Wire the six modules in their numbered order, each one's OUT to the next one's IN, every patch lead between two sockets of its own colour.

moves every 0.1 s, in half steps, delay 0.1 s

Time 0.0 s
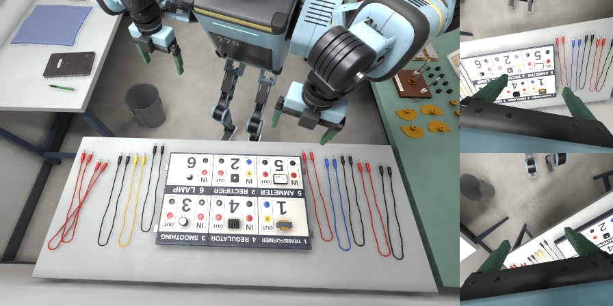C565 R447629383500600501592500460110e390588433 L540618316500600501592500460110e602570361

hold
R500496500e499508494 L500494500
R500482500e497518484 L500482502e498476509
R500468500498500500500e497516478 L500468502498500500500e497458513
R500454502e502506479 L500452502e495446513
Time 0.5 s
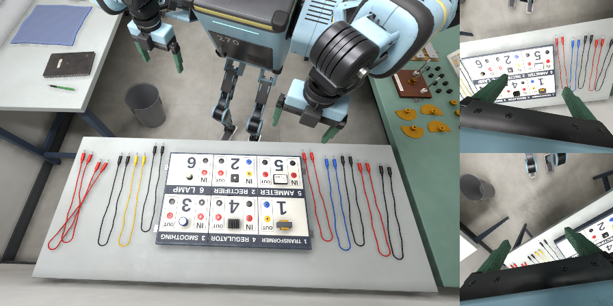C565 R447626383500600501592500460110e389590431 L540616316500600501592500460110e602568362

R500446502e506496480 L500442502e493442514
R500442500e507484486 L500442500e493442514
R500450500e507478492 L500452500500500500500e494446511
R500454502498500500500e507474496 L500454500e496450511
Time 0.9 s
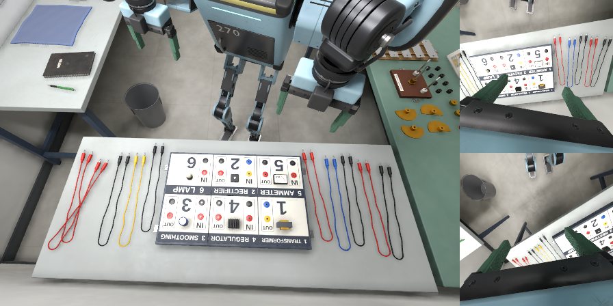C565 R447614384500600500592500460110e390589427 L540604316500600500592500460110e601556365

R500456502e508474498 L500454502e496452511
R500458500e508472500 L500458502498500500500e496452509
R500460500e511470502 L500458500e496452511
R500462500e511472502 L500462500500500500500e494454509
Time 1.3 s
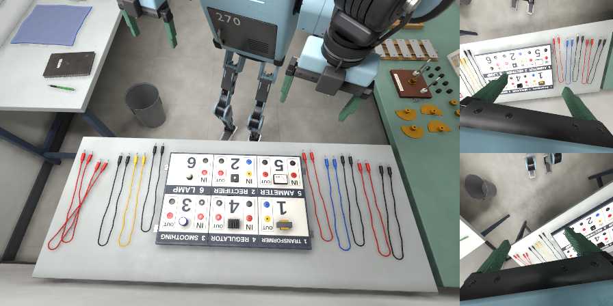C565 R447605384500600499592500460110e392583427 L540594317499600499592500460110e600546367

R500464500e513476501 L500464500e491456508
R500468498e513478505 L500468498e489458506
R500482498502500500500e512480510 L499484496502500500500e488464502
R497498497504500499500e508490509 L499502494504500499500e489482496
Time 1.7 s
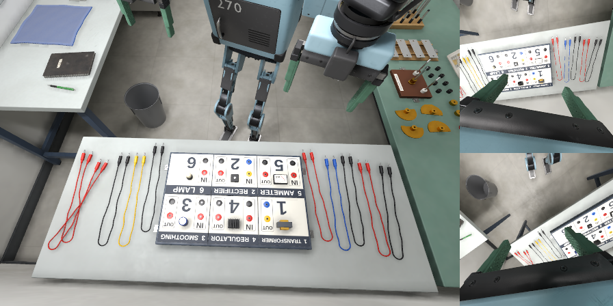C565 R447597384500600499592500460110e394577428 L540586317500600499592500460110e598536369

R499506496 L497508497
R500508498
hold
hold
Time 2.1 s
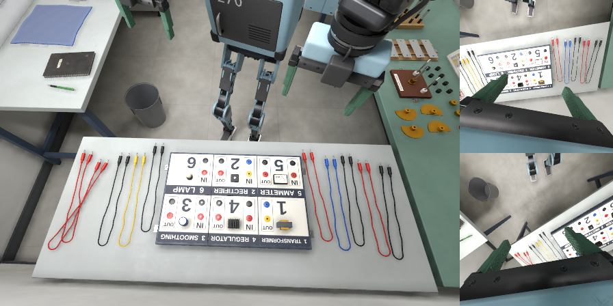C565 R447598383500600501592500460110e395577429 L540588316500600501592500460110e596534368

hold
B505500505
B517500516
B531499529
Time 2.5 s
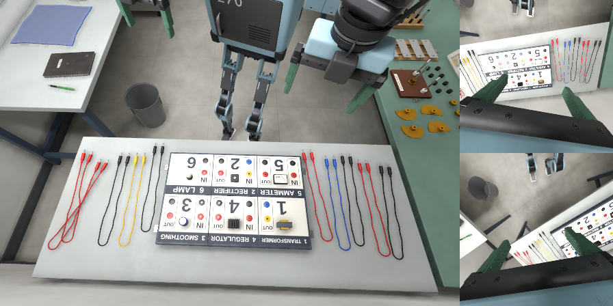C565 R448598382500600500592500461110e395576428 L541587316500600501592500461110e597534368

L498504488 B543499540
B552500550
B559501556
B562501559
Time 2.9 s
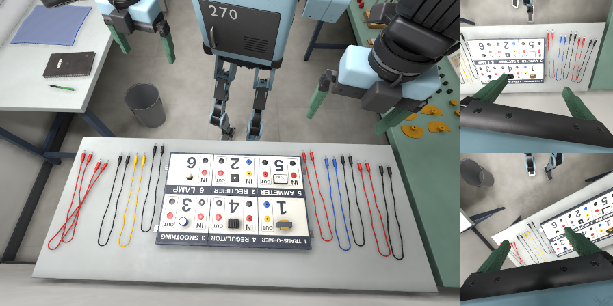C565 R451598355500600501596500473110e393576398 L552587301500600501596500473110e600534362

B562501559
B558501556
B551500549
B541500540
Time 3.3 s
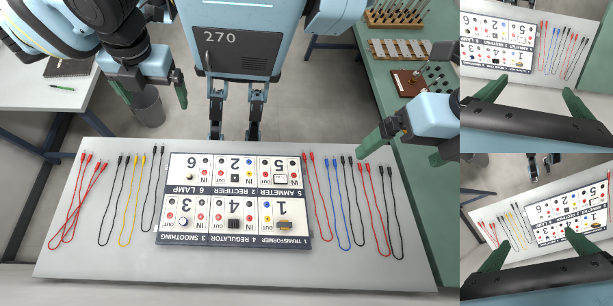C565 R461598319500600501599500490110e397576353 L570588284500600501600500490110e607534353

B529500528
B515500515
hold
hold
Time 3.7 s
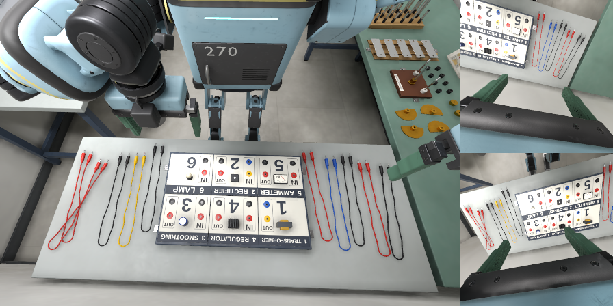C565 R468598305500600501600500497110e402576329 L579588277499600501600501497110e611534348

hold
hold
hold
hold
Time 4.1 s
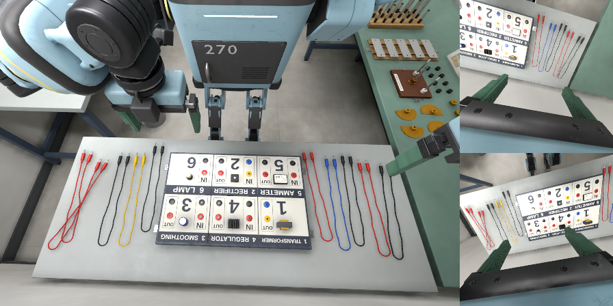C565 R467598307500600501600500497110e402576330 L579587279500600501600500497110e611534349

hold
hold
R500500500 L500500500
L504502501
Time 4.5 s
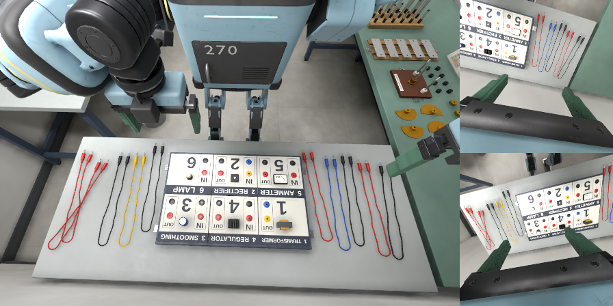C565 R467598307500600501600500497110e402576330 L579587279500600501600500497110e611534349

L513500503500498500500
L522498506
L529498510500496502500e514498516
L535500513500494502500e516496519
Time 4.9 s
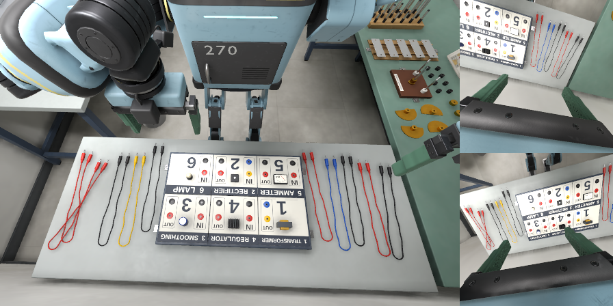C565 R467598306500600501600500497110e402576329 L582587280499600501600501498110e613534350

L542500516502494502500e521498524
L551498520503494503500e526500527
L558504524503494505500e531504532
L562506530501492506500e535504538
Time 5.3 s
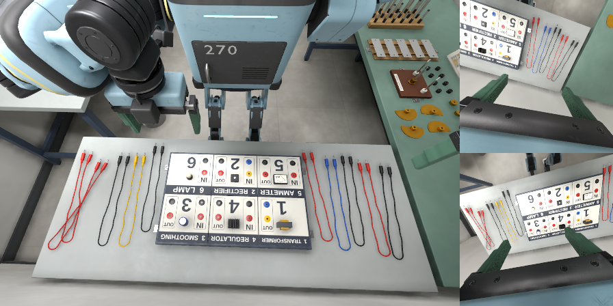C565 R467598306500600501600500497110e402576330 L592587283497600502600503503110e617534355

L562508534501492506500e535504542
L563512538504492509500e538510543
L564520544504492511500e540516545
L565526547505492513500e543520548
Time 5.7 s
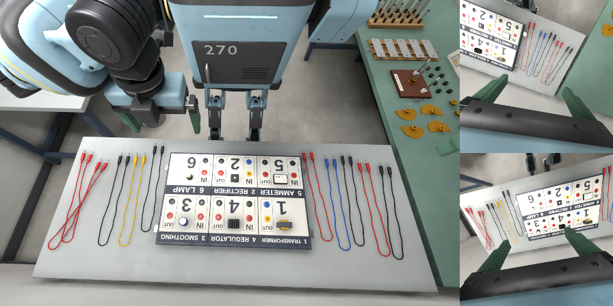C565 R467598307500600501600500497110e402576329 L605589291490599503599509509110e625535364

L560530551505492515500e543526550
L552536554506494517500e543530550
L545548558507496521500e543538550
L537550558507496525500e543544550
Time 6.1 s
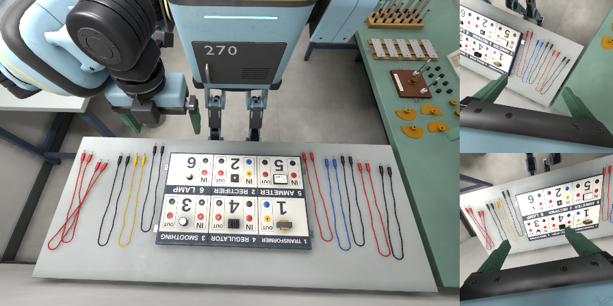C565 R467598307500600501600500497110e402577329 L617597302478597506597521515110e635541374

L525560558508498527500e543554546
L510564557506502529500e540560543
L495570554507504531500e537566537
L482572551507506533500e531568530
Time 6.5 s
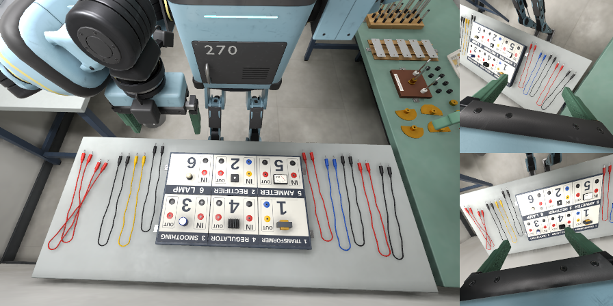C565 R467598307500600501600500497110e402576329 L621610315458590510590540517110e644552385

L471570545506508536500e528574525
L466570540507508533500e524580515
L468566531508506529500e518578508
L474568524511502524500e513574501
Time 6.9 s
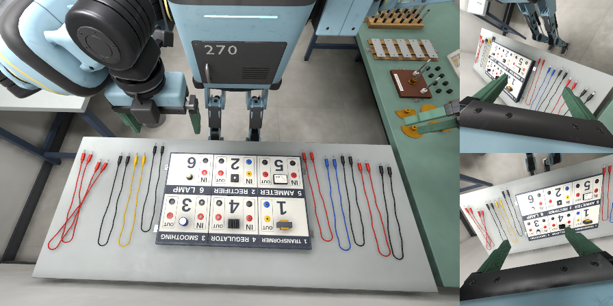C565 R467598307500600501600500497110e402576330 L615625324437576517578561515110e650568391

L481568516514498517500e507572494
L482568512517498513500e506568489
L480568510519500510500
L475568507520502508500
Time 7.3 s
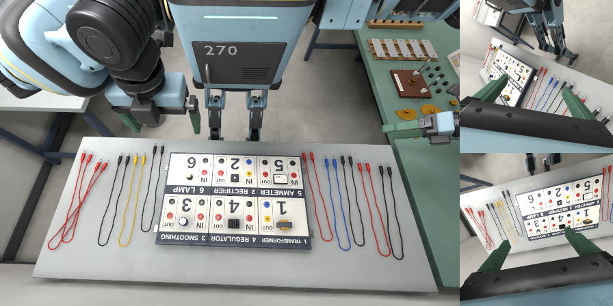C565 R467598307500600501600500497110e402576329 L611639328428565524569568522110e652583390

L466566505520504506500e493560467
L462562504519508504500e489550459
L457558501519512502500e486544452
L453556502520514500500e483540446
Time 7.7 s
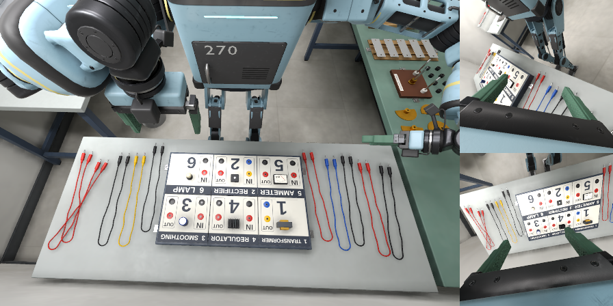C565 R467598307500600500600500497110e402576329 L603653329427557536567568529110e651596383

L457548501518514496500e481534449
L459544500515516493500e479528447
L461538500514518491500e476522444
L467534499514520489500e473514442
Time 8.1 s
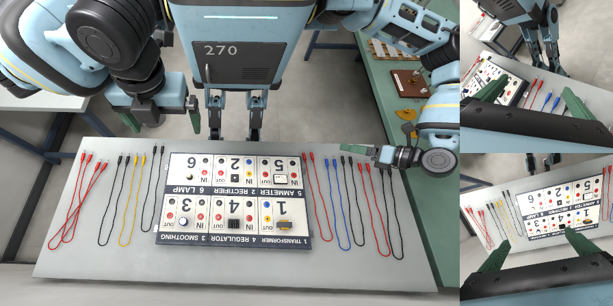C565 R467598307500600500600500497110e402576329 L594663329433554552573562530110e647604372

L473530498514520487500e473508442
L476524495511520485500e471500443
L482520494508520482500e472496445
L490514492506520480500e471490449
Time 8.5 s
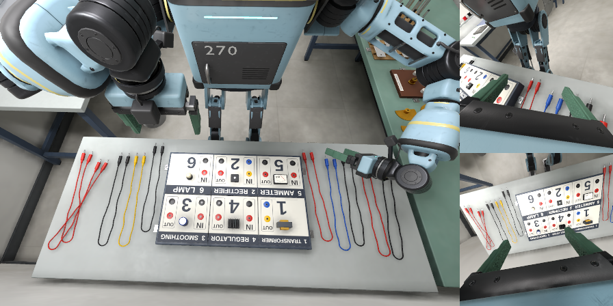C565 R467598306500600501600500497110e402576329 L588669328448554566582552523110e641606359

L496514493508518480500e471488451
L500508490506516478500e472482453
L506508489503516477500e472480457
L509500486501516477500e473476461
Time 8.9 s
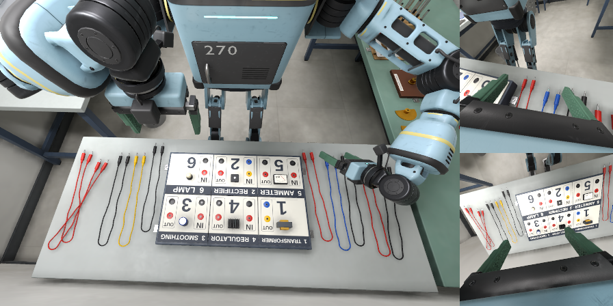C565 R467598306500600501600500497110e402576329 L588672327466557574592537514110e635603348

L511498485502514479500e474476463
L515498485502512479500e475476467
L517494484502510479500e477476470
L517492484500510480500e480476476
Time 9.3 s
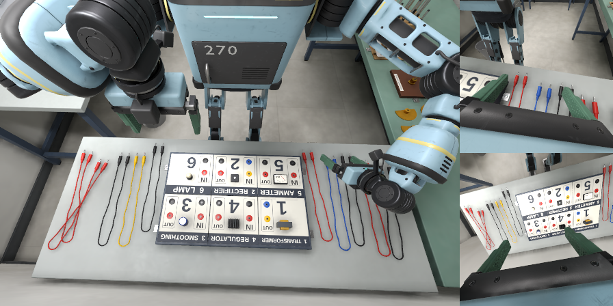C565 R467598306500600501600500497110e402576329 L591671323483560578598522505110e629598341

L517492486498510482500e481478479
L517490486499508484500e482478483
L516490488499506484500e485480485
L514494489499504486500e487484486
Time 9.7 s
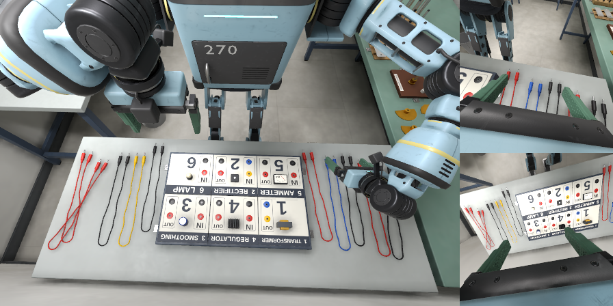C565 R467598307500600500600500497110e402576330 L595669320496562578600508498110e625593336

L512492489500504490500e490486490
L509494492498504492500e492488491
L507496494499502494500
hold
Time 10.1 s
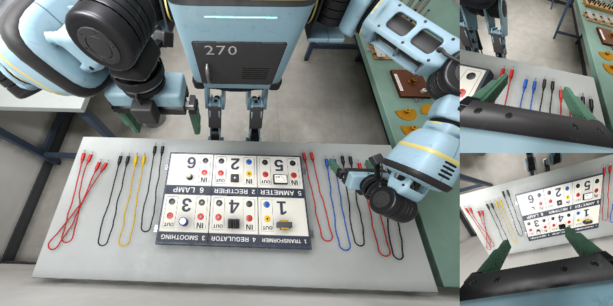C565 R467598306500600501600500497110e402576329 L597668318503563578600501495110e623590333

L502498500
hold
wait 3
R502502502
R504502501502502498500
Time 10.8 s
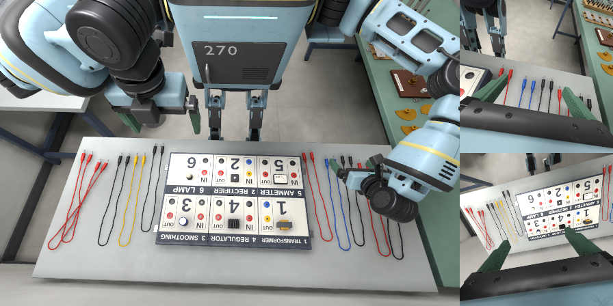C565 R467598307500600501600500497110e402576329 L597668318503563578600500496110e623590333

R507504503503502495500
R509506504503504493500e493498506
R511506506502504491500e491496506
R514506507504506489500e489496506
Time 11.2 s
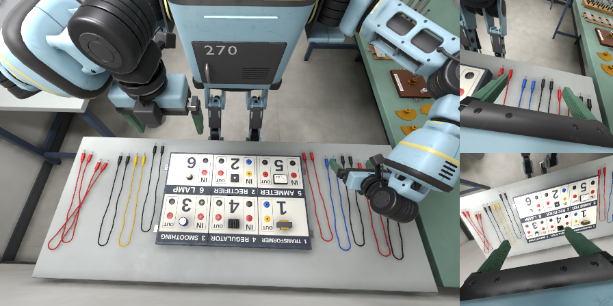C565 R469599307503600502600497495110e401577330 L597668318503563578600500496110e622590333

R516510509507508486500e489500506
R521508510507508486500e488496509 L500498498
R522510510509510484500e490498508
R525510511510512481500e486502509
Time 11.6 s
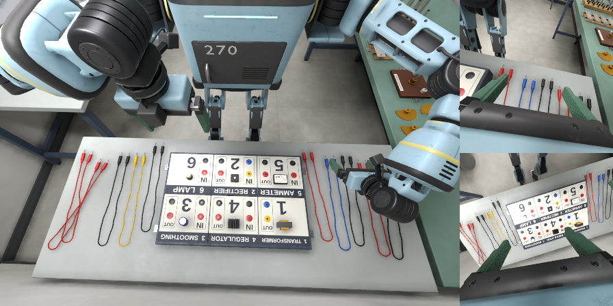C565 R473601309513599506599487489110e399576331 L597668318503563578600500496110e622589333

R527510513510512479500e484502510
R530508514512514479500e484500510
R530506516515518476500e482500512
R532500516517520474500e481500514
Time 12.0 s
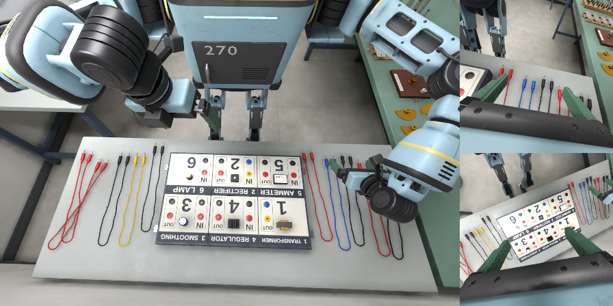C565 R479603312529595513594474477110e396576333 L597668318503563578600500496110e622590333

R533500513519522473500e481500514
R535498511521524473500e481500514
R535494511523528473500e479502517
R534488507524530470500e477502519
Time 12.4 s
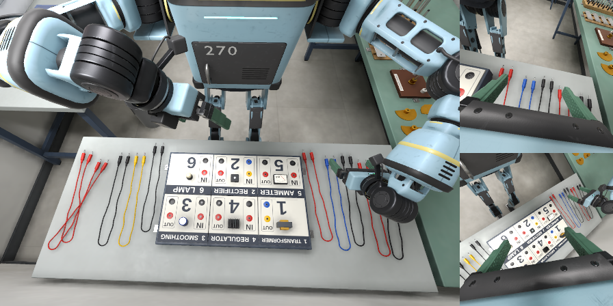C565 R486603315549585519582462457110e392576336 L597668318503563578600500496110e623590333

R533486503526532468500e476500521
R530484498530536467500e476502521
R527478490532538467500e476502521
R523476483534540466500e478504521
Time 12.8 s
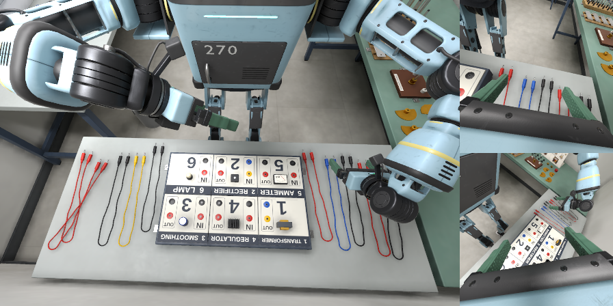C565 R493599315572567519557457430110e387576340 L597668318503563578600500496110e622590333

R519474475536542466500e476504523
R511470467538546465500e475502526
R503474456540548465500e477504525
R493476446540550465500e475506528
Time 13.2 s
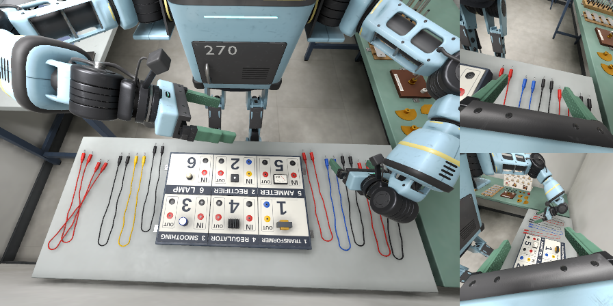C565 R497594309590542506521470407110e382576345 L597668318503563578600500496110e622590333

R481476439542554465500e476504530
R469486431544556464500e476506530
R458490425543558462500e474506532
R443496422543560462500e478506531
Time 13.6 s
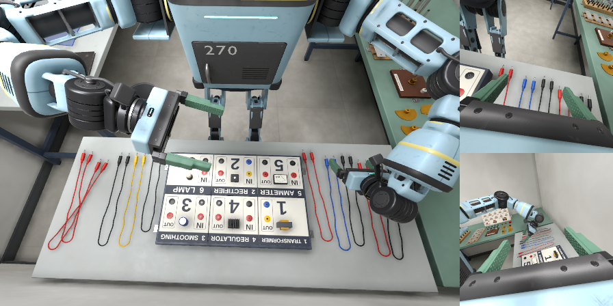C565 R492590295595520478477502403110e377578351 L597668318503563578600500496110e622590333

R427510417547562463500
R413522416547564463500
R399536419549568461500
R386552424551570461500
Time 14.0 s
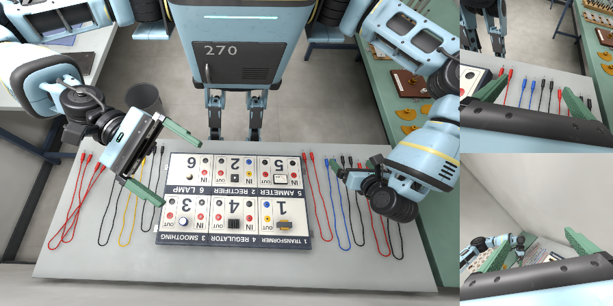C565 R475593278580510440443544431110e372578358 L597668318503563578600500496110e622590333

R372570427555574460500
R360592436559580459500
R356612449561582458500
R360624464563582460500
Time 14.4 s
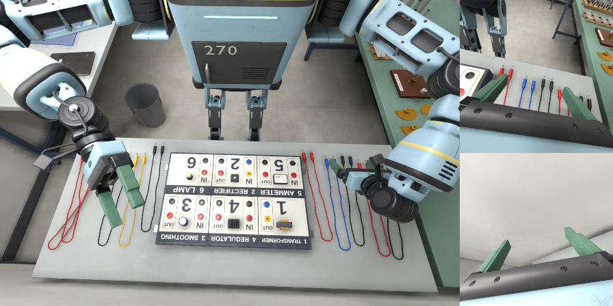C565 R447609263541523412440579493110e369580363 L597668318503563578600500496110e622590333

R374628484562578462500e506502489
R390624503556574466500e510500481
R405616516553570470500e513502477
R420612529551568473500e513504475
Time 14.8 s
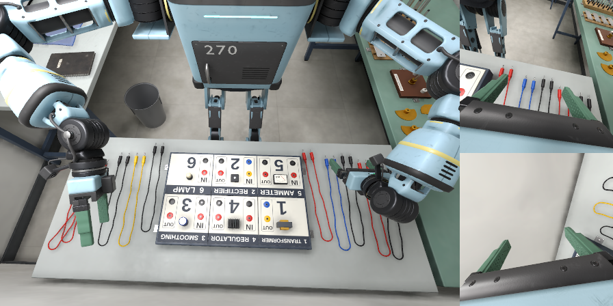C565 R421636261501556417477581554110e370582361 L597668318503563578600500496110e622589333

R433600541548566476500e517504472
R443594551547564480500e517506472
R455582559543564483500e517504474
R465576567544562485500e517506474
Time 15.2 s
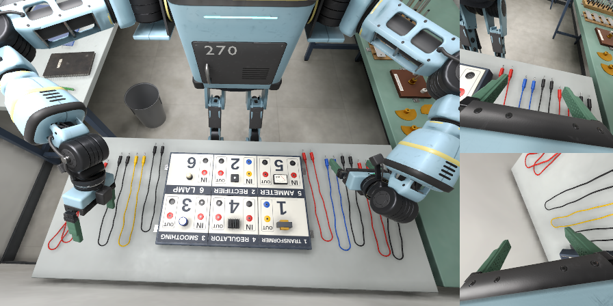C565 R407657271479582447523556579110e373583356 L597668318503563578600500496110e622590333

R472564569542560487500e517506476
R481556574541558491500e517508476
R491542573540556494500e518506478
R497534574538552494500e516508478
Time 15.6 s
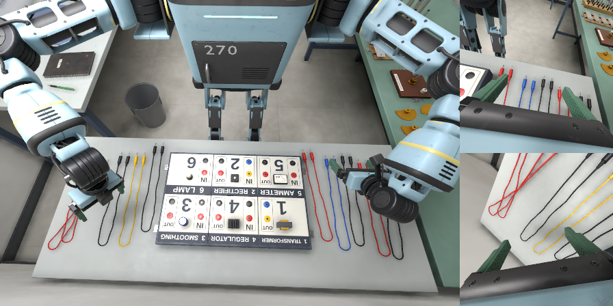C565 R401671286471595486562529573110e377584351 L597668318503563578600500496110e622589333

R503524571538550496500e516506480
R508518568538546498500e516508480
R513508561535544499500e515506483
R517506560533540499500e515508483
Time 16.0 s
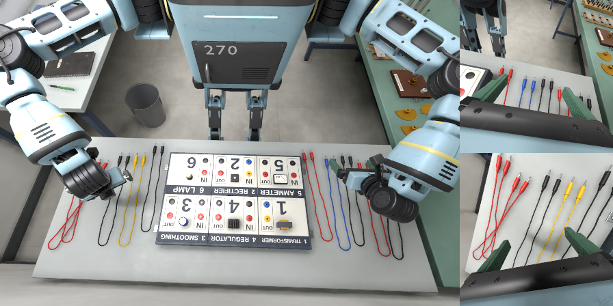C565 R402675301475594523586510551110e380586347 L597668318503563578600500496110e622589333

R519498553533538499500e513508485
R522494546531534502500e515508485
R523492542529530502500e515508485
R524486536527528500500e512506489
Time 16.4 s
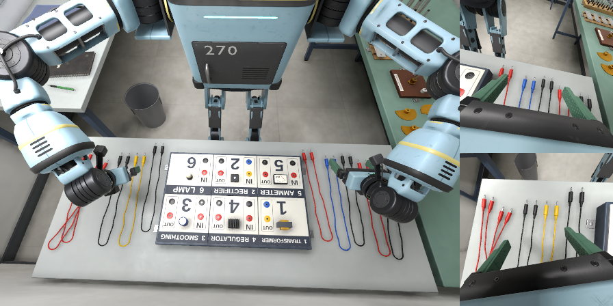C565 R407675312484585550596502527110e383588343 L597668318503563578600500496110e622590333

R523488532525526501500e512508489
R520488528523522501500e510508490
R519486523521520502500e510506490
R518486519520518500500e508506490
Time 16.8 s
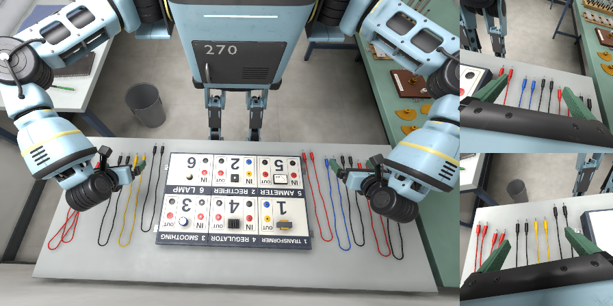C565 R411672319494575566600500509110e385589341 L597668318503563578600500496110e622589333

R517486515516514501500e509504492
R515488511515512501500e507504494
R512488510512510499500e505502495
R508494510510508500500
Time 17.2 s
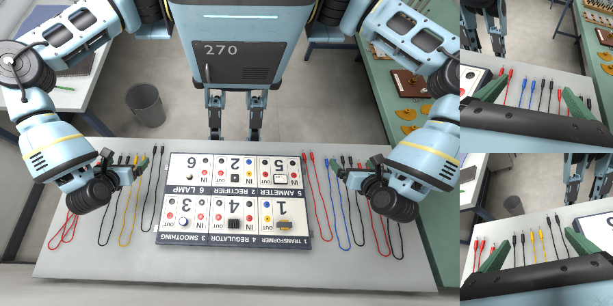C565 R415669322502567574600500498110e387590340 L597668318503563578600500496110e622589333

R507494505506506501500
R506494501504504499500
hold
hold
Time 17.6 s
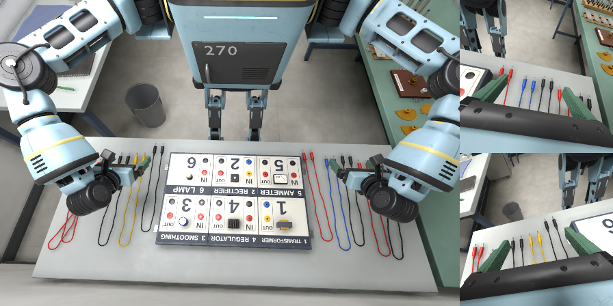C565 R416668323505563577600500494110e387590339 L597668318503563578600500496110e623590333

R500528502500500502460 L500528500500500500460
R500556502502500502460 L500556500500502498460
R498570500502500500460 L500570500500502498460
R500564498500500500460 L500562498500500500460
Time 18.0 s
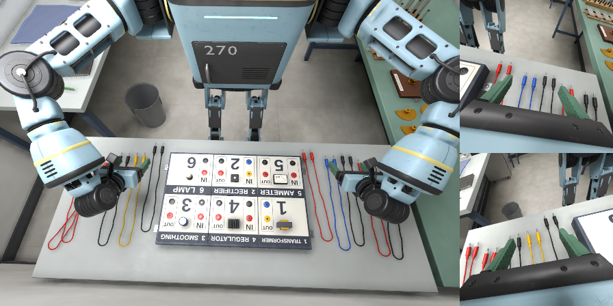C565 R416676323504562578600500494080e389594338 L597675318504563578600500495086e621593332

R500550502498500500460e518526490 L500552500500500500460e477528488
R500534502498500500463 L500536502500500500460
R498516500 L500516500498500500472
R500508500 L500506500
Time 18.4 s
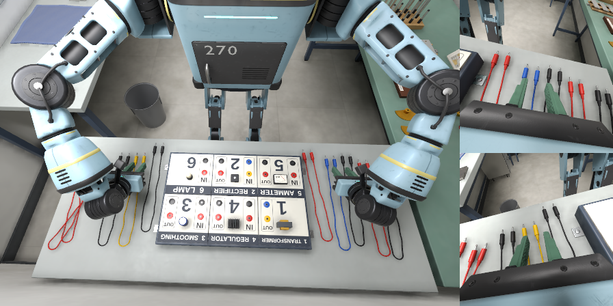C565 R416685323504563578600500494023e393600336 L597685318504563578600500495028e616600330

L500500498500500500500
L500500500
hold
hold
hold
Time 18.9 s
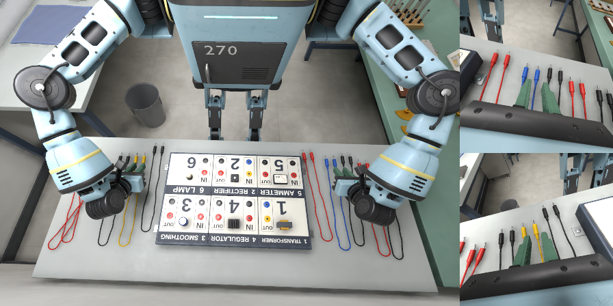C565 R416685323504563578600500494022e393601336 L597685318504563578600500495022e616600330

R500508529500494500500 L504508530
R499518553500488500500 L506518556e540508532
R498524549e478516523 L507526552e533516530
R499524525e489524515 L504526528
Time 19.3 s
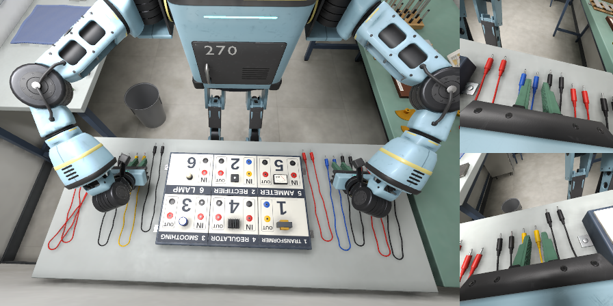C565 R416688330500563578600500500022e391601338 L598688326504563578600500495022e620601333

R498526509 L500526508
R500524500 L500524500
R502514500 L500514500
hold
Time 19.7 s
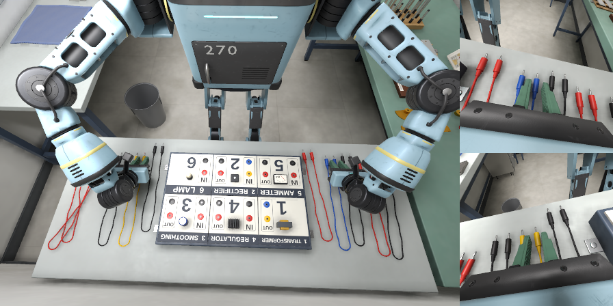C565 R416691332500562578600500500022e390605340 L598692328504562578600500495022e621604335

hold
R502508500 L500508500
R502502500498500500478 L500504500498500498478
L500502500
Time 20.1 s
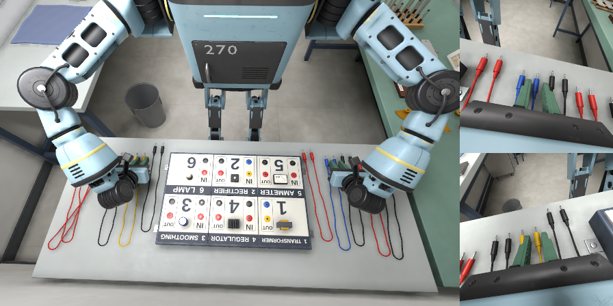C565 R416691332500562579600500500021e390605339 L598692328504562578600500495020e621604334

hold
R498502500
hold
hold
L504476499494504499500
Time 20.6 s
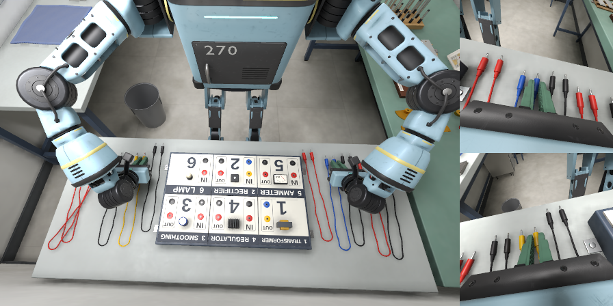C565 R416691332500562578600500500010e390605339 L598692328504563578600500495010e621604334

L504448499486506501500
L501430496476508503500
L501428496470512504500
L501424494468514505500e547438547
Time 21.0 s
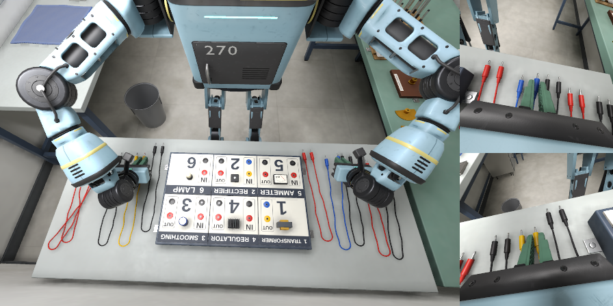C565 R416691332500562578600500499010e390605340 L599683327507570571600500491010e628596339

L498424492466512505500
L489428488466512505500
L480432482466514505500
L464440473467514507500
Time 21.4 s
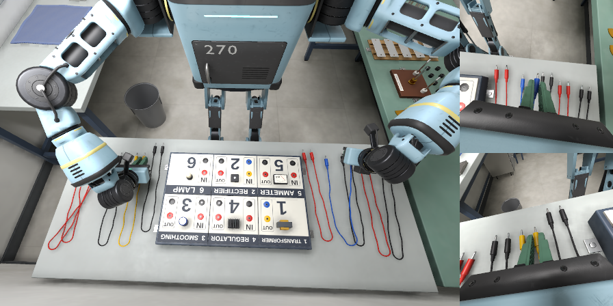C565 R416691332500562578600500499010e390605340 L598667325510586550598500481010e638585350

L446450467467512509500
L435466463467512509500
L430478460467514509500e486480481
L425488457468514511500
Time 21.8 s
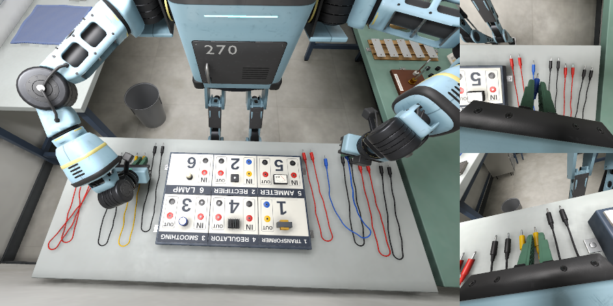C565 R416691332500562578600500499010e390605340 L588656319508596526596499472010e639580352

L423494455468514513500
L423498457468514515500
L421498457468514515500
L421500457468514515500
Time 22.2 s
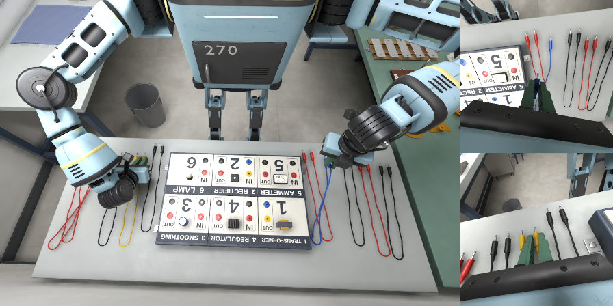C565 R416691332500562578600500499010e390605340 L571654309501600502592500462010e635578346

L421500457466514515500e476500472
L423500457467512517500e474502473
L421498457469512517500
L422504459471514516500
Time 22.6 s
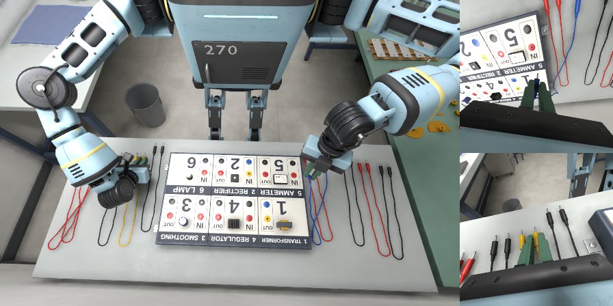C565 R416691332500562578600500499010e390605340 L555654300489597478588500453010e629579340

L422508459469514519500
L426516458470514521500
L431526462472514520500
L442542469475512518500e478550482
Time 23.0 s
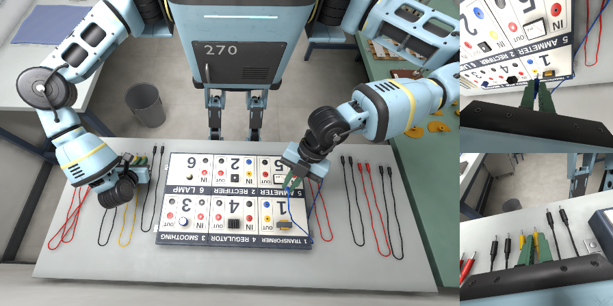C565 R416691332500562578600500499010e390605340 L538656291473588460583500444010e623584334

L459558478480508512500e481556488
L479566488487504507500e487556495
L497560495
L504546499
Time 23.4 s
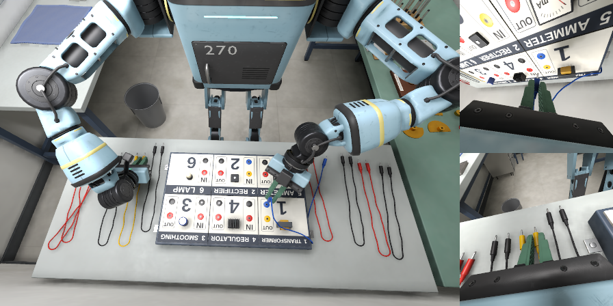C565 R416691332500562578600500500010e390605339 L528667287462578450579499439010e619596331

L502532500
L500518500
hold
hold
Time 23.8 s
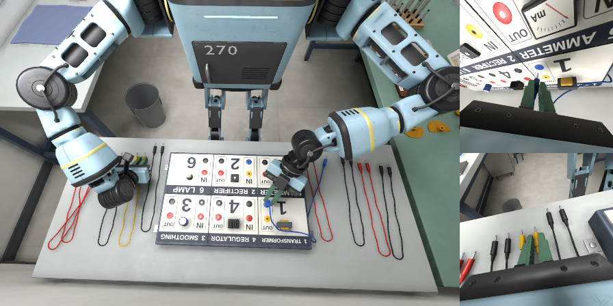C565 R416691332500562578600500500010e390605340 L529674287462578450579499439010e618601331

hold
hold
hold
L505506503
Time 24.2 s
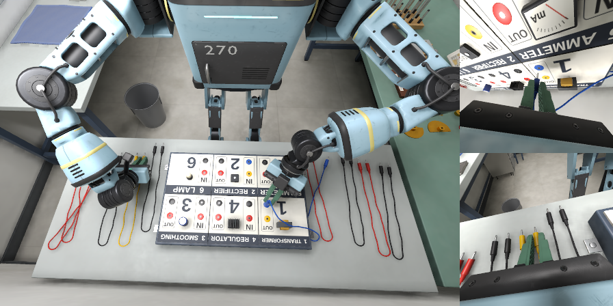C565 R416691332500562578600500500010e390605340 L529674287462578450579499439010e618601331

L505510505
L505514505
L500514502
L500514500
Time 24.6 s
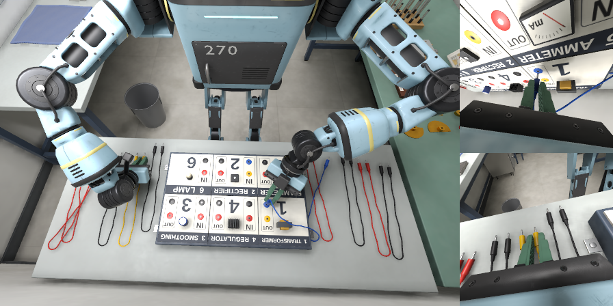C565 R416691332500562578600500500010e390605340 L530676287462578450579499439010e619602332

L498514500
hold
L502504500
L502502500502500500500
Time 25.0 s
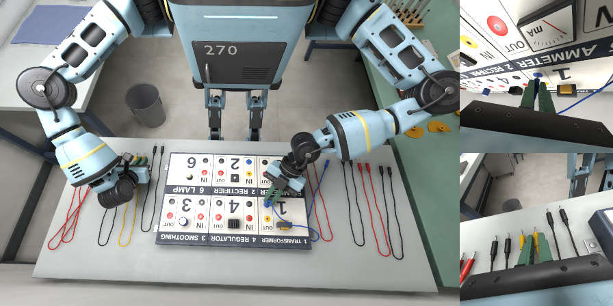C565 R416691332500562578600500499010e390605340 L529678287462578449579499439010e618604332

hold
hold
L502512500
L502522500
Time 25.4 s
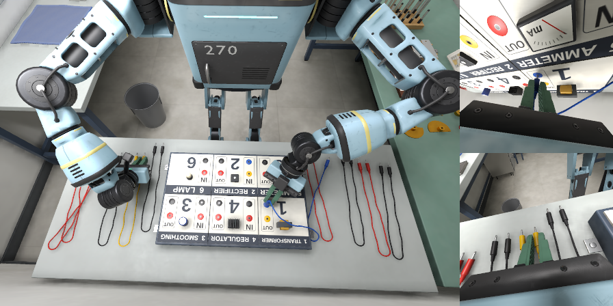C565 R416691332500562578600500499010e390605340 L529678287462578450579500439010e618604332

L502528500
L502530500
L502526500
hold
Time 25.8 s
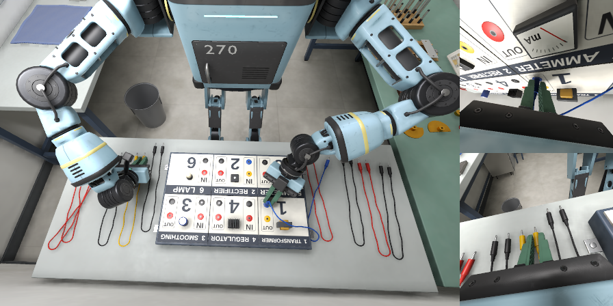C565 R416691332500562578600500500010e390605340 L529681287461577449579500439010e618606333

hold
L502514502e492496493
L502508502503500497512e494490491
L502506502503500497500e494492493
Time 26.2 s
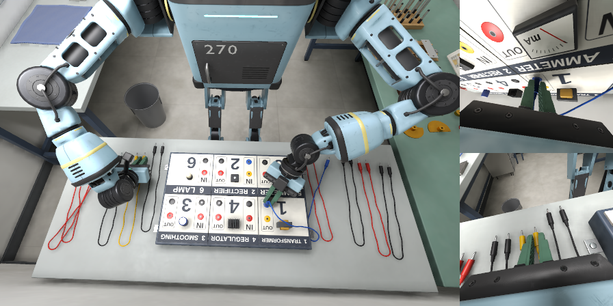C565 R416691332500562578600500500010e390605339 L529681287461576449579500439010e618606333

Le495496497
hold
R500496498 L500494502
R500470500 L506474511
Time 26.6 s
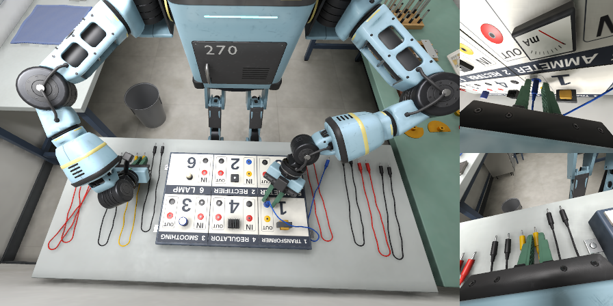C565 R416691332500562578600500500010e390605340 L530681287462578450579500439022e618605332

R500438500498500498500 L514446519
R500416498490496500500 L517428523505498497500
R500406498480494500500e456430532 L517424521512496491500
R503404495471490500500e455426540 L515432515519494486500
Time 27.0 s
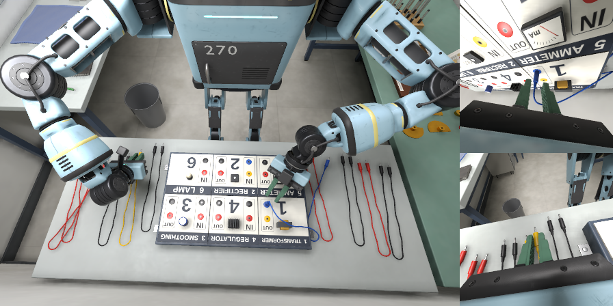C565 R416680332499565576600500501010e385598343 L532671291463579451580500440022e622599334

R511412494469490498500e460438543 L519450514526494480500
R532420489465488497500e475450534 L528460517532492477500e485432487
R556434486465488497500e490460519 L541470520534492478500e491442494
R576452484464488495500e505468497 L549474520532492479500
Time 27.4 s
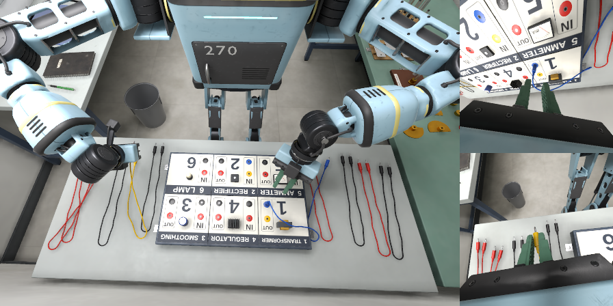C565 R419661330495581558600500508011e376584351 L537659294476590464582500443022e621585332

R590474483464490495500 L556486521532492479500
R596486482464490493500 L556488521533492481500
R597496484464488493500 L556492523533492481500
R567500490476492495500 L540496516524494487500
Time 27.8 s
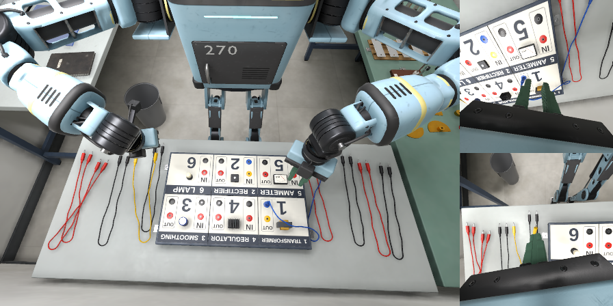C565 R438654327494594533599501517000e379578348 L548655299492599486585500448022e621577333

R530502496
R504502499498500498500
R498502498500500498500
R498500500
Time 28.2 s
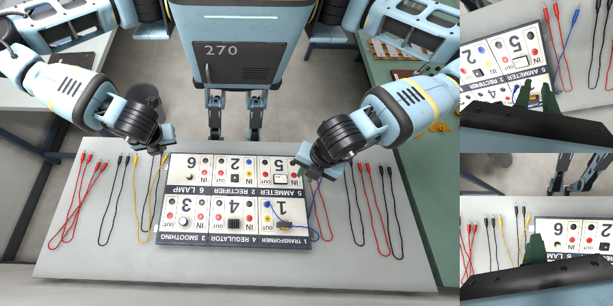C565 R447654325495597522598501520000e383578345 L553654301497600496587501450022e622576333

hold
R498500498502502500522 L504500501502500500500
R485500499508510500500 L522500510513496493500
R469500500518520500500 L545500517524494487500
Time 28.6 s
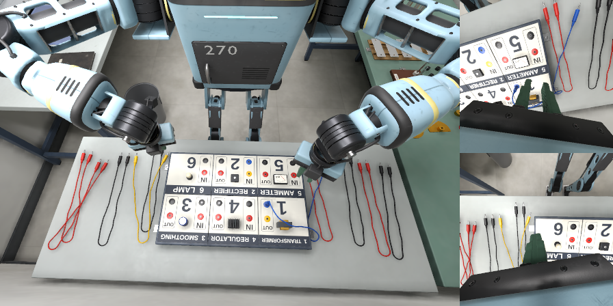C565 R446654325496597523598500520000e382578345 L553654301498600497587501450022e622576333

R463500500522524499500 L554500521531494483500
R461502500524526499500 L558498522533492483500
R465508499524526499500 L558498522533492483500
R467514499522526497500 L558500522533492483500
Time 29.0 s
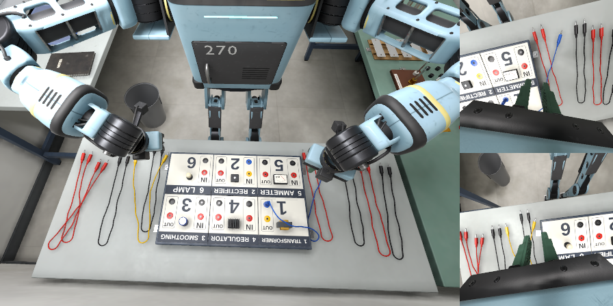C565 R439654325501593537600498503022e379580348 L564654305508598518589501455022e622577334

R471520500522526497500 L556504523533492483500e495502495
R475524499523524495500 L556506523534492485500e492504493
R482530500523524493500 L554514521536492484500
R488532501521526493500 L547522519536494484500
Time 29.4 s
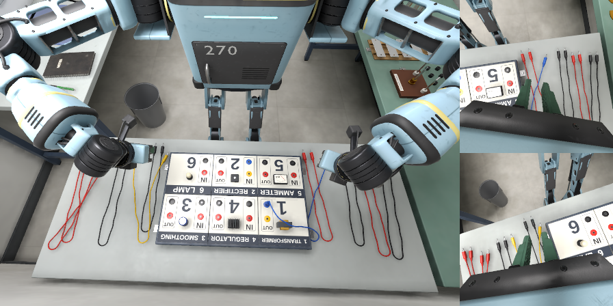C565 R433658325512585552599497484022e377584350 L576654310518589542592500460022e622578333

R492534502521526492500 L538532516534494485500
R496534499520524490500 L530538514532492487500
R498536500520524490500 L519548512532492487500
R502538502518524490500 L512554508529494490500
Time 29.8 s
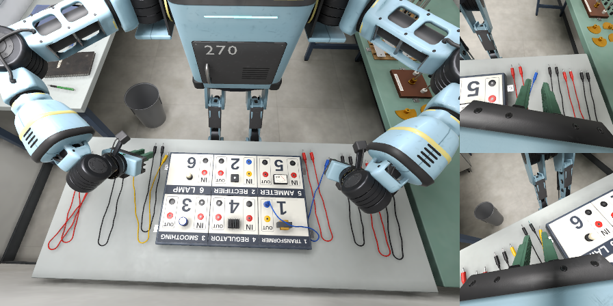C565 R431665325528574561593494464022e377590350 L585661314523573564594500465022e617584329

R504542499516522488500e509528494 L505558503517498494500
R504546499514518489500 L502558502
R502550502 L500548500
R500554502 L500534502
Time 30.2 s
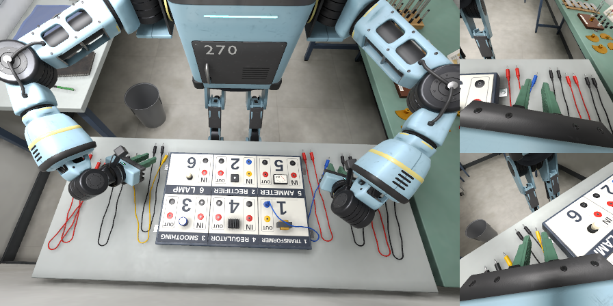C565 R431674325543564564586493449022e379597349 L586672315525563574595500468022e610594325

R502542500 L500516500
R500530500
R500516500
hold
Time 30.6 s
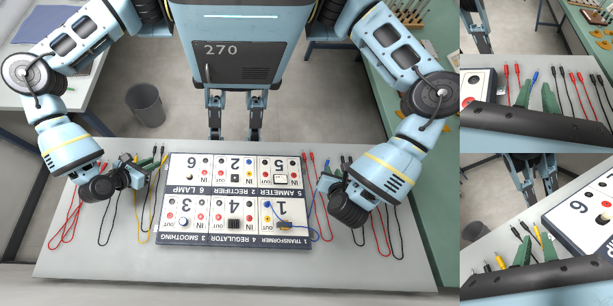C565 R432683325544563564585493448022e382602347 L586677315525563574595500468022e609597325

hold
hold
hold
R514510519 L508520519e507502503
R528520537500498500500 L515540540500502500500
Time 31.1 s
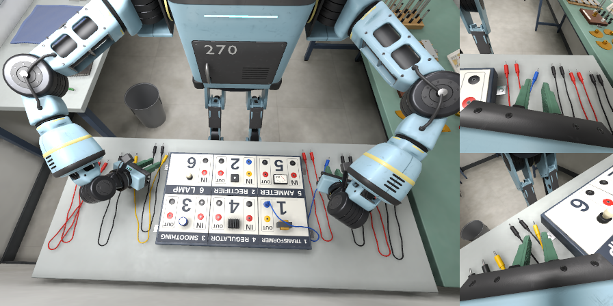C565 R432684325544563564585493449022e382603347 L586677315525563574595500468022e609597325

R526526535 L519548551
R514524519 L518544547500502500500
R506524507e509506492 L513540534500502500500
R502518502e509504492 L508532521
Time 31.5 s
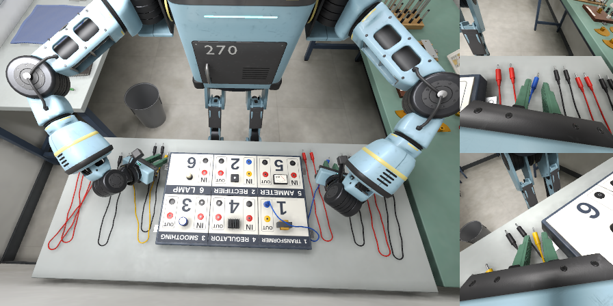C565 R436688332543563564586493449022e382605348 L590686324526563573594500466022e613600328

R500508498 L504524509
L500520502
L498512500
hold
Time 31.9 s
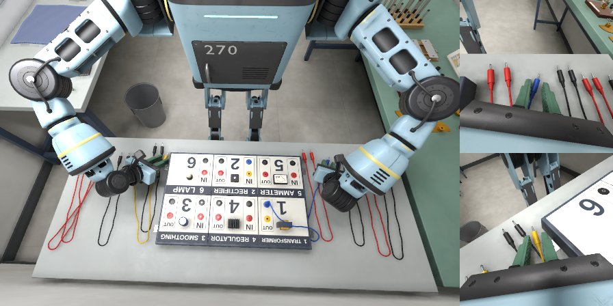C565 R436691332543563565586493449022e383606347 L591692327527563573594500466022e613603329

hold
R500502500
hold
R500500500
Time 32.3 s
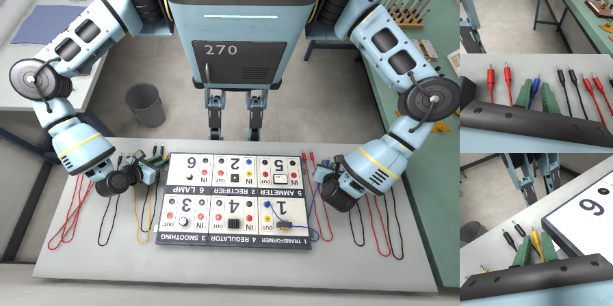C565 R436691332543563565586493449022e383606347 L591692327527562573594500466022e613604329

R500500500500500500478 L500502498498500500478
hold
hold
hold
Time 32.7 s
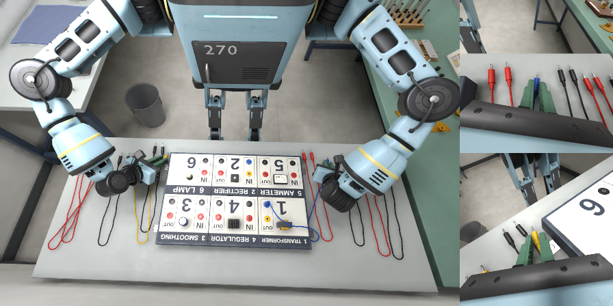C565 R436691332543563565586493449012e383606347 L591692327527563573594500466011e613604328

hold
hold
R500468500
R500436500498498500500
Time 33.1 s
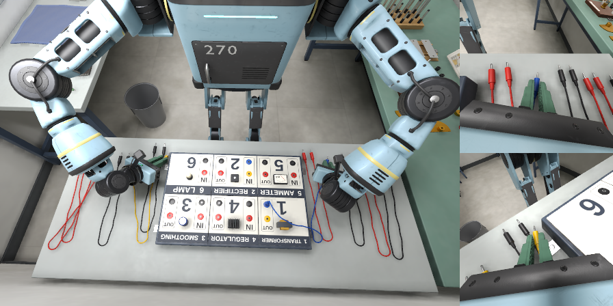C565 R436691332543563565586493449010e383606347 L591692327526563573594500466010e613603329

R500420498493494506500
R498422498488490509500 L502502500
R497426497480486512500e479442517
R498432498474484514500e483444516
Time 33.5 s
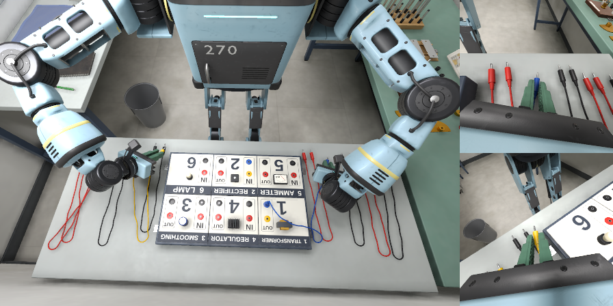C565 R436676332539568562588493453010e378597351 L591692327526563573594500466010e613603329

R507436496472482514500
R517442494472482512500
R533452491472482512500
R547460488471482510500
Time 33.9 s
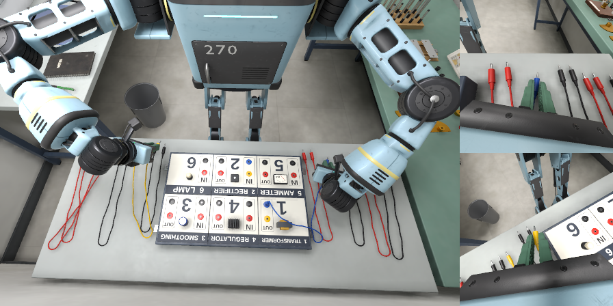C565 R437662331524583551594494466010e375586354 L591692327526563573594500466010e613603329

R556470486471480510500
R560478485471480508500
R565488486471482506500e536472460
R565494486468482505500
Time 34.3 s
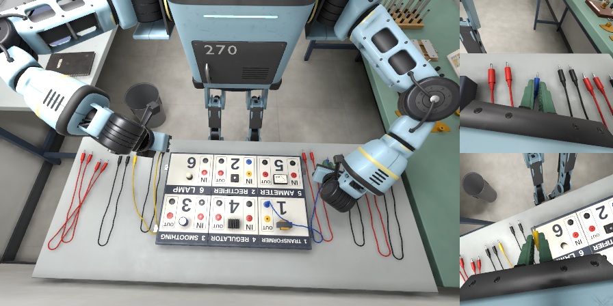C565 R449655328511593534598496481010e380580347 L591692327526563573594500466010e613603329

R567498486468482505500
R568498484468482503500
R568500485470480502500
R568500485469480500500
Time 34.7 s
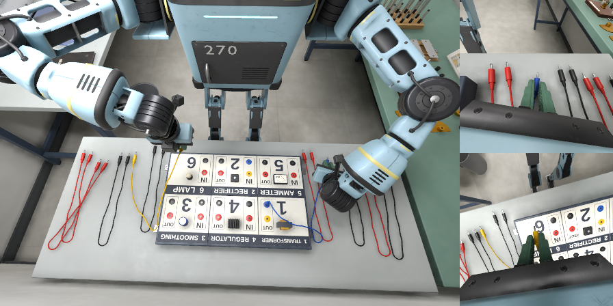C565 R463654325504599513600496496010e390576338 L591692327526563573594500466010e613603329

R570500485469482498500e563484460
R570500483469482498500
R570498483467480499500
R572498485469480496500
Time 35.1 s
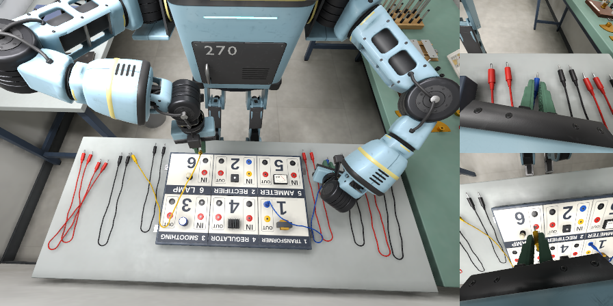C565 R478654322504599490599497511010e403573329 L591692327526563573594500466010e613604328

R573500487468480494500
R570500485468480493500
R570502485470480492500e563508480
R572508485470480492500e563512480
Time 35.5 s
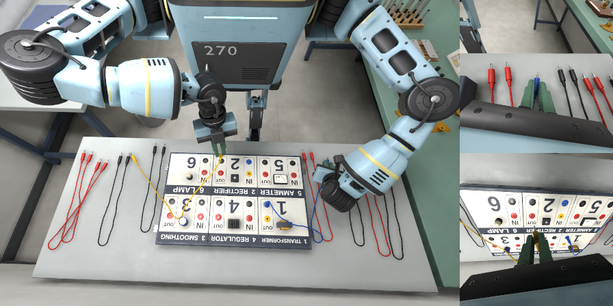C565 R493654318510594468596498526010e417574323 L591692327526563573594500466010e613604328

R571514487469480490500e560524483
R567522488471482490500e552538485
R557534490475484489500e545546488
R545550492479486490500e537554492
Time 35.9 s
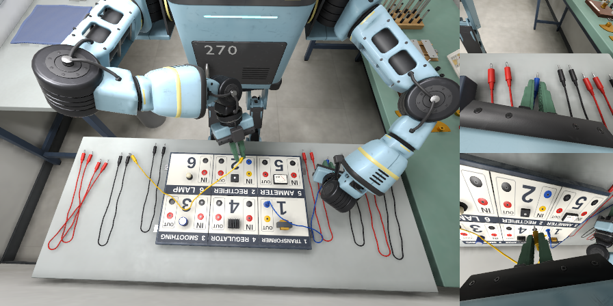C565 R508657315522584451592499540010e430579319 L591692327526563573594500466010e613603329

R525560495487490495500
R509558496
R500548500
R498532500
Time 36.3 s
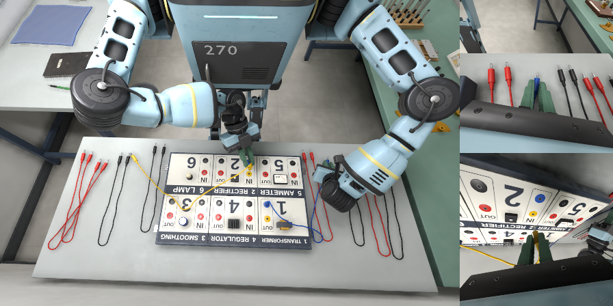C565 R515668314529578444588500547010e435590318 L591692327527563573594500466010e613603329

R500516500
hold
hold
hold
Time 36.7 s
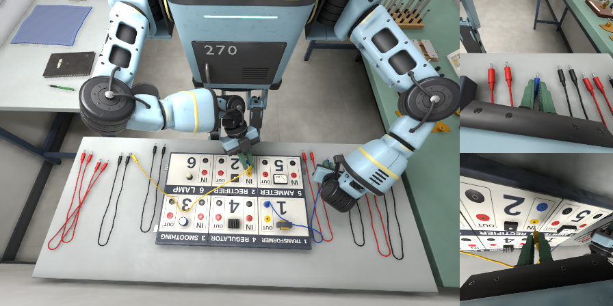C565 R515673314529578444588500547010e436594318 L591692327527563573594500466010e613603329

hold
R500506502
R500512502e506504499
R502514502
R502512500
R500512500
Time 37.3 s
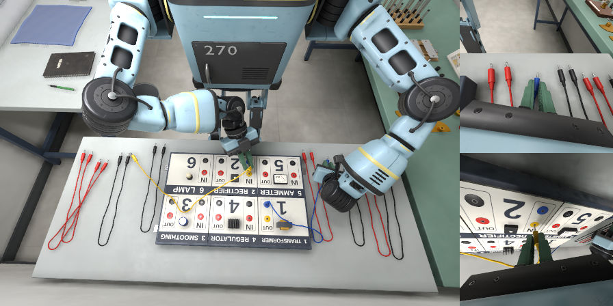C565 R515675315529578444589500547010e437595318 L591692327527563573594500466010e613604328

R500514500
R500510500
hold
hold
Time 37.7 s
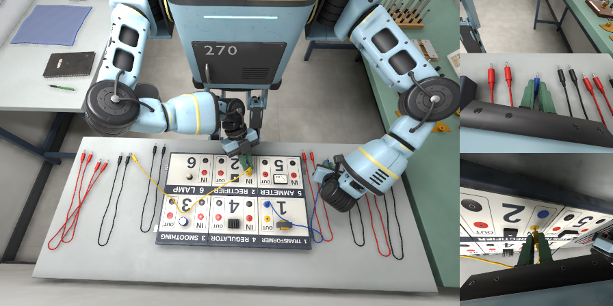C565 R515677315529577444588500547010e437597319 L591692327527563573594500466010e613603328

R500514500
R500524500
R500530500
R498532502e507516503
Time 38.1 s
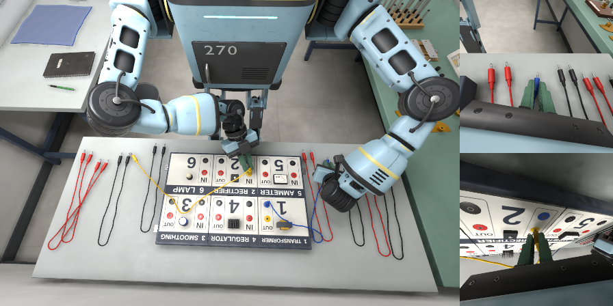C565 R515678315530577443589500547010e437598319 L591692327527563573594500466010e613603328

R500528502
hold
hold
hold
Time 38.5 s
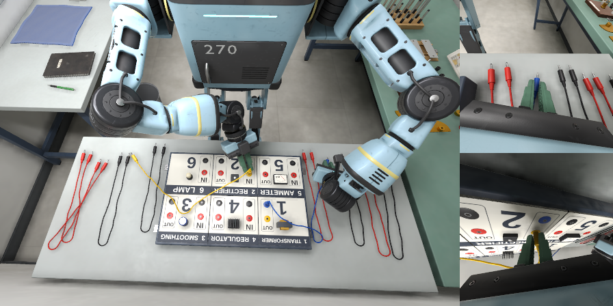C565 R515680315530575442589500546010e437600319 L591692327527563573594500466010e613603328

hold
R500514502
R500508502507500503512
R500506502
hold
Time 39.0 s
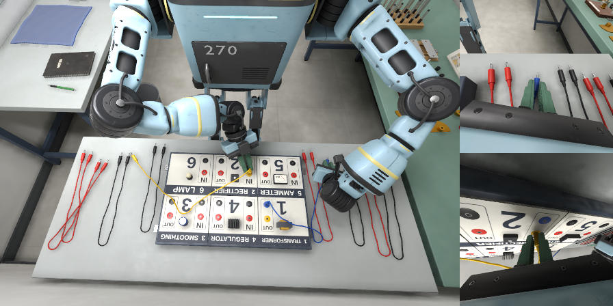C565 R515681315529577443589500546018e437600319 L591692327527563573594500466010e613604328

hold
R498494500 L502498500
R494474511 L502472500
R488446523502500500500e489460496 L500442500498502500500e519458504
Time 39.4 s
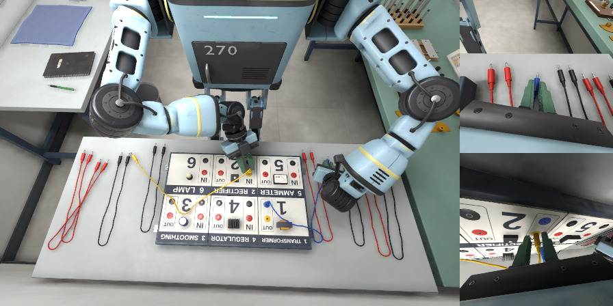C565 R514680315529578444589500546022e437599319 L591691327527563573594500466010e613603329

R487422527507500503500e487434497 L500426498493506504500e528444508
R485412524512498508500e481420498 L502428498487512505500e534442517
R465418518521498512500e462412506 L501436496481516508500
R444434514530498516500 L501444496478522511500
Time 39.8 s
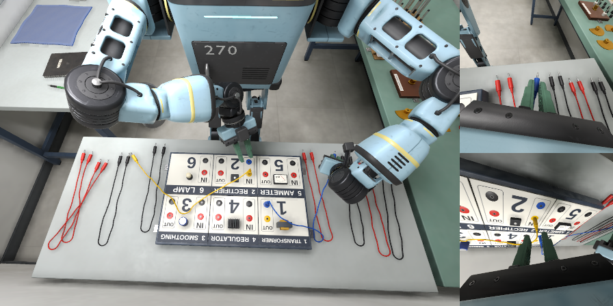C565 R511663320527582449588500547022e434587318 L591676326529569566592500460010e619592331

R422456510532498518500 L499446494476524513500
R408474507535498519500 L492448493476524513500
R399490505535498519500e414456537 L482450494477522515500
R398496503534498517500e423466541 L472454494477522517500
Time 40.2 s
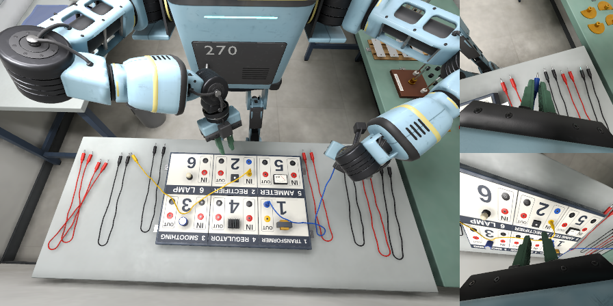C565 R494654322516594471588500548022e418572323 L590664325531583547583500445010e628583338

R398500503535498519500 L462462496477524519500
R396502504533496520500 L454470495477524519500
R395504504533496520500 L446478497479524519500
R396502504533498520500 L442482496480522521500
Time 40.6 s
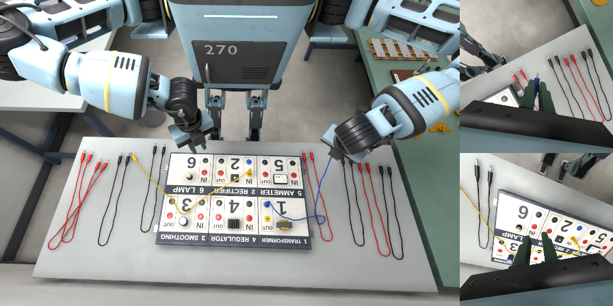C565 R472654323503600495586500550022e402566332 L582657324525593527572500431010e631578343

R396500504533498522500 L440488496480524523500e496490499
R396500504533498522500 L438494497482524522500
R396498502533498522500e472500522 L436498497483524524500
R396500502533498522500e475514518 L436500499483524526500
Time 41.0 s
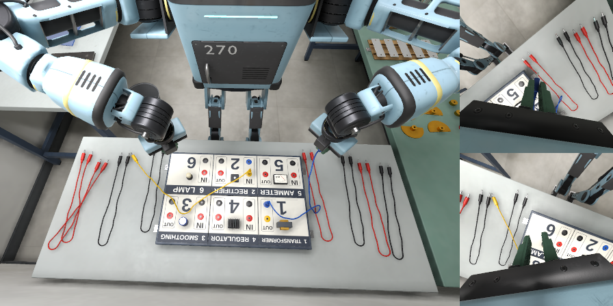C565 R450654324489597519586500551022e391568339 L568654323513599509559500419010e631576342

R396502502533496522500e473528516 L436500499485524526500
R398508503531496520500e482528510 L436500499487522525500
R402518502531496522500e492520502 L434500500487524527500
R408532501531498522500e506526489 L434500500487524527500
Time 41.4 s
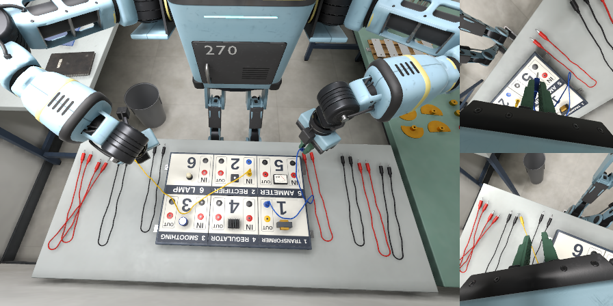C565 R428655324475588541585499553022e386572342 L554654323495600498544500410010e630577341

R425552502531498522500e521538473 L435500502489524527500
R441570502531496522500e536552460 L435500502490524529500
R467582501529496520500e544572458 L435500502492524528500
R488584502522498516500e544584464 L435504503494524528500
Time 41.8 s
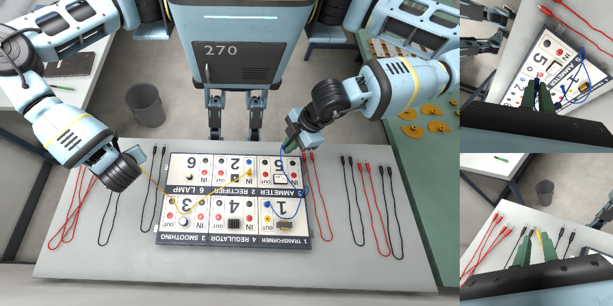C565 R413667325462570560584499555022e389580338 L540654323473596492527500404010e629580339

R497578503512498510500 L435506503494524530500
R498564502 L438510505494524530500
R502546500 L438514507496524531500
R502530498 L442522506498522529500
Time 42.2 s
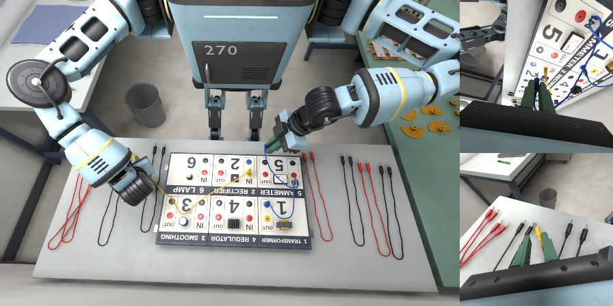C565 R412682325457563565583500555022e397594332 L526655324452588495510500400010e627586337

R500516498 L454536504499518525500
R500504500 L464550504500516520500e483538489
L480558502501510512500
L494556501
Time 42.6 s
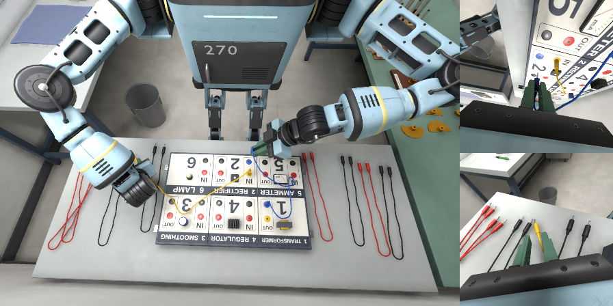C565 R412685325457563565583500556022e398597332 L517664325438578502496500400010e624594335

R500500500 L500546500
L500530500
L500516500
hold
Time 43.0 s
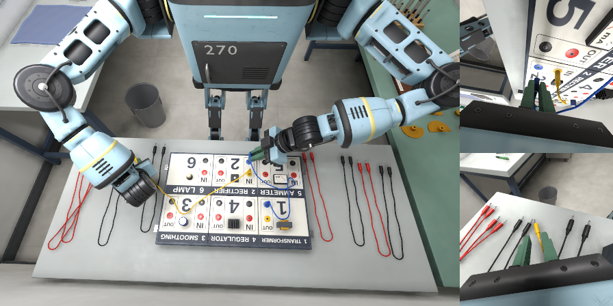C565 R412685325457563565583500556022e398597332 L517673325437578503496500400010e622600334

hold
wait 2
R485510526505492503500 L500506500
R473518549509486506500e481524516 L500514500
R477526544507490505500e481530516 L498516500
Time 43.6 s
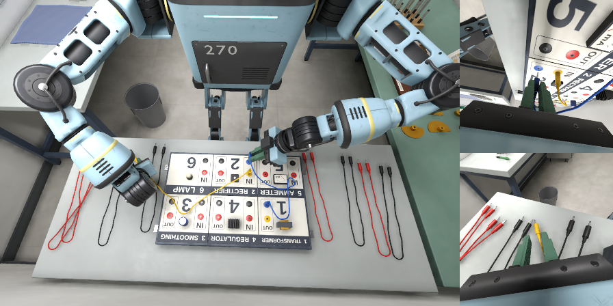C565 R411685327455562564582500557022e398597332 L517673325437578502496500400010e622601334

R486526521 L498514500
R493524508 L500514498
R498520500 L502514498
L502510500
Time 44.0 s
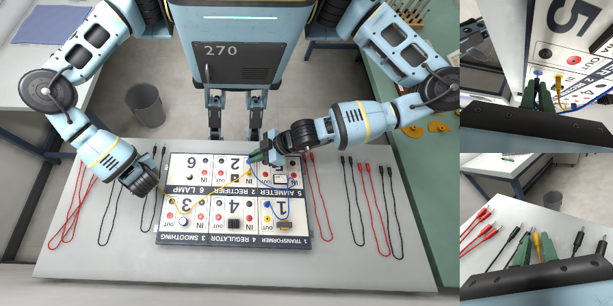C565 R407691333451559564579500561022e395602335 L516677325437578503496500400010e621603334

hold
hold
hold
L500516500
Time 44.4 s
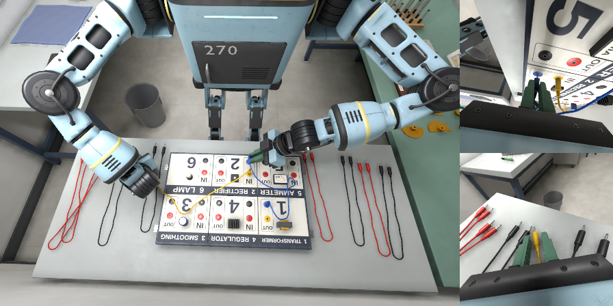C565 R407691333451558564579500561022e396603334 L516677325436577502496500400010e621603334

R500502498498500500478 L502526500
L502530500
L502534500
L502534500
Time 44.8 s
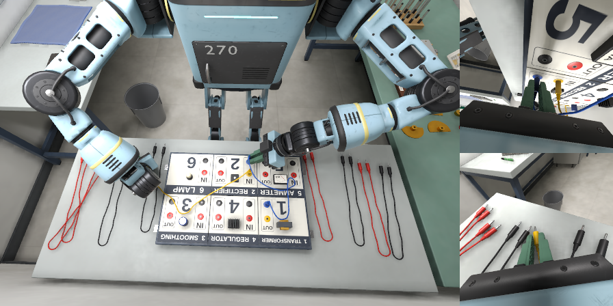C565 R408691334450558564579500561010e396603334 L516680326436576502496500400010e621605334

R498502498
hold
hold
L502516500e491500494
L502508500501500494512e492494493
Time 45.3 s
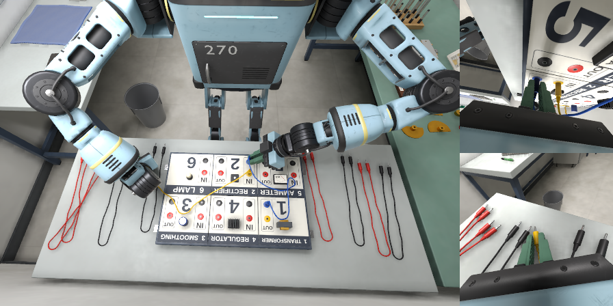C565 R408691334450558564579500561010e396603334 L516680325435576502496500400010e621605335

L502506500
L500504500499500496500
hold
R498498498 L502494500
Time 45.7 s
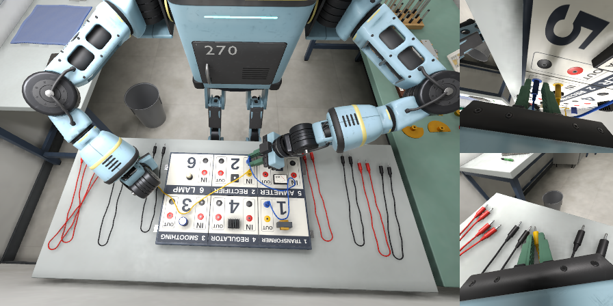C565 R408691333451558564579500561010e396603334 L517681325437577503496500400022e620605334

R498472498495498497500 L514472499
R500440498490498492500 L526446499
R503414497485498487500 L528428498499494496500
R505402497480498484500 L524428499500488490500
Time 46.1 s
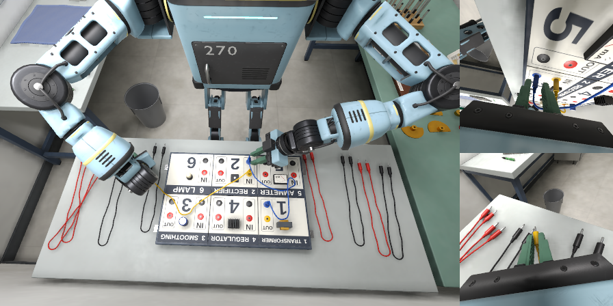C565 R407685333452562561579500562010e392598336 L519675325437578502496500400022e624600336

R511398494475496481500e444426553 L516442497503482483500
R520402488475496481500e454434551 L513458495504474479500
R546416476477498480500e476450530 L518466496504472479500
R573436466477498480500e500466502 L526472497504472479496
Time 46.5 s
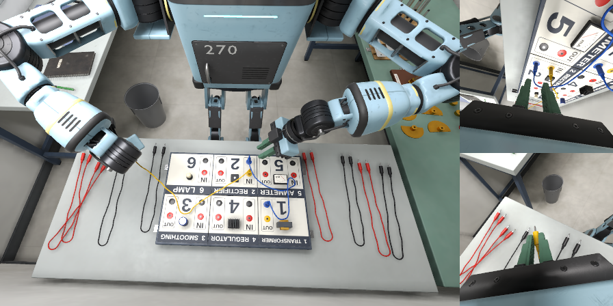C565 R410664331460578548577501564010e380582347 L524662325446584495510501400022e626593337

R593458456477496478500e520476479 L534476497507470476500
R600478452477496478500e530486469 L538480496508470478500
R604494449477496478500e539494461 L540486496510472478500
R606502449475496479500e541498461 L542490497510472478500
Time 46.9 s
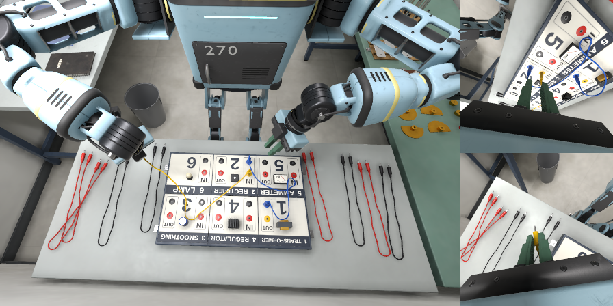C565 R428654322472590532576500565011e383577344 L530656324463592489531501405018e625587336

R608504449475496477500e539502463 L543494501512472479500
R608502449475496477500e542502465 L545494501512472481500
R606504449477498476500e545506464 L545498501514472481500
R607502447477498476500 L545498499514472481500
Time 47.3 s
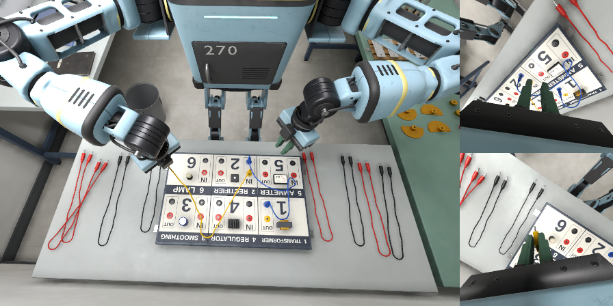C565 R451654312486598514574500568011e392577336 L540655324480598491550503414018e625583336

R606502449477496476500 L545498499516472480500e500484502
R608500449475496477500 L543498501517472482500e503484503
R608500449475496477500 L544500503517472484500e501490504
R608502449477496476500 L544506505519472484500
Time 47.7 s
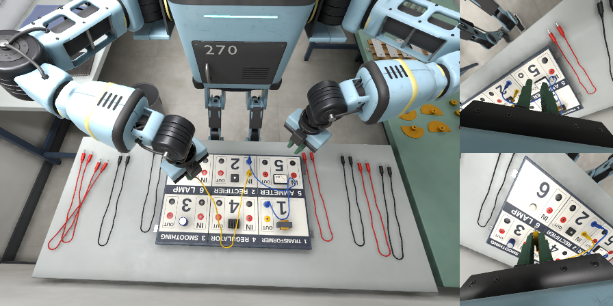C565 R474654301503600497572500569011e403578329 L549654323495600500568503426018e626580337

R609498446477496476500 L543504501519472486500
R607500447477496476500e556518476 L541506501520472488500
R606500449475496477500e557518478 L542508503520472488500
R606502449475498477500e557524482 L540510504520472488500
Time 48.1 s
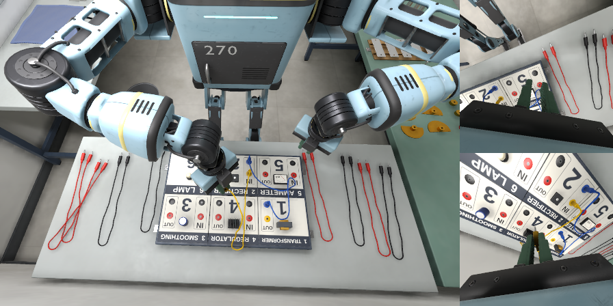C565 R497654290520596481570500572011e415582323 L558655324504599514582505443018e627580338

R604512449477498476500e560536483 L538514504520472490500
R600522450479496476500e559544488 L535518503523472491500
R582544460481496479500e552554493 L531524504523472493500
R561558469484498483500e540558498 L525526503523474493500
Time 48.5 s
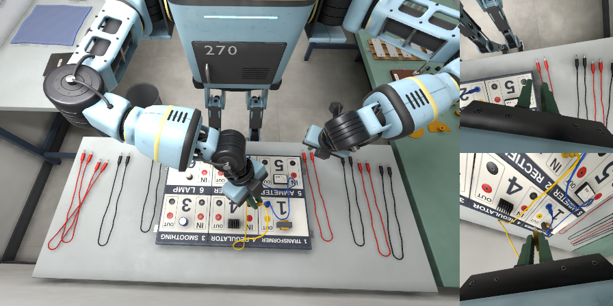C565 R520656279537587466568500573011e428589319 L567658325507595531592505462018e629582340

R531568481e525554503 L519530504523474495500
R507566492495500497500e513546503 L515534505523472495500
R497546497 L509532504522472497500
R498536500 L504538507522474499500
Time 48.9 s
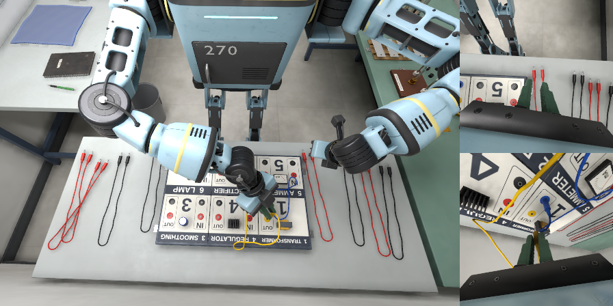C565 R528668275544581460567500574011e434600319 L571664326503588548598506483018e629586339

R498518500 L501540504522474499500
L498544502518478500500
L498552500511486502500
L498558500e485526489
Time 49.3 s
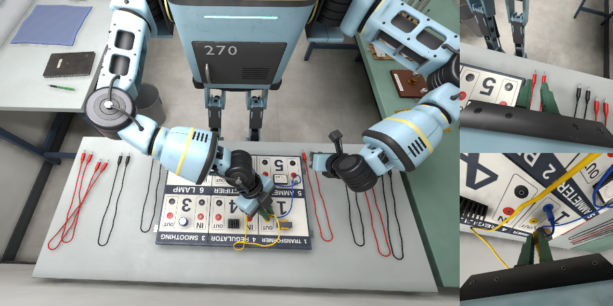C565 R528673275544581460567500574011e435603320 L572672327493579562600507503018e627593338

L500548500500500500500
R500500500 L500532500
L500516500
hold
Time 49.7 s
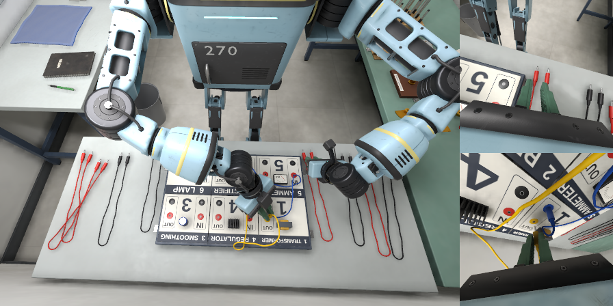C565 R528673275544581460567500574011e435603320 L571682327491577563600507505018e624597336

hold
hold
hold
R500510500 L498516519
R500518500 L496532538
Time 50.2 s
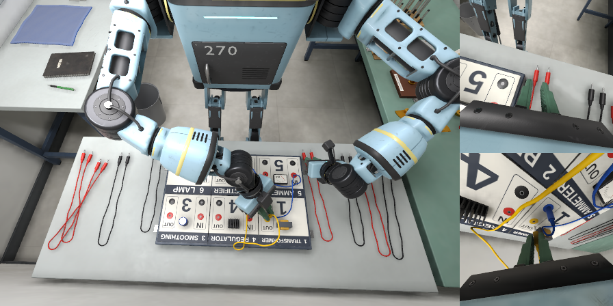C565 R528673275544581460567500574011e435603320 L571683327491578562600507505018e624598336

R500518500 L496536538
R500514500 L497528523
R500514500 L498524509
R500514500 L500520502
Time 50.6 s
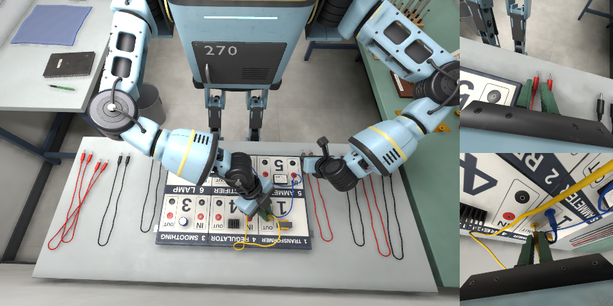C565 R528676275543581460567500574011e435605320 L571689334491578562600507505018e625601337

L500512500
hold
hold
R498516500502500502500 L500504500500500500482
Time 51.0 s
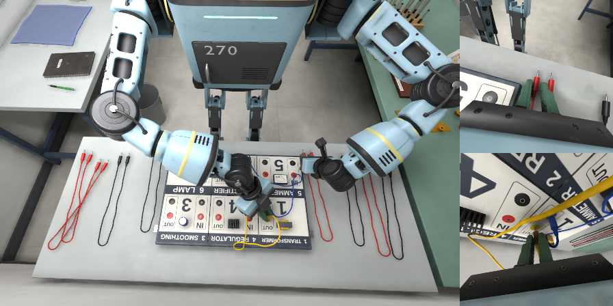C565 R528678275544580460567500574011e435606320 L571692334492578563600507505019e624603337

R500526500
R500530500
R498532500 L498504500
R498532500
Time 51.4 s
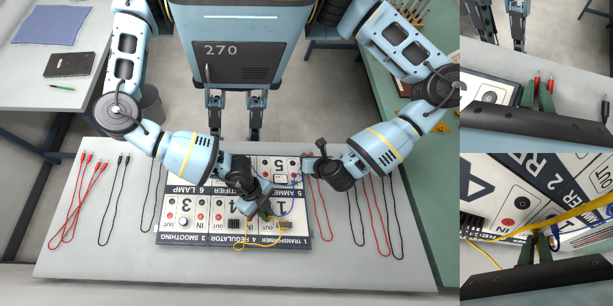C565 R528679275544580460567500574011e436608321 L571692334492578563600506505010e624603337

hold
hold
R498516500
R498508500505500503511e508492498
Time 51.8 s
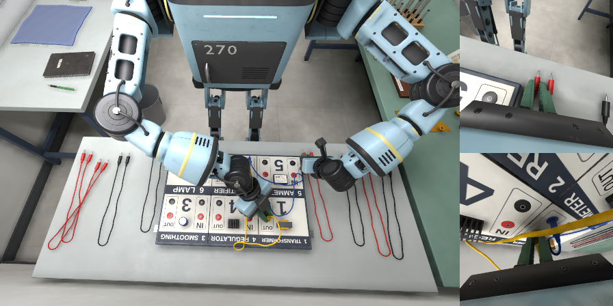C565 R528680275545580459567500574011e436609321 L571692334492578563600507505010e624603337

hold
R502500498500500502500
hold
R498494502 L500500500
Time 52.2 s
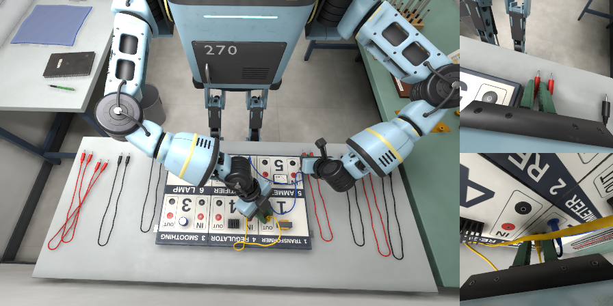C565 R528681275544581460567500574021e436608321 L571692334492577563600507505010e624603337

R491470508 L500472500
R483442514 L500440500498500500500
R479418519505504503500 L502418498490502500500e528448517
R478412521510510508500e482430492 L500414498481504498500e531442522
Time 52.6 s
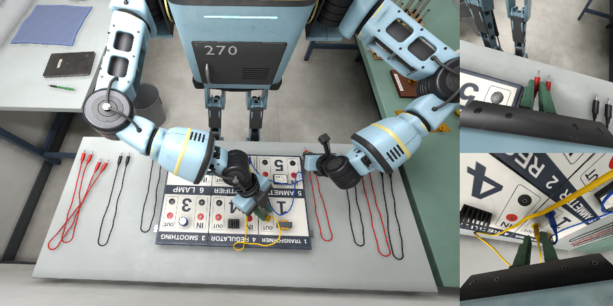C565 R525673277543581460568500574022e433604320 L571683334491579561600507505010e626599338

R468418523515514513500 L499418496473504498500e533446530
R451434529520518518500 L496422493467506499500
R433460539525522519500 L481430490465506499500
R419474544526522517500 L463434487465506497500
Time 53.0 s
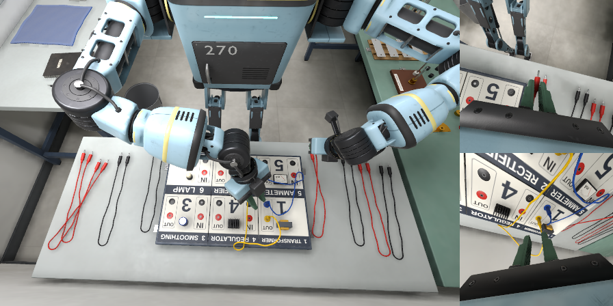C565 R517657283530589466576499565022e428590319 L570666332494590543600506499010e634588344

R412488547526522517500e455472512 L444448485463506500500
R412496547526522517500e456476513 L431462484463506500500
R414500549528522517500e454484516 L425476483464506502500
R412504549530524514500e450490517 L420486480464508502500
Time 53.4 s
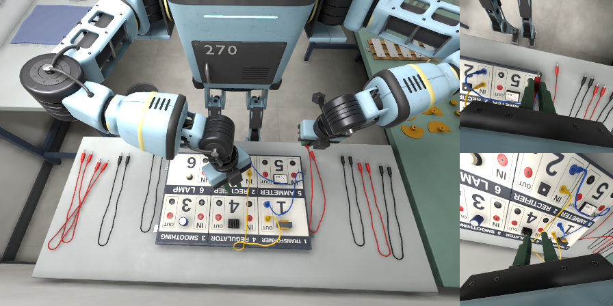C565 R499654293514597480585498552022e419584321 L558656329497599517600504494010e632581343

R412504549529522512500e449492519 L418492481464508502500
R413504551529522512500 L416496481464506504500
R415500551529522510500 L416496481462506504500e423490447
R417502550528522508500 L419500483464506504500e417494448
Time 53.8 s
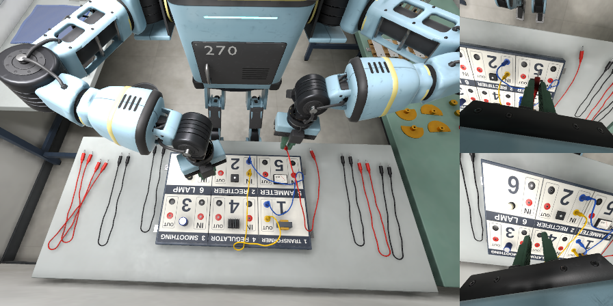C565 R480654303504600499593497536022e408582326 L540654325496599490599503487010e619578331

R417502550530522508500 L417498483464508506500e414502453
R417502550530520508500 L417498483464508506500e409510456
R419498550530520506500 L417496483462508506500e404510461
R419500550529520504500 L417498483462508506500e401514468
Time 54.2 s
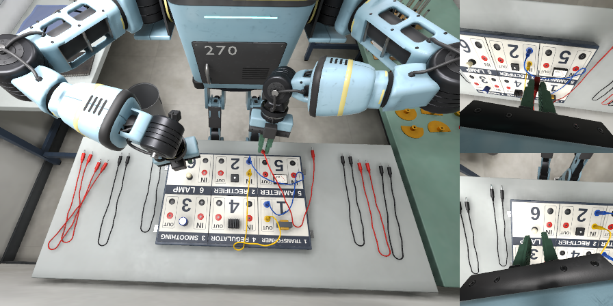C565 R462654314500598520598496521022e395582333 L522654321491593464598502481010e600578320

R421500550531522502500 L417498483463508508500e401518476
R421506550531522502500 L417502485463506508500e400522482
R423516549531520502500 L417510485463506508500e399530489
R428526546531520500500 L421518486465508507500e405534496
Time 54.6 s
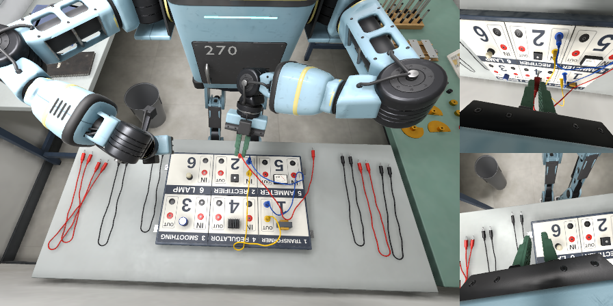C565 R445654325504591541600494503022e383584343 L504654318484579441597501476010e578582315

R439546540530520498500 L434538489469508507500e418546501
R452560533530520496500 L449552490473506508500e434552506
R472574520528518496500 L472562494485504505500e458552507
R488582511524516497500 L491564498e480546504
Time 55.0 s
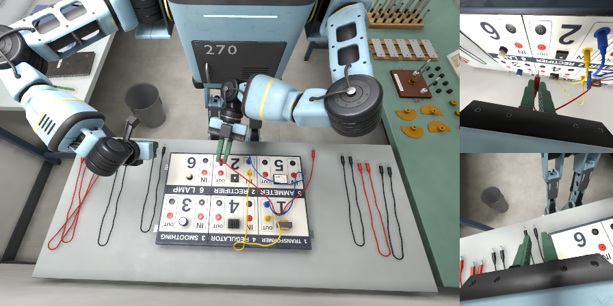C565 R433665333514579559599493487022e376590351 L491663315477563426596500471010e560591315

R498574502512508498500 L502550498e493532504
R500564500 L502532500
R500548500 L500514502
R500532500
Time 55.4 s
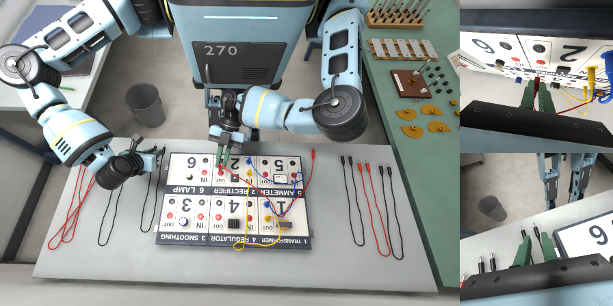C565 R432680334518574565598493481022e379599349 L491672315477563426596500470010e557598316

R500514500500502500500
hold
hold
R502500500
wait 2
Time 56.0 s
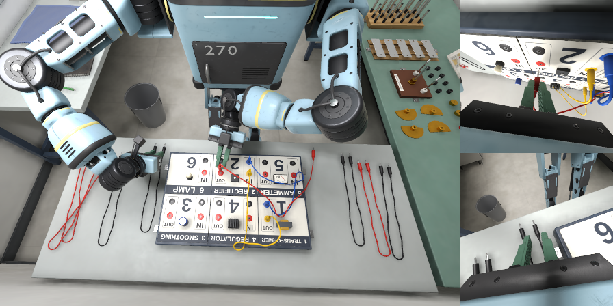C565 R432683334518574565598493480022e380601348 L491672315477563426596500470010e557599316

hold
R507514521 L502510498
R511530541 L502518498
R508534539 L502518500
R507528521500502500500 L500514500
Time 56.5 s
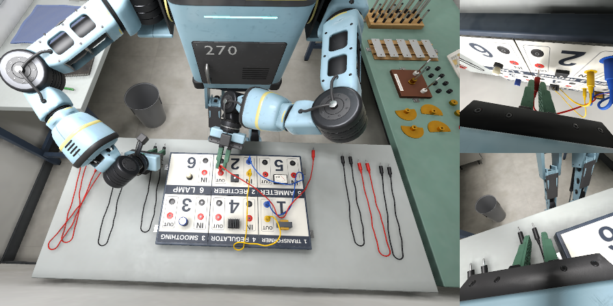C565 R434686338518574565598493481022e380603349 L491674315477563426596500471010e557600316

R502524510 L500516500
R500520502 L500514500
R500512500 L500508500
hold
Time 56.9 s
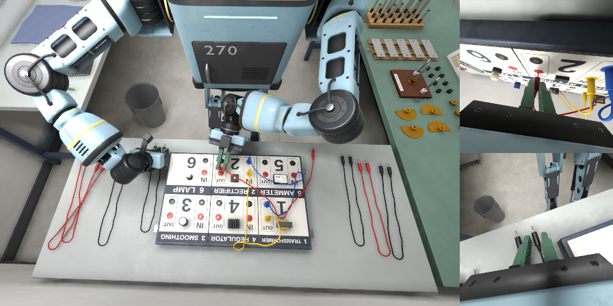C565 R434691341519574565598493480022e380605350 L491677315477563426596501470010e557602316

hold
R500504500500500500478 L502514500
L502524500e493510504
L500526500500500498500
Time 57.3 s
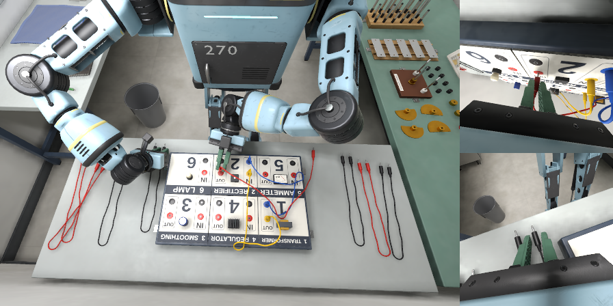C565 R434692341518574565598494480014e380605350 L491678315477563426596501470010e557603316

L500526500
L502524500
hold
hold
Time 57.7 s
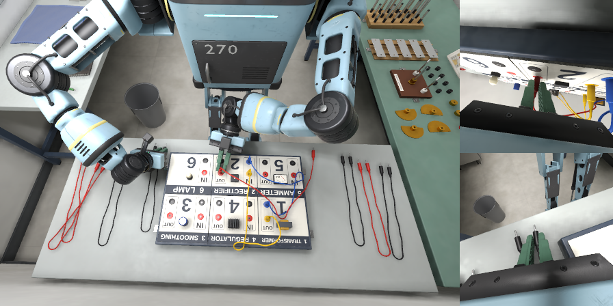C565 R434692341518574565598494480011e380605350 L491680315477560424596500471010e556605317

L502524500
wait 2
L502516500
L502508502508500498512
L500506502
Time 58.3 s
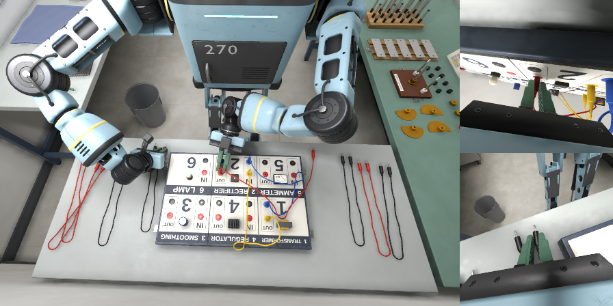C565 R434692341518574565598494480011e380605350 L491680315477560424596500471010e556605317

hold
hold
R500498500 L500496502
R500474500e493480504 L505474515e499482496
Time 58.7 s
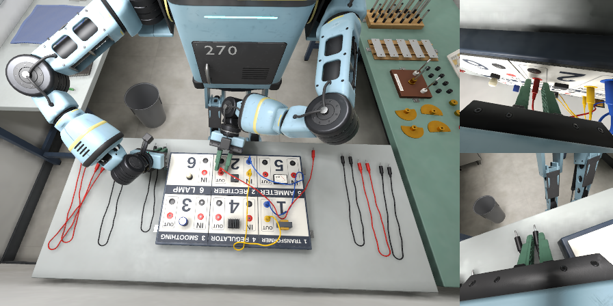C565 R434692341519574565598493480011e380605350 L491681315477562425596500471022e556605317

R500444500498498500500e485466507 L511448530502502500500e501468494
R500430498494494501500e482460512 L509428535507502496500e510454492
R498434498488488502500e484462514 L511420530513502495500e521446492
R495446497482480504500 L516424519523502493500e541436489
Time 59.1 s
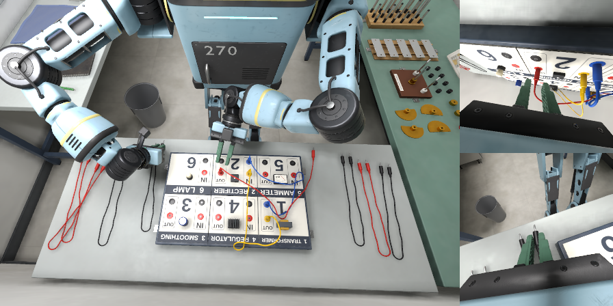C565 R434682341517575563598493482011e377600351 L493671320477564427595500470022e557599316

R495460497478476503500 L527438513533504491500e561436491
R497466497478476503500 L544456507537504490500e581444495
R499464496476474503500 L560468504536504488500e597450502
R501464496476474501500 L572482501536504488500e603458511
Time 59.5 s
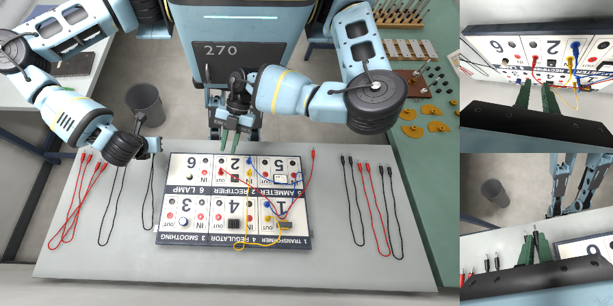C565 R433672340506585553600494499011e375593354 L499657323480580443595501467022e570586314

R505464493477474499500 L576488500536506488500
R509466492477474497500 L576498500536506488500
R514466491477476497500 L577500498534504489500
R521470492476476495500 L577502498534504487500
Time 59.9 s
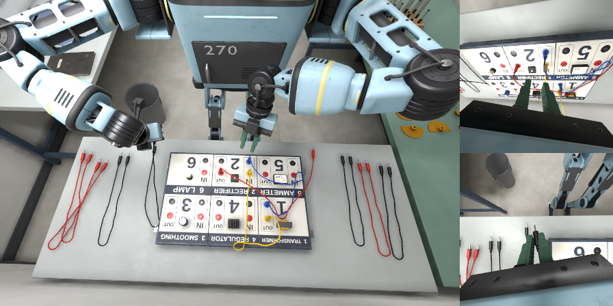C565 R434664339498593537598495519011e373588356 L514654324485593467593502464022e592578318

R524474489478474494500 L577502498536506486500e572484532
R530478487478474492500 L579502498536506486500e564486533
R534480487478474490500 L580502499536506486500
R536484488478474490500 L580502499536506486500
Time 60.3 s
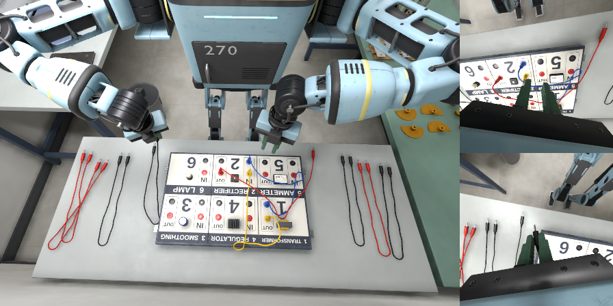C565 R440658337497598520592495538011e373586356 L531654323493599493592504461022e608575325

R538488488478476490500 L578502500536506486500
R540490487479474488500 L580502499536506484500
R542492487479474486500 L578502500536506484500
R542494487481474486500 L577506498534508485500e514506509
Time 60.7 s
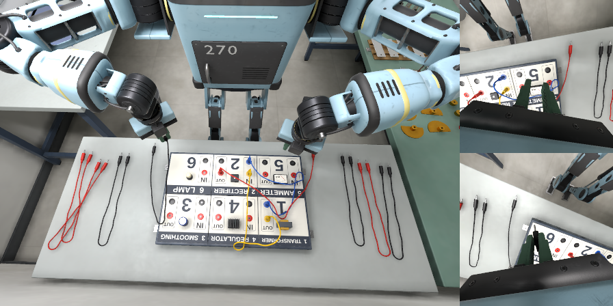C565 R448655334502600503583496556011e374585354 L548654323503598519591505458022e618576330

R542496487481474486500e506498491 L577512498534508485500e509508504
R543498489482474483500 L573520497534506485500e500516498
R545498488482474483500 L567530498533506483500
R545498488482474481500 L553546499531508483500
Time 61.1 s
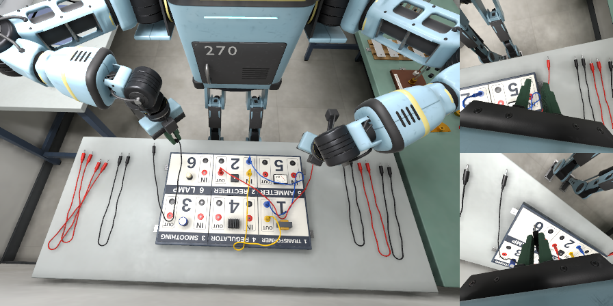C565 R457654331514599491570497571011e375585352 L564656323515589543589507455022e620579332

R545500490484474481500 L537560502528506486500
R543498491486474481500 L520564500516504490500
R545500490488474480500 L506562499505502497500
R545502490487474478500 L500550500
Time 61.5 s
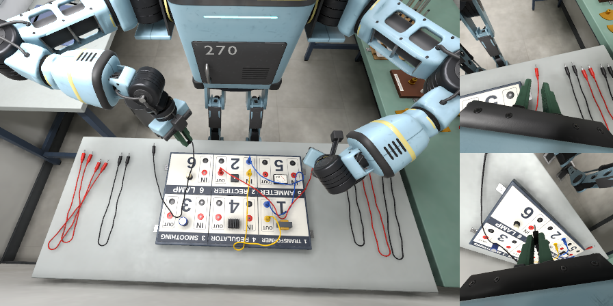C565 R467654329530594483555498584011e376587352 L573668323525578558588507453022e615587328

R545502492487474478500 L500532500
R543502493487474478500 L500516500
R543506493489474478500
R542510495493474477500
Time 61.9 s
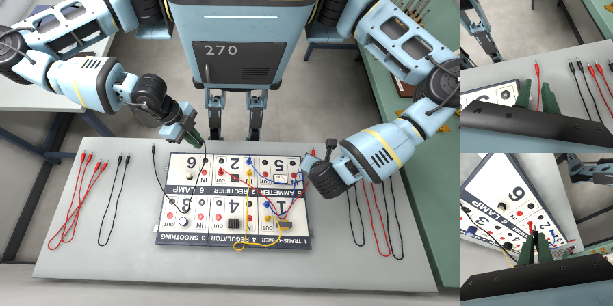C565 R477654327547586482537499593011e376591352 L573675323525577558588507453022e614592327

R542512495493472477500e507512492
R540516498495472475500e510510490
R536520498495474477500
R530532498496478480500
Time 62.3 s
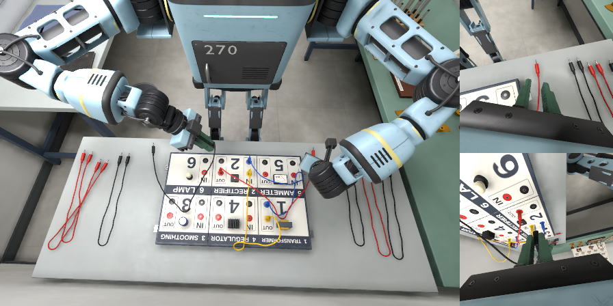C565 R486657326565575490517499599011e378594350 L573675323525578558588507453022e614592327

R524542497497482484500
R512552499498490490500
R504556499
R500546500
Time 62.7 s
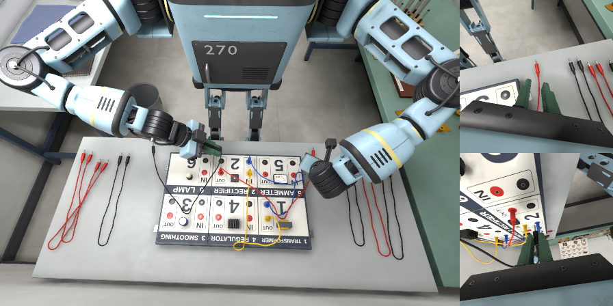C565 R491665326574567497504500600011e381600347 L573676323525577558588507453022e614592327

R498530500
R500516500
hold
R500500500
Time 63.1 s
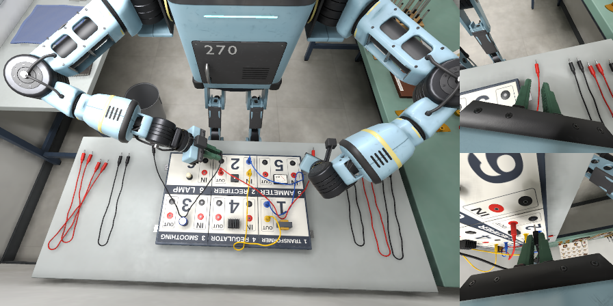C565 R491673326574567497504500600011e382604347 L573676323525577558588507453022e614592327

hold
hold
hold
R498508498 L509514514502486500500e512502508
R498516498 L517530531504472499500
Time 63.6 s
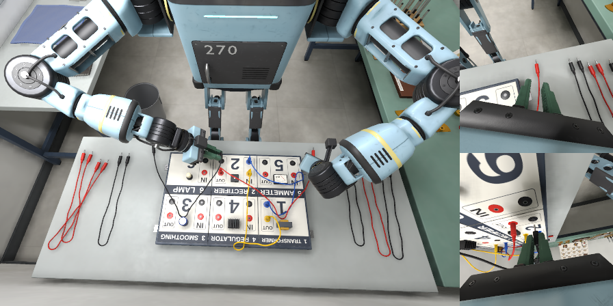C565 R491673326574567497504500600011e382604347 L573676323525577558588507453022e614592327

R500516498 L523538540504466499500
R500514500 L522536538504464499500
R500514500 L520536539504464499500
R500514500 L518534537504468499500
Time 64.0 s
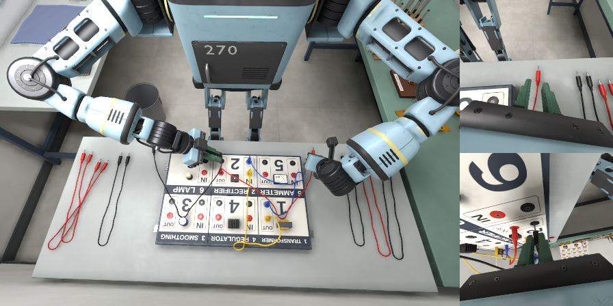C565 R490676326574567497504500600011e383605347 L577683330511575565596507475022e621595332

L513532530502480500500
L504528518
R498504498 L500524508
L500520502
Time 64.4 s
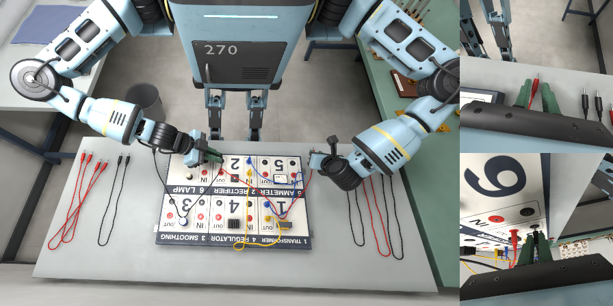C565 R491677326574567497504500600011e383606346 L580689337501574567599507490022e625599337

L500512500
L500504498
hold
hold
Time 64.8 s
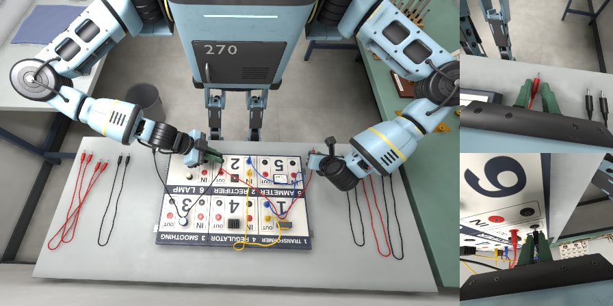C565 R491677326575566497504500600011e383606346 L580692337502574567599507490022e625600337

R498514498 L500504498500500500478
R500524498
R500530498
R498530498
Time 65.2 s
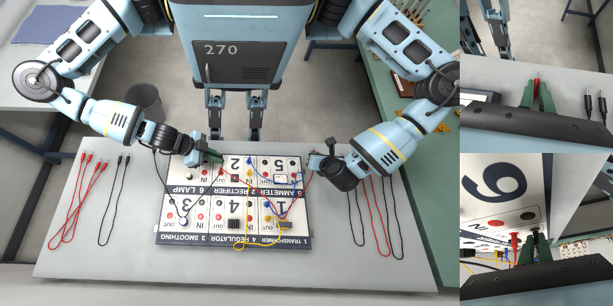C565 R491679326575566497504500600011e384607346 L580692337502574567599506490011e624601337

R498530498
hold
hold
R498516498e506500491
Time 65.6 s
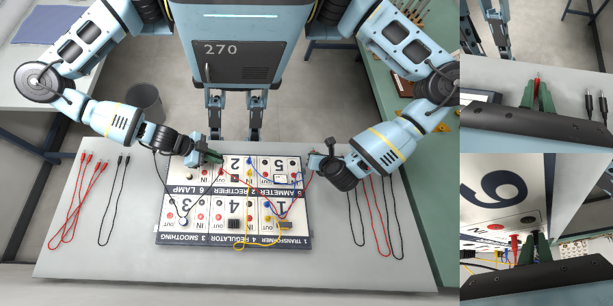C565 R491680326576565496504501600011e384608347 L580692337502574567599506490011e624601337

R498510498501500506511 Le499496496
R500508498
R502502498501500504500
hold
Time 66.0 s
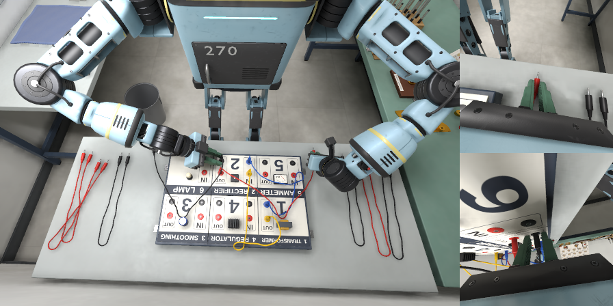C565 R491681326575566497504500600022e384608345 L580692337502574568599507490011e624600336

R496494499 L500498500
R484474499 L498472500
R470450502 L500440500498500500500
R468434503501504504500 L500416498490504502500
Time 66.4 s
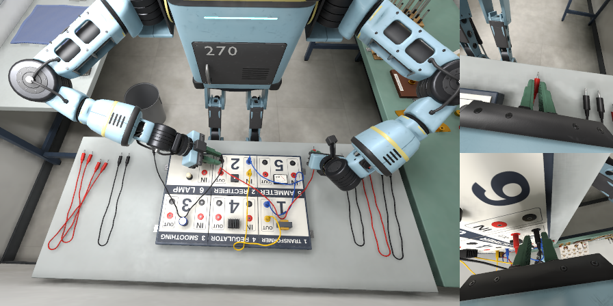C565 R488677326574567497504500600022e383606346 L580688337502574567599507490011e625599337

R474430503502508510500 L500404498484506501500e535440531
R484440501504514518500 L496400493476510501500e534436534
R487458499505520523500 L487406486470512502500e527444531
R483470495506524527500 L466420476468512505500e512456516
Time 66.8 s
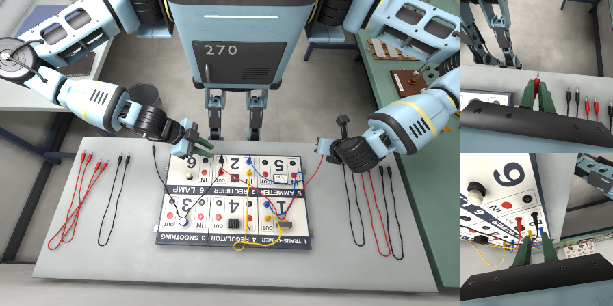C565 R483664326567574493512499599022e377597351 L579667336504584555598506483011e632587343

R476470495506526527500 L443434465467512507500e490462492
R469474496508526527500 L423456455467512507500
R463482498510524527500 L414476449469512507500
R458480497509524525500 L409486446467512509500
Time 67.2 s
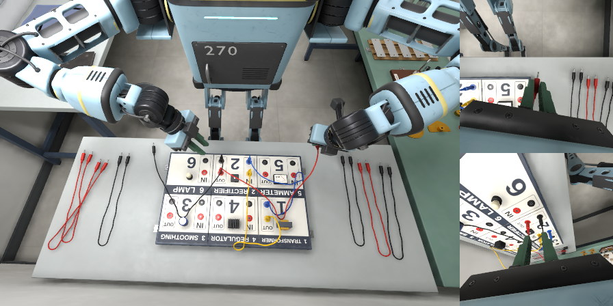C565 R478658325549586486531499595022e378592349 L566655328504595532596505473011e631578342

R457486499511524524500 L407496446468512511500
R455492501514524526500e507470492 L405500447468512511500e441488453
R455494501516524525500 L404500445466512511500e438488456
R455496499515524523500 L406500444466512513500e441494461
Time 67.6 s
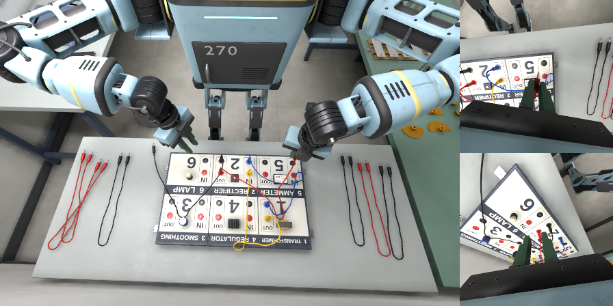C565 R468655325529595486547498588022e378586348 L546654316499600508593504464011e619576332

R453498502517524523500 L405502447468512513500
R455498501517524521500 L407500446468512513500
R455498501519524521500 L405500447468514515500
R454500504521522520500 L405500447469514517500e441510474
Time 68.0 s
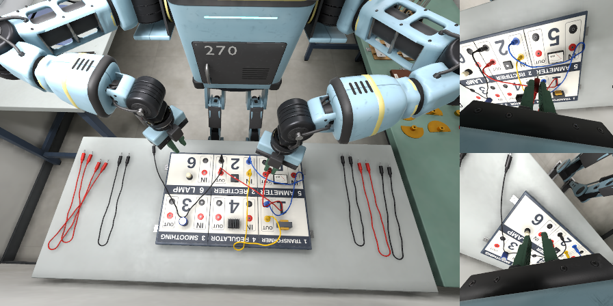C565 R458654325512599495563497578022e379582348 L526654304490598485589502454011e606575323

R456500503521522520500 L405498447469512517500e440510476
R456500503520524518500 L405498447469512517500e442516479
R456502503520524518500 L405498447469514517500e445524481
R456502505522522516500 L405498447469514519500e448528485
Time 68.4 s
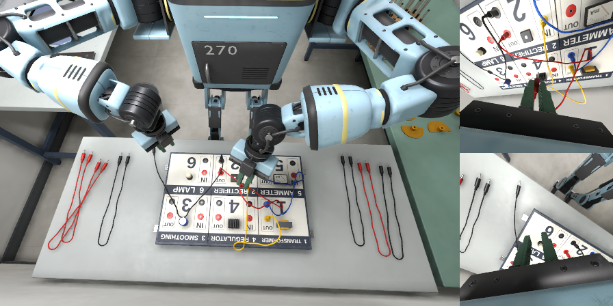C565 R449654326498600509576496565022e380580347 L505653293476591465584502446011e593578318

R458504505524522515500 L405504449470514521500e448536486
R458504503523524513500 L407512448470514521500
R460508504525524513500 L414526451472512520500
R460508506525522513500 L428546460475510518500
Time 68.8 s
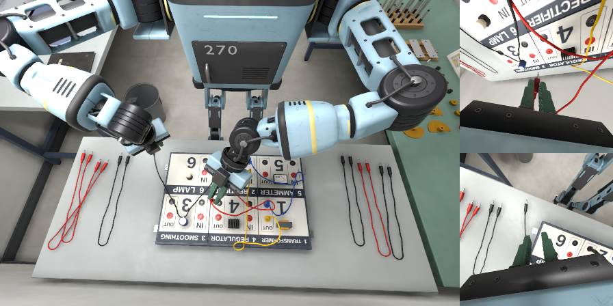C565 R439655327490596527587495550022e380580347 L485655282459577451578501437011e581585315

R462510506525522511500 L451564472483508514500
R464514506524522509500 L476570485490506508500e483566506
R468518505526522509500 L494566493e491548506
R472524504526522509500 L503550497
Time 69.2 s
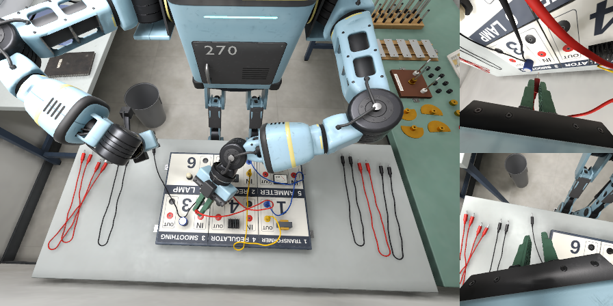C565 R431657328489588547594494534022e380583347 L475667278450567445574500433011e574600315

R477528505526522507500 L504534499
R485536505526520505500e515520485 L502516500
R491542504521518504500
R496550501513510501500 L502502500
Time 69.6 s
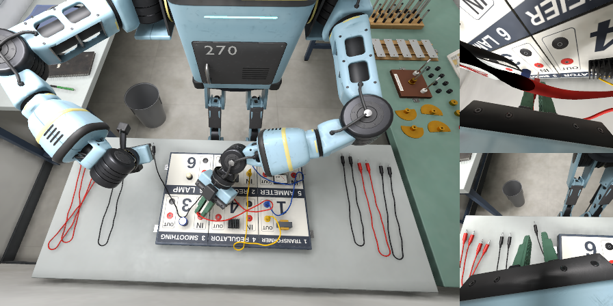C565 R427664329494576564598493517022e382587344 L475673278450567445574500433011e573606316

R498558500
R500548500500500500500
R500532500
R500516500
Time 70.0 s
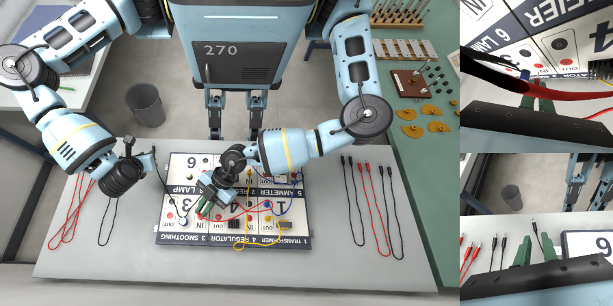C565 R427674329496574567599493514022e385593342 L476673277450567445574500433011e573606316

hold
hold
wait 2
R497520523508508500500 L498508500
R491542545516516501500 L496516501
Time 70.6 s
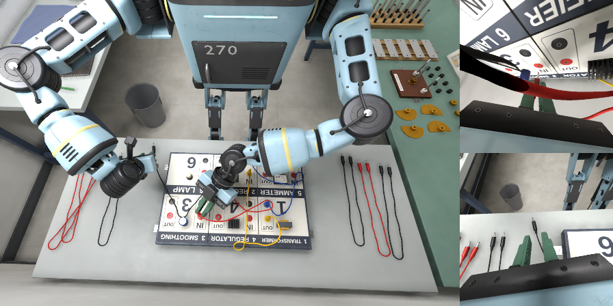C565 R427676329496574567599493514022e385594342 L476673277450567445574500433011e573606316

R488554558521520502500 L497520503
R490548551521520502500e496532511 L496514501
R494540540e501522504 L498512500
R499532523504504499500 L500514500
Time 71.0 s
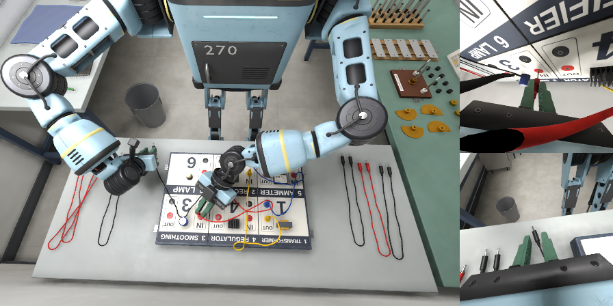C565 R425685340505564577600493500022e384602344 L475677278450567445574500433011e572608317

R502524510 L502510500
R500522502
R500512498
hold
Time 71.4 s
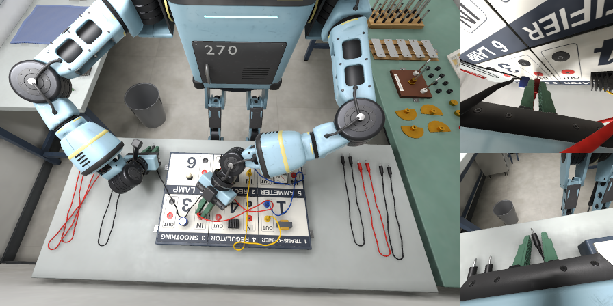C565 R425691343506563578600493498022e385605344 L475678278450567445574500433011e572610317

hold
R500504500498500500478 L500514500
L500524500
L500528500
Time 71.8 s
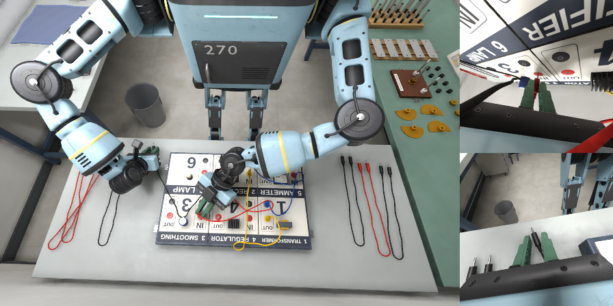C565 R424691343506563578600494498016e385605344 L475679278450567445574500433011e572610318

L502530500
L500524500
hold
hold
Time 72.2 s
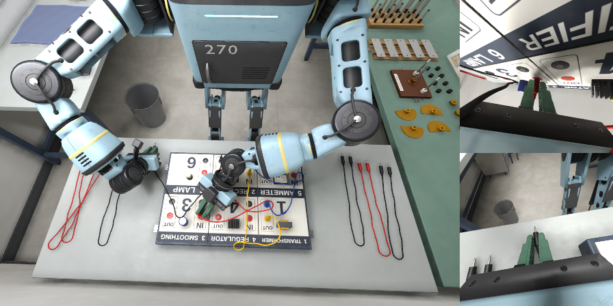C565 R425691343506563578600494498010e385605344 L475681278449565444574500433011e572613318

L502514500
L502508502503500497511e495488495
L502506502e493488495
L500504500e493492497
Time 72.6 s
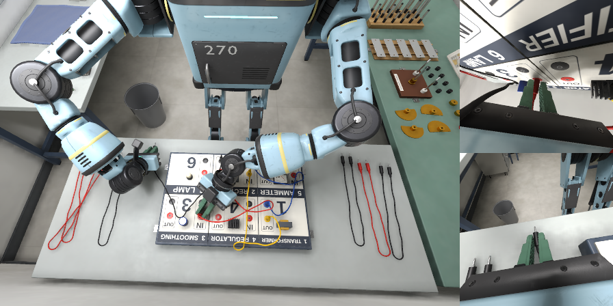C565 R425691343506562578600493498010e385605344 L475682278449566445574500433020e572612318

L500496498502500498500e496494499
R500498498 L502496502
R500474498 L510476510
R500442498 L521450520
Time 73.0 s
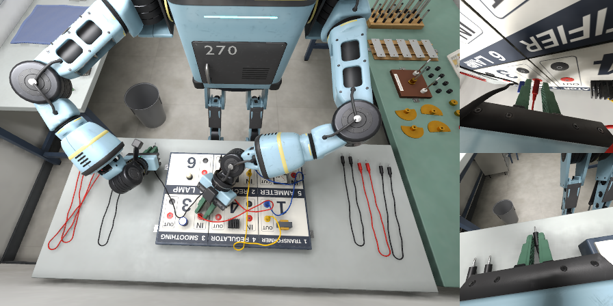C565 R425691343506563577600493498010e385605344 L475681278450567445574500433022e572611318

R500424500492498500500 L522424526503498497500e528440488
R500424500484494501500 L523412524509496492500e519418486
R497430497476492501500 L533414522517492486500e516406488
R498436492469490500500 L552426522524488480500e519406494
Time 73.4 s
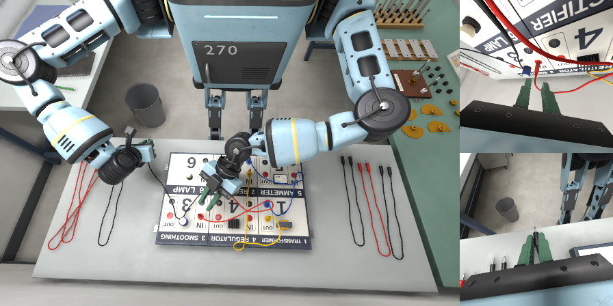C565 R425675342504570572600494501010e379596349 L481664283454571447575500434022e578600316

R504440489467488499500 L575450525528488478500e533420501
R509444486467488499500 L594476527528488478500e547440508
R519450475467490499500 L604494529530486479500e556458513
R527456466467490499500 L604504529530486479500e556470515
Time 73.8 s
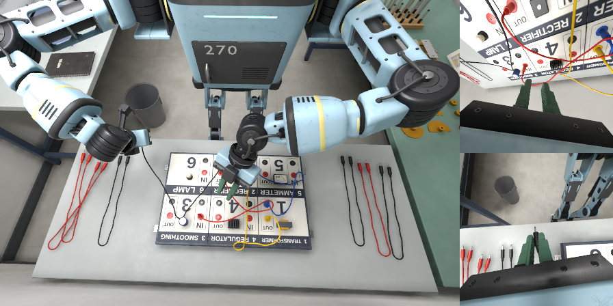C565 R426662339499585552599494511010e373587357 L497655289470586459581500441022e585583316

R536466460467490497500 L604512529530488479500e555480517
R541472454466488495500 L606512527530488479500e555484519
R545482450466488495500 L606512529531486481500e556488523
R546490449468490494500 L604514529533486483500e554494523
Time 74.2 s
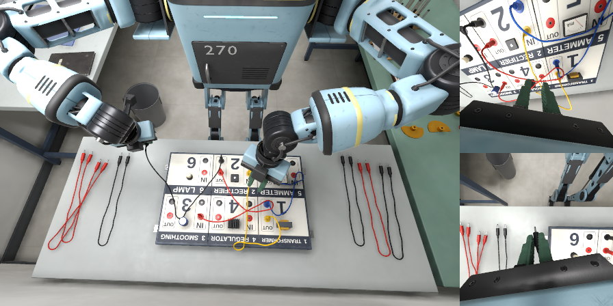C565 R434655330498596529598496520010e373582356 L520656295487596477586500449022e597578319

R550492446468488493500 L604512529531488483500e554496525
R550498448467488491500 L604514529531488483500e552502526
R550498446465488491500 L604508529534486485500e551502528
R550498448465488491500 L602508529534486485500e547502529
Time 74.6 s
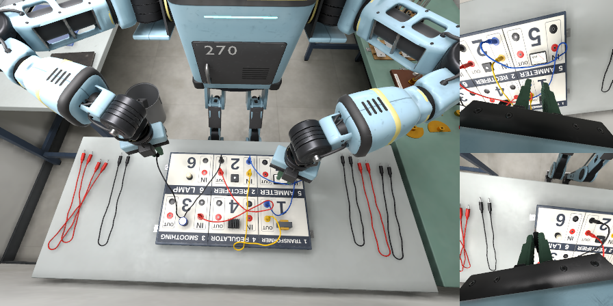C565 R444654319502600505595497529010e377580351 L542659301499600499591500458022e609577325

R550500448467488489500 L601510532532488485500e545506529
R550500448467488489500 L600508530532488487500e543508530
R550502448469488488500 L600508530534486487500e538510527
R552502448468488486500 L600506530534486489500e537510529
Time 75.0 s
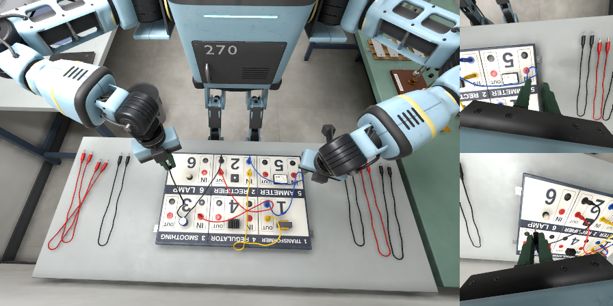C565 R455654308510598481592498539010e380581347 L564660308508597524594500467022e620578332

R550504448468488486500 L601506532534488489500e535512529
R550504448467488487500 L598504530532488489500e530510526
R549516453468488484500 L599514532535488491500e525516521
R548522455470488484500 L596516527533488491500e518520517
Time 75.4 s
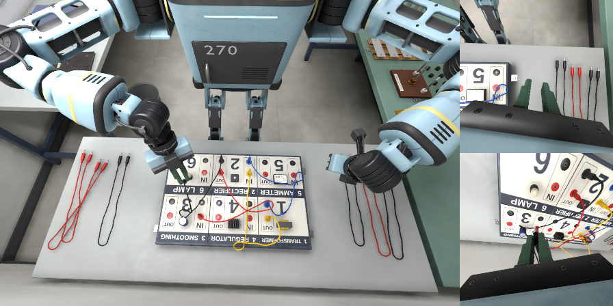C565 R466655297522589460588499547010e384585343 L585662315511587548597500476022e627581338

R541536461472490485500 L589530526535488493500e508528509
R530550469479492488500 L579544524535488493500e494536493
R515560485489494494500 L556562521533488493500e479548480
R503558493 L531570512530490496500e465558471
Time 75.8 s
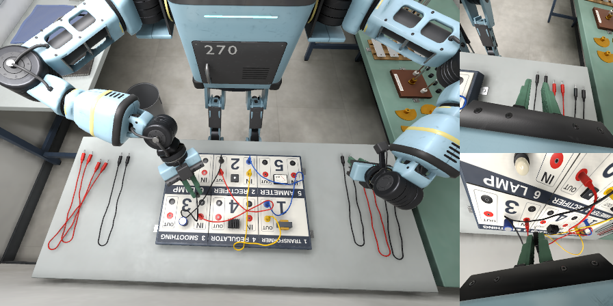C565 R475664289534578448584500554010e386594341 L604669320510571570599500485022e629587339

R500546498 L514566507524492497500e459558470
R498534502 L503558505516494497500e462550475
R500514500 L498540500508496498500e474534485
L498528500
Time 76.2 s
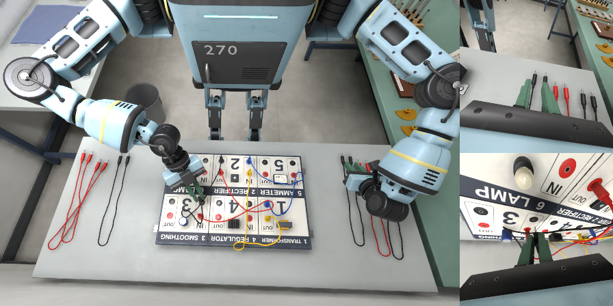C565 R475673289534578447584500554010e388600340 L606682322507559580600500491022e621598334

L500516500
R500498500
hold
hold
hold
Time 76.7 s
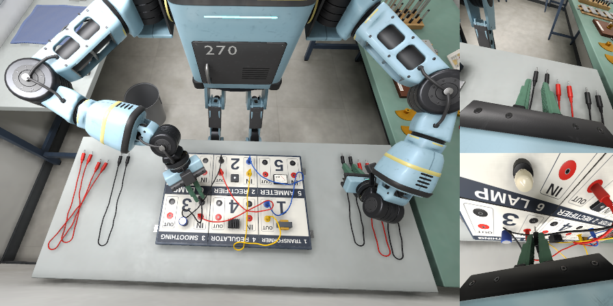C565 R475673289534578447584500554010e388601340 L606685322507559581600500492022e619602333

R498510500 L501508526
R498520500 L503516551
R500520500 L504522546
R500514500 L503524524
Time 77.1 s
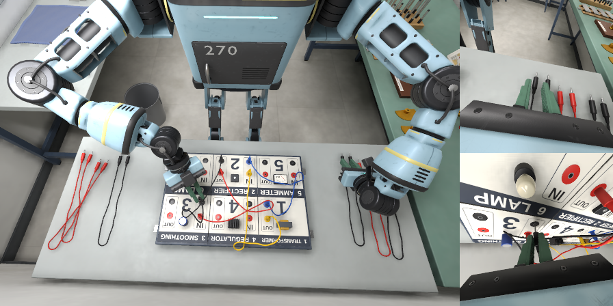C565 R474676289534578447584500554010e388602340 L606687328507559581600500492022e623601335

R500514498 L500524510
R500514498 L498520502
R498510500 L500512500
R498506502
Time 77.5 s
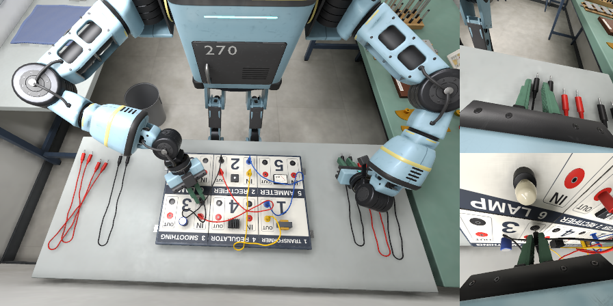C565 R475678289534578447584500554010e389604340 L607692330507559581600500492022e623604336

hold
hold
R498516500e503502497 L502504500500500500478
R498526500e505508497
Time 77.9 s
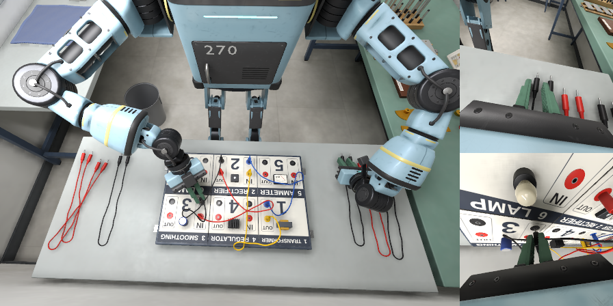C565 R475678289534577447584500554010e389605341 L607692330507558581600500492022e623604336

R500532500e508514498
R500534500e508516498
R498532500e507514496 L500504500
Re505508497
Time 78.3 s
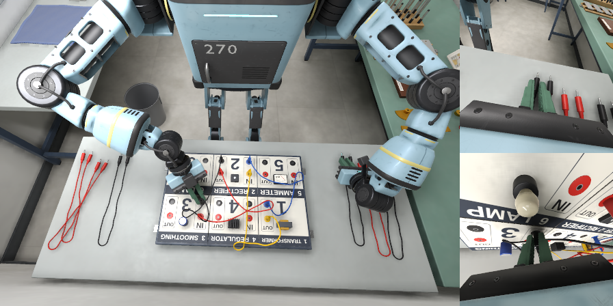C565 R475681289535576446584501554010e389606341 L607692330507558581600500492010e622604336

L500504500498500500500
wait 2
R500516500
R500508500504502501512
hold
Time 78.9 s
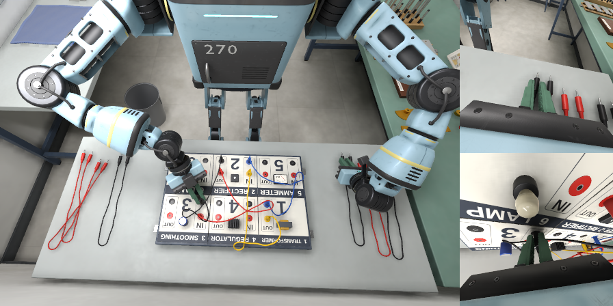C565 R475681289535576446584500554010e389607341 L607692330507558581600500492010e623604336

hold
hold
R498494502 L500500500
R492472512 L500476500494502499500
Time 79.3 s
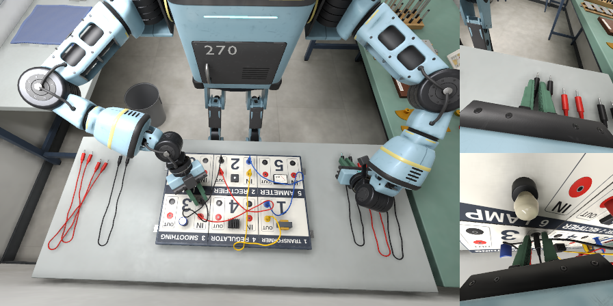C565 R475682289534577447584500554022e389607341 L607692330507558581600500492010e623604336

R486442521500500502500 L502448498488504501500
R485414526503502503500e473440510 L502426498478506503500
R480404523507506505500e477430507 L499420496470508504500e559442555
R457412511511510506500e471428518 L490418490466510505500
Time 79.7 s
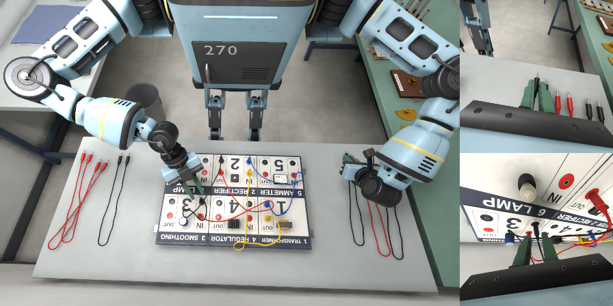C565 R472670292533578447585501553022e385600343 L607682330509566575599500489010e630596341

R428434499516514507500 L478422484466512505500
R404462490518516508500 L456432477466512505500
R390486484518516508500 L437446471467510507500
R386504481518516508500e465480548 L425462465467510507500
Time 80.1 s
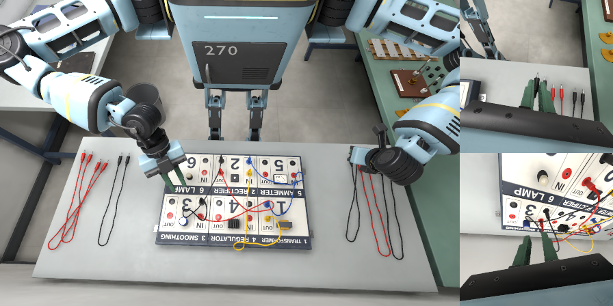C565 R459656293524585452589500545022e378587349 L602666326511583554598500481010e639586351

R388510481518516506500e471486545 L420474462467510509500
R388512481518516506500e476492540 L414486459467510509500
R386514481518516508500e480496533 L412492459466510511500
R386514481518516506500e485498526 L412494459466512511500
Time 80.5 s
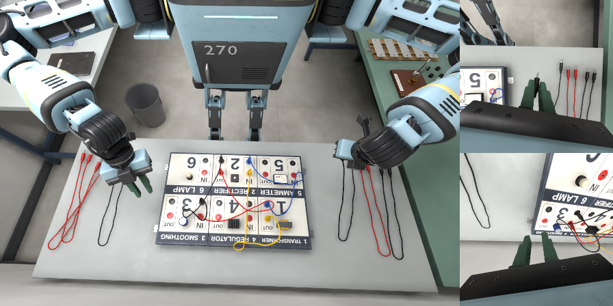C565 R434657289515591462594499534022e371584359 L585659318509595531596500473010e636582348

R388512481518516506500e490500519 L412494459466512511500
R390512482518516506500e494500511 L412494459468510511500
R388512483517516505500e499500504 L412494459468510513500
R388514483517516505500e502502498 L412494459466512515500
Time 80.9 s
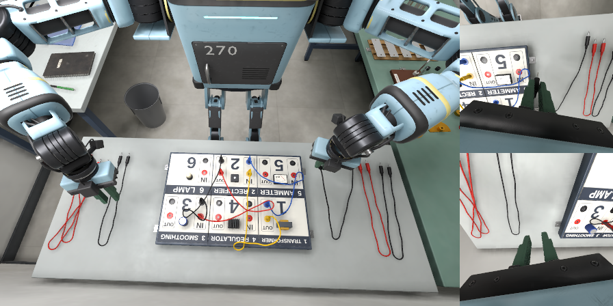C565 R410659285506596473597500523022e369584363 L566658310503600506594499466010e630581340

R390514482517516505500e506502489 L410492462466512515500
R392518484519516504500 L410494462468510515500
R392520482519516502500 L409490458468510515500
R401532484517514503500 L412494459468510515500e458508468
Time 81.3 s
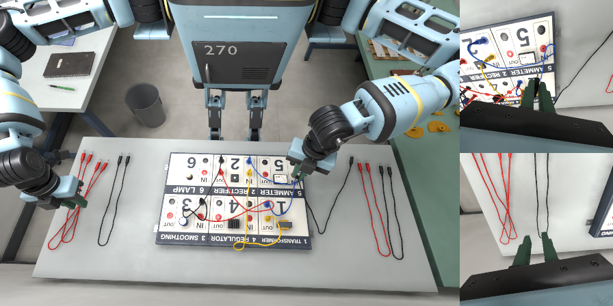C565 R386662281502599486599500511022e370585361 L546656301492598482591500458010e622581333

R411542486517514503500 L410496462469512517500e456514468
R443550492513512501500 L411504464469512517500e457526470
R473556498508508500500 L414516463469510517500e455538473
R491544498504504501500 L430536468473508516500e461548480
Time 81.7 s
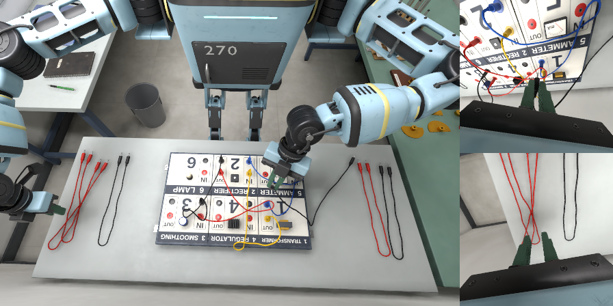C565 R368671279501600498600500501022e375590352 L527656293479590462587500451010e612585326

R498532498502502502500 L450556478482506512500
R500518500 L473564489489504506500
L493558495
L502546500
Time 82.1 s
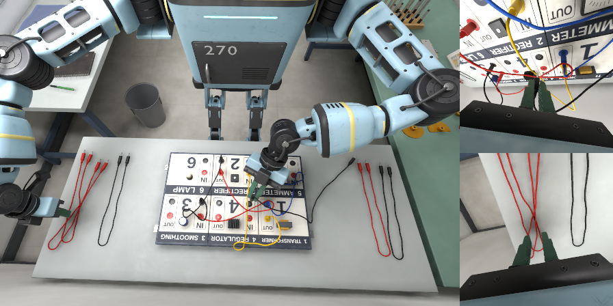C565 R367678279500600500600500499022e378594349 L515666288469581450585500447010e605595322

L502530500
L502516500
hold
hold
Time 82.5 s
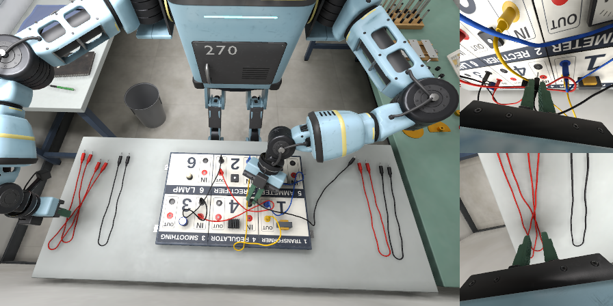C565 R367678279500600500600500499022e378594349 L515673288469581450585500447010e604600323

hold
hold
L498508502
L498518502
R500500500 L498520502
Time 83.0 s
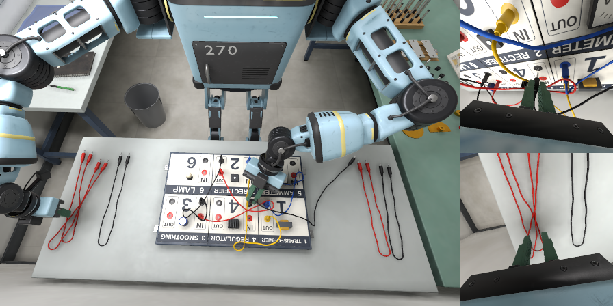C565 R367678279500600500600500499022e378594349 L515674288469581450585500447010e604601323

L498514500
L500514500e496502499
L500514500
hold
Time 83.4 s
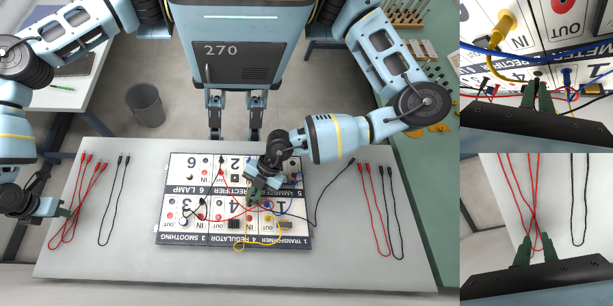C565 R367678279500600500600500499022e378594349 L515677288469581450585500447010e603603323

L502506500
hold
hold
L502514500
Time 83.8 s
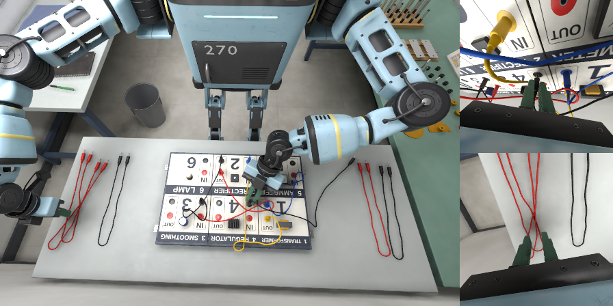C565 R367678279500600500600500499022e378594349 L515678288469581450585500447010e603603323

L502524500
L502528500
L502532500502500500500
L502528500
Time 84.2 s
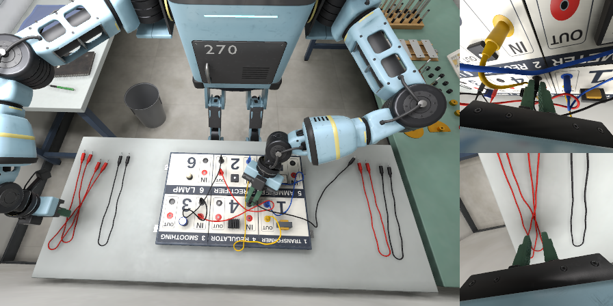C565 R367678279500600500600500499022e378594349 L515680288468580449585500447010e603605323

hold
hold
hold
hold
R505502515512504499496 L502516502
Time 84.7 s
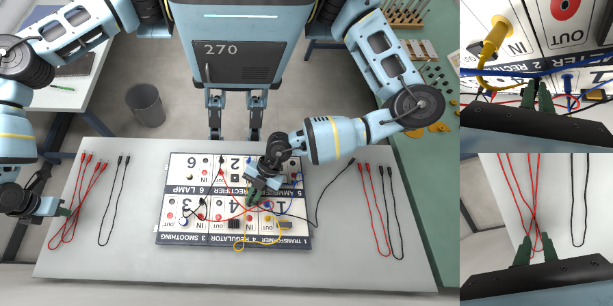C565 R367678279500600500600500499022e378594349 L515680288467579448584500446010e603606324

R512508536526506499500 L502508502505500497512
R516510546533508499500 L502506502
R514506548535508499500 L500494500
R514506548535508499500 L506468511
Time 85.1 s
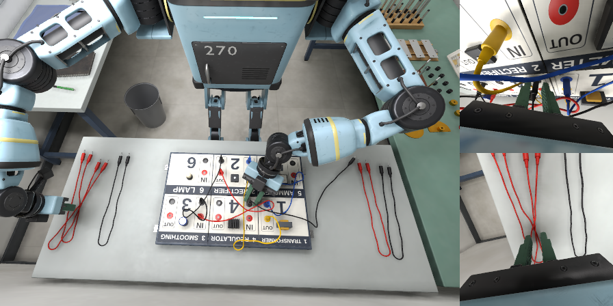C565 R369680285501599515600500496018e380595347 L515681288468580450584500446022e603606324

R517510550534508497500 L513444522502500498500e518458500
R517510550534508497500 L515422523505500497500e518436496
R514508548534508497500 L517412521513500493500
R516508548534508495500e530524477 L531422522521500485500
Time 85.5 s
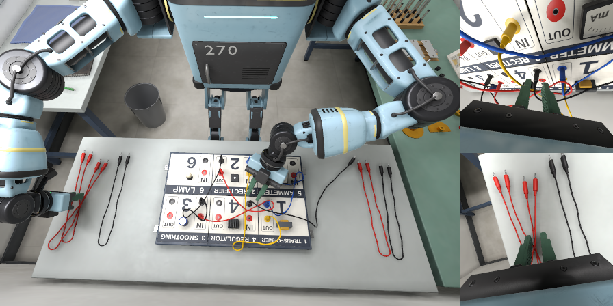C565 R372681296504592539599500489018e384599343 L517670291469582451584500446022e606598324

R516508548534508495500e532526479 L552438524528500480500
R516508548534508495500 L571464526534502478500
R516508548534508495500 L585486527535502480500
R516504546529508494500 L593500525534500478500
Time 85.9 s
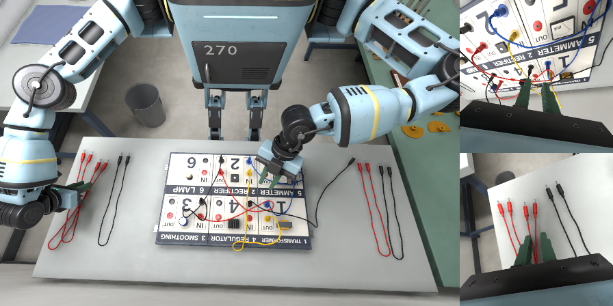C565 R376683306510579560599500483018e391605339 L527657296480592468584499446022e611583326

R517506543525506495500 L596506527534500478500
R511508534 L594510527534502478500e532488524
R509506525 L595514525534502478500e525490521
R503502514500500500500 L593512525532500477500
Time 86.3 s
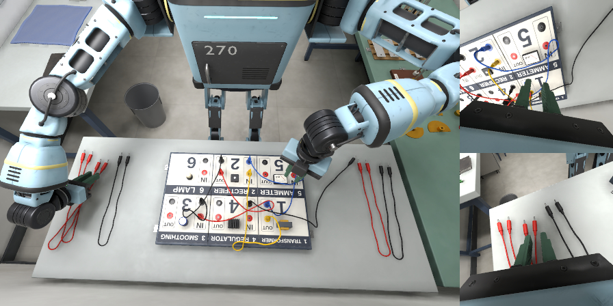C565 R379684315515567572598500479018e393610339 L547657302494599492584500445022e620579332

R501502506 L593512525532500477500
L595514525532500477500
L595510523532502479500
L591510526532502479500
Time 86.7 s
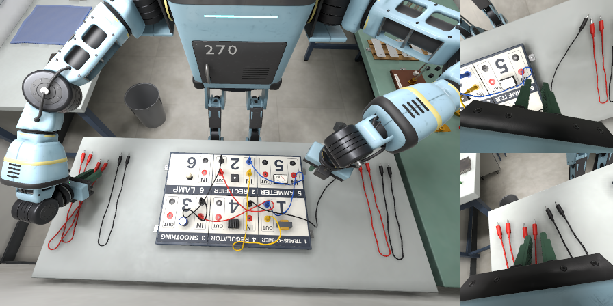C565 R379684317515567573598500479018e390608340 L567660307510598515583500445022e625579336

L591510526532500477500e505502505
R500500500 L591514524532500477500e500504500
L588520520532502477500e500510498
L584532521532502477500e492522490
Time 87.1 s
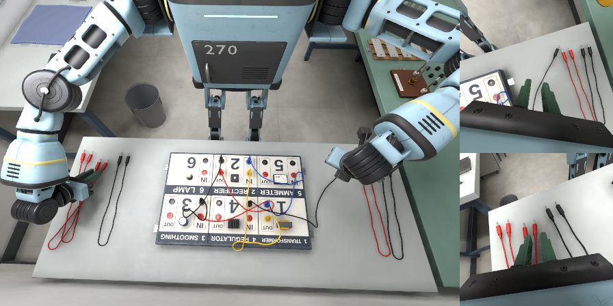C565 R379684316515567572598500479018e390608340 L587662313525589537583500444022e627580337

L576540519532502477500
L557556517530502477500
L537568513530500477500
L520566506525500482500
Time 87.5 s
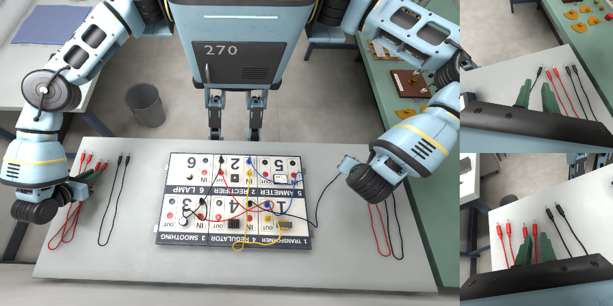C565 R379684317515567572598500479018e390608341 L603671317539573556582500443022e623587334

L507558503519502486500
L500544502510502492500
L500532502
L500516500
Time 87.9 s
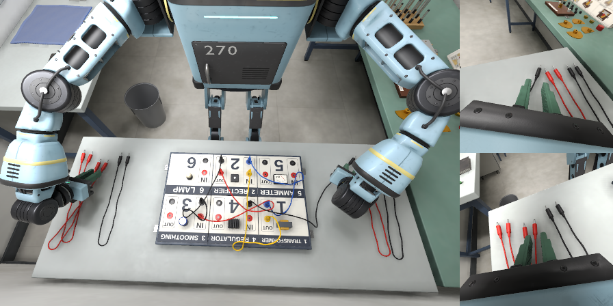C565 R379684316515567572598500479018e390608341 L606683318547558566582500442022e613599328

hold
hold
hold
hold
R503512526500504500500 L516504517500508500500e511488506
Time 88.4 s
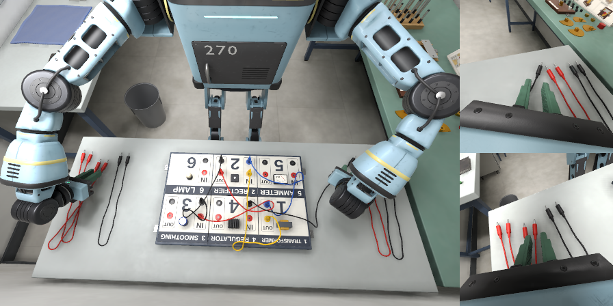C565 R379684316515567572598500479018e390608341 L606685318547559566582500442022e613600328

R507522552500506500500 L532508536500518500500
R506526548500506500500 L538508545500522500500
R505526525 L536510544500520500500e541506530
R504524509 L527518529500512500500e530516524
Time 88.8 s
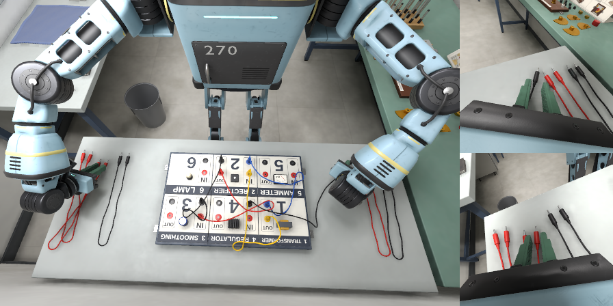C565 R380688324518567572597500476018e383607346 L611686324553559561575500434022e617598330

R500520502 L515524515
L505522505
R500506500 L500520502
R500504500 L500512500
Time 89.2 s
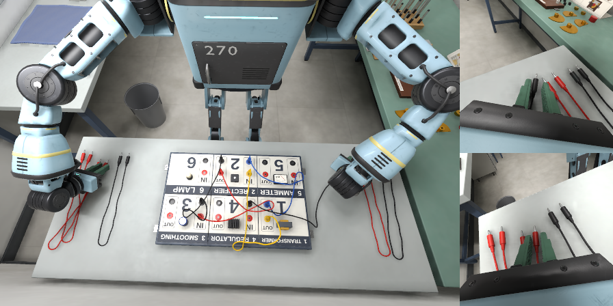C565 R381692325518567572597500476018e384609346 L615690329556559558572500430022e621601333

hold
hold
R500504500500500500482 L500504500498500500478
hold
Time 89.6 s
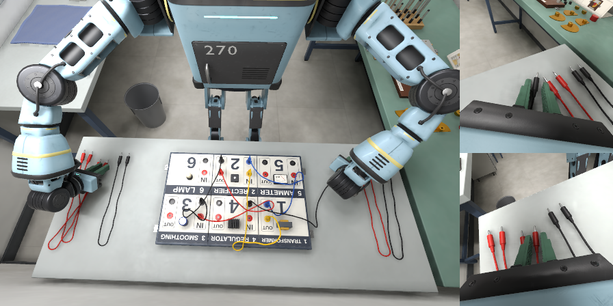C565 R381692325518567572597500476018e384609346 L615692329556559558572500430022e620602333

hold
hold
hold
hold
R500478500494496501500
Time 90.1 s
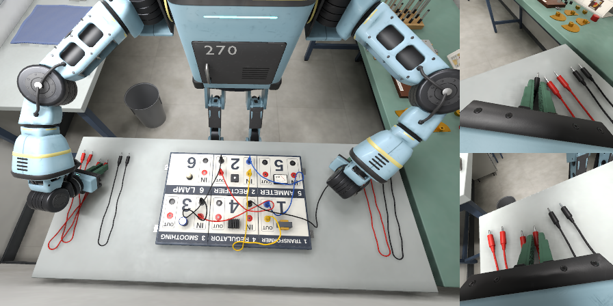C565 R381692325518567572597500476011e384609346 L614692329556559558572500430011e620602333

R500450498486492503500e457438530
R497430495477488505500
R499428494471486506500
R502430491466484505500
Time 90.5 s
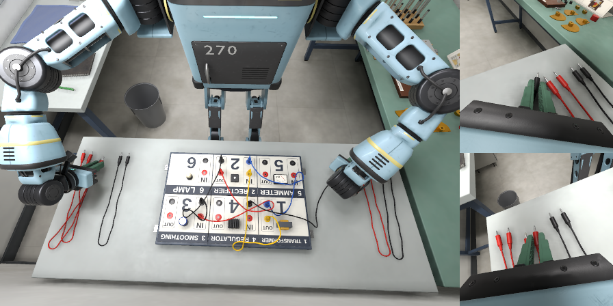C565 R380683325512574566598500481011e377599352 L615692329556559558572500430011e620602333

R511430485466482503500
R526436476466482503500
R539444471468482503500
R549456463467482501500
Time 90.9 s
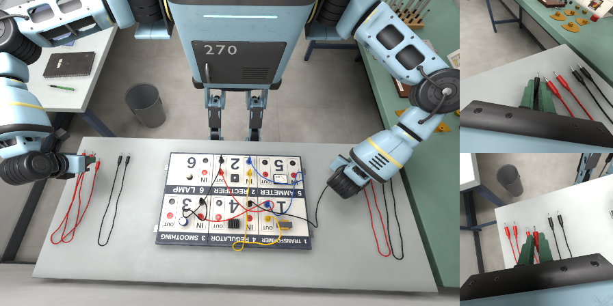C565 R383668322503589546600500494011e368588366 L615692329556559558572500430011e620602333

R557466459467482499500
R562474456465482497500e497484507
R564482456465482497500
R566488453466482495500
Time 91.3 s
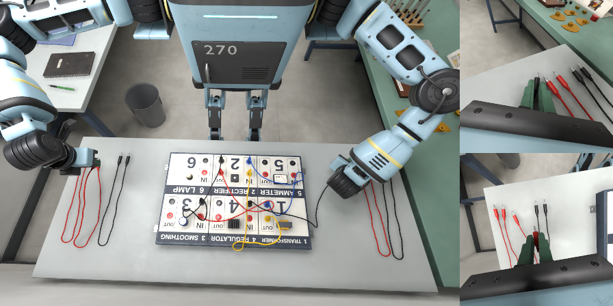C565 R394661313498597523600500507011e366585369 L615692329556559558572500430011e620602333

R568492453466482495500
R570492453466482493500
R570492454466482493500
R570490454465482491500
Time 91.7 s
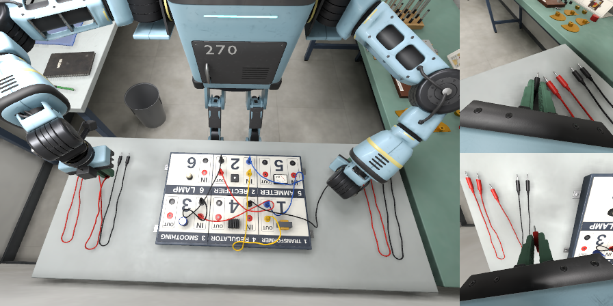C565 R409658303500600497598500521011e367584367 L615692329556559558572500430011e620602333

R572490454467482489500e505498487
R572492454467482489500e508498482
R572492454467482489500
R572492456468482486500
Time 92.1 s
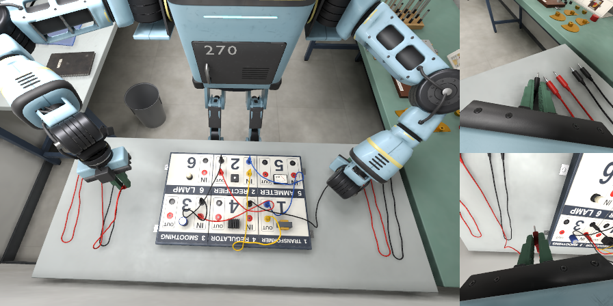C565 R424657294509596473594500534011e369584364 L615692329556559558572500430011e620602333

R570496456468482486500
R570506456468482484500
R569514459468484484500
R558532465472486485500
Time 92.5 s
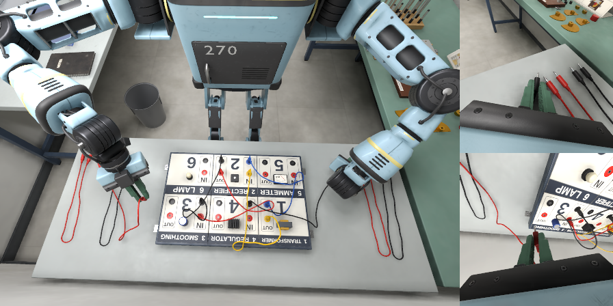C565 R439656284524585454589500546011e371588359 L615692329556559558572500430011e620602333

R545550472479486486500
R525562484488492492500e513536485
R509562494495498497500e512530489
R500548498e507524494
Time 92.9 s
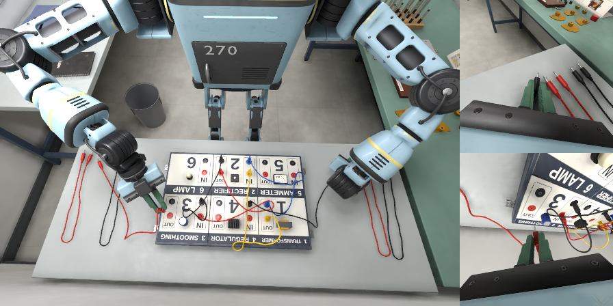C565 R449666279536575444584500554011e374595355 L615692329556559558572500430011e620602333

R498534500e505518497
R500520502
R500504498
hold
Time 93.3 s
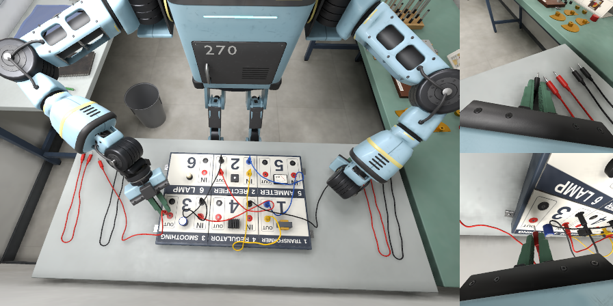C565 R449673279536574444584500554011e375599354 L615692329556559558572500430011e620602333

hold
hold
hold
hold
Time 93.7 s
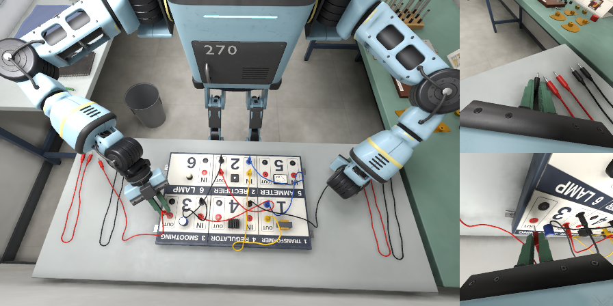C565 R449673279536574444584500554011e376599354 L615692329556559558572500430011e620602333

hold
hold
hold
hold
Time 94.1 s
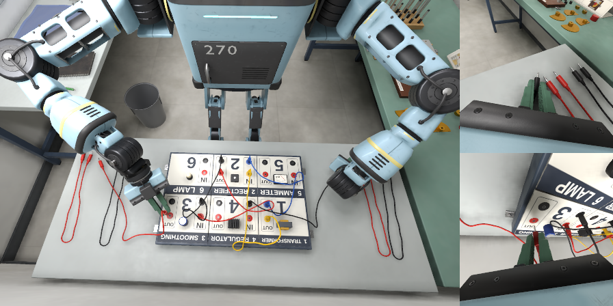C565 R449673279536574444584500554011e376599354 L615692329556559558572500430011e620602333

hold
R502508500
R504516499
R503518497
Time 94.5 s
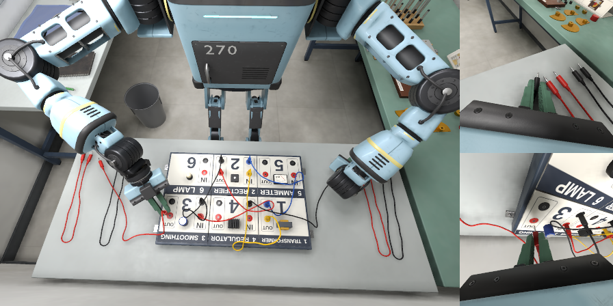C565 R449674279536574444584500554011e376600354 L615692329556559558572500430011e620602333

R502514498
R500514500
R500514500
R500510500
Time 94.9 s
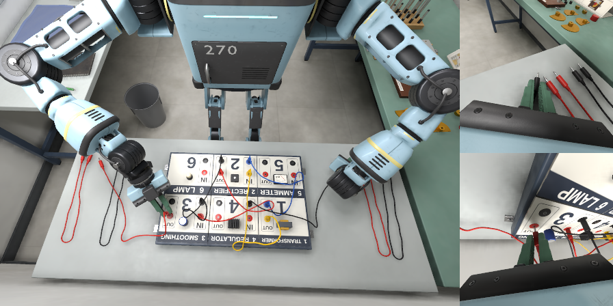C565 R449677278536574444584500554011e376602353 L615692329556559558572500430011e620602333

hold
hold
R500514500
R500524500
R500530500
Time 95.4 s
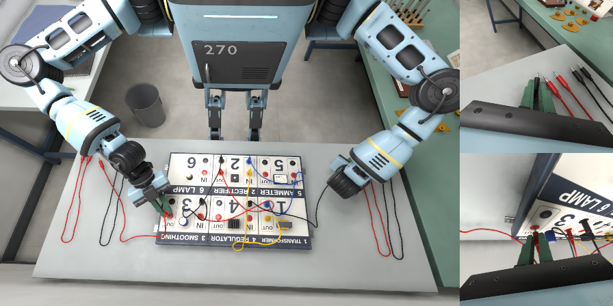C565 R449678278536574443584500554011e377603353 L615692329556559558572500430011e620602333

R500532500
hold
hold
R500522502
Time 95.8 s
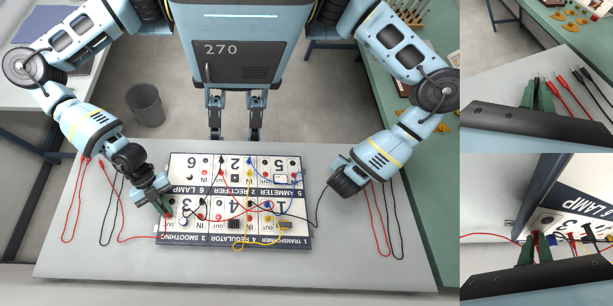C565 R449681278537573442584500554011e377605354 L615692329556559558572500430011e620602333

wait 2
R500514500
R500508500505500503511
L502504500500500500500
R502502498
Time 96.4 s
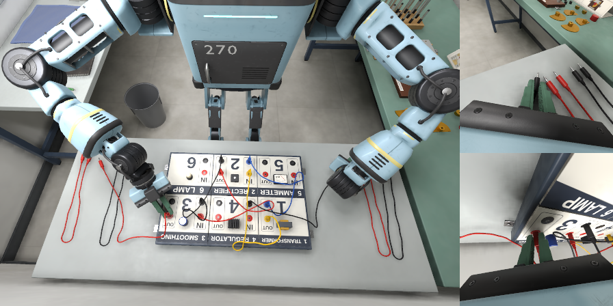C565 R449681278537574443584500554016e377605354 L615692329556559558572500430011e620602333

hold
R499494504 L502498500
R493474514 L502472498497502503500
R487446523 L500440498493502508500
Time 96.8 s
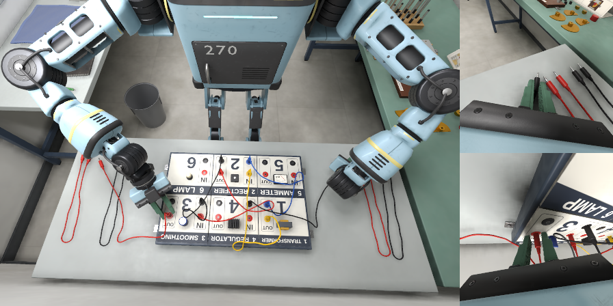C565 R449681278536574444584500554022e377604353 L615691329556559558572500430011e620602333

R483424526505500503500e476444521 L496412499486502513500
R483418526514500507500 L489400498483502516500
R480426523523500513500 L470404492481504518500
R472442524531500520500 L444416485482504520500e521452524
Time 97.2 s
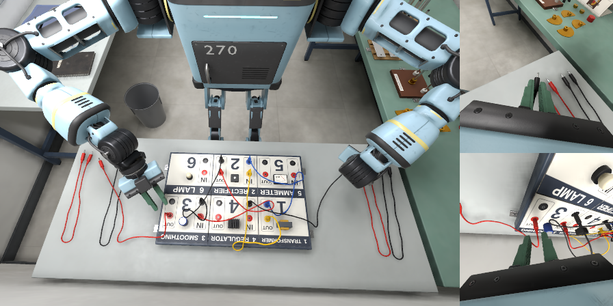C565 R446666283534577446584500554022e372594358 L614675328552569551570499429011e631590341

R453464530533500522500 L418440481484504520500e497464497
R438478536535500521500 L399460476484504520500e479476478
R431492539535500521500 L388478475482504520500e468488466
R430498537533500522500 L386490473480504523500e462492463
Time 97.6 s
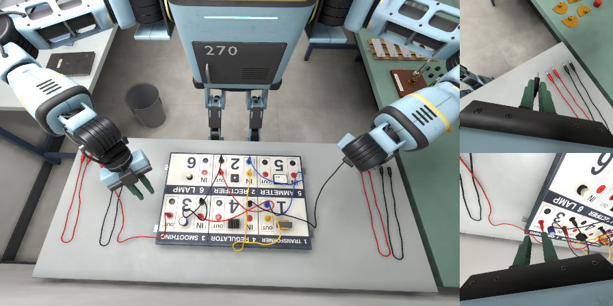C565 R437657290521592466584500553022e371584359 L598661324542582539568500427011e631582342

R429510540535500521500 L384500473482504522500e456498458
R428506538533502522500 L384496472482504522500e452498459
R427516540535502521500 L384500473482504522500e450502459
R428512536533500522500 L384498472480504523500e449502462
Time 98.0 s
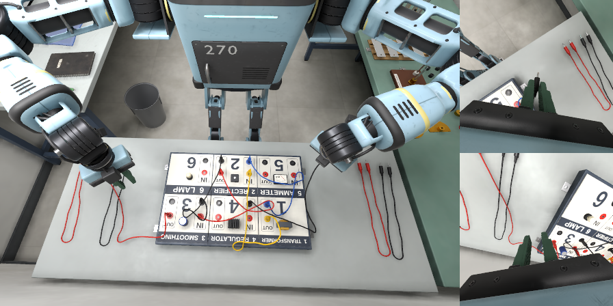C565 R422658298507599490585500553022e370582361 L573659318530592526566500425011e622581333

R428512538533500522500 L384498472482504522500e447504464
R430512537533500522500 L384498473482504522500e445504465
R430512537533500522500 L384496473483504524500e442504467
R430516537533500522500 L384498473483504524500e442508469
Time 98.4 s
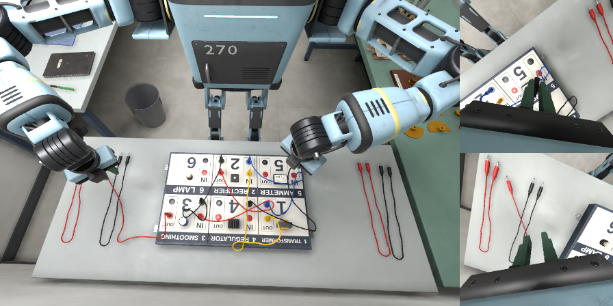C565 R406660306491599514585500553022e371581360 L548658312515598512563500423011e610581325

R430516535533502522500 L384494472480504523500e441508474
R432526537533502522500 L384498473482504522500e437512474
R438532534533500522500 L384494472483504524500e436510477
R445540530533500522500 L384496473483504524500e437512481
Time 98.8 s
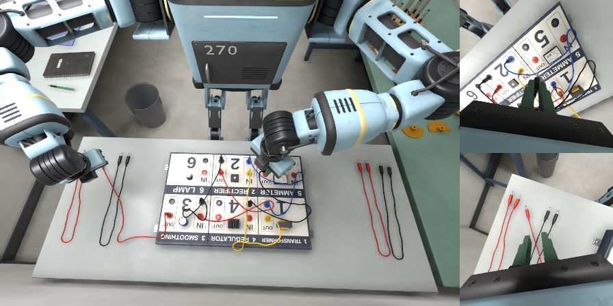C565 R391664314477590538585500553022e373582356 L523657306499600499561500421011e597582319

R458548523533500522500 L384494473483504524500e435514483
R471556516533500520500 L384492472482504522500e432514486
R484564512530500518500 L384496473482504522500e432518488
R495556505524500515500 L386492473483506524500e433518494
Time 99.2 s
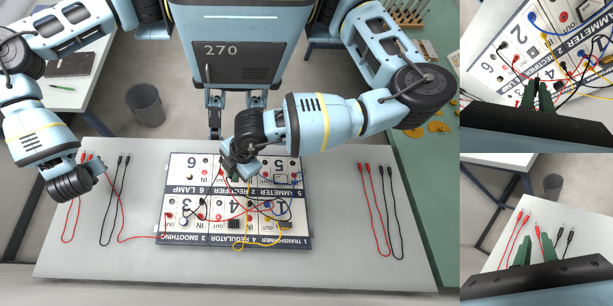C565 R382674320464573559585499552022e380589347 L498656301482597487559500419011e582585315

R499546504514500509500 L386494473483506524500e432520496
R500530502 L384494472483504524500e428522499
R500518502 L384506473485504524500e427530503
L388514475485504524500e428536509
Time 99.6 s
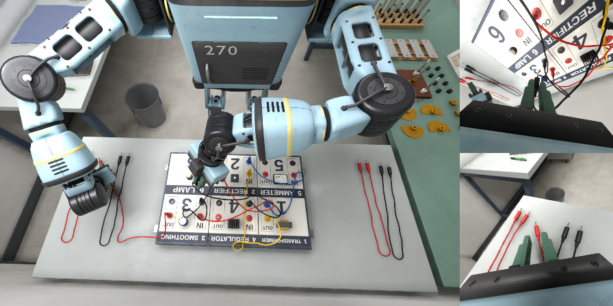C565 R381684320460562567585500552022e388598340 L473655295465591476556500417011e567589314

L407538477486504519500e439546511
L433560482489502515500e452554512
L465568489492500510500e470552513
L489560494
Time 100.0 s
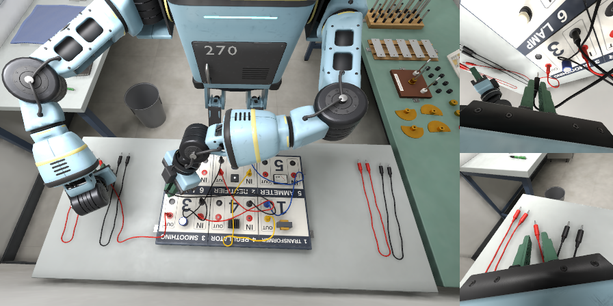C565 R381685321460563567585500552022e388599339 L452662291452582470554501416011e553599316

L503550497
L504536499
L502516500
hold
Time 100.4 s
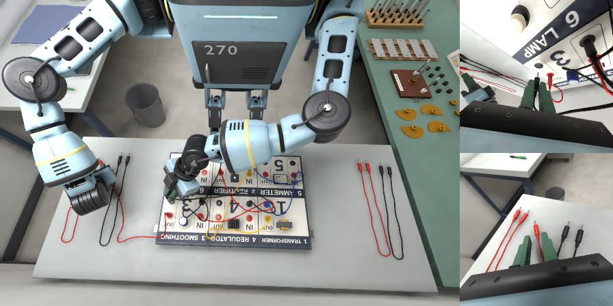C565 R381684320460563566585500552022e388598340 L451672290450580468554500416011e552605318

hold
hold
hold
R487510523 L500508498
R477520544500498500500e466512534 L498514498
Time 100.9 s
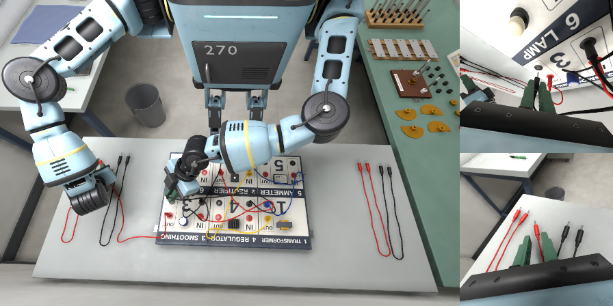C565 R381685321460563566585500552022e388598340 L451673290450581468554500416011e551606318

R476526540e472518531 L498516500
R486524521 L498514500
R495522507 L500514500
R500520500 L502516500
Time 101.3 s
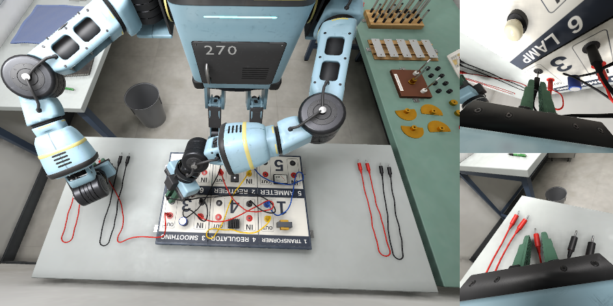C565 R377690328459563566585500553022e383601345 L450676290450581468554500416011e551608319

R500512500
R500504500
hold
hold
R500504500500500500478 L502512498
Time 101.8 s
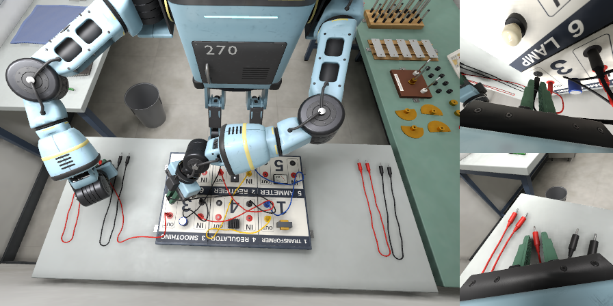C565 R377691328459563566585500553022e384603344 L451677290450580468554500416011e551609319

L502524498
L500528500
R498504500 L502530500
L502526500
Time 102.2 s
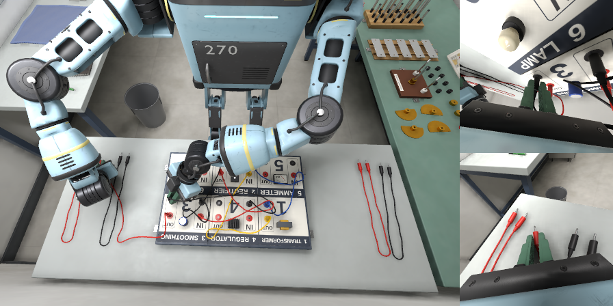C565 R377691328459563566585500553011e385603344 L451679290450580467554500416011e550611320

hold
hold
L502514500
L502506500503500495511
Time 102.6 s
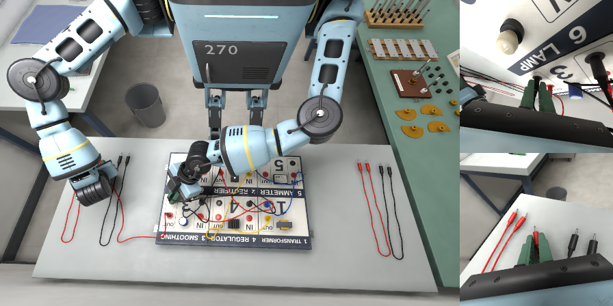C565 R377691328459562566585500553011e385603344 L451680290449579467554500416011e551611320

hold
L500502500
hold
R498500500 L500492502
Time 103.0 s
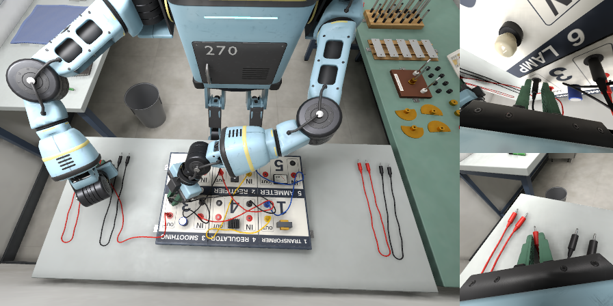C565 R377691328459562566585500553011e384603344 L451681290450580468554500416022e550612320

R498474500495500497500 L509470506e512474491
R498444498491498496500 L519442512502500498500e527456484
R503416497484498491500 L524416515503498495500e529440482
R510406498479496486500 L528408517507494492500e523436483
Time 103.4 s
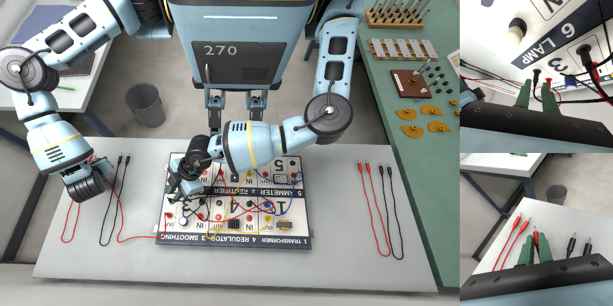C565 R377684327460567562584500554011e381598347 L454672292451581468554500416022e553606318

R526404488476496483500 L552414514509488486500e534432485
R547416480476494483500 L580438512514486481500e548442488
R571436471476494485500 L603466511516484480500e561458491
R591456464476496483500 L614486508518484480500e569468496
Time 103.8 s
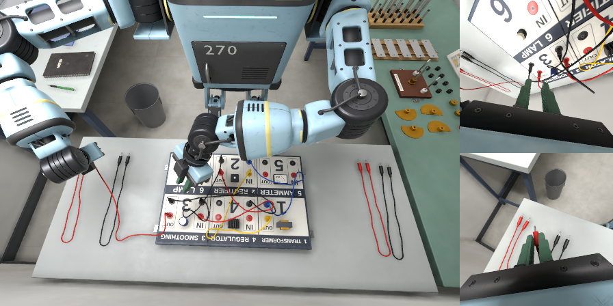C565 R384664324467582547582501557011e371586359 L467656295463588471561500421022e561593315

R600476462478496482500 L619502510518484480500e571480499
R604486460476494483500 L619508510518482480500e572484503
R604494460475494481500 L619512510518482480500e571488507
R606496459475496481500 L617510510521484481500e572490511
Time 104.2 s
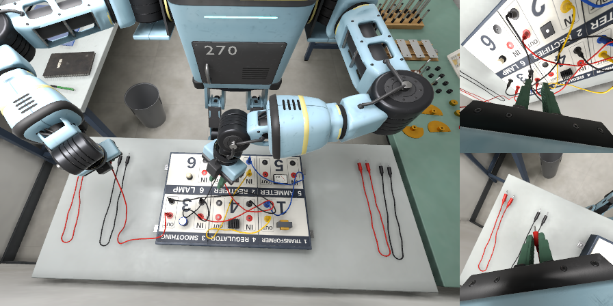C565 R406659316476592530580501560011e373583356 L492655297479595479571500429022e577588314

R606500459477496480500 L619512512521484481500e572492513
R606498459477494480500 L617512512521482483500e571494518
R606496459475494481500 L617510510521482483500e572496522
R606494461475494481500 L617508510521484483500e569496524
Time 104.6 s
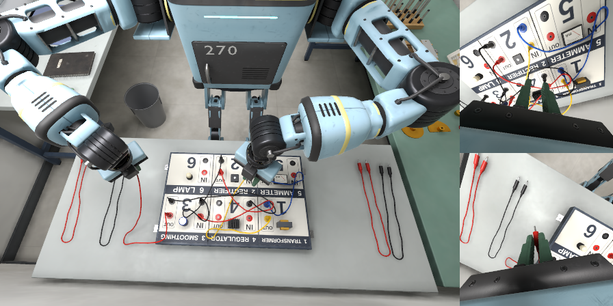C565 R429658307489599513578500563011e378582349 L517657299493599492579500439022e593586317

R606498461477494480500 L617510512523484483500e567498527
R608494459477494478500 L615506512521484485500e566496531
R608494459477494478500 L615508512522484487500e564498533
R608494461477496478500 L614508515524484487500
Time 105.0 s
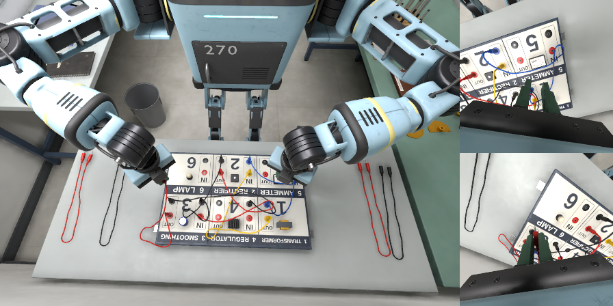C565 R452657298504600496575500566011e385582341 L542659302504600507586500449022e607585323

R606494461477496478500 L613506513524482487500
R606492459477494478500e544510466 L613506513524482487500
R606492459477494478500e548510465 L613508513524484489500
R606492459477494478500e550514467 L613506513524484489500
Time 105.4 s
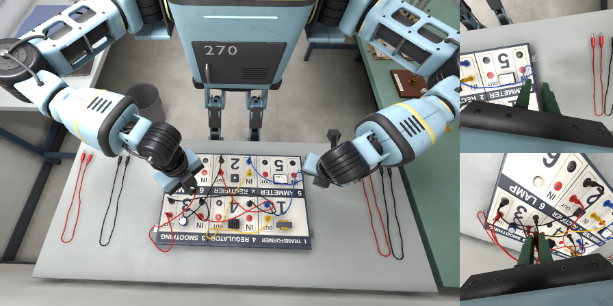C565 R475656290519596480572500569011e395585333 L566660305511596526592500460022e620586331

R606494461479494478500 L611504513525484491500
R606496461479494478500 L609502514525484491500
R604506462477496478500 L609504514525484491500e526502527
R598520463479496478500 L611506513525484493500e521502524
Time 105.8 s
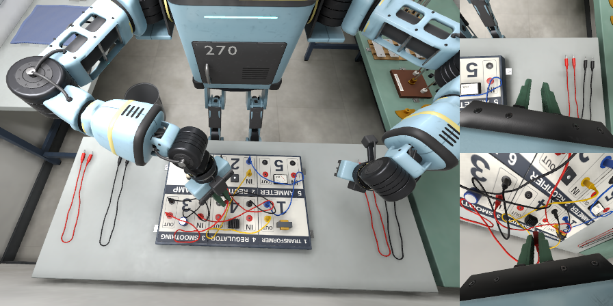C565 R498655281535587466569500572011e406589326 L590661308513589545596500471022e629587339

R578540471482496483500 L609506512525484493500e516506519
R553562479487496486500 L609512514525484495500e511514512
R526568488 L603524513525484495500e500522502
R507560494 L594538511525484495500e488530490
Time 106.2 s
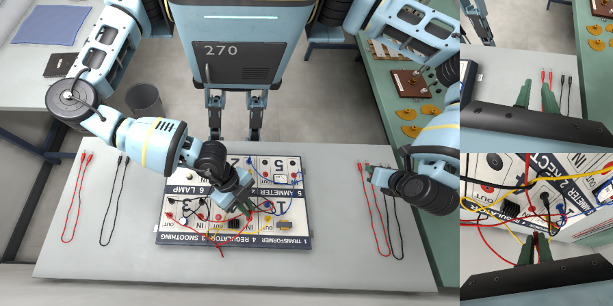C565 R514665276547578458567500574011e417600323 L614663311510578561599501484022e632589343

R498544498 L569558508523486495500
R496532499 L544574507522488497500
L519574504518490498500
R498504500 L502562502512492498500
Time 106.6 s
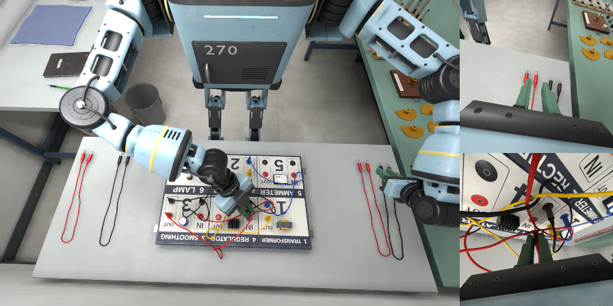C565 R514673276547578458567500574011e419606324 L627676313504566575600501494022e627598339

L498544500
L498530500
L500516500500500500500
R500502500
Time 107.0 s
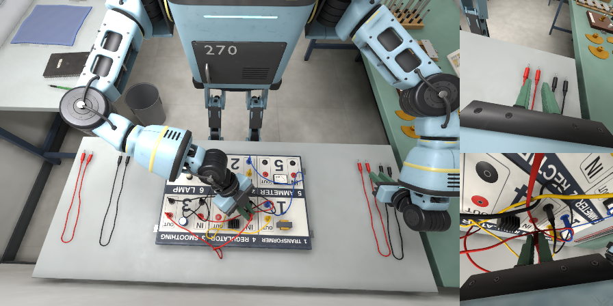C565 R514673276547578458567500574011e419606324 L627684313502563578600500497022e620607335

L500500498
hold
hold
hold
R500508498 L504510530500502500500
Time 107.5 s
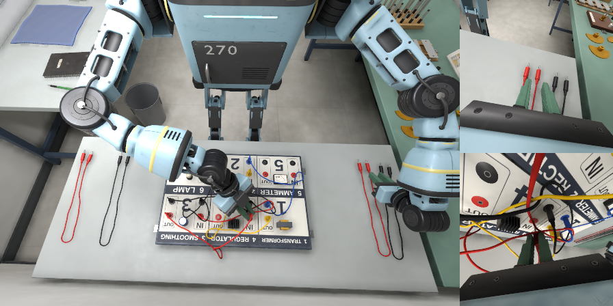C565 R514673276546578458567500574011e419606324 L627684313502563578600500497022e619608334

R500518498 L510520557e549482537
R502520500 L509524553
R502514500 L502524528
R500512498 L500524510
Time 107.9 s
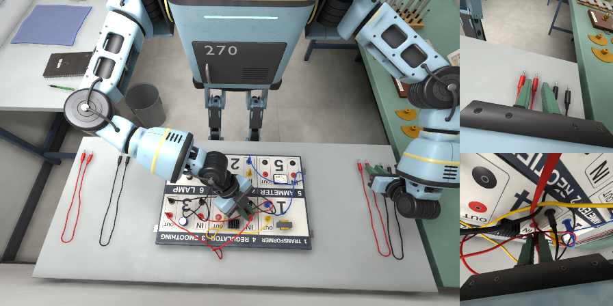C565 R514676276546578458567500574011e419608324 L629688322503563578600500496022e626606339

R498514498 L500522502
R498514500
hold
L500502498
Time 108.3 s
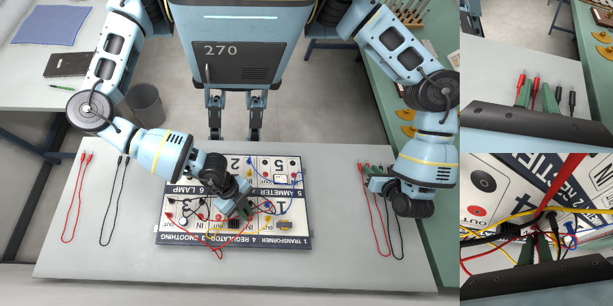C565 R514678275547578458567500574011e420610324 L629692323503563578600500496022e625608339

hold
R500506500 L500502498500502500478
R500516500
R500526500
R500532498e509512502
R500534498e511512502
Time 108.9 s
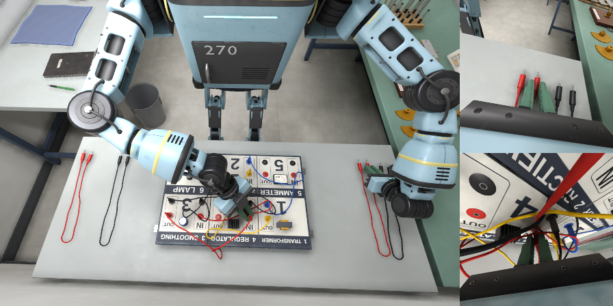C565 R514679275547577458567500574011e420611325 L628692322503563578600500496010e625609339

R498534498e509512502
R498534500503502503500e508512500
Re510508498
hold
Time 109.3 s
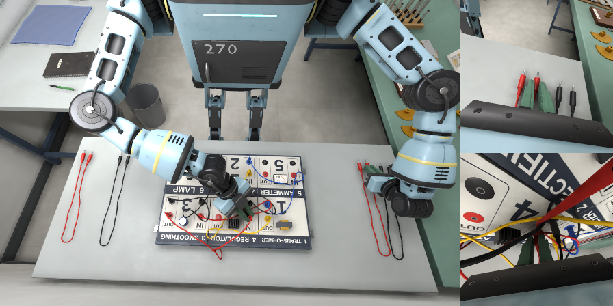C565 R514681275548576456567500574011e420612325 L628692323504563578600500495010e625609339

hold
R498526498
hold
R498528498
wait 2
R498518498
R498510500505500505511
R498508500
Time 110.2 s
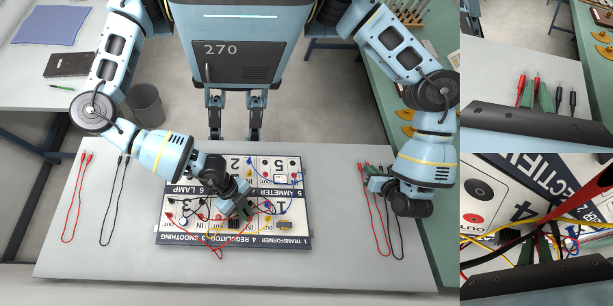C565 R514681275548576456567500574011e420612325 L628692323503562578600500496010e625609339

hold
hold
R500496500 L502498500498500500500
R491472508 L502478500494504499500
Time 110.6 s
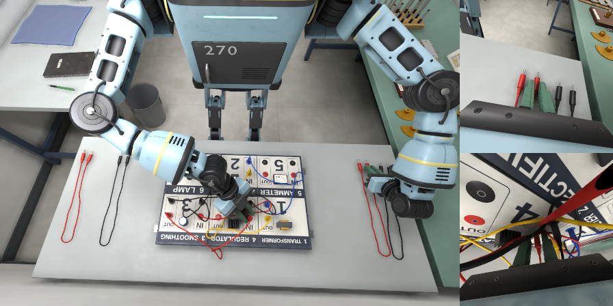C565 R514681276547578458567500574022e420611325 L628692322503562578600500496010e625609339

R481444516 L502456498488508501500
R478420521503504505500 L503444497480516502500
R476412521508508510500 L503444497474522503500
R464418522515512515500e484424493 L503446495472524504500
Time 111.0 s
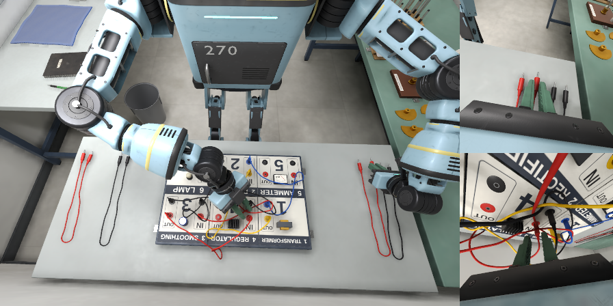C565 R510671278545579458568500573022e415605325 L629684322508569572599500489010e632600344

R444436524523516520500 L501448494473524506500
R422462529527518523500 L492448493473524508500
R409482534527518523500 L482450494473524508500
R403498535527518521500 L472454492473524510500
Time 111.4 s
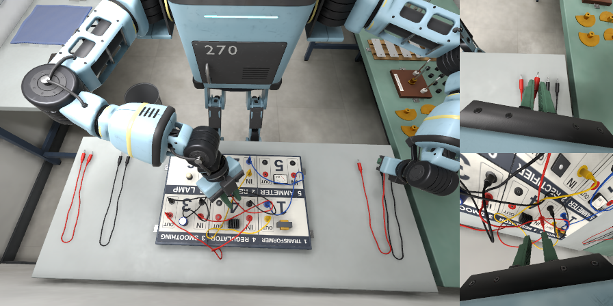C565 R499656283530589466576500565022e411591325 L629672320516583553596500471010e642591356

R401506535529518520500e461476518 L461458490474524512500
R401510535531518520500e463478520 L453466492474524514500e515484534
R403510535531518520500 L449474490474526514500e512486528
R404512537530520518500 L443480490475526516500
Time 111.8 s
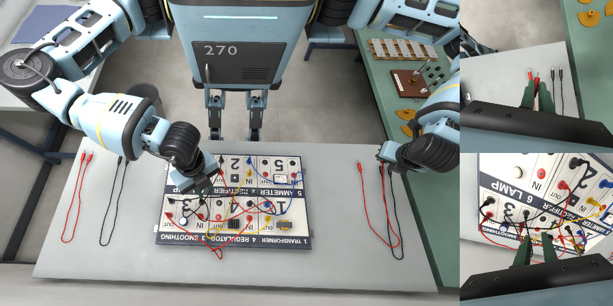C565 R478656291512598482584500555022e402586329 L621663319516593532589500454010e646587366

R404514537530520518500 L441486492477524517500
R404510537530518516500 L439486491477524517500
R405510536532518514500e465496528 L439490491477524517500
R405510536532518514500 L437494491477524519500
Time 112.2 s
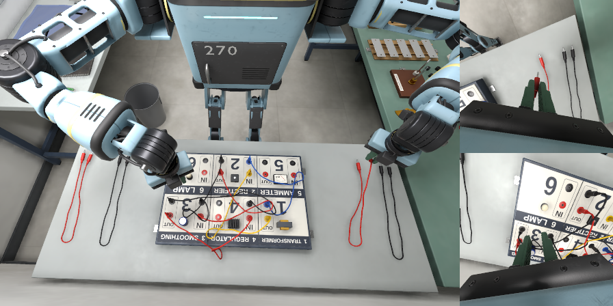C565 R458658299499600503591500543022e393585334 L608659316509599511579500438010e648586370

R407508536532518514500 L435494491478526523500
R408510538533518511500 L435496493480526523500
R407506536533518509500 L435494493480524523500
R407506536533518509500e473504526 L433494494483524524500
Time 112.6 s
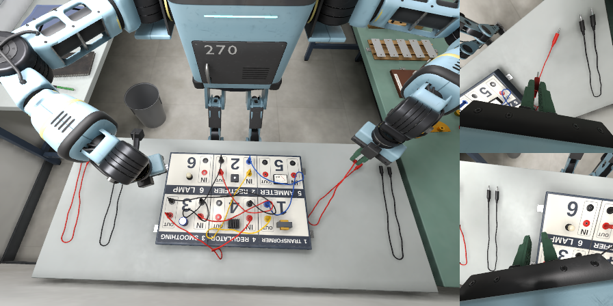C565 R437660307492596527596500530022e386586340 L594658315494600495566500425010e649587373

R410508538533518509500e478504523 L433494494483524524500
R411512535532518507500e480510521 L433494494483526526500
R413516535534518505500e485516517 L433494494485526526500
R417528534534518505500e492524510 L434498496487524527500
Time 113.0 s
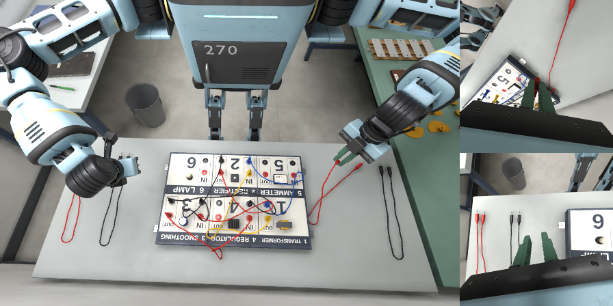C565 R418662314492586550599500516022e381587346 L580656313475595484551500414010e649587373

R425538530533518503500e502530500 L432498496487524527500
R444560526533518503500 L434510498490526529500
R466570515531516502500 L436514497490524529500
R486570509527512500500 L444530498491522524500
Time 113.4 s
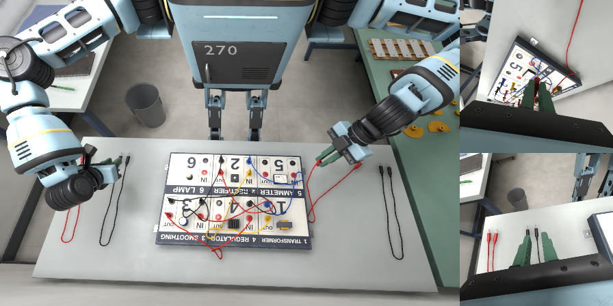C565 R402670321499570571600500502022e381594346 L565656313453587483534500406010e648589370

R497560505518510500500 L457544499494518520500e487514470
R500544502510506500500 L474554501497510513500
R500530502 L490558500
R500516500 L500548500
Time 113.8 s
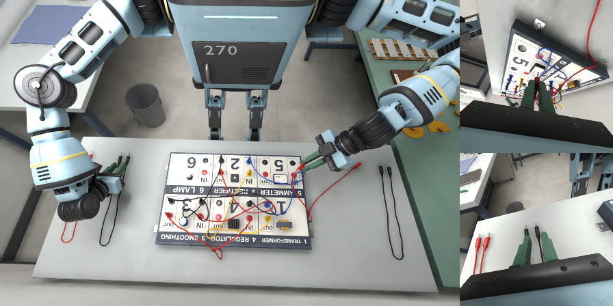C565 R400683322505559581600500494022e389606340 L556665312439578486522500403010e645592364

L502532500
L500516502
L500506502
hold
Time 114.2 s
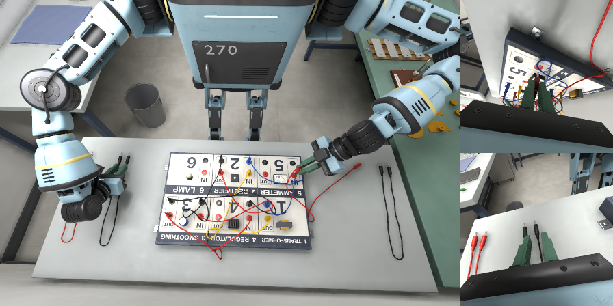C565 R400685322505559581600500495022e390607340 L556672312438578486522500403010e644595362

hold
hold
hold
hold
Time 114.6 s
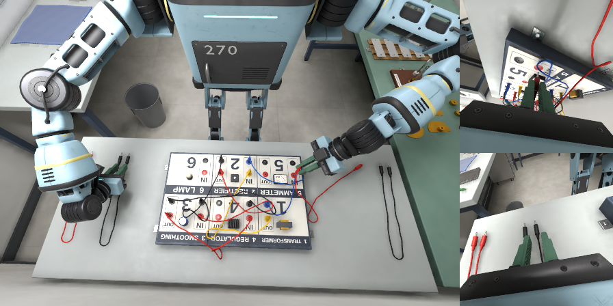C565 R400685322504559581600500495022e390607340 L556672312439578486522500403010e644595362

hold
hold
R502508528500498500500 L498506498
R503516553 L495514497
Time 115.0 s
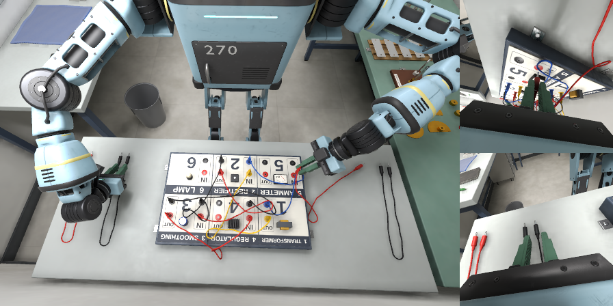C565 R400685322504559581600500495022e390607340 L556672312439578486522500403010e644595362

R502522549500498500500 L496516501
R501524526 L498514500
R502524510e505506497 L500514498
R502520502 L500514498
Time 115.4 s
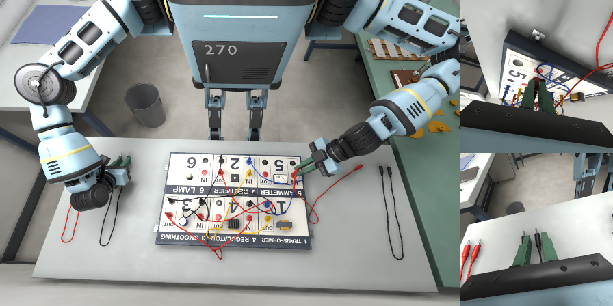C565 R401689331503559581600500496022e385608345 L555675312439578486522500403010e643596361

R502512498 L502512500
hold
hold
hold
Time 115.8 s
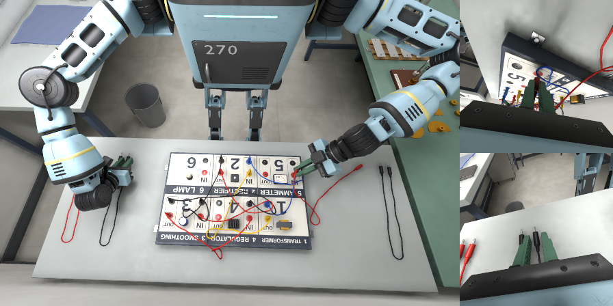C565 R401691332503558581600500496022e387609344 L555677312438577486522500403010e643597360

R498504498498500500478 L500500498
L500492498
L502486498
L510488492
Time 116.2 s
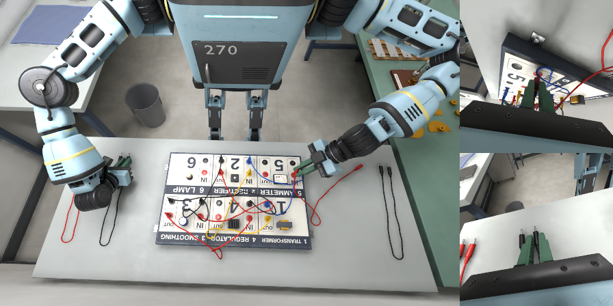C565 R401691331503559581600500496011e387608344 L555677312439578486522500403010e643597360

L519496486
L527500482
L528500480
L517500486
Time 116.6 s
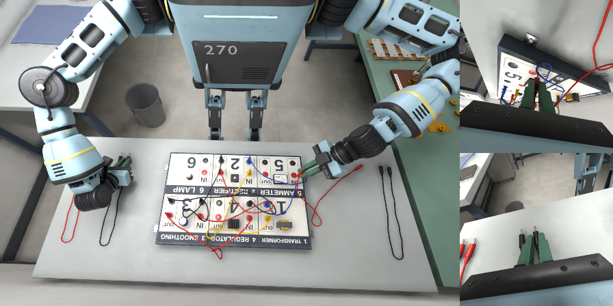C565 R401691331503559581600500496010e387608344 L559675310439578486522500403010e644596362

L503500495
L486498509
L473498518e496494489
L471498518
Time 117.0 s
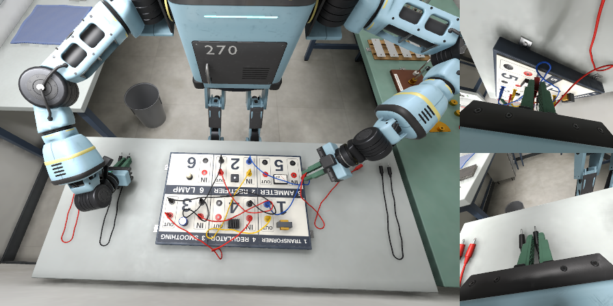C565 R401691331503559581600500496010e387608344 L560675309439578486522500403010e644596362

L475500516
L486500509
L495502503
hold
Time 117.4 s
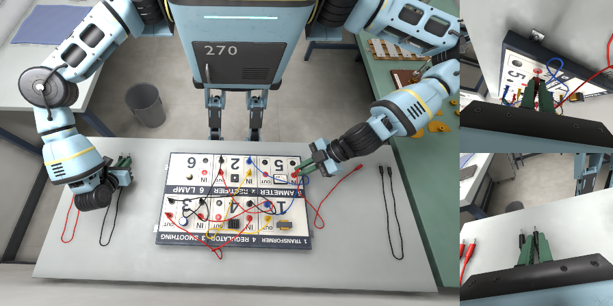C565 R401691331503559581600500496010e387609344 L555675312439578486523500403010e643596360

L500504500
L500508500
L500512500
L500510498
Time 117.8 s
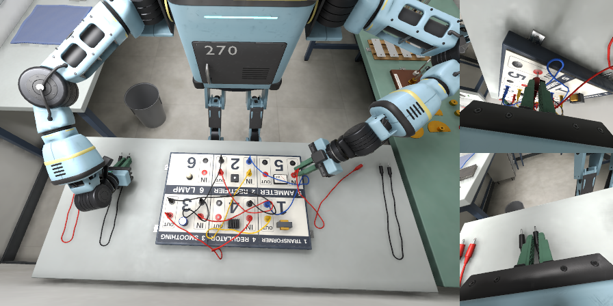C565 R401691331503559581600500496010e386609344 L555676312438578486522500403010e643596360

hold
hold
hold
L500512498
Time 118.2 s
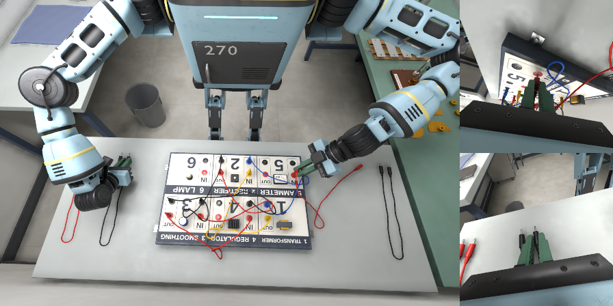C565 R401691331503559581600500496010e387609344 L555677312438577486522500403010e643597360

L500522500
L500526500
L502532500
L500524500
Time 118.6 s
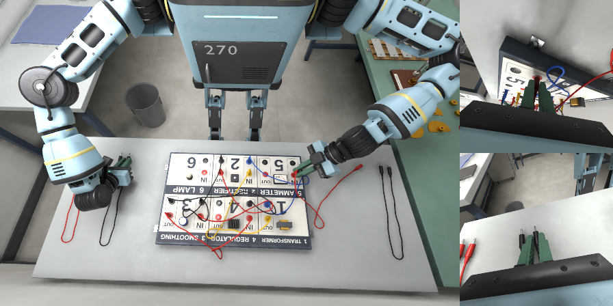C565 R401691331503559581600500496010e387609344 L555680312438577485522499403010e643598360

L502524500
hold
hold
hold
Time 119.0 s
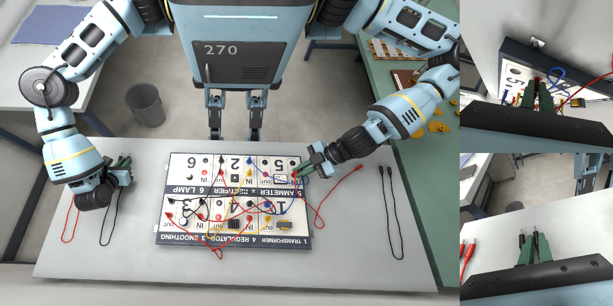C565 R401691331503559581600500496010e387609344 L555680312437576485523500403010e643598360

hold
L502512500
L502506500501500496512
hold
L500500498
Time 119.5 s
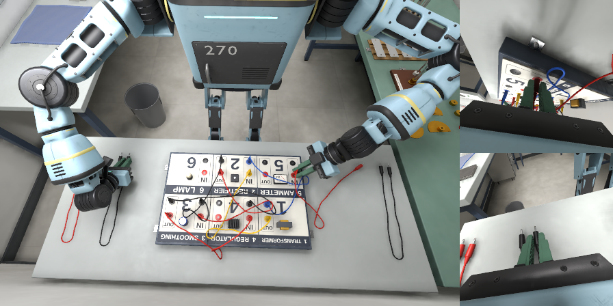C565 R401691331503558581600500496010e387609344 L555681313438577486522500403019e643598359

hold
R498498500 L502494500
R498476500494498499500 L513474503
R500448498488496501500 L524446505502500498500
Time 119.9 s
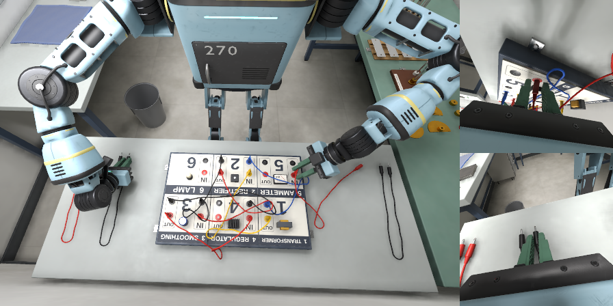C565 R401691331503559581600500496010e386608344 L555680313438577486523500403022e643598360

R499428496478492501500 L528428508503498493500
R501420496469490500500 L524426507504494489500
R510420490467490499500e455436550 L521436504506488480500
R521424485467488499500 L522450499509482474500
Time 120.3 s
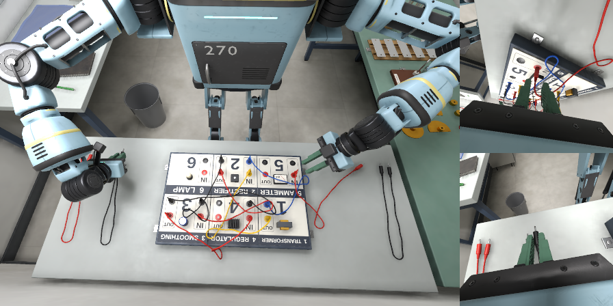C565 R401677331499571570600500502010e376597352 L561667314442580485525500403022e647593367

R542434475467488497500 L531464493510480469500
R559448469467488497500 L543478493512480469500
R570462465467488497500 L553486491512480469500e495480487
R578474463466490495500 L557494490514480470500
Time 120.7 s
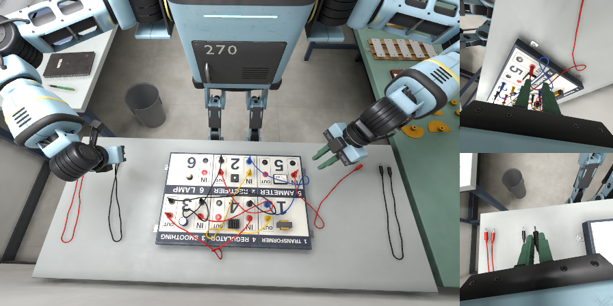C565 R409663326495587550599500510010e372588358 L568658313463592485538500407022e647588367

R582486460466490493500e514486479 L557500490516480470500
R583492458466488493500e518486472 L555502490517480472500
R585494457466488493500 L556506492517480472500
R585496459466488493500 L556510492518480472500
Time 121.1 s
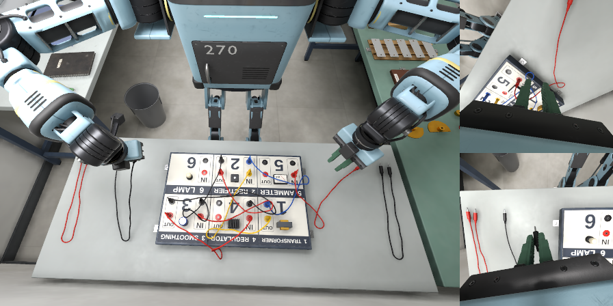C565 R426659317495597526598500519010e375585354 L580657311485599492551500414022e645585363

R585492459465488491500 L556508492518480472500
R585494459465488489500 L554510495519480473500
R585494459465490489500e530498467 L554512495521480475500
R585494459467490489500e533498464 L552512495521480475500
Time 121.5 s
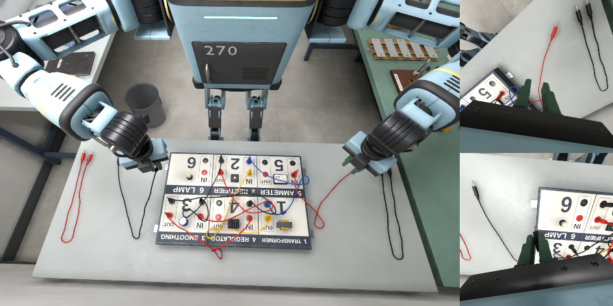C565 R445658308500600500596500527010e380585346 L592659309506600505563500422022e643584358

R587492459467488489500e535502464 L552514495524480477500
R586492461467488489500e538508465 L550518495524480479500
R587492459467488487500 L548518494524480479500
R587496459467488487500 L544522497524480479500
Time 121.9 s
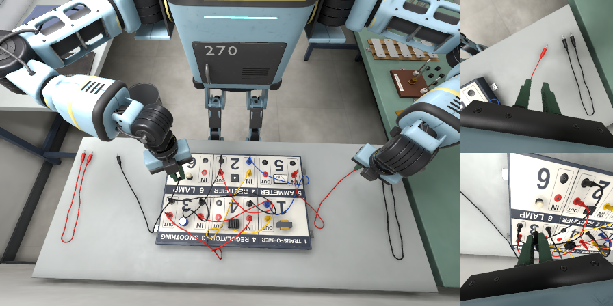C565 R464656300509597476594500535010e388585339 L603662308521595524574501433022e638585351

R586506461468488486500 L543528499526482478500
R584516462468488484500 L538530498526482480500e464514456
R569536469473490487500 L531534500527480482500
R550554477479494490500e532550485 L523538501527480482500
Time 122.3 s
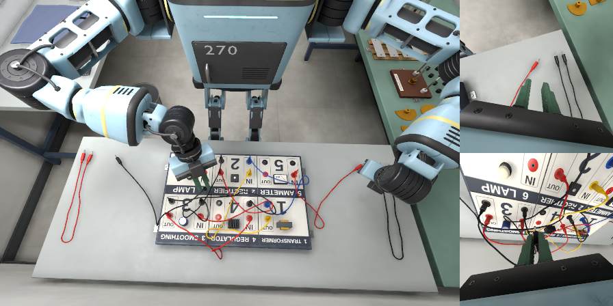C565 R482657291522587455590500543010e397591332 L612668308530584545583500444022e632587342

R526562486489496494500e520544496 L515542503527480484500
R507560496e511538502 L507544505528482486500
R498546500e505528503 L501544506528482488500
R496532501 L499544506524484489500
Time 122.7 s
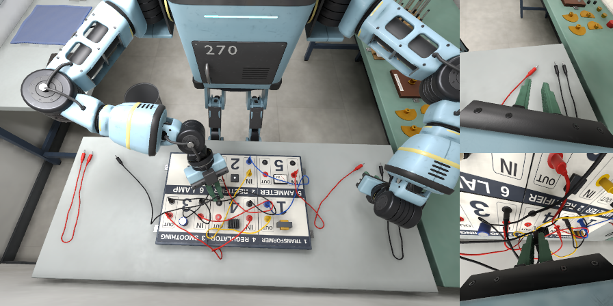C565 R490669288527581448588500547010e402601330 L616676308531569566590500457022e621596333

R498514500 L498538502515490493500
R500504500 L500530502
L500516500
hold
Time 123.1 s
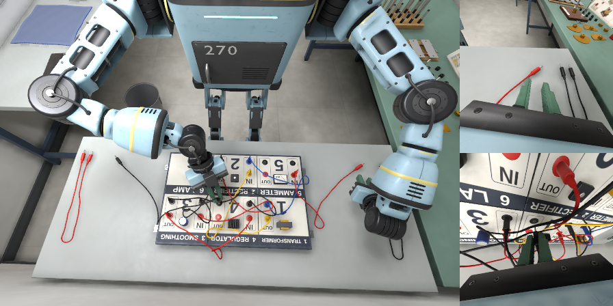C565 R489673288527581448588500547010e402603330 L616684309529558576593500464022e611606328

hold
hold
hold
R498498511 L499500504500516500500
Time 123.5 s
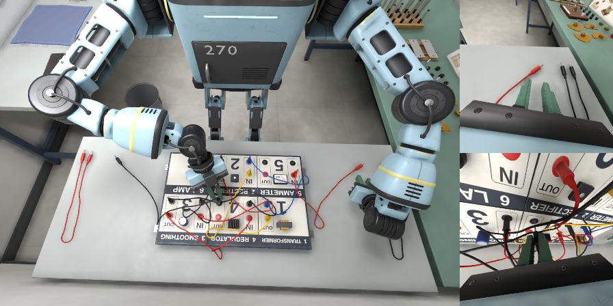C565 R489673288527581448588500547010e402603330 L616685309529559576593500464022e611606328

R495498524 L498500509500530500500
R495502524 L498500511500536500500
R497508515 L498500511500536500500
R499514506 L498500511500536500500
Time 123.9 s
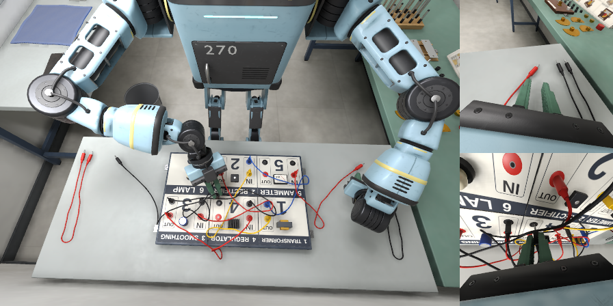C565 R488673292527581448589500547010e401604331 L615685311544559568584500445022e613604329

R500516500 L498500509500536500500e506478499
R500514498 L498500509500536500500
R501508496 L496498509500536500500
R501504487 L494500511500532498500
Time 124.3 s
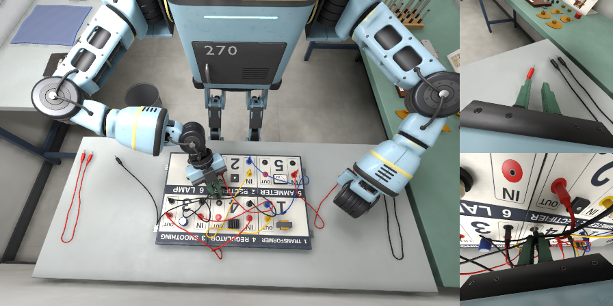C565 R488676292527581448589500547010e401606332 L615685313561559553566500425022e615600329

R504500479 L493502514500528498500
R504500481 L489500517500518500500
R503500487e507492494 L490500519
R501502494 L492500512
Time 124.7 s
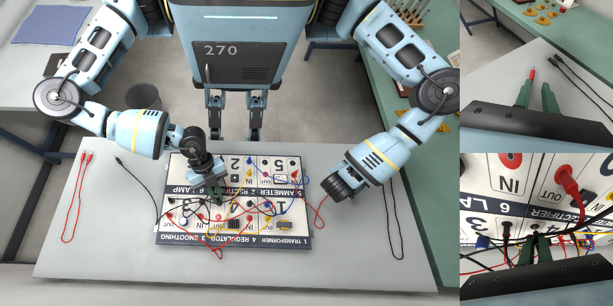C565 R489676289527581448588500547010e402606331 L613685316569559542552500415022e616598329

R501502496
R500508500
R500512500 L500500500
hold
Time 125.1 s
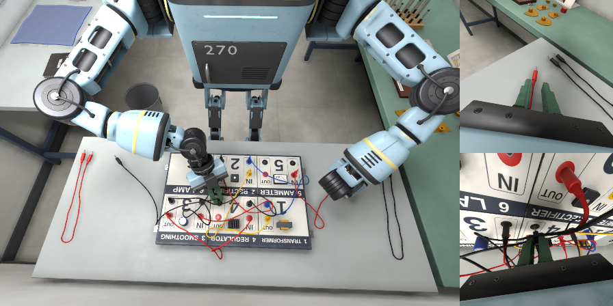C565 R489677288527581448588500547010e403605331 L612685317569559542552500415022e616598330

hold
L500500500
hold
R500506498 L505502503
R500514498 L524508517
R500524498 L544516532
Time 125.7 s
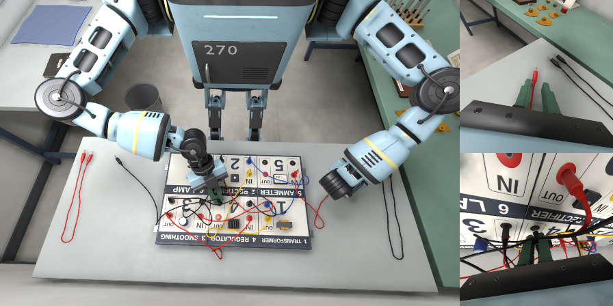C565 R489678288527581448588500547010e403606331 L613685318569559542552500415022e617598330

R500528498 L541522528
R500530498 L524526515
R500526498 L509524502e504522507
L502520498e503522505
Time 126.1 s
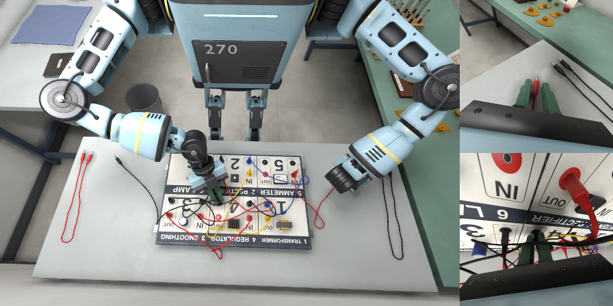C565 R489680288528580447588500547010e403608331 L620690323569559542552500415022e621600334

L501512496e501514504
L501504496
hold
hold
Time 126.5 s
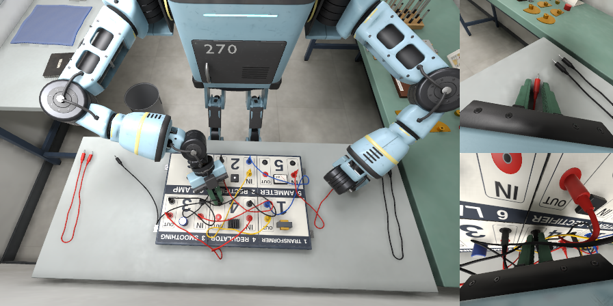C565 R489680288528579446588500547010e403609332 L620692323569559543552500415022e621603335

L501504496500500500478
hold
hold
hold
hold
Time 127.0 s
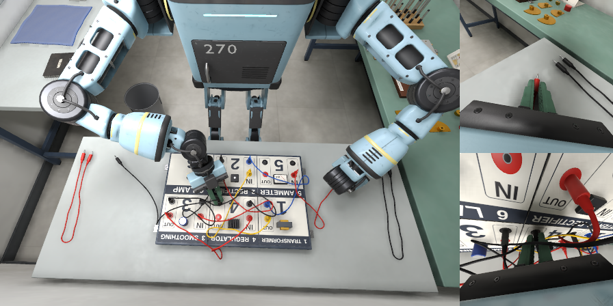C565 R489680288528579446588500547010e403609331 L620692324569558543553501415011e621603334

hold
R500516500
R500510500505500503512
R500508500
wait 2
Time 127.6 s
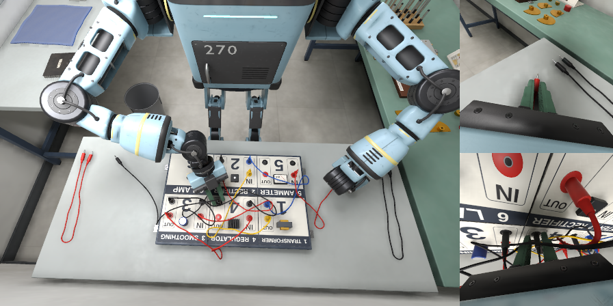C565 R489681288527581447588500547022e404609331 L620692323569558543553501415011e621603334

R498496500 L502498498
R494474511 L502474498495500505500
R490446521e478464501 L500442498492500510500
R487422525506500501500e479442498 L496416499489498517500
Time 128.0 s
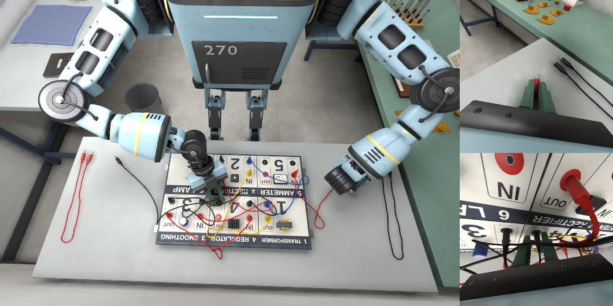C565 R489679289527581448588501547022e403608331 L620690323568560542552500415011e623601335

R485414526513498505500e481430498 L490406500487498523500
R472418524521496512500e482422502 L472406492485498528500
R451438529528494517500e475426509 L450416484483498528500
R431464531533494520500 L425436475483498526500
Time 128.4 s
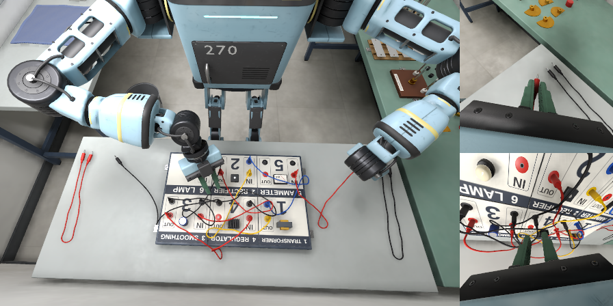C565 R485661294524586455588500548022e398593331 L617670322557574535553500415011e635588346

R415486532535494519500 L405456469483498526500e489476486
R407498532535494519500 L394474463483498528500e476482472
R405506532535494519500 L390488462483498528500e471492467
R407512532533494520500 L390496462483498528500e468498464
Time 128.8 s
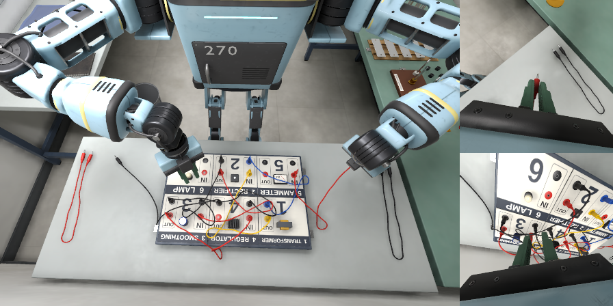C565 R468656301513597478586500552022e390584337 L598659315540588525555499416011e634583344

R409514534533494522500 L390500462483498528500e468502464
R407512532531494522500 L390496462482498528500e469504468
R407510532531494522500 L390496462482498528500e465504469
R407512532531494522500 L390496462482498528500e463504469
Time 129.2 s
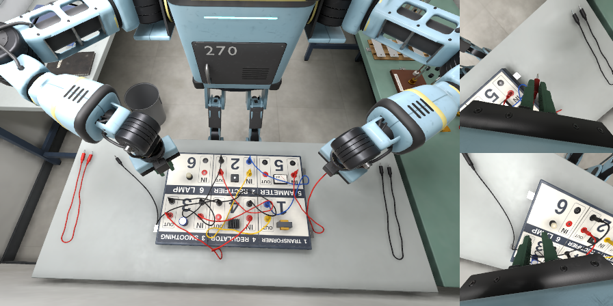C565 R448658308499600502583500556022e383582343 L575658307521597514556500417011e626583337

R408510530531494522500 L390496462481498527500
R408510530529494522500 L389496460481498527500
R407512532530494524500 L389496460482498528500
R407514532530494524500 L389494460480498529500e459510472
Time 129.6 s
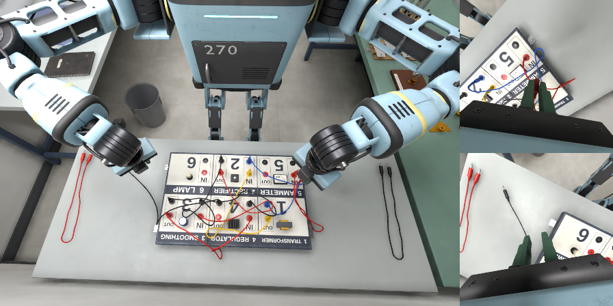C565 R428660315483596524580500559022e380582347 L551657299502600501557500418011e618584330

R410518529530494524500 L390494462479498527500e455510473
R414528527530494524500 L390492462479498527500e451514473
R421540523530494524500 L391492460481498527500e452516475
R439558519528494525500 L391494460481498527500e448522476
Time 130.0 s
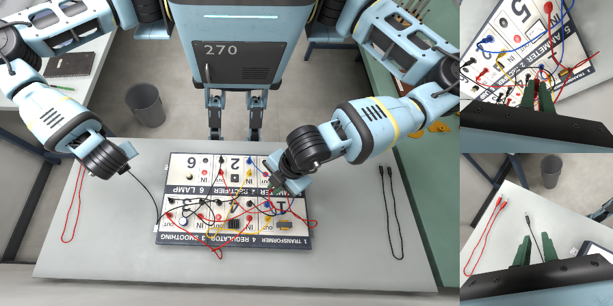C565 R408664321465584543578500563022e379584348 L527656291482597486559500419011e608587324

R460566513525494523500 L391496460479498527500e446526477
R479566508521494520500 L392504462479498527500e444532479
R493558504517496515500 L398518462479498527500e443542483
R498542500508498509500 L416538469482498522500e451550492
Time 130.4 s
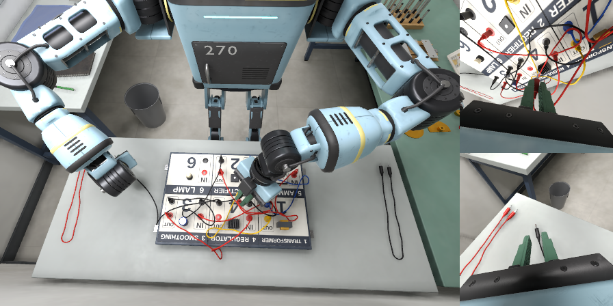C565 R398678325451567556575500566022e386593341 L503655282464589473560500420011e596592318

R500530500 L442558476487498517500e461556498
R500516502 L471568488e476552503
L493564495497500503500e487540505
R502500500 L502548498
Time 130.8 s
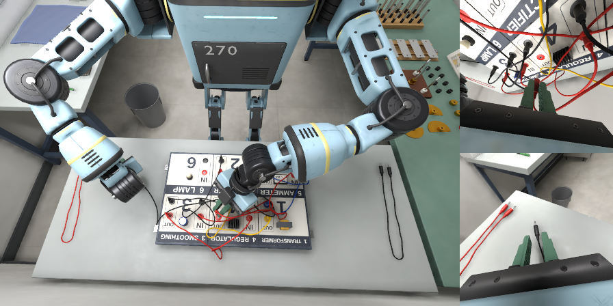C565 R398684325448563558574500567022e390598338 L489666277453581465561501421011e587603317

L502532500
L502516500
hold
hold
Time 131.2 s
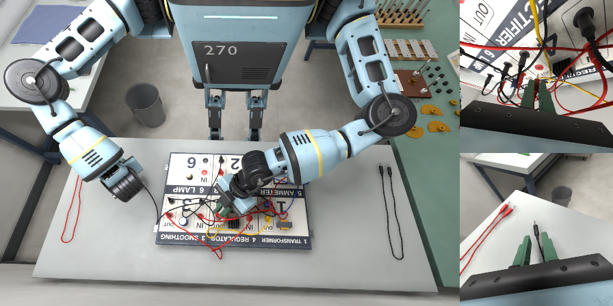C565 R398684325448563557574501567022e390598338 L489673277453581464561500421011e586607318

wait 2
R483510518 L502510500
R469520535 L502518500
R471526535502498500500 L500520502
R482526520 L498514500
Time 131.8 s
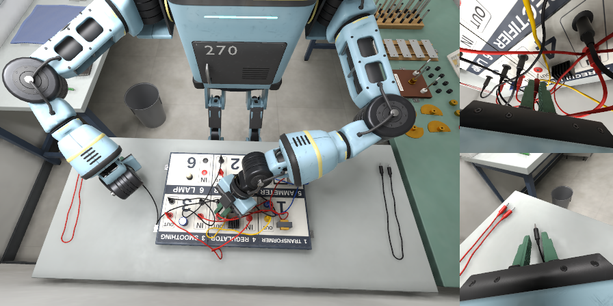C565 R395686328448563557574501567022e388599340 L490675277453581464561500421011e586608319

R493524508500500500500 L500514498
R498520500 L502514500
L500510500
R500504500
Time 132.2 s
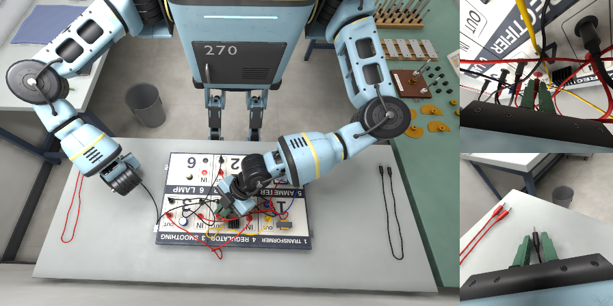C565 R393691331448563558574500567022e387601341 L490678277453581464561500421011e585610319

hold
hold
R500504500500500500478 L500512500
Re503496495 L502522500
L502528500
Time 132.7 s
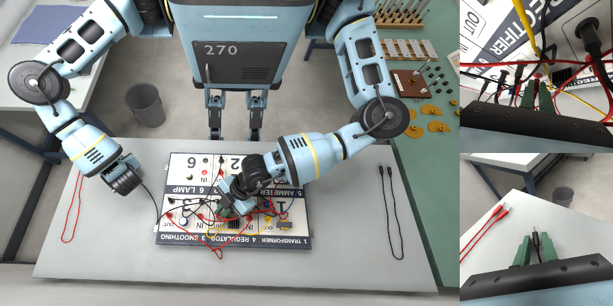C565 R393691331447562558574500567022e388602341 L490679277453581464561500421011e585611319

L502530500
L500526500
hold
hold
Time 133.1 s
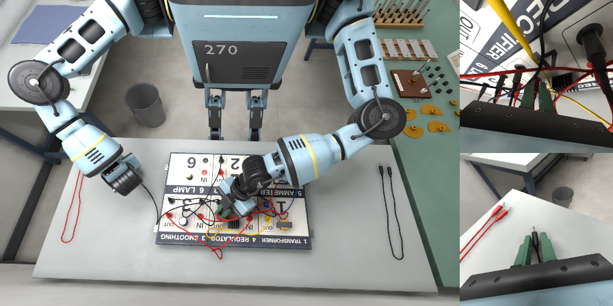C565 R393691331448562558574500567012e388601340 L490681277452580463561500421011e585613320

hold
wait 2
L502514500
L502506502503500495511
hold
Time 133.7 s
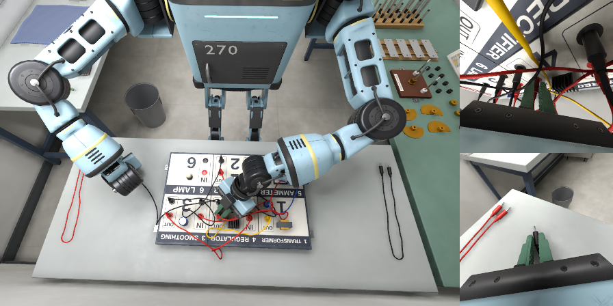C565 R393691331448562558574500567011e388601340 L490681277452580463561500421011e585613320

L500502500
hold
R498500498498500498500 L500494500
R498474498495500497500 L508472507e514478499
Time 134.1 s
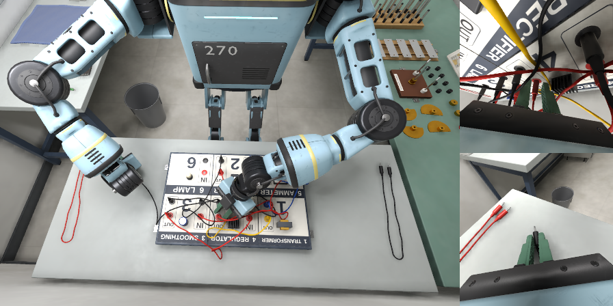C565 R393691331448562558574500567011e388601340 L490681277453581464561500421022e585612320

R500442498492498493500 L517444515e528462496
R503412497485498489500 L522416518502498498500e529444494
R510402500482498483500 L528408518506494491500
R532402497480500482500 L546410517513490485500
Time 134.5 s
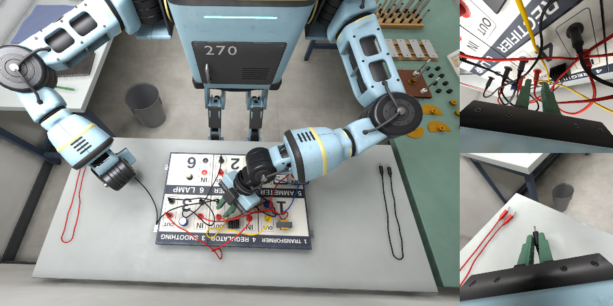C565 R393681331450569553573500568011e381593345 L493671280454581464562500421022e590605319

R557420498482500481500 L572436520518486480500
R583440495482498481500 L598464518520486477500
R601458495482498481500e508476490 L612484519522486479500e557460519
R610478497482498481500e519484475 L617500520524486479500
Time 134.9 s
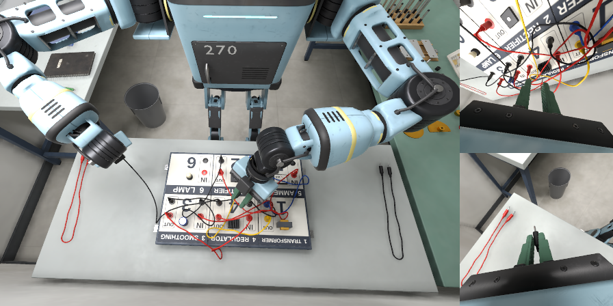C565 R404663330461582541573501569011e375583354 L507656284469590470568499427022e598593319

R615488494481498479500e526490468 L617506520522486479500
R616498496481500479500e529498463 L617512522522484479500
R616500496479500480500e534500460 L617512522524484479500
R618500495479498478500e538502459 L617512522524486480500
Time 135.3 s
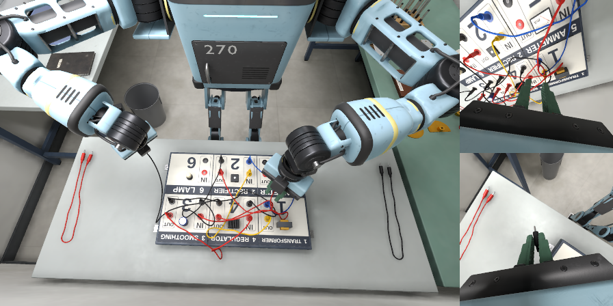C565 R428659329472592528572501570011e380581347 L532656288485597483576500435022e611587325

R617498494479498478500e542502458 L615508521525486482500
R616500496481498479500e550504455 L615510523525486482500
R615498494481498479500e554504454 L615508523525486482500
R617496494481498479500e558506455 L613510523525484482500
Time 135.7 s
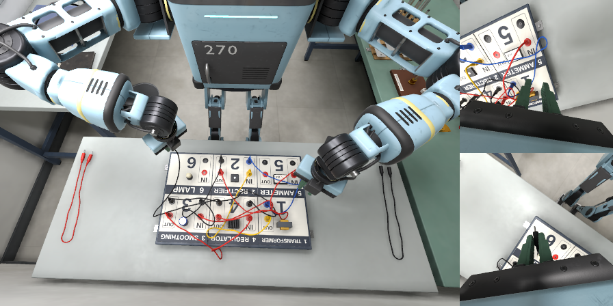C565 R453659328486598513571501570011e390581338 L557658293499600500582500443022e621586332

R618496495481498477500e562508456 L613510523527484484500
R618496495479498478500 L613506523527486484500
R615496494479498480500 L611508523527486484500
R615492494479498480500 L611504523526486486500
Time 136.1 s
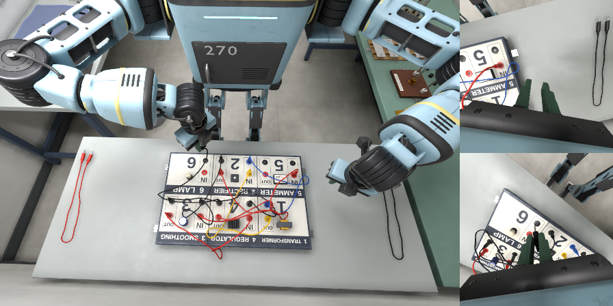C565 R479658327501600499570500571011e403583328 L581660298510597520588501452022e629586339

R615494494481498479500e579512469 L612508525526486488500e519500523
R616494496481498477500e581512475 L609506524526486488500
R615494494481498477500e583514478 L609504522528486488500
R616494496481498479500 L609510524528486488500
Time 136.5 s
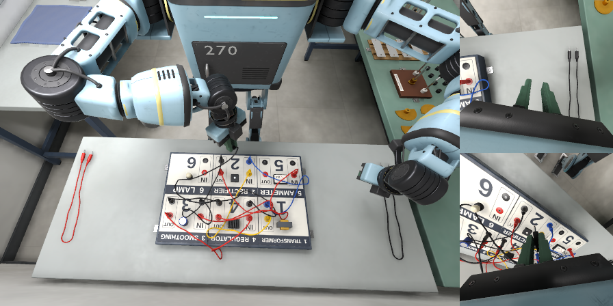C565 R504656325516597484569500572011e421585321 L605661303515591539593501462022e634586344

R615494494479498480500 L607514522528486488500
R615492494479500478500 L603524521529486490500
R614496496481498477500e585524498 L594540521529486492500
R613506494481498477500e585526505 L569560516527486492500
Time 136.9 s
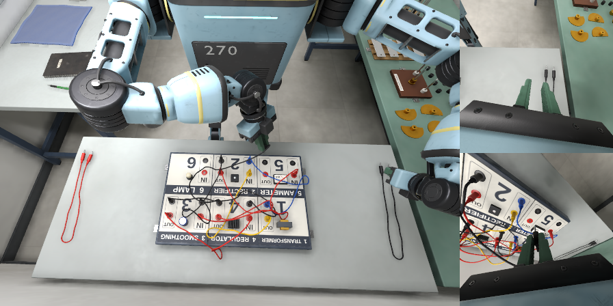C565 R529655324531590471569500573011e439590318 L628664308517579560596500473022e634590345

R609518495481498479500 L543574509525488493500
R589540495484498483500 L517574505519492494500
R562560495487498486500 L503562503514494497500
R530566498e525550513 L498544500
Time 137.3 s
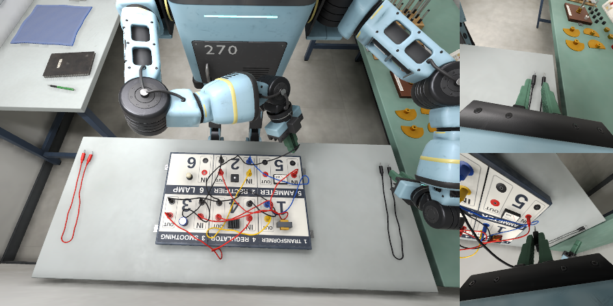C565 R552659324544581460568500574011e457598320 L639678311513565575598500482022e623603336

R508562498e510536510 L498530500
R498548498e503526505 L500516500
R498532498
R498516498
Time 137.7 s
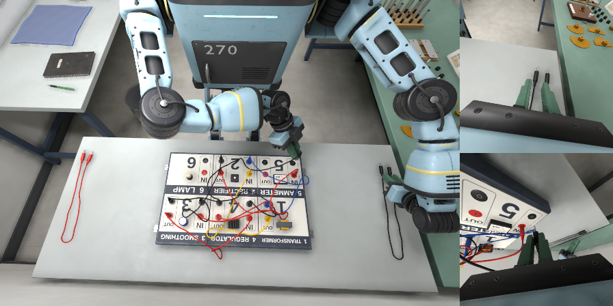C565 R556671324547578458567500574011e460606322 L639684311513563576599501483022e617610334

R498504498
hold
hold
hold
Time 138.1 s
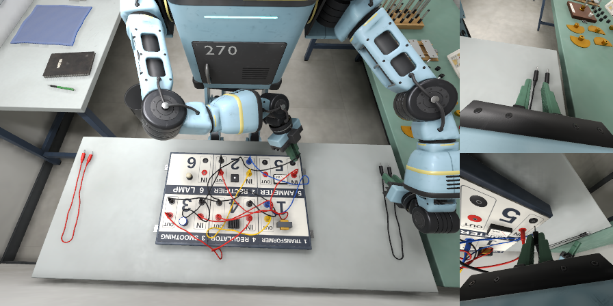C565 R555673323546578458567500574011e460607322 L639685311513563576599500483022e618610334

R498508500 L503510526
R496514499 L509520551
R498516500 L510524547
R500514500 L505526525500498500500e506504509
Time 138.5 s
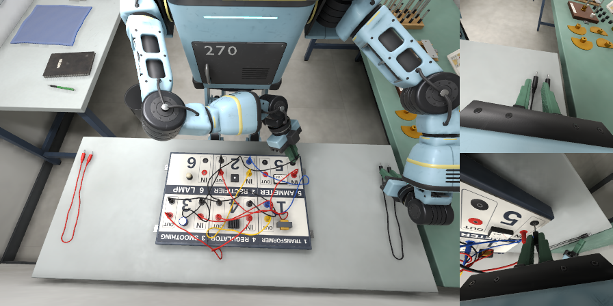C565 R555675323546578458567500574011e460608322 L640687318513563576599500483022e623609338

R500516500 L500524508
R500514498 L500520502
R500510500
L500504500
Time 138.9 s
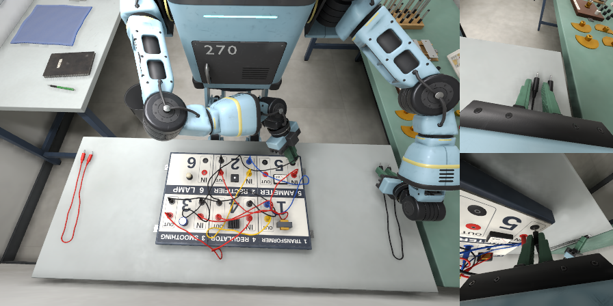C565 R555677323547578458567500574011e460610323 L640692320513563577599500484022e623610338

hold
hold
R500516498 L500504500500500500478
R500526498
R500530500
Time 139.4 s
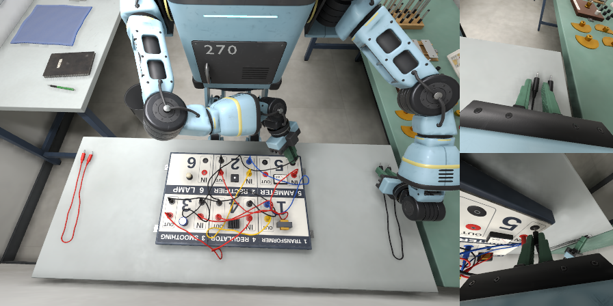C565 R555678323547578458567500574011e460611323 L640692320513563577599500484022e623611338

R500532500
R500530500
hold
hold
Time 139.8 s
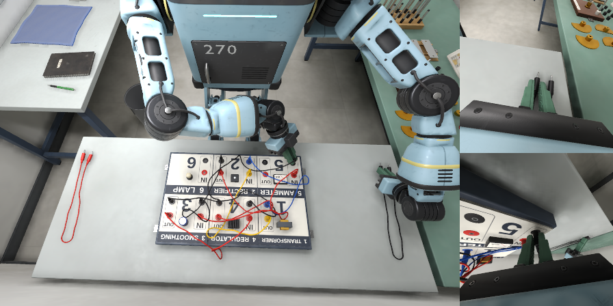C565 R555680323548576456567500574011e460613324 L640692320513563577599500484010e622611338

R498516500e506498499
R498508500503500503511e505492497
hold
R500506500
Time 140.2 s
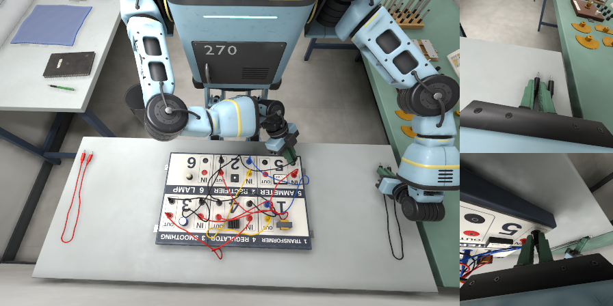C565 R555681324547577457567500574019e460613324 L640692320512563577599500484010e623611338

hold
R500492502 L504498501498502500500
R491472508 L504476499494506501500
R481446516 L503450497490510502500
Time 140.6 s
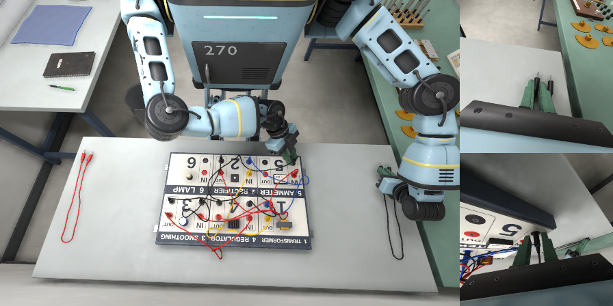C565 R555680324547577457567500574022e460612323 L641691320513563576598500483010e623610339

R478420521503504503500e486450484 L503432497482516504500
R476408520508506507500e490436484 L502428498477522505500
R455412512511510512500e478436484 L497426495475524507500
R430432507515514515500e458446486 L487430495475524509500
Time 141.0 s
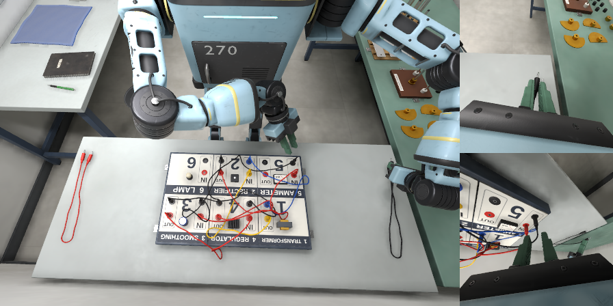C565 R549663328543580459569500572022e457603320 L641677319521574564595500470010e635597348

R408458501517514515500e438460489 L471436496476526511500
R393482498517514515494e423472492 L455446499476526511500
R387498497518516517500e416482497 L441458500476526513500
R387504495518516517500e411486505 L431468500476524513500
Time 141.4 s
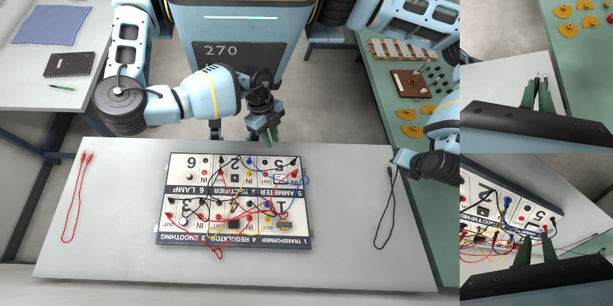C565 R529655328530589465577500564015e445593318 L634664318524586544588500452010e644589360

R387510495519516514500e406490510 L425480502479524515500
R385512496519516514500e403492514 L420488501479526517500
R385510498519516514500e405490522 L420492501479526519500
R387508499519514512500e404488529 L420494501479526519500
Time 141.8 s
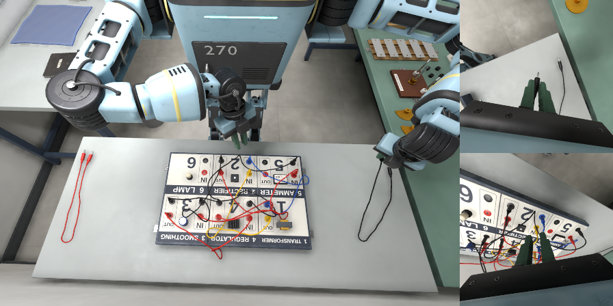C565 R505656327516595475584500555016e425591320 L617660318521595524577500436010e647587366

R389508499521516512500e404490537 L419498503480526521500
R387510499521516512500e407492542 L417498503482526520500
R389506497521514512500 L416494501482524522500
R389510499523514512500 L417498503485526524500
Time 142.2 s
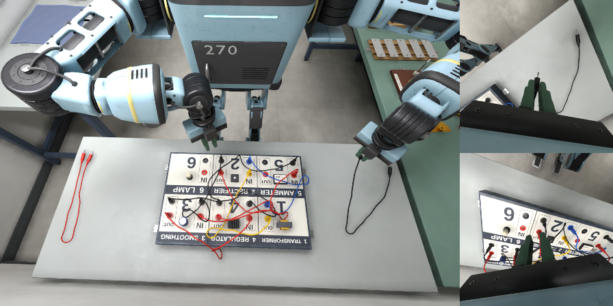C565 R481658327506599488589500545016e404588328 L600658319509599507563500423010e647586368

R391504497521516510500 L417494503485526524500
R389506499521516510500 L417494503485526524500e496496491
R389508499522516510500 L415494504487526525500
R392508500522514508500e442492563 L415494506487526525500
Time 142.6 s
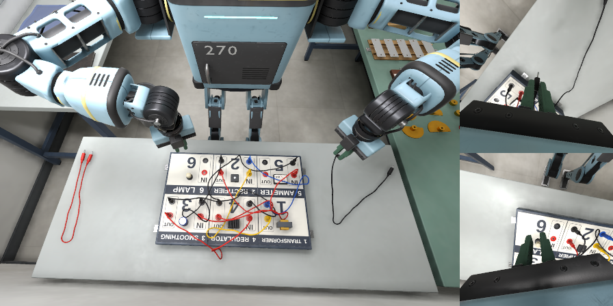C565 R457659327499600504594500535016e386588340 L582657319492600495548500412010e647587367

R389506499522514508500 L416494508489526527500
R391504499522514508500 L416494508489526527500
R392506500522516508500 L416494508491526526500
R391506499522516506500 L414494508494526528500
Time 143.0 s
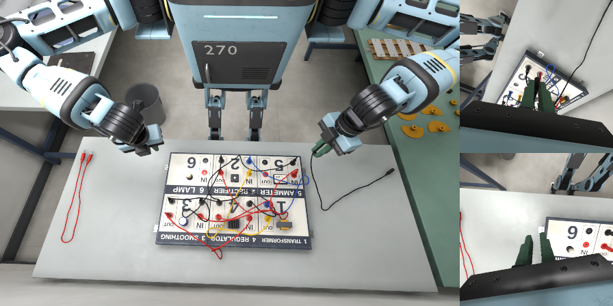C565 R433660327495598521597499524016e374587354 L563656321471595491530500405010e645587363

R393504498522514506500 L414496508494526528500
R394504500524514505500e482498532 L416500508496526528500e480508463
R394504500524514505500e487496525 L418508509498526527500e477512460
R391504499523514503500e492500518 L420516511498524527500e473520461
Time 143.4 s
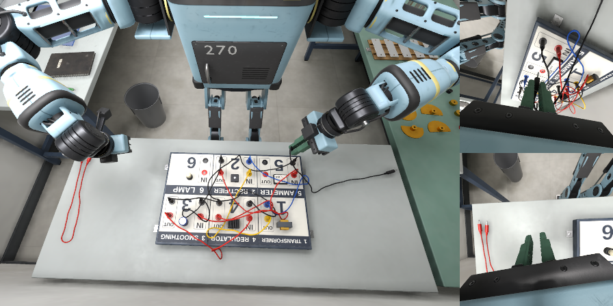C565 R410661327496592538599499513016e368588364 L545655323451587495511500401010e641589356

R393504498523516503500 L433536510499522525500
R393504498523516501500 L448552507500518520500
R396508500523514501500 L472562504
R398512499523514501500 L490558502499502504500
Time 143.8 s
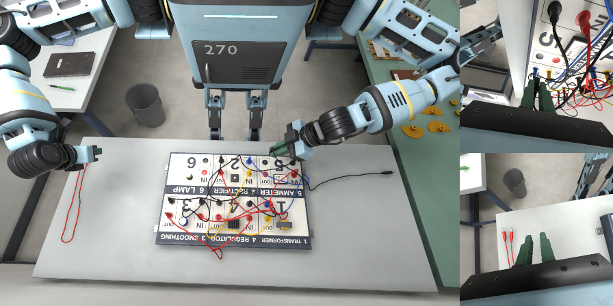C565 R387662326500585553600499501016e367588367 L532664325438578503496500400011e636596348

R403524498523514501500 L500544500
R412538498522512499500e527524451 L502530500
R432556498520512500500e539538441 L502516500
R458570497518512500500e548556437 L500506500
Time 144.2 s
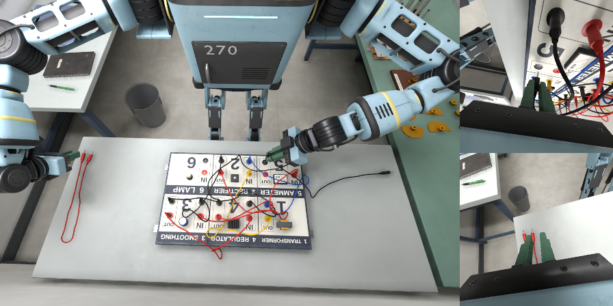C565 R367668326507574567600499491016e371593360 L531673325437578502496500400011e634601347

R482570500515508501500e550562445
R496564501510504500500e546560457
R502544498504502499500
R504532499
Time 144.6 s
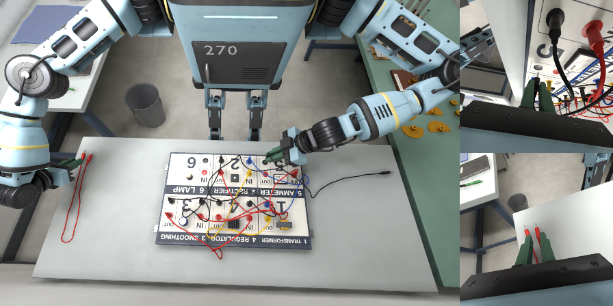C565 R363681326512567573599499484016e381605349 L531672325437578502496500400011e634601347

R502516500500500502500
R500506500
hold
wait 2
R502510520500498500500 L500506500
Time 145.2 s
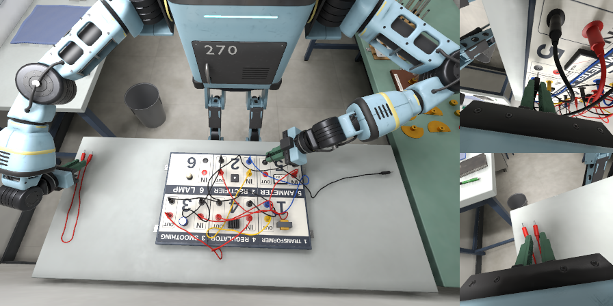C565 R363684326512567573599500484016e384609347 L531673325437578502496500400011e634601347

R506520540500496500500 L498512500
R506524538 L496514501
R505526522 L498514500
R502524510 L500514500
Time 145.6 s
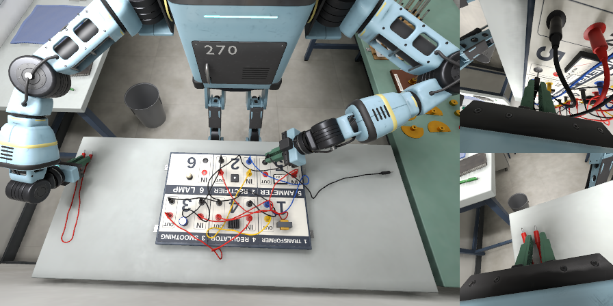C565 R364688332510567574599500486016e379607352 L531674325437578502496500400011e633602346

R503520503 L500514500
R500512500 L502510500
hold
R500504500
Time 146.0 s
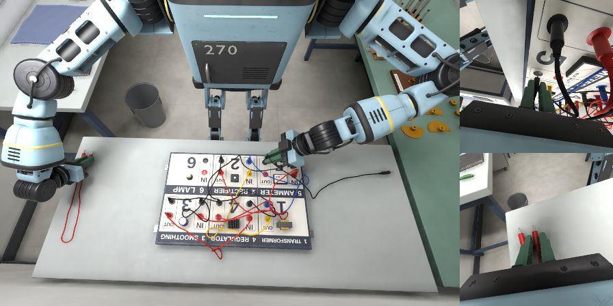C565 R364691334511567574599500486015e380610352 L531677325436577502496500400011e633604346

hold
R500504500500500500484 L502506498
L502514498e494500493
L502524500
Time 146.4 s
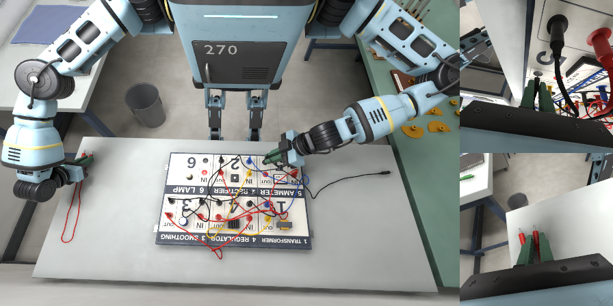C565 R364691334510567574599500486011e380610352 L531677325436577502496500400011e633604346

L502528500
L502532500
L502530500
hold
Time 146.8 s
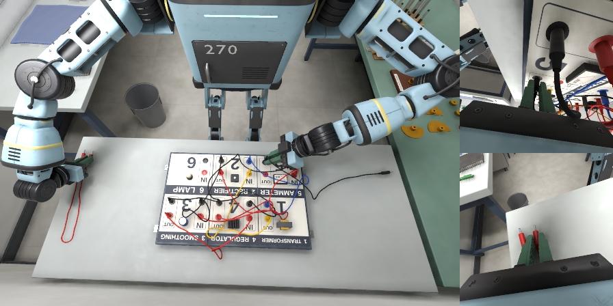C565 R364691334510567574599500486010e380610352 L531680325435576502496499400011e632604346

hold
L502514500
L502508500501500494511
L502506500
hold
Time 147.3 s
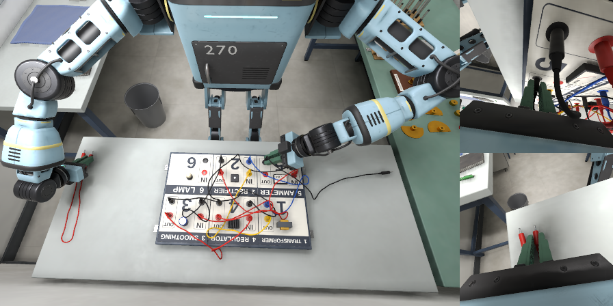C565 R364691334510566574599500486010e380610352 L531680325436577502496500400019e632605346

hold
R500500500498500500500 L502492500
R502476500494500501500 L514470499
R502444498488502501500 L526444499
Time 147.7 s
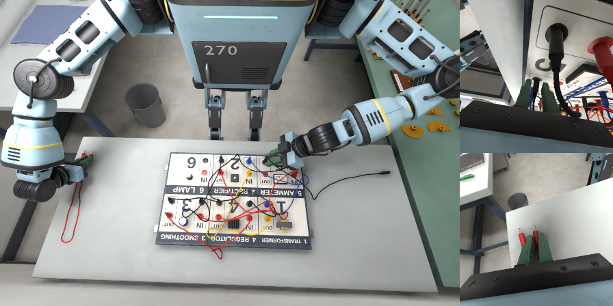C565 R364691334510567573599500486010e380610352 L531679325437578502496500400022e632604346

R499416496478504503500e443420561 L531422500501500494500
R505406497470506504500 L531412502501498485500
R525406493466506505500 L544420497499496476500
R547416490466506505500 L562440495499496465500e513446514
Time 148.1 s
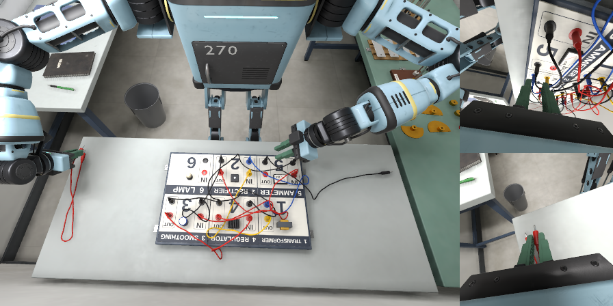C565 R365673332510580560599500483010e369595365 L538662324443582501497500400022e638596351

R573436487467506507500 L582466493500496461500
R591454485467506507500 L596486488500496461500
R601474485466504505500 L602502489502496461500
R605484484466504505500 L604508488502496461500
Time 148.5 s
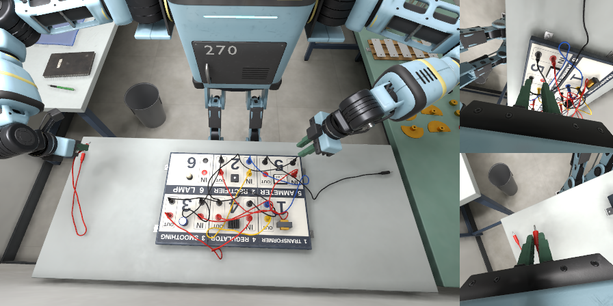C565 R382661329507593537598501479010e362588380 L556656323467594500500500400022e641587355

R607492483467506507500 L604512488502496461500
R607496483465506507500 L604512488500496461500e508490517
R607496483465506507500e505496483 L604514488500496459500
R605494484467506507500e509492465 L602512489501496459500
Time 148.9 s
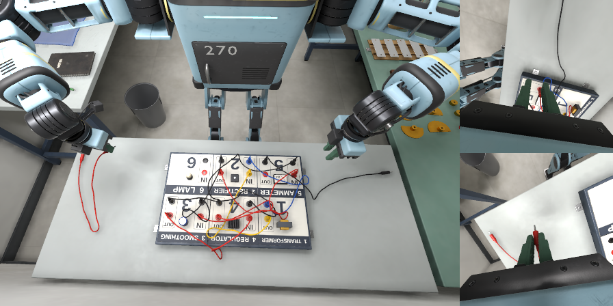C565 R404659326502599512597501475010e362588383 L578658320495600500503500400022e644585361

R603492482467506507500 L602512489502496461500
R605496484467506509500 L604514490502496461500
R605492484465506509500 L604508488502494461500
R605492484465506509500 L602510489504494460500
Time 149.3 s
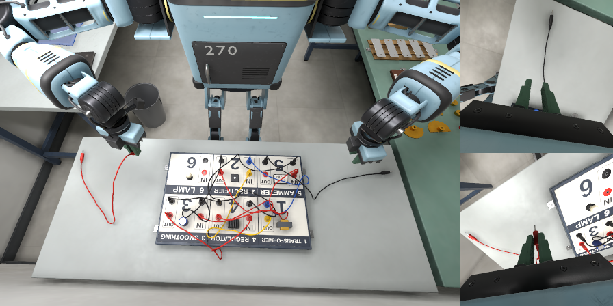C565 R427657322495599487596501471010e365587373 L600660318524597501506500400022e645585363

R603492482467506509500e566502386 L600514489504496460500
R605492482468506511500 L598520491502496461500
R605492484466506511500 L594528490502496461500e493506485
R603494486466506511500 L586540492504496460500
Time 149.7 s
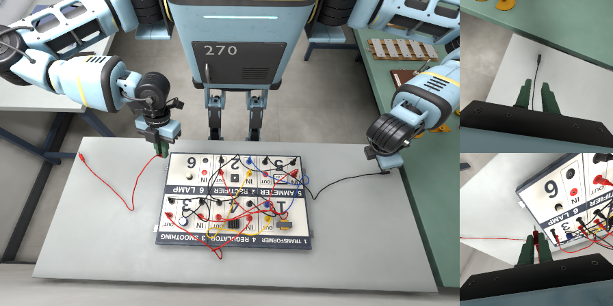C565 R449655319487592463594501467010e379588348 L622664316550586505509500400022e645587364

R601502485468506511500 L568554492504496460500
R597516486470506511500e648534416 L546568496504496462500
R581538489473504510500e638524438 L524568499502498469500
R558556492479504507500e609524463 L508560500501500477500
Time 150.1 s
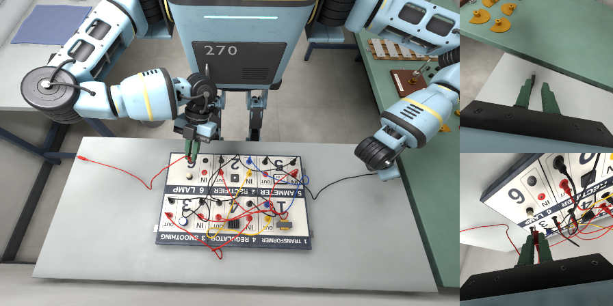C565 R471657316477579443593500463010e408595326 L635676315572569509512500401022e641591355

R528562496e561532487 L500544500501500487500
R508560500498500500500e522534499 L498530500
R500544500 L498514500
R500528500
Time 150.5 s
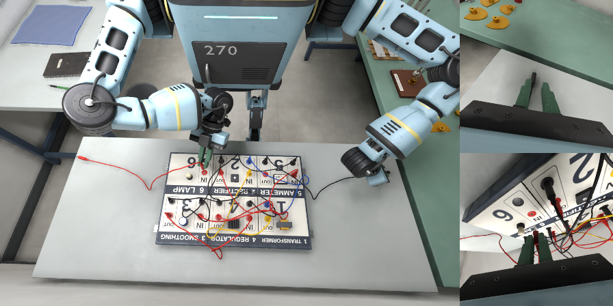C565 R476670315474574438592500462010e423601321 L635684315577563509512500401022e635597347

R500514502 L500502500
hold
hold
hold
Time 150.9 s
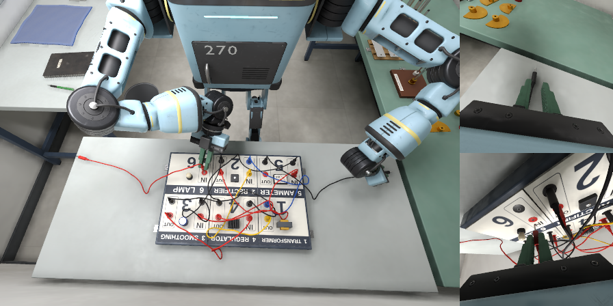C565 R476673315475574438592500462010e423603322 L635685315577563509512500401022e635597347

hold
hold
hold
hold
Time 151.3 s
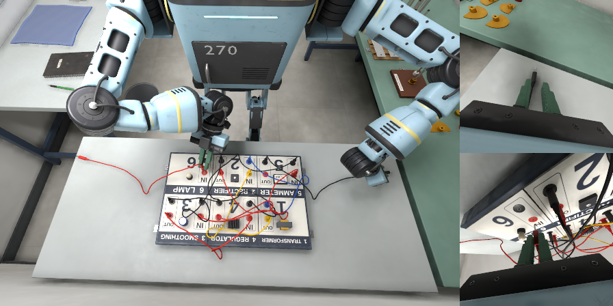C565 R476672315475574438592500462010e423603322 L635685315577563509512500401022e635597347

R500508500 L524508507e512510520
R500516500 L546518513500502500500e522514534
R500518502 L544526513
R500516502 L524526505
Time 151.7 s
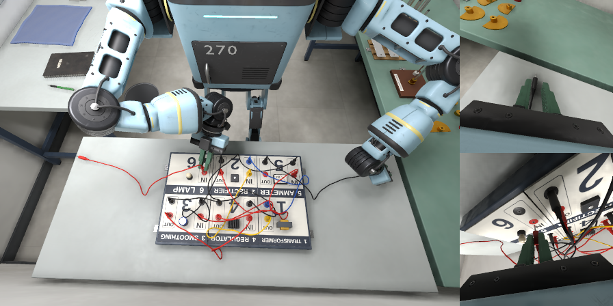C565 R476675315475574438592500462010e423604322 L641687317577563509511500401022e637599351

R500516498 L508524500
R500514498 L500520500
L500512500
Le501508504
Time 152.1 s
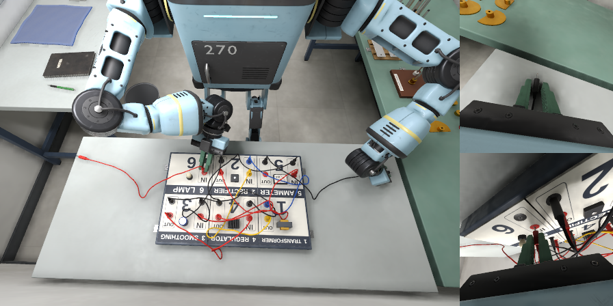C565 R476677315475574438592500462010e424606323 L643692317577563509511500401022e637601351

hold
hold
R500512498 L502502500500500500478
R500522498
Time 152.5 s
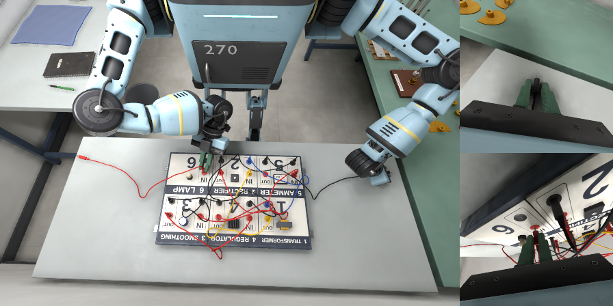C565 R476678315475574438592500462010e424606323 L643692317577563509511500401022e637602352

R500528498
R500530498e508512500
R500524498 L500502498
hold
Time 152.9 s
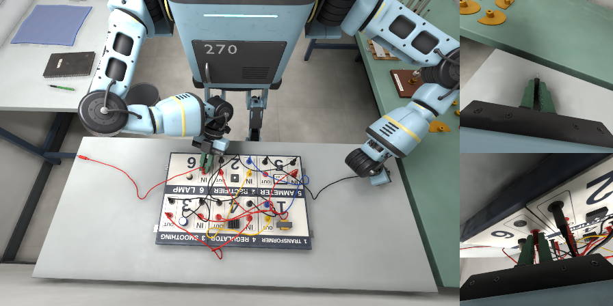C565 R476680315474572436592500462010e425608323 L643692318577563509511500401010e637602352

hold
hold
R500514498
R500508498506498499512
hold
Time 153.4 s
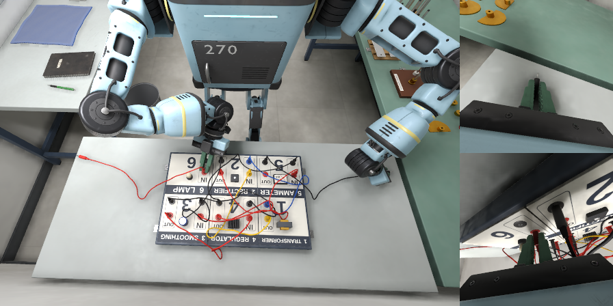C565 R476680315474573436592499462010e425608323 L643692318578562509511500401010e637602352

R499504496504500499500
hold
R502492502 L500496498498500502500
R507472515 L500470500499498504500
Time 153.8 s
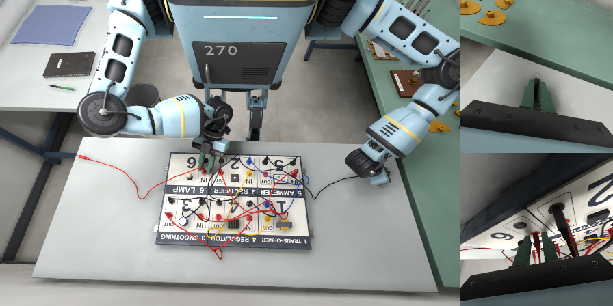C565 R476681315475574438593500462022e425608323 L643692317577563509511500401011e637602352

R512444526 L498440500498494509500
R513424530504496499500e500462492 L495414503497490517500
R507416525509490496500e484444493 L489400504497488525500
R493422514517482494500 L466404505496486528500
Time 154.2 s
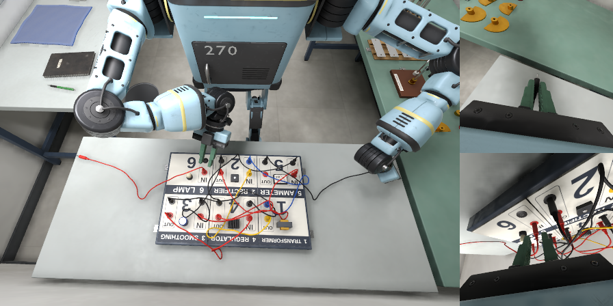C565 R478670319476575439593500463022e425604322 L642680317572568511515499401011e642596358

R477440507525476495500 L439418509496486528500
R456460497527472494500 L412438508495486526500
R439478492527472494500 L396460510493486526500
R430492490528472496500e375456574 L386480510494486528500e488488474
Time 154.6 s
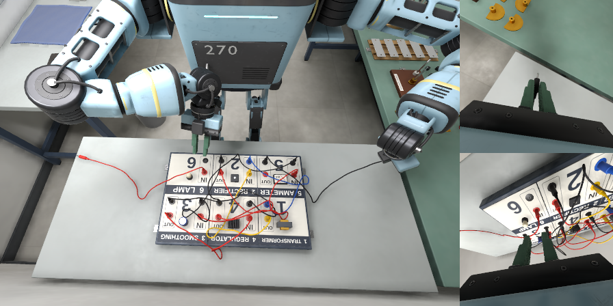C565 R474657321489585449598501479022e409591325 L631662319555582514525499403011e646589366

R428498489528472498500e388462581 L381490509492484528500e485490466
R428504489528472498500e405474582 L381498509492484528500e480496465
R428508489529474500500 L382502511491486526500e482500463
R428508489527474502500 L381500509489486527500
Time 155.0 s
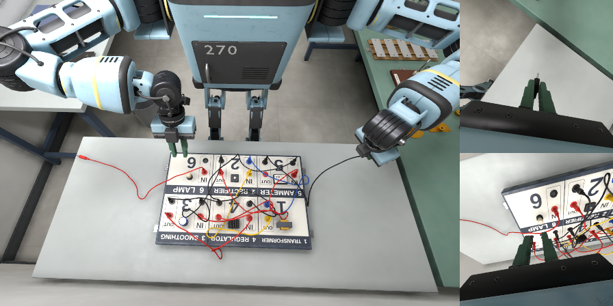C565 R458656319500594466600500500022e384583342 L606659321537592514536500407011e644588360

R426508489527472502500 L381498507489486527500
R425508491528472504500 L381498507487486527500
R423508492526472507500 L379498507487486527500
R423508496526472509500 L381498507487486525500e465504452
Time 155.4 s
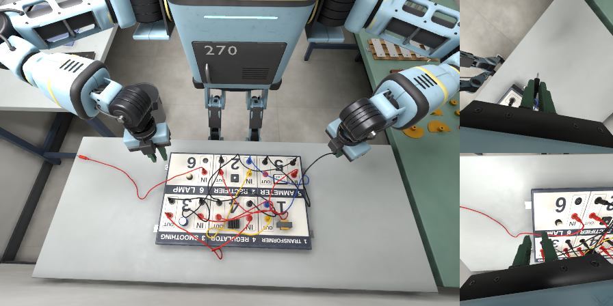C565 R442657316503599487598499519022e374581355 L580658323517598508545499411011e639589351

R421508502527472511500 L381498507487486525500e459504449
R422508506527472511500 L380496505485486526500e455510450
R420508511525470513500 L380496505483486526500e448516448
R419506515525472513500 L383496506483486524500e442518447
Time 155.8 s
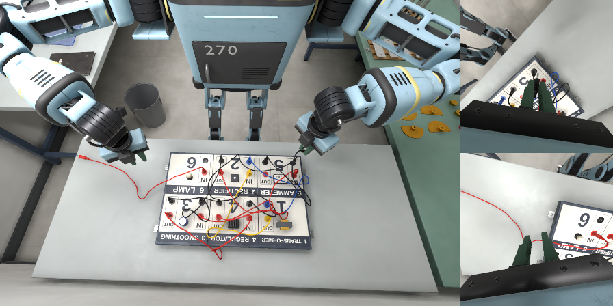C565 R426659317498600506592500539022e370581361 L555657324499600499555500416011e630590340

R418506519524472515500 L383496506483486524500e433522447
R420504519522472516500 L382492505483486524500e426522448
R419508523522472518500 L382494505483486524500
R421504523522474518500 L382492505482486522500
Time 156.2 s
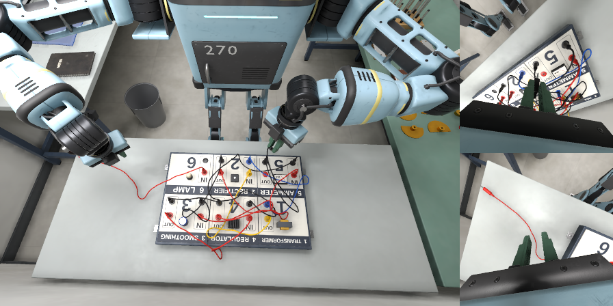C565 R408660320485596522582500557022e369582363 L529656325483597485563500423011e615594328

R419504525521474520500e497498507 L382492505480486523500
R421506525521472520500e497496507 L384492504480484521500
R421508523519472521500 L387496506480486521500
R421514523517472523500 L389504505479486519500e386538483
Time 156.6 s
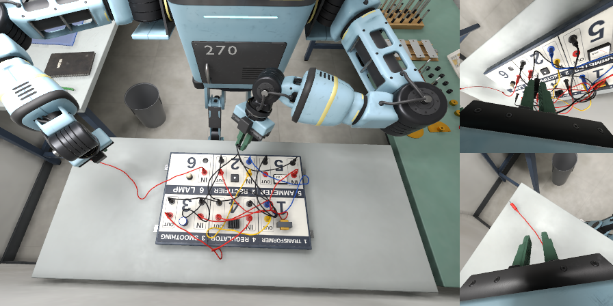C565 R391661326466589532569500573022e368582365 L504655326471591470572500430011e594601319

R423520522517474523500e492522512 L393516504479486519500e388540493
R428528519515474523500 L411538503481488516500
R434538516514472526500 L433558502484492512500
R451550510512472526500e507534486 L465564499491496506500
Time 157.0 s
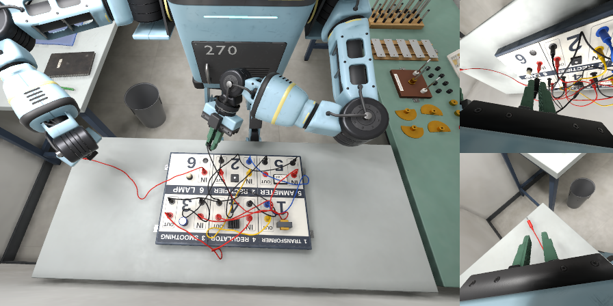C565 R374666330446577534553500585022e367585368 L482658327463581454578500438011e571610318

R468560505511474524500 L491562498
R482564502509476523500e518542468 L503550497500500500500
R491558498506480519500e520544467 L504534499
R498546498504488511500
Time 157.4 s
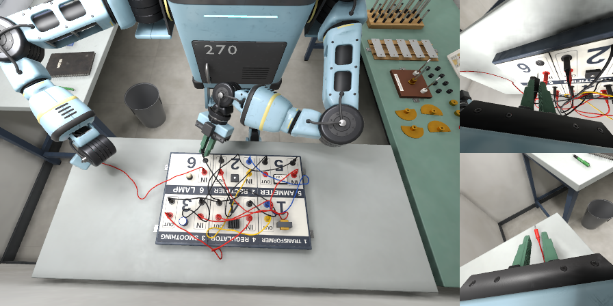C565 R366677332427563527535500594022e369593363 L477671327462578450579500439011e566619321

R500530498 L502504500
R502516500
hold
hold
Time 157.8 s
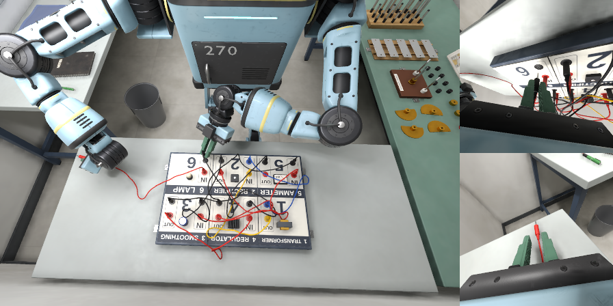C565 R366685332423558525530500595022e372598359 L477673327462578450579500439011e567620321

hold
hold
R475506509 L500508500e498498500
R454514516e483510536 L500518502e498502502
R457524517 L498518502
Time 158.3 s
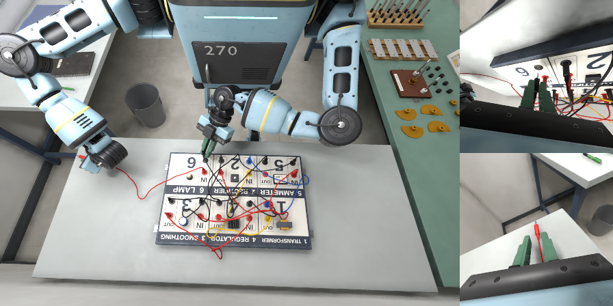C565 R364685332423559524530500595022e371598360 L477673327462578450579500439011e567620321

R473526510 L498516502
R490524502 L500514498
R500520500 L502514498
R502512500
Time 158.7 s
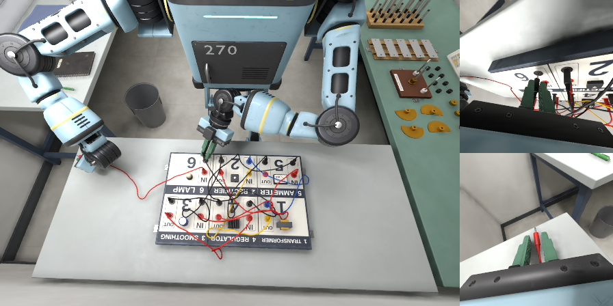C565 R358690334423559525530500595022e370601363 L477677327462578450579500439011e566621322

R500504500
hold
hold
R500504500498500498478 L500514500
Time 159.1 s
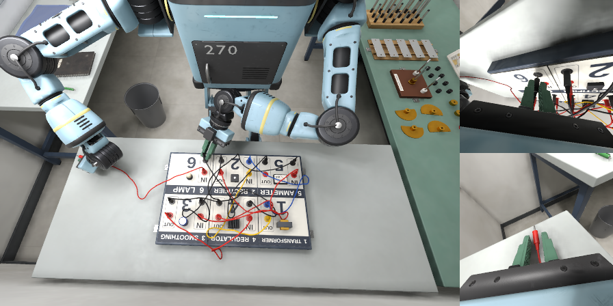C565 R358691335423558525530500595022e371601363 L477678328462577450579500439011e567622322

L500524500
L500528500
L500530500
L502526500
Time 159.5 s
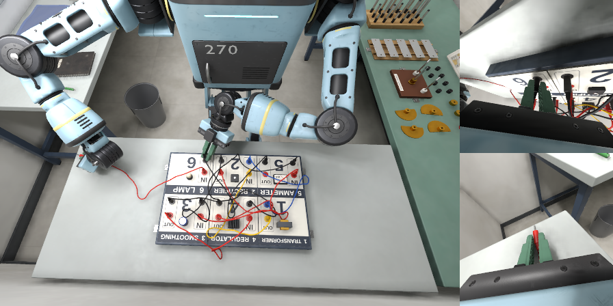C565 R358691335423559525530500595010e370601363 L477680327461577449580500439011e567624323

hold
hold
L502516500
L502508500505500495512
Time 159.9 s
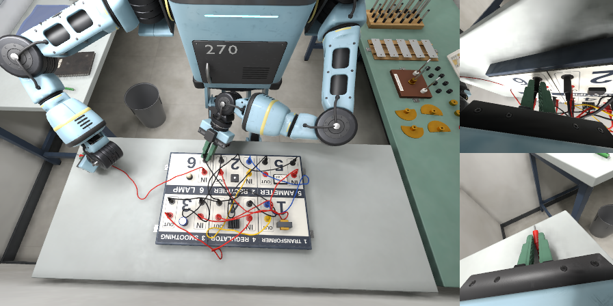C565 R358691335423559525530500595010e371602363 L477680327460576448580500439011e567624323

hold
L498498498
Le495490497
R497498497 L500494502
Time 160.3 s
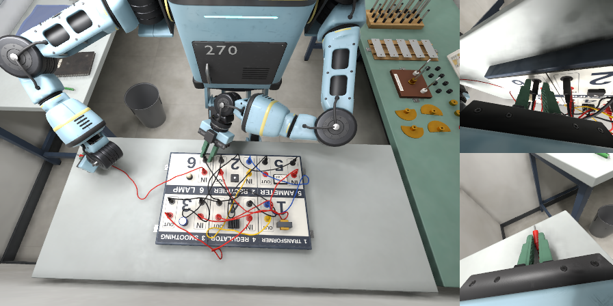C565 R358691335423559525530500595010e370602363 L477681328462578450580500439023e567625323

R499474496499500496500 L508474510
R500442500498502492500 L517444521
R504416501495504485500 L518416525502500500500e503462483
R511404502493506479500 L519402521503500497500e500450480
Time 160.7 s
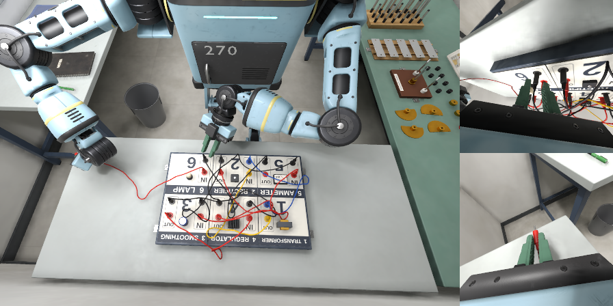C565 R358683334426562524531500595010e368598367 L480673330462578450580500439023e568622322

R530404498491508475500 L536408507505500495500e523446481
R554414495491508475500 L562424493507500494500e556448484
R580436493493508477500 L588454479509500494500e591458493
R598458489493508475500 L602478470509498494540e616466506
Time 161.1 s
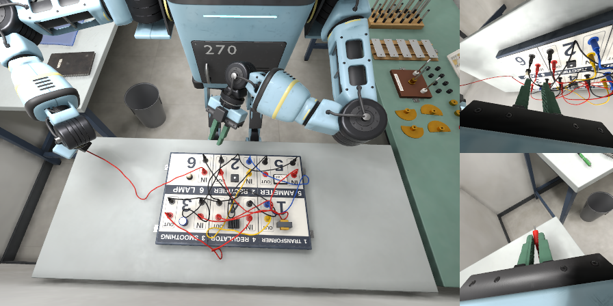C565 R367664334440576523536501593010e363590380 L489654331464581453579500439023e573611318

R608476487491508475500 L609494467509500492540e627470520
R612490488489506476500 L607500467509500492540e630468534
R614498488489506476500 L607504467509500492540e628470546
R616498486489508476500 L607500467509500494540e623466558
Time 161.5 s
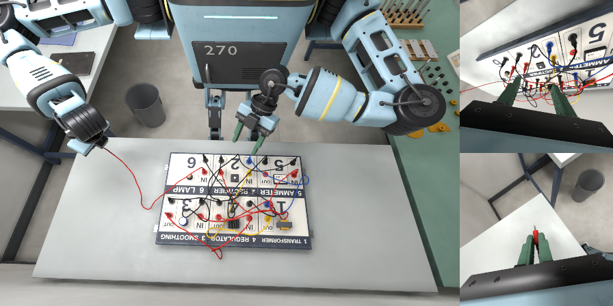C565 R390659331455587519541501591010e364588375 L513653324469586459579500439068e600604322

R616500486491508475500 L609504467509500494535e615468570
R616498486488508474500 L609502467509500492500e606466576
R614498486488508474500 L607500467509500492500e593468581
R614500486489508476500 L610502469509498492500e581472585
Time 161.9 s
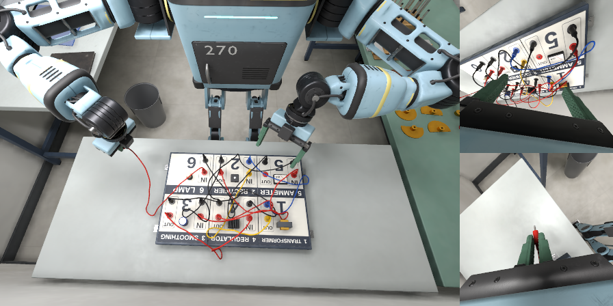C565 R415659328473595513546501589010e368587365 L536653317473589465579500439110e625596336

R614498486487506476500 L609502467509498492500
R616496486487506476500 L609502467509500494500
R614498486487508476500e536504447 L609502467509500494500
R613496484487508476500e540502447 L607500467509500492500
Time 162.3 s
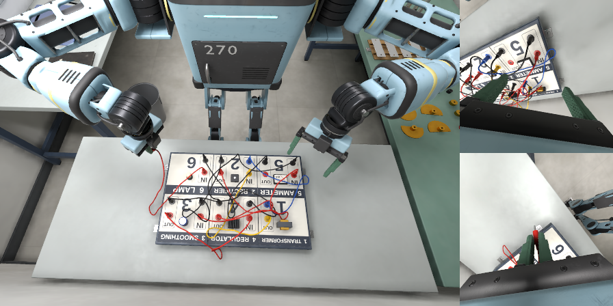C565 R439658325490599506551500586010e374588354 L559654310477593470580500439110e641591355

R613496484485506477500e544506448 L608500469509500492500
R615496484485506477500 L608502469509500492500
R615494484485508477500 L604502470509500492500
R613494484485508477500 L596502471509500494500
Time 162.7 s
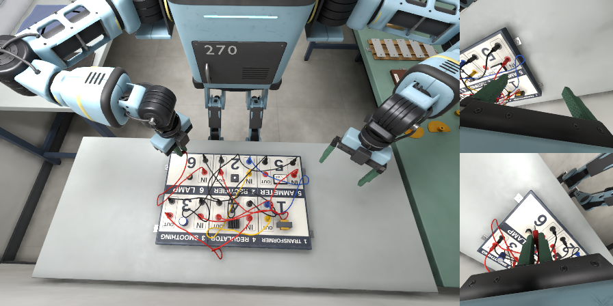C565 R464657322507600495556500583010e384590342 L582654303482595476580500440110e647589368

R613494484485506477500e559516453 L581500475505500495500
R611494485485506477500e564516456 L563500480503500495500
R611492483483506477500e569522459 L546500486
R613492482483508479500e573526460 L531500491
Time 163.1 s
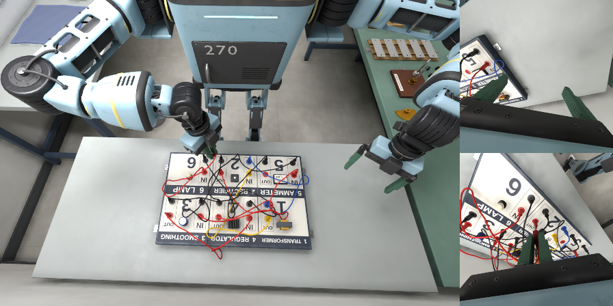C565 R488656319522596483560500580010e397593332 L598654298485597480580500439110e649589372

R613494484483508479500e578528463 L513500495
R613496484483506479500e579530469 L503500497
R609506483481506479500e581536477
R603516484481508479500e579544485
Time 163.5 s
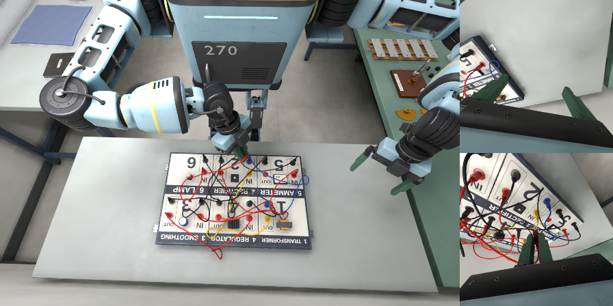C565 R513655315535589470564500577010e414599324 L601654297485597480580500439110e649589373

R587538488486506483500e566552494
R563556491489504488500
R531562493 L500500500
R507558496
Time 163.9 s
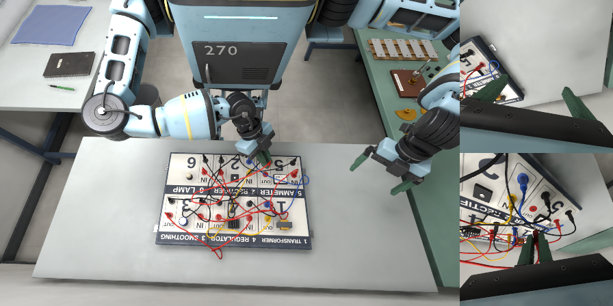C565 R530664313543581461567500574010e429610322 L601654297485597480580500439110e649589373

R498544498
R498532500500500500500
hold
R498506500
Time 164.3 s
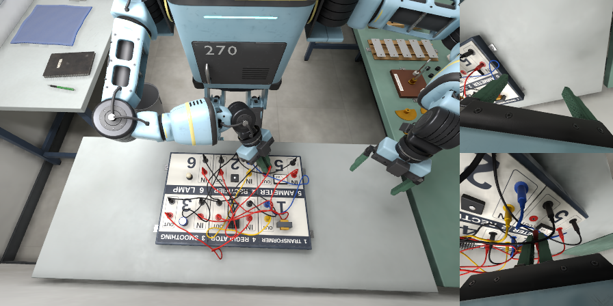C565 R530672313543581460567500574010e430616324 L601654297485597480580500439110e649589373

hold
hold
hold
R498510500
R498518502
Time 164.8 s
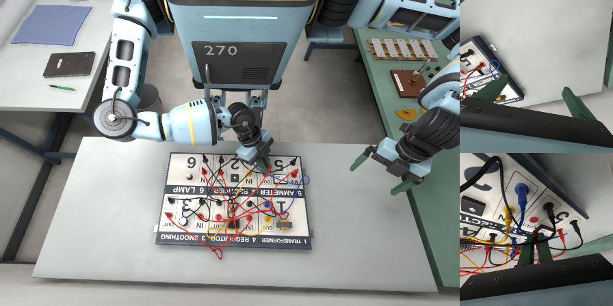C565 R530672313543581460567500574010e430617324 L601654297485597480580500439110e649589373

R498520502
R500516500e500504502
R500514500e500502502
R500512500e500504502
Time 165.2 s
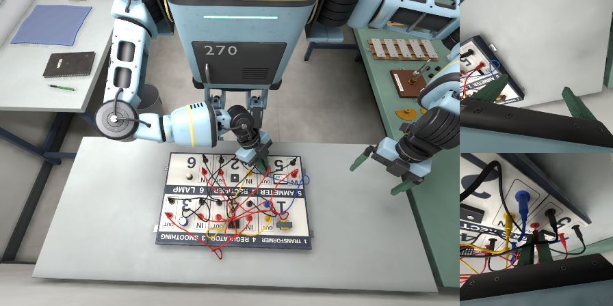C565 R530676313544581461567500574010e430618325 L601654297485597480580500439110e649589373

R500512498e500504502
hold
hold
hold
R500516498
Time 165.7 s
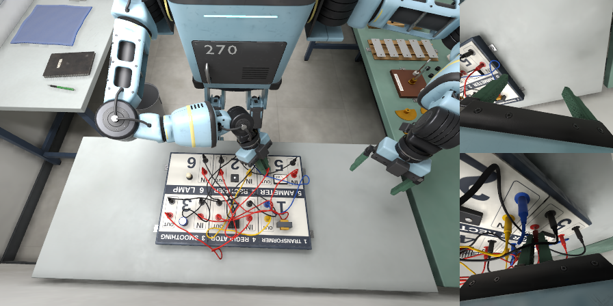C565 R530677313544581461567500574010e430619325 L601654297485597480580500439110e649588373

R500526498
R500532498
R498534498
R498534498
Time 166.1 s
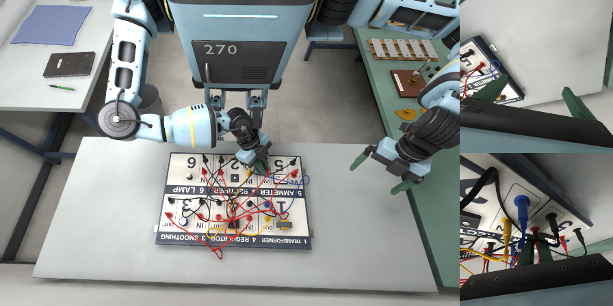C565 R530679313545580459567500574010e430620326 L601654298485597480580500439110e649588373

hold
R498524498
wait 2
R500516498
R500508498503500503511
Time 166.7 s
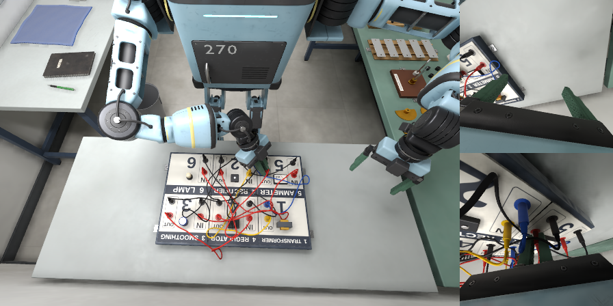C565 R530680313545579459567500574011e430621327 L601654298485597480580500439110e649589373

R500508498503500503500
hold
hold
R498494500
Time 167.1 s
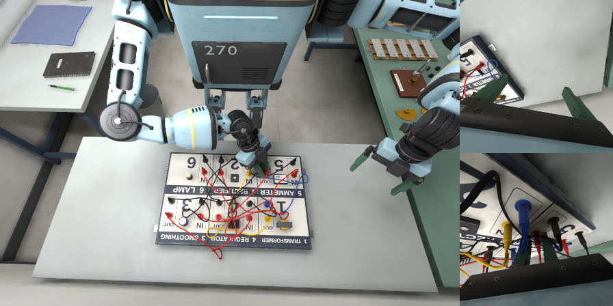C565 R530681313544581460567500574021e430621326 L601654297485597480580500439110e649589373

R491474508
R484452514e485470489
R481428518503500503500e488452482
R481416518508500509500e494440481
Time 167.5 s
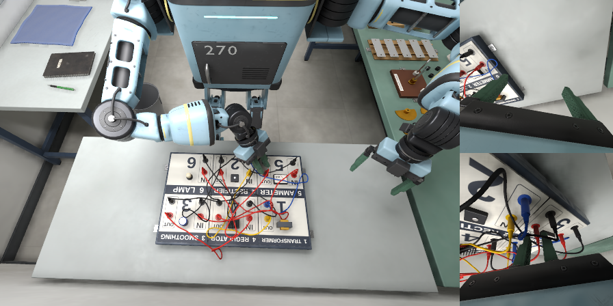C565 R527673315543581460567500574022e429618325 L601654297485597480580500439110e649589373

R481414516514500516500e504430479
R477422515521500522500
R465430520524500528500
R454436524524500526540
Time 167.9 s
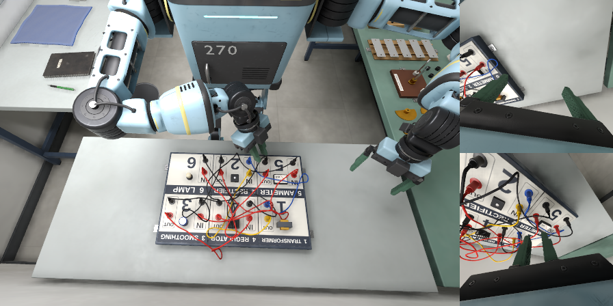C565 R522656318533590470567500574022e428604321 L601654297485597480580500439110e649589373

R452450524521500522540
R453462520516500517540
R464474514510500510540
R477484507503500503540
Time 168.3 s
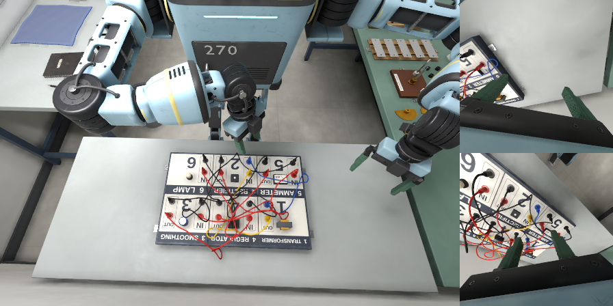C565 R513645323519597482567500574064e427594320 L601654297485597480580500439110e649589373

R489492504500500500538
hold
hold
hold
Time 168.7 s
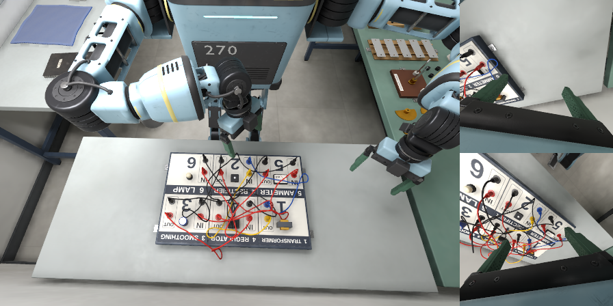C565 R510644324519597483567500574110e424593320 L601654297485597480580500439110e649589373

hold
hold
hold
hold
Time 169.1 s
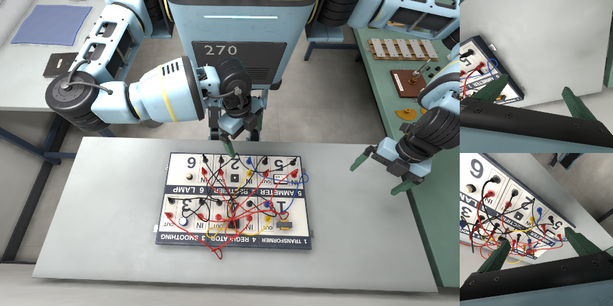C565 R510644324519597483567500574110e424593320 L601654297485597480580500439110e649589373

hold
hold
hold
hold
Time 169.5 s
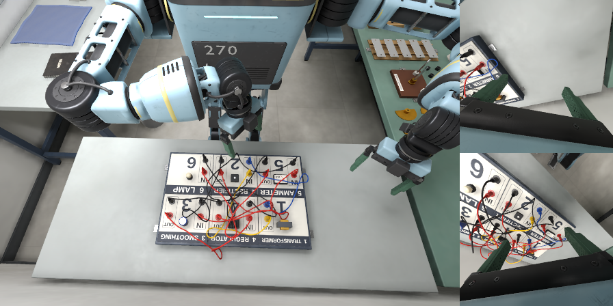C565 R510644324519597483567500574110e424593320 L601654297485597480580500439110e649589373

done
